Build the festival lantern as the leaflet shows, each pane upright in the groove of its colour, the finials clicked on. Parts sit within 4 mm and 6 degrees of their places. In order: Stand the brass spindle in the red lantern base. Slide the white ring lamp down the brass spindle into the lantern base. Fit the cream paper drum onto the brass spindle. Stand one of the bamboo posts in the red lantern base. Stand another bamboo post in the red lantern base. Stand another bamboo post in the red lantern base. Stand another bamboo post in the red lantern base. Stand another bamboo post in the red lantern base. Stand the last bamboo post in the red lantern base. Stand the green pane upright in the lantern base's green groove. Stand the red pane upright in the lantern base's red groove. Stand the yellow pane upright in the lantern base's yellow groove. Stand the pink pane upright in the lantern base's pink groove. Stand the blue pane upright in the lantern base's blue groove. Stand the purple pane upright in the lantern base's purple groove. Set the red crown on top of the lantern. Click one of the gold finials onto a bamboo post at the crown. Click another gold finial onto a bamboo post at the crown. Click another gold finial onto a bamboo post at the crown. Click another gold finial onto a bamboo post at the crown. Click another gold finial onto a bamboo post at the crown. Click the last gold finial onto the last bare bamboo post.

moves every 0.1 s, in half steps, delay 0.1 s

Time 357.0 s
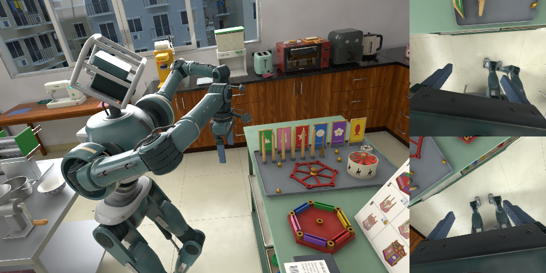C528 R504624450500600500470501405110e464580386 L509630533500600499470500405110e460578589

hold
R500496500 L500496500
R500484500e500484500 L500484500e500484500
R500466500e500466500 L500468500e500466500
R500452500e500454500 L500454500e500454500
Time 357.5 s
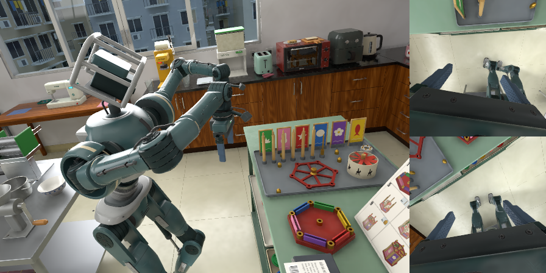C528 R504620450500600500470501405110e464576386 L510627533500600499470500405110e460575589

R500446500e500452502 L500446500e498450498
R500448500e498454502 L500446500e498452498
R500458500e500458500 L500456500e500460500
R500462500e500460500 L500460500e502460500
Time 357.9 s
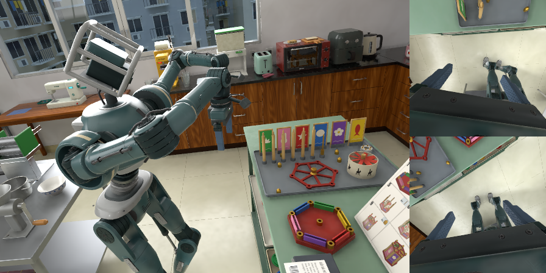C528 R504610450500600500470501405110e464567387 L509616533500600499470500405110e459565589

R500462500e500460500 L500462500e500460500
R500462500e500462500 L500462500e500460500
R500462500e500462500 L500464500e500462500
R500470500e502464498 L500470500e502466502
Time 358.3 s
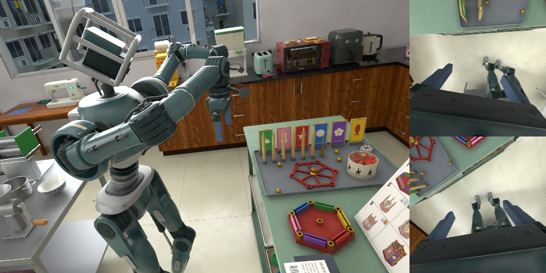C528 R504602450500600500470501405110e464560387 L509608533500600499470500405110e459559589

Re502478498 Le502480502
hold
hold
hold
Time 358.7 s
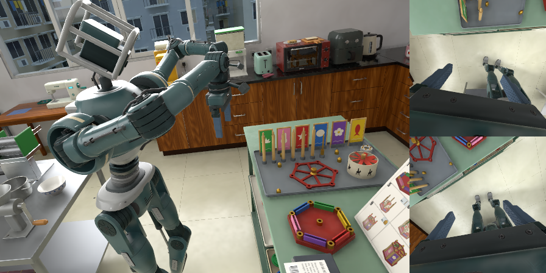C528 R504600450500600500470500405110e464556386 L509606533500600499470500405110e460554589

hold
R486502479
R472508455
R456512430
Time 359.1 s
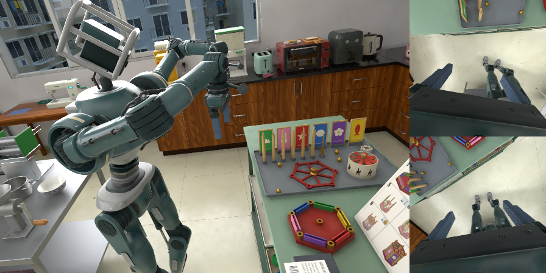C528 R502600447501600500470500405110e463556385 L510606533500600499470499405110e460554589

R447516417
R440518408
R440518406
R440518404e425518417
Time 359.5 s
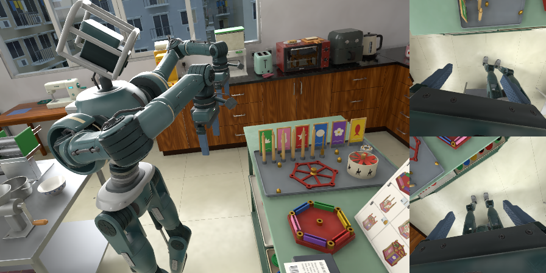C528 R490604427501600501470501405110e450560362 L509606533500600499470499405110e460554589

R438520404e415518420
R438518404
R438518404
R438518404500500502500
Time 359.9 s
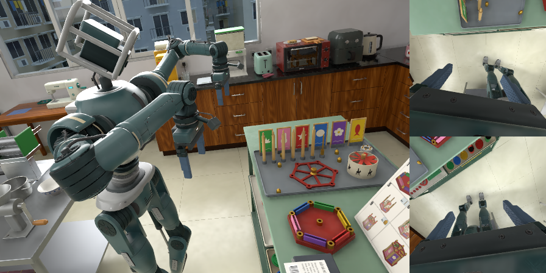C528 R478608409501600501470501405110e436564350 L509606533500600499470499405110e460554589

R438518406
R442518410
R449516419
R458514432
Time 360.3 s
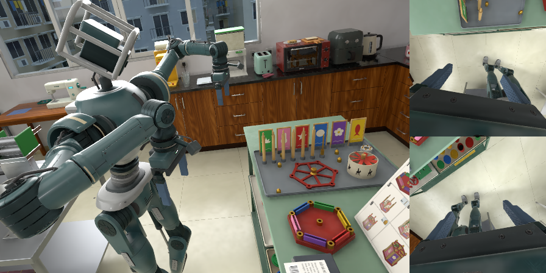C528 R466612389501600501470501405110e414571339 L509606533500600499470499405110e460554589

R467510447
R477506464
R486504479
R495502490
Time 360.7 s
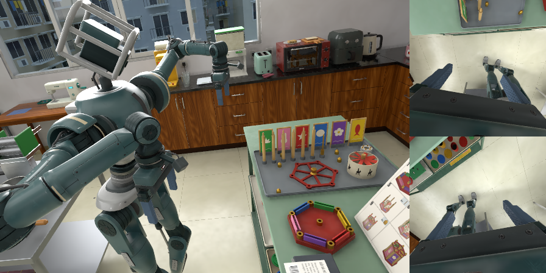C528 R460614379501600501470501405110e400576337 L509606533500600499470500405110e460554589

hold
R500500500
hold
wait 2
L502500504498498500500
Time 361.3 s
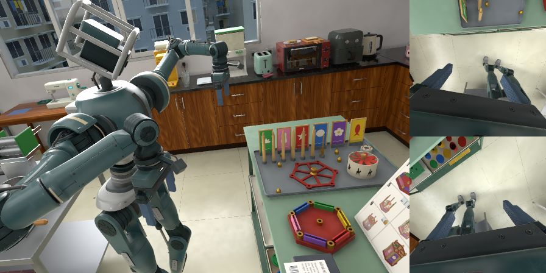C528 R459614378501600500470500405110e398576337 L509606533500600499470500405110e460554589

L503502506496496500500
L505506510494494501500e493510507
L507508513494492501500e491510507
L509510515492492501500e489518511
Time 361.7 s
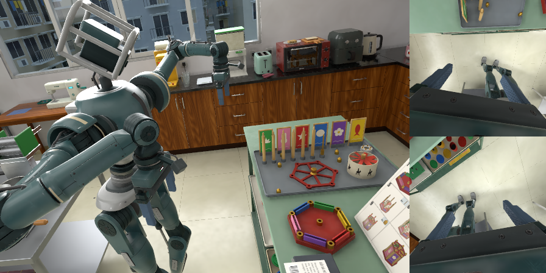C528 R459614378501600500470500405110e399576337 L510607535500600496474496404110e458556591

L511512515488490501500e489526513
L513516517486490503500e491534515
L513520517486490503500e493536513
L513524513486490503500e493540513
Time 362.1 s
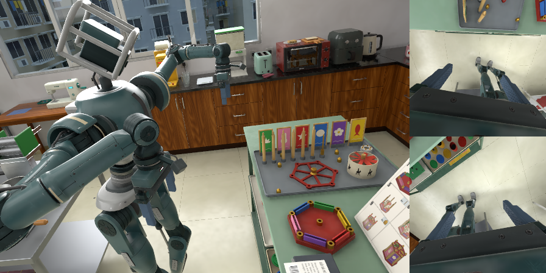C528 R459614378501600500470500405110e399576337 L513610538499599487480487403110e457561593

Re498494500 L515528509484490505500e497544512
L516534503482490504500e499546510
L518536498482492504500e505550507
L519538492481496506500e514556503
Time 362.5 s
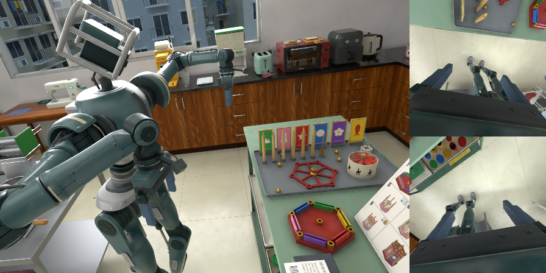C528 R459614378500600500470500405110e398576337 L516617539498596472488472405110e456573596

L520542484483498507500e522552498
L520544474483500507500
Re500500502 L521544466485502507500e531550489
Re500500502 L524542458487504507500e538546483
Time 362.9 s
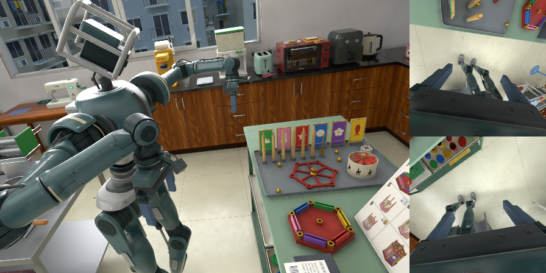C528 R459614378501600500470500405110e398576337 L520625535493592462490461408110e460582596

L525538450490508505500e544536480
L525536448492510503500e548528474
L523532446494512503500e551520470
L523528444498514502500e553510467
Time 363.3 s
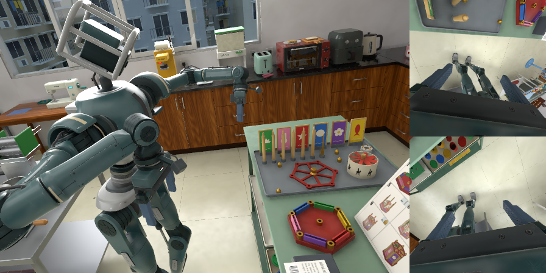C528 R459614378501600500470500405110e398576337 L526634523486589456485454413110e472591589

L523524444502514500500e554506463
L525520446506514499500e554496461
L524516454508516497500e552482460
L526510460513516493500e548476460
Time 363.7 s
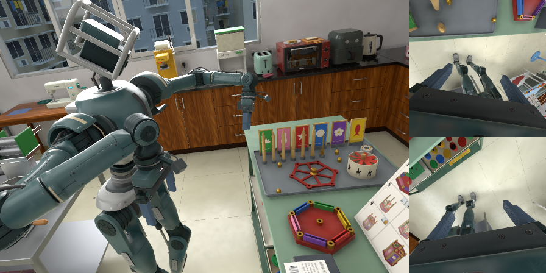C528 R459614378500600500470500405110e398576337 L531638513482590460477456413110e480591583

L527506466515514493500e544472460
L528504474517512491500e540466461
Re500502500 L532500483517510489500e533460463
L531494491517510489500e525458468
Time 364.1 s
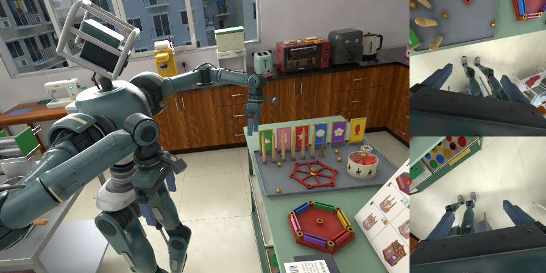C528 R459614378501600500470500405110e398576337 L538639507484595473465469411110e492583573

L532488499519508490500e525456464
L532486503519506488500e517454471
L532484507517504487500e512460475
L531482511517504489500e510460475
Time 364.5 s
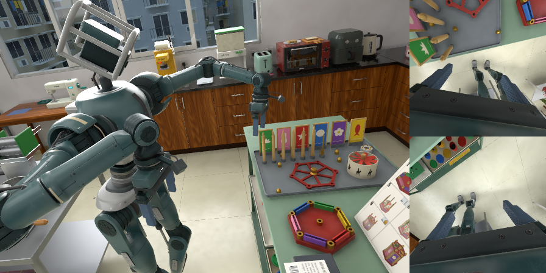C528 R459614378500600500470500405110e398576337 L544636507490598486459483410110e495576567

L527484512515502489500e508466479
L523482512513502491500e503470484
L521484512511502493500e501472486
L517486512509500495500e501476488
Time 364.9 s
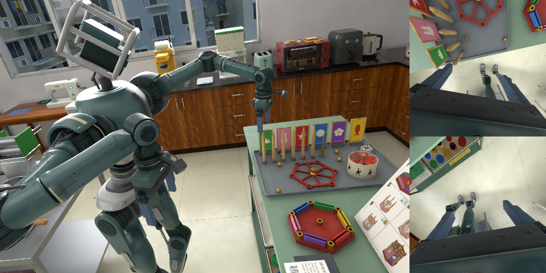C528 R459614378501600500470500405110e398576337 L549633510497600496457495410110e497568563

L511490507507500495500e501484492
L506494505e500492496
hold
hold
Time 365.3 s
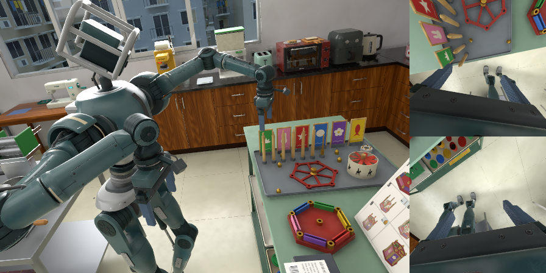C528 R459614378501600500470500405110e398576337 L551631511500600500457500410110e497565561

hold
B501501498
B502506492
B505513484
B508519475
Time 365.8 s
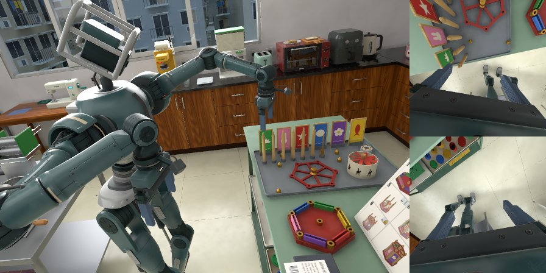C528 R459614378501600500469501405110e398576337 L553631510500600500455500411110e499565561

B511524467
B513529461
B515532457
B516534454
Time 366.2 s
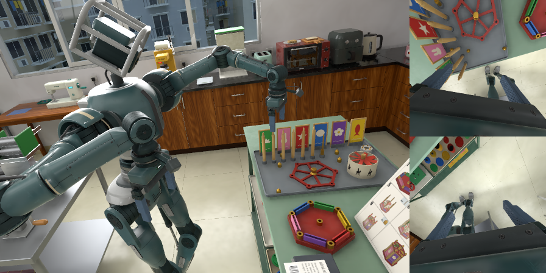C528 R457614382501600500459500409110e393576346 L564631503500600500446500416110e513565560

B516534454
B516534454
B515532457
B513529461
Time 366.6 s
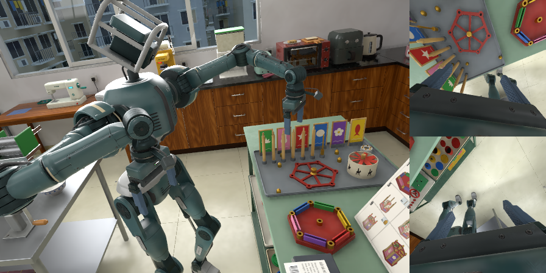C528 R456614387501600500447500415110e387576360 L578631493500600500436500424110e535565555

B511524467
B508519474
B505512483
B502506491
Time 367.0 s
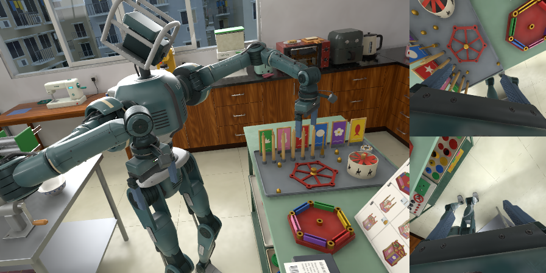C528 R455614391501600500440500420110e384576371 L586631484500600500429500430110e551565550

hold
hold
hold
hold
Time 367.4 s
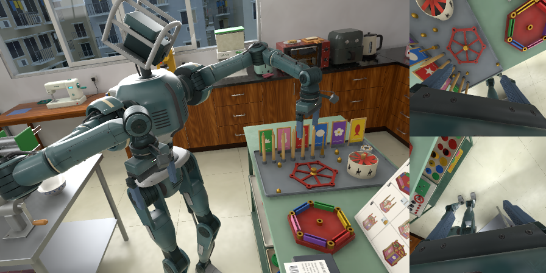C528 R454614391501600500439500421110e383576373 L587631483500600500428500430110e553565549

L516506520500492500460
L531512539500482500460
L545518556500472500460
L553520563500466500460
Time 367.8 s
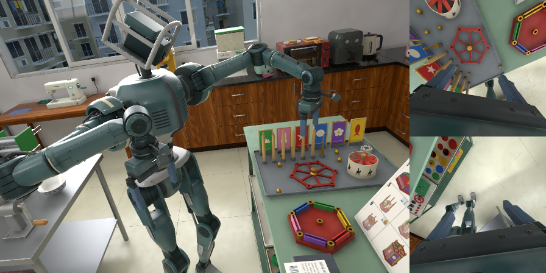C528 R454614391501600500439500421110e383576373 L592633491500600500437500422091e553567553

L554520567500464500460e496508524
L552518567500462500460e496508522
L551516561500462498460
L551520561502460500464
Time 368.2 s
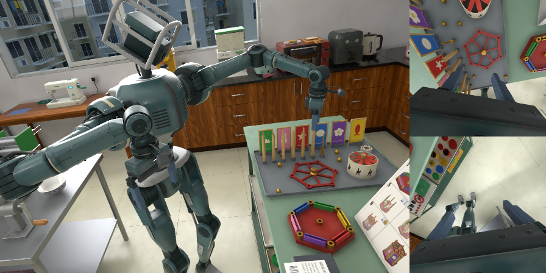C528 R454614391501600500439500421110e383576373 L602636503499600499457499410060e552569557

L555520563502460500500
L552522565500462500500
L552528565500466498500
L551536563500468498500
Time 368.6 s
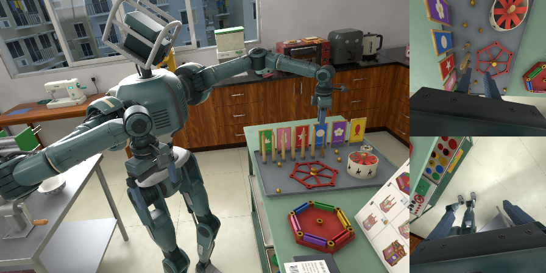C528 R454614391501600500439500421110e383576373 L613641517499600499485499401028e553573558

L538544546500478500500
L522546526500488500500
L509536511
L502522504
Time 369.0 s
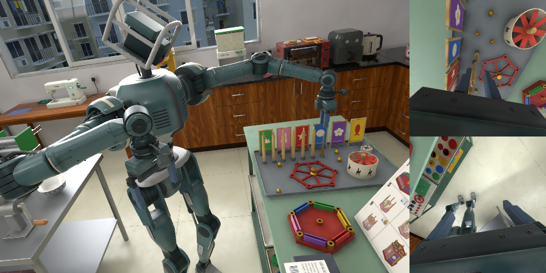C528 R455614391501600500439500421110e383576373 L620650525499600499499499400028e554578556

L500510500
hold
hold
L500500500
hold
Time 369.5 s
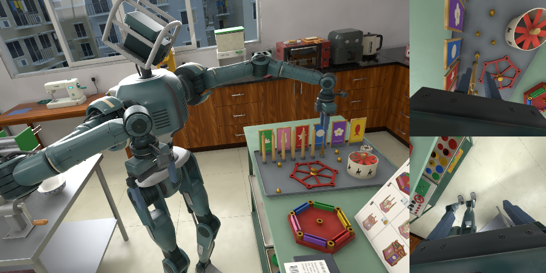C528 R454614391501600500439500421110e383576373 L620652525500600500499500400028e554580555

hold
L504518502500498498500
L506538505
L504554504
L502560502
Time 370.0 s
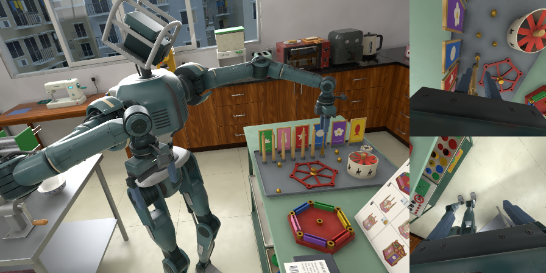C528 R454614391501600500439500421110e383576373 L621659526501600500500500400028e555583554

L500554502
L500540500
L500530500
L500526500
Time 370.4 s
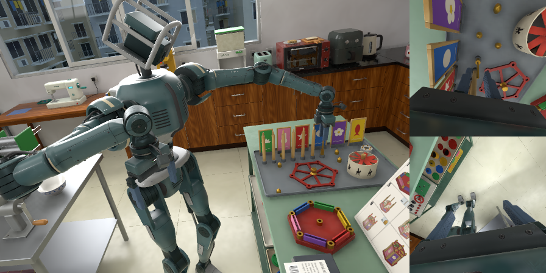C528 R454614391501600500439500421110e383576373 L621668526501600500500500400028e555588551

L500516500
hold
hold
L500500500500500500472
L500500500
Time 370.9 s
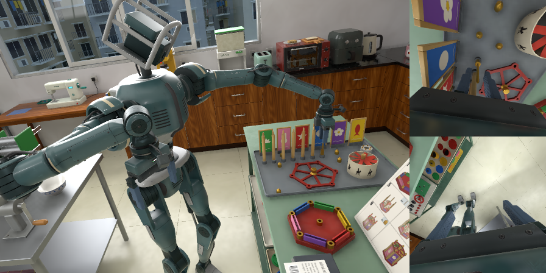C528 R454614391501600500439500421110e383576373 L621670526501600500500500400028e555590551

hold
hold
hold
hold
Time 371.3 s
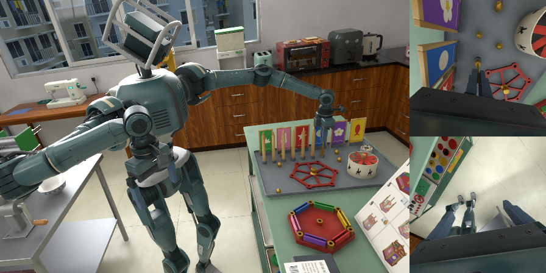C528 R454614391501600500439500421110e383576373 L621670526501600500499500400005e555590551

hold
hold
L500476500
L500450498
L495434488500502498500
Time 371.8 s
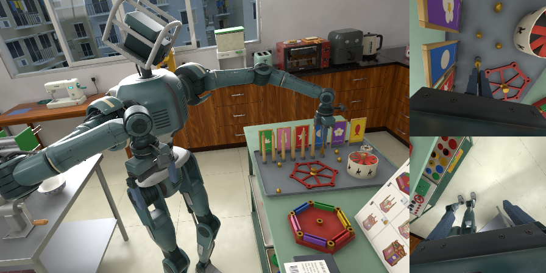C528 R455614391501600500439500421110e383576373 L621667526501600500500500400005e555589551

Re500502500 L487434471500506500500e497458516
L473452441500514500500e498464502
L461474418500522500500e501476490
L456490410500526500500e506488478
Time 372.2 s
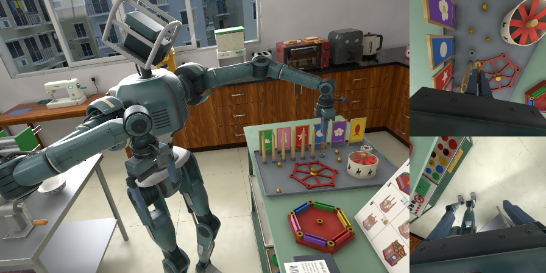C528 R454614391501600500439500421110e383576373 L617656517501600500492500400005e554581554

L459498416498524502500e506494472
L466502433498518502500e506494472
L475502448500514500500
L483500464500508500500
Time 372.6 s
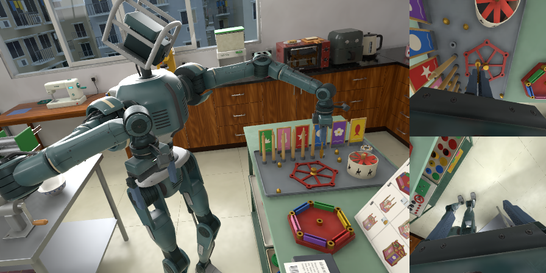C528 R455614391501600500439500421110e383576373 L609655501501600499477499403005e555579549

L488500477500504502500
hold
hold
hold
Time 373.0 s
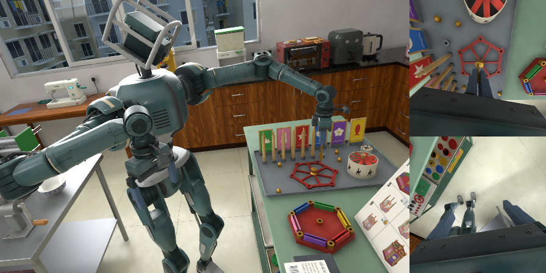C528 R454614391501600500439500421110e383576373 L607655497500600499474499403005e556579547

B499501497
B498506487
L500500500 B497512472
B496519457
B495525445
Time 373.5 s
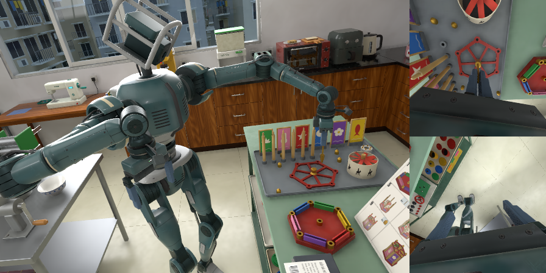C528 R451614392501600500436500423110e379576377 L608655493500600499470499404005e558579544

B494529436
B493532429
B493534425
B493534426
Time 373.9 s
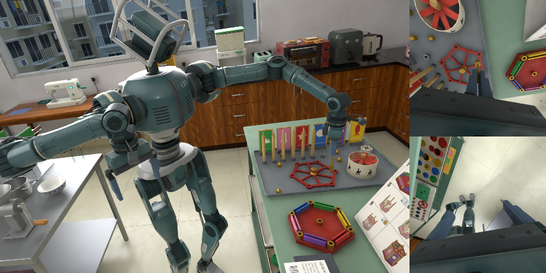C528 R437614402501600500423500436110e364576400 L610655471500600499453499411005e570579531

B494531430
B495528437
B495525445
B496519456
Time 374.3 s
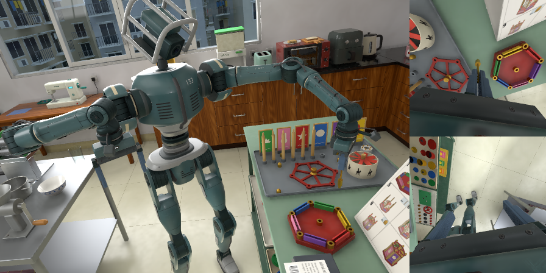C528 R422614417501600500410500456110e350576434 L607655445500600499434500424005e583579511

L500500500498500500500 B497513470
B498506485
hold
hold
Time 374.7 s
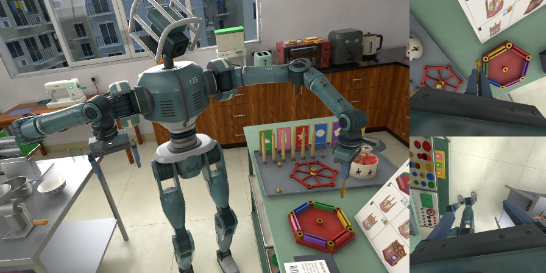C528 R418614422501600500407500462110e348576443 L604655437500600499429499430005e585579506

hold
hold
hold
L485490491500504500500
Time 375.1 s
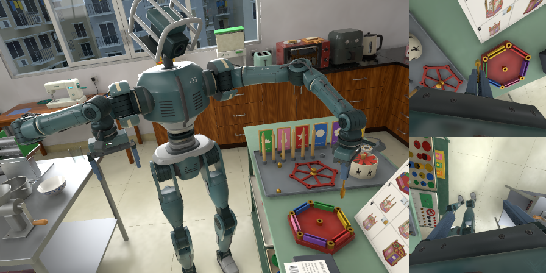C528 R418614422500600500407500462110e348576442 L604655437500600499429499430005e584579506

L466478477500508500500
L447466463500514500500
L438458456500518500500
L432456452500522500500
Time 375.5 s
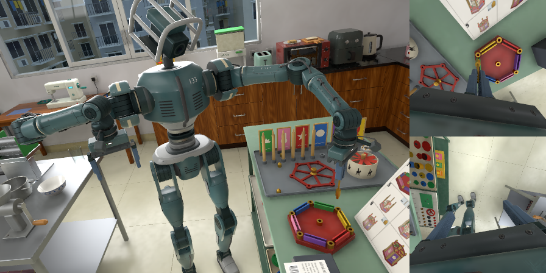C528 R418614422500600500407500462110e348576442 L596650431500600499424499435005e583577504

L428458451500524500500e475474460
L434472456500520500500
L445488463500514500500
L464512475500508502500
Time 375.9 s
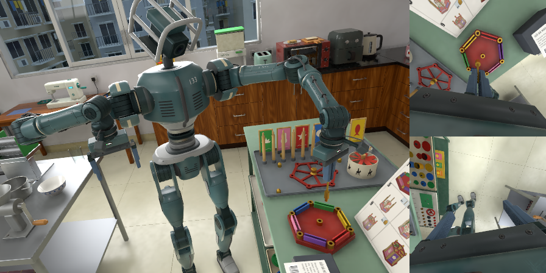C528 R418614422500600500407500462110e348576442 L582643421500600499415499447005e579573496

L481528486500504502500
L492530495
L498520498
L500510500
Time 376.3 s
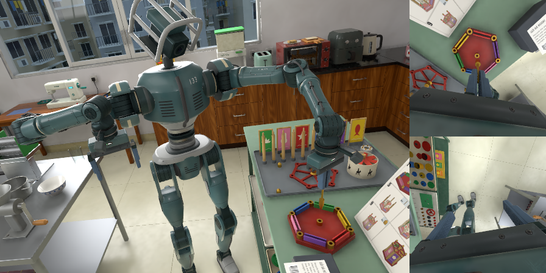C528 R418614422500600500407500462110e348576442 L578648419499600499413499450005e576575492

hold
hold
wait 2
L500510504
L501522506
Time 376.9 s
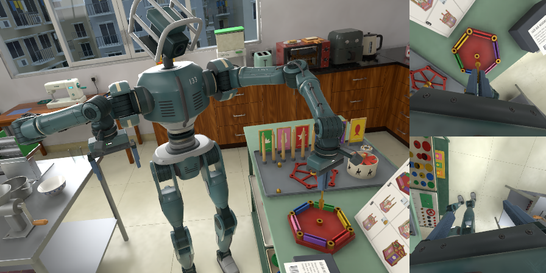C528 R418614422501600500407500462110e348576442 L578649419499600499414499450005e577576492

L501538506
L500546502
L500546500
L500538500
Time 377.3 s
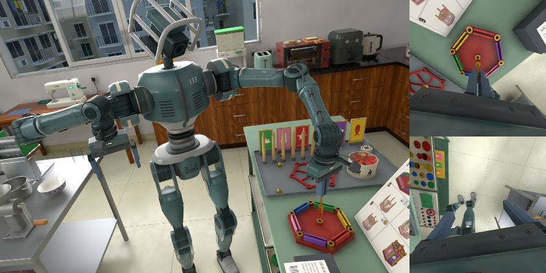C528 R418614422500600500407500462110e348576442 L578658420499600499414499450005e576581491

L500532500e495508493
L498528500
L498522498
L498522500
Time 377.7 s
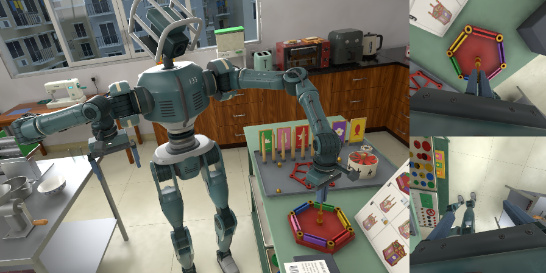C528 R418614422500600500407500462110e348576442 L578663419500600499414499450005e576582490

L500514500
L500506502
hold
hold
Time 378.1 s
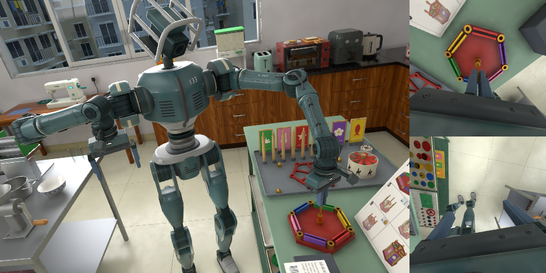C528 R418614422500600500407500462110e348576442 L578666419500600499414499450005e575584489

L500500500500502500523
hold
hold
hold
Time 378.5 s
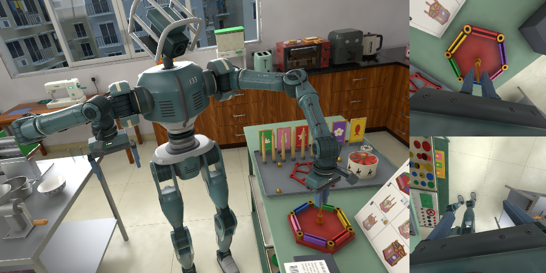C528 R418614422501600500407500462110e348576442 L578666419500600498413499451026e575584490

hold
hold
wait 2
L500476500
L500452500
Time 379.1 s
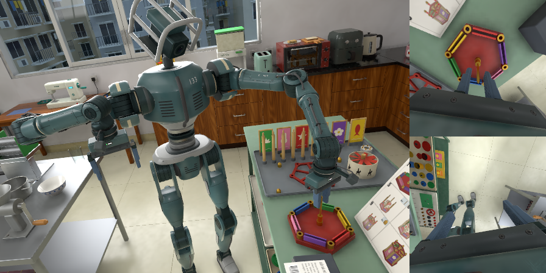C528 R418614422500600500407500462110e348576442 L578665419500600499413499451028e576583490

L497434506
L490434517
L476452542e522460542
L462476569
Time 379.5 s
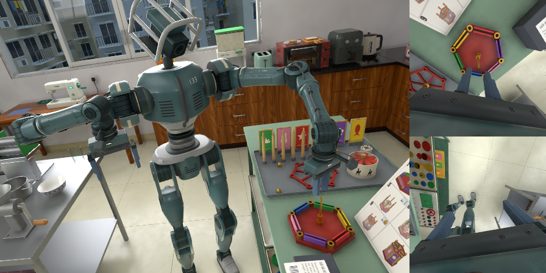C528 R418614422501600500407500462110e348576442 L577653422500600498413499451028e578578493

L454498586
L452512590
L452518586e523496558
L455518578e517494552
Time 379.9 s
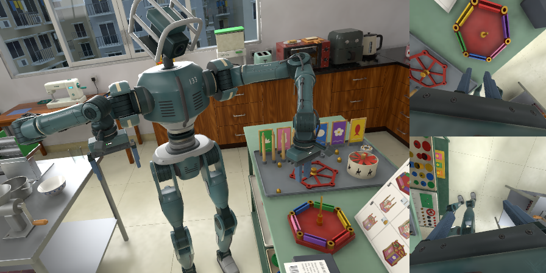C528 R418614422501600500407500462110e348576442 L567653440500600498413499451028e584573507

L462514563500498502500
L471512550
L481508532
L490504519
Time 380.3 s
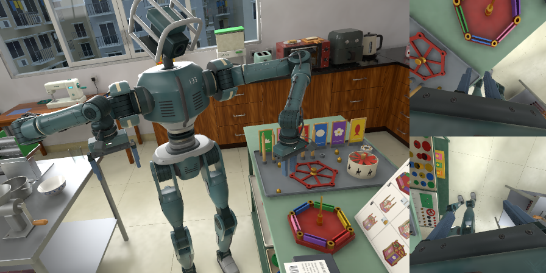C528 R418614422501600500407500462110e348576442 L559656452499600498414498450028e587573516

L495502510
hold
hold
hold
B498500499
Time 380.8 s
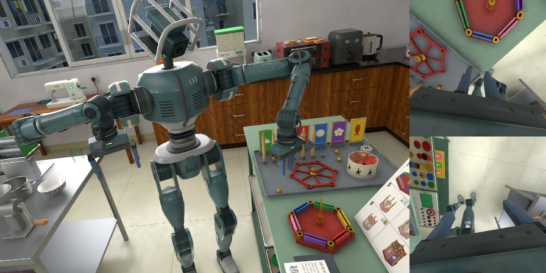C528 R418614422501600500407500462110e348576442 L558656454499600499414498450028e588574518

B493500496
B485501492
B477502487
B469503482
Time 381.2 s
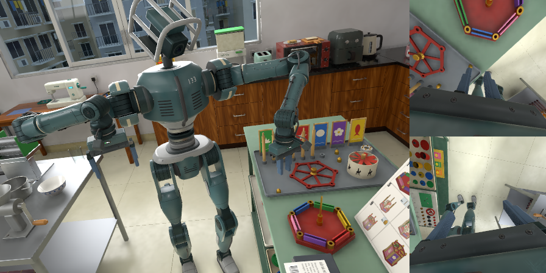C528 R415614426500600500407500464110e346576446 L556657456499600499413498451028e587574519

B462503477
B455504473
B449505469
B444506467
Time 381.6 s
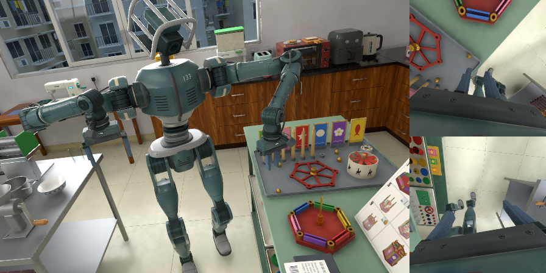C528 R402614449501600500404500472110e333576477 L544656467499600499409498459028e580574528

B439506464
B435507462
B432508459
B430508458
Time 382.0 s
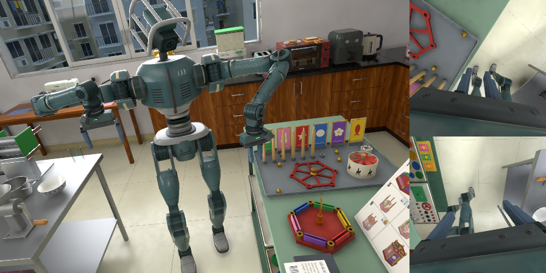C528 R388614478501600500402500481110e324576506 L532656482499600499405498468028e574574537

B428508457
B428508458
B428508457
B429507458
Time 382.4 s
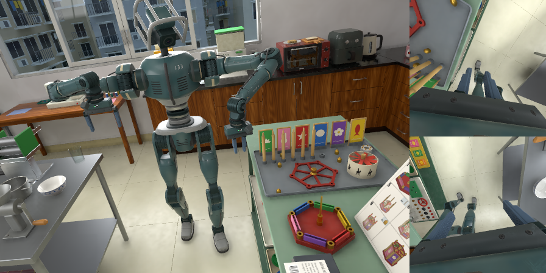C528 R375614517501600500400500494110e316576552 L518656502499600499402498480028e567574551

B432507459
B435507461
B438507463
B443506466
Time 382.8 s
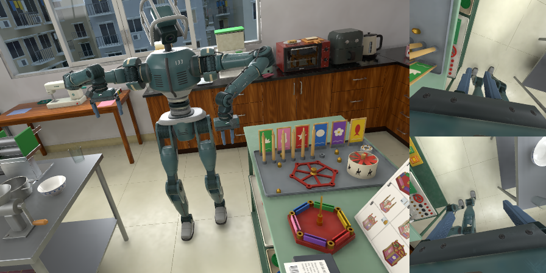C528 R368614554500600499400500506110e313576598 L508656523498600499400498492028e562574566

B448505469
B455504473
B461504477
B469503481
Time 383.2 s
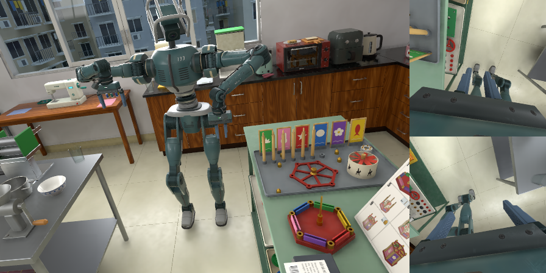C528 R365614583500600499401500515110e314576632 L502656539498600499400498501028e560574578

B476502486
B484501490
B491500495
B495501497
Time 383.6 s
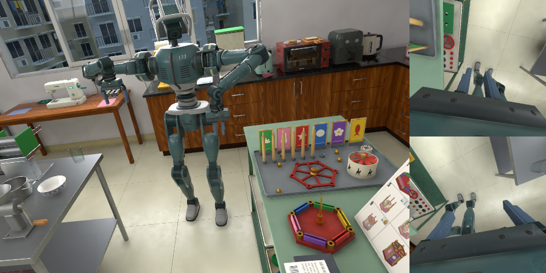C528 R365614595500600499402500518110e316576649 L500656546498600499400498504028e559574583

B489504493
B478509486
B466514478
B457518472
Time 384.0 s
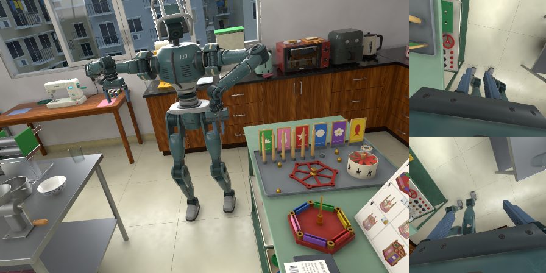C528 R366614602500600500402500521110e318576657 L500657550498600500400498507028e560574586

B450521467
B444524464
B440526461
B439527460
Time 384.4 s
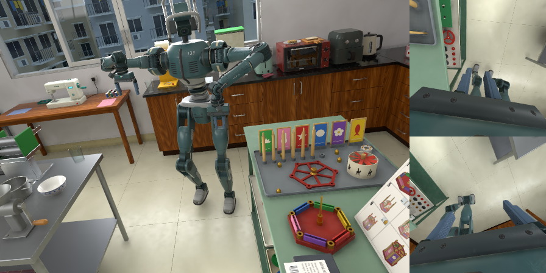C528 R376614635500600500405500532110e336576697 L503656568498600500402498519028e566574597

B439526460
B442525462
B447523465
B455520470
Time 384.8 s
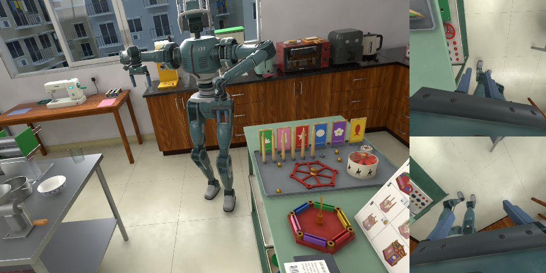C528 R389614666500600499410500543110e356576732 L507656585498600500404498530028e574574606

B462516475
B472511481
B483507488
hold
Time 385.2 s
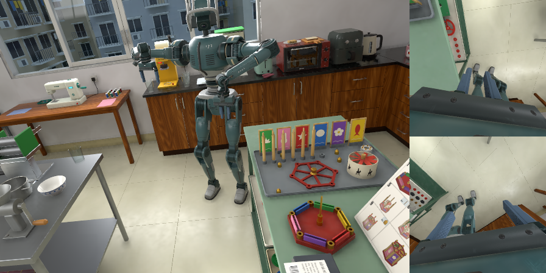C528 R397613681500600499412500548110e367576747 L510656593498600500406498535028e578574610

hold
hold
hold
hold
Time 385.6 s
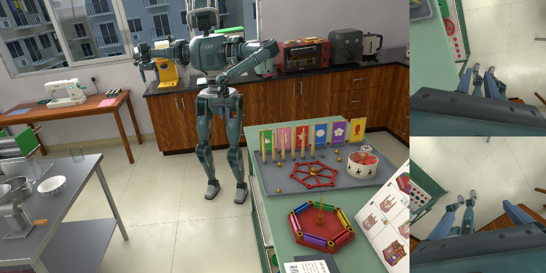C528 R397614681500600499412500548110e368576749 L510656592498600500406498535028e578574610

hold
hold
hold
B499501499
B497503497
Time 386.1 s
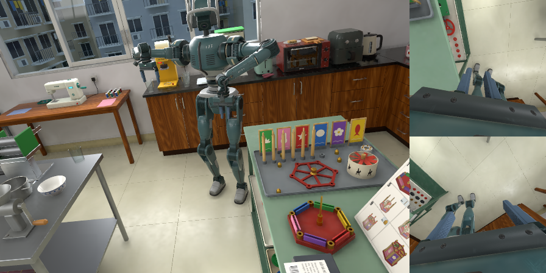C528 R397614681500600499412500548110e368576749 L510656593498600500406498535028e578574610

B493507494
B490511491
B487514489
B483517486
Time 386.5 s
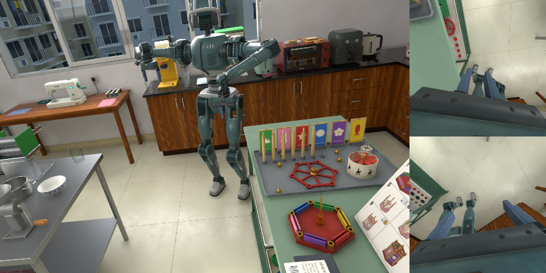C528 R400614684500600499413500549110e372576752 L512656593498600500407498537028e580574610

B480521483
B477524480
B475527478
B472530476
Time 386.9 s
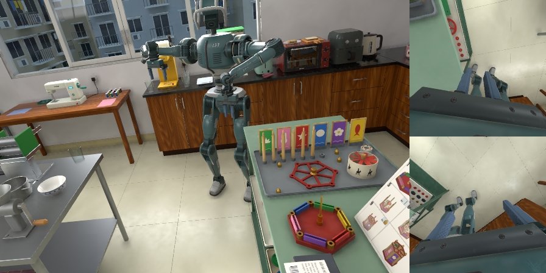C528 R412614693500600499416500554110e390576764 L518656596498600500409498542028e588574609

B470533474
B468535472
B467536470
B466538469
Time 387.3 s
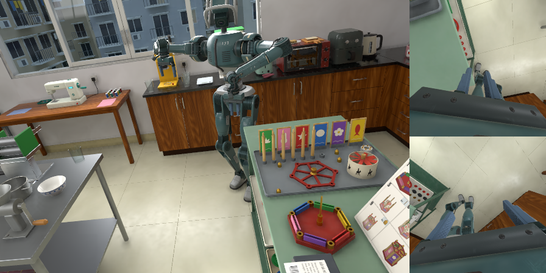C528 R426614702500600499420500560110e407576773 L526656599498600500412498548028e596574607

B465539468
B463540467
B462540467
B462541467
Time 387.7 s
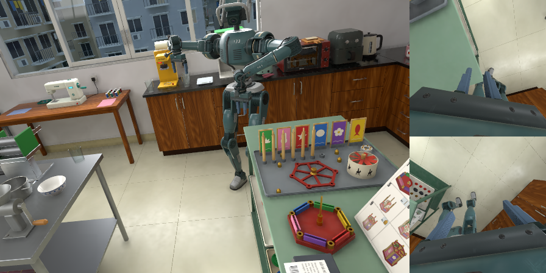C528 R450614716500600499427500568110e442576790 L538656602498600500418498557028e609574602

B462542467
B463541467
B463540467
B464539468
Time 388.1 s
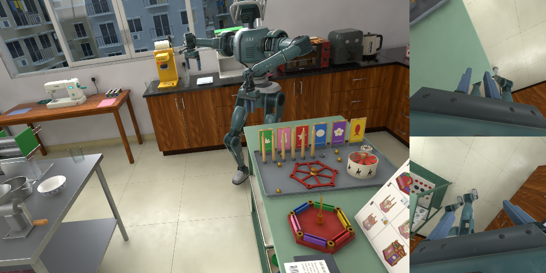C528 R470614725500600499433500574110e465576798 L548656604498600501423498564028e618574599

B465538469
B467536471
B469534472
B471532474
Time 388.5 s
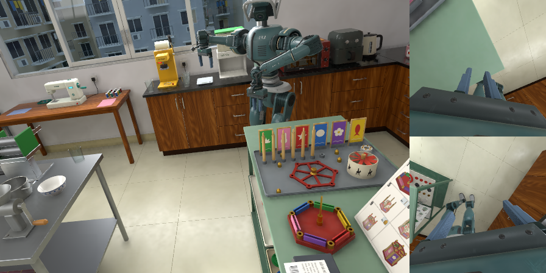C528 R492614732500600499440500580110e494576806 L559656605498600501429498571028e628574593

B473529476
B475527478
B478523481
B480521483
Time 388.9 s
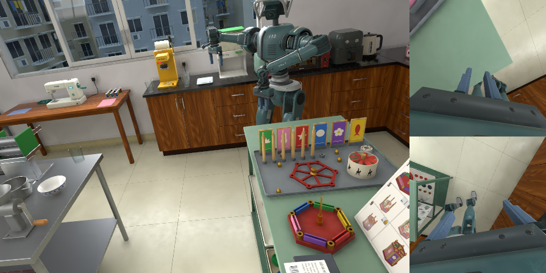C528 R512614737500600499447500585110e522576811 L568656605498600501435498576028e637574587

B483517486
B487514488
B490510491
B493507494
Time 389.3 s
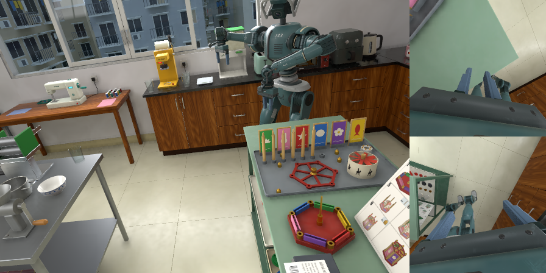C528 R521614739500600499450500586110e531576812 L573656605498600501438498579028e640574585

hold
hold
hold
hold
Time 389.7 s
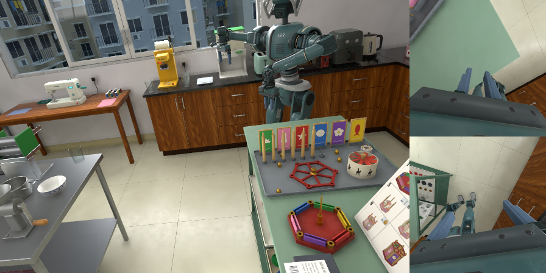C528 R524614739500600499451500587110e535576812 L574656605498600501439498579028e641574584

hold
L519498486500502500540
L541496470502504498500e555516495
L565494452503508494500e577524497
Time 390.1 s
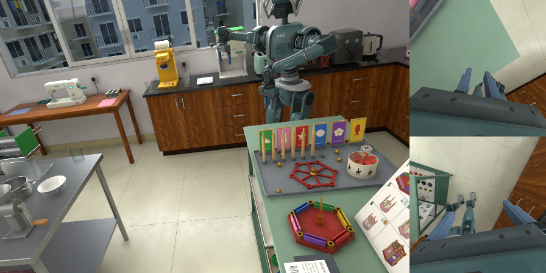C528 R524614740500600499451500587110e535576812 L576656603499600501440498580037e646575584

L580492439505510492500e586524502
L586490433505512492500e590516508
L591490430505516490500
L590492432505518486500
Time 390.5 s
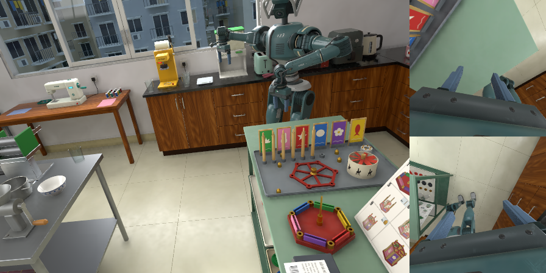C528 R524614739500600499451500587110e535576812 L593654590503600505446498584068e665579585

L590492432505518486500
L591492430505520484500
L591490430505522484500
L593490430503522484500
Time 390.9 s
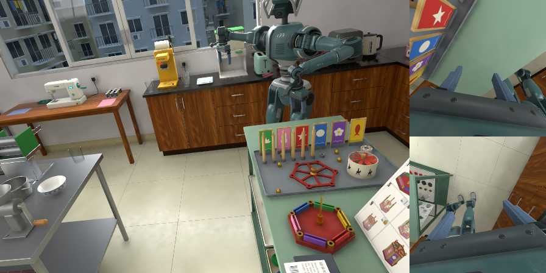C528 R524614739500600499451500587110e535576812 L610653578512599508457498590068e675582588

L593490430504522482500
L591490430504522482500
L591490430502522482500
L593490428501522484500
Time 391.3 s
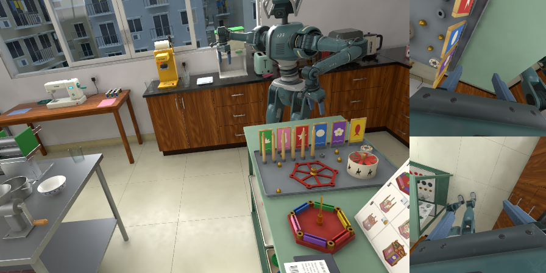C528 R524614739500600499451500587110e535576812 L630651563524597508472499596068e682584591

L591490430501520484500
L591490430499520484500
L589490430499518486500
L589492428499516486500e505506507
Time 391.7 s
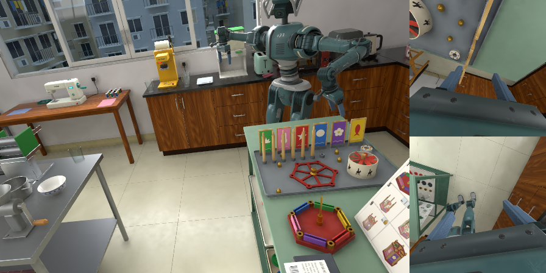C528 R524614739500600499451500587110e535576812 L652649547537593504489500599068e687586594

L587498427499516488500e502506502
L580512433499514490500e494502497
L569526442499510492500e488496495
L546538460
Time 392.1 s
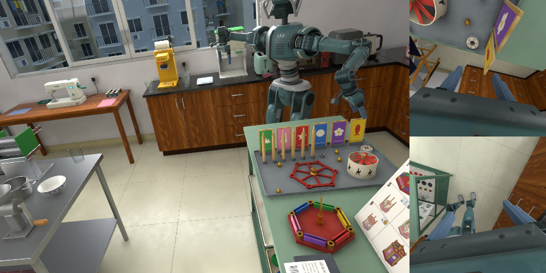C528 R524614739500600499451500587110e535577812 L668649534543590501498500600068e687587594

L524544476498504498500
L509536489
L500524496
L498512500
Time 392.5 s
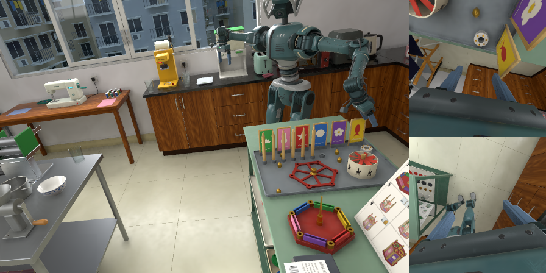C528 R524614739500600499451500587110e535576812 L675657529546589500501500600068e684586592

hold
hold
hold
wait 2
L500520498
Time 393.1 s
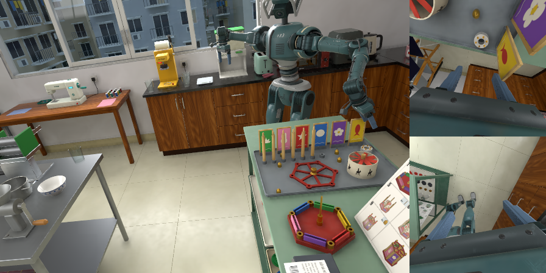C528 R524614739500600499451500587110e535576812 L675659529546589499501500600068e684586592

L502542498
L504558498500498498500
L502566498
L500570500
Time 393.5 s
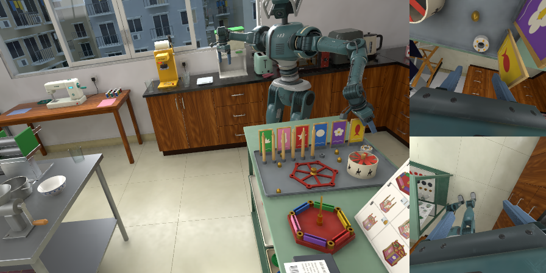C528 R524614739500600499451500587110e535576812 L676668528546589500500501600068e677586589

L500570500e461526488
L500572500e463534491
L500570502
L498556500
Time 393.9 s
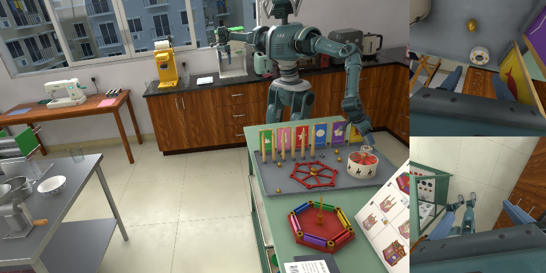C528 R524614739500600499451500587110e535577812 L676681528547588499500501600068e671590587

L500542500
L500530500
L500526500
L500516500
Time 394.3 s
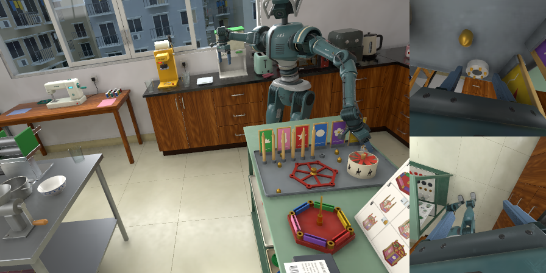C528 R524614739500600499451500587110e535577812 L676691527546589499500501600068e664597586

hold
hold
L500498500500500500460
L500500500500500500460
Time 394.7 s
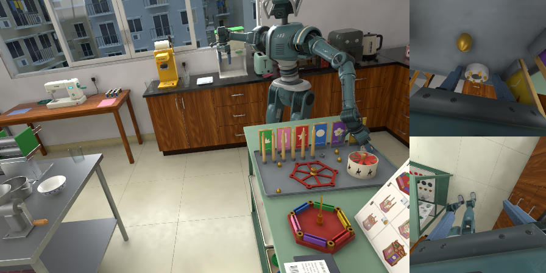C528 R524614739500600499451500587110e535577812 L676692527546589499500501600068e663598586

L500500500500500500460
L500500500500500500460
L500500500500500500460
L500500500500500500490
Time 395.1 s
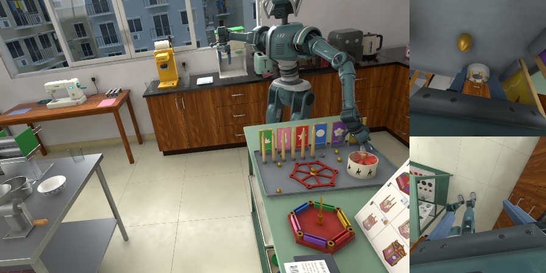C528 R524614739500600499451500587110e535577812 L676692527546589499500501600045e663598586

L500500500500500500490
L500500500500500500490
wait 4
L500500500500500500523
hold
hold
hold
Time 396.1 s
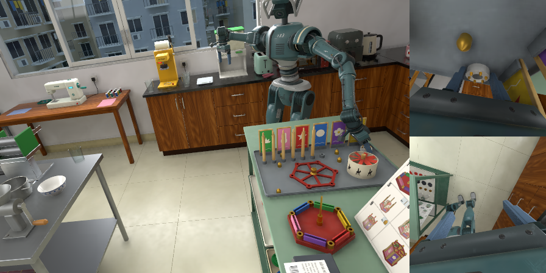C528 R524614739500600499451500587110e535577812 L676692527546589499500501600063e663598586

hold
hold
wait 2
L498476500
L498448500
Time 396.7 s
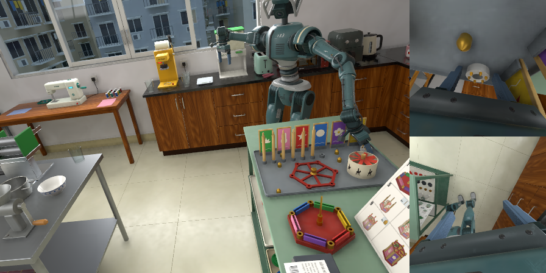C528 R524614739500600499451500587110e535577812 L676692527547589499500501600068e663598586

L500420500
L500406502
L500404502
L500410500500502500500
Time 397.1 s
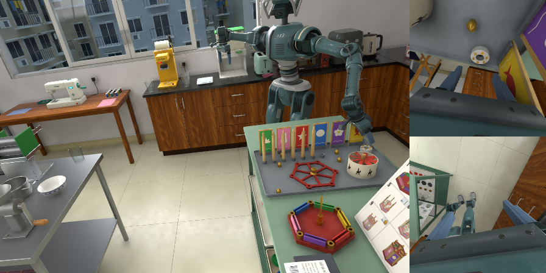C528 R524614739500600499451500587110e535577812 L675675528546589499500501600068e673589587

L500424500
L500440500
L500460500
L500478500
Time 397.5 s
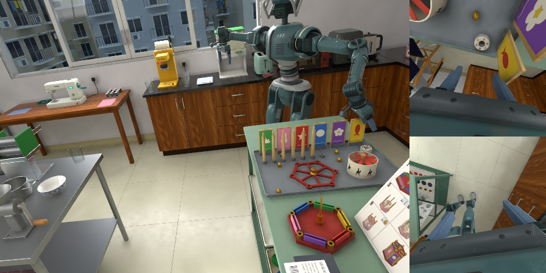C528 R524614739500600499451500587110e535577812 L675661528546589499501501600068e682586591

L500490500
hold
hold
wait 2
L502520500
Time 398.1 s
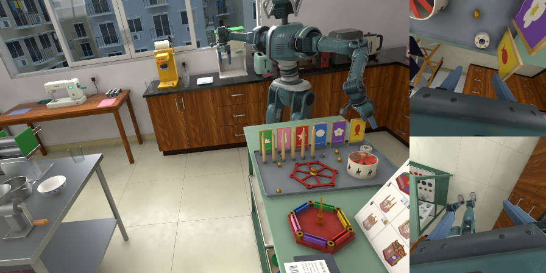C528 R524614739500600499451500587110e535577812 L675659528546589499501501600068e683586591

L502542502500498500500
L504558500
L502566500
L502570502
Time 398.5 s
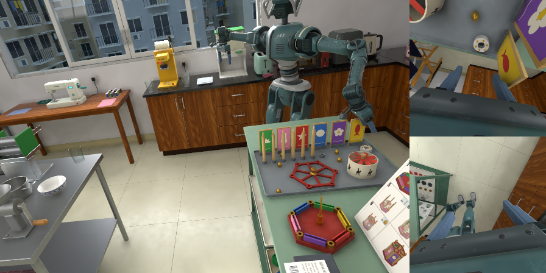C528 R524614739500600499451500587110e535577812 L676666528546589499500501600068e680586590

L500572502e457514482
L500572500502500500500
L498566498
L500556500500500500500
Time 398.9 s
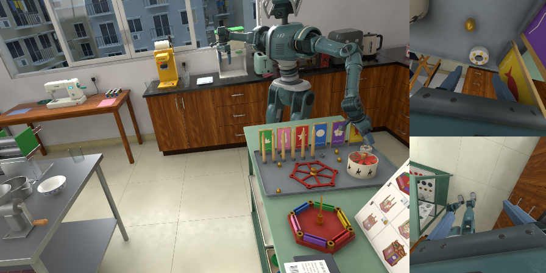C528 R524614739500600499451500587110e535576812 L676681528546589500500501600068e671590587

L500542500
L500532502
L500526502
L500514500
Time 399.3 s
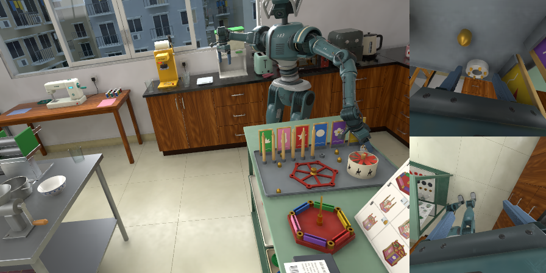C528 R524614739500600499451500587110e535576812 L676691528546589499500501600068e664597586

hold
hold
L500500500500500500460
L500500500500500500460
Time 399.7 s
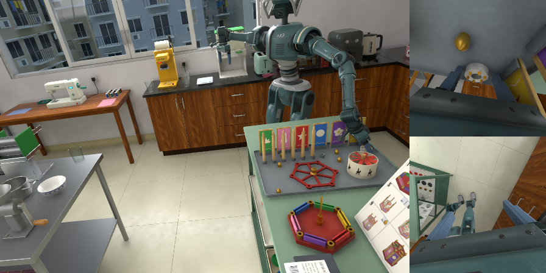C528 R524614739500600499451500587110e535576812 L676692528546589499500501600068e663597586

L500500500500500500460
L500500500500500500460
L500500500500500500460
L500500500500500500490
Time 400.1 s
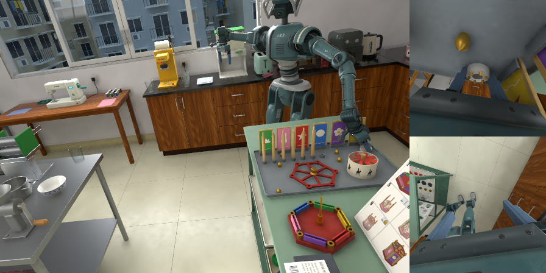C528 R524614739500600499451500587110e535576812 L676692528546589499500501600045e663597586

L500500500500500500490
L500500500500500500490
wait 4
L500500500500500500523
hold
hold
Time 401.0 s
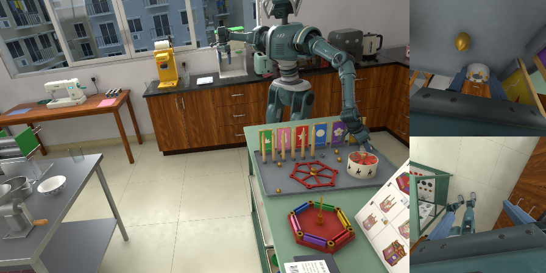C528 R524614739500600499451500587110e535576812 L676692528546589499500501600052e663597586

hold
hold
hold
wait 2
L498476500
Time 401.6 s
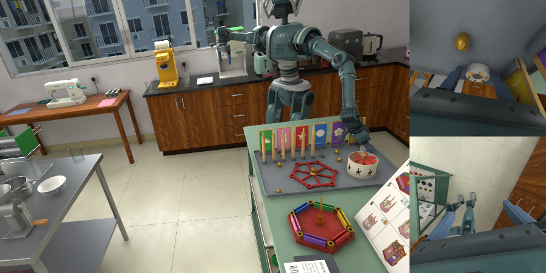C528 R524614739500600499451500587110e535576812 L676692528546589499500501600068e663597586

L498450500
L500422498
L498406498
L498402500500500500500
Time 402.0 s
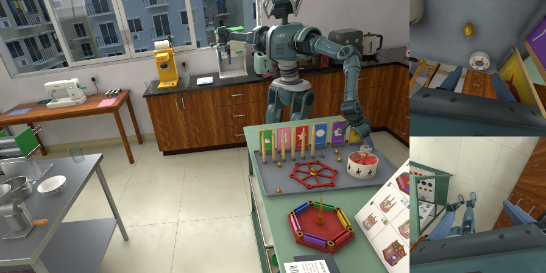C528 R524614739500600499451500587110e535576812 L675680528546589499500501600068e670591586

L500410500500502500500
L500426500
L500442500
L500460500
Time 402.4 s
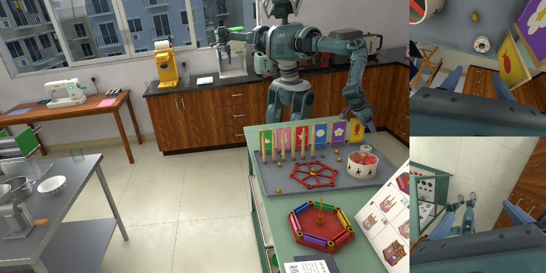C528 R524614739500600499451500587110e535576812 L675663529546589499501501600068e681586590

L500476500
L500490500
hold
hold
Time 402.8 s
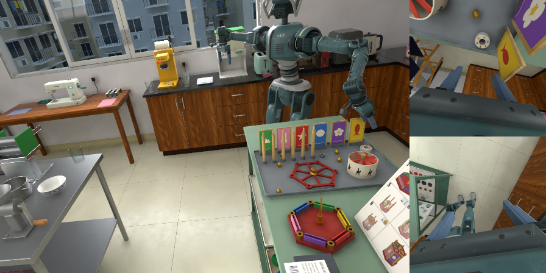C528 R524614739500600499451500587110e535576812 L675659529546589499501500600068e683586591

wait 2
L500500500500492500492
L502502500500482500500
L502502502500474500500
L502504504500472500500
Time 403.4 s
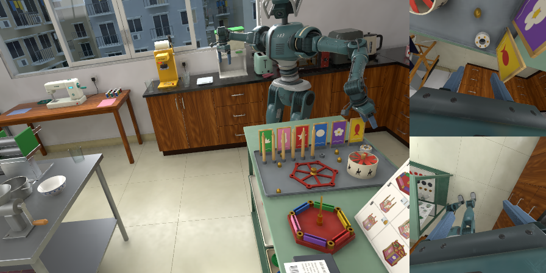C528 R524614739500600499451500587110e535576812 L675659529546589505489500599060e681586590

L502512504500474500500
L502520502500480500500
L502522500500488500500
L500520500
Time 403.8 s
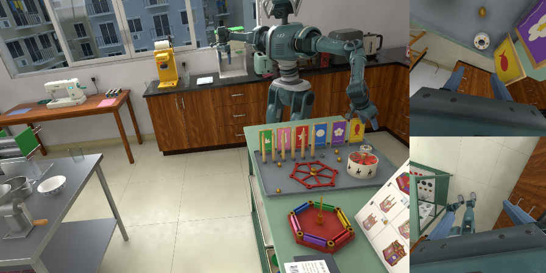C528 R524614739500600499451500587110e535576812 L676662529544589511475500597060e676587588

hold
hold
L500500500
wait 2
L500522500
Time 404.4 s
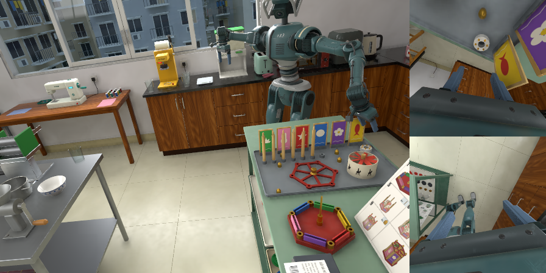C528 R524614739500600499451500587110e535576812 L676664529544589511474500597060e676587588

L500544500
L500562500
L498570500
L498574500
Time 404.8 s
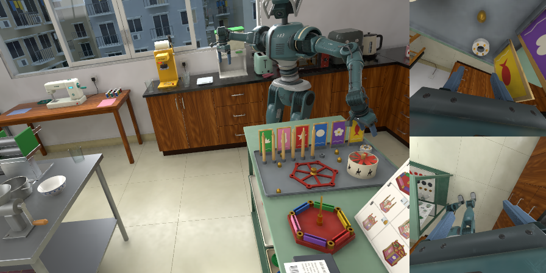C528 R524614739500600499451500587110e535576812 L676671529544589511474500597060e671589587

L500574500
L500562500
L500548500
L500536500
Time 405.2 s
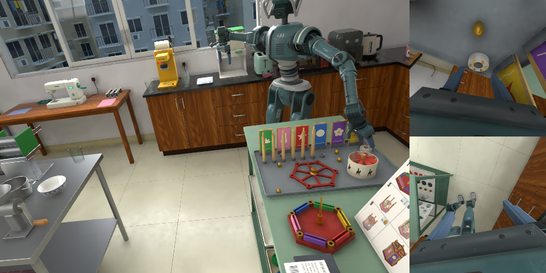C528 R524614739500600499451500587110e535576812 L676687529545589511475501597060e661601586

L500528500
L500516498
hold
L500500500
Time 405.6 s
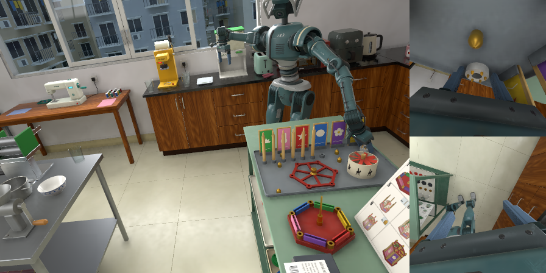C528 R524614739500600499451500587110e535576812 L675692528545589511475501597060e658605587

L500500500500500500460
L500500500500500500460
L500500500500500500460
L500500500500500500460
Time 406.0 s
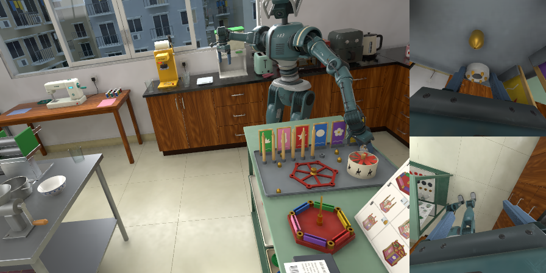C528 R524614739500600499451500587110e535576812 L675692528545589511475501597050e658605587

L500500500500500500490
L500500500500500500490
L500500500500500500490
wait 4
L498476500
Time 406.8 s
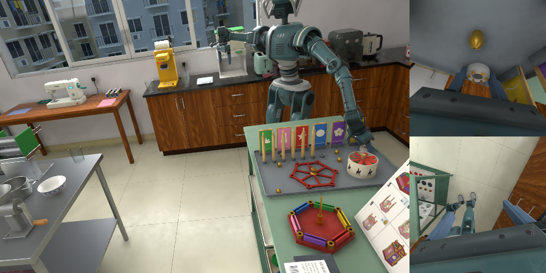C528 R524614739500600499451500587110e535576812 L675692528544589510475501597048e658605587

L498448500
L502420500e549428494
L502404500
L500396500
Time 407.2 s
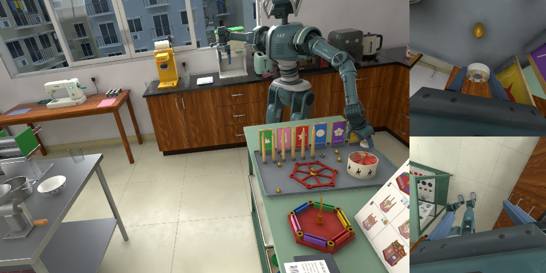C528 R524614739500600500451500587110e535576812 L675683528545589510475501597049e664595586

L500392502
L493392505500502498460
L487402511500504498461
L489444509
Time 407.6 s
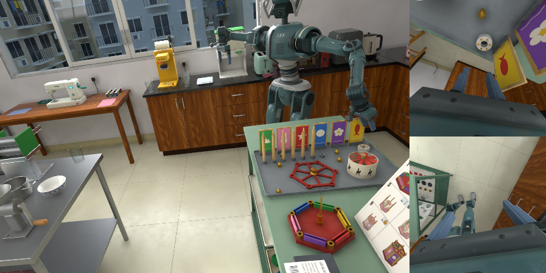C528 R524614739500600500451500587110e535576812 L675661530544589511475501597037e677586589

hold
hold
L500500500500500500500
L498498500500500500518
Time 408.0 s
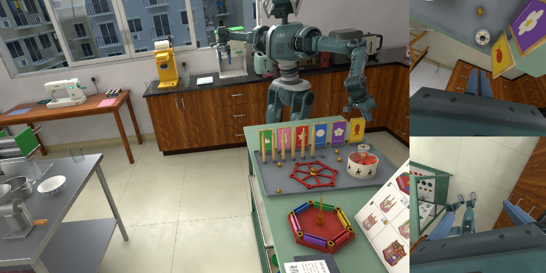C528 R524614739500600500451500587110e535576812 L674654531545589510476501597001e681585590

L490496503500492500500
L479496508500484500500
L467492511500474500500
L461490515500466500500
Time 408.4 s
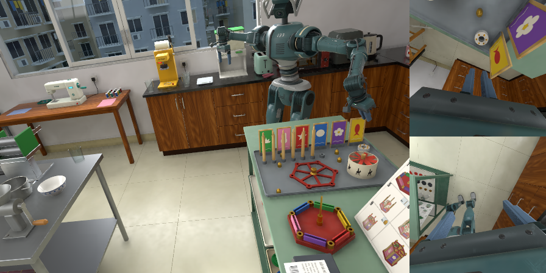C528 R524614739500600499451500587110e535576812 L672653532544589513471501596019e679585590

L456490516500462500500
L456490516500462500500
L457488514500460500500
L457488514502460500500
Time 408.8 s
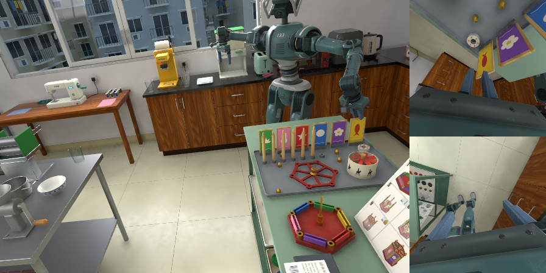C528 R524614739500600499451500587110e535576812 L663651535539589524447501585019e673585587

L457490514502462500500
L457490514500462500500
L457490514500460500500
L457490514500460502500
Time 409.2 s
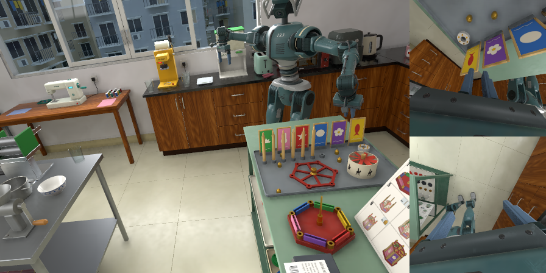C528 R524614739500600499451500587110e535576812 L653648538531589534425500566019e667585585

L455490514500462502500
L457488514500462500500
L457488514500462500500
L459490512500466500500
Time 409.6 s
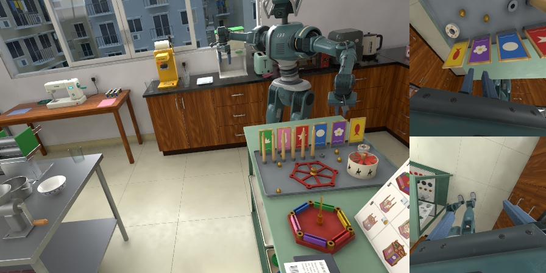C528 R524614739500600499451500587110e535576812 L644646540519589542409500542019e664585585

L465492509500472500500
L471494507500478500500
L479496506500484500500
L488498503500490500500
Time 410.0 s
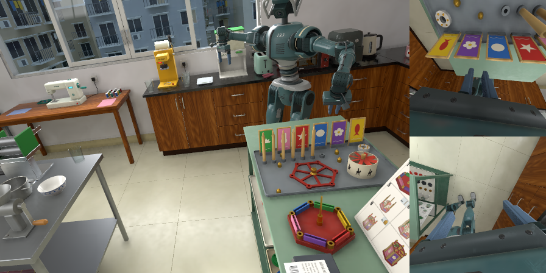C528 R524614739500600499451500587110e535576812 L636644543510589545402500521019e663585585

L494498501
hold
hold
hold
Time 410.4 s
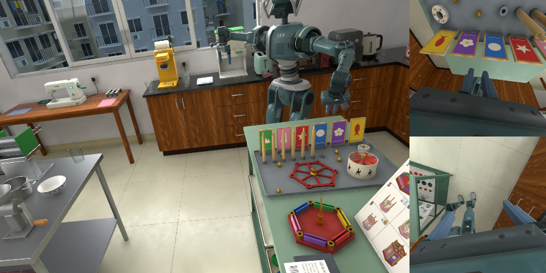C528 R524614739500600499451500587110e535576812 L634643543508589545401500517019e663585585

B498501499
B493503497
B484507494
B474511491
B464516487
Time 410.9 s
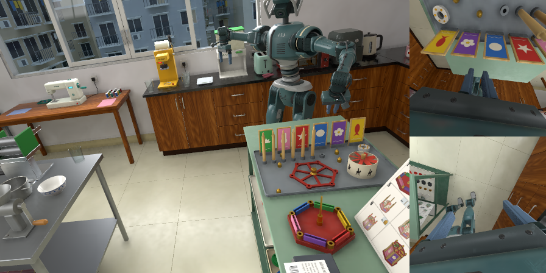C528 R528614741500600500452500588110e543576814 L637643543508589545402500518019e668585585

B457519484
B450522482
B445525480
B441527478
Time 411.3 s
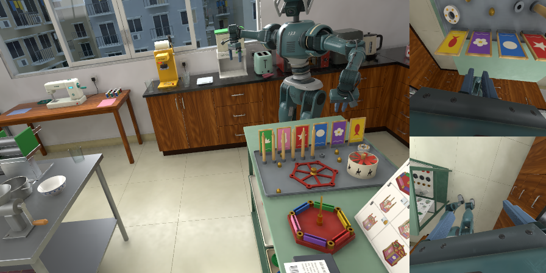C528 R551614748500600499456500590110e570576821 L649643545511589545403500523019e683585585

B439528477
B437529477
B437529477
B438528477
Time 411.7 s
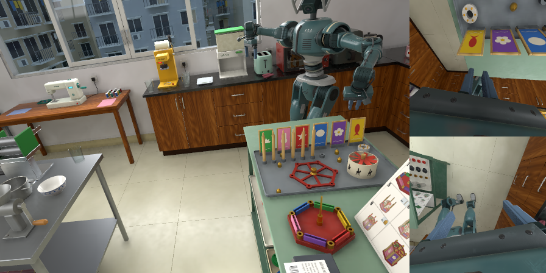C528 R578614754500600499461500592110e597576825 L665643546513589544404500529019e698585584

B441526478
B445525479
B450523481
B456520484
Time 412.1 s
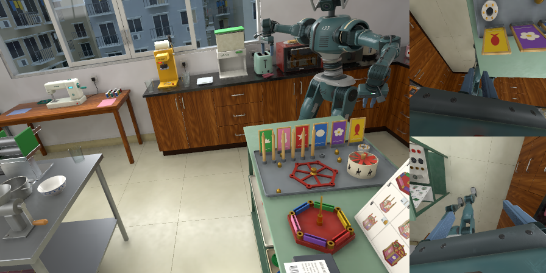C528 R609614760500600499467500595110e632576830 L681643547516589543406500535019e717585582

B465516487
B473512490
B482508493
B491503497
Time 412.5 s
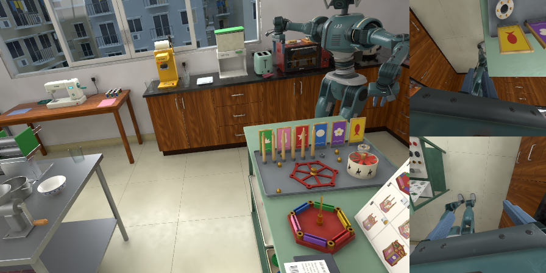C528 R629614762499600500472500596110e657576831 L692643546518589543408500539019e730585580

B497502499
B498506498
B495512495
B491518493
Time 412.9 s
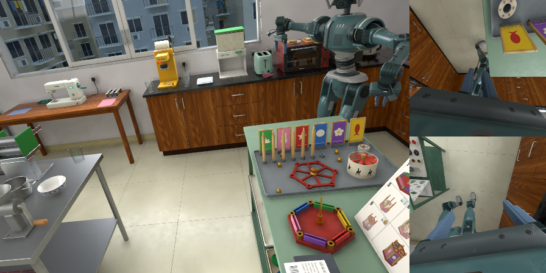C528 R631614762500600499472501596110e660576829 L693643545518589542408500540019e731585578

B488523492
B487528490
B486532489
B484534488
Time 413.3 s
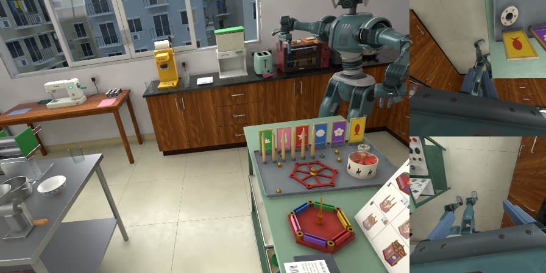C528 R640614756500600499475500597110e671576822 L696643537519589542409500542019e735585568

B483536487
B483537486
B483537487
B484536487
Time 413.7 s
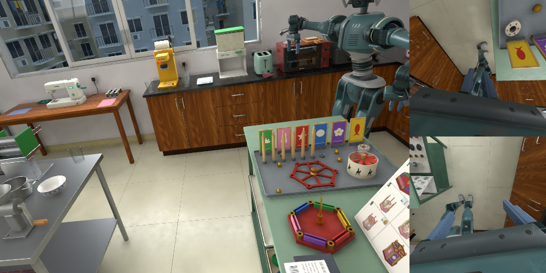C528 R653614746500600500479500598110e687576811 L700643526521589541411500545019e741585555

B484534488
B486530489
B487526490
B490522491
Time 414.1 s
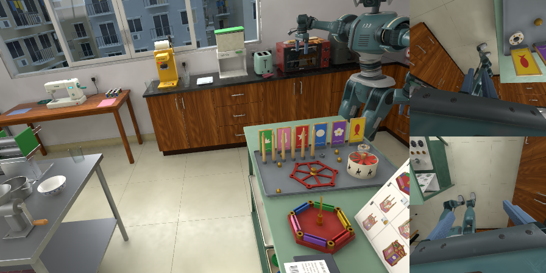C528 R663614738500600500482500598110e697576803 L704644516522589541412500548019e744585546

B492518493
B495512496
B497506498
hold
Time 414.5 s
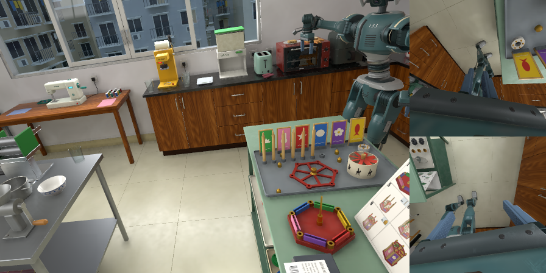C528 R669614732499600500484500599110e705576797 L705644510523589540413500550019e746585539

hold
hold
hold
hold
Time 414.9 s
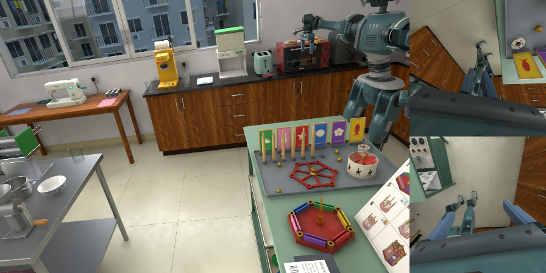C528 R669614733500600500484500599110e705576797 L705643510523589540413500550019e746585539

hold
L491506507500492500540
L483514513500484500540
L474522518500474500538
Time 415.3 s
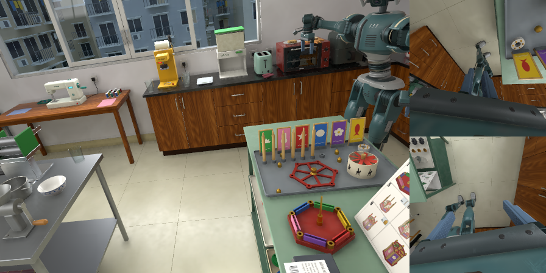C528 R669614733500600500484500599110e705576797 L704644510522589540412500548022e746585539

L468526523500468500500
L466530525500464500500
L466530525500464500500
L466528523500464502500
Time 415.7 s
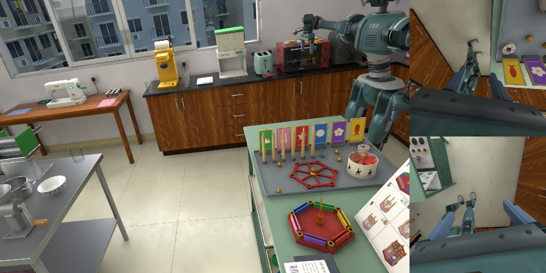C528 R669614733500600500484500599110e705576797 L698649515513589544404500528058e746587539

L466526523500462502500
L466526523500462502500
L466528523500464500500
L466528521500464500500
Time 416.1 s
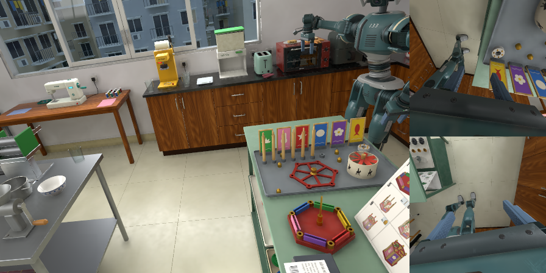C528 R669614733500600500484500599110e705576797 L690655520500589546400499501060e748588539

L466528521500462500500
L466526521500462502500
L468528521500464502500
L466530521500464502500
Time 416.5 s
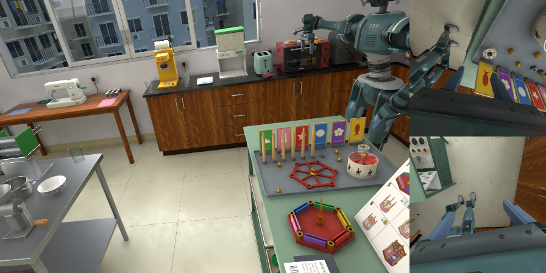C528 R669614733500600500484500599110e705576797 L683661524488589545403500474060e750590539

L466536521500464500500
L466540519500466500500
L470544517500470502500
L479546514500478502500e486506501
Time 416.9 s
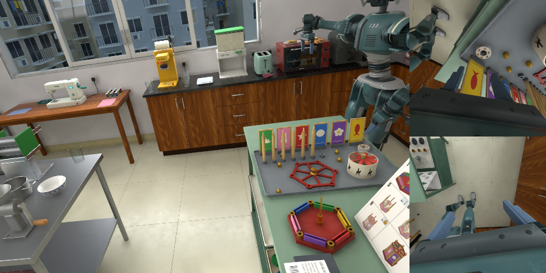C528 R669614733500600500484500599110e705576797 L676668528476588540414500450060e750591539

L485544509500486500500
L490532503500492500500
L498522502
L500510500
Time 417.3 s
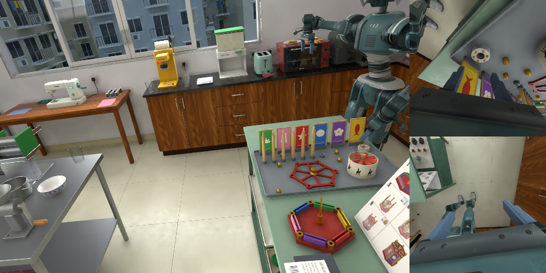C528 R669614733500600500484500599110e705576797 L672678530471588537421499439060e746593540

hold
L500500500
hold
hold
L500522500
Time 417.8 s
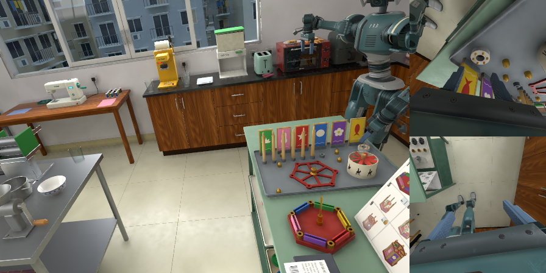C528 R669614733500600500484500599110e705576797 L672679530471588537421499439060e746594540

L500542498
L498550500
L498546498
L500538500
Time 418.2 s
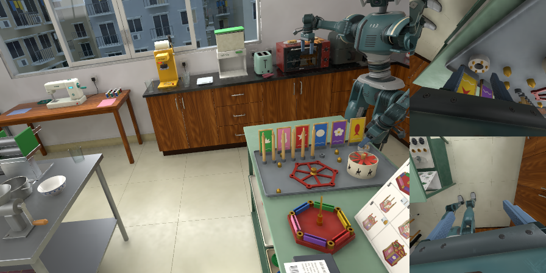C528 R669614733500600500484500599110e705576797 L672687530471588537420499439060e743597541

L502530500
L500518500
hold
hold
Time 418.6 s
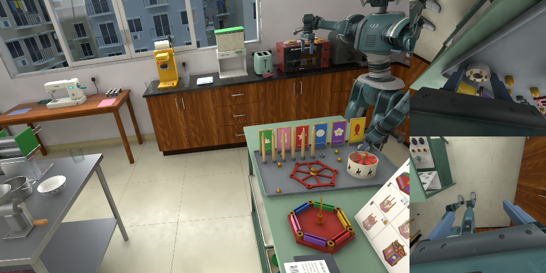C528 R669614733500600500484500599110e705576797 L672692530471588537420499439060e740601542

L500498500498500500460
L500498500500500500460
L500500500500500500460
L502502500500500500460
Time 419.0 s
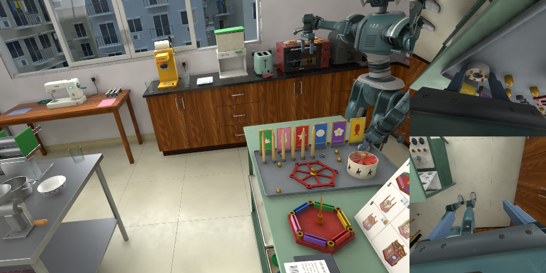C528 R669614733500600500484500599110e705576797 L672692530471588537420499439049e741601542

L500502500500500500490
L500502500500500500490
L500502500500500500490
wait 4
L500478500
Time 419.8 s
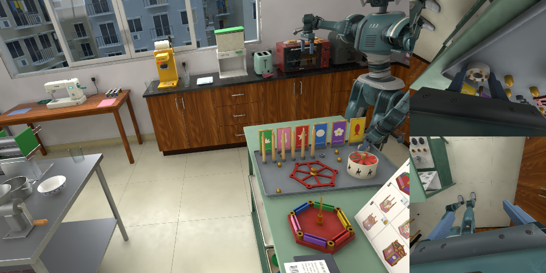C528 R669614733500600500484500599110e705576797 L672692530471588537421499439048e741601542

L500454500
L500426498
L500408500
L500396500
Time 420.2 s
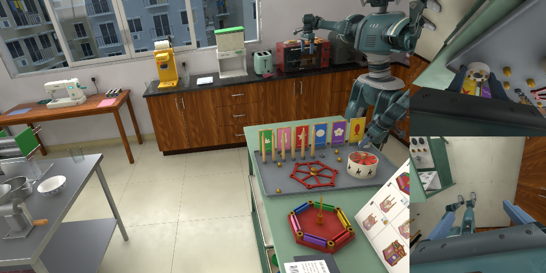C528 R669614733500600500484500599110e705577797 L672683530471588536421499439049e745596540

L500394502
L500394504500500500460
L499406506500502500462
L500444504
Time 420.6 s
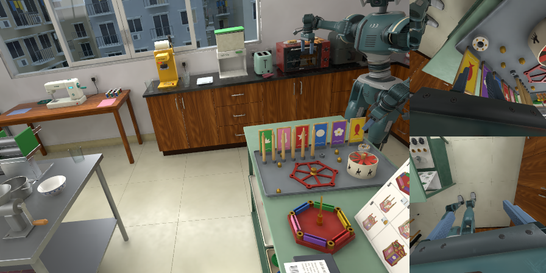C528 R669614733500600500484500599110e705576797 L672658531470588536421499439032e755587538

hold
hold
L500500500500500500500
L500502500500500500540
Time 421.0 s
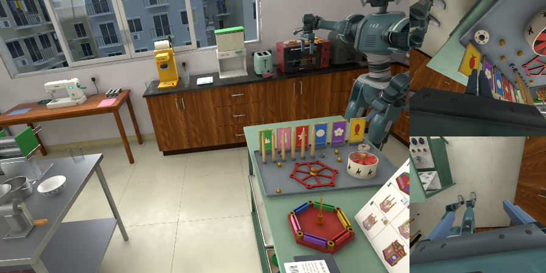C528 R669614733500600500484500599110e705576797 L672654531471588537420499440001e755587538

L500522500500498500540
L502548500500494500540
L502572498500492500540
L502584498502490500540
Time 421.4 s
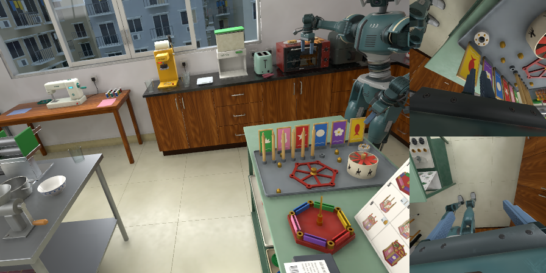C528 R669614733500600500484500599110e705576797 L672658531470588536421499438016e755588538

L502580500502490500534
L502566498
L502544500
L500526500
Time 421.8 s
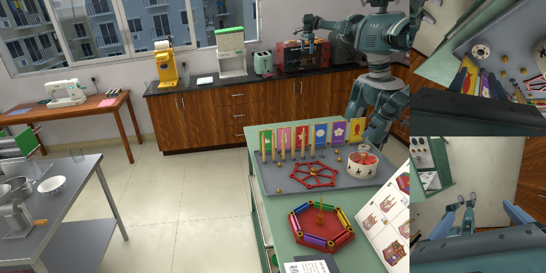C528 R669614733500600500484500599110e705576797 L673675531468588535425500434052e751592539

L500512500
L500504500
hold
hold
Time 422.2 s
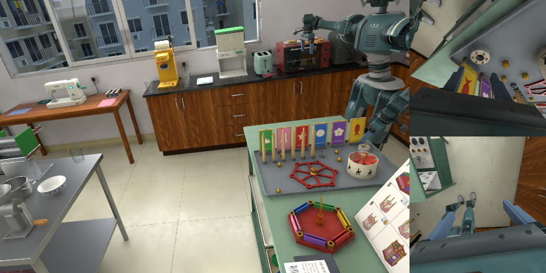C528 R669614733500600500484500599110e705576797 L673678531468588535425499434059e750594539

hold
L500522500
L500544500
L500554500
L500548498
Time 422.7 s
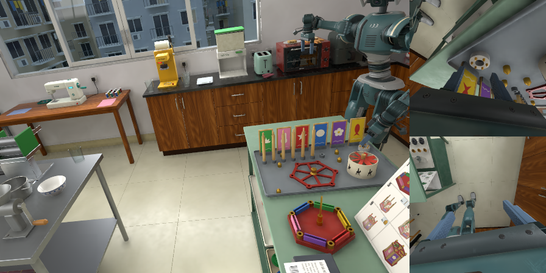C528 R669614733500600500484500599110e705576797 L673686531468588535425499434059e747597540

L500540500
L500530500
L500516500
hold
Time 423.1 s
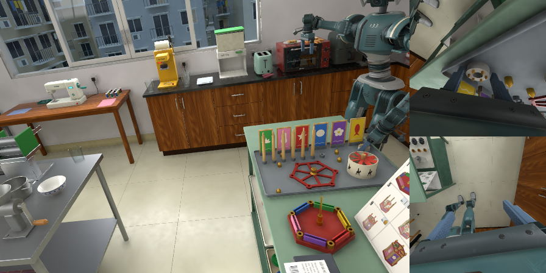C528 R669614733500600500484500599110e705576797 L673692530468588535425499434059e744601541

hold
L500500500500498500496
hold
hold
L500500500500500500496
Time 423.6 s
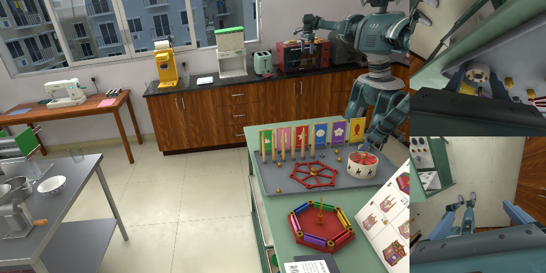C528 R669614733500600500484500599110e705576797 L673692531468588535426499433055e744601541

hold
L500500500500500500496
hold
L500500500500500500496
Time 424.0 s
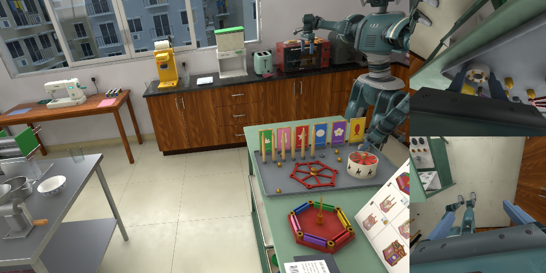C528 R669614733500600500484500599110e705576797 L673692531468588535426499433047e744601541

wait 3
L500500500500500500496
hold
hold
L500476500e507480495
L498452498
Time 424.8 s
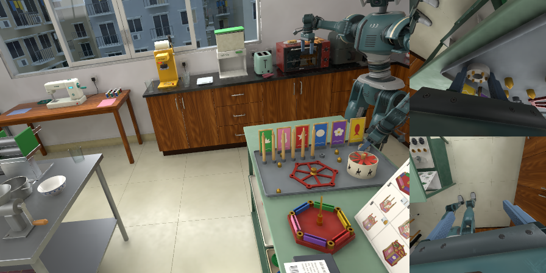C528 R669614733500600500484500599110e705577797 L673691531468588535426499433045e744600541

L499434492
L501430490
L499428484
L500430482
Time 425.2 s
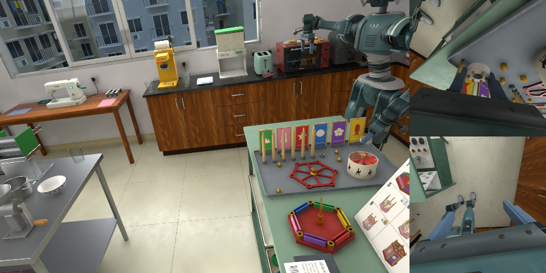C528 R669614733500600500484500599110e705577797 L673678529468588534426499433045e748594539

L500430480
L498430478
L498432476
L498432476
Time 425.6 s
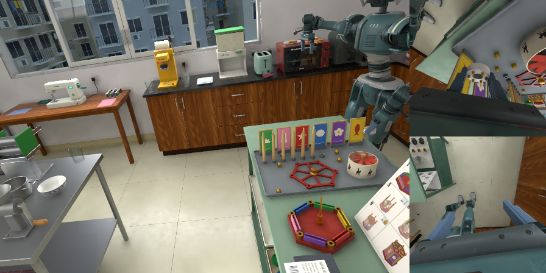C528 R669614733500600500484500599110e705576797 L673663525468588535426499433045e752590538

L498438478
L498446482500502500500
L499462488
L499476492
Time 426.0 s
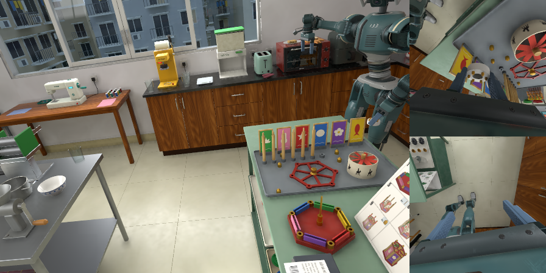C528 R669614733500600500484500599110e705576797 L672650520468588535425499434045e753587538

L500490496
hold
L500500500
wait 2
L496494522500502500500
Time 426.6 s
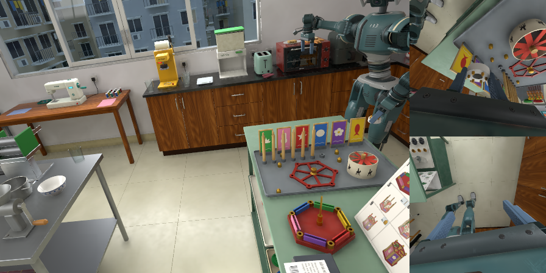C528 R669614733500600500484500599110e705576797 L672648520468588535425500434045e753587538

L492488547500506500500
L489482575500512500500
L488478593500518500500
L487476603500524500500
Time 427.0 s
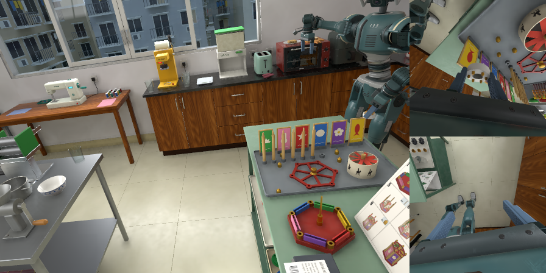C528 R669614733500600500484500599110e705576797 L671646531471588537421499439045e755587538

L485476603500526500500
L485478599500524500500e488492499
L488480589500520500500e484492499
L492482572502514500500e486494501
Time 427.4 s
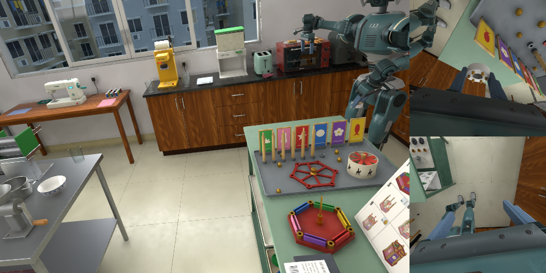C528 R669614733500600500484500599110e705576797 L667641552477588541412499453045e754586538

L493488556502510500500
L495490536
L496494522500502500500
L497496510
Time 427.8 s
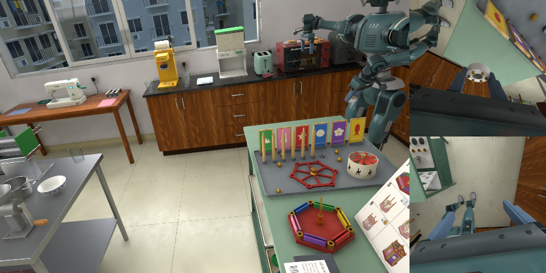C528 R669614733500600500484500599110e705576797 L666639563480588543409499459045e752585538

L500500504
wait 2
L500500500
B501498501
B503494503
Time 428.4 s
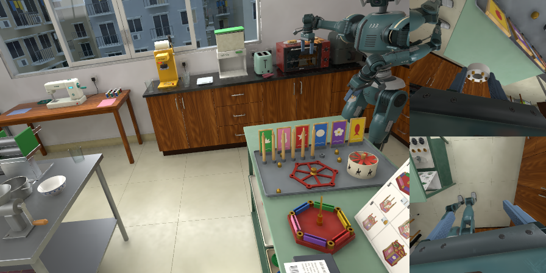C528 R669614733500600500484500599110e705576797 L666638564480588543409499459045e751585538

B504490505
B506486507
B508482509
B510478511
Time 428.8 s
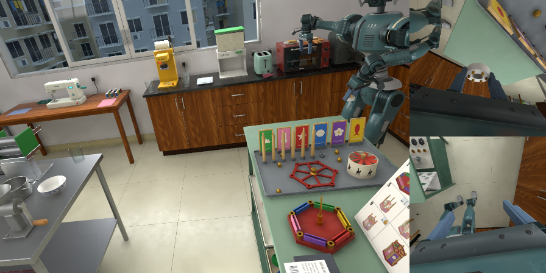C528 R666614735500600500483500598110e701576800 L665638566479588542409499458045e751585542

B512474513
B513471514
B514469515
B515467517
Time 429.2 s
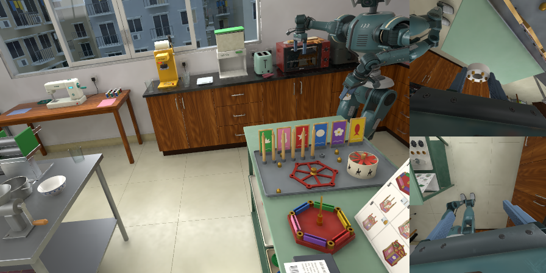C528 R656614742500600500478500598110e686576809 L662638573478588542411499454045e749585554

B517464518
B517463519
B517462519
B517462519
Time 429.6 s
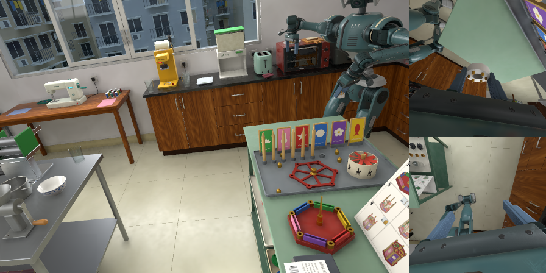C528 R643614750500600500473500596110e669576819 L658638582475588540414499449045e746585567

B518461519
B518461519
B517463519
B517464518
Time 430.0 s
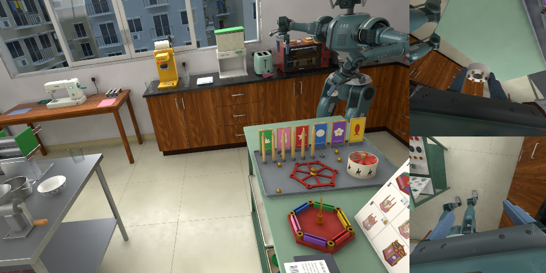C528 R629614758500600499468500595110e651576829 L653638591473588539417499444045e742585582

B516465518
B515467517
B513471515
B512473513
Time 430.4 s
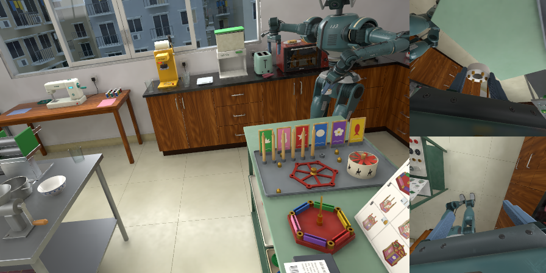C528 R617614764500600499463500593110e638576834 L649638598471588537420499440045e739585591

B511476512
B509480510
B508483508
B506487506
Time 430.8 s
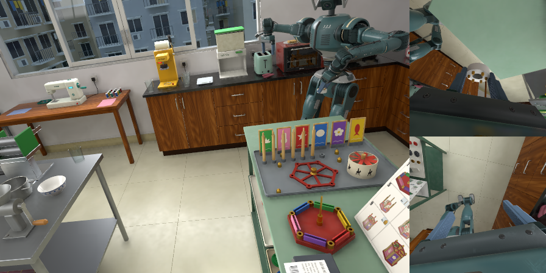C528 R607614768500600499460500592110e624576840 L645638604470588536422499437045e735585601

B504491505
hold
B501498501
B503498501
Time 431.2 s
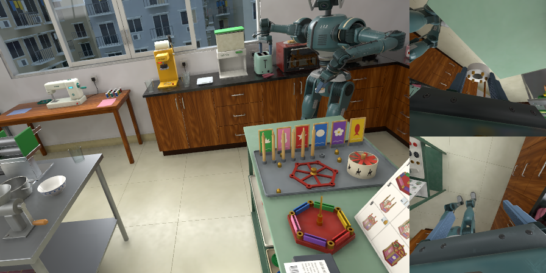C528 R604614770500600499459500591110e622576841 L644638606470588536423499437045e734585603

B505495503
B508493505
B511490507
B514488508
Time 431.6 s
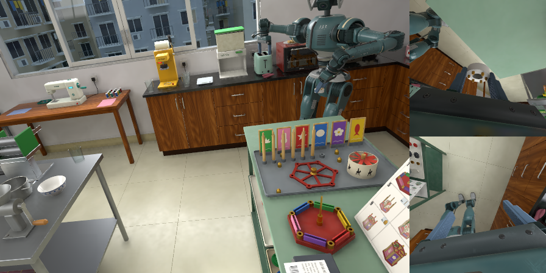C528 R601614769500600500458500591110e618576841 L643638606469588536423499436045e733585604

B516485510
B519483511
B521481513
B523479514
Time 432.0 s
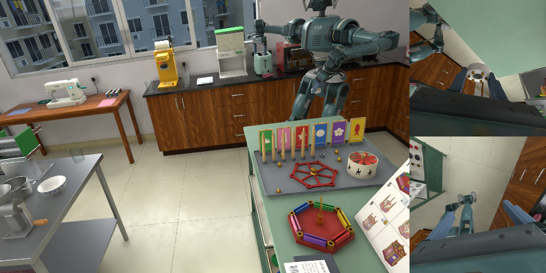C528 R590614769500600499455500589110e603576841 L638638607468588535425499433045e726585609

B526477516
B528475517
B530473518
B532472519
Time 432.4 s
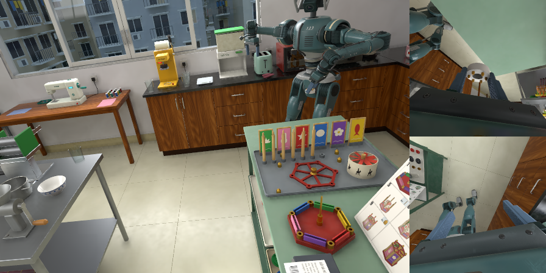C528 R575614768500600500451500587110e583576840 L630638608466588533429499430045e717585614

B534471520
B536469521
B538467523
B539466524
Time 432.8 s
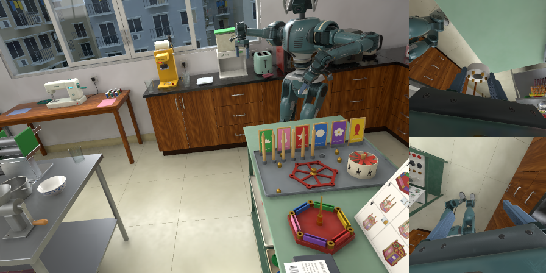C528 R557614765500600500446500584110e564576838 L620638609465588531432499426045e709585619

B541464525
B541464525
B542463525
B544462526
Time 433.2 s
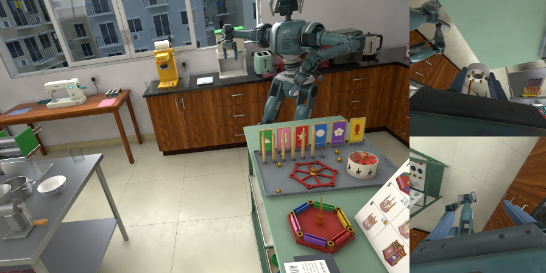C528 R530614760500600499440500580110e528576833 L606638609462588528439499421045e692585627

B545461526
B545461527
B546460528
B546460528
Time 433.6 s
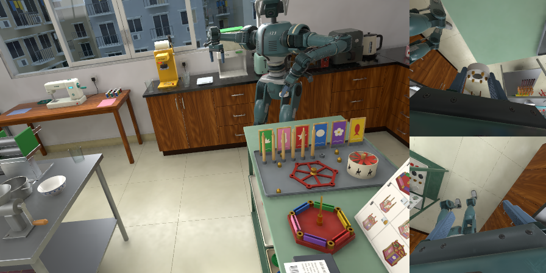C528 R505614753500600499433500575110e496576825 L592638608460588525445499416045e676585633

B547459528
B546460528
B546460527
B546460527
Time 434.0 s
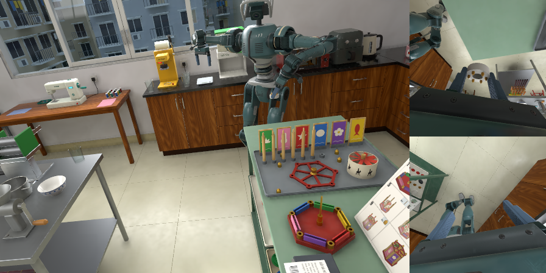C528 R482614744500600499428500570110e472576817 L580638607458588522451499413045e664585637

B545461527
B545462527
B544462527
B543462526
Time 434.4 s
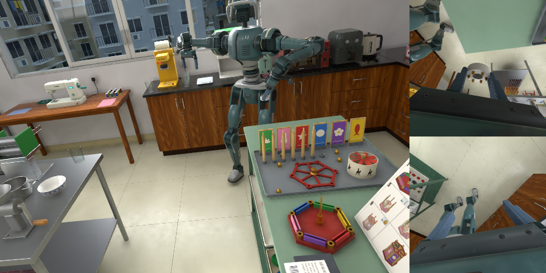C528 R458614733500600499423500564110e442576805 L566638604457588519459499409045e648585641

B542463525
B540465524
B539466523
B537468522
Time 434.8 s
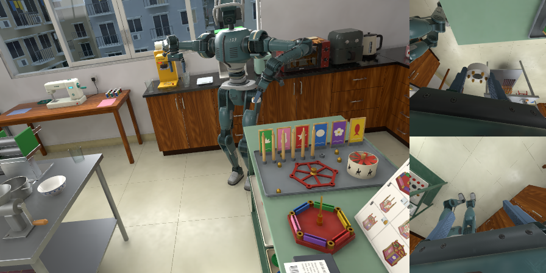C528 R436614721500600499418500558110e415576791 L554638600455588515466499406045e632585643

B536469521
B533471520
B531472519
B530474518
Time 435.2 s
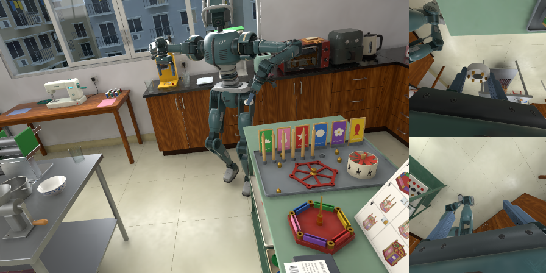C528 R418614709500600500415500552110e392576778 L543638596455588513472499404045e619585644

B528475517
B525477516
B523480514
B521482512
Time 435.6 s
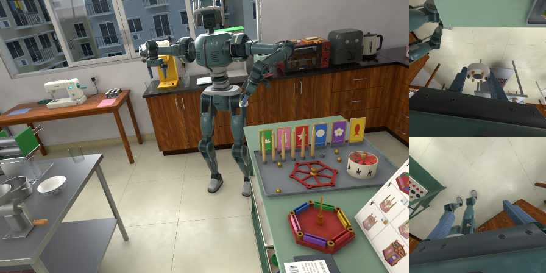C528 R404614699500600500412500548110e375576767 L535638592454588510476499403045e608585644

B518484511
B515486509
B512489508
B510491506
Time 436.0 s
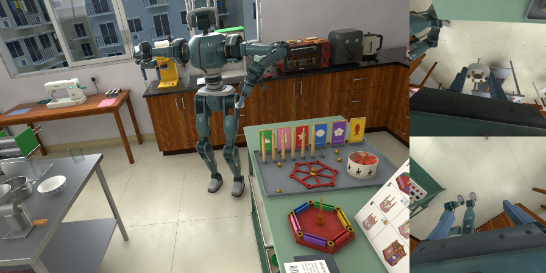C528 R395614692500600499411500545110e363576758 L530638590454588509480499402045e600585644

B507493504
B505495503
hold
hold
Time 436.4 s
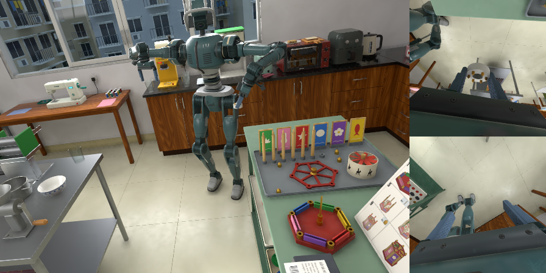C528 R392614689500600499410500544110e360576755 L528638589454588508481499402045e598585644

hold
B502500501
B510499505
B521497510
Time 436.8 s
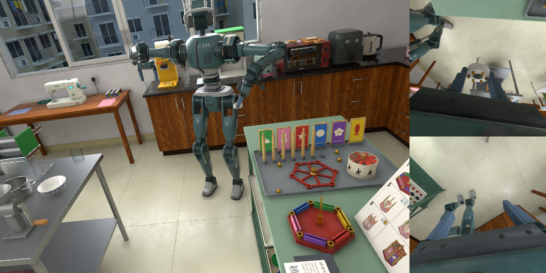C528 R392614689500600499410500543110e359576753 L528638589453588508481499402045e598585644

B532496515
B543496519
B551496523
B558495527
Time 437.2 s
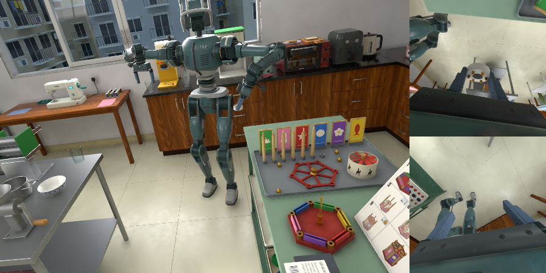C528 R386614671500600499408500539110e349576731 L527638578453588506486499401045e594585635

B563495530
B567495531
B568494532
B566494531
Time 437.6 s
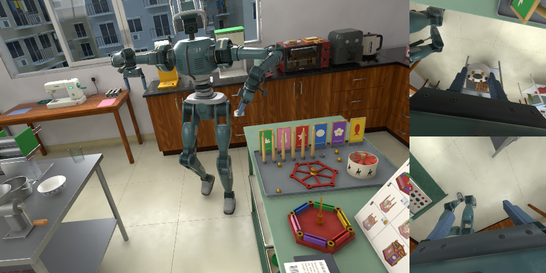C528 R378614638500600499405500531110e336576694 L527638557453588502495499400045e588585620

B562495529
B557496527
B550496524
B541496519
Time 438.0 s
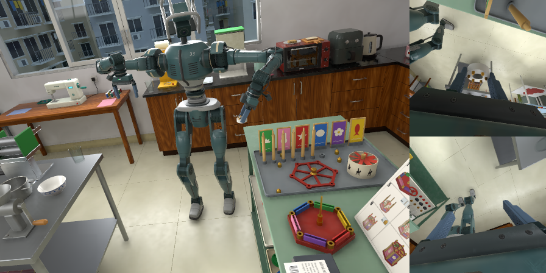C528 R374614609500600500403500524110e328576667 L528638540453588498503499400045e585585609

B531497514
B520498510
B509499505
B505499503
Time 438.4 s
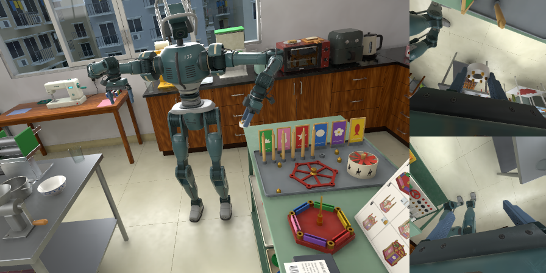C528 R372614591500600500402500519110e324576646 L530639529453588496507499400045e583585601

B509499504
B518498508
B527497512
B535496516
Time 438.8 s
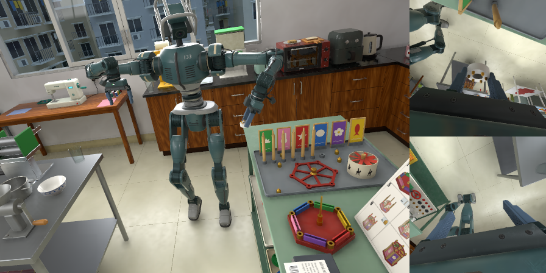C528 R372613587500600499402500518110e323576641 L530638528453588495509499400045e583585599

B542496519
B548495522
B554494524
B558494527
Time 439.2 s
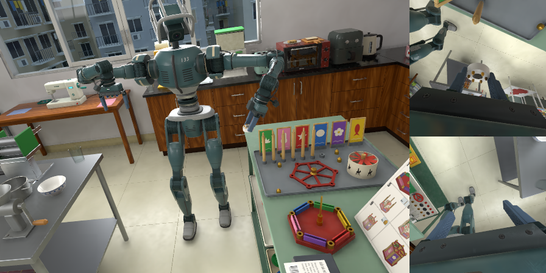C528 R371614562500600499401500511110e318576609 L533638513453588492515499401045e580585586

B563494529
B567494531
B570494532
B571494532
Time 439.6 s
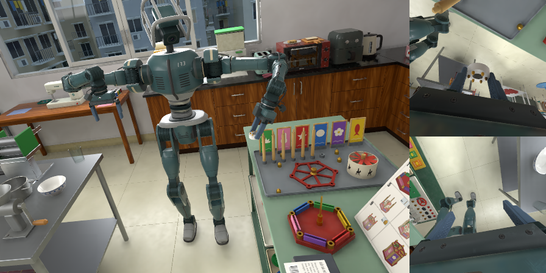C528 R373614528500600499400500503110e316576570 L538638493454588488524499403045e579585570

B572493533
B573493534
B572494534
B571494532
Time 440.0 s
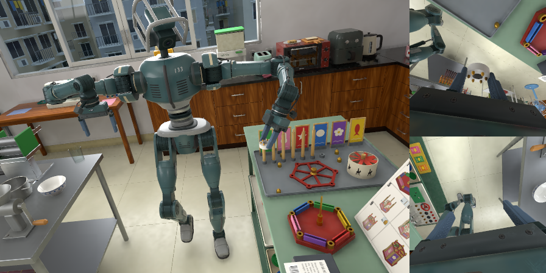C528 R377614495500600500400500494110e316576537 L544638475456588484532499405045e579585557

B567494531
B563494529
B559494528
B555494525
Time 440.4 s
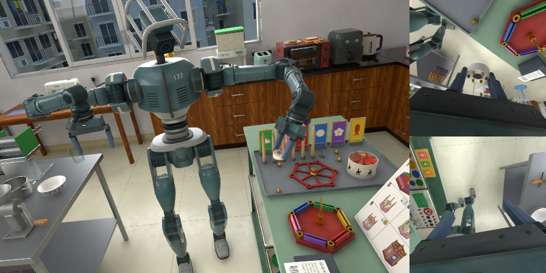C528 R385614460500600500401500485110e321576496 L554638455457588480540499409045e580585541

B549495522
B542496519
B535497517
B528497513
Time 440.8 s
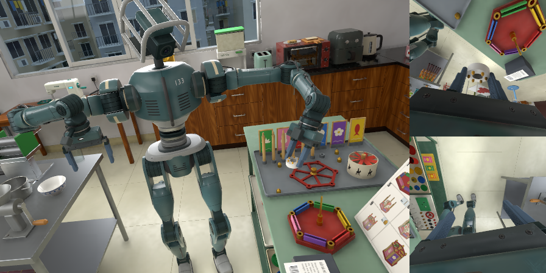C528 R392614435500600500402500478110e326576466 L561638441459588478547499411045e582585528

B520497509
B512498506
hold
hold
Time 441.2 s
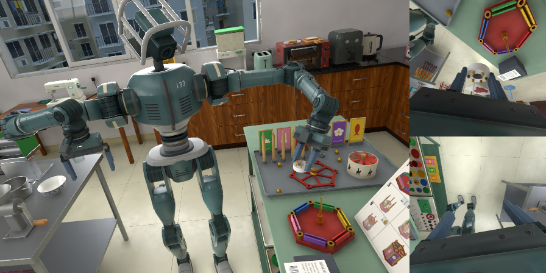C528 R396614424500600500403500475110e329576453 L565639435459588476549499413045e583585523

hold
hold
hold
hold
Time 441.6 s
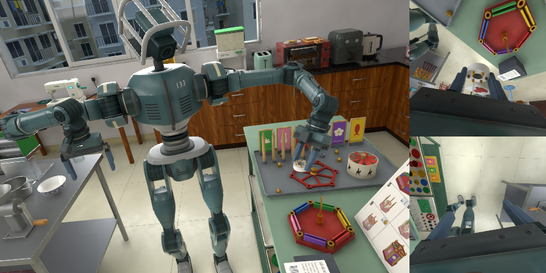C528 R396614424500600500403500475110e329576454 L565638436459588476549499413045e583585524

hold
L511502485
L525508466
L537512447
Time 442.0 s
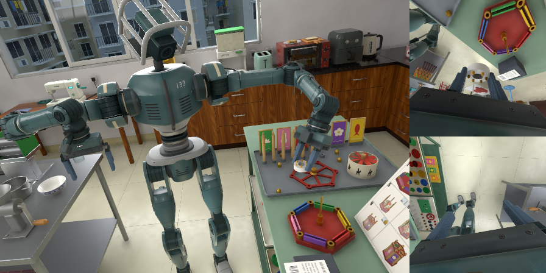C528 R396614424500600500403500475110e329576453 L566638435459588476549499413045e583585522

L546518436
L544528440
L534538453
L521544472
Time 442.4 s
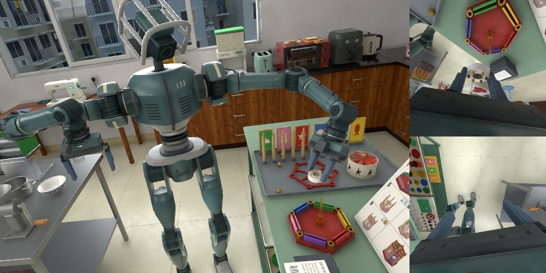C528 R397614424500600500403500475110e329576453 L575643422459588476549500413045e580588506

L509542487
L502532496
L502518498500498500500
L500508500
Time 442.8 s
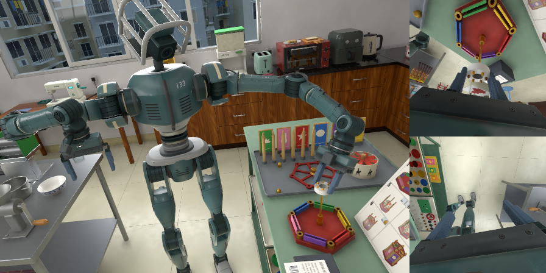C528 R397614424500600500403500475110e329576453 L577650419460588476549499413045e580590503

L500502500
hold
hold
hold
L500522500
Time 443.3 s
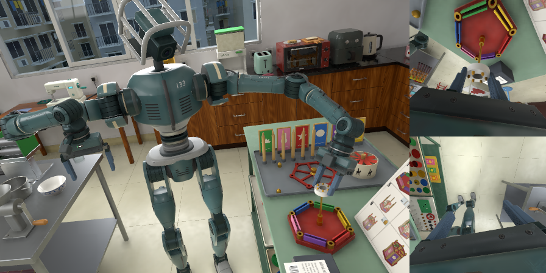C528 R397614424500600500403500475110e329576453 L578652419460588476550499413045e579591503

L498546500
L498566500
L500572500e491522487
L500578500e490524481
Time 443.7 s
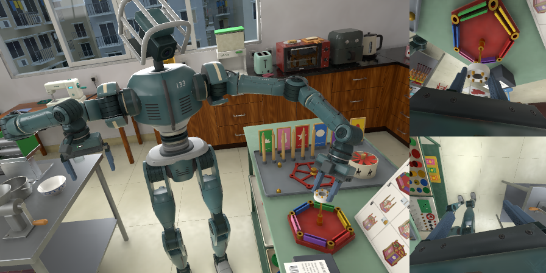C528 R397614424500600500403500475110e329576453 L577660419460588476550499413045e579594502

L500576500
L500568500
L500552498
L500536500
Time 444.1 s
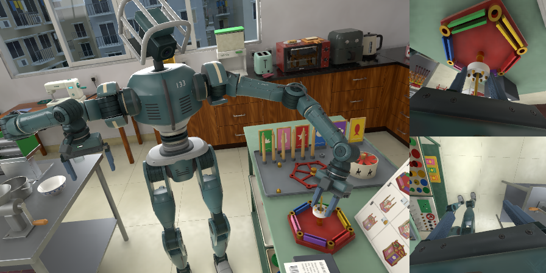C528 R397614424500600500403500475110e329576454 L578675419460588476550499413046e576600498

L500522500
L500510500
hold
hold
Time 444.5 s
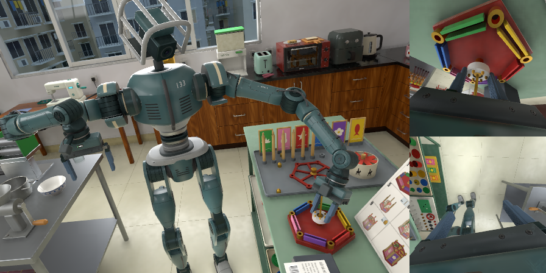C528 R397614424500600500403500475110e329576454 L577681418460588476550499413046e575603496

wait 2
L500508500
L500516500
L500520500
L500520500
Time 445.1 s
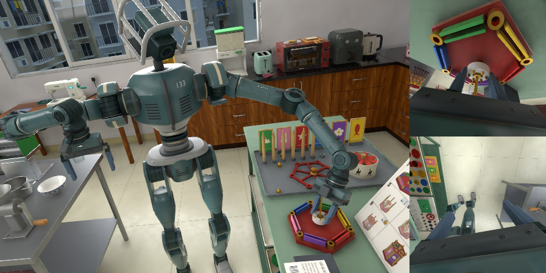C528 R397614424500600500403500475110e329576453 L578683418460588476550499413046e574604495

L500520500
L500518500
L500512500
hold
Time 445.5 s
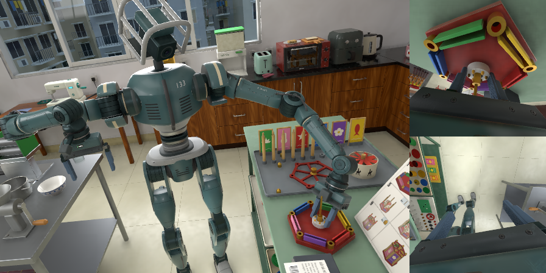C528 R397614424500600500403500475110e329576453 L578687418460588476550499413046e573607494

hold
hold
L500500500500500500513
hold
hold
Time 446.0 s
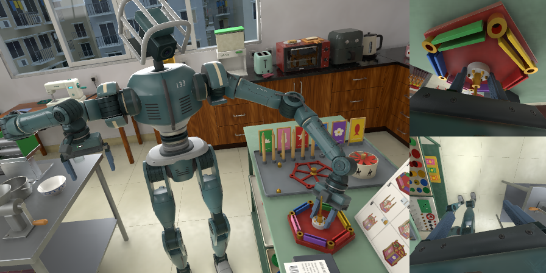C528 R397614424500600500403500475110e329576453 L578687418460588476550499413053e573607494

hold
hold
hold
L500476500
L502452502500500500477
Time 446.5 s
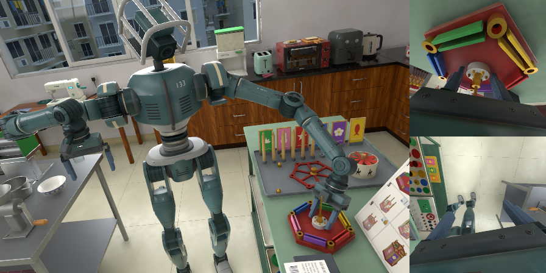C528 R397614424500600500403500475110e329576453 L578687418460588476550499413059e573607494

L517434516500502498500
L533432533502502496500e527454539
L554444553505504492500
L568462568507506489500
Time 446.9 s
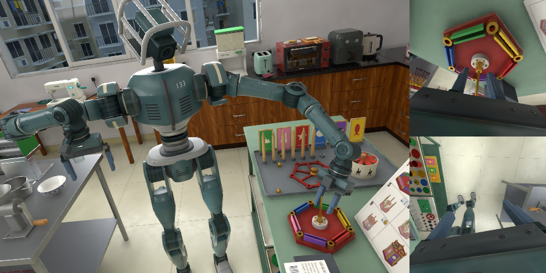C528 R396614424500600500403500475110e329577453 L584673425463590478549499413036e579597502

L577472577507508485500
L577478577510508483500
L579480577510508479500
L579480577510510477500
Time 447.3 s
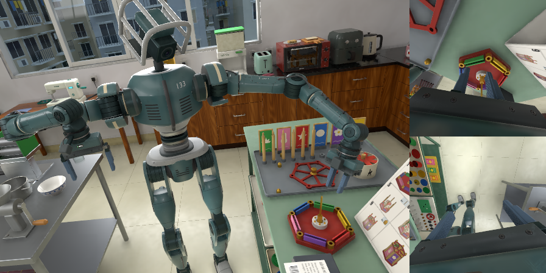C528 R397614424500600500403500475110e329577453 L600667442474595485543498410036e581593513

L581480580512510477500
L581480578512510477500
L583478578510510475500
L581478578510510475500
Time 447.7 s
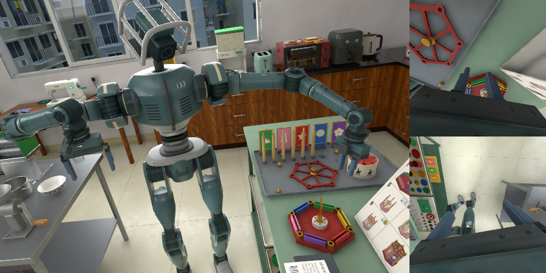C528 R397614424500600500403500475110e329577453 L615664457487599494537499407036e582590519

L581478578508510475500
L581478578508510477500
L582478576508510479500
L580480575506508480500
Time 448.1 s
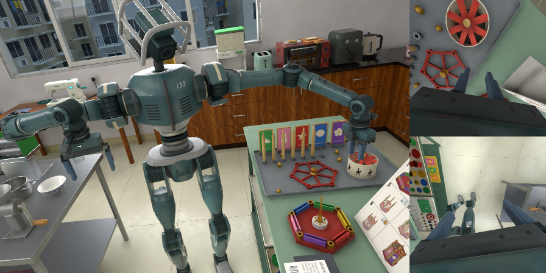C528 R397614424500600500403500475110e329577453 L635658476507600501529499404036e582587529

L572488571503506484500
L565498564503504486500
L548516544503504490500
L532528529
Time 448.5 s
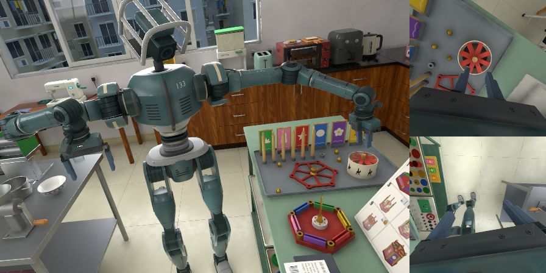C528 R397614424500600500403500475110e329577453 L648658489516599503525499403036e582587533

L515530513
L506522505
L500512500
hold
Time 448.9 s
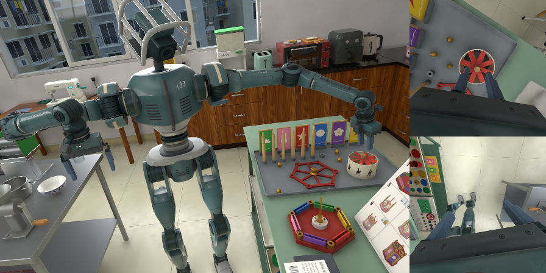C528 R397614424500600500403500475110e329577453 L650663490517598503525499403036e582588531

hold
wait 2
L498520498e503498490
L498540498
L498544498
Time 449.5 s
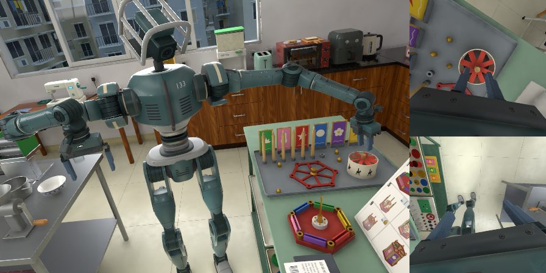C528 R397614424500600500403500475110e329576453 L650664491517598503525499403036e582588530

L498542502
L500534500
L500528500
L500516500
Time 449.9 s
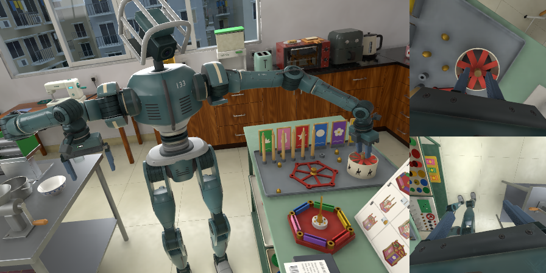C528 R397614424500600500403500475110e329576453 L650674490517598503525499403036e582591526

hold
hold
L500500500500500500464
hold
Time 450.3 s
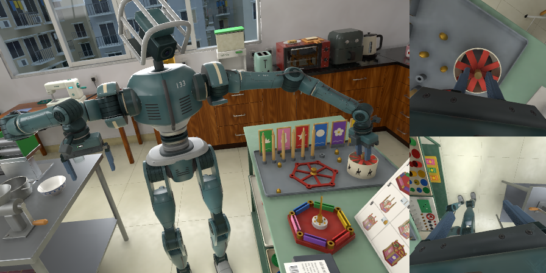C528 R397614424500600500403500475110e329576453 L650675490517598503525499403030e582591526

hold
hold
hold
hold
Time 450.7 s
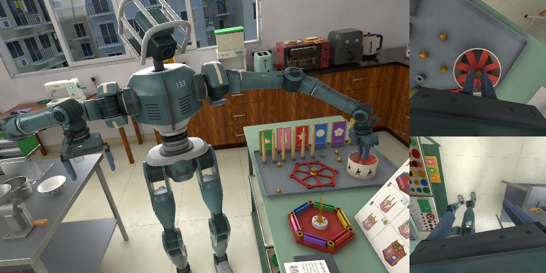C528 R397614424500600500403500475110e329576453 L650675490517598503525499403015e582591526

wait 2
L498476498
L493452491500502500500
L476436476500506500500
L456432456500514500500
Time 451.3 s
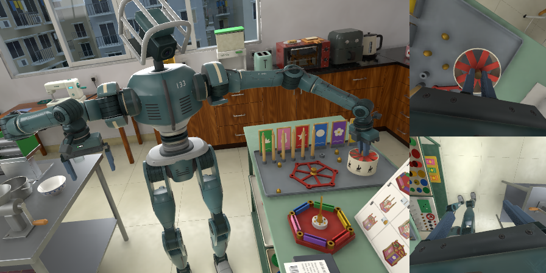C528 R397614424500600500403500475110e329576453 L649669489517598503524499403015e582589528

L441440441500520500500
L432452434500524500500
L428460429500528500500
L426460427500532500500
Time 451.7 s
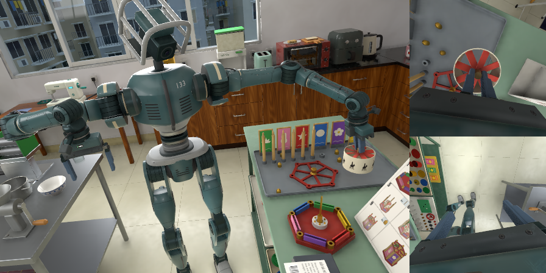C528 R397614424500600500403500475110e329576453 L636657476518598500509499400015e582586534

L426460427500534502500
L426460427502534502500
L426460427502536500500
L426460425500536500500
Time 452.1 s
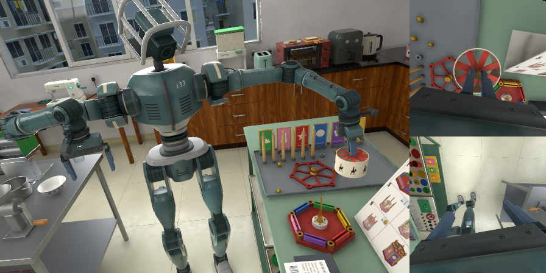C528 R397614424500600500403500475110e329576453 L620648461517598497484499401015e582585532

L426460427500536502500e503494464
L426460429500536502500e502490458
Re500498502 L426460427500536500500e500490454
L426462427500534500500
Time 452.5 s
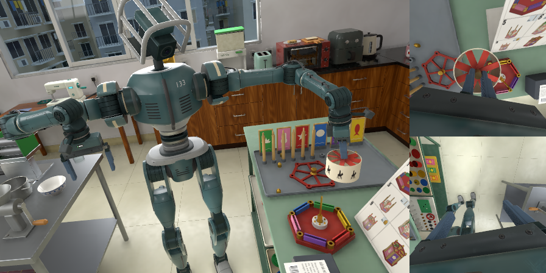C528 R397614424500600500403500475110e329576454 L604639445515598492458499409015e583584524

L426460429500532500500
L426460429500530500500
L430466432500528500500
L433476436500524500500
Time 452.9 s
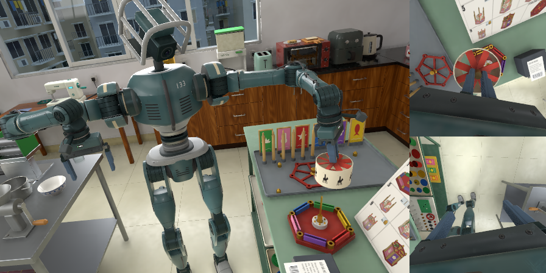C528 R397614424500600500403500475110e329576454 L587630428514598489436500423015e581582509

L446500447500518500500
L461524460500512502500
L480556480
L493574491498502500500e499516494
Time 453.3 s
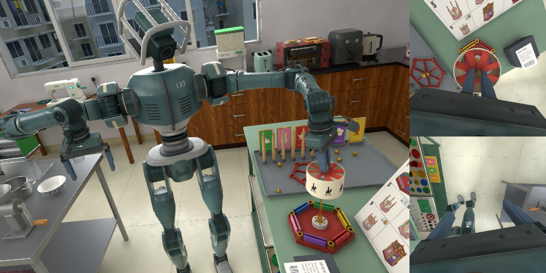C528 R396614424500600500403500475110e329576454 L578635419512599488429500429015e579584500

L500572500
L500558502
L500540502
L502522500
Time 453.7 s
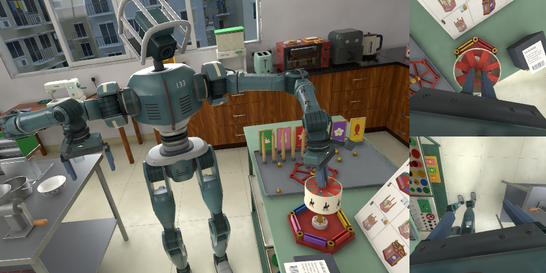C528 R397614424500600500403500475110e329576454 L578647419513598487429500430015e579586500

L500510500
L500504500
hold
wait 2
L498510500
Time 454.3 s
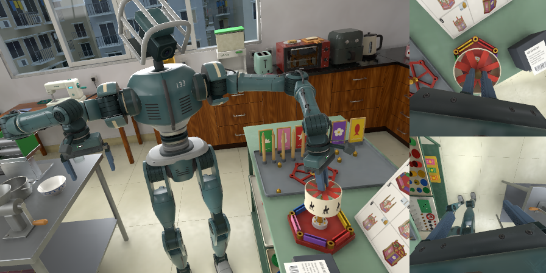C528 R397614424500600500403500475110e329576454 L578649419512598487429500430015e579587500

L498520502
L500524502
L500522500
L500522500
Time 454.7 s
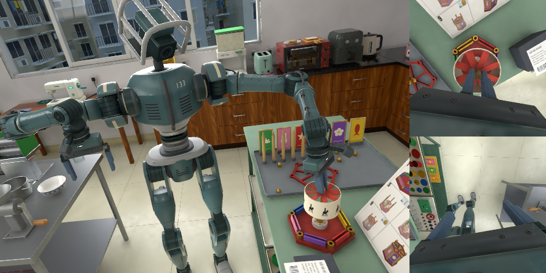C528 R397614424500600500403500475110e329576454 L578652419512598487429500430015e579589500

L500522500
L500524500
L500522500
hold
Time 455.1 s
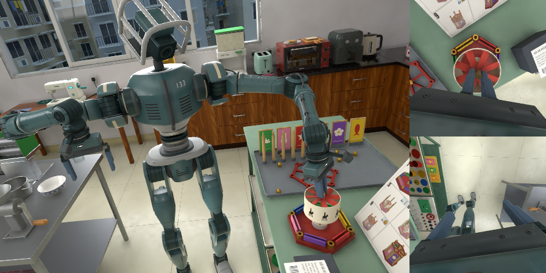C528 R397614424500600500403500475110e329576454 L578657419513598487429500429015e579590500

hold
hold
L500502500500500500521
hold
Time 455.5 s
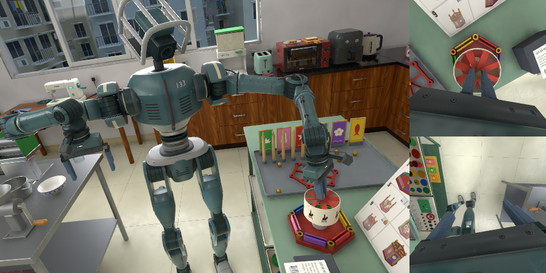C528 R397614424500600500403500475110e329576454 L578658419513598487429500430015e578591500

hold
hold
hold
hold
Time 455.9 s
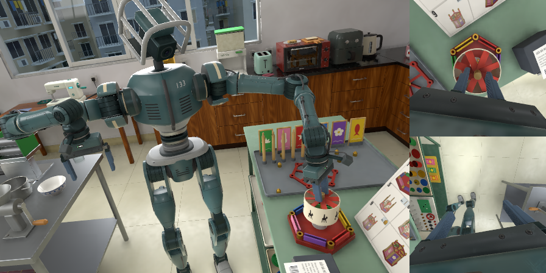C528 R397614424500600500403500475110e329576454 L578659419513598487429500430036e578591500

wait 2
L500476500
L500450504
L505430514500502500500
L512428527500506500500e511472531
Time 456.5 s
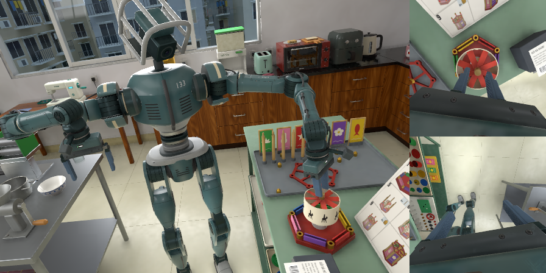C528 R397614424500600500403500475110e329576454 L578652420513598487429500430036e579589500

L517442538500508500500e512474541
L517464540500508500500
L513480531502506500500
L508488519500504500500
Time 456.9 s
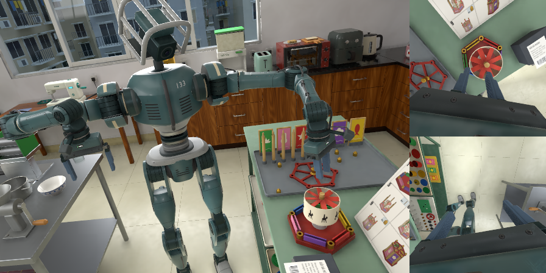C528 R397614424500600500403500475110e329576454 L581641428512598486425500434036e581585510

L505496509
hold
L500500500
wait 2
B501498504
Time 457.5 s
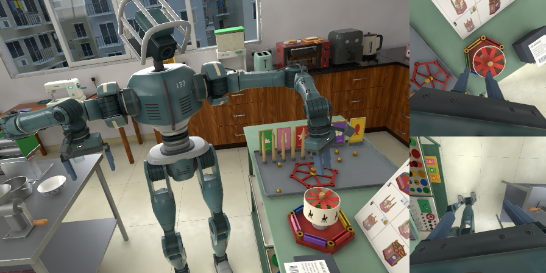C528 R397614424500600500403500475110e329576454 L582640429512598486424499434036e582584512

B504495512
B508491521
B512487530
B515484537
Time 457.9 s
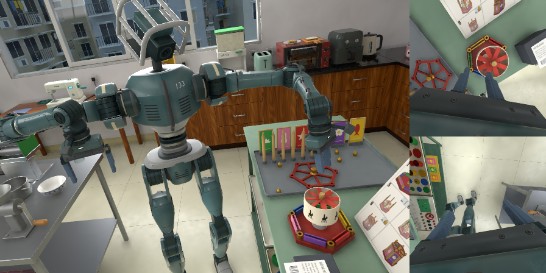C528 R400614418500600500405500470110e330576444 L584640433512598486428499430036e579584515

B518481545
B521478553
B524475560
B527474565
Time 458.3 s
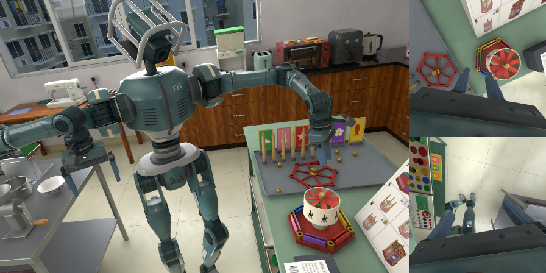C528 R408614404500600500409500458110e335576424 L589640443514598488438499422036e575584522

B529472570
B531470575
B532468578
B533467581
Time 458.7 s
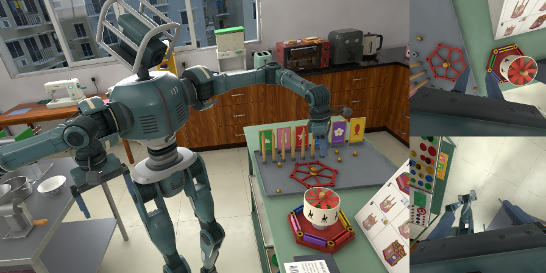C528 R425614382500600500420500440110e349576388 L594640459516598491456499410036e564584533

B534466584
B535466585
B535466585
B534467583
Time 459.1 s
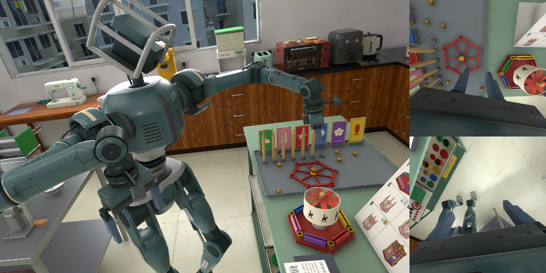C528 R451614363501600500438500422110e375576351 L596640479518598496479499402036e548584544

B533467581
B532469578
B531469576
B529471571
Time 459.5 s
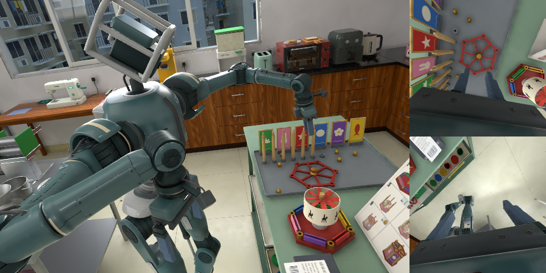C528 R479614352500600500458500409110e409576321 L592640498519598500503499400036e531584550

B526473565
B524476559
B521478553
B518481546
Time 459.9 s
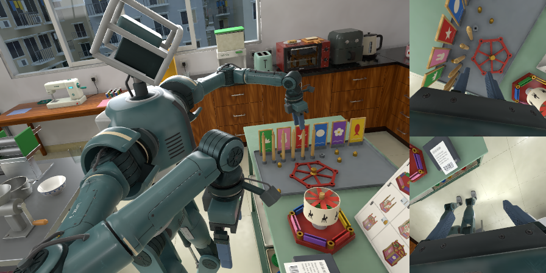C528 R503614347500600500476500403110e441576303 L587640513518598503522499402036e516584552

B515485538
B512488530
B508491521
B505494513
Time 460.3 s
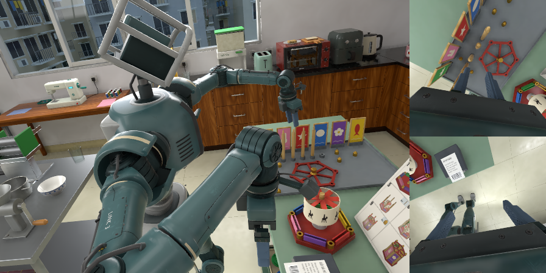C528 R517614347500600500486500401110e462576296 L583640520518598505532499405036e507584551

hold
hold
hold
hold
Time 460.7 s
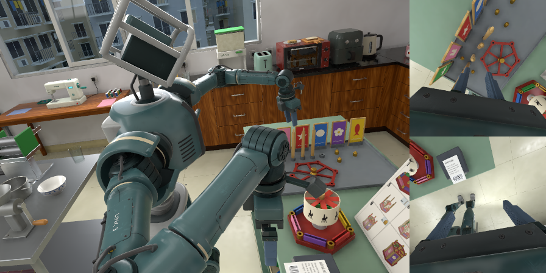C528 R519614347500600500488500401110e466576295 L582640521518598506533499406036e505584551

hold
L487494511500504500497
L476488524500508500497
L469494529500510500500
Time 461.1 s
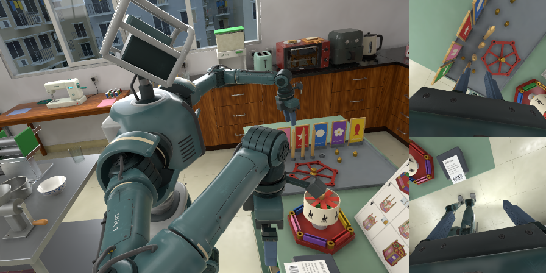C528 R519614347500600500488500401110e466576295 L580639523518598505531500405033e504584552

L472506526500510500500
L480522518500508500500
L491532509
L498528504
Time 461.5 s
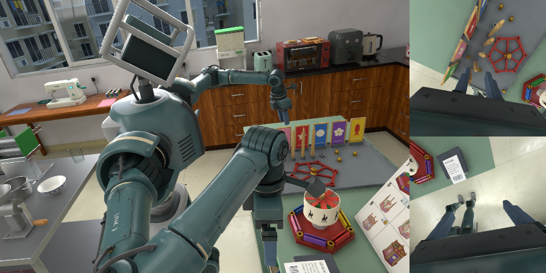C528 R519614347501600500488500401110e466576295 L575642527518598504525499403033e497584555

L500518500
L500508500
hold
hold
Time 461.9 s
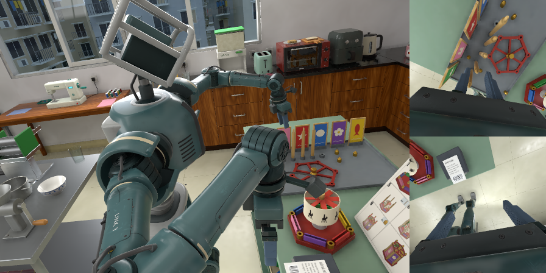C528 R519614347500600500488500401110e466576295 L575645527518598504525499403033e497585555

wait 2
L500520500500500502500
L500542498
L500558498
L500562500
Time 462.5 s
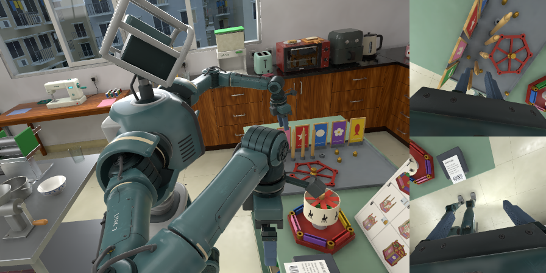C528 R519614347501600500488500401110e466576295 L575650527517598504525500403033e498586555

L500556500
L500544500
L500532500
L500526500
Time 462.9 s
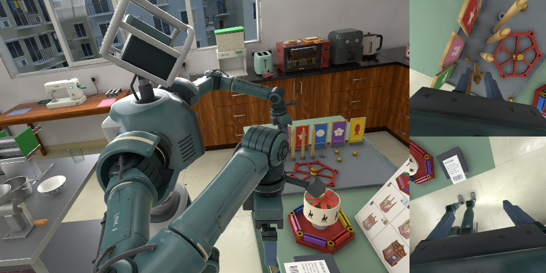C528 R519614347500600500488500401110e466576295 L575662527517598504525500403033e499589554

L500516500
hold
hold
L500498500500500500467
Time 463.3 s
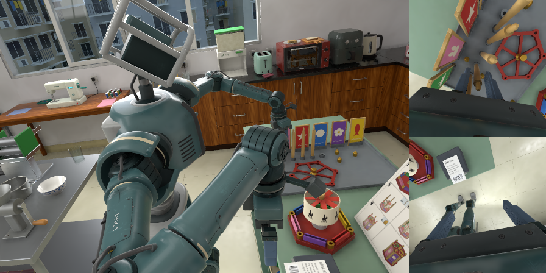C528 R519614347500600500488500401110e466576295 L575665528517598504525500403033e500590554

hold
hold
L500500500
hold
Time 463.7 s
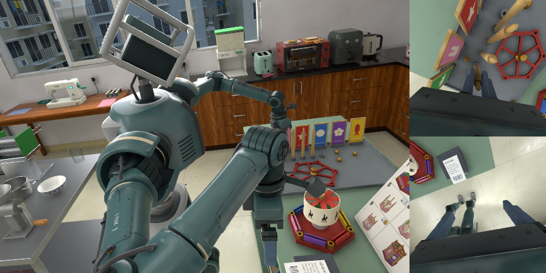C528 R519614347500600500488500401110e466576295 L575664528517598504525500403014e500590554

hold
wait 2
L500476500
L500448496
L500426482500502500500
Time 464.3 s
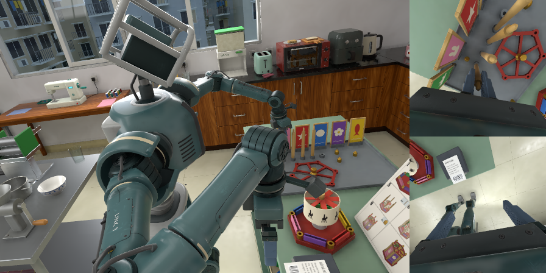C528 R519614347500600500488500401110e466576295 L575661527517598504525500403014e499589554

L499420462500506502500e508476499
L502430432500510500500e525480488
L504446406500514500500
L503460394500518500500
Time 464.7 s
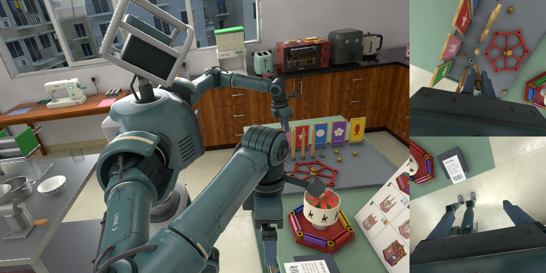C528 R519614347501600500488500401110e466576295 L575647519517598503522500402014e501585553

L502464392500522502500
L502466390500524500500
L504466390500526500500
L504464390498528500500e558488453
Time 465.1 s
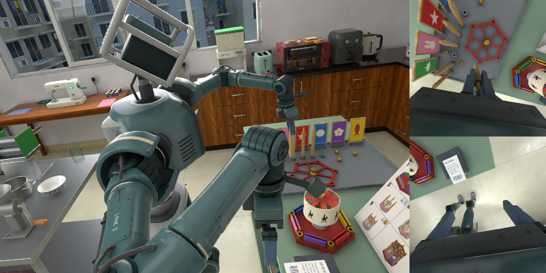C528 R519614347500600500488500401110e466576295 L576639497517598501506500400014e512585547

L502466390498530500500e557484445
L502466392500530500500e558484439
L502466392500530500500e556482433
L504464390498532500500
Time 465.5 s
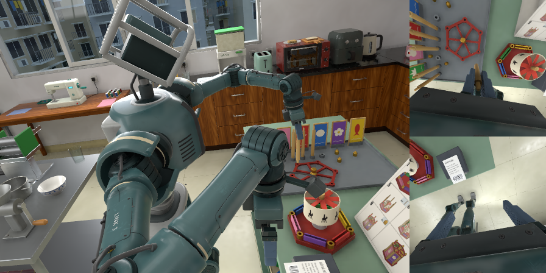C528 R518614347500600500488500401110e466576295 L577632473517598498485500401014e524582535

L502466390498532500500
L502466392500530500500
L502468390500530500500
L502472388500530500500
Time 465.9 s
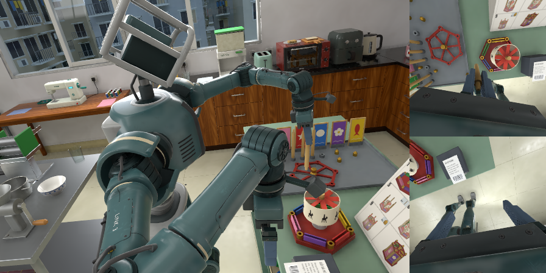C528 R519614347501600500488500401110e466576295 L577624450516599494463500407014e535578519

L502476390500530498500e528480410
L502480388498528498500
L502488386498526500500
L502502386500524500500
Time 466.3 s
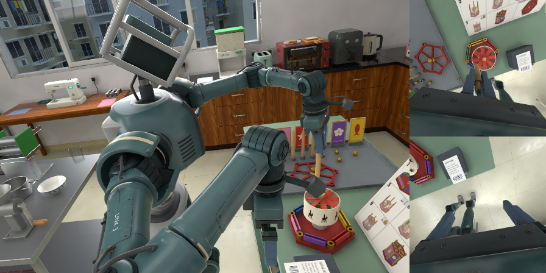C528 R519614347501600500488500401110e466576295 L578619426515598491444501417014e541575500

L502516390500522498500
L503542402498516498500
L503568418498512500500
L503584448e496538449
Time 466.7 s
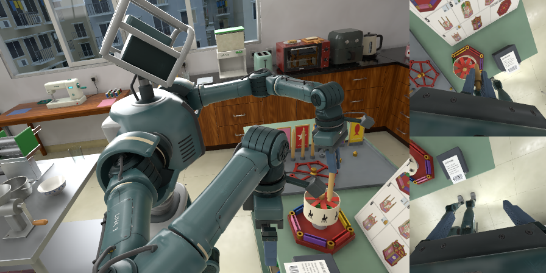C528 R519614347501600500488500401110e466576295 L578622403513598489431501427014e543577478

L502590474500502498500e498536478
L501582494
L500564500
L502542502
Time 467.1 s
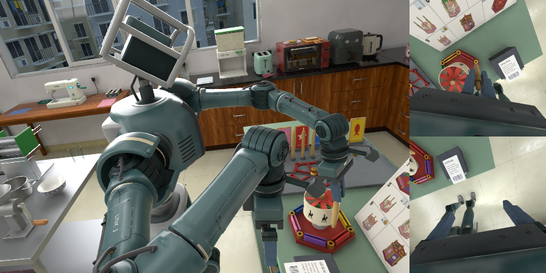C528 R519614347500600500488500401110e466576295 L579640395513598489429501430014e542585470

L502526502
L500512502
hold
hold
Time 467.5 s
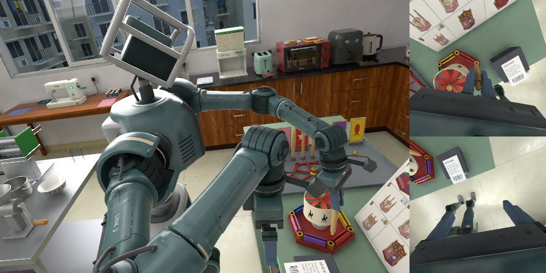C528 R519614347501600500488500401110e466576295 L579646396514598488429501429014e542589470

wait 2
L500510500
L498520500
L498532500
L498534498
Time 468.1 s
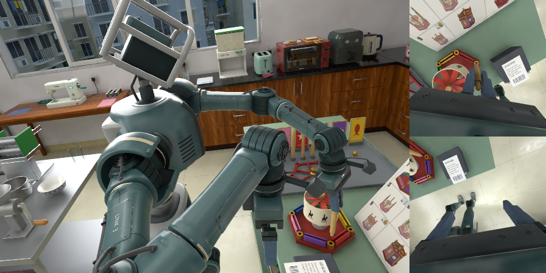C528 R519614347500600500488500401110e466576295 L579649396513598489429501429014e542591470

L500532500
L500524500
L500522500
L500522500
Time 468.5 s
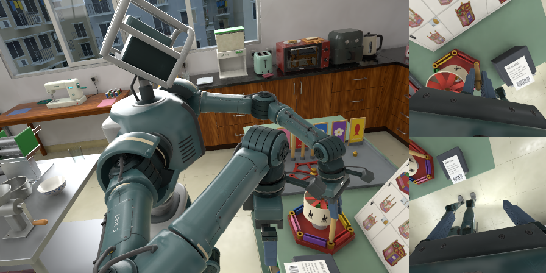C528 R519614347500600500488500401110e466576295 L579655396513598489429501429014e541594470

L500520500
L500518500
L500512500
hold
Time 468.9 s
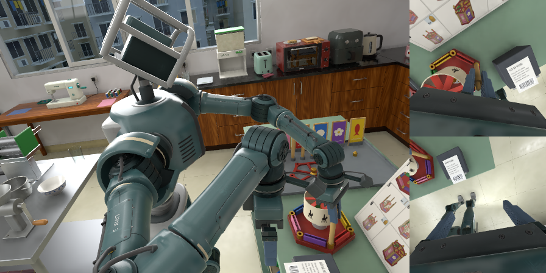C528 R519614347500600500488500401110e466576295 L579659396513598489429501429014e541596470

L500500500
hold
L500500500500502500520
hold
hold
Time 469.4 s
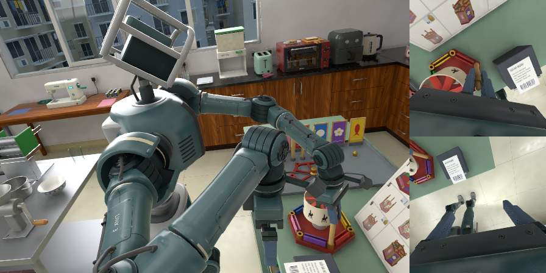C528 R519614347500600500488500401110e466576295 L579660396514598489429502430018e541596470

hold
hold
hold
L500476500
L500448500e506466503
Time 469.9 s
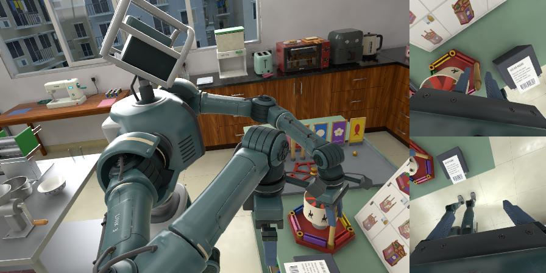C528 R519614347500600500488500401110e466576295 L579660396513598488429502430034e541596470

L500422500
L499414506
L501420530500498500500
L505440561500496502500
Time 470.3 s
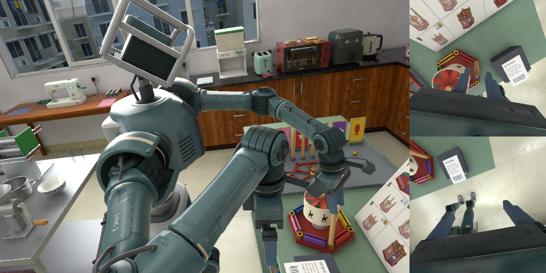C528 R519614347500600500488500401110e466576295 L579645396514598488429501430034e542588471

L508464591502492502500
L509486607502490502500e504486595
L508498613502490504500
L506500613504488504500
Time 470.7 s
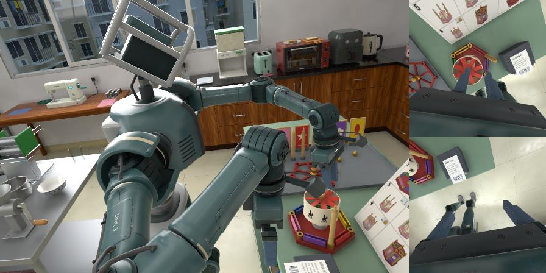C528 R519614347500600500488500401110e466576295 L580637413513599489432501426034e543584488

L506502615504486504500
L508500615504486504500
L508500617504486504500e474496584
L508500615504484504500e469494580
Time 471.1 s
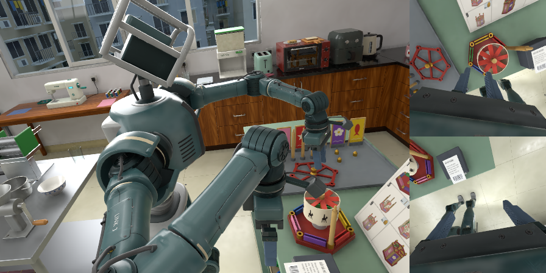C528 R519614347500600500488500401110e466576295 L581637438511599492440500420034e540584508

L508500615503482506500e467496573
L506500613503484506500e462494567
L508500615503484506500
L506500615503482506500
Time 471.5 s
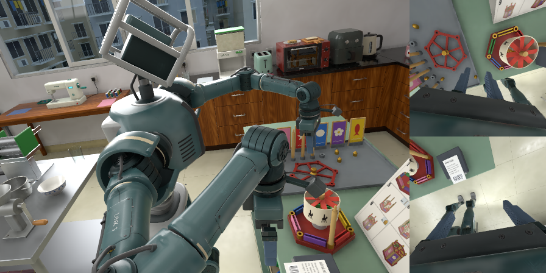C528 R519614347500600500488500401110e466576295 L582637465508600495451500413034e530583527

L506500615503484506500
L508500615504484504500
L508500613504484504500
L508500613504486504500
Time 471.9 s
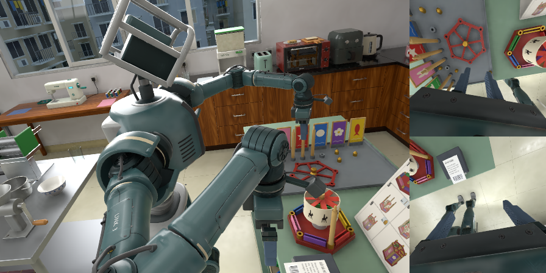C528 R519614347500600500488500401110e466576295 L583637486505600497460500408034e524583536

L508500615502488504500e465496537
L506502613502488504500e467496531
L507506605502490502500e474500524
L506516595502492502500e478504518
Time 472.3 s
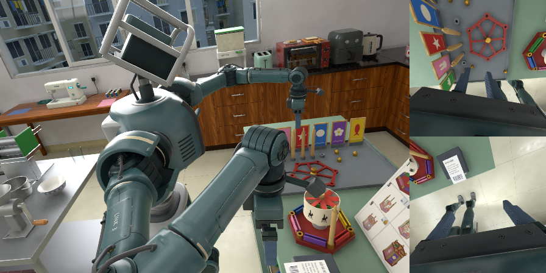C528 R519614347501600500488500401110e466576295 L585637511502600499469499405034e516583543

L506528569e487504511
L502538544502498500500
L502534520
L501524506
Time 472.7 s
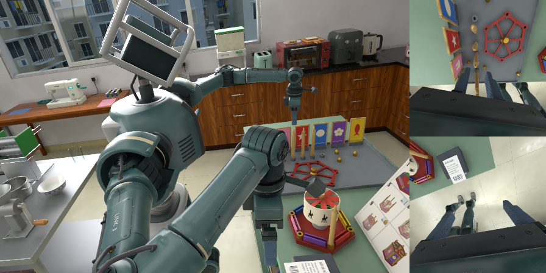C528 R519614347501600500488500401110e466576295 L586643527501600500473500404034e513585546

hold
L500504500
hold
L500500500
hold
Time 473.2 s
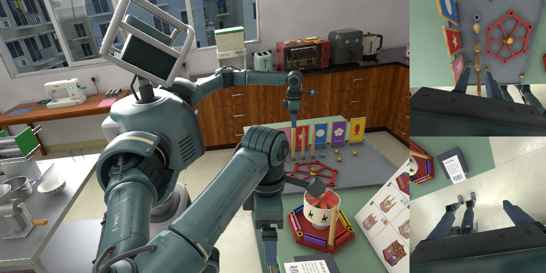C528 R519614347501600500488500401110e466576295 L586645527501600500473500404034e513585546

hold
L498518498
L498540498
L498558500
L500562500
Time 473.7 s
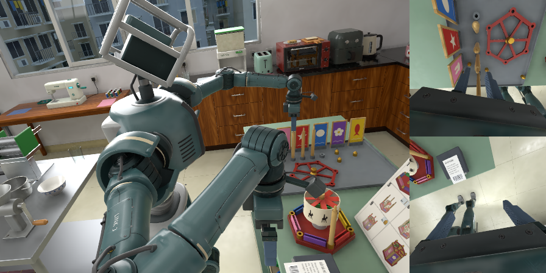C528 R519614347501600500488500401110e466576295 L586651527501600500473500404034e513587546

L500554500
L500542500
L500532500
L500526500
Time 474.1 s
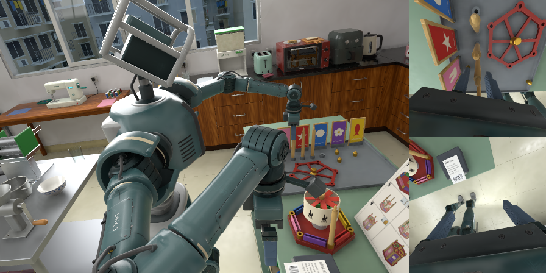C528 R519614347501600500488500401110e466576295 L586661527501600500473500404034e514591545

L500514500
L500504500
hold
L500500500500500500466
hold
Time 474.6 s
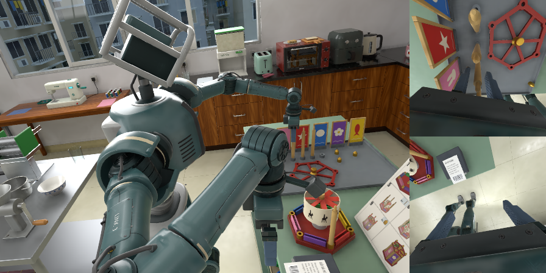C528 R519614347500600500488500401110e466576295 L586664527501600500473500404033e514592544

hold
hold
hold
hold
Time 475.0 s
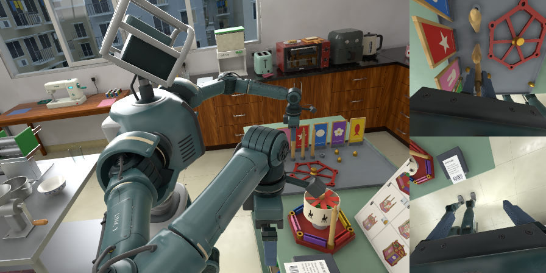C528 R519614347500600500488500401110e466576295 L586664527501600500473500404014e514592544

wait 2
L500476500
L500450498
L497426486
L491418471500498502500e495470506
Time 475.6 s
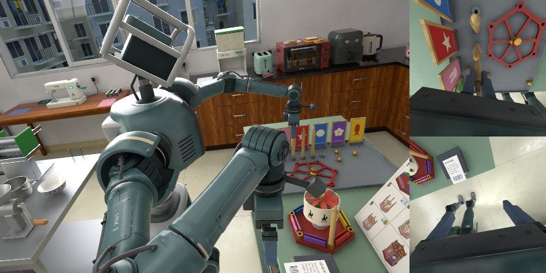C528 R519614347500600500488500401110e466576295 L586659527501600500473500404014e514590545

L485424442500496502500e502472500
L481440418500496500500e509478495
L476460404500496500500
L475472399500494500500
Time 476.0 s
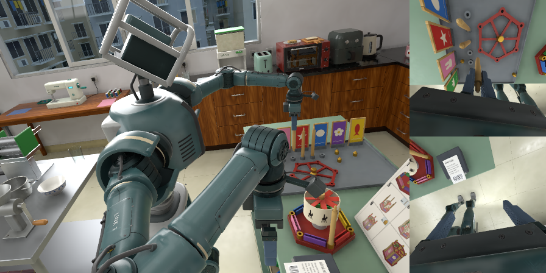C528 R519614347500600500488500401110e466576295 L582643513501600500475501403014e515584544

L475478397498494502500
L475478395498494502500
Re500502500 L473480393500492502500e535488467
L473480395500492500500
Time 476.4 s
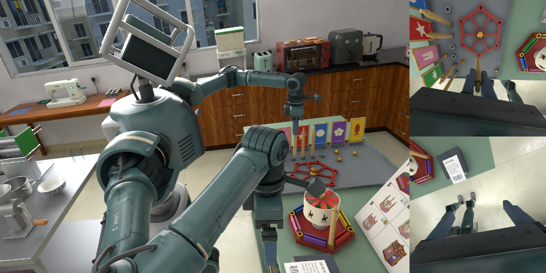C528 R519614347500600500488500401110e466576295 L577638491500600500480500402014e521583539

L475478397500492500500
L475478397498492500500
L475480395498492500500
L475480395500492500500e542488437
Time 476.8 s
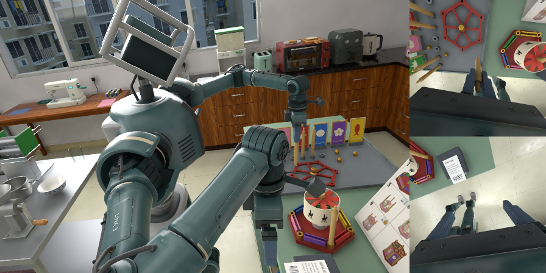C528 R519614347501600500488500401110e466576295 L572634471500600500485500401014e527582531

L473478395500492500500e540484431
L473480395500492500500e536486429
L475480395498492500500e533486425
L475478395498492500500
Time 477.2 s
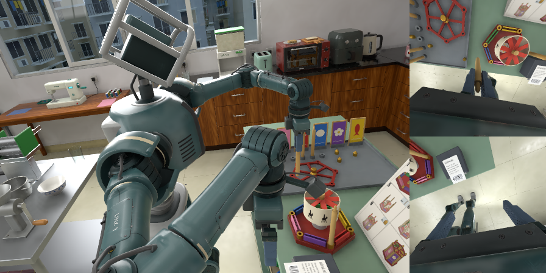C528 R518614347500600500488500401110e466576295 L567630449501600501491501400014e536579517

L473484395500492500500
L475488395500494500500
L475500395498496500500
L477516402498496500500
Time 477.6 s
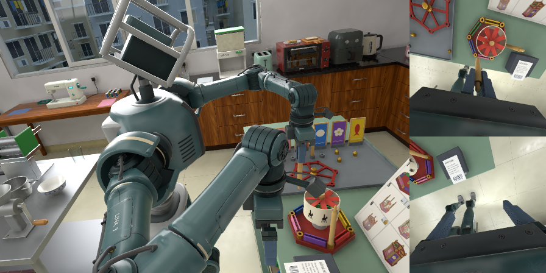C528 R519614347501600500488500401110e466576295 L561626424500600501497501400014e542577493

L481540420e504512428
Re500500500 L487558447500498500500
L492562473
L497554492
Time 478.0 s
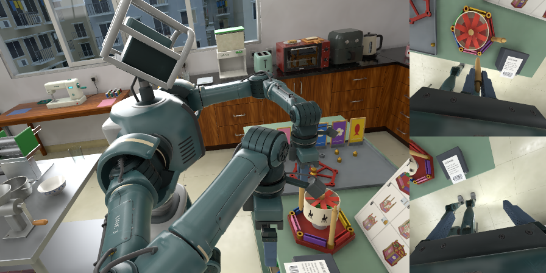C528 R519613347501600500488500401110e466576295 L558635409500600501499501400014e543580481

L500542500
L502524500
hold
hold
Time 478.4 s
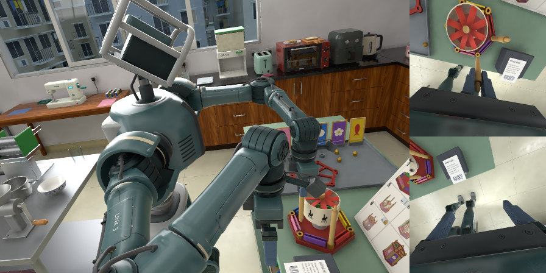C528 R519614347500600500488500401110e466576295 L558642409501600501499501400014e543584481

L500500500
hold
hold
L498512500
L498524502
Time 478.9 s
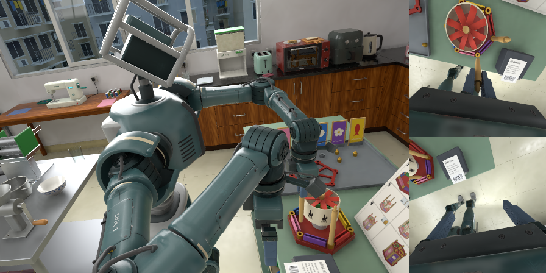C528 R519614347501600500488500401110e466576295 L558643408501600501499501400014e543584481

L498540500
L500548500
L500546500
L500538500
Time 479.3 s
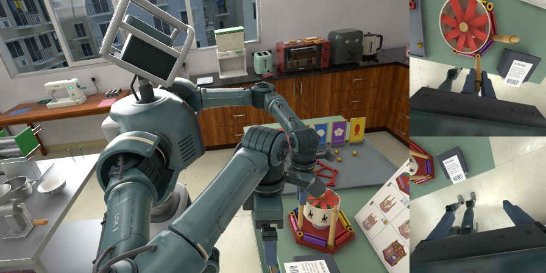C528 R519614347500600500488500401110e466576295 L558653409501600501499501400014e543589481

L500530500
L500526500
L500524500
L500524500
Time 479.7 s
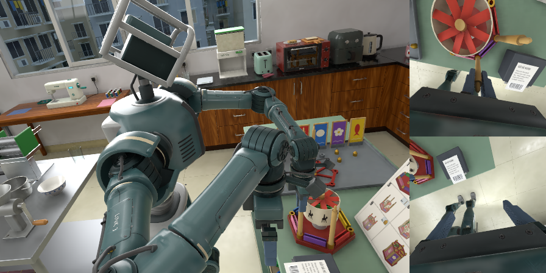C528 R519614347501600500488500401110e466576295 L558658409501600501499501400014e543592481

hold
L500506500
L500500500
hold
L500500500500500500520
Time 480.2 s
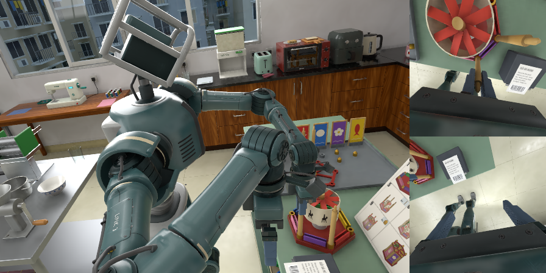C528 R519614347501600500488500401110e466576295 L558660409501600501499501400014e543594480

hold
hold
hold
hold
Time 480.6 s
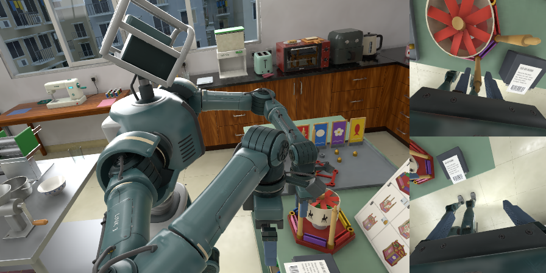C528 R519614347500600500488500401110e466576295 L558660409501600501499501400034e543594480

hold
L500476500
L500448500
L500422502
L501412508
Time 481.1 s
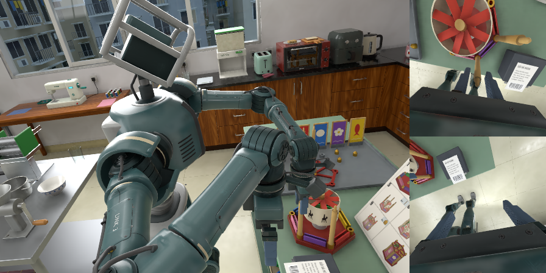C528 R519614347500600500488500401110e466576295 L557653409501600501499501400034e543589481

L501424532500498500500e503454536
L502442562500498498500
L506466591500496498500
L507486607500494498500
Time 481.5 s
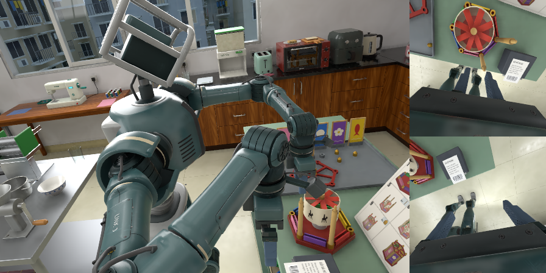C528 R519614347500600500488500401110e466576295 L558639415502600501500501400034e543583489

L506496613500494496500
L506498615500494496500e468496608
L508500615500492496500e461492603
L508500613501492494500
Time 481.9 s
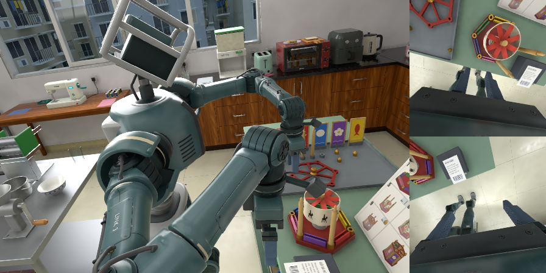C528 R519614347500600500488500401110e466576295 L559637439504600500504500400034e538582511

L506500613503492494500
L506498613503490494500
L508498613502490496500
L508500613500490496500
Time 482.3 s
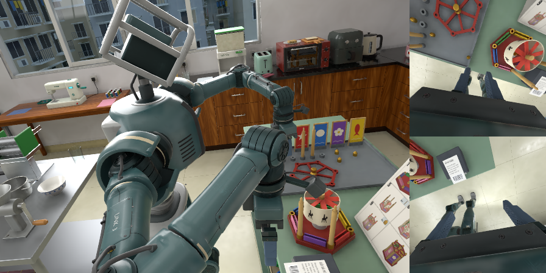C528 R519614347500600500488500401110e466576295 L560637463509600501511500401034e527581532

L508500613501490494500
L506500613503492494500
L506498613503492494500e423498553
L508498615503492494500e422496547
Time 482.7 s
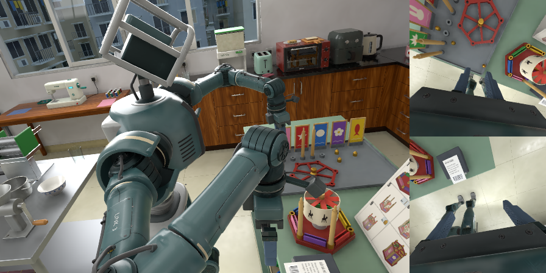C528 R519614347500600500488500401110e466576295 L561637490513599502518499402034e507582550

L508498613502492496500
L506500613502492496500
L507506607
L506516595500496496500
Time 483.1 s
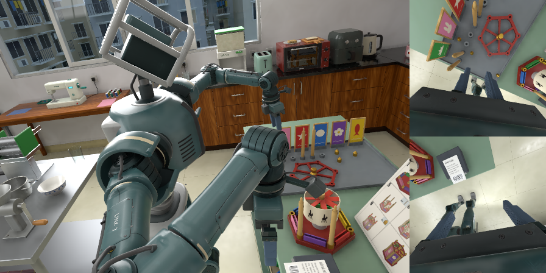C528 R519614347500600500488500401110e466576295 L562637511516599503523499403034e495583556

L504528571
L502536544
L502534520
L501524506
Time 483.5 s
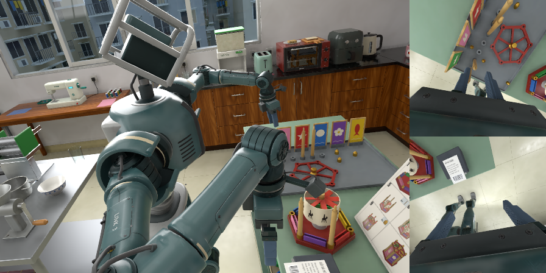C528 R519614347501600500488500401110e466576295 L563643527517598503525499403034e487584559

L500512500
hold
hold
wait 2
L500520498
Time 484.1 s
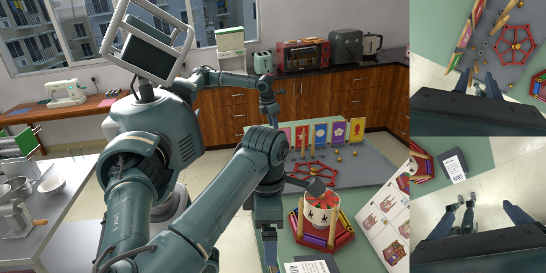C528 R519614347500600500488500401110e466576295 L563645528517598503525499403034e487584559

L500540496
L500558498
L502562500
L500556502
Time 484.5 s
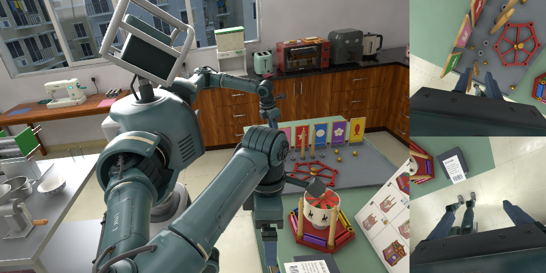C528 R519614347500600500488500401110e466576295 L563654527517598504525499403034e489586558

L500542500
L500532498
L500526500
L500516502
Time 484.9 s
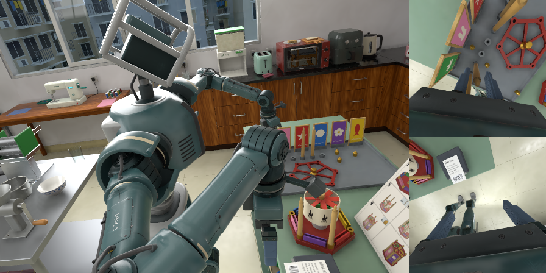C528 R519614347501600500488500401110e466576295 L564663527517598504525499403034e490587558

hold
hold
L500498498500500500466
hold
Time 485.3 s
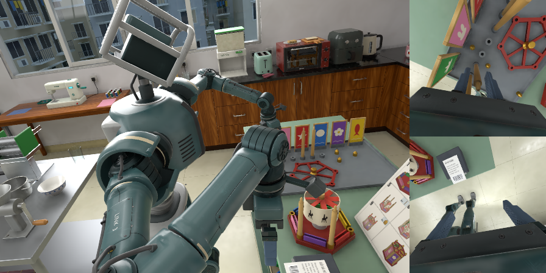C528 R519614347501600500488500401110e466576295 L563665528517598504525499403034e491587558

hold
L500500500
hold
hold
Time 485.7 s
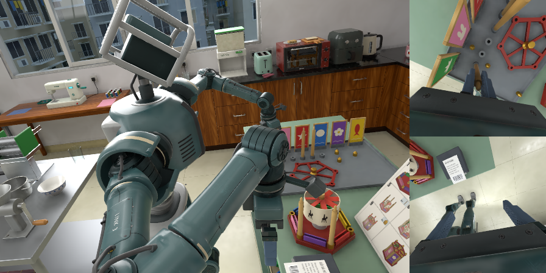C528 R519614347500600500488500401110e466576295 L563664527517598504525499403014e491587558

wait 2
L500478500
L500450498
L503424492
L506412480
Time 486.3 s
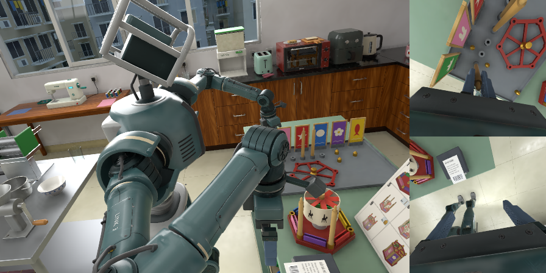C528 R519614347500600500488500401110e466576295 L563658527517598504525499403014e489586558

L512414457500502500500
Re498500500 L520424434502506500500e544484484
L526442416502508502500
L528456406500508500500
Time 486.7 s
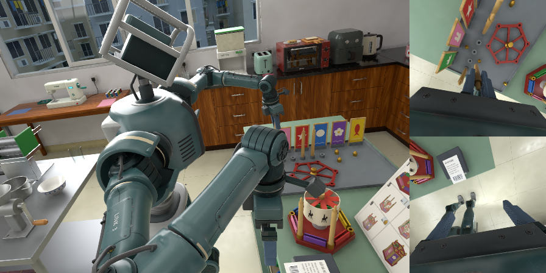C528 R518614347501600500488500401110e466576295 L566642519518598504523499403014e493584557

L529470400500510500500
L531476400500512500500
L531480398498514500500
L529484396498516500500e571486442
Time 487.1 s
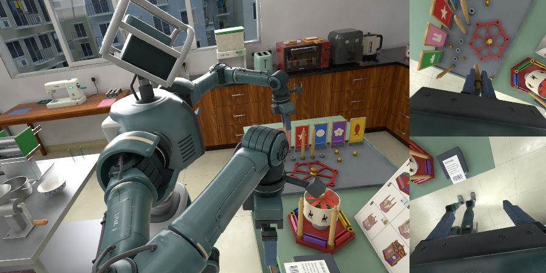C528 R519614347500600500488500401110e466576295 L573634495517598503515500401014e513581546

L529486396500516500500e570484436
L531486398500516500500e564488433
L531486396500516500500e563492425
L531486398498516498500e555490425
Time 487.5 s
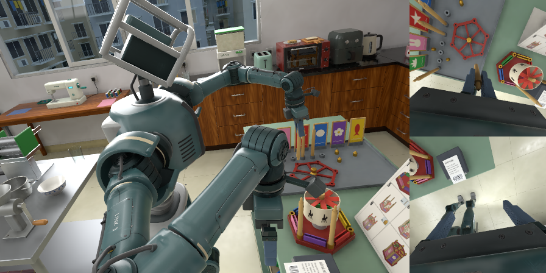C528 R519614347500600500488500401110e466576295 L580630473517599501503500400014e527579531

L529486396498518498500
L529486398500518500500
L531486396500516500500
L531488396500514498500
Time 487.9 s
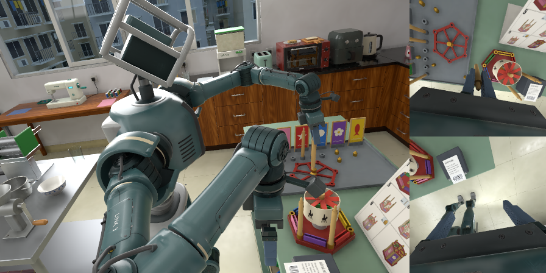C528 R519614347501600500488500401110e466576295 L586627452517599499490500400014e538577512

L529488396500514498500
L529488396500514500500
L531494396498512500500e516494391
L531504398498512498500e508498390
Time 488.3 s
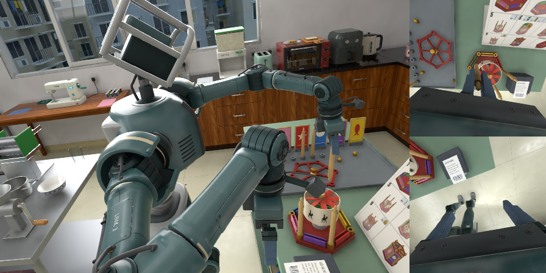C528 R519614347501600500488500401110e466576295 L592625432517598498481501402014e542577496

L529520404500510498500e498508391
L526542414500508498500
L519562443
L513576471
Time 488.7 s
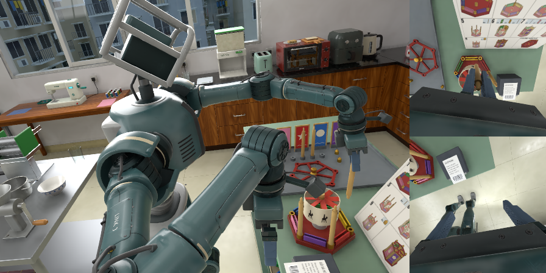C528 R519614347500600500488500401110e466576295 L598629412517598496474501403014e542578472

L507570493
L502558500
L500538500
L500524500
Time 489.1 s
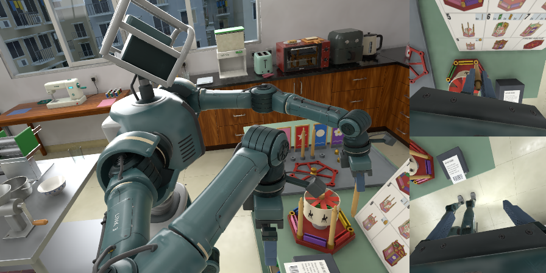C528 R519614347501600500488500401110e466576295 L600644408518598496474501404014e541587467

hold
L500504502
hold
hold
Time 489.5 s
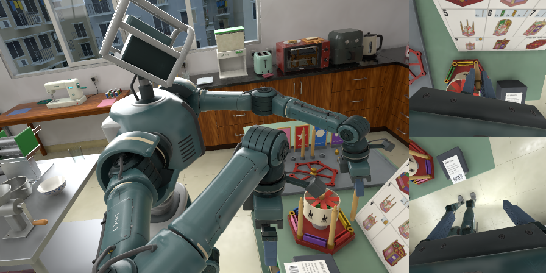C528 R519614347501600500488500401110e466576295 L600646408518598496474501404014e541588467

hold
L500510500
L500520500
L500532500
L500534500
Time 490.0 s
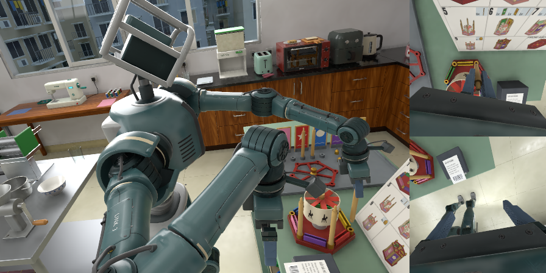C528 R519614347500600500488500401110e466576295 L600649408518598496474501403014e541590466

L500532500
L500524500
L500520500
L500522500
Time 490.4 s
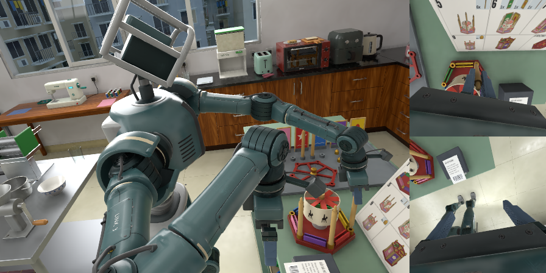C528 R519614347500600500488500401110e466576295 L600655408518598496474501404014e541593466

L500522500
L500520500
L500512500
hold
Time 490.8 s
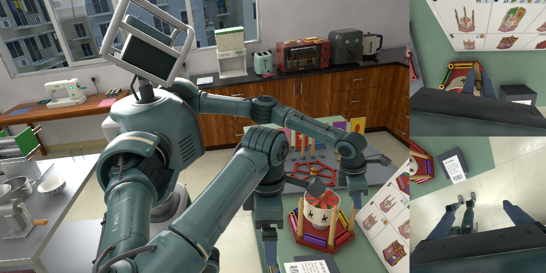C528 R519614347500600500488500401110e466576295 L600659408518598496474501404014e540595465

hold
L500500500500500500520
hold
hold
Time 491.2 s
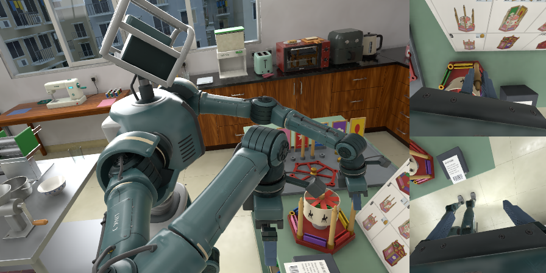C528 R519614347500600500488500401110e466576295 L600660408518598496474501404021e540596465

hold
hold
hold
L500476500e504480504
L500448500e507464509
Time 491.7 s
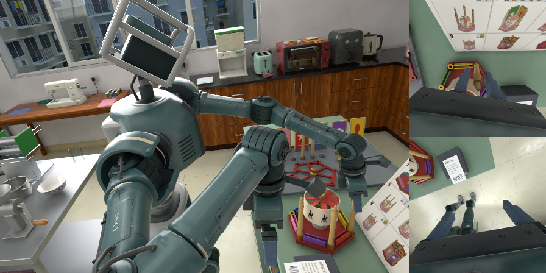C528 R519614347500600500488500401110e466576295 L600660408518598496474501404034e540596465

L500422500
L499414506
L501420532
L500440562500500502500
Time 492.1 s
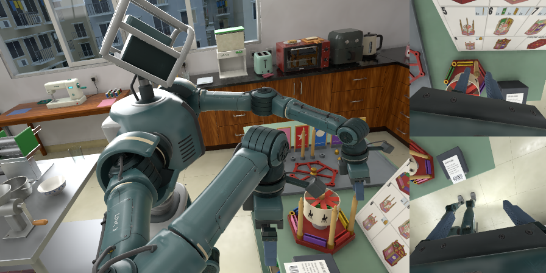C528 R519614347500600500488500401110e466576295 L600643409518598496474501404034e542585470

L500466590500500504500
L499486606502500504500e503484601
L498498614502500504500
L498498616501500506500
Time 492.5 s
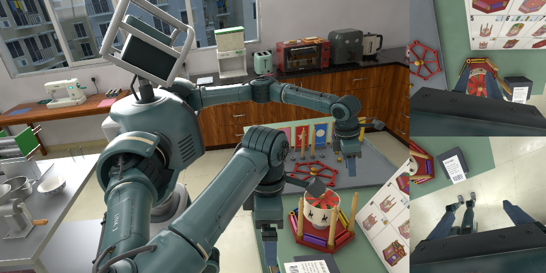C528 R519614347501600500488500401110e466576295 L600637425517599496474500404034e543583486

L498500614501500506500
L500502614501500506500
L498502612501500506500
Re500502500 L498500612503500508500e476494570
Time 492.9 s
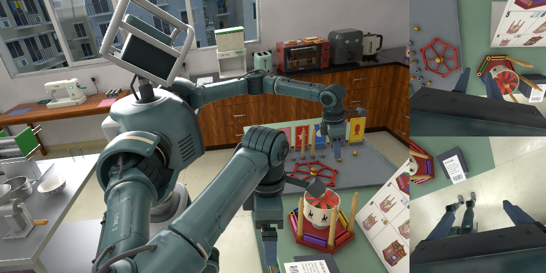C528 R519614347500600500488500401110e466576295 L599637450513599496474500404034e540583506

L498500614503500508500e470492568
L500498614501500506500e470498564
L500500616501500506500e469500557
L498500616503500506500
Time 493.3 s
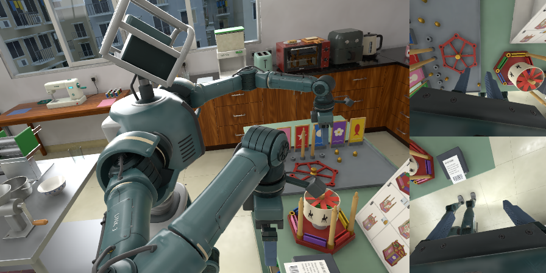C528 R519614347501600500488500401110e466576295 L598637474508600497473500404034e534582521

L498500612503500506500
L500498612502500504500
L498500612502500504500
L498502612502500504500
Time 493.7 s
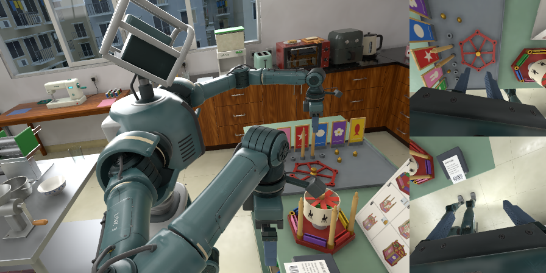C528 R519614347500600500488500401110e466576295 L598636498504600499473500404034e528583531

Re500500500 L499508606502500504500e480498522
L500516594502500504500e486502517
L500528570e491506511
L500538546
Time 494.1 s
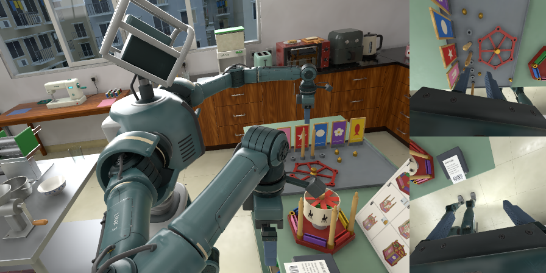C528 R519614347500600500488500401110e466576295 L597639523501600499473499404034e523584537

L500534522
L501524506
hold
hold
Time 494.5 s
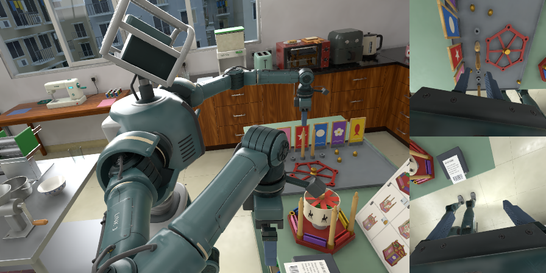C528 R519614347500600500488500401110e466576295 L597645527501600499473500404034e523585537

L500500500
hold
hold
L500518500
L500540500
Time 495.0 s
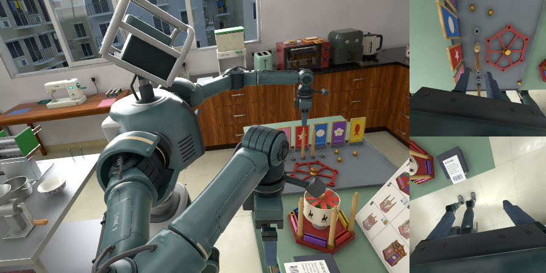C528 R519614347501600500488500401110e466576295 L597646527501600500473500404034e523586537

L500556498
L500562500
L500554500
L500540500
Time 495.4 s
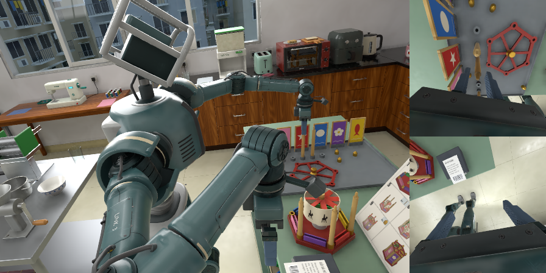C528 R519614347500600500488500401110e466576295 L597657527501600500473500404034e523590536

L500532500
L500526500
L500514500
hold
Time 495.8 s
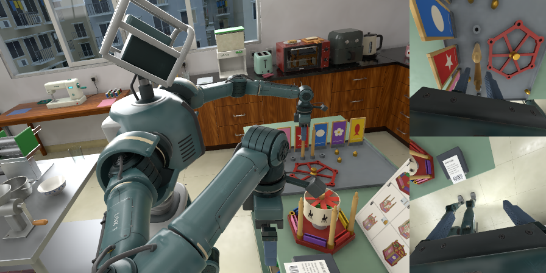C528 R519614347500600500488500401110e466576295 L598664527501600500473500404034e524594534

L500500500
L500500500500500500466
hold
hold
hold
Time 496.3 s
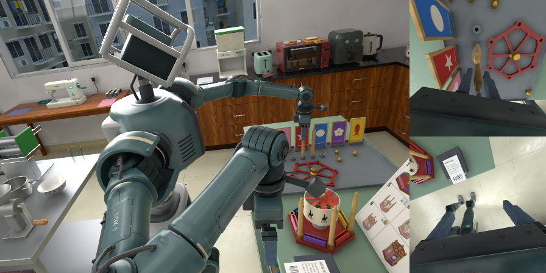C528 R519614347500600500488500401110e466576295 L598664527501600500473500404021e524594534

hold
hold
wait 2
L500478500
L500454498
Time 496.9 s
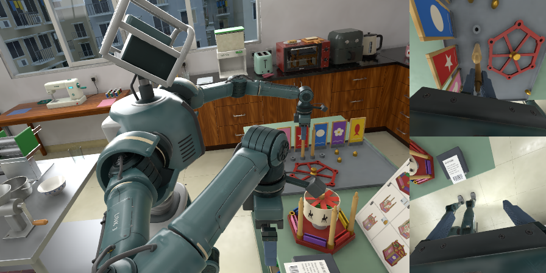C528 R519614347500600500488500401110e466576295 L598664527501600500473500404014e524594534

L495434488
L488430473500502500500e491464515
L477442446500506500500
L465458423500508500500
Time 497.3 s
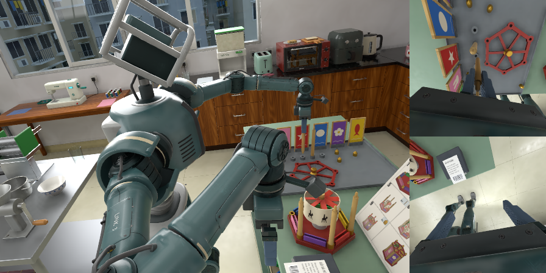C528 R519614347500600500488500401110e466576295 L596652524501600500473500404015e523588537

L460472408500512502500
L458480406500514502500
L459484402500516500500
L458484404500516500500e511492489
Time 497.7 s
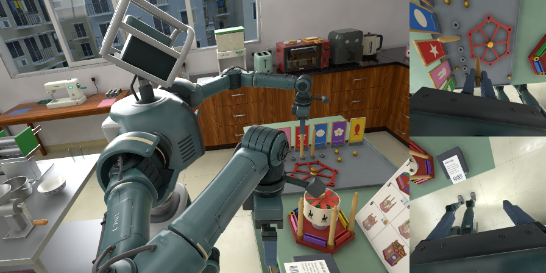C528 R519614347500600500488500401110e466576295 L588645506501600500465500406013e521585539

L458484404500518502500e518490481
L458484404498520502500e522490478
L458484404498520500500e525494472
L460484404500520500500e527494466
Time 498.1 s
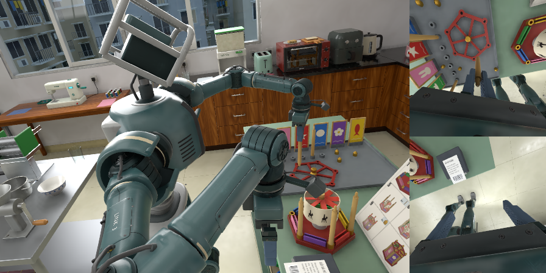C528 R519614347500600500488500401110e466576295 L580642485501600500453501412013e524584535

L458484404500520502500e530490460
L459484402500518502500
L459484402500518500500
L458482404498518500500
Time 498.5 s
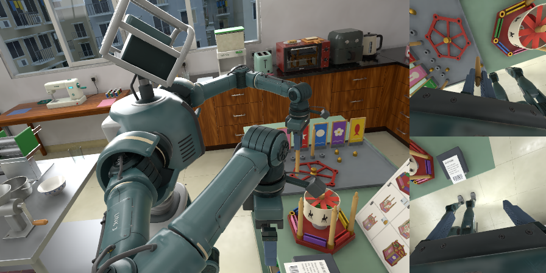C528 R519614347500600500488500401110e466576295 L571638465500600501441501419013e530582527

L458484404498516500500
L460488406500512500500
L464498412500510500500
L469510425500508500500e521496440
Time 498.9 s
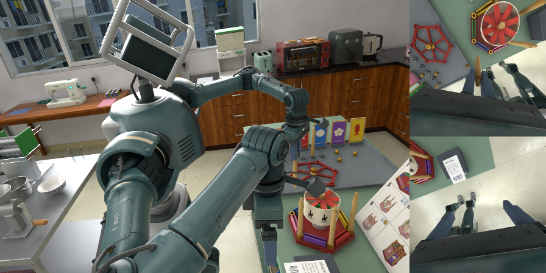C528 R519614347500600500488500401110e466576295 L563635444501600501432501427013e537581514

L478526450e514508459
L488536475498502500500e506516482
L495534491
L498522498
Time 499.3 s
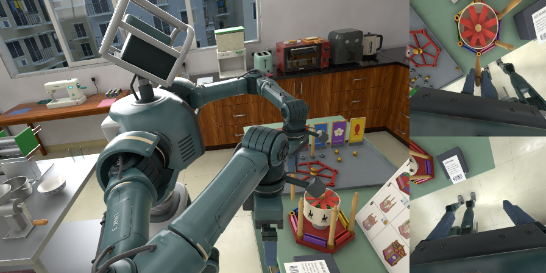C528 R519614347500600500488500401110e466576295 L558640433501600501429501429013e540583505

L500510500
hold
hold
hold
hold
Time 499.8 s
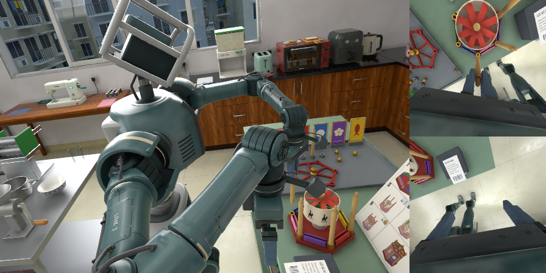C528 R519614347500600500488500401110e466576295 L558643432501600500429501429013e540584505

L500510500
L498522500
L498534500
L500538500
L500534500
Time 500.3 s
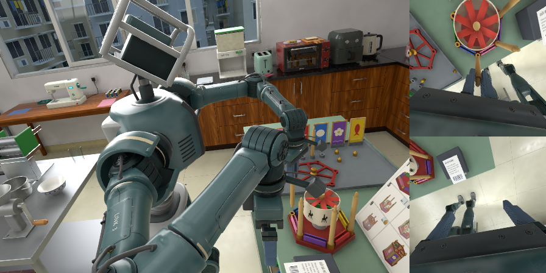C528 R519614347500600500488500401110e466576295 L557647432501600500429501429013e540586505

L500526500
L500522500
L500522500
L500522500
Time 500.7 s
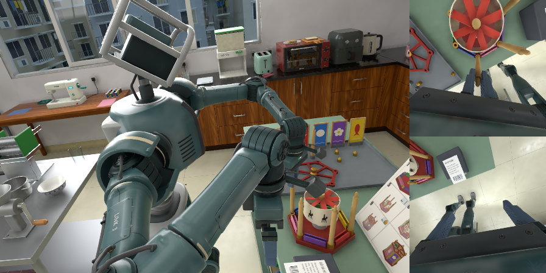C528 R519614347500600500488500401110e466576295 L558654433501600500429501429013e540590504

L500520500
L500512500
hold
hold
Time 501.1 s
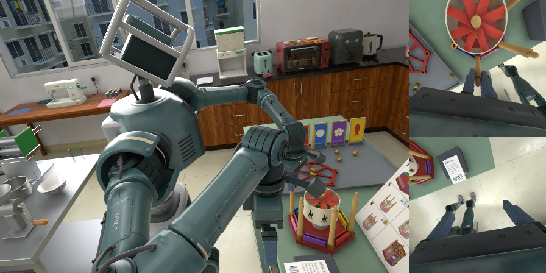C528 R519614347500600500488500401110e466576295 L558657433501600501429501430013e540592504

L500500500500500500520
hold
hold
hold
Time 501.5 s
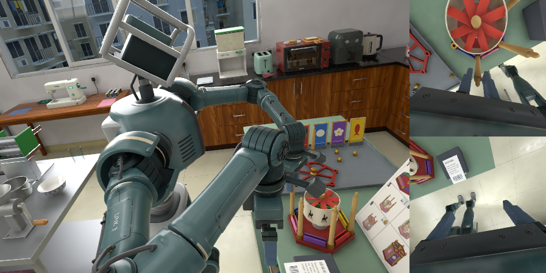C528 R519614347500600500488500401110e466576295 L558657433501600501429501430033e540592504

hold
hold
hold
hold
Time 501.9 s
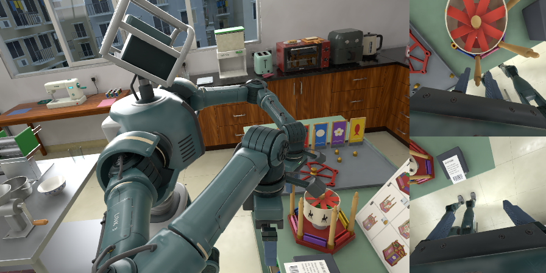C528 R519614347500600500488500401110e466576295 L558657433501600501429501430033e540592504

hold
L500476500
L500448500
L500422500e501454506
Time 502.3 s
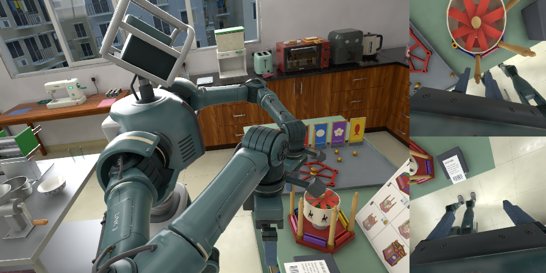C528 R519614347500600500488500401110e466576295 L558652432501600500429501430033e540589505

L499414508
L499424532
L495446562500498502500
L494470592500494502500
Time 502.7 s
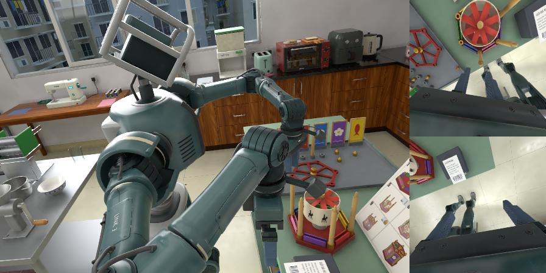C528 R519614347500600500488500401110e466576295 L557637437501600500429501429033e540582508

L494488608502492500500
L492500614502492500500
L492504614500492500500e435500597
L492504616500490500500e428498592
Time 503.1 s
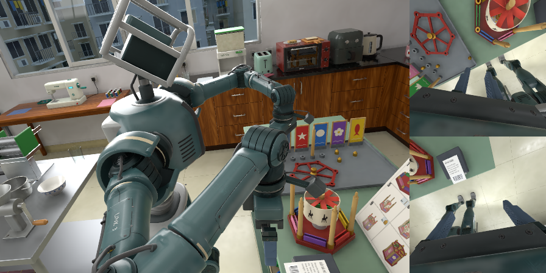C528 R519614347500600500488500401110e466576295 L555635459501600500433500426033e531581527

L492504614500488500500
L492504612502488502500
L494504614502488502500
L494502614502490500500
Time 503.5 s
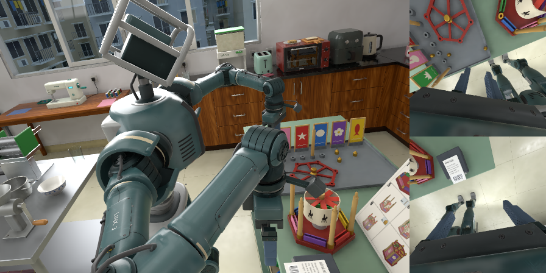C528 R519614347500600500488500401110e466575295 L553636484500600500440500420033e514582545

L494502614500490500500
L492504614500490500500
L492506612502490500500
L493510606502492500500
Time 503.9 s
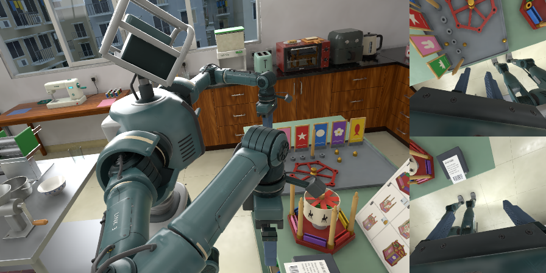C528 R519614347500600500488500401110e466575295 L551637511500600499446500416033e492583557

L496518594500494500500
L496530570
L496538544502498500500
L500534520
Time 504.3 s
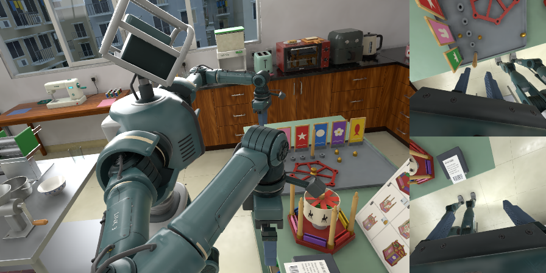C528 R519614347501600500488500401110e466575295 L550642526500600499449499414033e484583560

L501524506
L500512500
hold
L500500500
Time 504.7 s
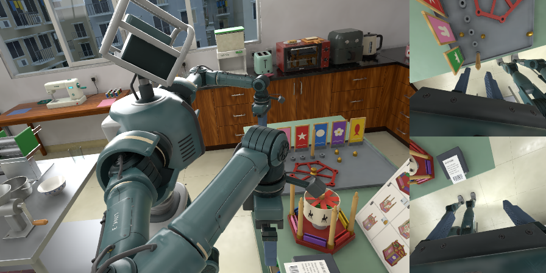C528 R519614347500600500488500401110e466575295 L550646527500600500449500414033e483584560

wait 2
L500518500
L500540498
L500556498
L500562500
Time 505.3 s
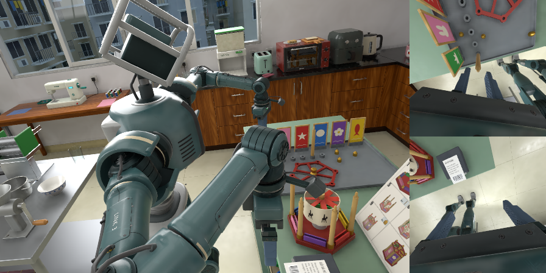C528 R519614347501600500488500401110e466575295 L550650527500600500449500414033e484584560

L500554500
L498540500
L500530500
L500526500
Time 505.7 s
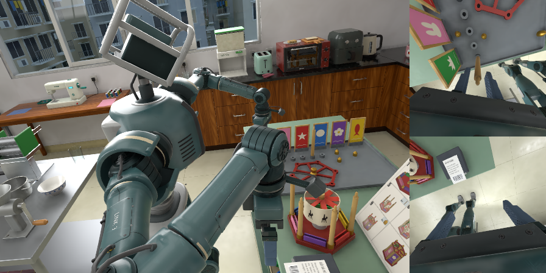C528 R519614347500600500488500401110e466575295 L550662527500600500449500414033e486586559

L500516500
hold
hold
L500500500500500500466
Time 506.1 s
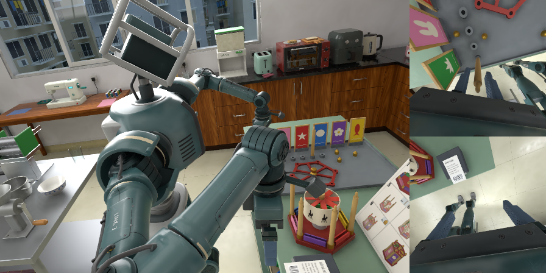C528 R519614347500600500488500401110e466575295 L550665527500600500449500414033e487586559

hold
hold
hold
hold
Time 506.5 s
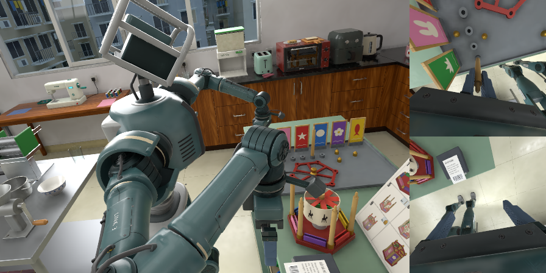C528 R519614347500600500488500401110e466575295 L550665527500600500449500414014e487586559

hold
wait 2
L500476500
L500452498
L505432486
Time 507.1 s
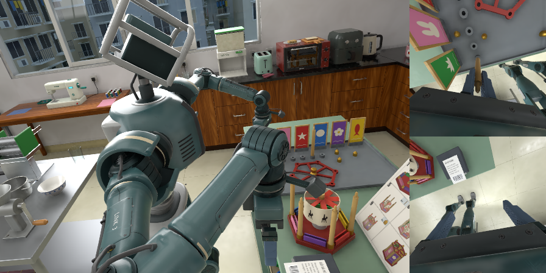C528 R519614347500600500488500401110e466575295 L550661527500600500449500414014e486586559

L515430469500498500500
L529440442500494500500
Re498500500 L539460419500490502500e570494476
L546476408500488502500e587492466
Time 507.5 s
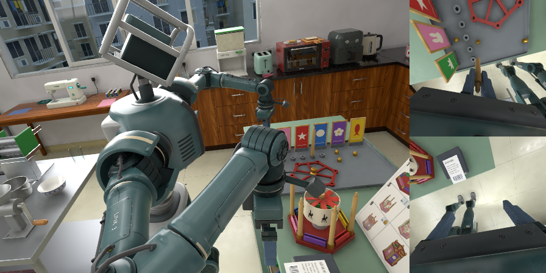C528 R518614347501600500488500401110e466575295 L556648516500600500453500412014e493585557

L549480404500486500500e588494458
L549484402498484500500e584496453
L549484402498484498500
L549484404500482500500
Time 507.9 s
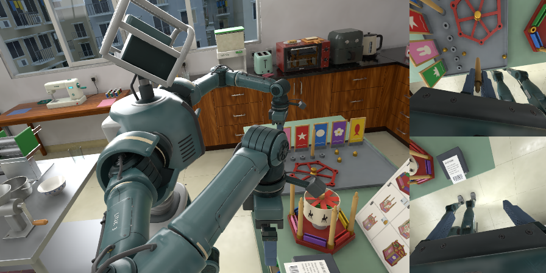C528 R519614347501600500488500401110e466575295 L565644498500600500462500408014e508584550

L547484404500482500500
L547484402500482500500
L547484404500480498500
Re500502500 L549484402498480498500e562490417
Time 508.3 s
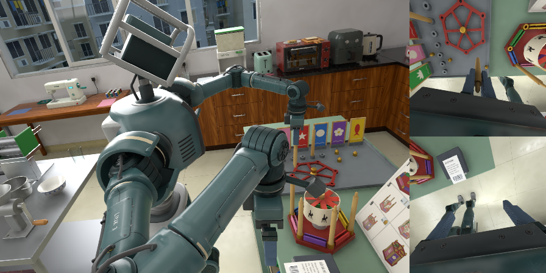C528 R519614347501600500488500401110e466575295 L575640478499600500474500403014e524583535

L549484404498482500500e556488411
L549484404500482500500e548492408
L547484404500484498500e543496403
L547484404500486498500e535496399
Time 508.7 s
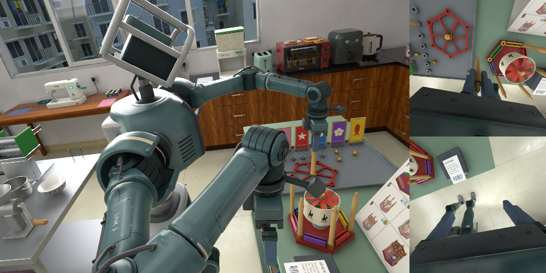C528 R519614347500600500488500401110e466575295 L587636454500600500490500401014e539581511

L547486406500486498500e527496394
L546496412498488498500e519496395
L541510423498492498500
L529526448500496500500
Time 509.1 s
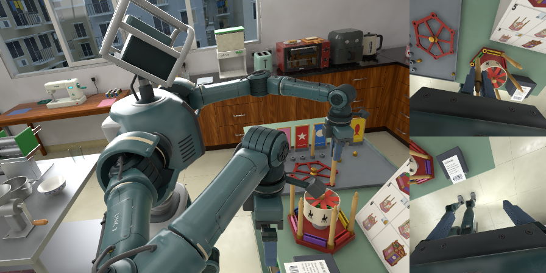C528 R519614347500600500488500401110e466576295 L596635438500600500498500400014e543581494

L515538471500498500500
L507534491
L502524498
L500512500
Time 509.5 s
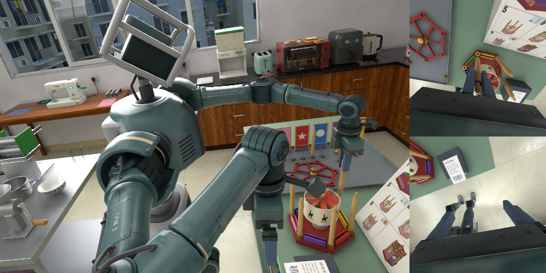C528 R519614347501600500488500401110e466576295 L599641432500600500499500400014e543584482

hold
L500500502
hold
hold
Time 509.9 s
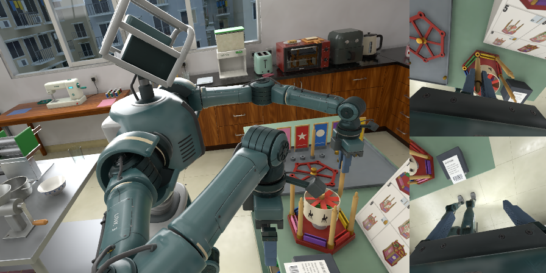C528 R519614347500600500488500401110e466576295 L599642432500600500499500400014e543585482

hold
L502512502
L502524502
L500540502
L500548500
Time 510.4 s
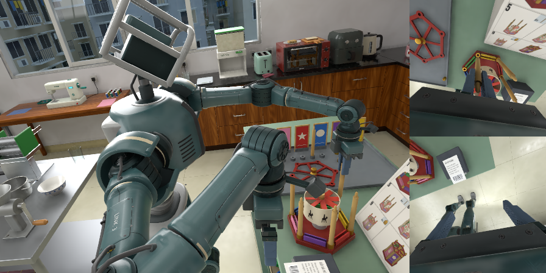C528 R519614347500600500488500401110e466576295 L599647432500600500499500400014e543588482

L500544500
L500538500
L500532500
L500528500
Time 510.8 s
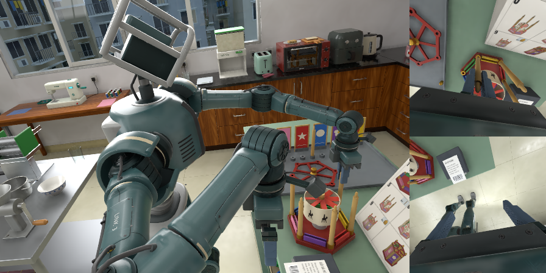C528 R519614347500600500488500401110e466576295 L599655433500600500499500400014e543591482

L500524498
L500524500
L500514500
hold
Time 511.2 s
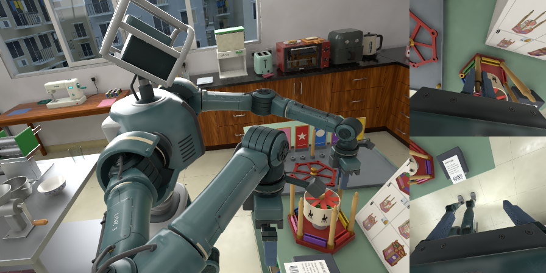C528 R519614347500600500488500401110e466576295 L599660432500600500499500400014e542594481

hold
L500500502500500500520
hold
hold
hold
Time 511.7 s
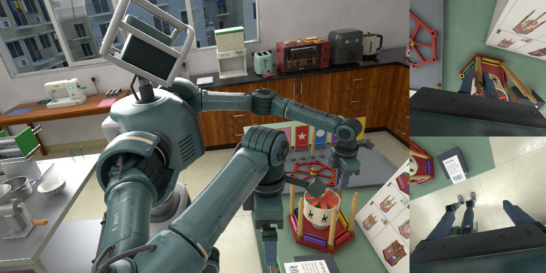C528 R519614347500600500488500401110e466576295 L599660433500600500499500400025e542594481

hold
hold
hold
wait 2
L500476498
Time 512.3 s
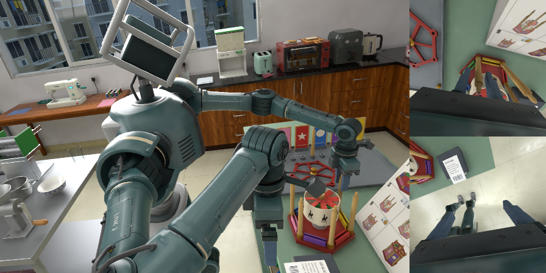C528 R519614347500600500488500401110e466576295 L599660433500600500499500400034e542594481

L500448500e505466507
L502422502
L501414506
L503422530500502498500
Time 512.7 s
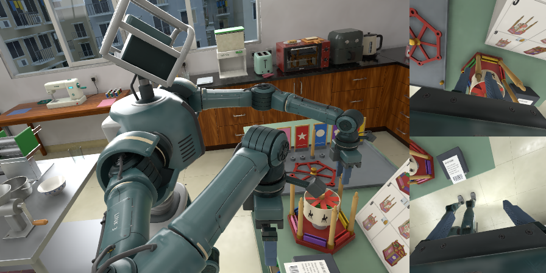C528 R519614347500600500488500401110e466575295 L599650433501600500499500400034e543589482

L506442563
L512466591500504498500
L515484608500508496500e488486585
L514496614501510494500
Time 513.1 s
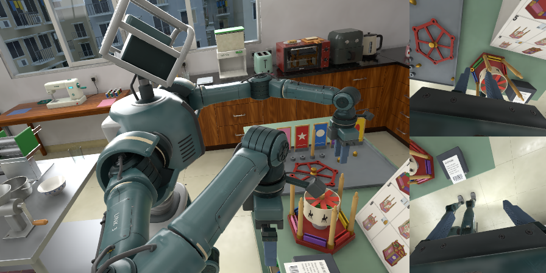C528 R519614347500600500488500401110e466575295 L600637444502600500497500400034e543583493

L514498614501510494500
L516500614501510494500
L516500614499510494500
L516498612499512492500e470494568
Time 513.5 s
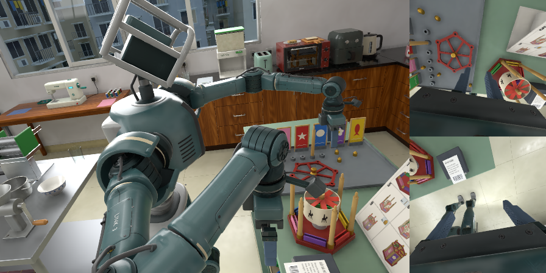C528 R519614347501600500488500401110e466576295 L604637471507600499489500401034e537583515

L514498612499512492500
L514498612499512492500
L514500612499510494500
L516500612501508494500
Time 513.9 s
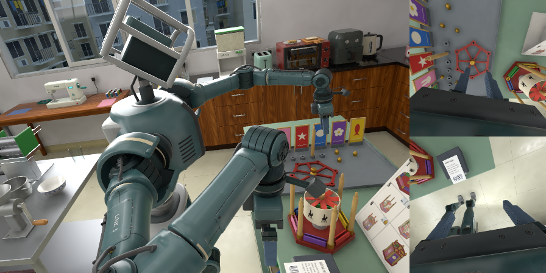C528 R519614347501600500488500401110e466576295 L606636492512599497481500402034e532582525

L516500612501508494500
L515504606499508494500e482502524
L512514593498506496500e486502517
L508528569
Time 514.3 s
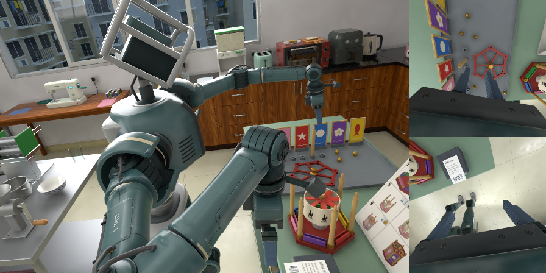C528 R519614347501600500488500401110e466575295 L609637518517598495474500403034e526583533

L504538545500502498500
L504532520
L501522506
L500510498
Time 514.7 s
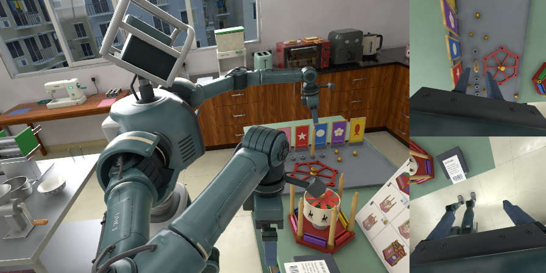C528 R519614347500600500488500401110e466576295 L610643527518598495473500404034e526586533

hold
L500502500
hold
hold
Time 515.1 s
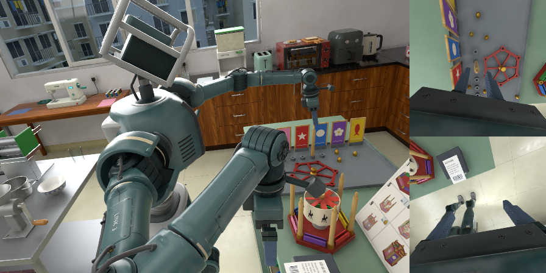C528 R519614347500600500488500401110e466576295 L610644527518598495473500404034e526587533

hold
L500518500
L500540500
L500558500
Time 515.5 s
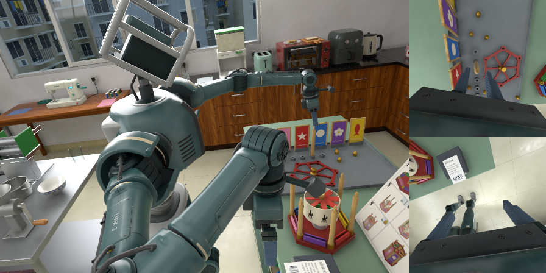C528 R518614347501600500488500401110e466576295 L610647526518598495473500404034e526587533

L500564500
L500556500
L500542500
L500532500
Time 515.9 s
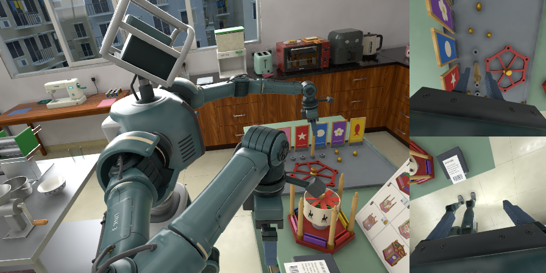C528 R519614347500600500488500401110e466576295 L611660527518598495473500404034e527594531

L500528500
L500516500
hold
hold
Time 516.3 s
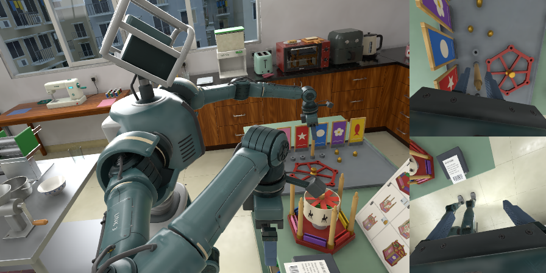C528 R519614347500600500488500401110e466576295 L611664527518598495473500404034e527596530

L500500500500500500466
hold
hold
hold
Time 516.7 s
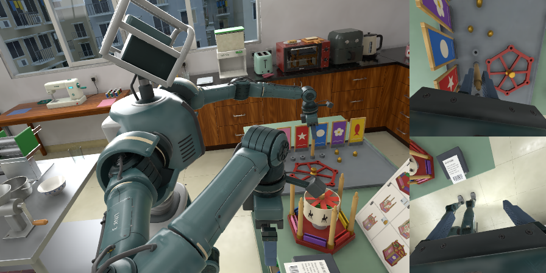C528 R519614347500600500488500401110e466576295 L611664527518598495473500404015e527596530

hold
hold
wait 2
L500476500
L500452498
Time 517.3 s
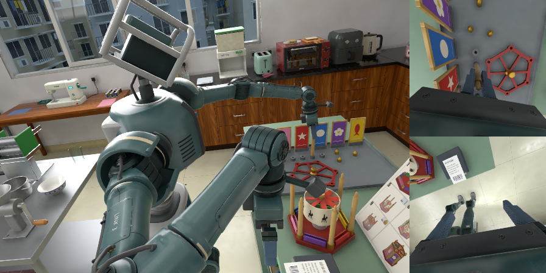C528 R519614347500600500488500401110e466576295 L611662526518598495473500404014e527595531

L495434488500502500500e495464516
L488430473500508500500
L479442444500516500500
L469460419500524502500
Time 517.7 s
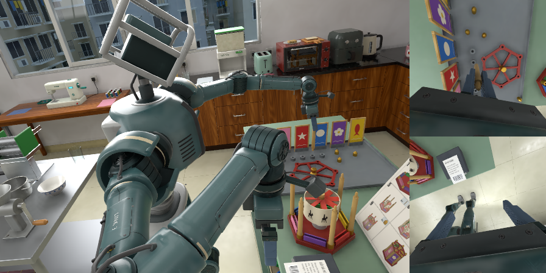C528 R519614347500600500488500401110e466575295 L609650522518598495469500405014e525589533

L464474404500532502500
L461482400500536502500
L463488402500536500500e502490498
L464488406500536500500e505488494
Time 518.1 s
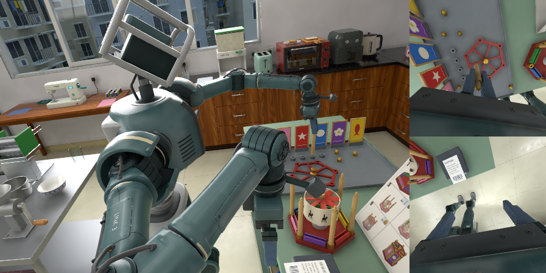C528 R519614347500600500488500401110e466575295 L601645502516598491448501415014e524587536

L466488411500536502500
L466486411500538502500
L466486413498538500500
L464486410498538500500
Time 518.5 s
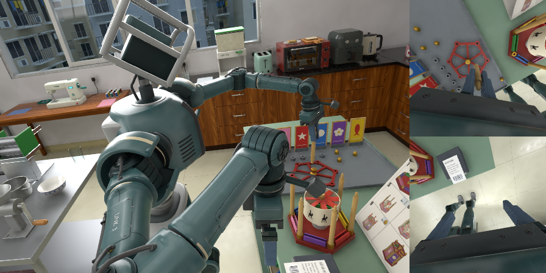C528 R519614347500600500488500401110e466576295 L594642483512598488427501432014e526585533

L464488408500538500500e523492470
L464488406500536500500
L462486404500536502500
L461488402500534502500
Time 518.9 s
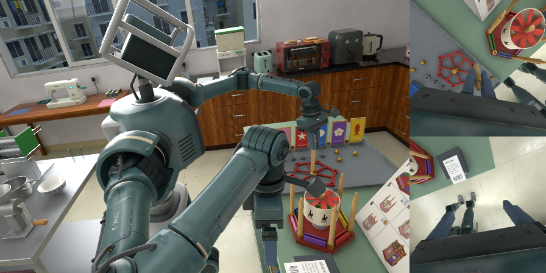C528 R519614347500600500488500401110e466575295 L585639461508599485410501457014e532584525

L464498408500530500500
L469512423498524500500e522500460
L479528448498516500500e515506469
L489536471
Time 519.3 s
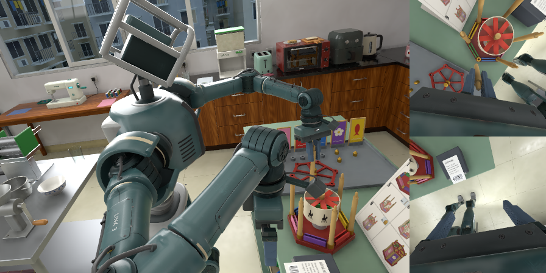C528 R519614347500600500488500401110e466576295 L579641444505599484404501474014e536585517

L495532488500502500500
L500524498
hold
hold
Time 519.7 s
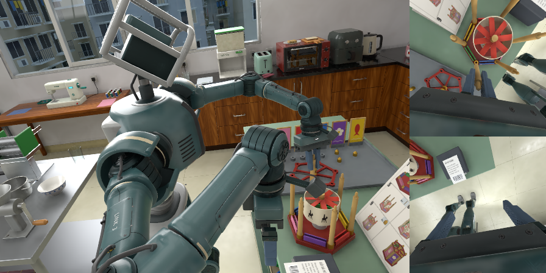C528 R519614347500600500488500401110e466575295 L579646443505599484403501475014e537587515

L500500500
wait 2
L498510500
L498520500
L500530500
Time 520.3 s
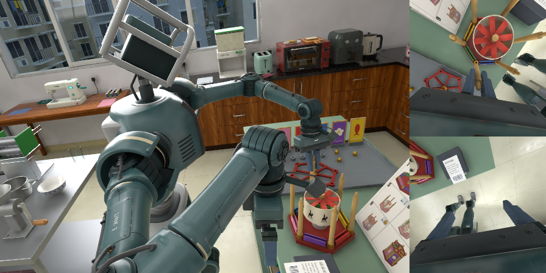C528 R519614347500600500488500401110e466575295 L578648443505599484403501475014e537588515

L502536500
L500534500
L500526500
L500522500
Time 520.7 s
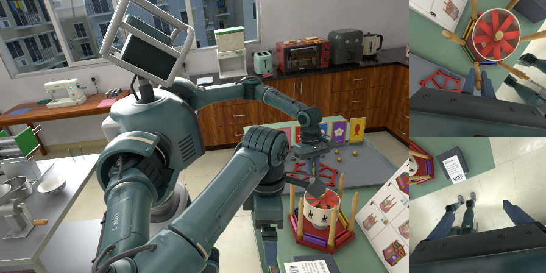C528 R519614347500600500488500401110e466575295 L579655443505599484403501475014e537592515

L498522500
L500522500
L500520500
L500512500
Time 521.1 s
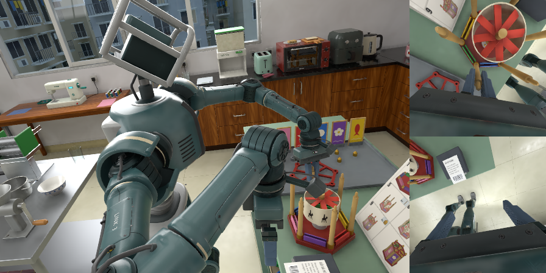C528 R519614347500600500488500401110e466575295 L579659443505599484403501475014e536593514

hold
hold
L500500502500500500520
hold
L500500500
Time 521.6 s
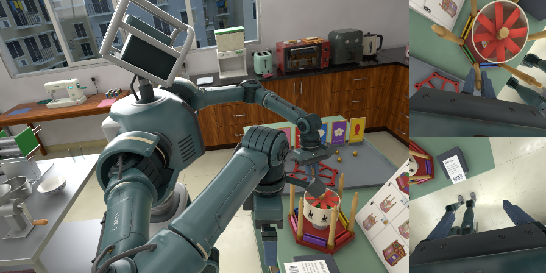C528 R519614347500600500488500401110e466575295 L579660443505599484403501475016e536594514

hold
hold
hold
L500476500
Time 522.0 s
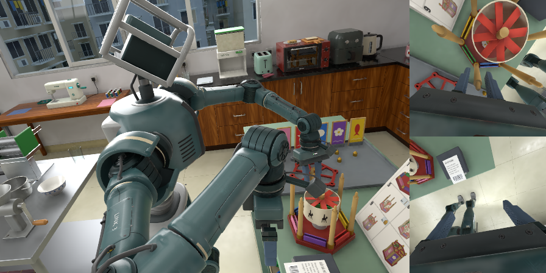C528 R519614347500600500488500401110e466575295 L579660443505599484403501475034e536594514

L500450500500500500492
L500426500e501462506
L500414504e499458510
L496422528500494500500e492458525
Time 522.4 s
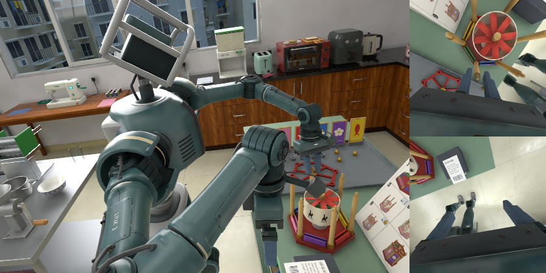C528 R519614347500600500488500401110e466575295 L579646443505598483403501475026e536588516

L489442555502486502500e480468546
L485468583504476502500
L481490601504468502500
L478504607504464502500
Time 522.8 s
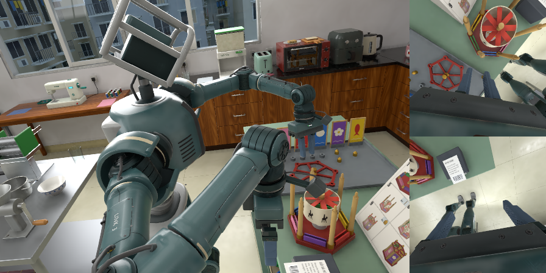C528 R519614347501600500488500401110e466576295 L576638456506599486407501462026e532583524

L481506605506462503500
L481506599506462503500
L481506597504462504500
L482504595504462504500e447496550
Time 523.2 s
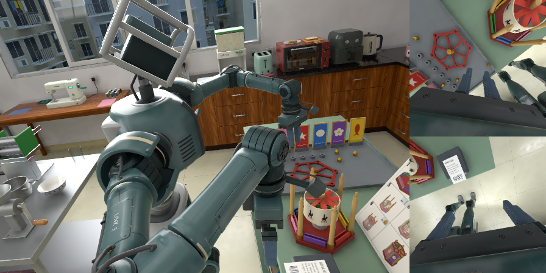C528 R519614347500600500488500401110e466576295 L571639478508599490421500438026e521584539

L482504593504462504500e446496545
L482504591504462504500e446498539
L482506591504462504500e447502535
L482506591504462504500e447500533
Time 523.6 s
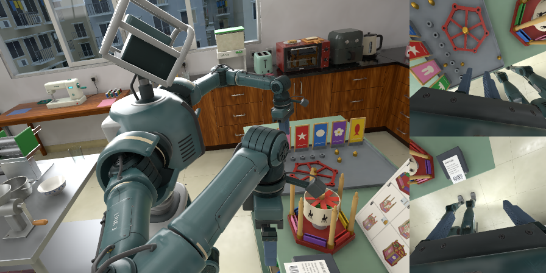C528 R519614347500600500488500401110e466575295 L567640500507600495445500417026e506583551

L482506593504462504500e447500527
L480506595503462506500
L479506597503462506500
L479506603502462504500
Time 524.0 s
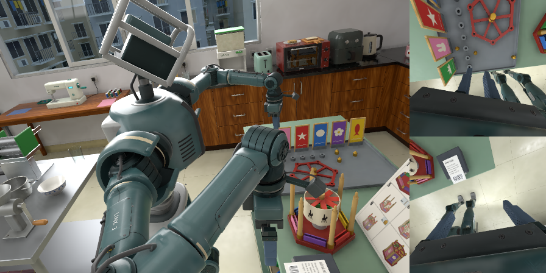C528 R519614347501600500488500401110e466575295 L563642518504600498467499406026e497583555

L479506603502464504500
L479514599502466504500
L482522587502472504500
L486532565502482502500
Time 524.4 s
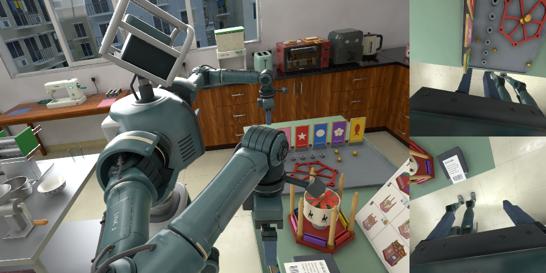C528 R519614347501600500488500401110e466575295 L558644539502600499492499400026e486584559

L492538539500490502500
L496534518
L500522504
L500510500
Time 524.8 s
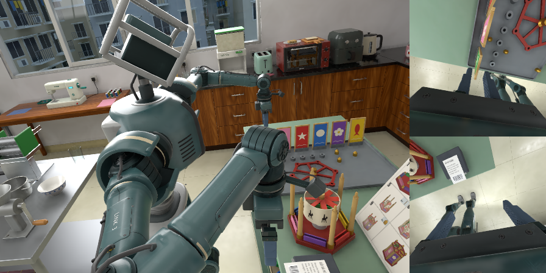C528 R519614347500600500488500401110e466575295 L557651546500600499499499400026e484584560

hold
hold
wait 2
L500520500
L500538498
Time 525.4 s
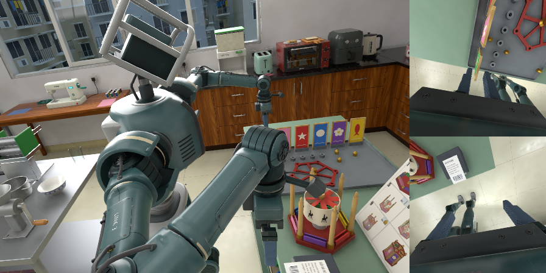C528 R519614347500600500488500401110e466575295 L557652546500600499499499400026e484584560

L502544498
L502538498
L500532500
L498526502
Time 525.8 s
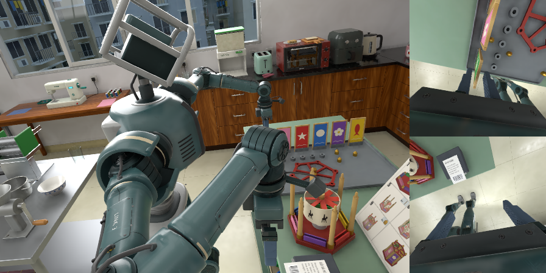C528 R519614347500600500488500401110e466575295 L557661546500600499499499400026e486586559

L500516500
hold
hold
L500500500500500500474
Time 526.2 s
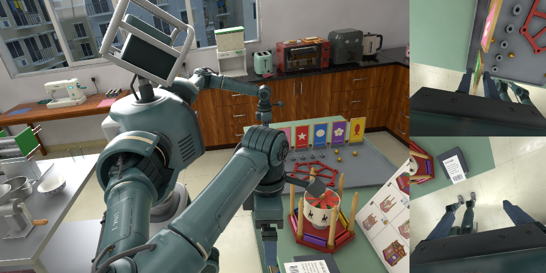C528 R519614347500600500488500401110e466575295 L557664546500600499499499400026e487586559

hold
hold
hold
hold
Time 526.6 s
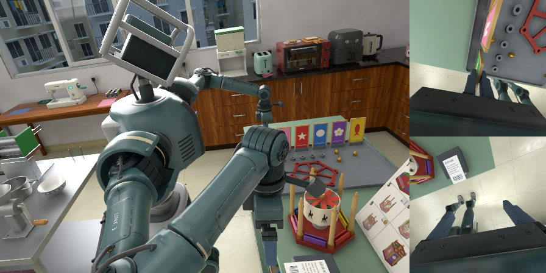C528 R519614347500600500488500401110e466575295 L557664546500600499499499400005e487586559

hold
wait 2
L500476500
L500450498
L503426484
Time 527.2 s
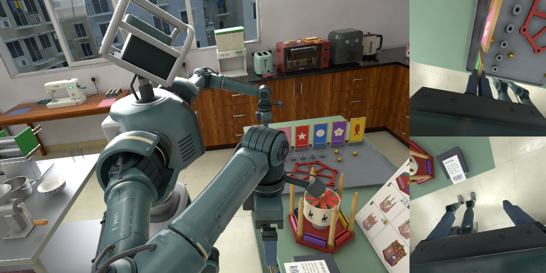C528 R519614347500600500488500401110e466575295 L557660546500600499499499400005e485585559

L509420467500502500500
L517428441500506500500
L523440418500508500500
Re498500500 L526450406502510502500e554490483
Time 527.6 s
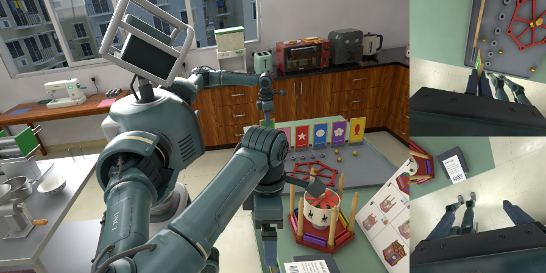C528 R518614347501600500488500401110e466575295 L559646539501600499497499400005e486584559

L529456404500512500500e560488477
L529458404500512500500e563490473
L527460400500514500500e565488468
L527460400500516500500e568484462
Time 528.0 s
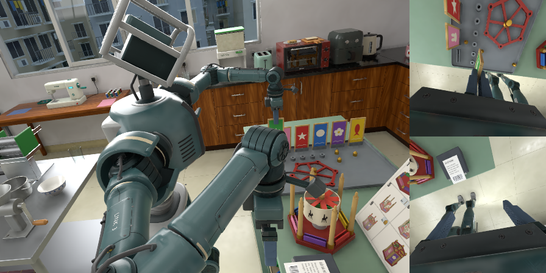C528 R519614347501600500488500401110e466575295 L565636519500600500489500401005e499583554

L529458402500516500500
L529458402498518500500
L529458402498518500500
L527458402500518500500
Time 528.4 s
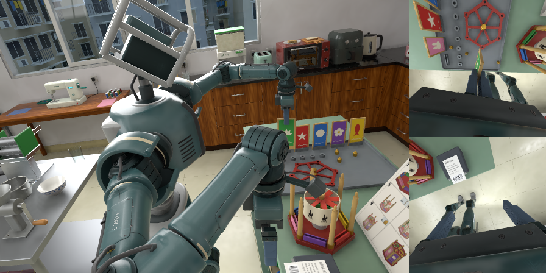C528 R519614347500600500488500401110e466575295 L571627498500600500477500403005e513579545

L527458402500516500500
L529458402500516500500e559472427
L529458404500516500500
L529458404500516500500
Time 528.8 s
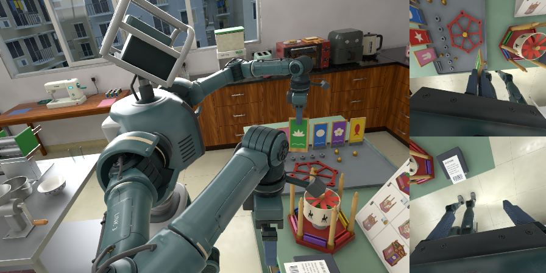C528 R519614347501600500488500401110e466575295 L577618477500600500465500406005e527575531

L527458402498516500500
L527458402498514498500
L527460402500512498500
L526470408500510498500e527476404
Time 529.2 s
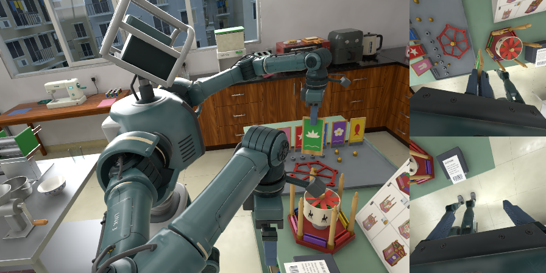C528 R519614347500600500488500401110e466575295 L584608454500600500454500411005e538569507

L523486420500508500500e515480417
L517510445e511498443
L509530469
L505532486
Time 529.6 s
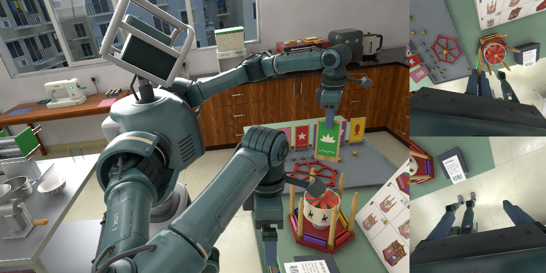C528 R519614347500600500488500401110e466575295 L588606439500600501450501414005e541567495

L502522496
hold
hold
L500500502
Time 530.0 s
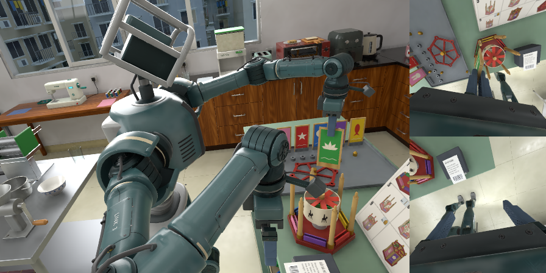C528 R519614347500600500488500401110e466575295 L588611438500600500450500414005e541569494

hold
L500500500
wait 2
L498512500
L498526500
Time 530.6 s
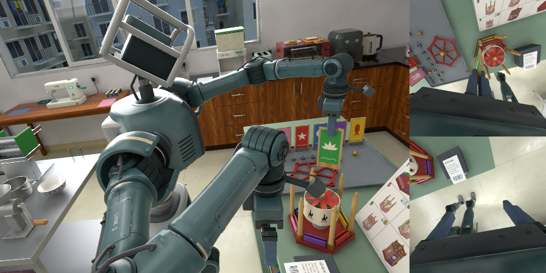C528 R519614347500600500488500401110e466575295 L588611438500600500450500414005e541570495

L500534500
L500532500
L500532502
L500530502
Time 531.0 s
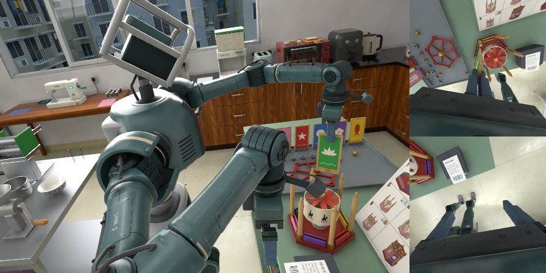C528 R519614347500600500488500401110e466575295 L588617438500600500450501414005e542573495

L500526500
L500518500
L500510498
hold
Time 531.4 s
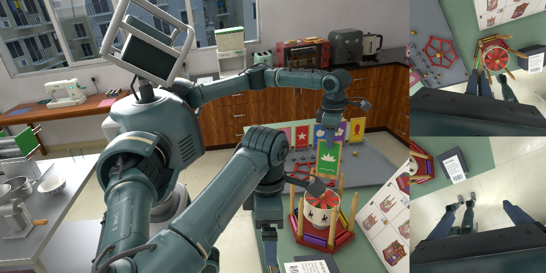C528 R519614347500600500488500401110e466575295 L588622438500600500450501414005e542575496

hold
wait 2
L500510500
L500526500
L500548502
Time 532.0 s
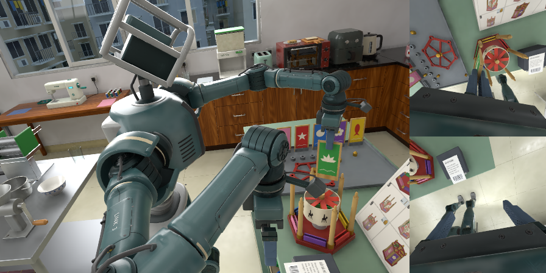C528 R519614347501600500488500401110e466575295 L588624438500600500450501414005e542577496

L500566502e499524508
L500580500
L500584500
L500580500
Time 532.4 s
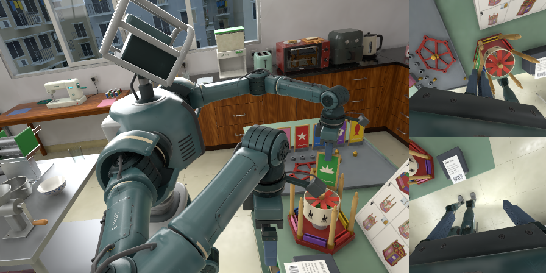C528 R519614347500600500488500401110e466575295 L588636438500600501450501414005e542581497

L500568500
L500548498
L500532500
L500524500
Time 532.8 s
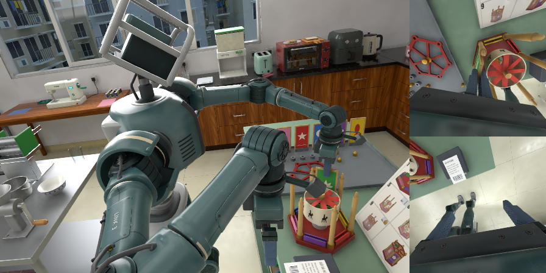C528 R519614347500600500488500401110e466575295 L588651438500600501450501413005e542589496

L500526500
L500526500
L500522500
L500514500
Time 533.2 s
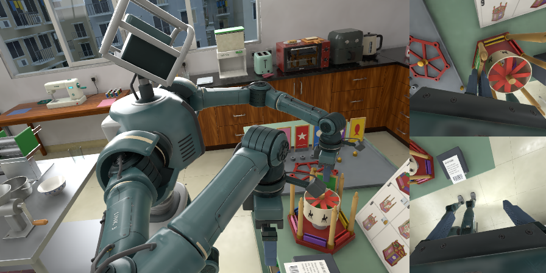C528 R519614347500600500488500401110e466575295 L589657438500600501450501414005e542593495

hold
hold
L500500500500502500521
hold
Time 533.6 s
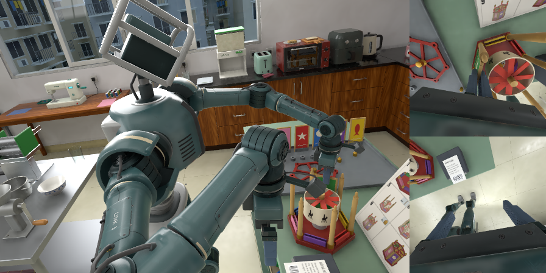C528 R519614347501600500488500401110e466575295 L589658438500600501450501414005e542593495

hold
hold
hold
hold
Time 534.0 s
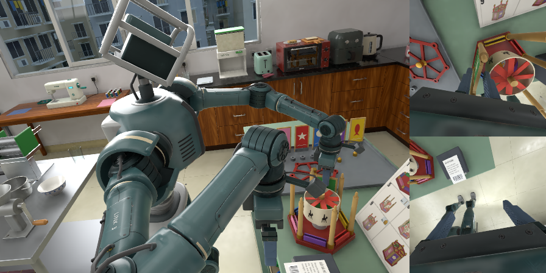C528 R519614347500600500488500401110e466575295 L589658438500600501449501414026e542593495

hold
hold
L500478500e502484502
L500452502e501472508
L501434514500498498500e500462520
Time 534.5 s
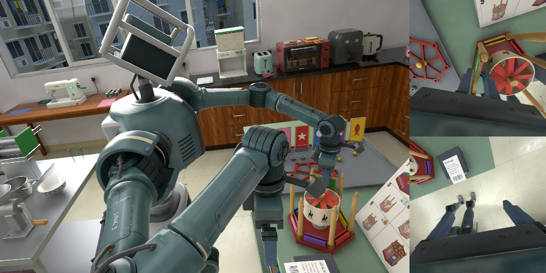C528 R519614347500600500488500401110e466575295 L589657438500600501449501414026e542592495

L505436531
L508452563498494500500
L514470590498492498500
L515490606498488498500
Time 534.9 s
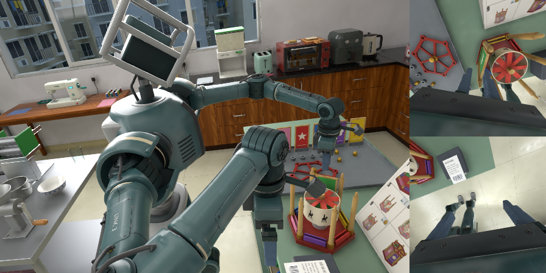C528 R519614347501600500488500401110e466575295 L590643448502600500452501412026e540585507

L517496608496486496500e473494576
L517500608498484496500
L515500608498484496500
L515502606498482496500
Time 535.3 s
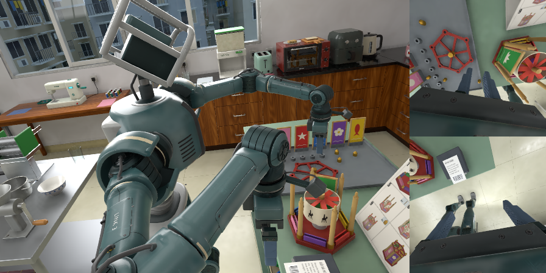C528 R519614347501600500488500401110e466575295 L592642468504600499460500408026e535584519

L517500608499482494500
L517500608499482494500
L516500610499480494500e466494547
L517500608499480494500
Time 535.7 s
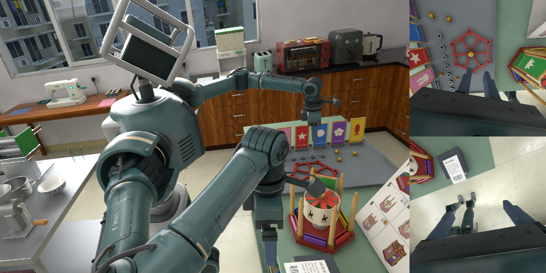C528 R519614347500600500488500401110e466575295 L595643491509600498472500404026e527585531

L517498608499480494500
L517500608499482494500
L517500608499484494500
L517500608501486494500
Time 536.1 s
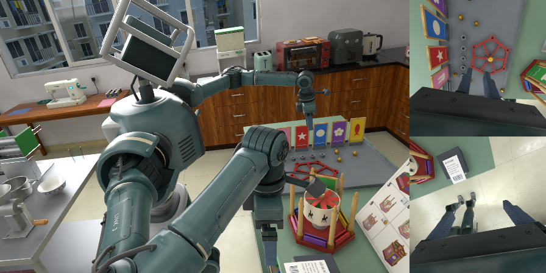C528 R519614347501600500488500401110e466576295 L599642514513599498486499401026e521585539

L517500608501486494500e487498513
L515508598500488496500e498498504
L512518585500490498500
L509530561
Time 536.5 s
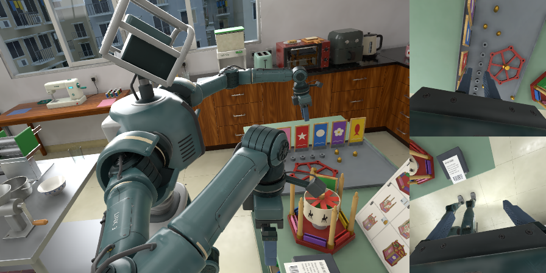C528 R519614347501600500488500401110e466575295 L602643536517598499496499400026e518585542

L507536539502498498500
L502532518
L502520504
L500510500
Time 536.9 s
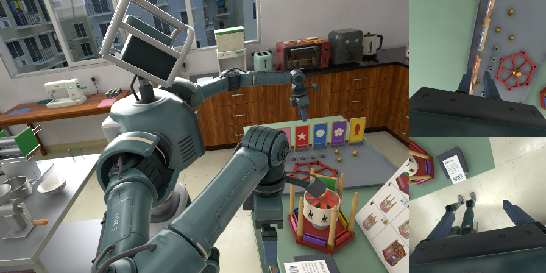C528 R519614347500600500488500401110e466576295 L603649546518598500499500400026e519588540

hold
hold
L500500500
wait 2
L500520498
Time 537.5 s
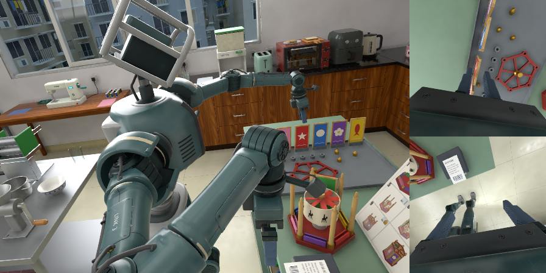C528 R519614347500600500488500401110e466576295 L603651546518598500499500400026e519589540

L498538498
L498546500
L500540502
L500534500
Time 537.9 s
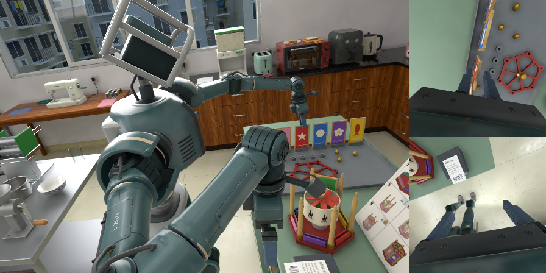C528 R519614347500600500488500401110e466576295 L603658546518598500499500400026e519591540

L500526498
L500516500
L500506500
hold
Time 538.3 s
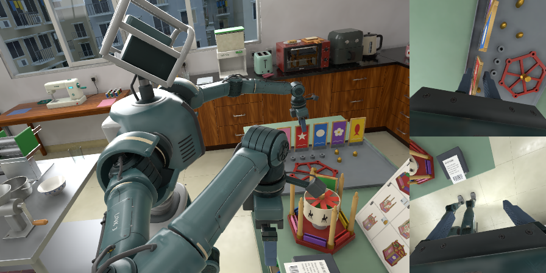C528 R519614347500600500488500401110e466576295 L603663546518598500499500400026e520594539

L500498500500500500474
hold
L500500500
hold
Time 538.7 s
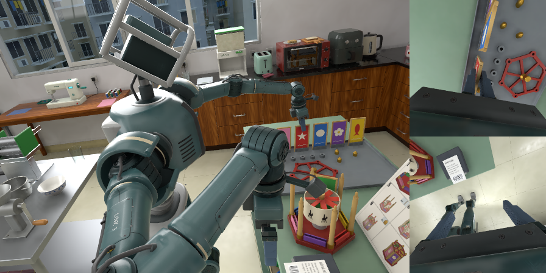C528 R519614347500600500488500401110e466576295 L603663546518598500499500400005e520594539

hold
hold
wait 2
L500478500
L500454498
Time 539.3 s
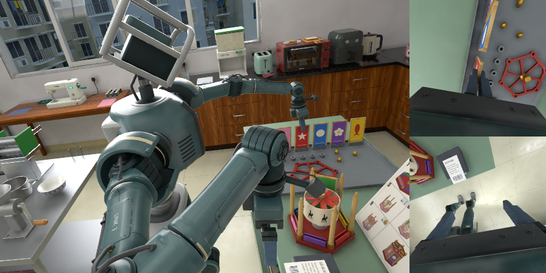C528 R519614347500600500488500401110e466576295 L603662546518598500499500400005e520594539

L501436488500496500500
L498434472500492500500e495466510
L499448444500482500500
L499468416500472500500
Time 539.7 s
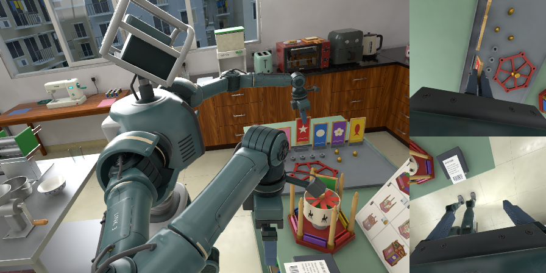C528 R519614347500600500488500401110e466575295 L603650541519598501503500400005e519589541

L501484404500466500500
L500492406498464500500
L500494408498464500500
L500496410500464500500e529490470
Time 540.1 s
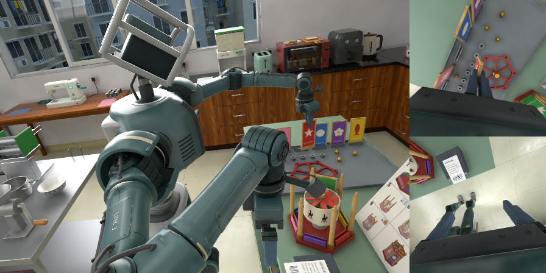C528 R519614347500600500488500401110e466575295 L603646522518598505528500404005e521586539

L500496412500466500500
L499496418498470500500
L500496432498476500500
L501498448500484502500
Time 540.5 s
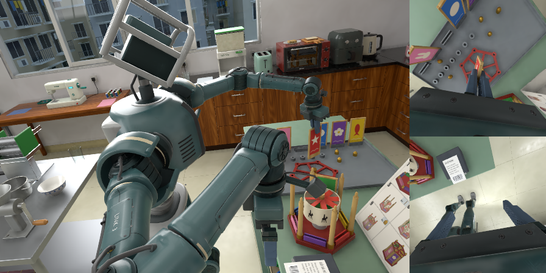C528 R519614347501600500488500401110e466576295 L603645504516598508549499413005e527585532

L501498464500490500500
L500498478500494500500
L499498490
hold
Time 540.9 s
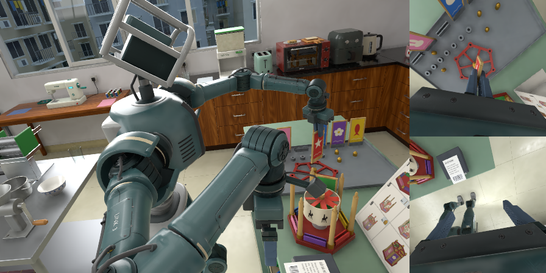C528 R519614347501600500488500401110e466575295 L603645497515598510555500417005e530585528

hold
hold
B499503495
B498508487
B496513478
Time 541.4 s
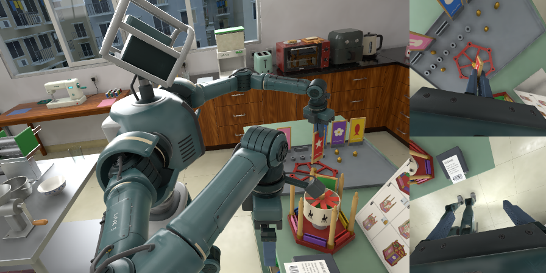C528 R518614347500600500487500401110e466575295 L604645496515598509554500416005e530585528

B495518470
B494523462
B493527455
B492530448
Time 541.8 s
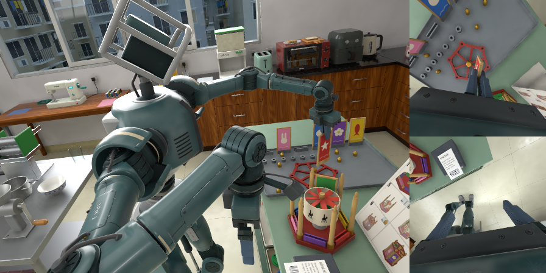C528 R507614349501600500475500403110e448576304 L609645487516598508544500410005e540585527

B491533444
B491536439
B490538436
B490538435
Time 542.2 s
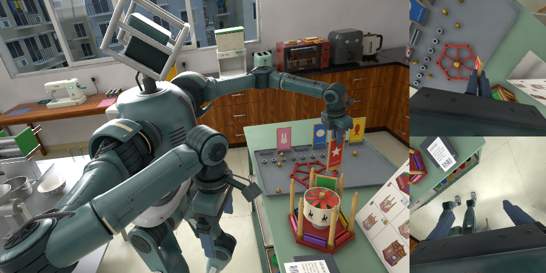C528 R490614355501600500459500409110e424576321 L616645473517598505528500404005e555585525

B491538437
B491537438
B491536439
B491533443
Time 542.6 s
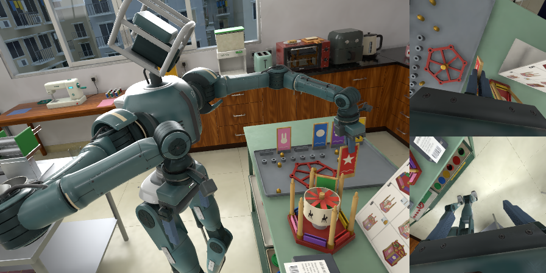C528 R476614363501600500444500417110e408576338 L619645459518598502512500401005e566585521

B492530449
B493526456
B495522463
B496517471
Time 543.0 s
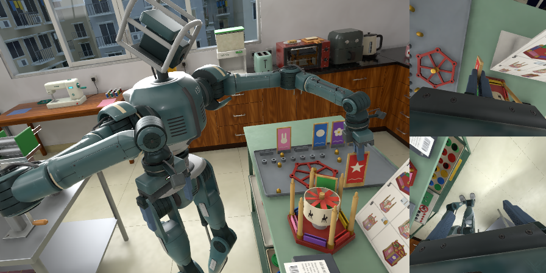C528 R465614372501600500433500426110e393576358 L620645447518598499497500400005e577585515

B496512479
B497507488
hold
hold
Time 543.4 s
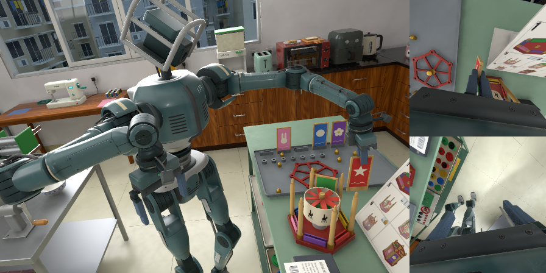C528 R461614376501600500429500429110e388575368 L620645442518598498492500400005e582585512

hold
hold
hold
L500478500
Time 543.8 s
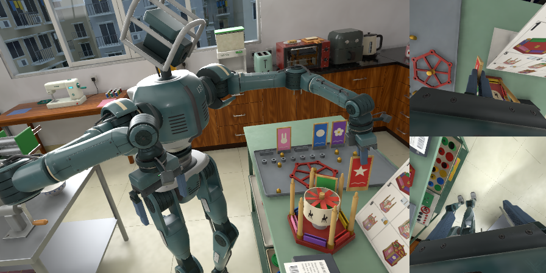C528 R461614376501600500429500429110e388575367 L620645442518598498492500400005e582585512

L500454500
L498426498
L496410496500498500500
L491400487500496500500
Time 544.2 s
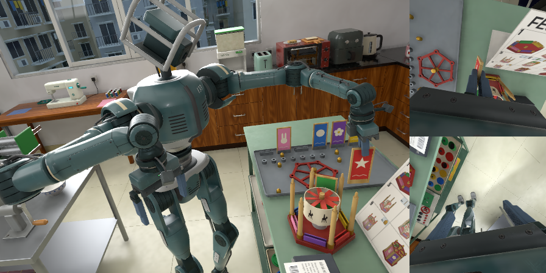C528 R461614376501600500429500429110e388575367 L620633442518598498492499400005e582582512

L482404478502494500500e494456473
L471406465500488500500e491452461
L464418455500482500500
L455434444500474500500
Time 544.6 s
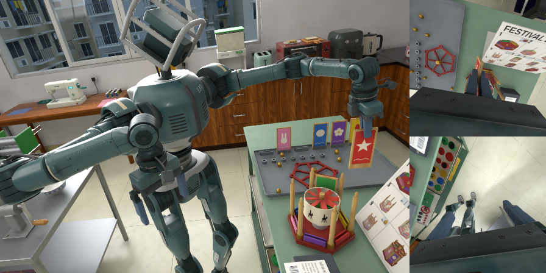C528 R461614376500600500429500429110e388575367 L615613436518598499499499400005e581573507

L448450433500468500500
L442468429500466500500
L442480429500466500500
L442486429500464500500e463482422
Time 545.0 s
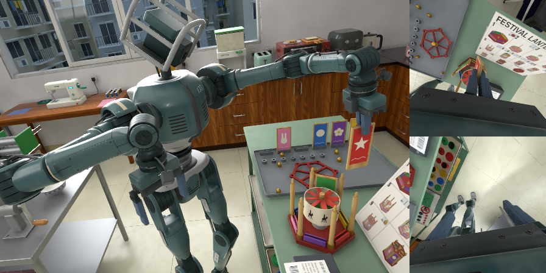C528 R461614376501600500429500429110e388575367 L604604422517598503522499402005e576568493

L442490427500464500500
L444500431500470498500
L451514441500478500500
L468528459498486500500
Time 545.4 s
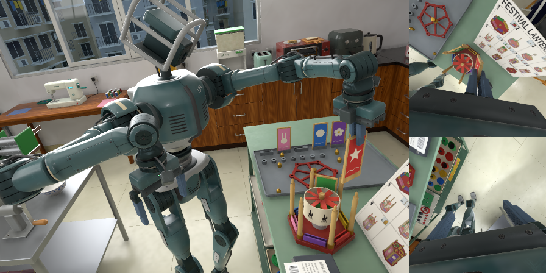C528 R461614376501600500429500429110e388575367 L591603406516598508546500411005e565566472

L484536478498492500500
L495534493
L498522498
L500510500
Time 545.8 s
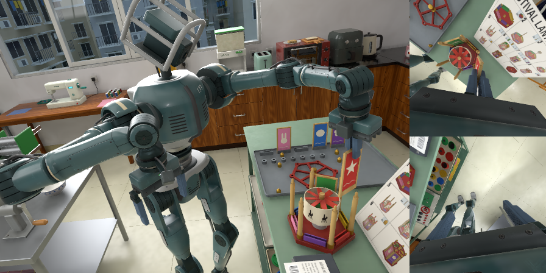C528 R461614376501600500429500429110e388575368 L589609403516598508549499413005e565569470

hold
hold
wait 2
L500510498
L500524498
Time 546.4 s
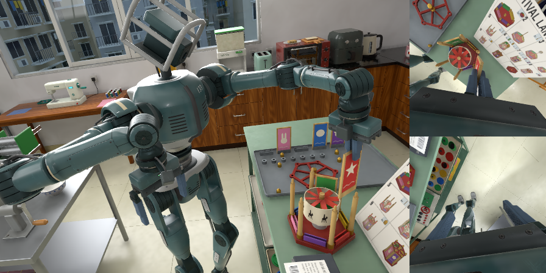C528 R461614376501600500429500429110e388575368 L589610403516598508549499413005e565570471

L500542498
L502556500
L500572500e509528507
L500582500
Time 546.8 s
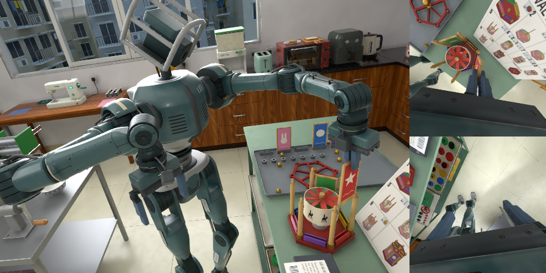C528 R461614376501600500429500429110e388575368 L589620402516598508549499413005e566573471

L500584500
L500584500
L500584500
L500580500
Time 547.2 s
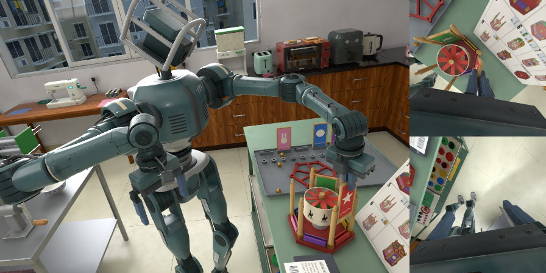C528 R461614376501600500429500429110e388575368 L590640402516598508549499413005e567584471

L500566500
L500550500
L500536500
L500528500
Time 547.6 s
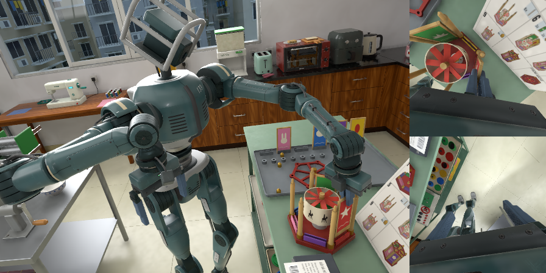C528 R461614376501600500429500429110e388575368 L590651402516598508549499413005e567589471

L498522500e498504498
L498524500
L500520500
L500522500
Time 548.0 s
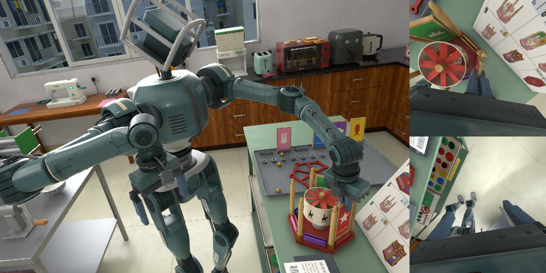C528 R461614376501600500429500429110e388575368 L590656402516598508549499413005e566591470

hold
L500504500
hold
hold
L502500500500500500521
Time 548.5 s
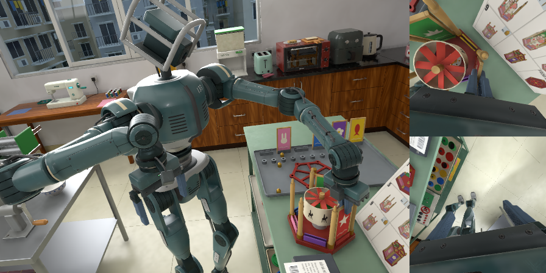C528 R461614376501600500429500429110e388575368 L590658402516598508549499413005e566593470

hold
L500500500
hold
hold
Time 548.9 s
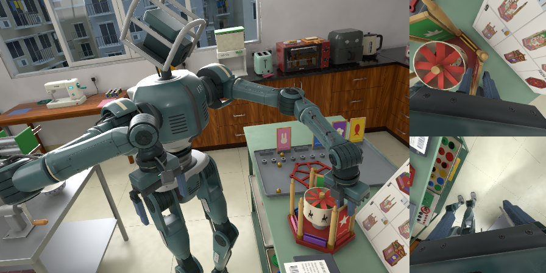C528 R461614376501600500429500429110e388575368 L590658402516598508549499413026e566593470

L500500500
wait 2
L500476500
L502450502
L507424509
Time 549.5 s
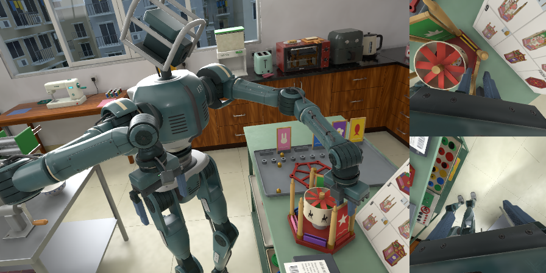C528 R461614376501600500429500429110e388575368 L590655402516598508549499413026e567590471

L512416523
L528426549502502498500e536456551
L544446574502504496500e542466572
L554468589502506496500e543476586
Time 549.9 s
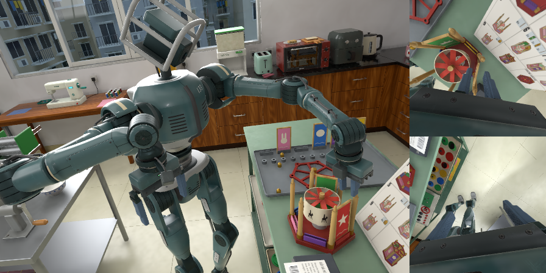C528 R461614376501600500429500429110e388575368 L592641407517598508548499413026e571584477

L556486595502508496500
L554496593502508496500
L556500595504508496500
L556502593505510494500
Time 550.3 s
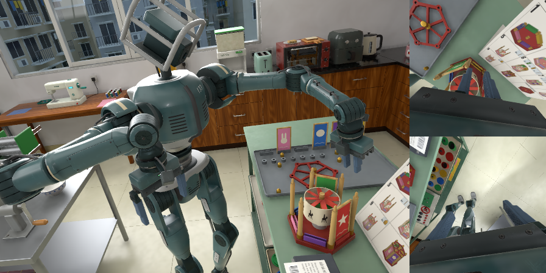C528 R461614376501600500429500429110e388575368 L604637427520598508544498410026e579581496

L558506595505512494500e513498583
L556506595505512494500e507494581
L558504595503510492500e503498581
L556504593503510492500e497504584
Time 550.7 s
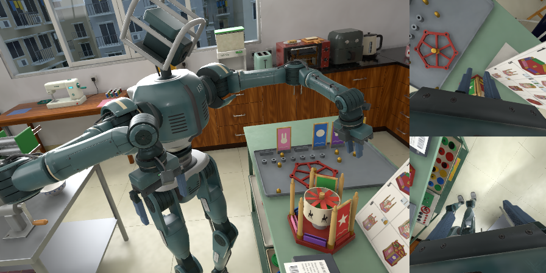C528 R461614376501600500429500429110e388575368 L616638448525596509536500407026e582580514

L556504593503512492500e493504580
L556504593503514492500e489502575
L558502594503512492500e485502573
L558504595503512492500e482502571
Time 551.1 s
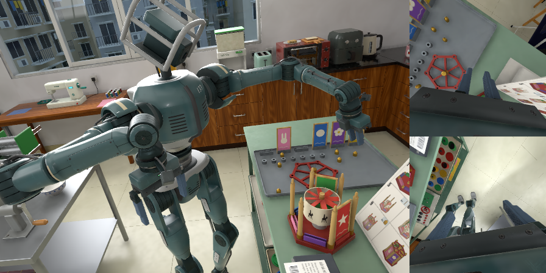C528 R461614376501600500429500429110e388575368 L629639470532594508526499404026e580581536

L556504593503512490500
L556504593503512490500
L558504594501512492500
L558504594501512492500
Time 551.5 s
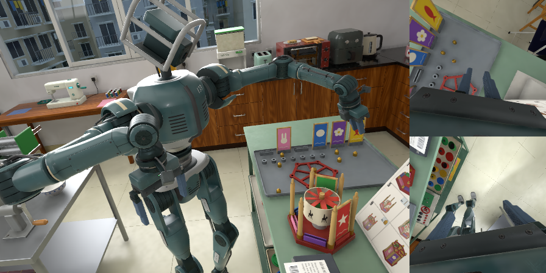C528 R461614376501600500429500429110e388576368 L639639488538592507519499402026e576582546

L558504594501512492500
L556504593501512492500
L556502593501510492500
L556502593501510492500
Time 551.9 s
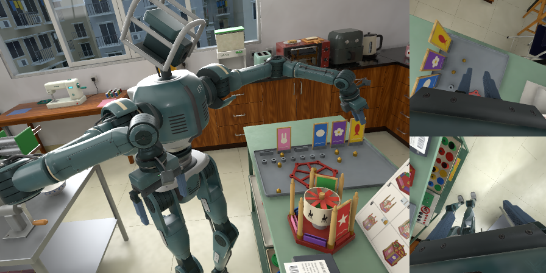C528 R461614376501600500429500429110e388576368 L653641511544590503509499400026e571584557

L556504595501510492500
L554506593501508494500
L554506591501506494500
L551512585500506496500
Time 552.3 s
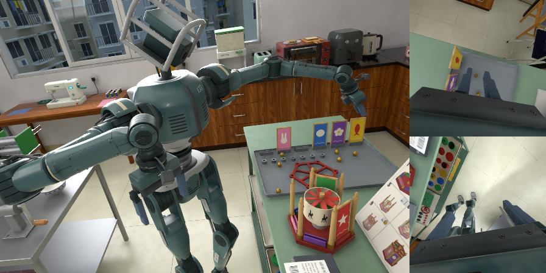C528 R461614376501600500429500429110e388576368 L663641528548588500503499400026e569585559

L546520574500506496500
L533530553e516504477
L519538532
L509530515
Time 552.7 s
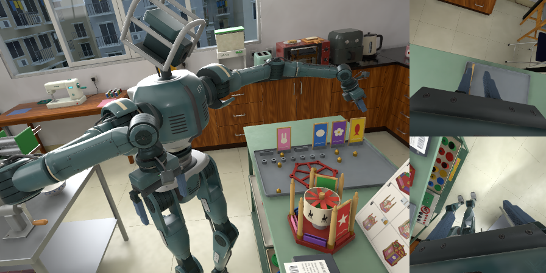C528 R461614376501600500429500429110e388575368 L672645544550587499499499400026e571586556

L502524504
hold
hold
hold
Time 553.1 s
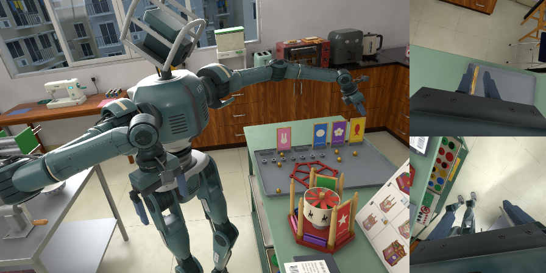C528 R461614376501600500429500429110e388575368 L674650546551586499499499400026e573587554

hold
hold
L498520496
L497538492
L499544494
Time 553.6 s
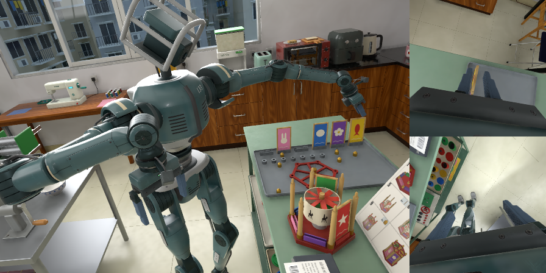C528 R461614376501600500429500429110e388575368 L673653545551586499499499400026e573588553

L500538498
L500534498
L500528500
L500516500
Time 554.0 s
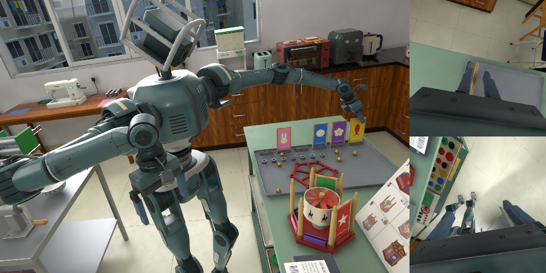C528 R461614376501600500429500429110e388575368 L673661545551586499499499400026e574592550

hold
hold
L500500502500500500474
L500500502
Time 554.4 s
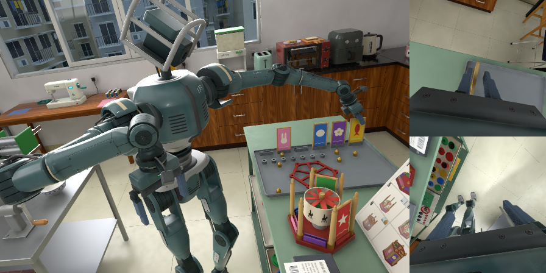C528 R461614376501600500429500429110e388575368 L673662545551586499499499400022e574592550

hold
hold
hold
hold
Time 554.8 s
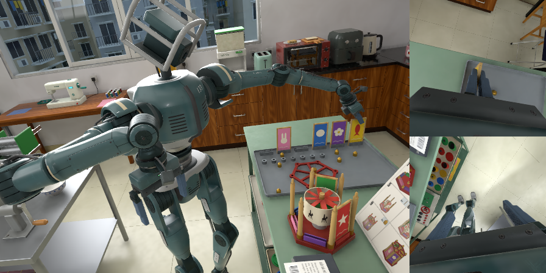C528 R461614376501600500429500429110e388575368 L673662545551586499499499400005e574592550

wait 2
L500474500
L498448498500502500500
L489426483500504500500
L479420464500508500500
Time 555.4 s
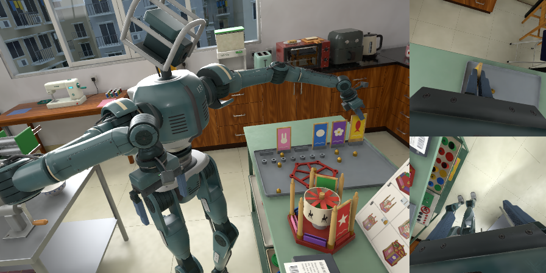C528 R461614376501600500429500429110e388575367 L672653543551586498498499400005e572588554

L467430439500516500500
L455446418500522500500
L448458407500528500500
L444464403500530500500
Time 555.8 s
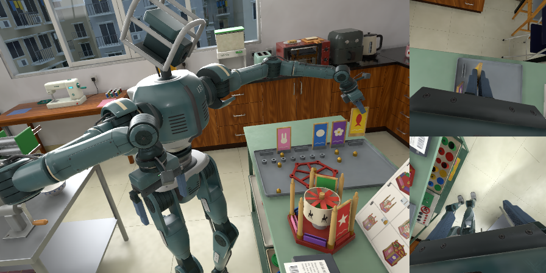C528 R461614376501600500429500429110e388575367 L663640527550586491483499401005e568585562

L445466401500532500500
L445466401500536502500
L444468403500538502500
L443466401500538502500
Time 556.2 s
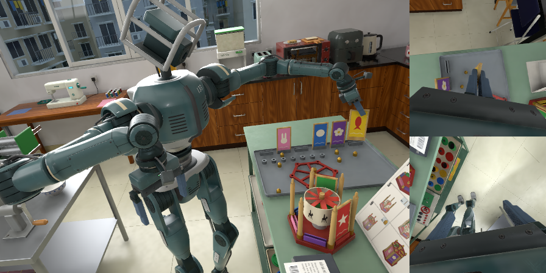C528 R461614376501600500429500429110e388575367 L653634509547586481462500407005e567584563

L443466401500538500500
Re500500502 L443466401500540500500e512488483
L444466403498540502500
L444464405500538502500
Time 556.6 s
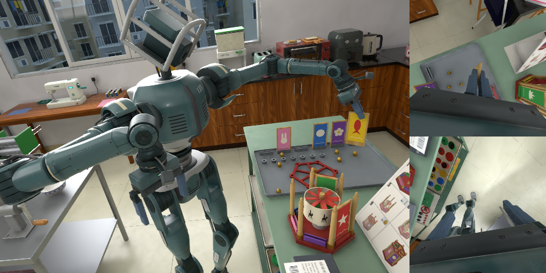C528 R461614376501600500429500429110e388575368 L641627488540586468438500422005e568583561

L442468405500540500500
L442466405500540500500
L442466405500540500500
L442464403500540500500
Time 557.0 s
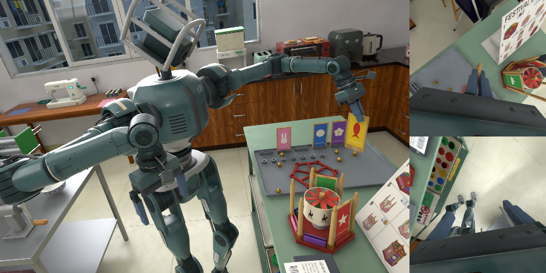C528 R461614376501600500429500429110e388575368 L629619468529586459418500443005e572581554

L442464403500538500500e523480444
L442464405500536500500
L442464406498536500500
L440466404498536502500
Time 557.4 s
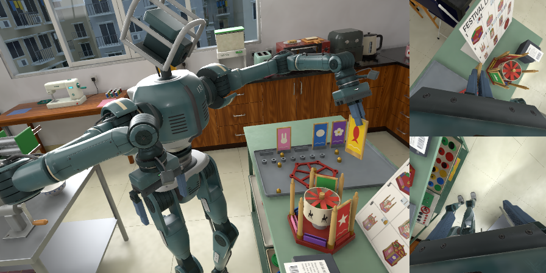C528 R461614376501600500429500429110e388575368 L615610445515586452404501471005e579577539

L442466406500532502500
L442466406500530500500e511478421
L446474411500526498500e507480422
L451488419498522500500e502484434
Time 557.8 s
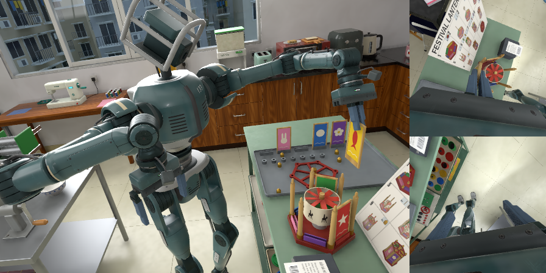C528 R461614376500600500429500429110e388575368 L605604427505586450400500491005e581574526

L465512443498514500500e502502452
L479532466500508500500e502514472
L491534485500504500500e501510492
L498524496e500504502
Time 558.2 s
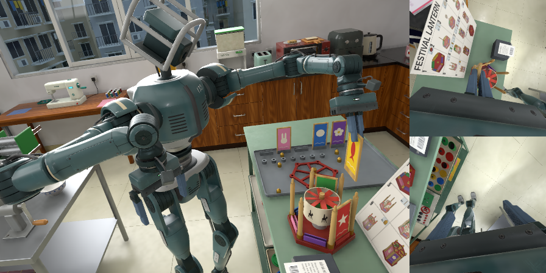C528 R461614376501600500429500429110e388575368 L598608416500587450400500501005e581573516

L500510500e500504504
hold
hold
hold
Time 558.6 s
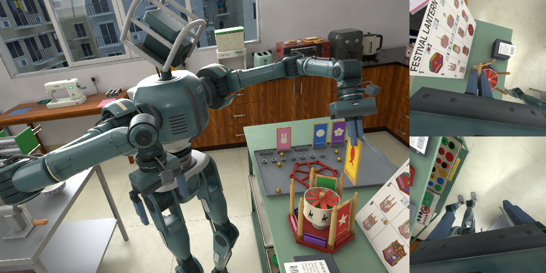C528 R461614376501600500429500429110e388576368 L598610416500586449400501501005e581574516

hold
L500514500
L500526500
L502534500
L502532500
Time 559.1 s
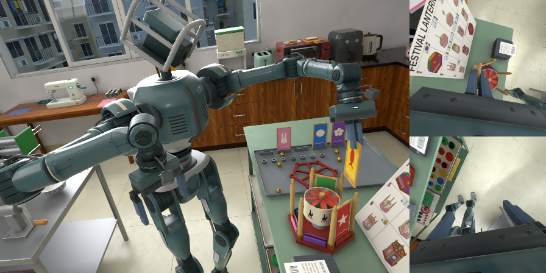C528 R461614376501600500429500429110e388576368 L598614416500586450400501501005e582576516

L500532500
L500530500
L500526500
L500520500
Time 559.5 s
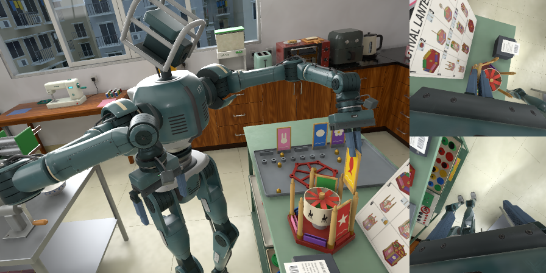C528 R461614376501600500429500429110e388576368 L599620416500586450400501501005e582578516

hold
L500502500
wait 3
L498512498
L498526498
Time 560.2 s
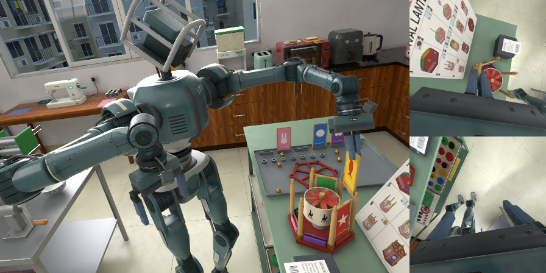C528 R461614376501600500429500429110e388576368 L599622416500586450400501501005e582579516

L498548498
L500566500
L500580500e500526498
L500586500e501524494
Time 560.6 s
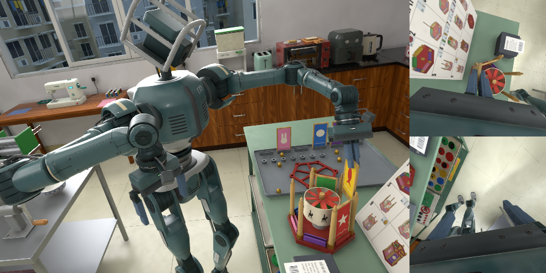C528 R461614376501600500429500429110e388576368 L598631415500586450400501501005e582583516

L500578500
L500566502
L502546502
L500534500
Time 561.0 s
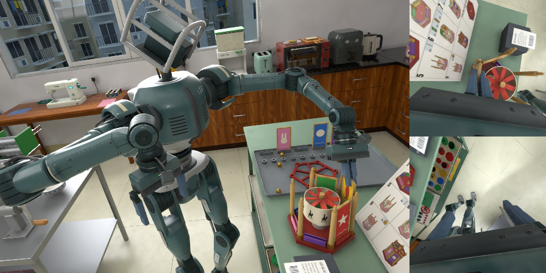C528 R461614376501600500429500429110e388576367 L599647415500586450400501501005e582589515

L500526498
L500526500
L500524500
L500522500
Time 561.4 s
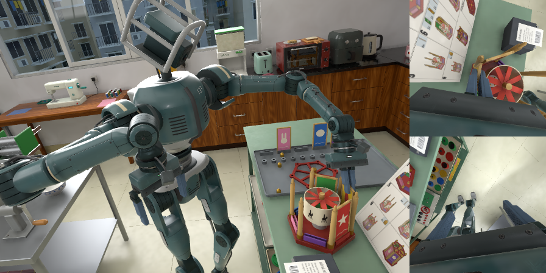C528 R461614376501600500429500429110e388576367 L599654415500586450400501501005e582592514

L500514500
hold
L500500500
hold
L500500500500500500521
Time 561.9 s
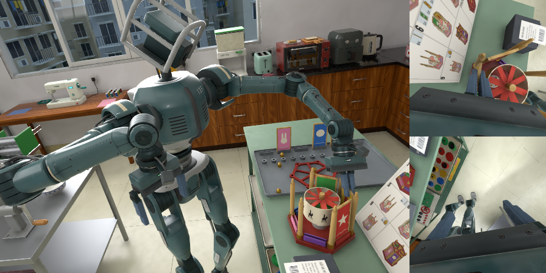C528 R461614376501600500429500429110e388576367 L599657415500586450400501501005e582593514

hold
hold
hold
hold
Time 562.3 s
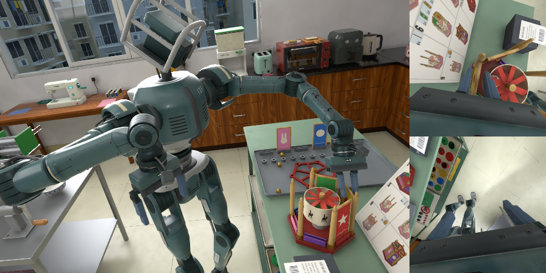C528 R461614376501600500429500429110e388576367 L599657415500586450400501501026e582593514

hold
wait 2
L500478500
L500452502
L501428510502496500500
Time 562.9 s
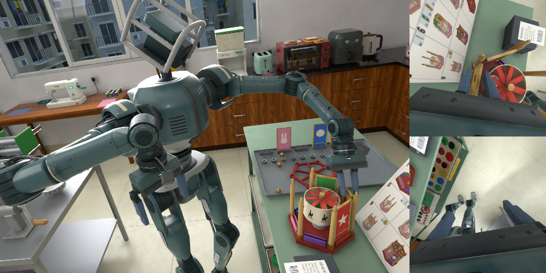C528 R461614376501600500429500429110e388576367 L599652415500586450400501501026e582591515

L502420524506492501500
L504438549510484501500
L504468571516476501500
L505492581520472504500e496476544
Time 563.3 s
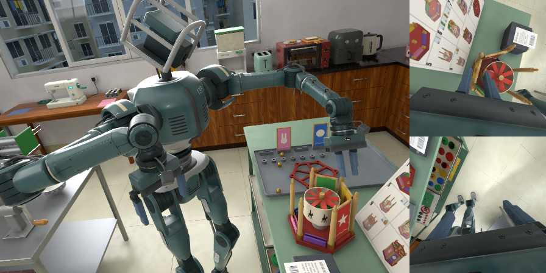C528 R461614376501600500429500429110e388576367 L599640425505590456401501489026e582585523

L505506579522470504500e497482536
L503518575522468504500e495490532
L501524574522468506500e495496530
L503524575519470508500e496502528
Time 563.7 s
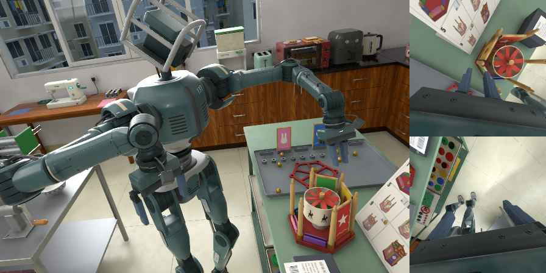C528 R461614376501600500429500429110e388576367 L600642440510595470405500470026e581582528

L503522575519470508500e493498532
L501524574517470508500
L500520568515474509500
L501516560513478509500
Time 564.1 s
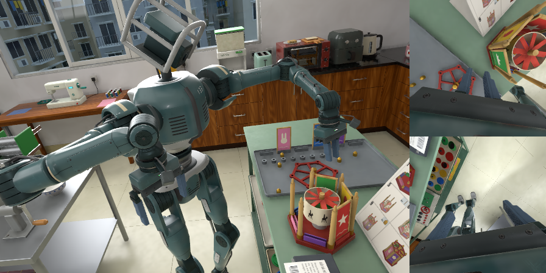C528 R461614376501600500429500429110e388576367 L600647455509598485414500450026e580582535

L499516552511484507500
L499512536508490505500
L500508522504494502500
L501504510502496500500
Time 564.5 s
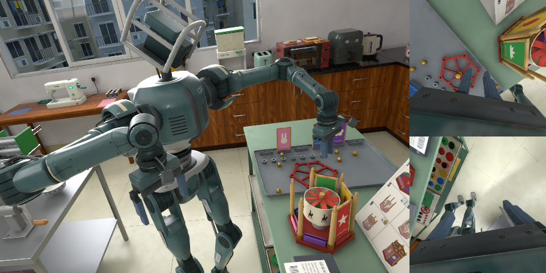C528 R461614376501600500429500429110e388576367 L600650465505600492420500441026e578583541

hold
hold
hold
B500499505
B498495518
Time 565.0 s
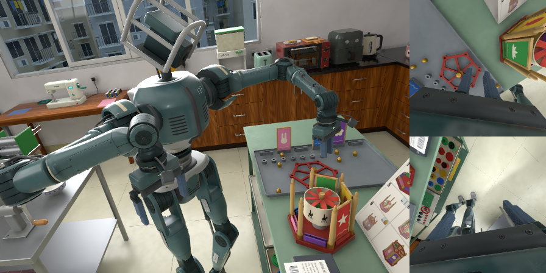C528 R462614376501600500429500429110e389576367 L600650466506600493421500439026e578583542

B496491536
B494488552
B494486560
B494485561
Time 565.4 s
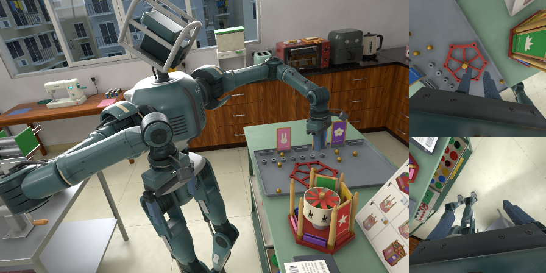C528 R470614376501600500438500422110e396576360 L597650481507600493428500431026e569583551

B494487553
B495491538
B498496520
hold
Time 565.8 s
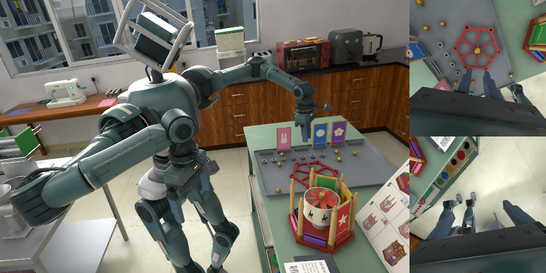C528 R480614377501600500449500414110e411576351 L591650499508600494438500421026e552583566

hold
hold
hold
hold
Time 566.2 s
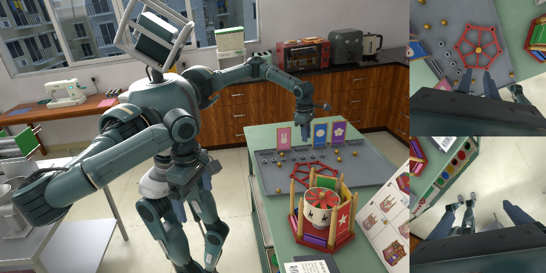C528 R480614377501600500450500414110e412576350 L591650499507600494438500421026e551583567

hold
L494498522502494504500
L488494545505486509500
L482490565509478511500
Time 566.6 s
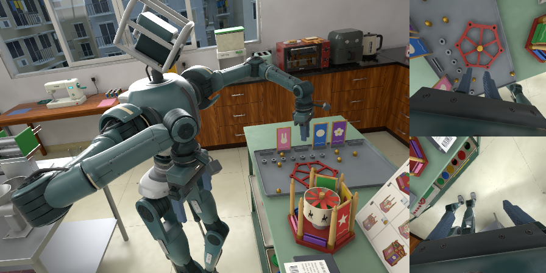C528 R481614377501600500450500414110e412576350 L591650502505600496441500419026e551584568

L480488570511472515500
L478488572510468519500
L479488572508468519500
L480488570508468519500
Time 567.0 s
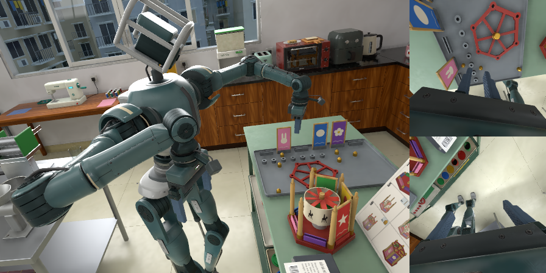C528 R480614377501600500450500414110e412576350 L586647517494600502459499409026e545584574

L478488568508468521500
L478490568506470521500
L478492570504470520500
L478496568504470520500
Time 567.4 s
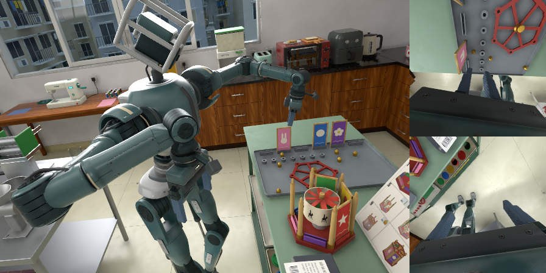C528 R480614377501600500450500414110e412576350 L581645534477597503484499401026e538584582

L480504564502474518500
L483520551503480514500
L489532535501488508500
L494530520
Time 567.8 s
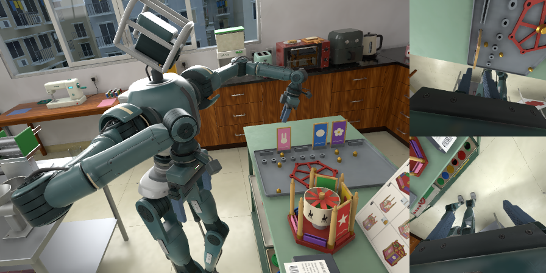C528 R480614377501600500450500414110e412576350 L577648544467594500498499400026e534585585

L499522506
hold
hold
L500500500
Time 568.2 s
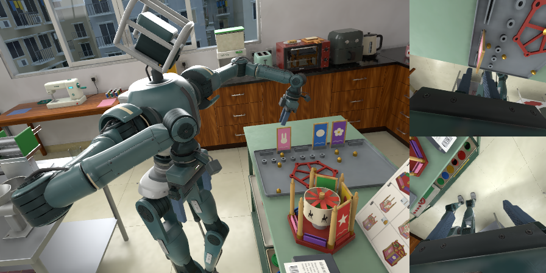C528 R480614377501600500450500414110e412576350 L577651545467594499499499400026e534586586

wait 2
L500520498
L500538498
L500544500
L500538500
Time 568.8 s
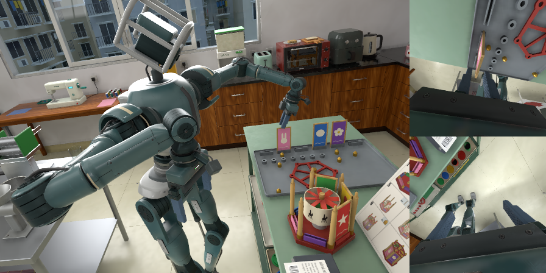C528 R480614377501600500450500414110e412576350 L577657545466594500499499400026e534586585

L498532500
L500526500
L500516500
L500506500
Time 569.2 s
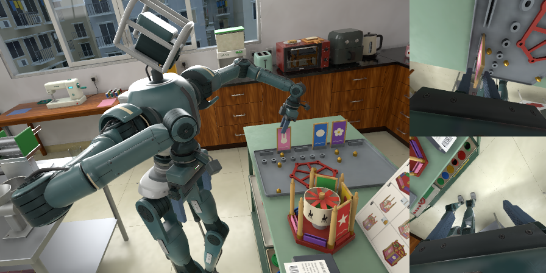C528 R480614377501600500450500414110e412576350 L577663545467594500499499400026e536587584

hold
L500500500500500500474
hold
hold
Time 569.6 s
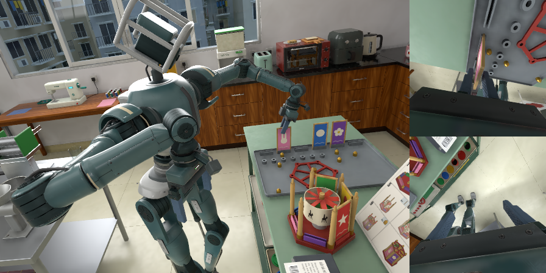C528 R480614377501600500450500414110e412576350 L577663545467594500499499400012e536587584

hold
hold
hold
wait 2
L500476500
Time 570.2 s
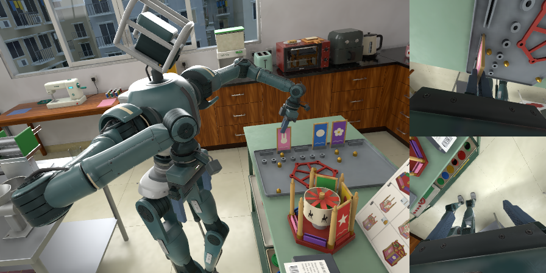C528 R480614377501600500450500414110e412576350 L577663545467594500499499400005e536587584

L500452498
L497430488500502500500
L493422469500508502500
L489430443500516502500
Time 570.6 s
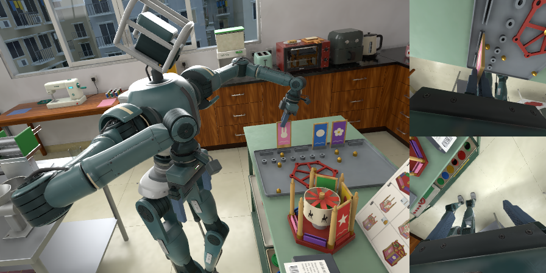C528 R480614377501600500450500414110e412576350 L576650542467594500497499400005e535586585

Re500502500 L487442419500524500500e535484471
L484454406502530500500
L482460404500532500500
L480464404500534502500
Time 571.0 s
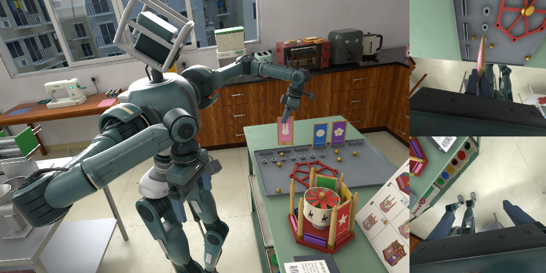C528 R480614377501600500450500414110e412576350 L574640526467594507479500402005e541583580

L482464404500534500500
L484464406500536500500e549474428
L484466406498538502500e545476426
L486466410498536500500e539478425
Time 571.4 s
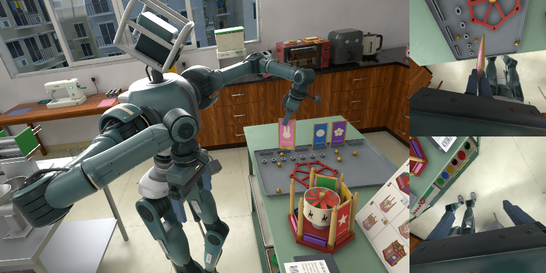C528 R480614377500600500450500414110e412577350 L570633506470594515455500411005e551580566

L484466412500536500500
L486466414500536500500
L486468414500538500500
L486468414500538500500e516462411
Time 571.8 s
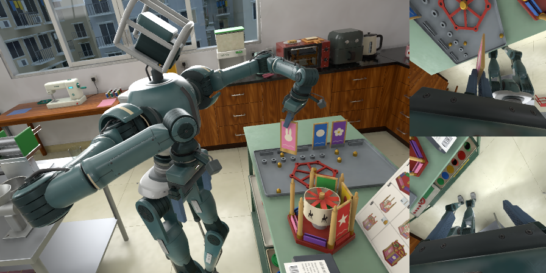C528 R480614377501600500450500414110e412577350 L567625487475594523432500426005e559575549

L486468412500538500500e506444406
L488466413498536500500e500448406
L488466413498536500500e492452405
L486466410500536500500e485456402
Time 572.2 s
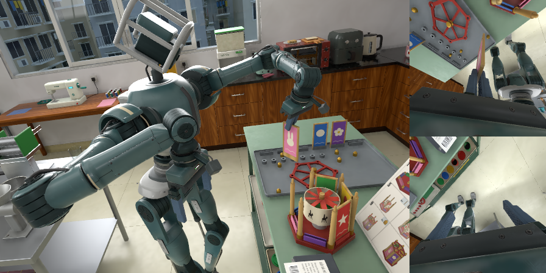C528 R480614377501600500450500414110e412577350 L564618469482594529415500448005e561566529

L484466406500538500500e479466400
L484464404500538500500e469464399
L486464404500536500500e463470400
L485464402498534500500e455474398
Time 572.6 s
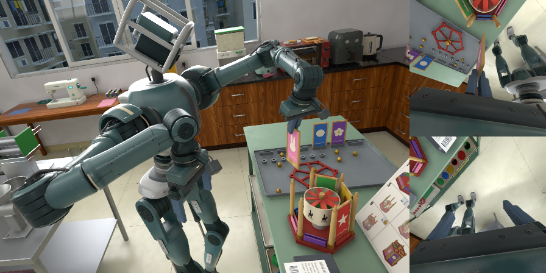C528 R480614377501600500450500414110e412577350 L561609446492594533403500476005e555556502

L485468402498532500500e447482401
L486476408500528498500e444496405
L487490419500522498500e451514415
L491514443498514500500e469520443
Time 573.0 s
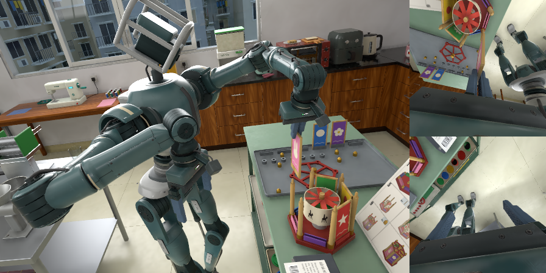C528 R480614377500600500450500414110e412577350 L558604429499594534400501495005e546554486

L497534470498508500500
L501534490
L500522498
L500510500500500500500
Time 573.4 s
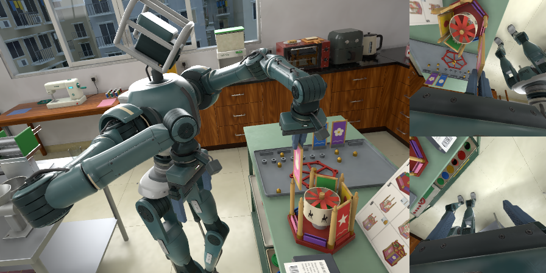C528 R481614377501600500450500414110e412577350 L558609423501594533400501500005e542558477

L500504500
hold
hold
hold
L500512500
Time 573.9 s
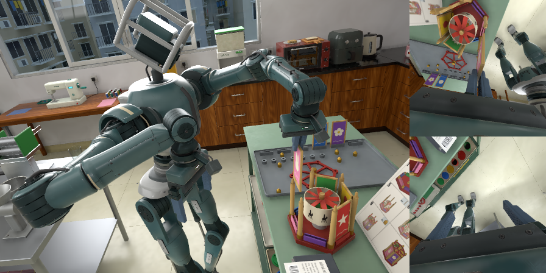C528 R480614377501600500450500414110e412577350 L558610423501594533400501500005e542559478

L500524498
L500530498
L500530498
L500528500
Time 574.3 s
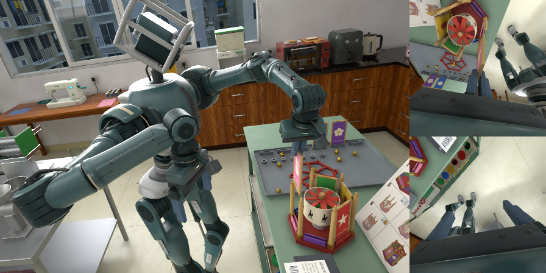C528 R480614377501600500450500414110e412577350 L558616422501594533400501500005e543562477

L500528502
L500524500
L500518500
hold
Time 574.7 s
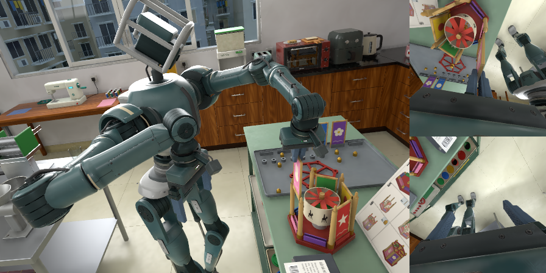C528 R481614377501600500450500414110e412577350 L558620422501594533400501500005e544564477

L500504500
L500500500
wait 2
L500512500
L500526498
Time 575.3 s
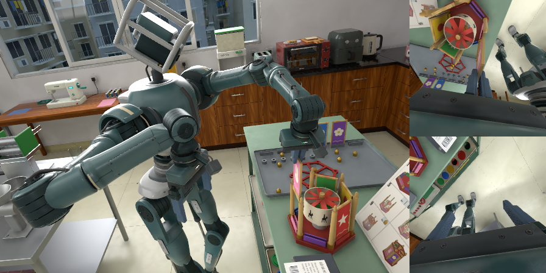C528 R480614377501600500450500414110e412577350 L558621422501594533400501500005e544564477

L500548498e502518496
L500564500e503522492
L500580500
L500586500
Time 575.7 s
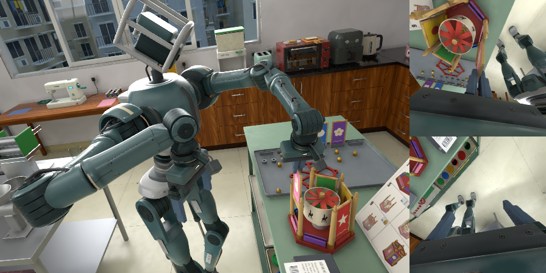C528 R480614377501600500450500414110e412577350 L558633422501594534400501500005e545568476

L500580500
L500568500
L500546500
L500532500
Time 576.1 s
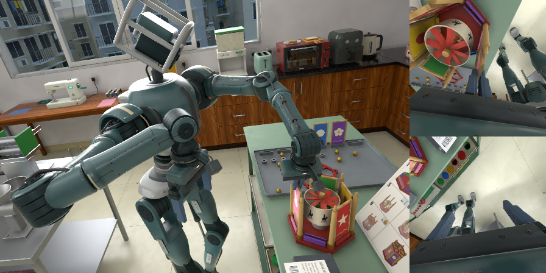C528 R480614377501600500450500414110e412577350 L558649422501594534400501500005e546578475

L500526500
L500526500
L500524500
L500522500
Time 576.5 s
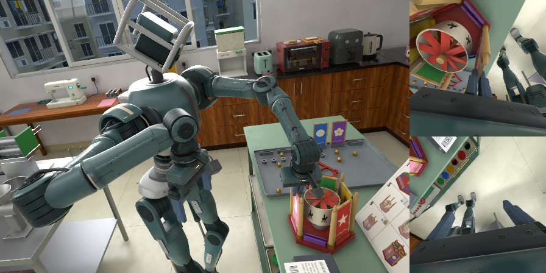C528 R480614377501600500450500414110e412577350 L558654422501594534400501500005e546582474

L500514500
hold
hold
L500500500500500500521
hold
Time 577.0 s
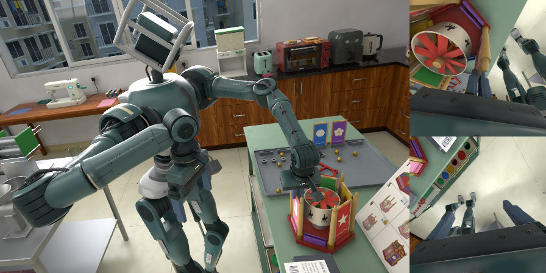C528 R480614377501600500450500414110e412577350 L558657422501594534400501500005e545584474

hold
hold
hold
hold
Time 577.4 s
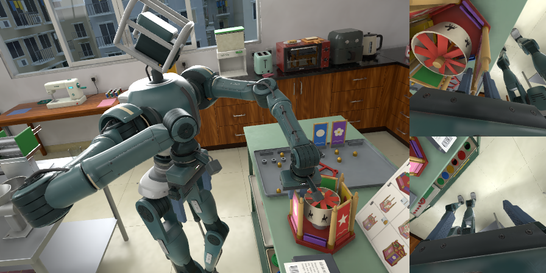C528 R480614377501600500450500414110e412577350 L558657422501594534400501500026e545584474

hold
hold
hold
L500476500e500480500
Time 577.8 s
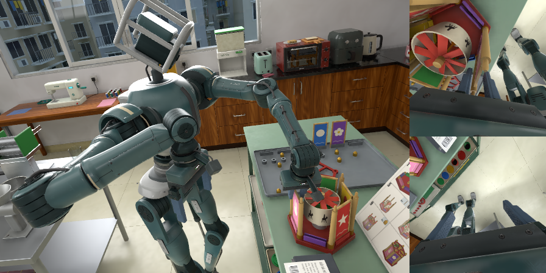C528 R480614377501600500450500414110e412577350 L558657422501594534400501500026e545584474

L502450502e502460504
L507428511500498500500
L514424527498494500500
L529436555496486500500
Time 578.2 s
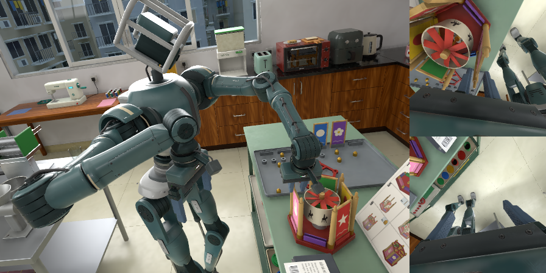C528 R480614377501600500450500414110e412577350 L559646424501594533400501499026e548574478

L541460580496478500500
L550482593494472501500e548474597
L552494595494468499500e539478600
L552502597494464499500e533486601
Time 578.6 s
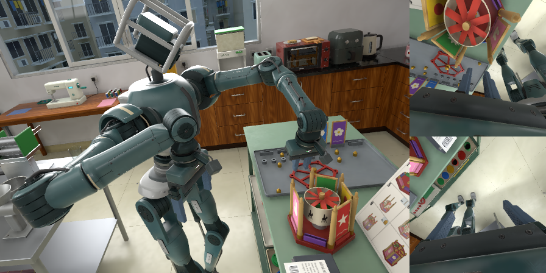C528 R481614377501600500450500414110e412577350 L566638438497595530401501486026e555569493

L550504595494464499500e525494601
L552504593492464497500e519498600
L550504591492464497500e511498597
L548504591492462497500e506502593
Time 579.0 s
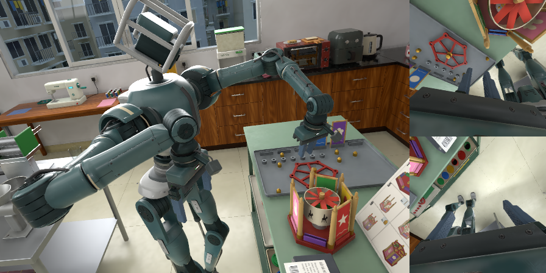C528 R480614377501600500450500414110e412577350 L577639459491597523408501460026e561567515

L548506589494462495500e498502588
L549504587494462495500e495504580
L549502585494462495500e491504578
L549504585495462493500e487506573
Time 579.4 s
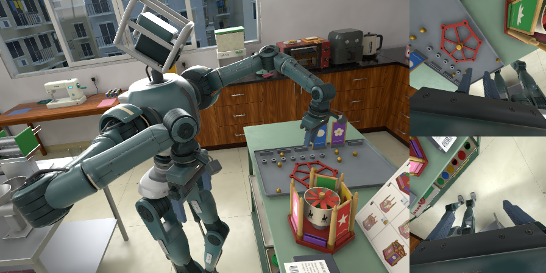C528 R480614377501600500450500414110e412577350 L587640478488598514423500436026e561567534

L549504585495462493500e484508571
L549504587495462493500e484520569
L550502589497462492500e482526567
L552504589497464492500e481520557
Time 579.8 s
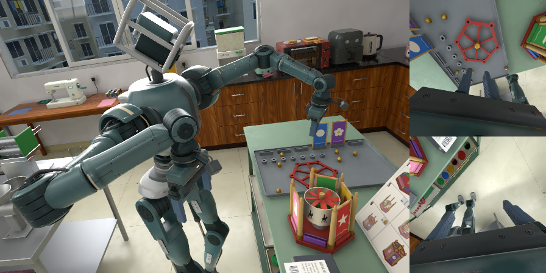C528 R480614377501600500450500414110e412577350 L597641496489599506444499417026e558569550

L554504591497464492500
L554504595497464492500
L554504595499464494500
L556504597499466494500
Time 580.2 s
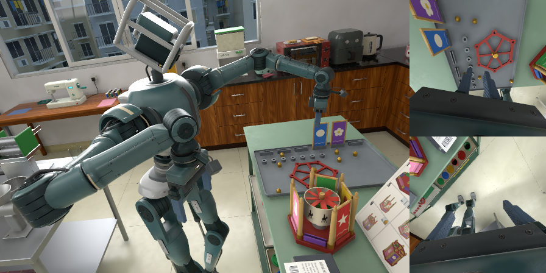C528 R480614377501600500450500414110e412577350 L608642516494600501468499405026e554574561

L556506595499468492500
L550512591501472492500e495506510
L545520580501478494500
L533530557500486496500
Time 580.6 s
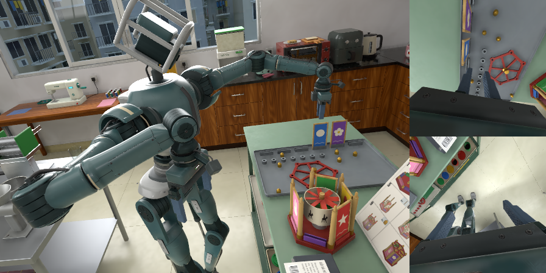C528 R480614377501600500450500414110e412577350 L621644538499600499494499400026e552577564

L521540534500492498500
L511534515
L504522504500498498500
L500510500
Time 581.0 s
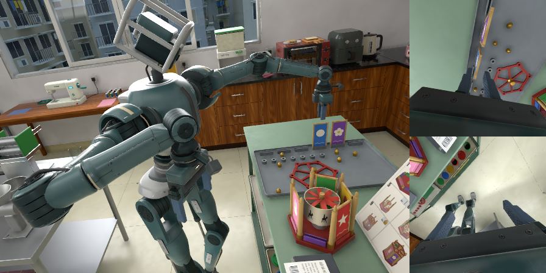C528 R481614377501600500450500414110e412577350 L625650545500600499499499400026e553580563

hold
hold
hold
hold
L500518500
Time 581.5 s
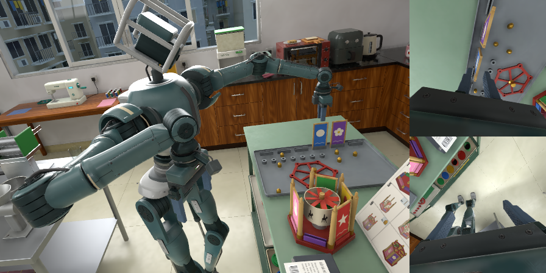C528 R480614377501600500450500414110e412577350 L625651545501600499500499400026e553580563

L500538498
L500544498
L500538498
L500532500
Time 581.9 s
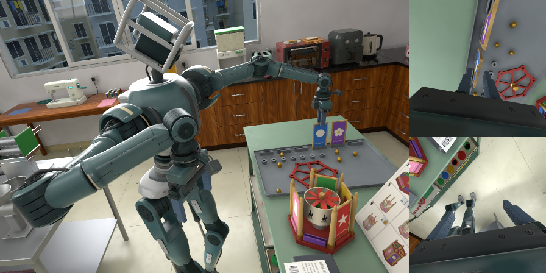C528 R481614377501600500450500414110e412577350 L625659545501600499500499400026e554582562

L500526500
L500516500
hold
hold
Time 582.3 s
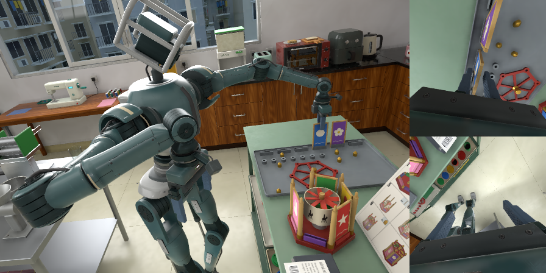C528 R481614377501600500450500414110e412577350 L625663545501600499500499400026e555585561

L500498500500500500474
hold
hold
hold
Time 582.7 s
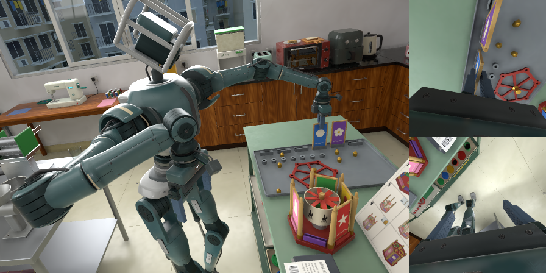C528 R480614377501600500450500414110e412577350 L625663545501600499500499400006e555585561

hold
hold
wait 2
L500478500
L498452498e495472508
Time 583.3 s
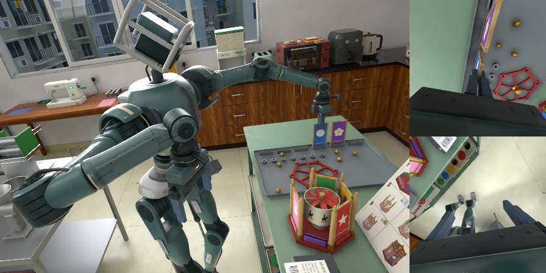C528 R480614377501600500450500414110e412577350 L625663545501600499500499400005e555585561

L493430487
L484420473500498500500
L473428447502496500500
L462442428502494502500
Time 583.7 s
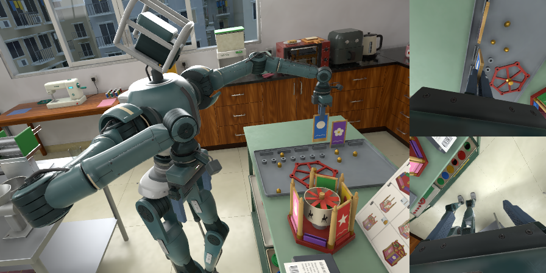C528 R480614377501600500450500414110e412577350 L621646539502600499501499400005e552577565

L455452416500492502500
L452458411498490502500
L452462411500488500500e501474490
L452462411500486500500
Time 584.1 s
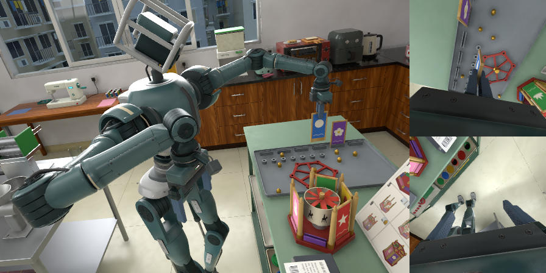C528 R480614377501600500450500414110e412577350 L613638523501600499507499400005e551574565

L454462412500486500500
L454462412500486502500
L452460411500484502500e511472465
L452460411498484500500e512468461
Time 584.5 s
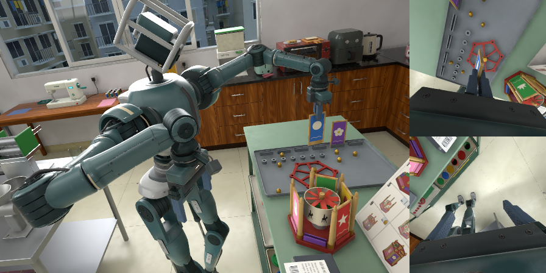C528 R480614377501600500450500414110e412577350 L603630504501600500518500402005e553569560

L452462411498484500500e512470457
L452462411500484502500e512472451
L454462412500484500500e511470445
L454460412500484500500e507468442
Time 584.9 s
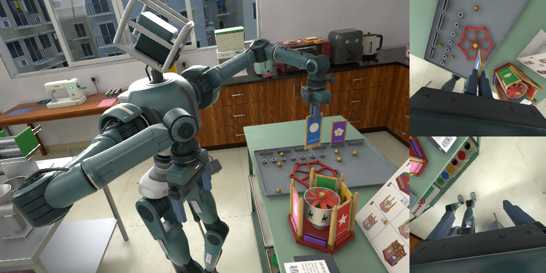C528 R481614377501600500450500414110e412577350 L592620483501600500531500405005e556561548

L452460411498484500500e505468438
L454460412498486500500e504470434
L453462414500488500500e500472432
L452462411500488502500e496472427
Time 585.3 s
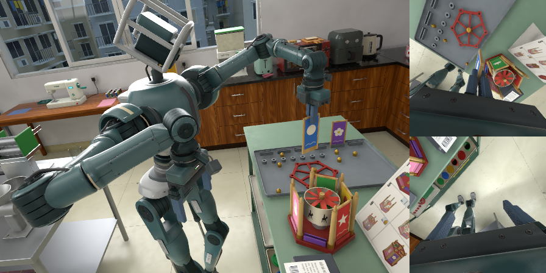C528 R480614377501600500450500414110e412577350 L583613466501600500540499408005e557556538

L453462414500488500500e493474425
L454464412498490500500e489476425
L457476418498492500500e488482429
L462490428500494500500
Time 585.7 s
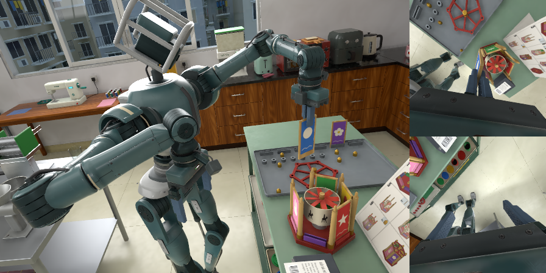C528 R480614377501600500450500414110e412577350 L572605445501600500548499412005e555549518

L472512451500496500500
L484530473
L495532490
L500524498
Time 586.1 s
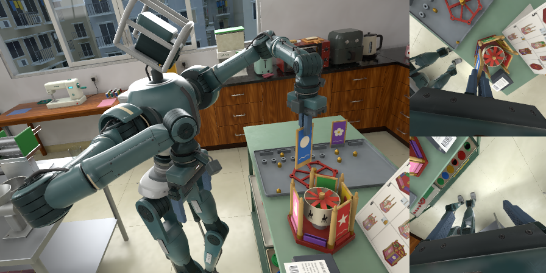C528 R480614377501600500450500414110e412577350 L568608438501600500549500413005e554550511

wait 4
L500500500
hold
hold
L498510500
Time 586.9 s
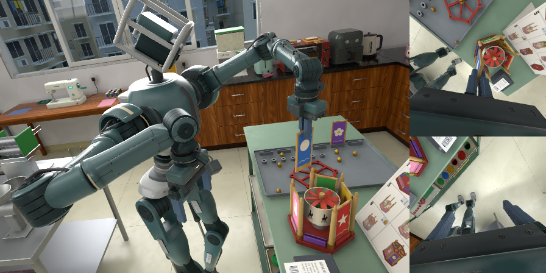C528 R480614377501600500450500414110e412577350 L568610438501600500549499413005e555551511

L498524500
L498542500
L500556500e506518497
L500570500e509524495
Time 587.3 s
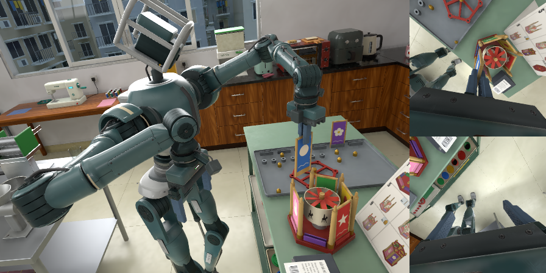C528 R480614377501600500450500414110e412577350 L568618438501600500549499413005e556554511

L500580500e511530493
L500586500
L500586500
L500584500
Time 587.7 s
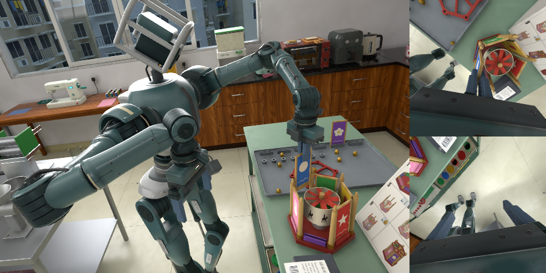C528 R480614377501600500450500414110e412577350 L568634438501600500549500413005e558559509

L500580500
L500566498e505530488
L500552500e503522490
L500536500e501514492
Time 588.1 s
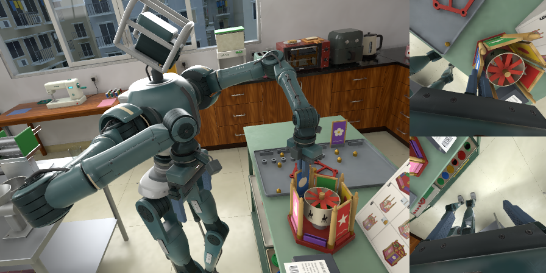C528 R481614377501600500450500414110e412577350 L569650438501600500549500413005e560568506

L500528500
L500522500
L500522500
L500522500
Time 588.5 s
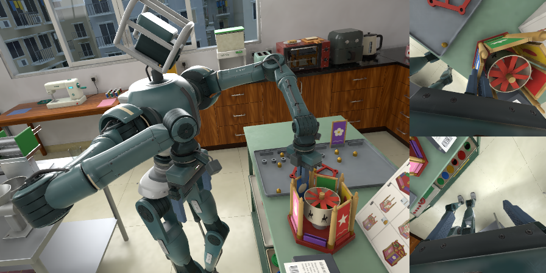C528 R480614377501600500450500414110e412577350 L569656438501600500549499413005e560571505

L500520500
L500512500
hold
hold
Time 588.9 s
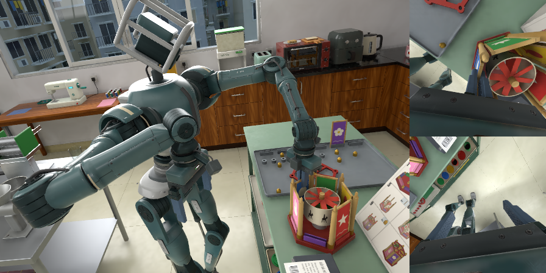C528 R480614377501600500450500414110e412577350 L569659438501600500549499413005e560573505

hold
L500500500500500500521
hold
hold
hold
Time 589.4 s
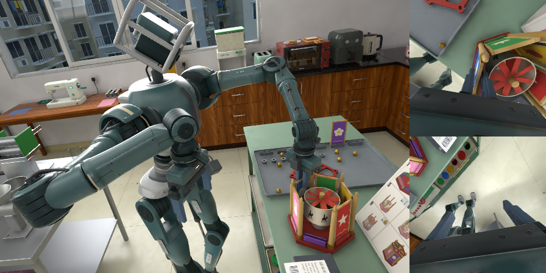C528 R480614377501600500450500414110e412577350 L569659438501600500549499413025e560573505

hold
hold
hold
hold
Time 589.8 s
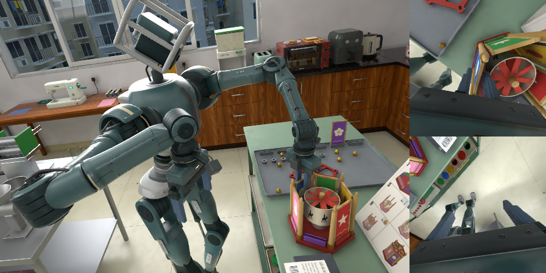C528 R480614377501600500450500414110e412577350 L569659438501600500549499413026e560573505

L500476500
L502450502
L507426511
L518416524e497454534
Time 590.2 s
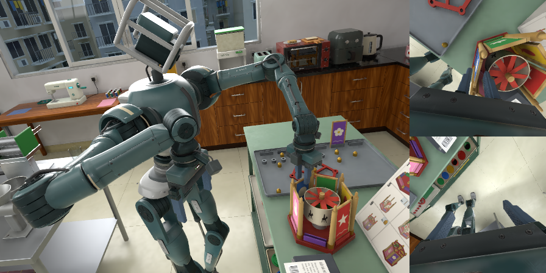C528 R480614377501600500450500414110e412577350 L569652438501600500549499413026e560570506

L536426547500504498500e499456552
L554448571502506496500
L563472584505508494500
L566486588505510494500
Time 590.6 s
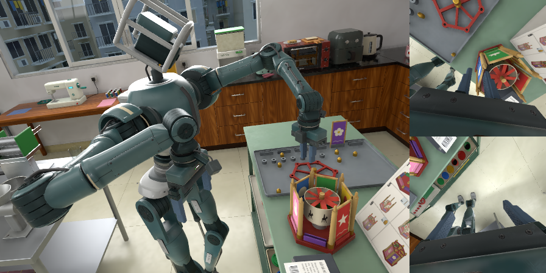C528 R480614377501600500450500414110e412577350 L577638450503600500547499412026e560562517

L568498588505512494500e498498570
L570502591503512492500
L570504589503514490500
L568506588505514490500
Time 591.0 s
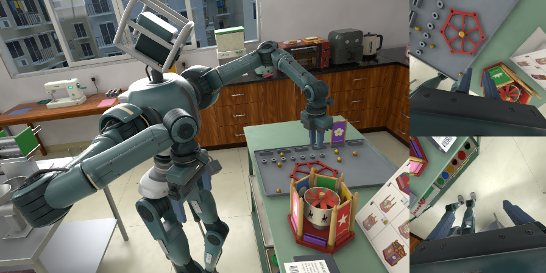C528 R480614377501600500450500414110e412577350 L591638469508600502539499408026e560563532

L570506589505514490500e495528562
L570506591505516490500e491526561
L570506591503516490500e487516557
L568504588503516488500
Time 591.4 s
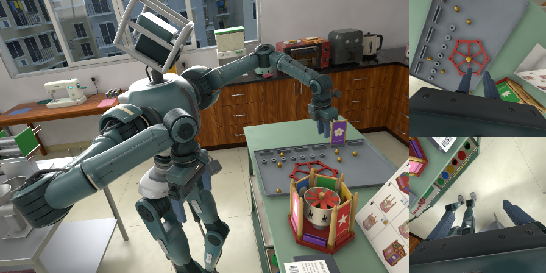C528 R481614377501600500450500414110e412577350 L608639490516599503526499404026e558568548

L568504588503516488500
L569506586503516488500
L571504587501514490500
L570504589501514490500
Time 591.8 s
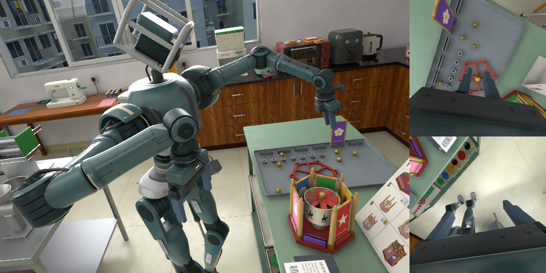C528 R480614377501600500450500414110e412577350 L620640507524597503516499401026e556571556

L568504588503514490500
L568504588501514490500
L569504586501512492500
L567508586501510492500
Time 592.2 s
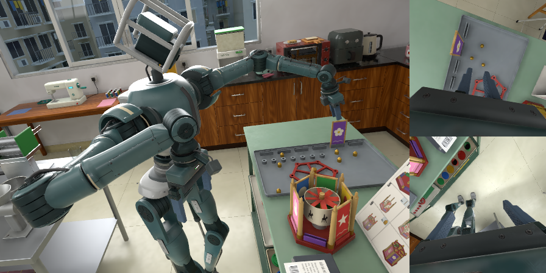C528 R480614377501600500450500414110e412577350 L635641526530595501506499400026e554575561

L561514578501508492500
L554520569501506494500
L540530550
L525538530500502498500
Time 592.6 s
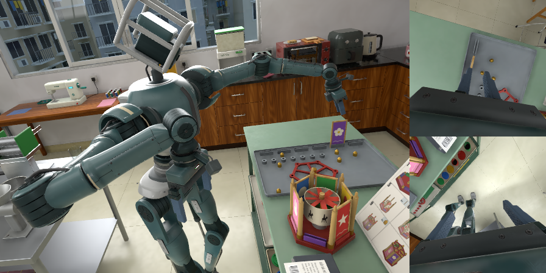C528 R480614377501600500450500414110e412577350 L648645543534594499501499400026e556582557

L511534513
L504524504
hold
hold
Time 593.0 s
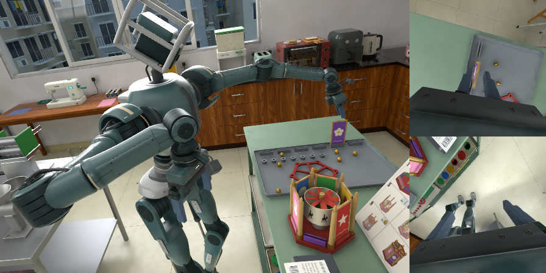C528 R480614377501600500450500414110e412577350 L649650545535594499500499400026e557585555

hold
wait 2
L502520500
L502540498
L500546498
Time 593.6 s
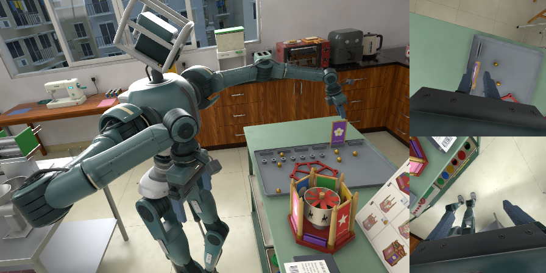C528 R480614377501600500450500414110e412577350 L650651545535594499500499400026e557586555

L500540500
L500532500
L500526500
L500514500
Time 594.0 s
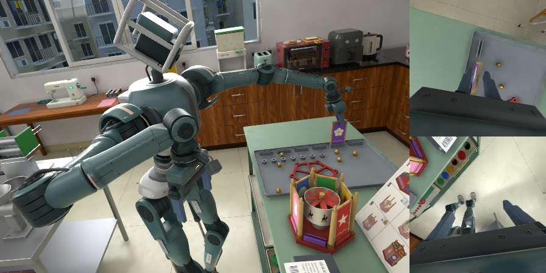C528 R480614377501600500450500414110e412577350 L650661545535594500500499400026e558591552

hold
hold
L500500500500502500474
hold
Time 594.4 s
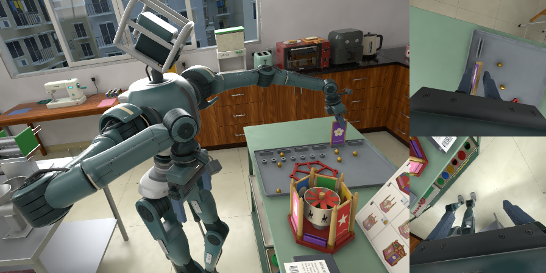C528 R480614377501600500450500414110e412577350 L650662545535594500500499400026e558591552

L500500500500500500500
hold
hold
hold
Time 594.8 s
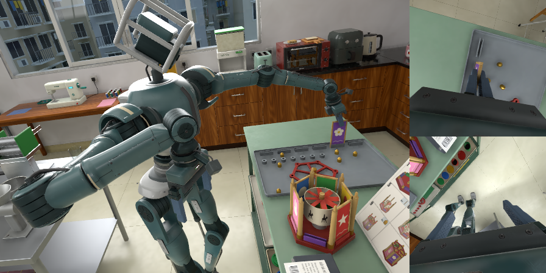C528 R480614377501600500450500414110e412577350 L650662545535594499500500400005e558591552

hold
hold
L500476500e502480504
L498448498
L493422487
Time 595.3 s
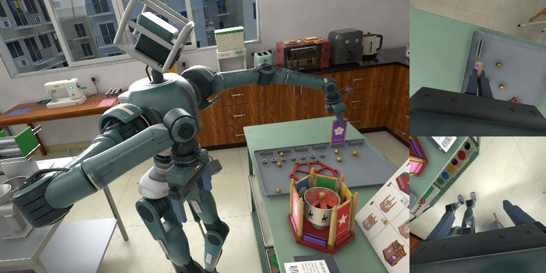C528 R481614377500600500450500414110e412577350 L650657545535594499499500400005e558587554

L484414473500502500500
L471418447
L458434426500504500500
L451452415500506500500e488466517
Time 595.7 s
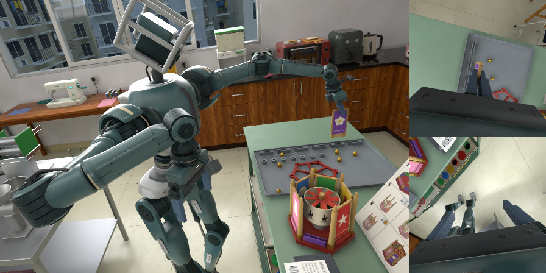C528 R480614377501600500450500414110e412577350 L645642537535593499498499400005e556580559

L448462409500508502500e493470505
L448468407500510502500e498478498
L448470405500510500500e501480492
L448470405500510500500e503480486
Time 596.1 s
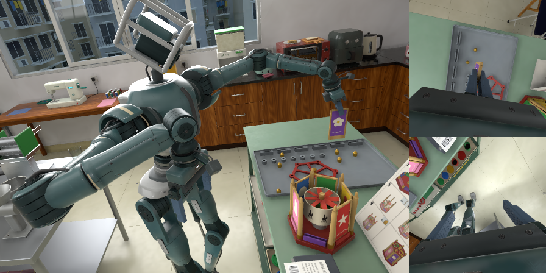C528 R481614377500600500450500414110e412577350 L633633515535594497491500400005e554573560

L446470405500510502500e508482479
L446470403500512502500e508478473
L446470405500512500500e509476469
L446470405500512500500e509476465
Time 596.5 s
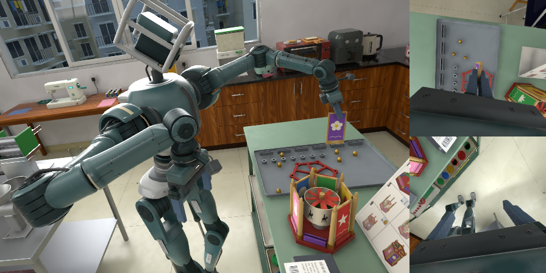C528 R480614377501600500450500414110e412577350 L622627494534594494483500401005e556568555

L448468407500512500500e510478461
L448470407500514502500e510476453
L446470405500514502500e508476451
L446468403498514500500e509476445
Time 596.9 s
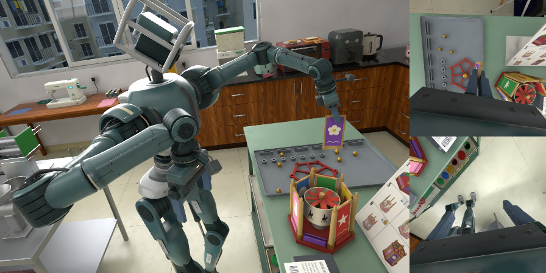C528 R480614377500600500450500414110e412577350 L612621477533594492475500403005e557565548

L446470405498512500500e507478440
L446470405500512500500e504478434
L446470405500512500500e502480430
L446470405500514500500e498478430
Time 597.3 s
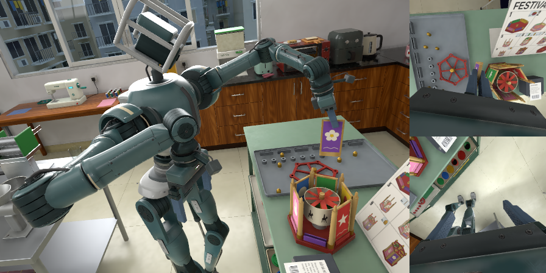C528 R480614377500600500450500414110e412577350 L599614454533594488466500406005e559559531

L446468405500512500500e495478425
L448468407500512500500e491482425
L448470407498512500500e487484423
L446470405498510500500e481486418
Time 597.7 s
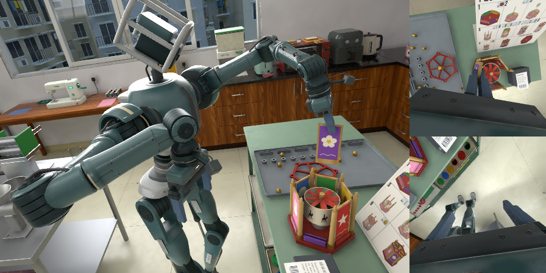C528 R480614377501600500450500414110e412577350 L589608436532594486458500409005e558555519

L446470405500508500500e475488415
L444472405500508500500e472492413
L446478405500508500500e466496413
L449496413500508500500e465504419
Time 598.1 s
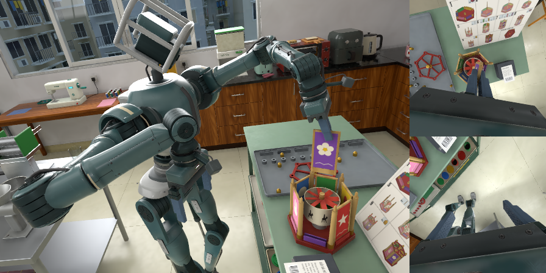C528 R480614377501600500450500414110e412577350 L578601416531594484453500412005e553553501

L457514424498506500500e470512431
L472532449
L486542473
L495538491
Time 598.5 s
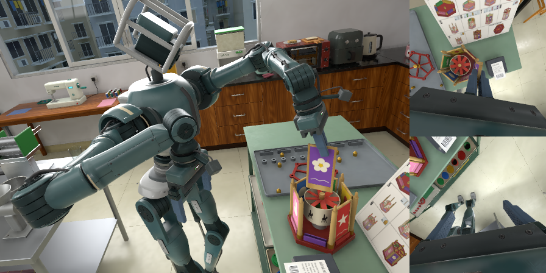C528 R480614377501600500450500414110e412577350 L570606401530594482450500414005e547556485

L498524498
L500510500
hold
hold
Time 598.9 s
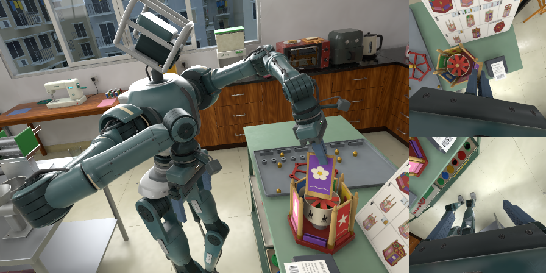C528 R480614377501600500450500414110e412577350 L570610401530594482450500414005e547558485

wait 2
L500510500
L500524500
L500542502
L500556500
L500570500e507524495
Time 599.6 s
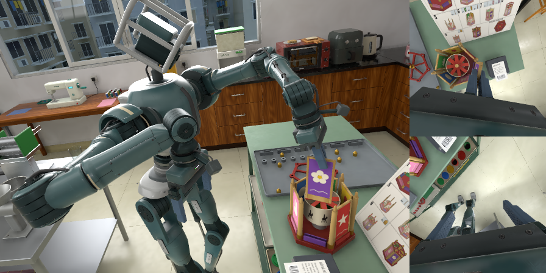C528 R480614377501600500450500414110e412577350 L570614401530594482450500414005e548560485

L500580500
L500584500
L500584500
L500584500
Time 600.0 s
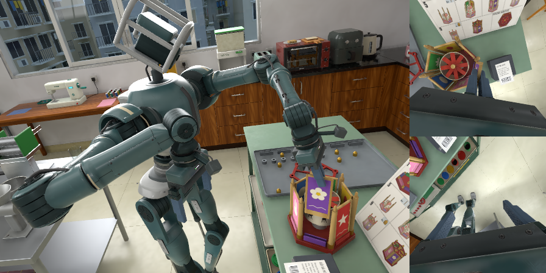C528 R480614377501600500450500414110e412577350 L570631401530594482450500414005e550567484

L498580500e501538488
L500566500e499530490
L500548500
L500536500
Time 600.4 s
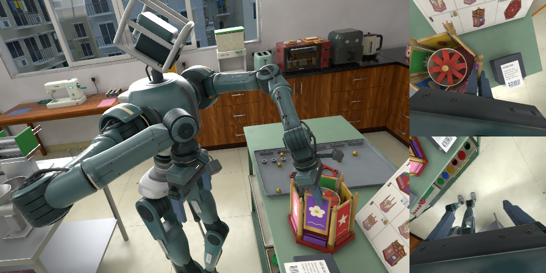C528 R480614377501600500450500414110e412577350 L570647401531594483450500414005e550575482

L500528500
L500524500
L500522500
L500522502
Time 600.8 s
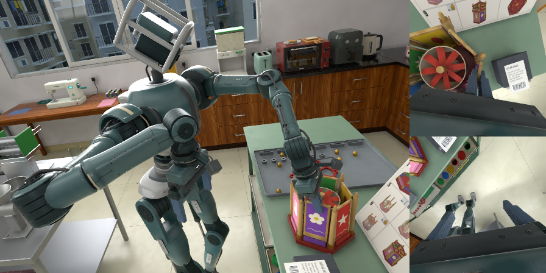C528 R480614377501600500450500414110e412577350 L571654401531594482450500414005e550579481

L500520500
L500512500
L500504500
hold
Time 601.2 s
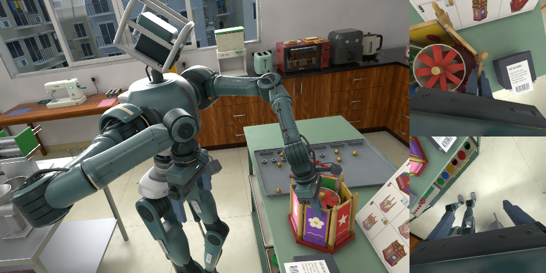C528 R480614377501600500450500414110e412577350 L571658401531593482450500414005e550581481

hold
L500500500500500500521
hold
hold
hold
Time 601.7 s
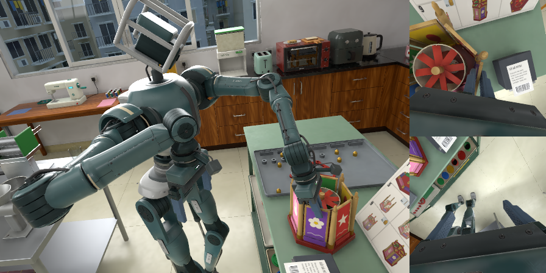C528 R480614377501600500450500414110e412577350 L571658401531593482450500414020e550581481

hold
hold
hold
hold
L500476500
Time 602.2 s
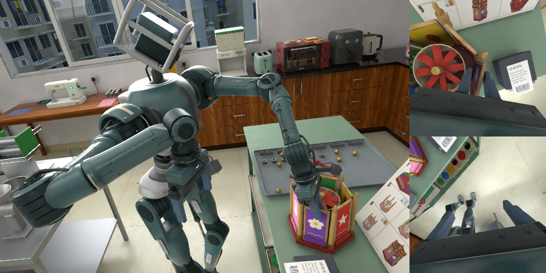C528 R480614377501600500450500414110e412577350 L571658401531593482450500414026e550581481

L502448502502500500516e501466508
L507426515e508452523
L509422531502500502500e515448537
L521440562502500504500e527452561
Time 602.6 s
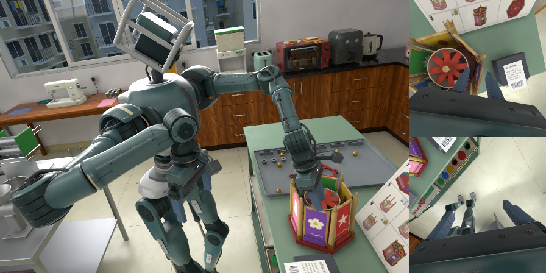C528 R480614377501600500450500414110e412577350 L571647403531594483450501414041e551575483

L530460589503500506500
L537482604505500509500
L537494606507500511500
L536502610507500513500e524494592
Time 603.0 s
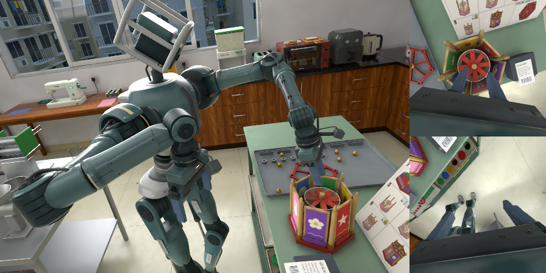C528 R480614377501600500450500414110e412577350 L577639422526595485449500414042e557568499

L534504609507500513500
L534504609509500513500
L535504607509500513500
L535506607509500513500e501504580
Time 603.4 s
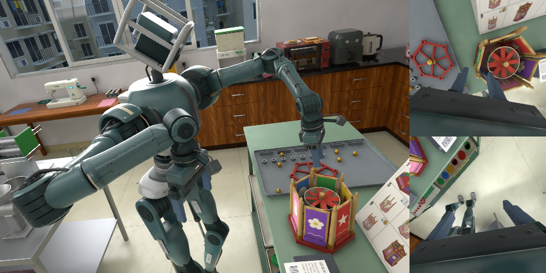C528 R480614377501600500450500414110e412577350 L584640445517598490449500414042e562567519

L535510607509500513500
L535516607509500513500
L533524605509500511500
L533536601507500509500e491518561
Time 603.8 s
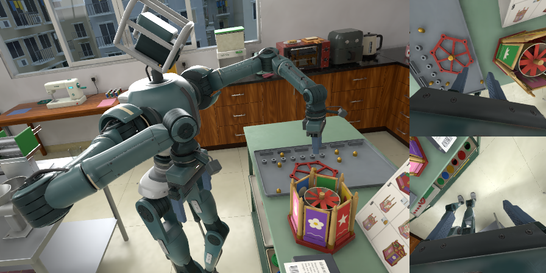C528 R480614377501600500450500414110e412577350 L592643471506600496449500414042e561571540

L534548597505500509500e492520549
L530564587505498507500
L525576575504498504500
L517586552502500502500
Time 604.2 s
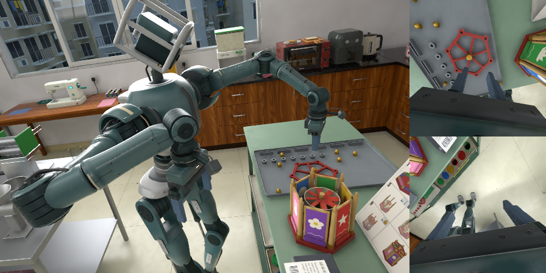C528 R480614377501600500450500414110e412577350 L598654488502600499450500414042e560575547

L511588533
L505576516
L501562506500500500500e505522484
L500542500
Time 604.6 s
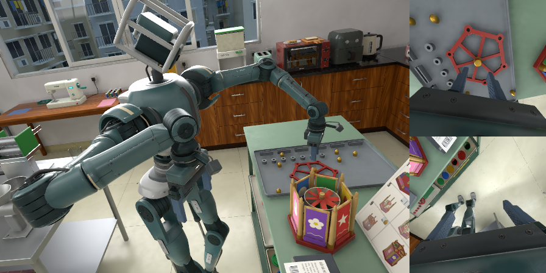C528 R480614377501600500450500414110e412577350 L600671494501600500449500414042e560583549

L500526498
hold
L500502500
hold
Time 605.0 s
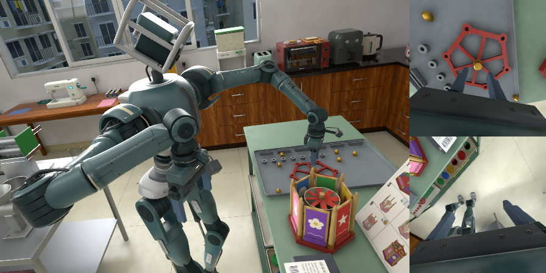C528 R480614377501600500450500414110e412577350 L600676494501600500449500414042e560585547

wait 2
L500522500
L500544500
L500552500
L500544500
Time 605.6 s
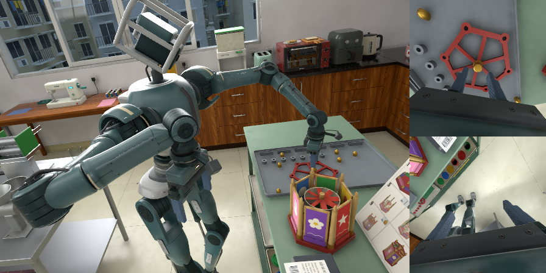C528 R480614377501600500450500414110e412577350 L600681494501600500449500414042e561588545

L500538500
L500530500
L500518500
hold
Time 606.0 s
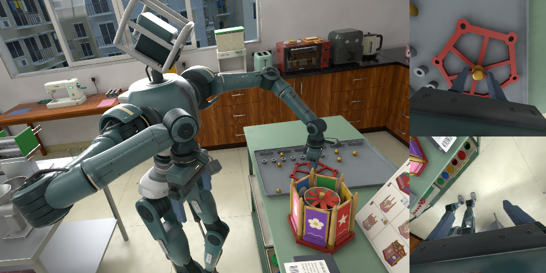C528 R480614377501600500450500414110e412577350 L600690494501600500449500414042e561593543

hold
L500498500500500500460
L500500500500500500460
L500500500500500500460
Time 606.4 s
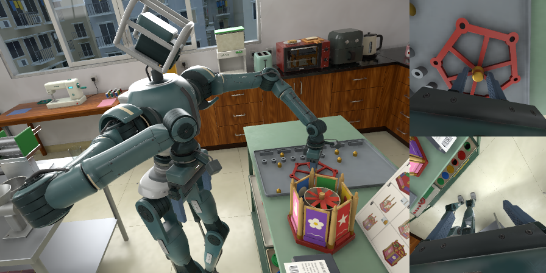C528 R480614377501600500450500414110e412577350 L600690494501600500449500414037e561593543

L500500500500500500467
hold
hold
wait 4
L500476500
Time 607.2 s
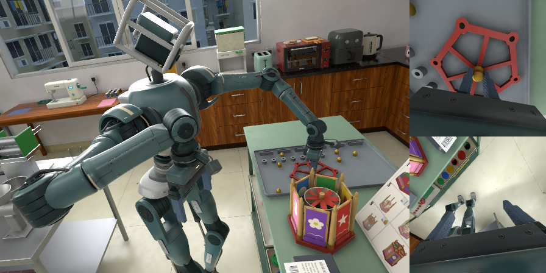C528 R480614377501600500450500414110e412577350 L600690494501600500449500414022e561593543

L500450500e499466514
L500424500
L500408500
L499398494
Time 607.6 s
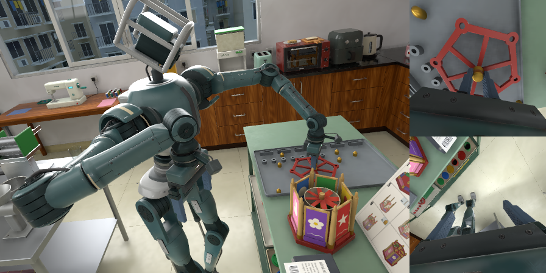C528 R481614377501600500450500414110e412577350 L600681494501600500449500414022e561587545

L497394490
L492398477502502502500e496454504
L489404463502506502500e499456490
L485412444500508500500e504462472
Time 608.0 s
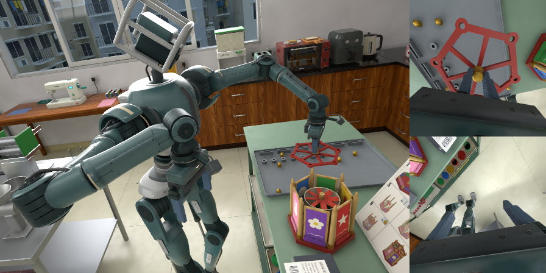C528 R480614377501600500450500414110e412577350 L599659492501600500449500414022e559578550

L480420432500510500500e505466464
L477432422500514500500e508472451
L476442413500518500500e509476439
L474454407500522500500e508478430
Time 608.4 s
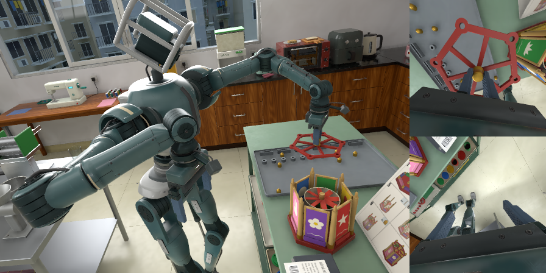C528 R480614377501600500450500414110e412577350 L595642478501600500443500418022e560571542

L472462405500524500500e505480426
L470468403500524500500e503488418
L471472401498526500500e499490418
L471474401498526500500e493490417
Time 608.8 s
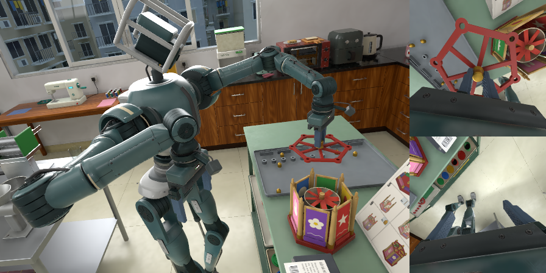C528 R480614377500600500450500414110e412577350 L589633458501600500429501429022e562567526

L471476401500524500500
L469480399500522500500
L471488401500520500500
L474504411498516500500
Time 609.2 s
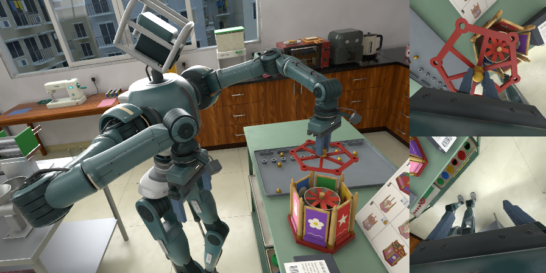C528 R480614377500600500450500414110e412577350 L583628437500600500418500443022e559566507

L478522426498512500500
L486538451e484522450
L494542477e492516473
L499534494
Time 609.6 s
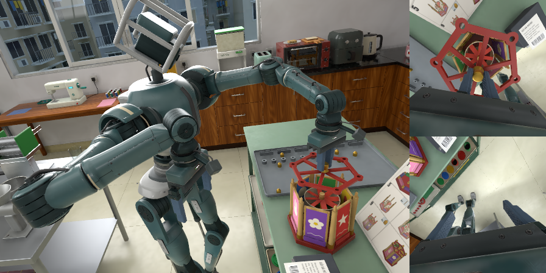C528 R481614377501600500450500414110e412577350 L578633420500600500413500451022e555571491

L500522500
L500510500
hold
hold
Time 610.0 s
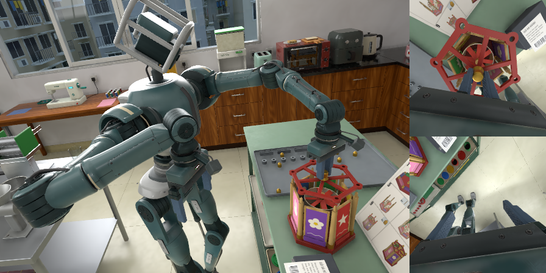C528 R481614377501600500450500414110e412577350 L578637420501600499413500451022e555573491

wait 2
L500508500
L500518500500502500500
L500524502
L500524502
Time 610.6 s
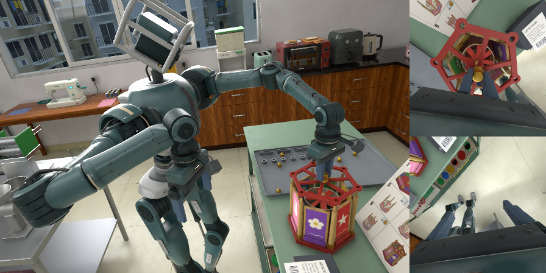C528 R480614377501600500450500414110e412577350 L579640420501600499413500451022e555574491

L500524500
L500522500
L500522500
L500520500
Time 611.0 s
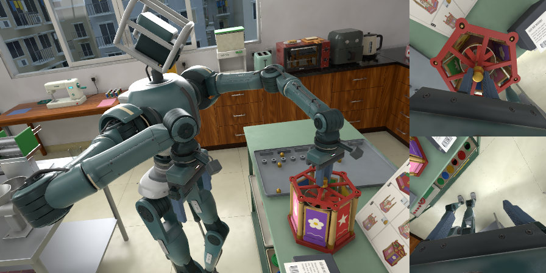C528 R480614377501600500450500414110e412577350 L579644420501600499413500451022e555576490

L500512500
hold
hold
hold
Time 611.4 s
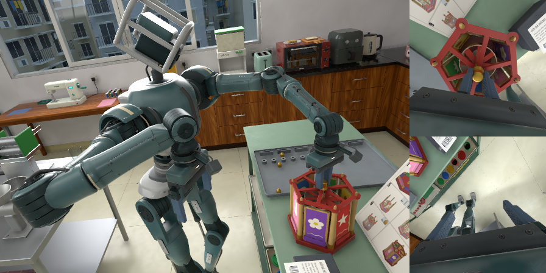C528 R480614377501600500450500414110e412577350 L579646420501600499413500451022e555578490

L500500500
hold
L500500500500500500519
hold
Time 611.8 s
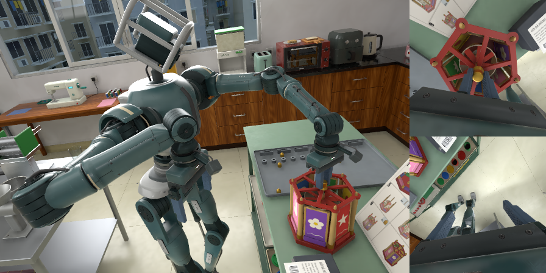C528 R480614377501600500450500414110e412577350 L579646420501600499413500451022e555578490

hold
hold
hold
hold
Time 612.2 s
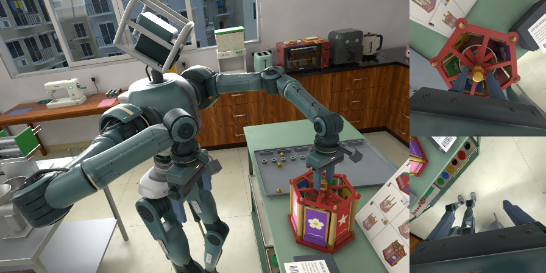C528 R480614377501600500450500414110e412577350 L579646420501600499413500451041e555578490

hold
L500476500500500500496
L498452502
L492440517498504498500e508458527
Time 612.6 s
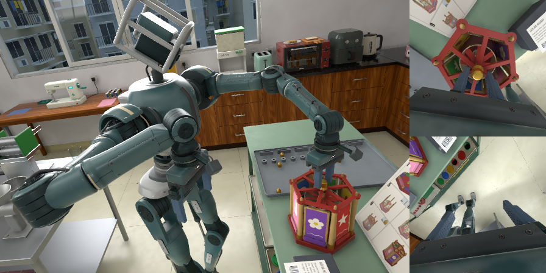C528 R481614377501600500450500414110e412577350 L579641420501600499413500451037e556576491

L485448537496508498500e515454554
L474470562492514495500e524460588
L465498581486522495500e528476613
L460520589482528494500
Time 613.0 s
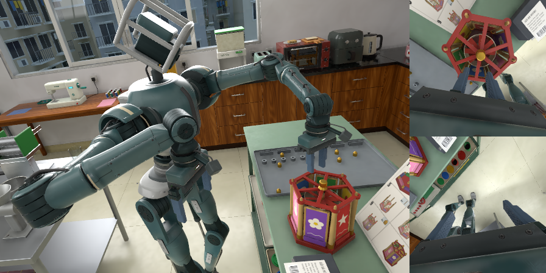C528 R480614377501600500450500414110e412577350 L574635430504600495409501458037e559569502

L460532589480530494500
L458538585480532496500
L458544585480532496500
L459554581482528498500e490528608
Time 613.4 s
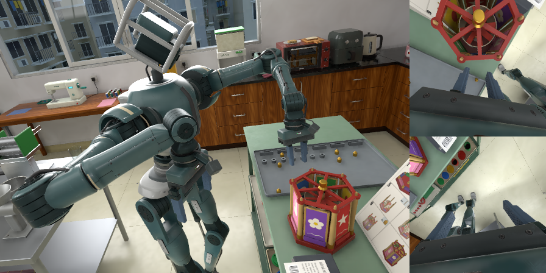C528 R480614377501600500450500414110e412577350 L564643450505597478402501482037e562571535

L461562577484526499500
L466574567488522499500
L471584558492516501500
L480588542494508501500
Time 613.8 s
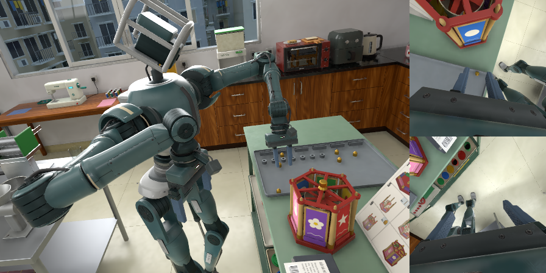C528 R480614377501600500450500414110e412577350 L558657464502595469400501497037e559577549

L487586529496504500500
L493574515498502500500e502526498
L495558508
L500540502
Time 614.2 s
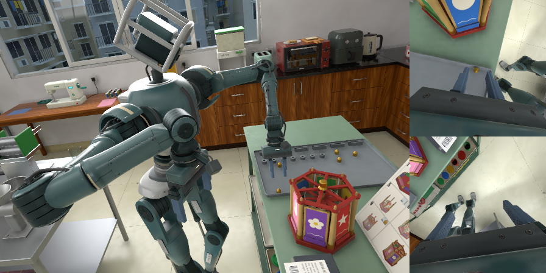C528 R480614377501600500450500414110e412577350 L555673469501594466400501500037e558586553

L500526502
L500510500
hold
L500500498500502500500
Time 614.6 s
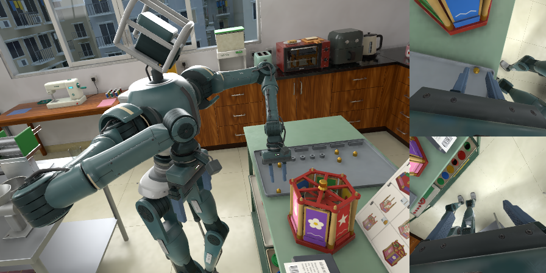C528 R480614377501600500450500414110e412577350 L555678469501594466400501500037e559588552

L500500500
hold
hold
hold
L500522500
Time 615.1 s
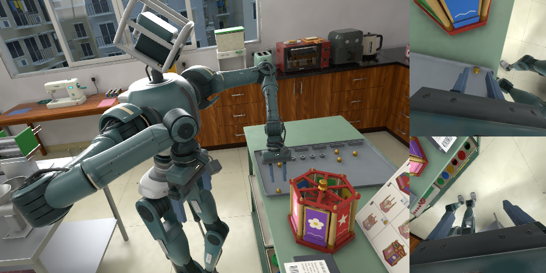C528 R480614377501600500450500414110e412577350 L555678469501594466400501501037e559588552

L500546498
L500554500
L500548500
L500540500
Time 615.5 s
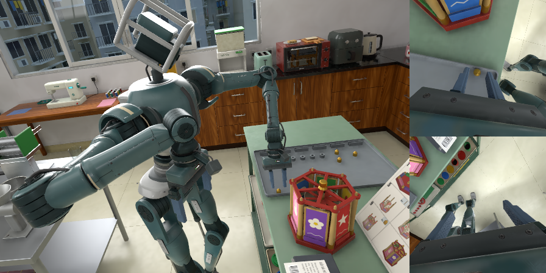C528 R481614377501600500450500414110e412577350 L555688469500594466400501501037e559594549

L500532500
L500518500
hold
hold
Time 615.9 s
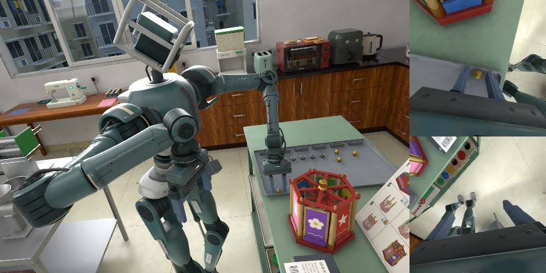C528 R480614377501600500450500414110e412577350 L555693469501594466400501501037e559596547

L500498500500500500462
hold
hold
hold
hold
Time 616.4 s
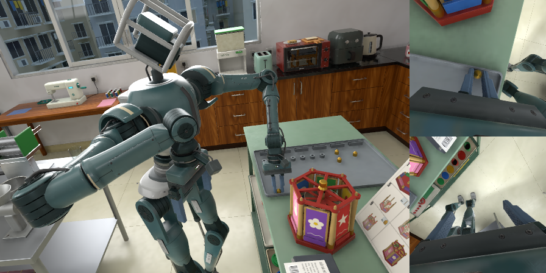C528 R480614377501600500450500414110e412577350 L555692469501594466400501501018e559596547

hold
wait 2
L500476500
L500448500
L502420500e496456522
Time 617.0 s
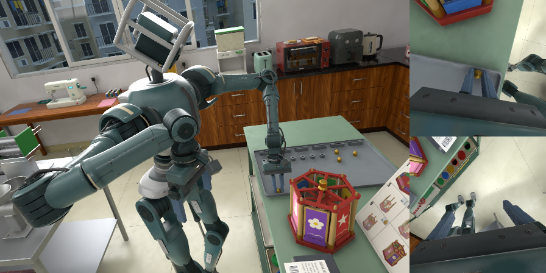C528 R481614377501600500450500414110e412577350 L555691469501594466400501501018e559595548

L502404498e496444526
L503394488500498500500
L506396476
L512398459
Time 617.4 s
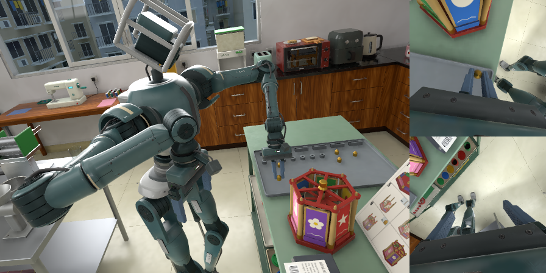C528 R480614377500600500450500414110e412577350 L555671468501594466400501500018e558585553

L515408445502496502500
L522416430500494500500e515460447
L525428420500492500500e514458429
L528440410500490500500
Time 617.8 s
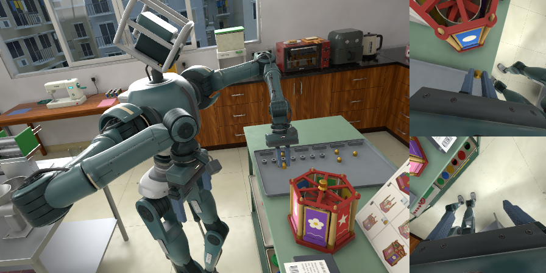C528 R481614377501600500450500414110e412576350 L559651457501594466400501498018e560576547

L531450404500488500500
L533458399498488500500
L531468398498488500500
L531470396498486498500
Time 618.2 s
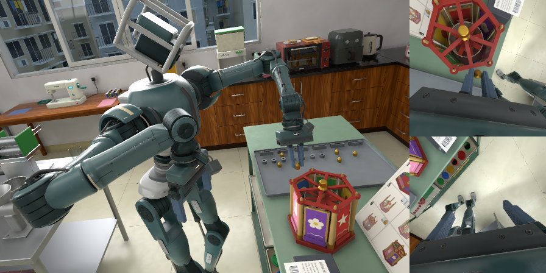C528 R480614377501600500450500414110e412577350 L565639437504594466401500490018e562571529

L533472397500486498500e489492399
L533474399500488500500e483498398
L533474399498488500500e475502397
L531484404498490498500
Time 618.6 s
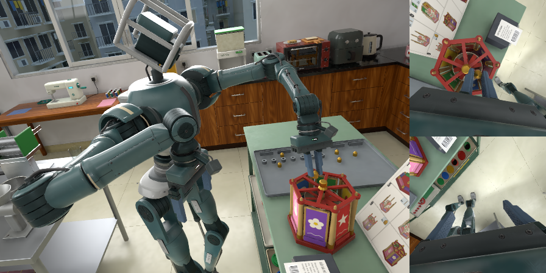C528 R481614377501600500450500414110e412576350 L572633415507594467402500481018e560570507

L528496412498492498500
L522518438
L515536465500498498500
L509536487
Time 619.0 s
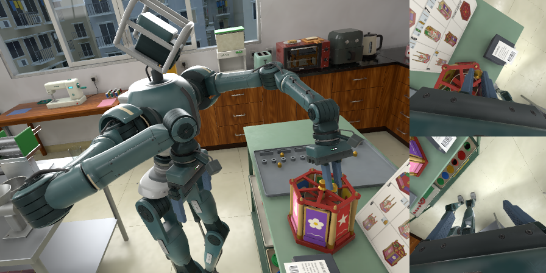C528 R480614377501600500450500414110e412577350 L577632397509594467403500475018e554574488

L504524496
L500512500
hold
hold
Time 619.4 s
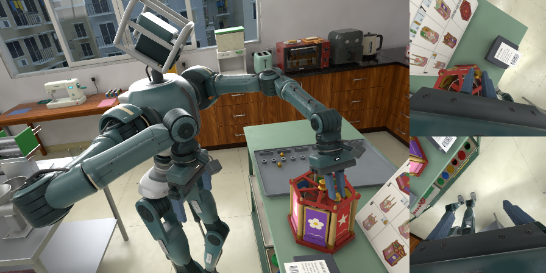C528 R480614377501600500450500414110e412577350 L579637396510594467403501475018e553578485

hold
hold
L500512500
L502522500
L502528500
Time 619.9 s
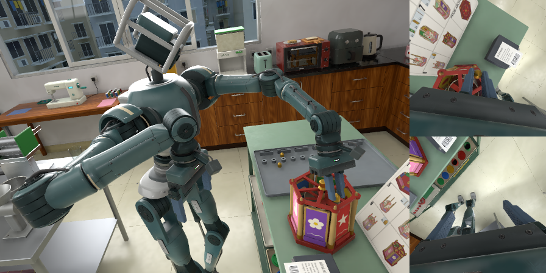C528 R480614377501600500450500414110e412577350 L579640396510594467403501475018e553579485

L500526500
L498524500
L500522500
L500514500
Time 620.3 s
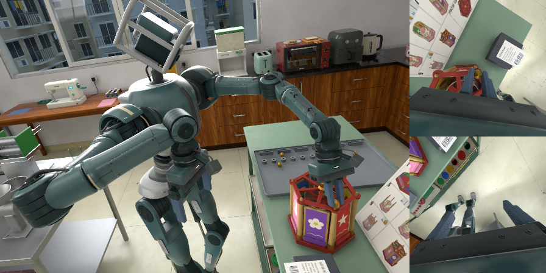C528 R480614377501600500450500414110e412577350 L579644396510594467403501475018e553582485

hold
hold
hold
L502506498
L502512498
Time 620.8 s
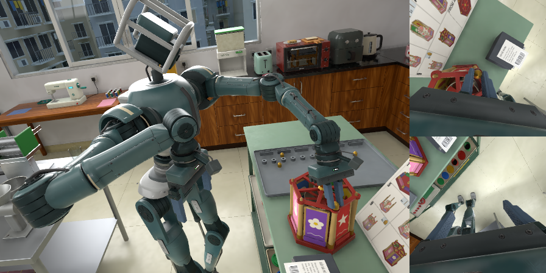C528 R480614377501600500450500414110e412577350 L579646396510594467403501475018e553583485

L500518498
L500522500e496504496
L500524500
L500520500
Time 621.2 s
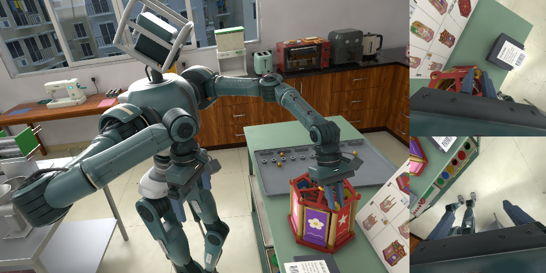C528 R480614377501600500450500414110e412577350 L579646395510593466403501475018e553583484

L498512504
L497502506
L500496504
L500490502
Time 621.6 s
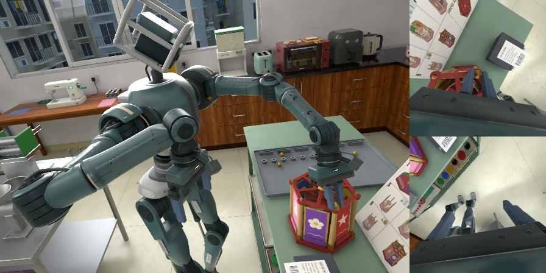C528 R480614377501600500450500414110e412577350 L579646396510594467403501475018e553582485

L500488500
hold
hold
hold
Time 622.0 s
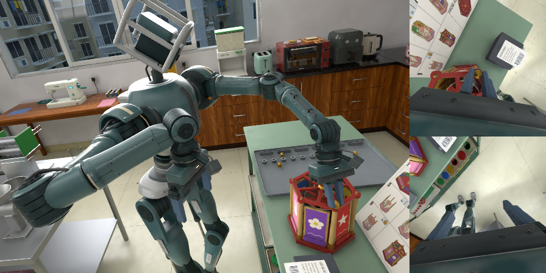C528 R480614377501600500450500414110e412577350 L579645396510594467403501475017e553582485

hold
L500506500
L500512500500500500520
hold
hold
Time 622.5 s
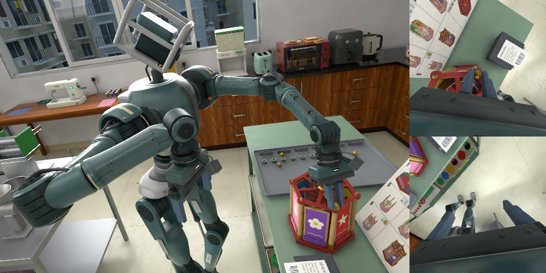C528 R480614377501600500450500414110e412577350 L579646396510594467403501475022e553582485

hold
hold
hold
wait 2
L500478500
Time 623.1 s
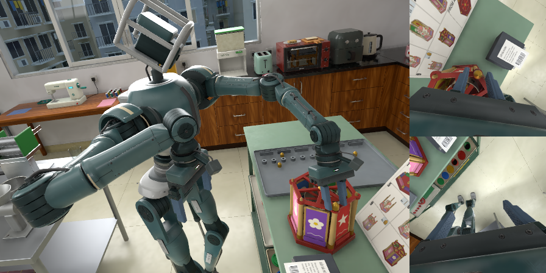C528 R480614377501600500450500414110e412577350 L579646396510594467403501475037e553583484

L500454504
L498436518
L497438538502502500500e517454540
L496458568504502500500e526456567
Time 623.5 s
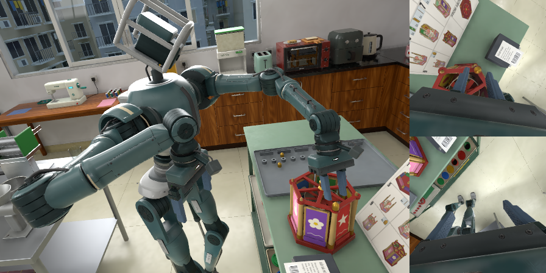C528 R480614377501600500450500414110e412577350 L578636398510594467403501475037e554578487

L494482594506504503500e532470589
L491504606506506503500e530478595
L490516610508506503500e524488594
L490522610510506503500e518498592
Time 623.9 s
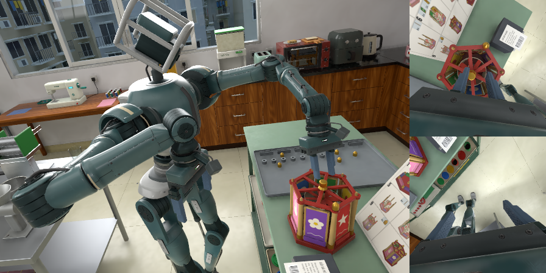C528 R481614377501600500450500414110e412577350 L576634420507595471402501478037e561570509

L490524610512508503500e512502587
L490526610512508503500e507502585
L490526608512508503500e501502582
L490526608512510501500e495500582
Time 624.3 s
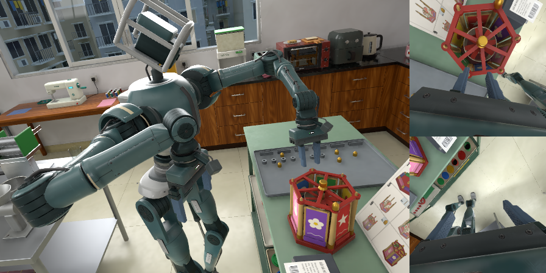C528 R480614377501600500450500414110e412577350 L574639444504597478401501484037e562570528

L492524608512510501500
L492522610512508503500
L492522608512508503500
L490524608514508501500
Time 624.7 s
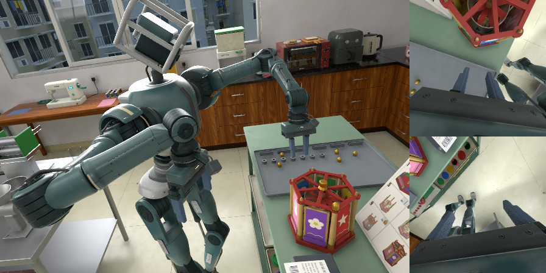C528 R480614377501600500450500414110e412577350 L572644464502599484401500489037e561571542

L490526608514508501500e475510576
L490530608512508501500e469512578
L493534606510508501500e465520575
L493538602508506501500e462524571
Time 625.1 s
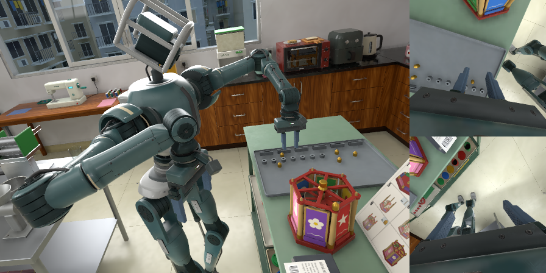C528 R480614377501600500450500414110e412577350 L570650486501600493400500495037e555574558

L491544600508506501500
L492554592508504501500
L493564584506504501500e461540553
L494572568504502498500e469534537
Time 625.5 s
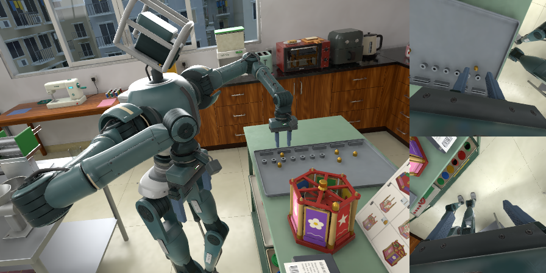C528 R480614377501600500450500414110e412577350 L568660507500600498400500499037e546580573

L496572550504502498500e484524519
Re502502500 L498564528e496520504
L499554514
L501536506
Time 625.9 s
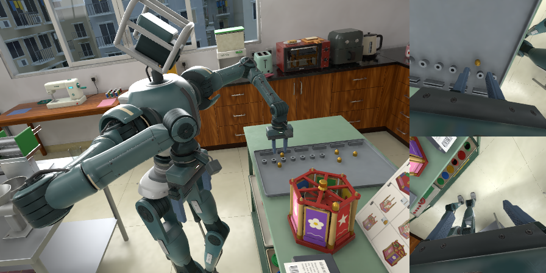C528 R480614377501600500450500414110e412577350 L567676516500600500400500501037e542587578

L502522502
L500510500
hold
hold
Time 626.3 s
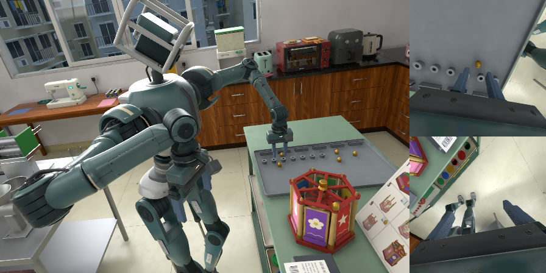C528 R480614377501600500450500414110e412577350 L567679516500600500400500501037e543587577

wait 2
L500524500
L498546500
L498554500
L500550500e509522487
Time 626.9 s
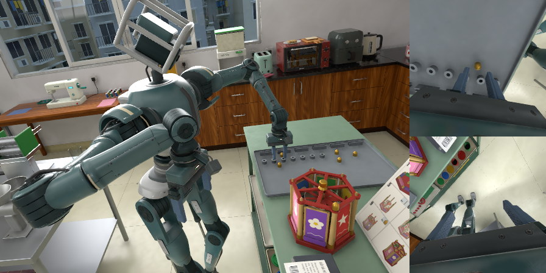C528 R480614377501600500450500414110e412577350 L567685517500600500400500501037e546589574

L500540500e507520489
L498532500
L500516498
L500506500
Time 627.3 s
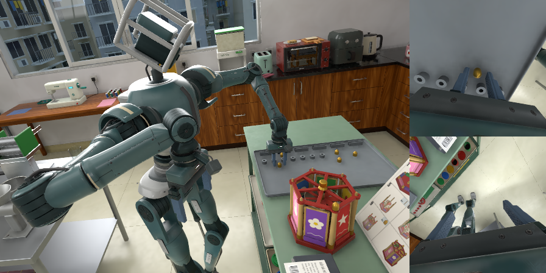C528 R480614377501600500450500414110e412576350 L567693516501600500400501501037e547592572

hold
L500500502500500500462
hold
hold
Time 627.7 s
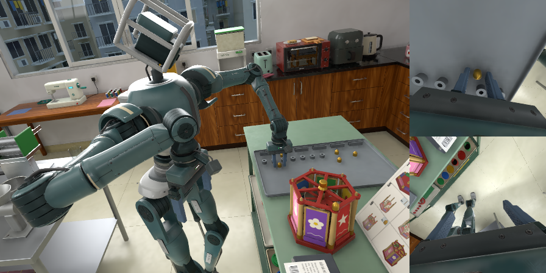C528 R480614377501600500450500414110e412576350 L567693517501600500400501501031e547592572

hold
hold
hold
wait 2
L500476498
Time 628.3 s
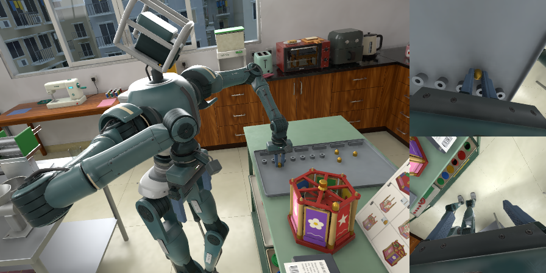C528 R480614377501600500450500414110e412576350 L567693517501600500400501501017e547592572

L499452494
L498432476
L496422453
L494424431
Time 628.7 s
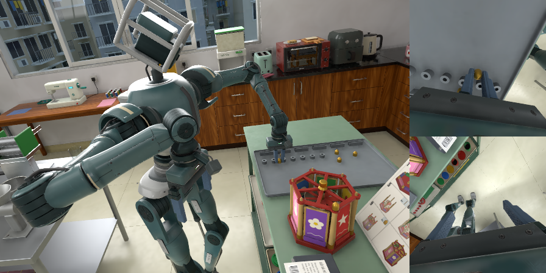C528 R480614377501600500450500414110e412576350 L567685514501600500400501501017e545590574

L493436417
L492442407e544484438
L490448405e545482428
L490452405e543482424
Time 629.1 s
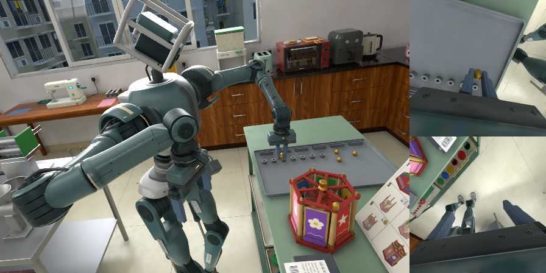C528 R481614377501600500450500414110e412576350 L565669495501600500400501501017e554586562

L491454403e537484419
L493452403e532480416
L490454405
L490454405
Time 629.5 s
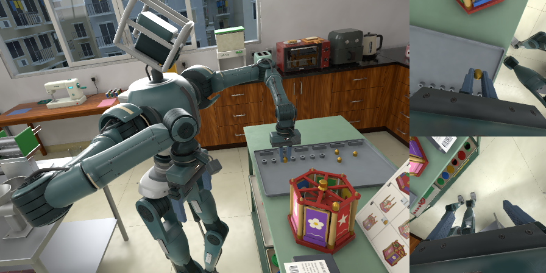C528 R481614377501600500450500414110e412576350 L564660477501600501400501501017e560583548

L491452403
L493452403
L493452403e504480412
L491452403e496474407
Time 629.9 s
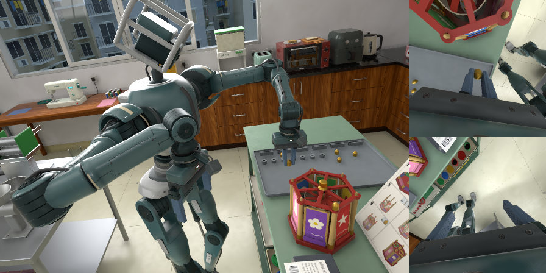C528 R480614377501600500450500414110e412576350 L562649457500600501400500501017e563580529

L491452403
L490452405
L492452405
L491456403
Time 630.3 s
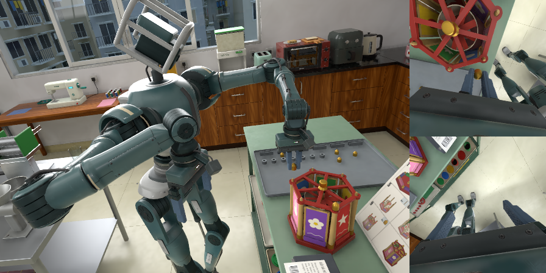C528 R480614377501600500450500414110e412577350 L560637433500600501400500501017e560575505

L491462403
L492480411e462492412
L493502421
L497524447
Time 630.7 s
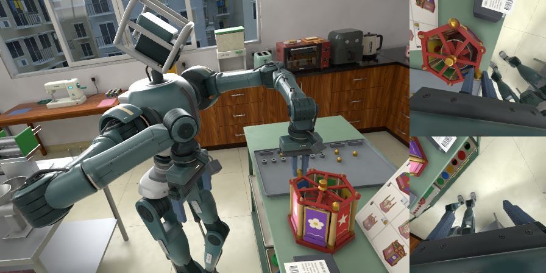C528 R480614377501600500450500414110e412577350 L558631416500600501400500501017e555573490

L498540474
L501536492
L500524500
L502512502
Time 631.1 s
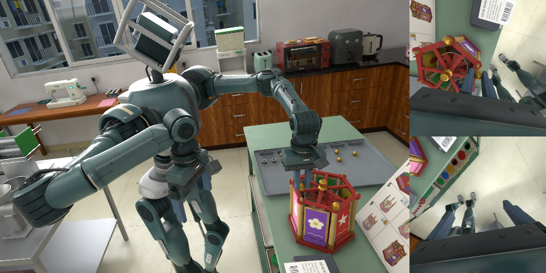C528 R481614377501600500450500414110e412577350 L558637408501600500400501501017e551578482

hold
L500500500
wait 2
L498512500
L498522500
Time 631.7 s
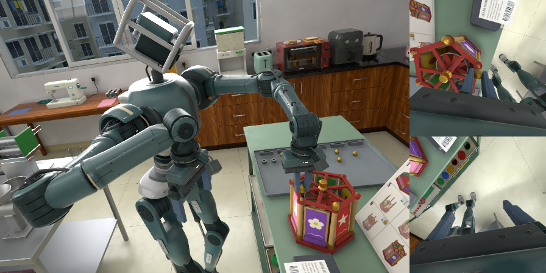C528 R480614377501600500450500414110e412577350 L558638408501600500400501501017e551578483

L500528500
L500524500
L500524500
L500522500
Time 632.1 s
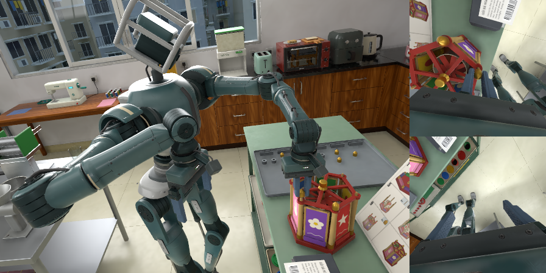C528 R480614377501600500450500414110e412577350 L558644408501600500400501501017e551582482

L500514498
hold
L500500500
hold
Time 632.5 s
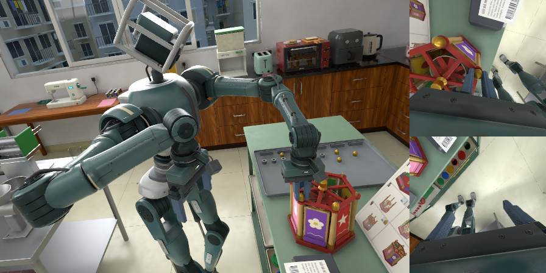C528 R480614377501600500450500414110e412577350 L558647408501600500400501501017e551583482

hold
L500506500
L500514500
L500518500
L500520502
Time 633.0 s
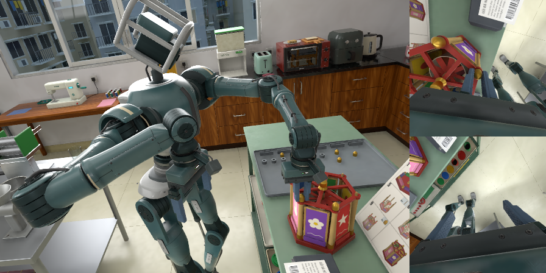C528 R480614377501600500450500414110e412577350 L558647408501600500400501501017e551583482

L500522502
L502518502
L502508502
L500498502e500490502
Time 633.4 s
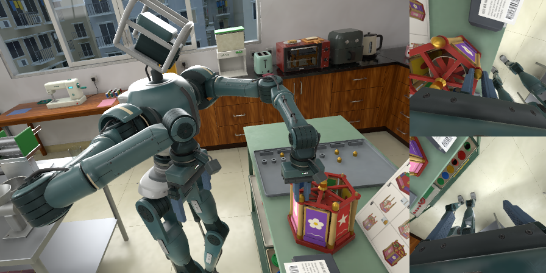C528 R480614377501600500450500414110e412577350 L558648408501600500400501501017e551584482

L500492500
L500486500
L500488500
hold
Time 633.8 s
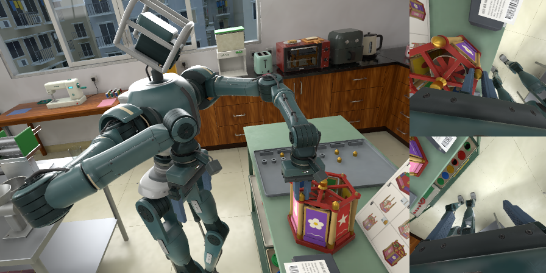C528 R480614377501600500450500414110e412577350 L558646408501600500400501501017e551582482

hold
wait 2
L500504500
L500510500500500500520
hold
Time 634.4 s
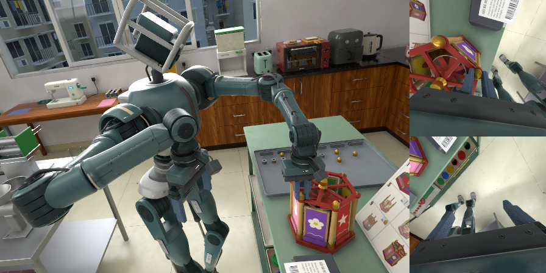C528 R480614377501600500450500414110e412577350 L558646408501600500400501501017e551582482

hold
hold
hold
hold
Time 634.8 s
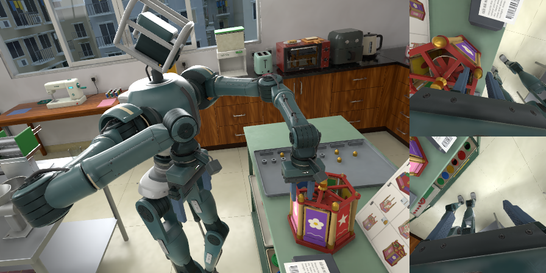C528 R480614377501600500450500414110e412577350 L558647408501600500400501501037e551582482

L500476500
L502450502
L513434517500496500500
L527438537498490500500
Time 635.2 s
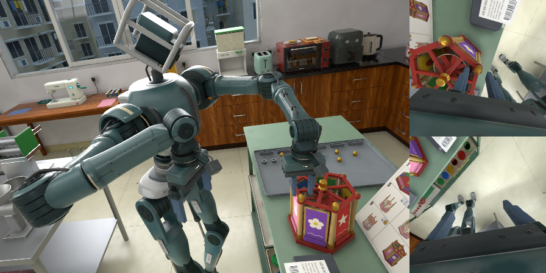C528 R480614377501600500450500414110e412577350 L559639409501600500400501500037e552578484

L547460560496482500500e532470569
L561488580494478501500
L568508590492472499500
L568520590492470499500
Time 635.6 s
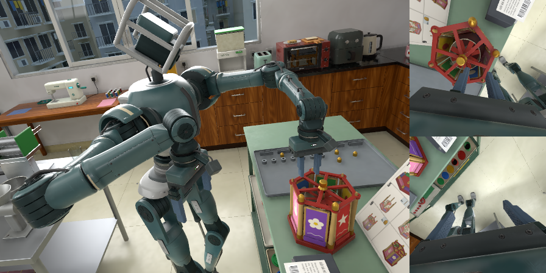C528 R480614377501600500450500414110e412577350 L570634425502600495401501484037e560575502

L566524588492468499500e524510594
L567526586492466497500e516508588
L567524586492464497500e508506591
L568526588492464497500e505514585
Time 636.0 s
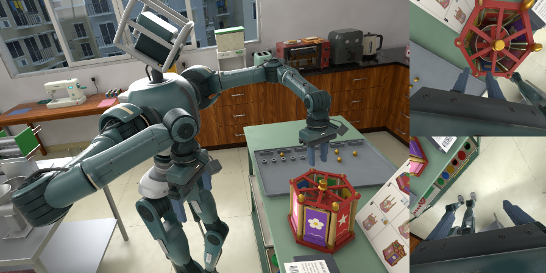C528 R480614377501600500450500414110e412577350 L584640444505599490408500460037e563577521

L570522589490462495500e499510584
L567524586491462493500
L569524586493462493500
L569522586493462493500
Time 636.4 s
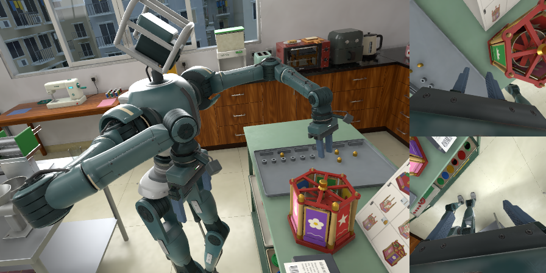C528 R480614377501600500450500414110e412577350 L599644462512598485423500436037e562580538

L570524591493462493500
L568524590495464493500e485510555
L570524589495464491500e486504545
L570526589495464491500
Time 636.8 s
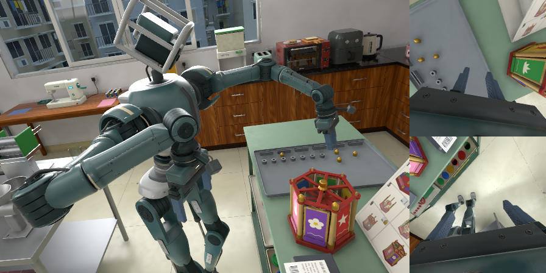C528 R481614377501600500450500414110e412577350 L611649479520597485440500420037e560582548

L568532590497466492500
L566536588497470494500
L565544584497474494500
L561552578497478494500
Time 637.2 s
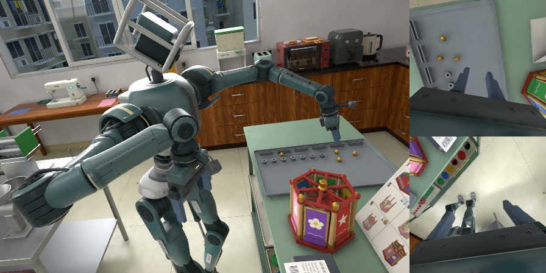C528 R480614377501600500450500414110e412577350 L628657501529595488463499407037e557587555

L550564567499482494500e500524496
L540570552500486496500
L525566532500492496500
L513558517500496498500
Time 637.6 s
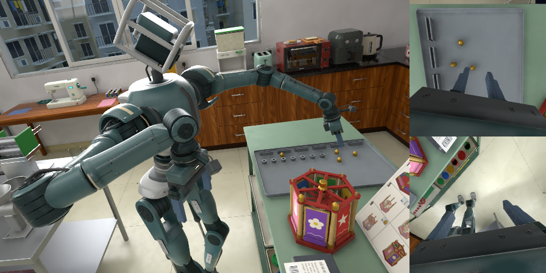C528 R480614377501600500450500414110e412577350 L636669512533594491473500404037e558591554

L504540504
L502526500
L500512498
hold
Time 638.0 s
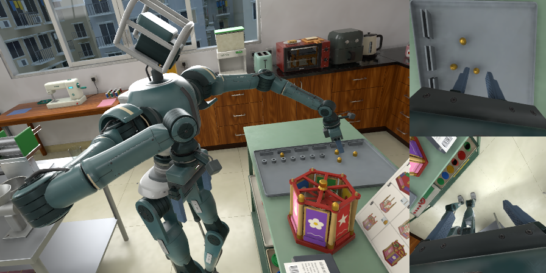C528 R480614377501600500450500414110e412577350 L637677513533594491474500404037e558596551

hold
L500500502
hold
hold
hold
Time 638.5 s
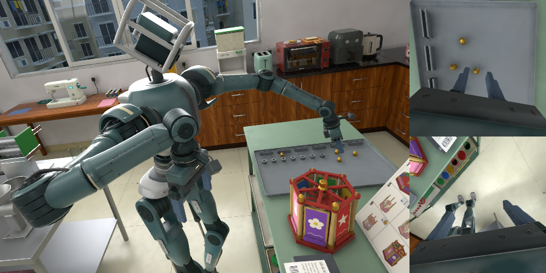C528 R480614377501600500450500414110e412577350 L637677513534594491474500404037e558596551

L500522500
L500546500
L498554500
L500548500
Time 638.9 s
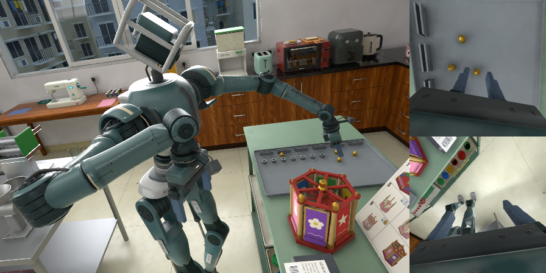C528 R480614377501600500450500414110e412577350 L637683513534594491473500404037e558599549

L500540502
L500530500
L500516500
hold
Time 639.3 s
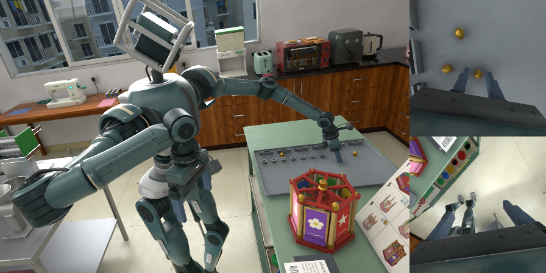C528 R480614377501600500450500414110e412577350 L637691513534594491473500404037e558604546

hold
L500500500500500500462
hold
hold
hold
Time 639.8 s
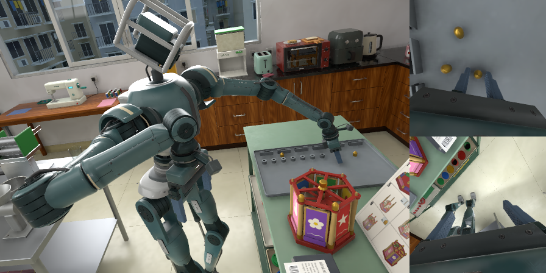C528 R480614377501600500450500414110e412577350 L637691513534594491473500404024e558605545

hold
hold
hold
hold
L500476500e503478508
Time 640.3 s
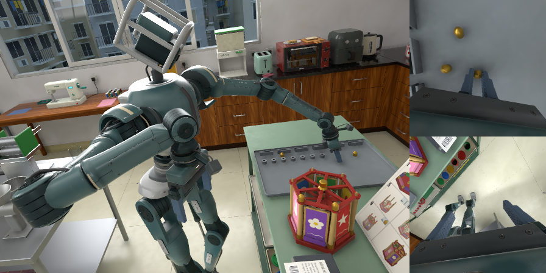C528 R480614377501600500450500414110e412577350 L637691513534594491473500404018e558605545

L499452494
L492430475500502500500
L482424454500504500500
L476426434500506500500
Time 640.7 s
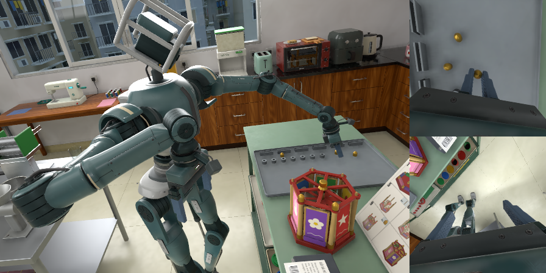C528 R480614377501600500450500414110e412577350 L636680510534594490473500404018e559599548

L471438421500508500500
L470446411500510500500e510470479
L466452407500512500500e513470469
L466456407500514502500
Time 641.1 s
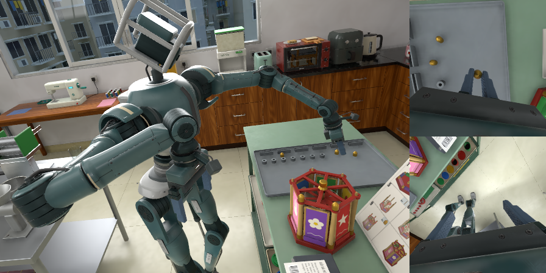C528 R480614377501600500450500414110e412577350 L629666490533594488466500406018e561590546

L464456406500516502500
L466456405500516500500
L466456407500516500500
L466456407500516500500
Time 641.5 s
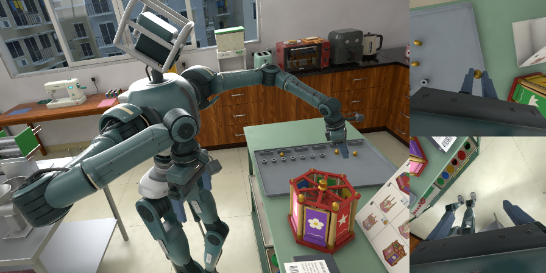C528 R480614377501600500450500414110e412577350 L622658473531594485456500410018e562587540

Re498500500 L466456405500518500500e507478444
L466456405500518500500
L466454405500518500500
L464456406500516500500
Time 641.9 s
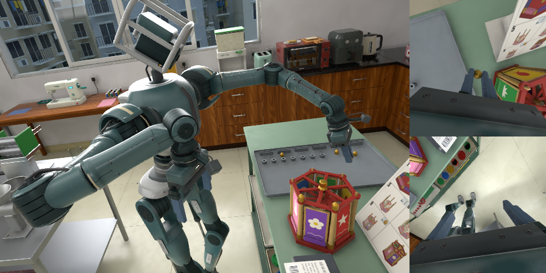C528 R480614377501600500450500414110e412577350 L615649452529594481445501416018e564583528

L464456406500516500500
L464456404500516500500e493484425
L466456405500514500500e487480423
L466456407498512500500e483480424
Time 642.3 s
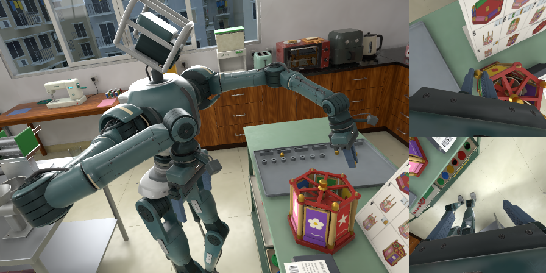C528 R480614377501600500450500414110e412577350 L608639432527594478436501423018e563580514

L466458409498512500500
L467470415500510500500
L473486425500506500500
L483512446500504500500
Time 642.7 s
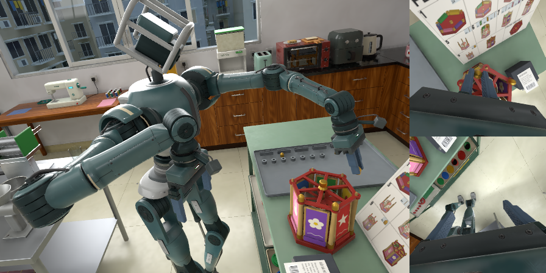C528 R480614377501600500450500414110e412577350 L601631412525594476430500429018e557578493

L491530471
L497532490
L500520496
L500510500
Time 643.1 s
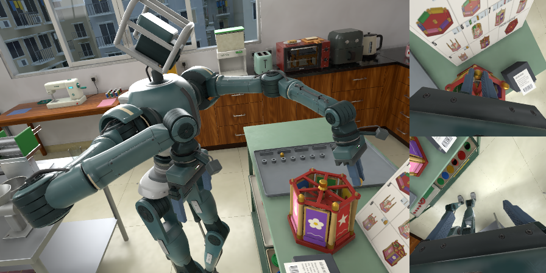C528 R481614377501600500450500414110e412577350 L599636408525594476429500429018e555581489

hold
hold
L500500500
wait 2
L500512500
L500524500
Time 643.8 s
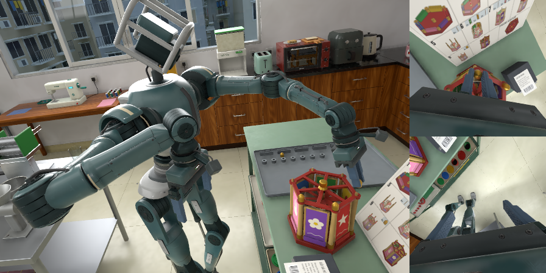C528 R480614377501600500450500414110e412577350 L599637408525594476429500429018e555582489

L500528500
L500526500
L500526500
L500522500
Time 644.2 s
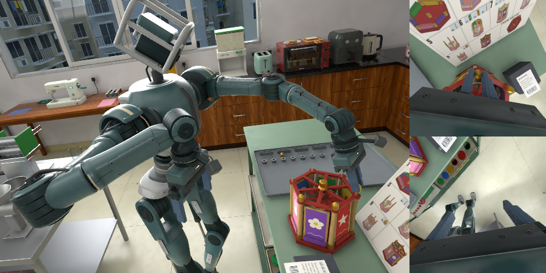C528 R480614377501600500450500414110e412577350 L599643408525594476429500429018e555585489

L500514500
hold
hold
hold
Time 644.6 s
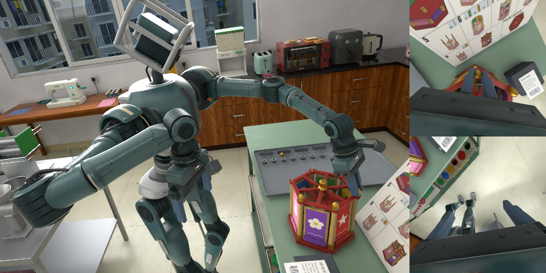C528 R480614377501600500450500414110e412577350 L599646408525594476429501429018e555586489

L500506498
L502512498e496498496
L500518498
L502524500
hold
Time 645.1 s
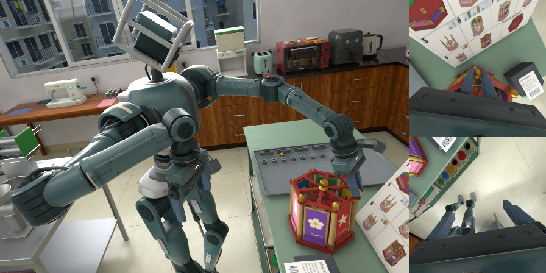C528 R480614377501600500450500414110e412576350 L600646407526593475429501429018e555586488

hold
L498512504
L498504504
L500496504
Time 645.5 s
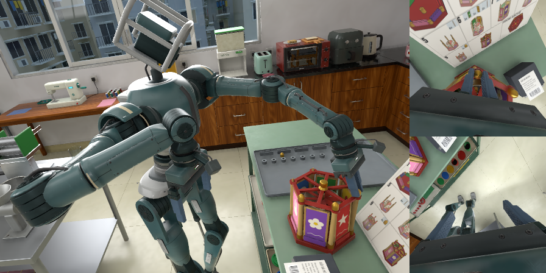C528 R480614377501600500450500414110e412576350 L600646407526593475429501429018e555586488

L500490502
hold
hold
L500498500
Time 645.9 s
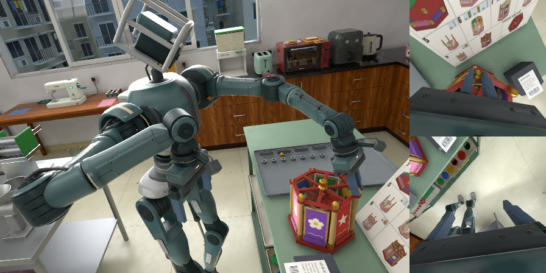C528 R481614377501600500450500414110e412576350 L600645407525594476429501429018e555585488

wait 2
L500502502
L500506502500500500520
L500508500
L500504500
hold
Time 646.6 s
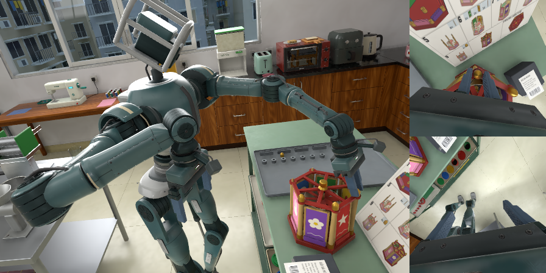C528 R480614377501600500450500414110e412576350 L600646408525594476429501429029e555586488

hold
hold
L500476500
L500452502
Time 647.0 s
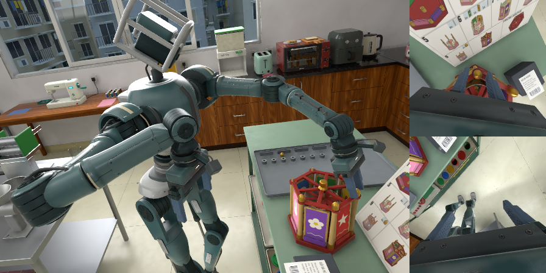C528 R481614377501600500450500414110e412576350 L600645408525594476429501429038e555585489

L496436518500494500500
L495442536500486500500
L493464560500474500500e521458560
L489490575500466500500e522466572
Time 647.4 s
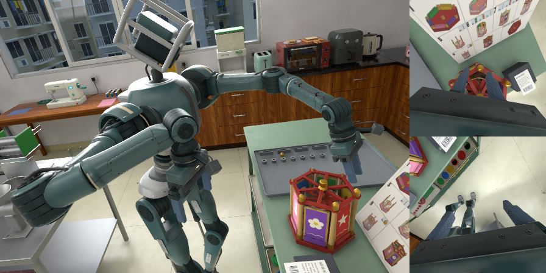C528 R480614377501600500450500414110e412576350 L599634413527594477434500425038e557579494

L489508583500462500500
L489514581500462502500
L489522579500462502500
L489524575500462500500
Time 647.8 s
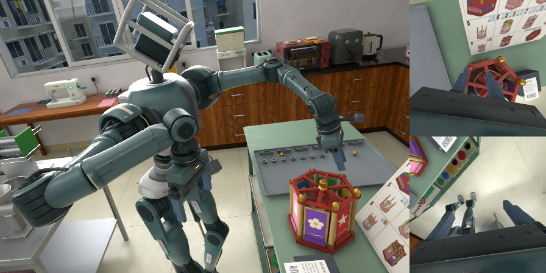C528 R480614377501600500450500414110e412577350 L596635430531594485457500410038e561574509

L489524573502462500500
L489522573502460500500
L490522571500460500500e502496542
L490522571500462502500e500494542
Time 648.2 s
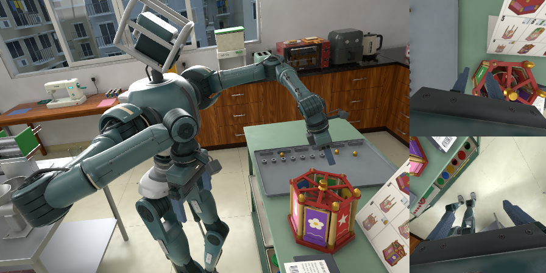C528 R480614377501600500450500414110e412577350 L593640446535594495485500401038e563574520

L490522569500462502500
L488522569500462500500
L488522569502462500500
L488522569502460500500
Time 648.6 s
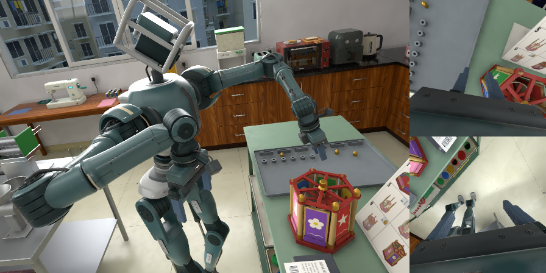C528 R480614377501600500450500414110e412577350 L591646462534594505516499401038e563575531

L488520567500460500500
L488520567500462500500
L490520567500462500500
L490520569500462500500e493504537
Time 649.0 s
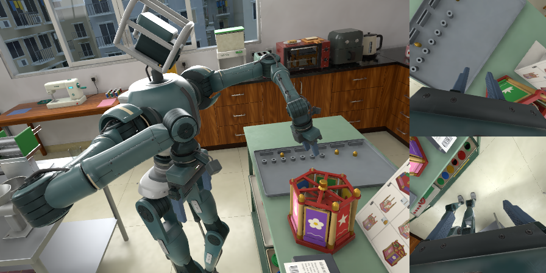C528 R480614377501600500450500414110e412577350 L588650475532594513540499408038e562576537

L488520569500462502500
L486520565500462502500
L486522567502462500500
L488522569502462500500
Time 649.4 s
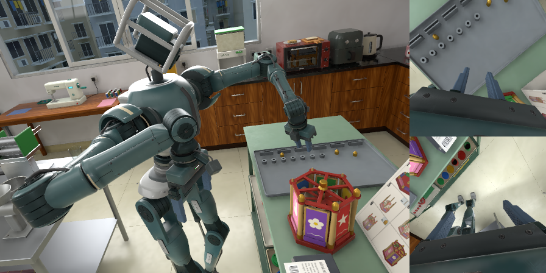C528 R480614377501600500450500414110e412577350 L585654489526594521564499423038e560578546

L486522569500460500500
L486522571500460500500
L486520571500462500500e480506546
L486522571500462500500e478506546
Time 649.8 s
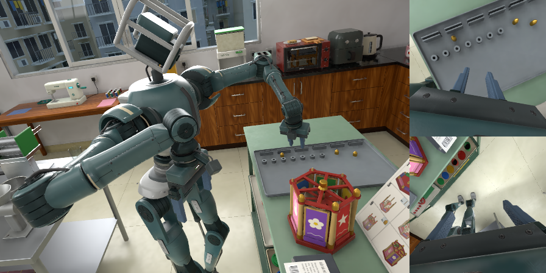C528 R480614377501600500450500414110e412577350 L582659504519594528584499445038e557581556

L486522571500462500500e476508548
L485522575502462500500
L485524577502462500500
L483528579500462500500
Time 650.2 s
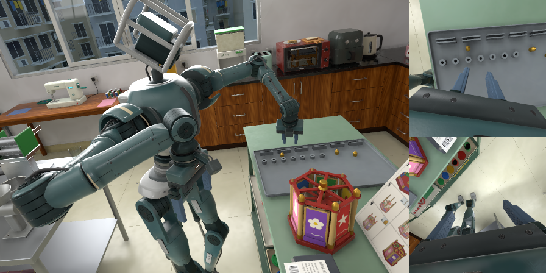C528 R480614377501600500450500414110e412576350 L579664522509594533597500474038e550583568

L485534575500464500500
L486540571500468500500
L489546551500478500500
L493546532500486500500
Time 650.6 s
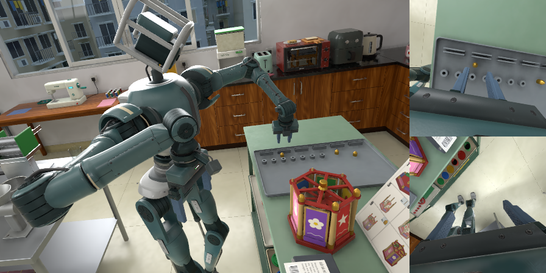C528 R480614377501600500450500414110e412577350 L576671535502594534600500495038e545586575

L497536514
L500522504
L500510500
hold
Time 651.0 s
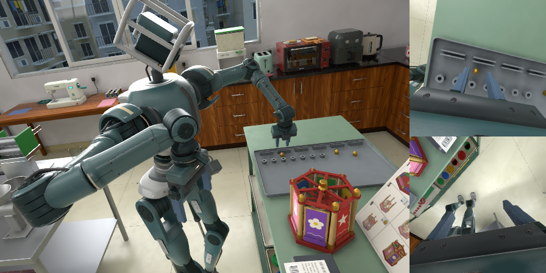C528 R480614377501600500450500414110e412577350 L575678538501594534600500499038e545588575

hold
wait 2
L500524498
L500546498
L500554500
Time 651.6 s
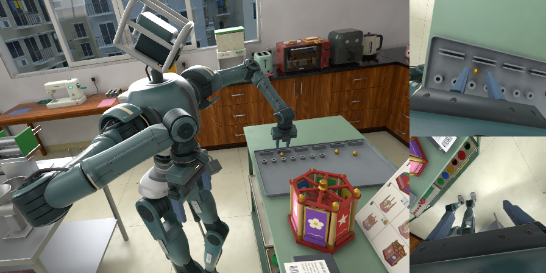C528 R480614377501600500450500414110e412576350 L575682538501594534600500499038e545588575

L500546500
L500538500e507518489
L500530500e503524492
L500518500
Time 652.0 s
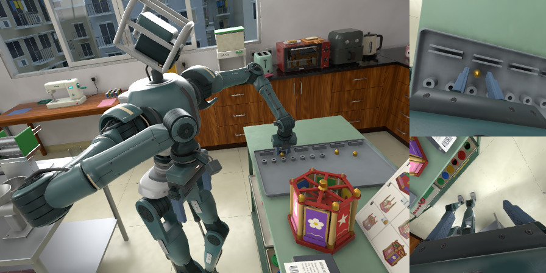C528 R480614377501600500450500414110e412577350 L576691538501594534600500499038e548593570

hold
hold
L500500500500500500462
hold
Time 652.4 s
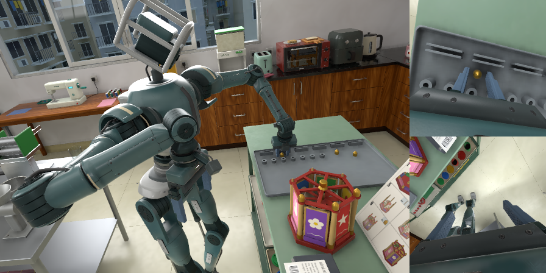C528 R480614377501600500450500414110e412577350 L576692538501594534600499499038e548594570

hold
hold
hold
hold
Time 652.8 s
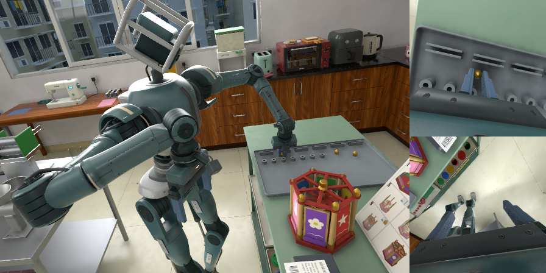C528 R480614377501600500450500414110e412577350 L576692538501594534600499499017e548594570

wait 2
L498474498
L497448490500502500500
L495432465500510500500
L489428439500518500500
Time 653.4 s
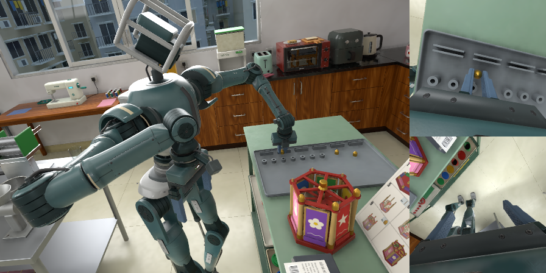C528 R480614377501600500450500414110e412577350 L575683535502594534600499496017e547591572

L486432414500524500500
L484442404502528500500
L485448400502534502500e539488441
L483450400500536502500e538486435
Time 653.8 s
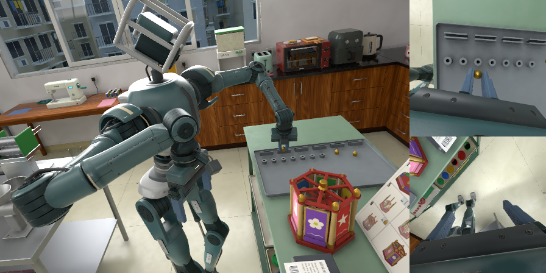C528 R480614377501600500450500414110e412577350 L572672518508594534598499479017e551590567

L483448400500538500500e536480431
L485450400500538500500
L485452402500540500500
L484452404500540500500
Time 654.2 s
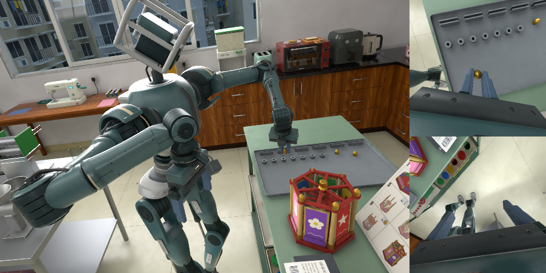C528 R480614377501600500450500414110e412577350 L569661497517594530588500453017e558586553

L484452404500540500500
L486454406498538502500
L485452402498540500500e511472425
L485450402500538500500e505468416
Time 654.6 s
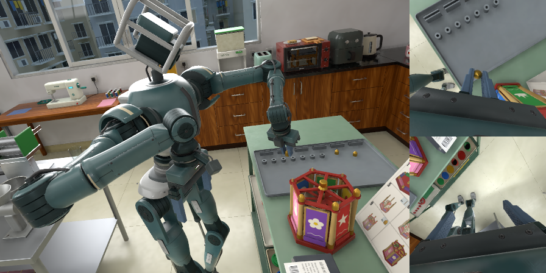C528 R481614377501600500450500414110e412577350 L565649474526594523567500426017e563581533

L483450400500538500500
L481450398500538500500
L483448398500538500500
L483450400500534500500
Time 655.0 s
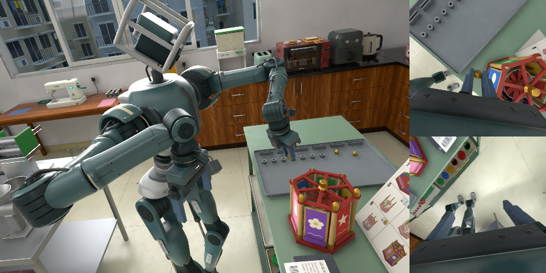C528 R480614377501600500450500414110e412577350 L562638452531594516544501410017e563576515

L482460404498530500500
L486476414498526500500e482484434
L489504439498518500500
L493526463500510500500
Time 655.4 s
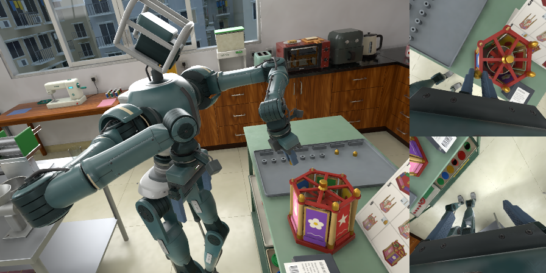C528 R480614377501600500450500414110e412576350 L559633434533594509527500404017e559573501

L497532484
L500524496
L500512500498500500500
hold
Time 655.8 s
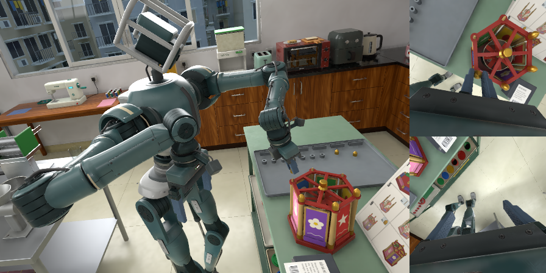C528 R480614377501600500450500414110e412577350 L559638432534594509525500403017e559576499

hold
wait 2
L500512500
L500524500
L500528500
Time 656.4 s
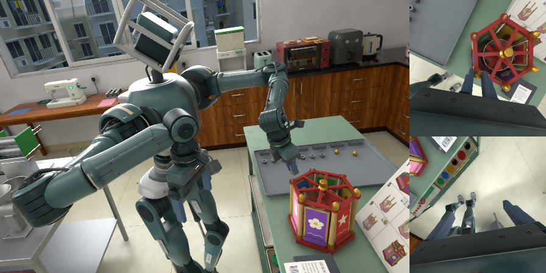C528 R480614377501600500450500414110e412577350 L559640432534594509525500403017e559577499

L500526500
L500524500
L500522500
L500514500
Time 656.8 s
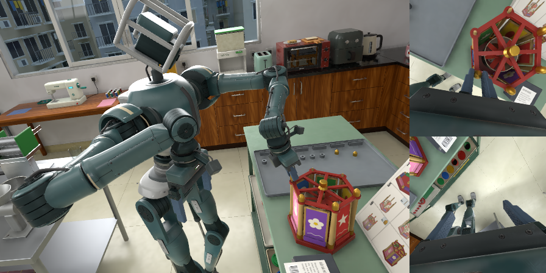C528 R480614377501600500450500414110e412577350 L559646432534594509525500403017e559580498

hold
hold
hold
L500506500
L502512500
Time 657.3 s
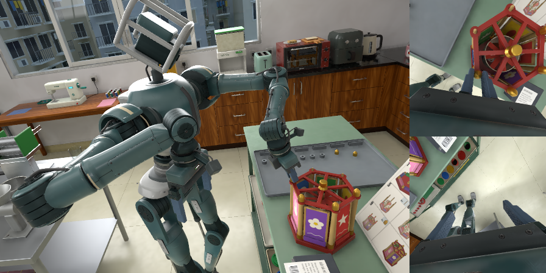C528 R480614377501600500450500414110e412577350 L559646432534594509525500403017e559581498

L502516500
L502522502
hold
hold
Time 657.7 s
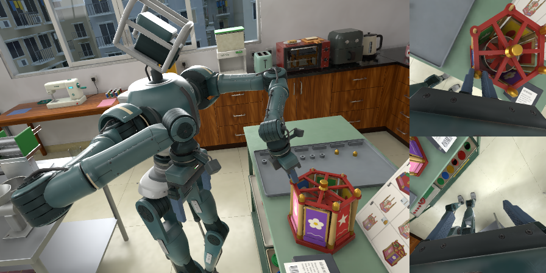C528 R480614377501600500450500414110e412576350 L559647432535593508525499403017e559581498

L500510502
L498500502
L498494502
L500488502
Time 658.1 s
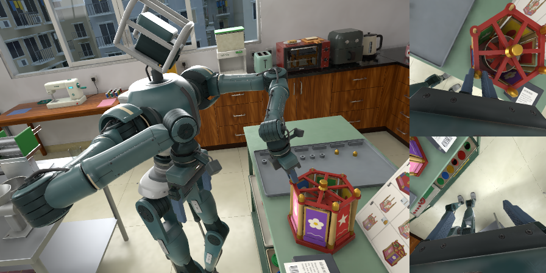C528 R481614377500600500450500414110e412577350 L559647432534594508525500403017e559581498

L500488500
hold
L498498500
Le498488498
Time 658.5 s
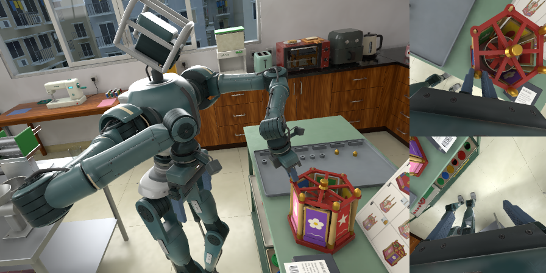C528 R481614377501600500450500414110e412577350 L559646432534594508525500403017e559581498

hold
hold
hold
L500504502
L500508502500500500520
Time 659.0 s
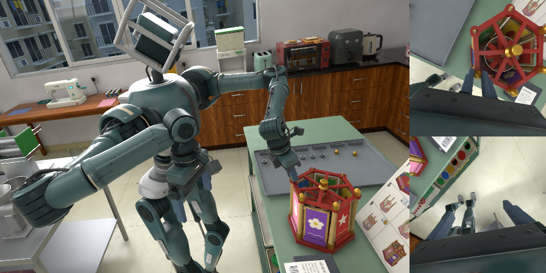C528 R481614377501600500450500414110e412577350 L559646432534594508525500403017e559579498

L500508500
hold
hold
hold
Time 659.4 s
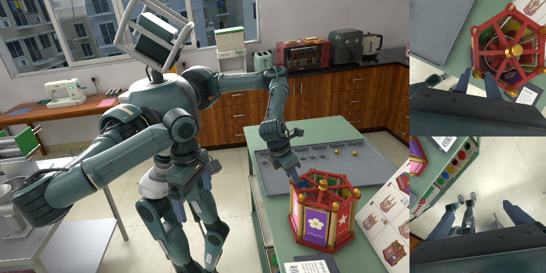C528 R480614377501600500450500414110e412577350 L559647432534594508525499403037e559580498

hold
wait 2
L500476500
L502454504
L513444515
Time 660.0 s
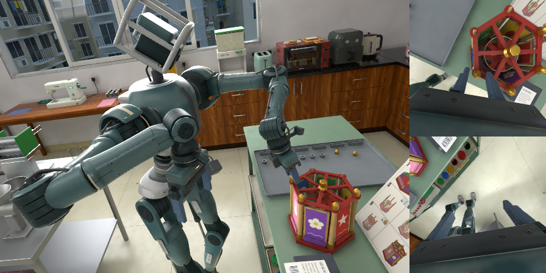C528 R481614377501600500450500414110e412577350 L559643432534594508525499403037e559579498

L525454530
L545478554502502500500
L562504572502504500500
L569518580500506500500e516504592
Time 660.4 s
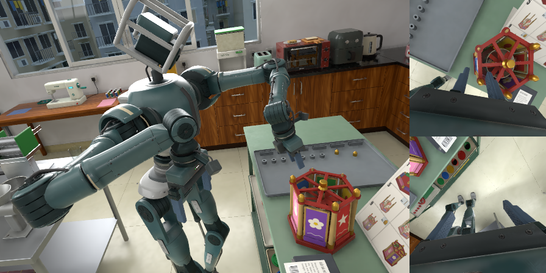C528 R480614377501600500450500414110e412577350 L567637443534594508524500403037e562575511

L571526583500506500500e510506589
L571526581500506500500e504508587
L569528580500506500500
L569528580500506500500
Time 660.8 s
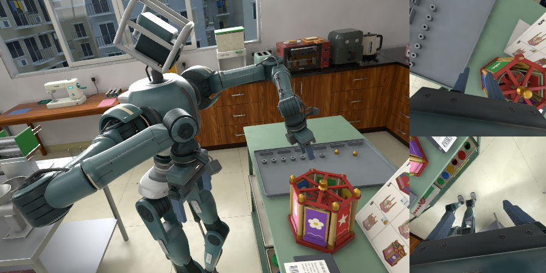C528 R480614377501600500450500414110e412577350 L580641458534594506520500402037e563576526

L569528580500508500500
L569526582500508500500
L569526580500508500500e484508569
L569528580502508498500e483504559
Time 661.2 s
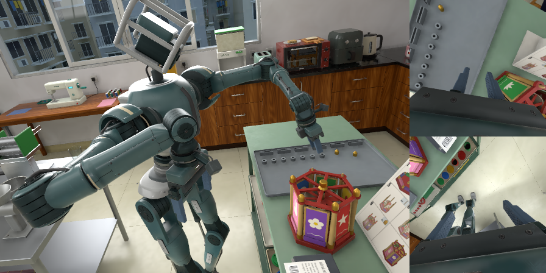C528 R481614377501600500450500414110e412577350 L597648478534594504513499401037e561581546

L571528581502508498500
L569526580500508500500
L571526583500506500500
L569526580500506500500
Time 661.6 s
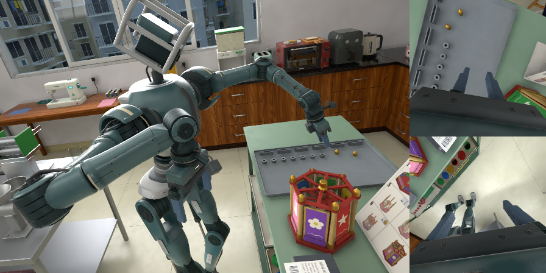C528 R480614377501600500450500414110e412577350 L612654495534594503508500400037e557584556

L567526578500508500500e488508525
L569526580500508500500e490506517
L569528580500506498500
L567532580500504498500
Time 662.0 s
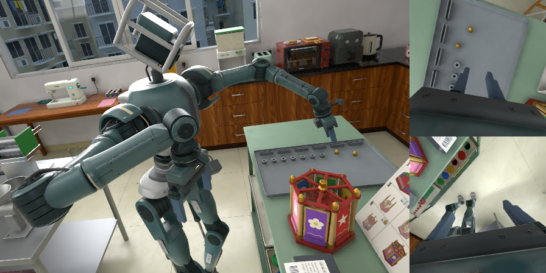C528 R480614377501600500450500414110e412577350 L624659510534594501503500400037e555585560

L565536578500504500500
L558544565500504500500
L548554552
L533556537500502498500
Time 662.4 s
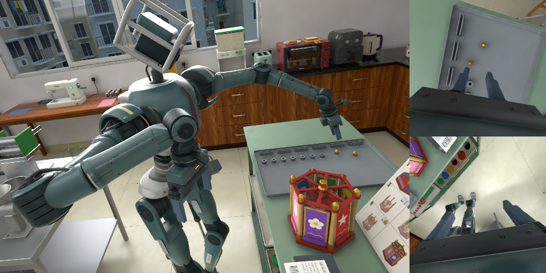C528 R480614377501600500450500414110e412577350 L637667526534594500500500400037e556590559

L518550520
L507536507
L500522500
L500512500
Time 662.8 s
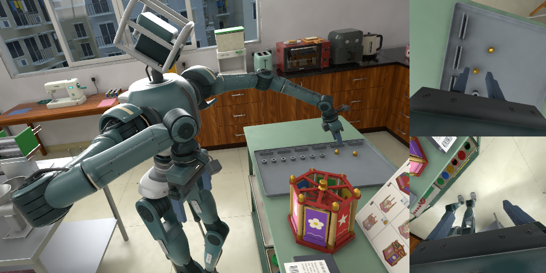C528 R480614377501600500450500414110e412577350 L641676530535594499499500400037e557596554

hold
hold
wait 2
L498522498
L498544498
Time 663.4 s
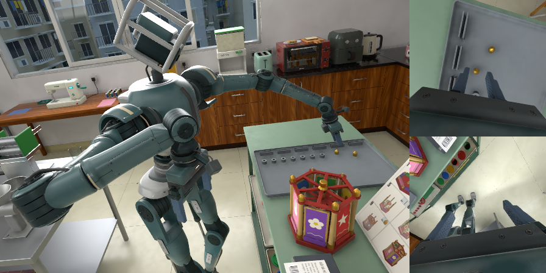C528 R480614377501600500450500414110e412577350 L641677530535593500500500400037e557598553

L498554498e504522474
L500548500
L500540500
L500532500
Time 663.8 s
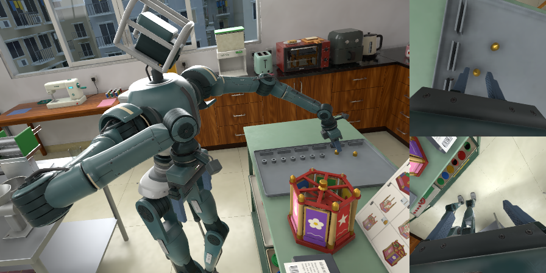C528 R481614377501600500450500414110e412576350 L641687530535594500499500400037e558602549

L500518500
hold
hold
L500498500500500500462
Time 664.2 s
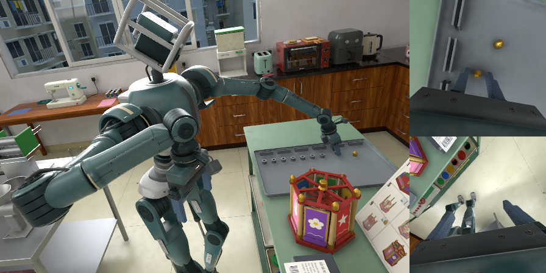C528 R480614377501600500450500414110e412576350 L641691529536593500499500400037e558605547

hold
hold
hold
hold
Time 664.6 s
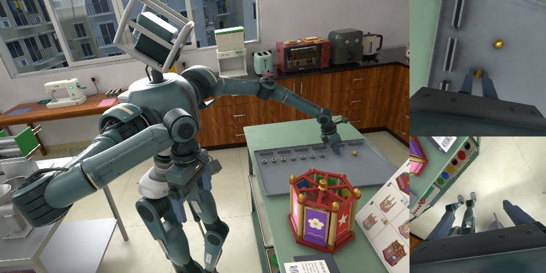C528 R480614377501600500450500414110e412576350 L641691529535594500499500400018e558605547

hold
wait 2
L500476498
L497450494500502500500
L482432474500508500500
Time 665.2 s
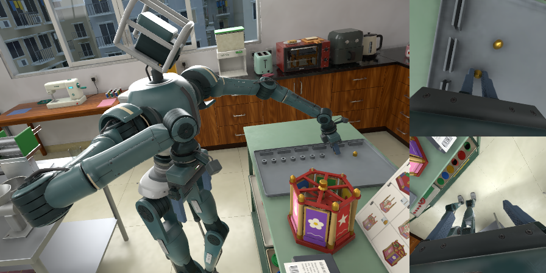C528 R481614377501600500450500414110e412576350 L641689529536593500499500400017e558603548

L468426453500514500500
L456428436500520502500
L450436425500524502500e494456524
L447440419500528502500e494464518
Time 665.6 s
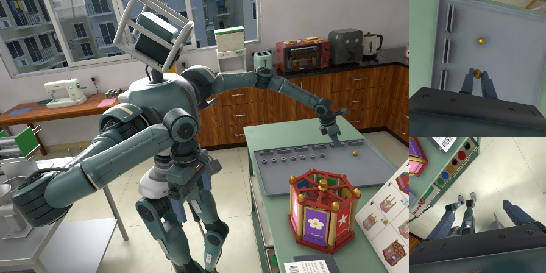C528 R480614377501600500450500414110e412576350 L634673518535594495488500401017e556591558

L447442419500532500500e497474512
L447444419500534500500e497480508
L447442417500534502500e502478498
L445444417500534502500e505480492
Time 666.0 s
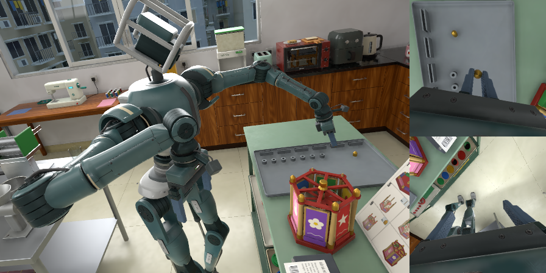C528 R480614377501600500450500414110e412577350 L624662503534593489468500405017e555587560

L445444419500534500500e505480488
L445442419500534500500e507482485
L445442419500532502500e510482477
L449446423500528502500e510476473
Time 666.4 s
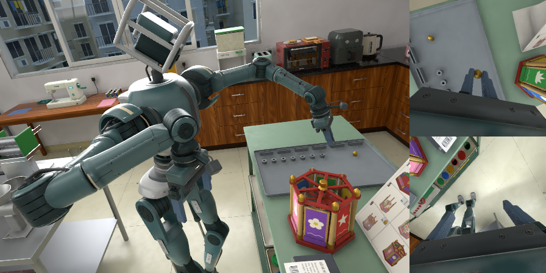C528 R480614377501600500450500414110e412576350 L611648484529594480443500418017e557582556

L454452432500524500500
L463460444500518500500
L472468455500512500500
L480480472500508500500
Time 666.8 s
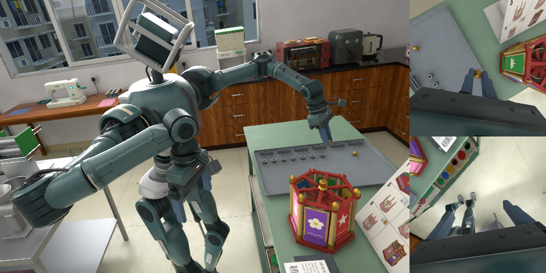C528 R480614377501600500450500414110e412577350 L602640471526594476432500427017e558579552

L487488483
L495494491
hold
hold
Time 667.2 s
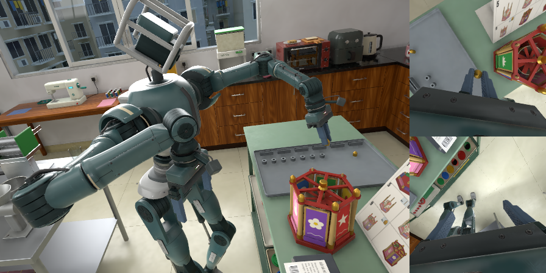C528 R480614377501600500450500414110e412577350 L599636467525594476429500430017e559577549

hold
B501501495
B502504482
B504508463
B507511448
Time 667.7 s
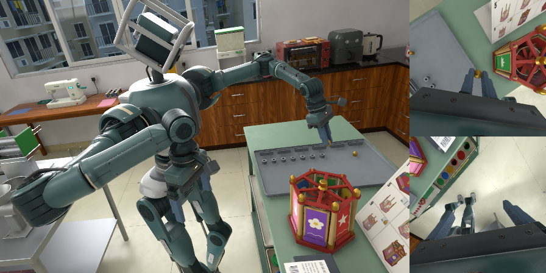C528 R479614377501600500448500415110e410577351 L600636464524594475428500431017e561577547

B508513439
B508513439
B507511446
B505508460
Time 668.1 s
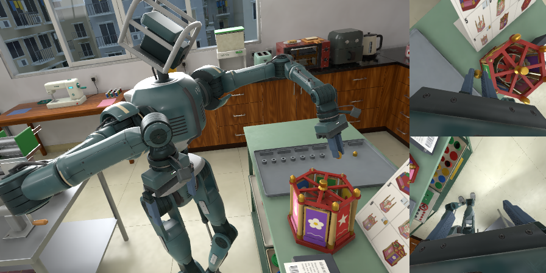C528 R466614375501600500434500425110e394577362 L600637441520594472417500444017e576577530

B503504478
hold
hold
hold
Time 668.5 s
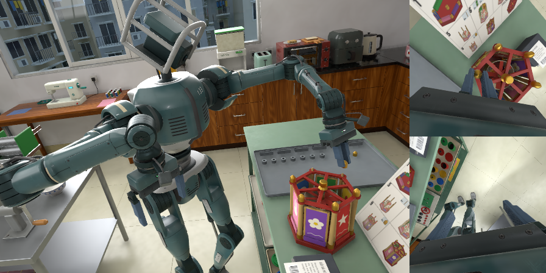C528 R460614375501600500429500430110e388577367 L599636430518594470413500451017e582577521

hold
hold
L500506502
L502510504
hold
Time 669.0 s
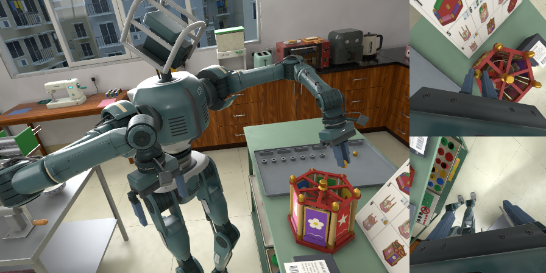C528 R460614375501600500429500430110e388577367 L599637431518594470413500451017e582578521

hold
L500502500
hold
hold
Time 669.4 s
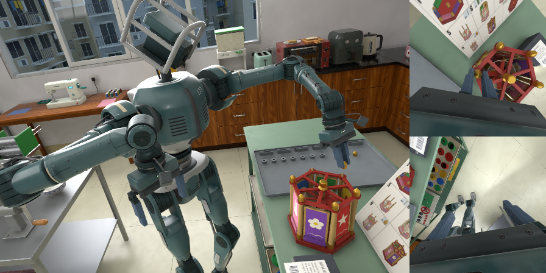C528 R461614375501600500429500430110e388577367 L599638431518594470413500451017e582578521

hold
L500512500
L500524500
L500528500
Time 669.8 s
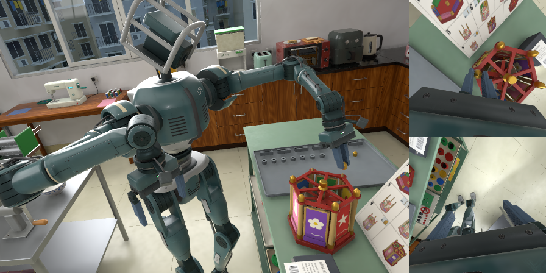C528 R460614375501600500429500430110e388577367 L599640431517594470413500451017e582578521

L500526500
L500526500
L500524500
hold
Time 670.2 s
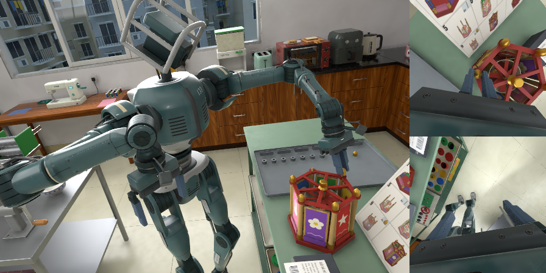C528 R460614375501600500429500430110e388577367 L599645431518594470413500450017e582581521

L500504500
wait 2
L500506498
L500514498
L500518498
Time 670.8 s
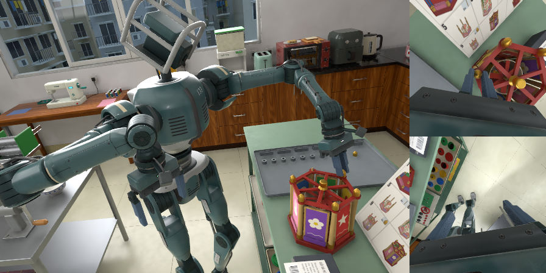C528 R460614375501600500429500430110e388577367 L599647431518594470413501451017e582582520

L500524500
hold
hold
L499514506
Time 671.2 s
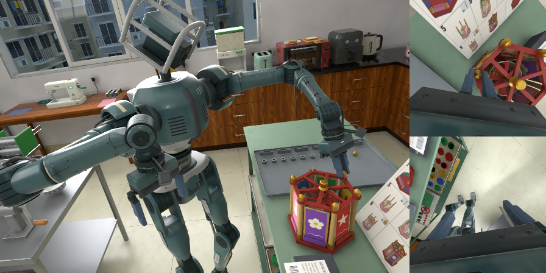C528 R460614376501600500429500430110e388577367 L599647430519593469413501451017e582582520

L499504506
L500496504
L500490502
hold
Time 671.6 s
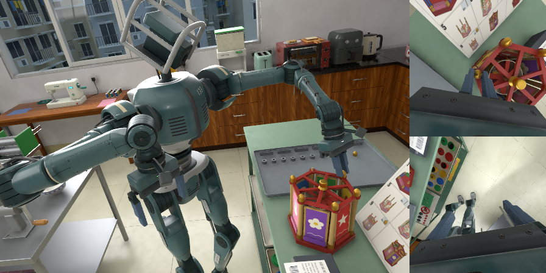C528 R461614375500600500429500430110e388577367 L599647431518594470413500451017e582582521

hold
hold
hold
hold
L500504502
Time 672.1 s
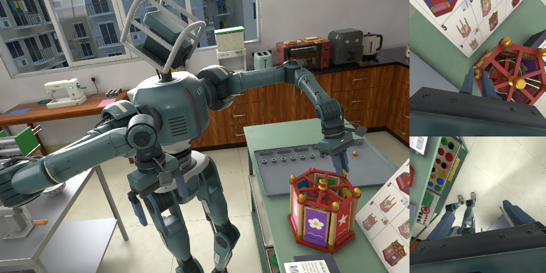C528 R461614375501600500429500430110e388577367 L599646431518594470413500451017e582582521

L500508502500500500520
hold
L500504500
hold
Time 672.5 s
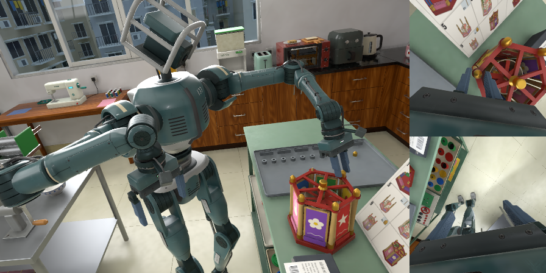C528 R461614375501600500429500430110e388577367 L599647431518594470413500451037e582582521

hold
hold
L500476500e500486502
L502452502500498500500e497474506
L511444515500496500500
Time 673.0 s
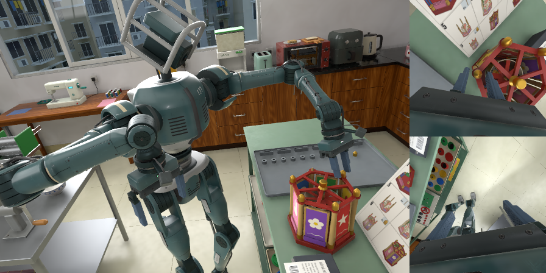C528 R461614375501600500429500430110e387576367 L599646431517594470413500451037e582581521

L523458534500492500500
L541482558500486500500
L553510579500480500500
L558528588500474500500
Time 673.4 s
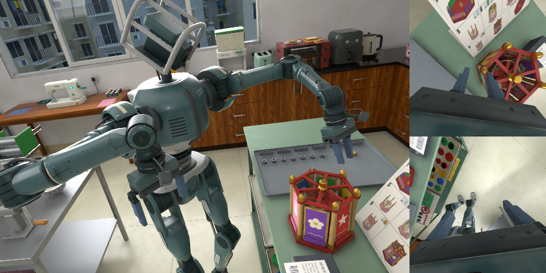C528 R460614375501600500429500430110e388577367 L604637438519594471416500445037e581578527

L560534590500470500500e487512559
L562538590502468500500e485510555
L562536590500468500500e486510545
L560538590500466500500
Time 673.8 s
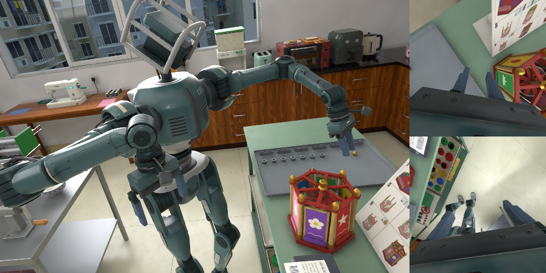C528 R461614375501600500429500430110e388577367 L616643457525594475429500429037e578581540

L560534590500464500500
L560536592500464500500
L560536590500464500500
L560536590500464500500
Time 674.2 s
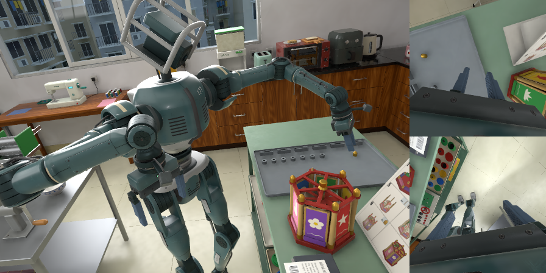C528 R460614375501600500429500430110e388577367 L631652479530594483453499412037e574585550

L560534590500464500500
L560534590500466500500
L560536592502468500500
L560536592502470498500e504502496
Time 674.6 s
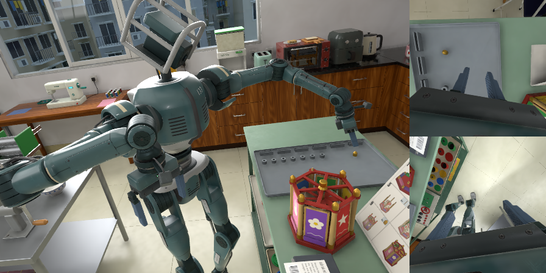C528 R460614375501600500429500430110e388577367 L642659495533594490474499404037e573586552

L558536588500472498500
L553538579500478498500
L544546568500482500500
L530548547500488500500
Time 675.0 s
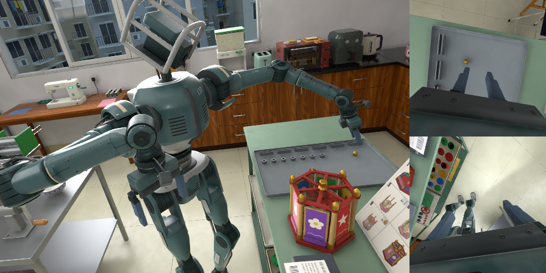C528 R460614375501600500429500430110e388577367 L654667514535594497494499400037e574588550

L519546530
L509536513
L502522502500498500500
L500510500
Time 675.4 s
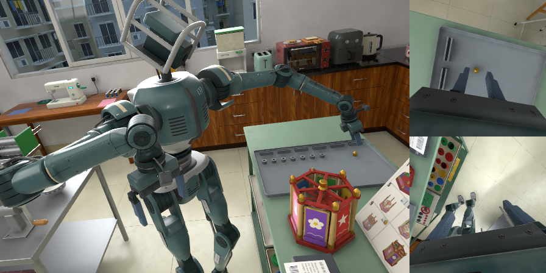C528 R461614375501600500429500430110e388577367 L659676522535594499499500400037e576593545

L500504498
hold
hold
hold
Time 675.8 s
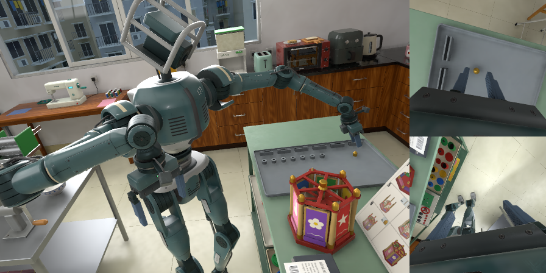C528 R461614375501600500429500430110e388577367 L659677521535594499500499400037e576593545

L500522498
L498546498
L500554498
L500548500
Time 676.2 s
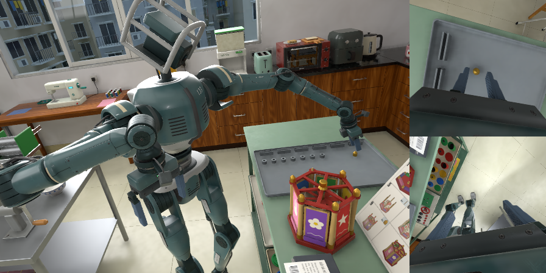C528 R461614375501600500429500430110e388577367 L659683521535594500500500400037e577596542

L500540500
L500532500
L500518500
hold
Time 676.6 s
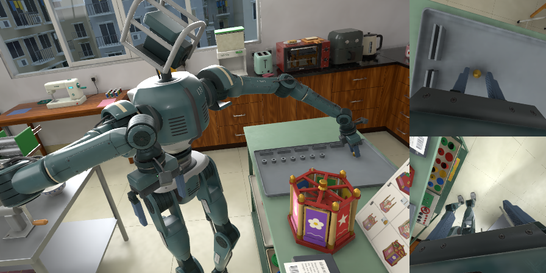C528 R461614375501600500429500430110e388577367 L659691521535594500500500400037e577602537

hold
L500500500500500498462
hold
L500500500500500500500
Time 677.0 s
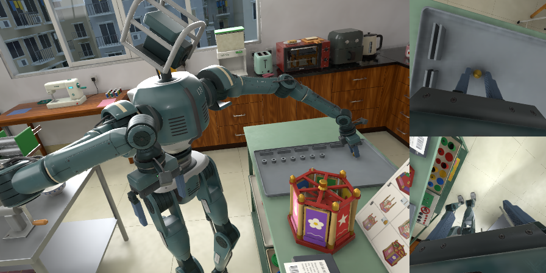C528 R461614375501600500429500430110e388577367 L659691521536593500500500400027e577602538

hold
hold
hold
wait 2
L498476498
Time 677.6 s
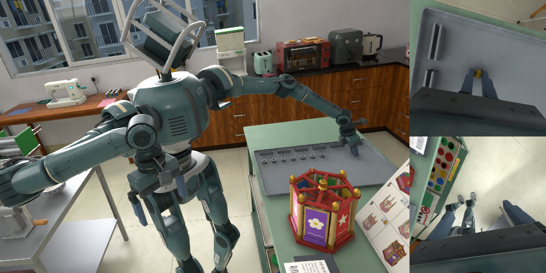C528 R461614375501600500429500430110e388577367 L659691521536593500500500400018e577602538

L495452493500502500500
L478434480500508500500e496446542
L459430460500516500500
L443436445500522500500
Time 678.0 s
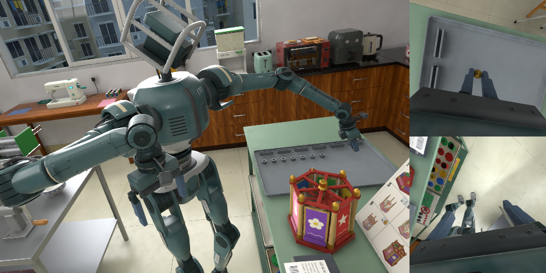C528 R461614375501600500429500430110e388577367 L654679517536593498494500400018e576592546

L433444436500526502500
L432452432500530502500
L430454430500534500500
L428454429500536500500
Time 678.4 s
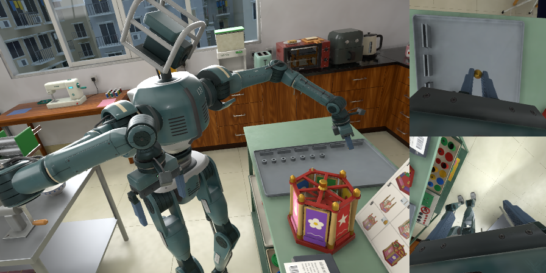C528 R461614375500600500429500430110e388577367 L640669502534594490473500404018e571588555

L430454430500536500500
L430454432500536502500
L432454432500538502500
L432456434500538502500
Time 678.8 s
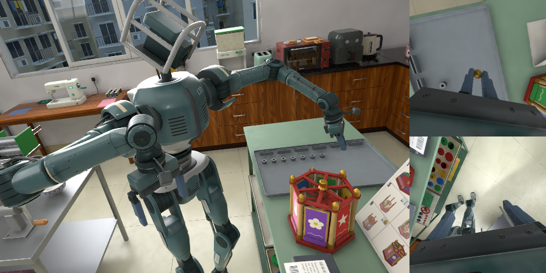C528 R461614375501600500429500430110e388577367 L627660489531594483451500413018e570587558

L432456434500536500500
L432456432500538500500
Re500502500 L430456434500538500500e510486483
L430456434500536502500
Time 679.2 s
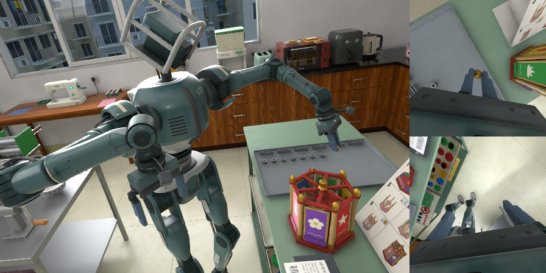C528 R461614375501600500429500430110e388577367 L610649473524594474427500432018e571585556

L430454434500536500500
L428454433500536500500
L428452431500536500500
L428454431500532502500
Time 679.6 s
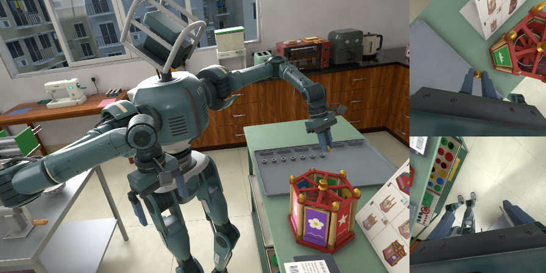C528 R461614375500600500429500430110e388577367 L597641461518594469413501451018e573583552

L430458434500530502500e521478448
L433468438500526500500e519478449
L442482447500522500500e515480449
L459510464500514502500
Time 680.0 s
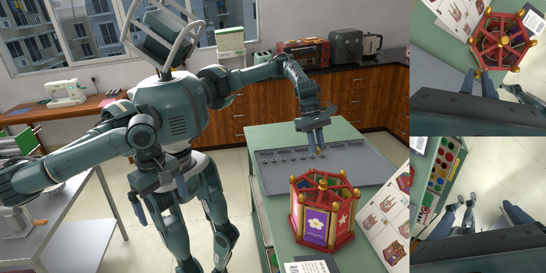C528 R460614375500600500429500430110e388577367 L581633446510594467404501472018e578578539

L478528480
L491530491500502500500
L498522498
hold
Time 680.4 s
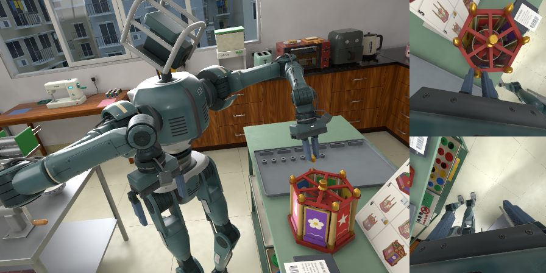C528 R461614375501600500429500430110e388577367 L578637443509594467403500475018e579578535

hold
L500500500
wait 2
L500512500
L502524502
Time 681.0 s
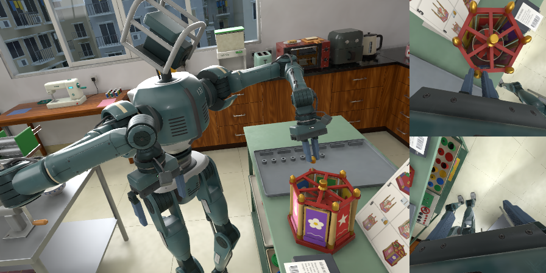C528 R461614375501600500429500430110e388577367 L578638443509594467403501474018e579579535

L502528502
L502526500
L500524500
L498522500
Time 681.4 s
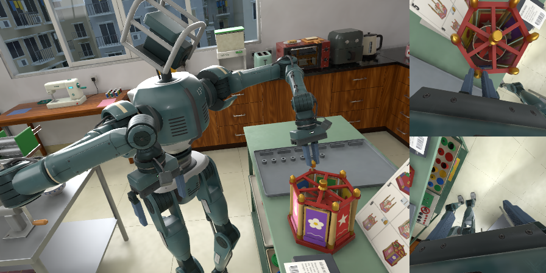C528 R461614375501600500429500430110e388577367 L579643443509594467403501474018e580581535

L500514500
hold
hold
hold
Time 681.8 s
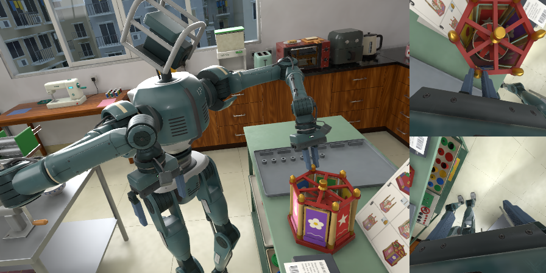C528 R461614375501600500429500430110e388577367 L579647443509594467403501474018e580582535

L500506500
L500512498
L500516498
L500520500
L500522502
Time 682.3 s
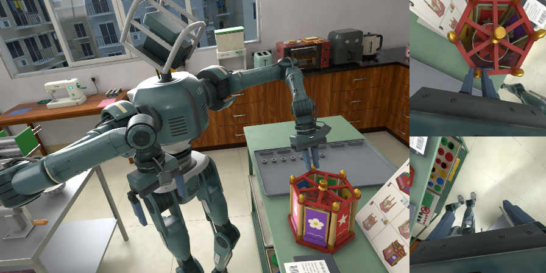C528 R460614375501600500429500430110e388577367 L578647443510593466403501474018e580582534

L502518502
L500510504
L499500506
L500494504
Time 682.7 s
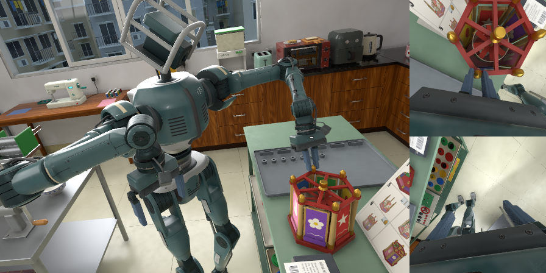C528 R460614376501600500429500430110e388577367 L578647443510593466403501474018e580582534

L500488502
L500488500
hold
hold
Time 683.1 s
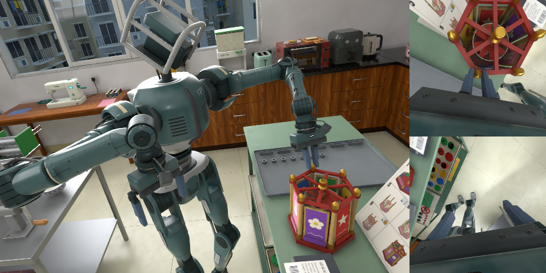C528 R460614375501600500429500430110e388577367 L578646443509594467403501475018e580582535

hold
hold
L500506502
L500512502500500500520
hold
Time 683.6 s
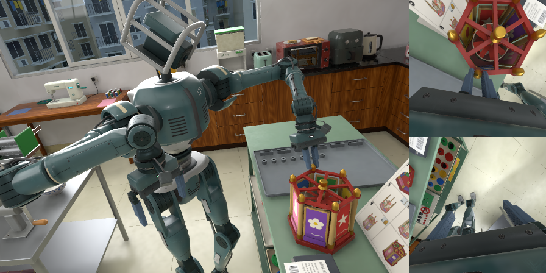C528 R461614375501600500429500430110e388577367 L578647443509594467403501474018e580582535

L500502500
hold
hold
hold
L500480500
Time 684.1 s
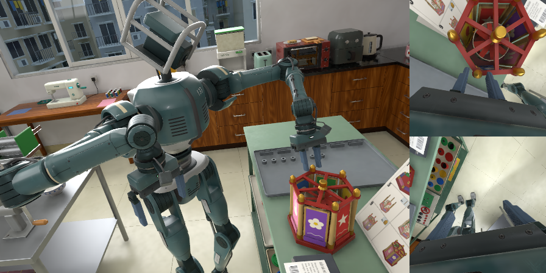C528 R461614375501600500429500430110e388577367 L578647443509594467403501474038e580582535

L500456500
L493430505e495472510
L487418513
L480420520
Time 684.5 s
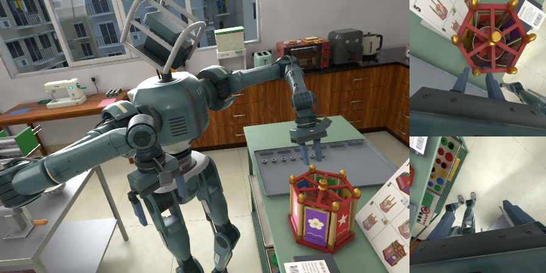C528 R461614375501600500429500430110e388577367 L578639444509594467403500475038e579579536

L474432526
L474448526
L476458522
L483472515
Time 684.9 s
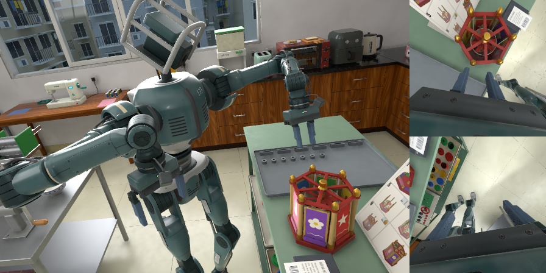C528 R460614375501600500429500430110e388577367 L572623449509594466403500475038e577575542

L491484509
hold
L498498500
hold
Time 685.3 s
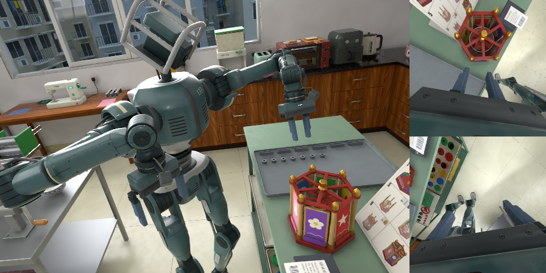C528 R461614375501600500429500430110e388577367 L570620451509594466403500475038e577575543

hold
hold
hold
hold
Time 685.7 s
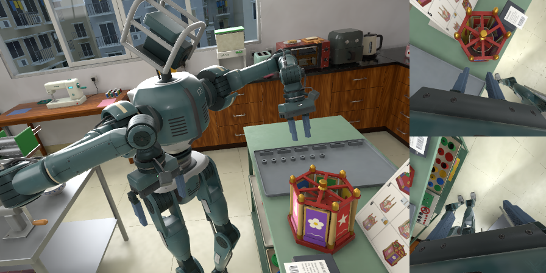C528 R461614375501600500429500430110e388577367 L570620451509594467403500475038e577575542

hold
hold
hold
hold
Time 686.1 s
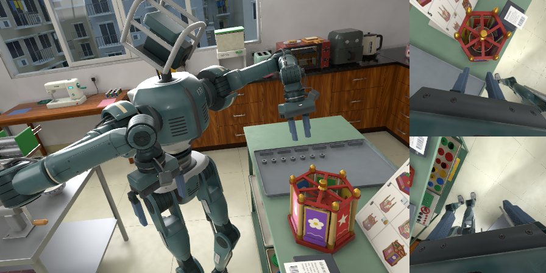C528 R461614375501600500429500430110e388577367 L570620451509594467403500475038e577575542

done
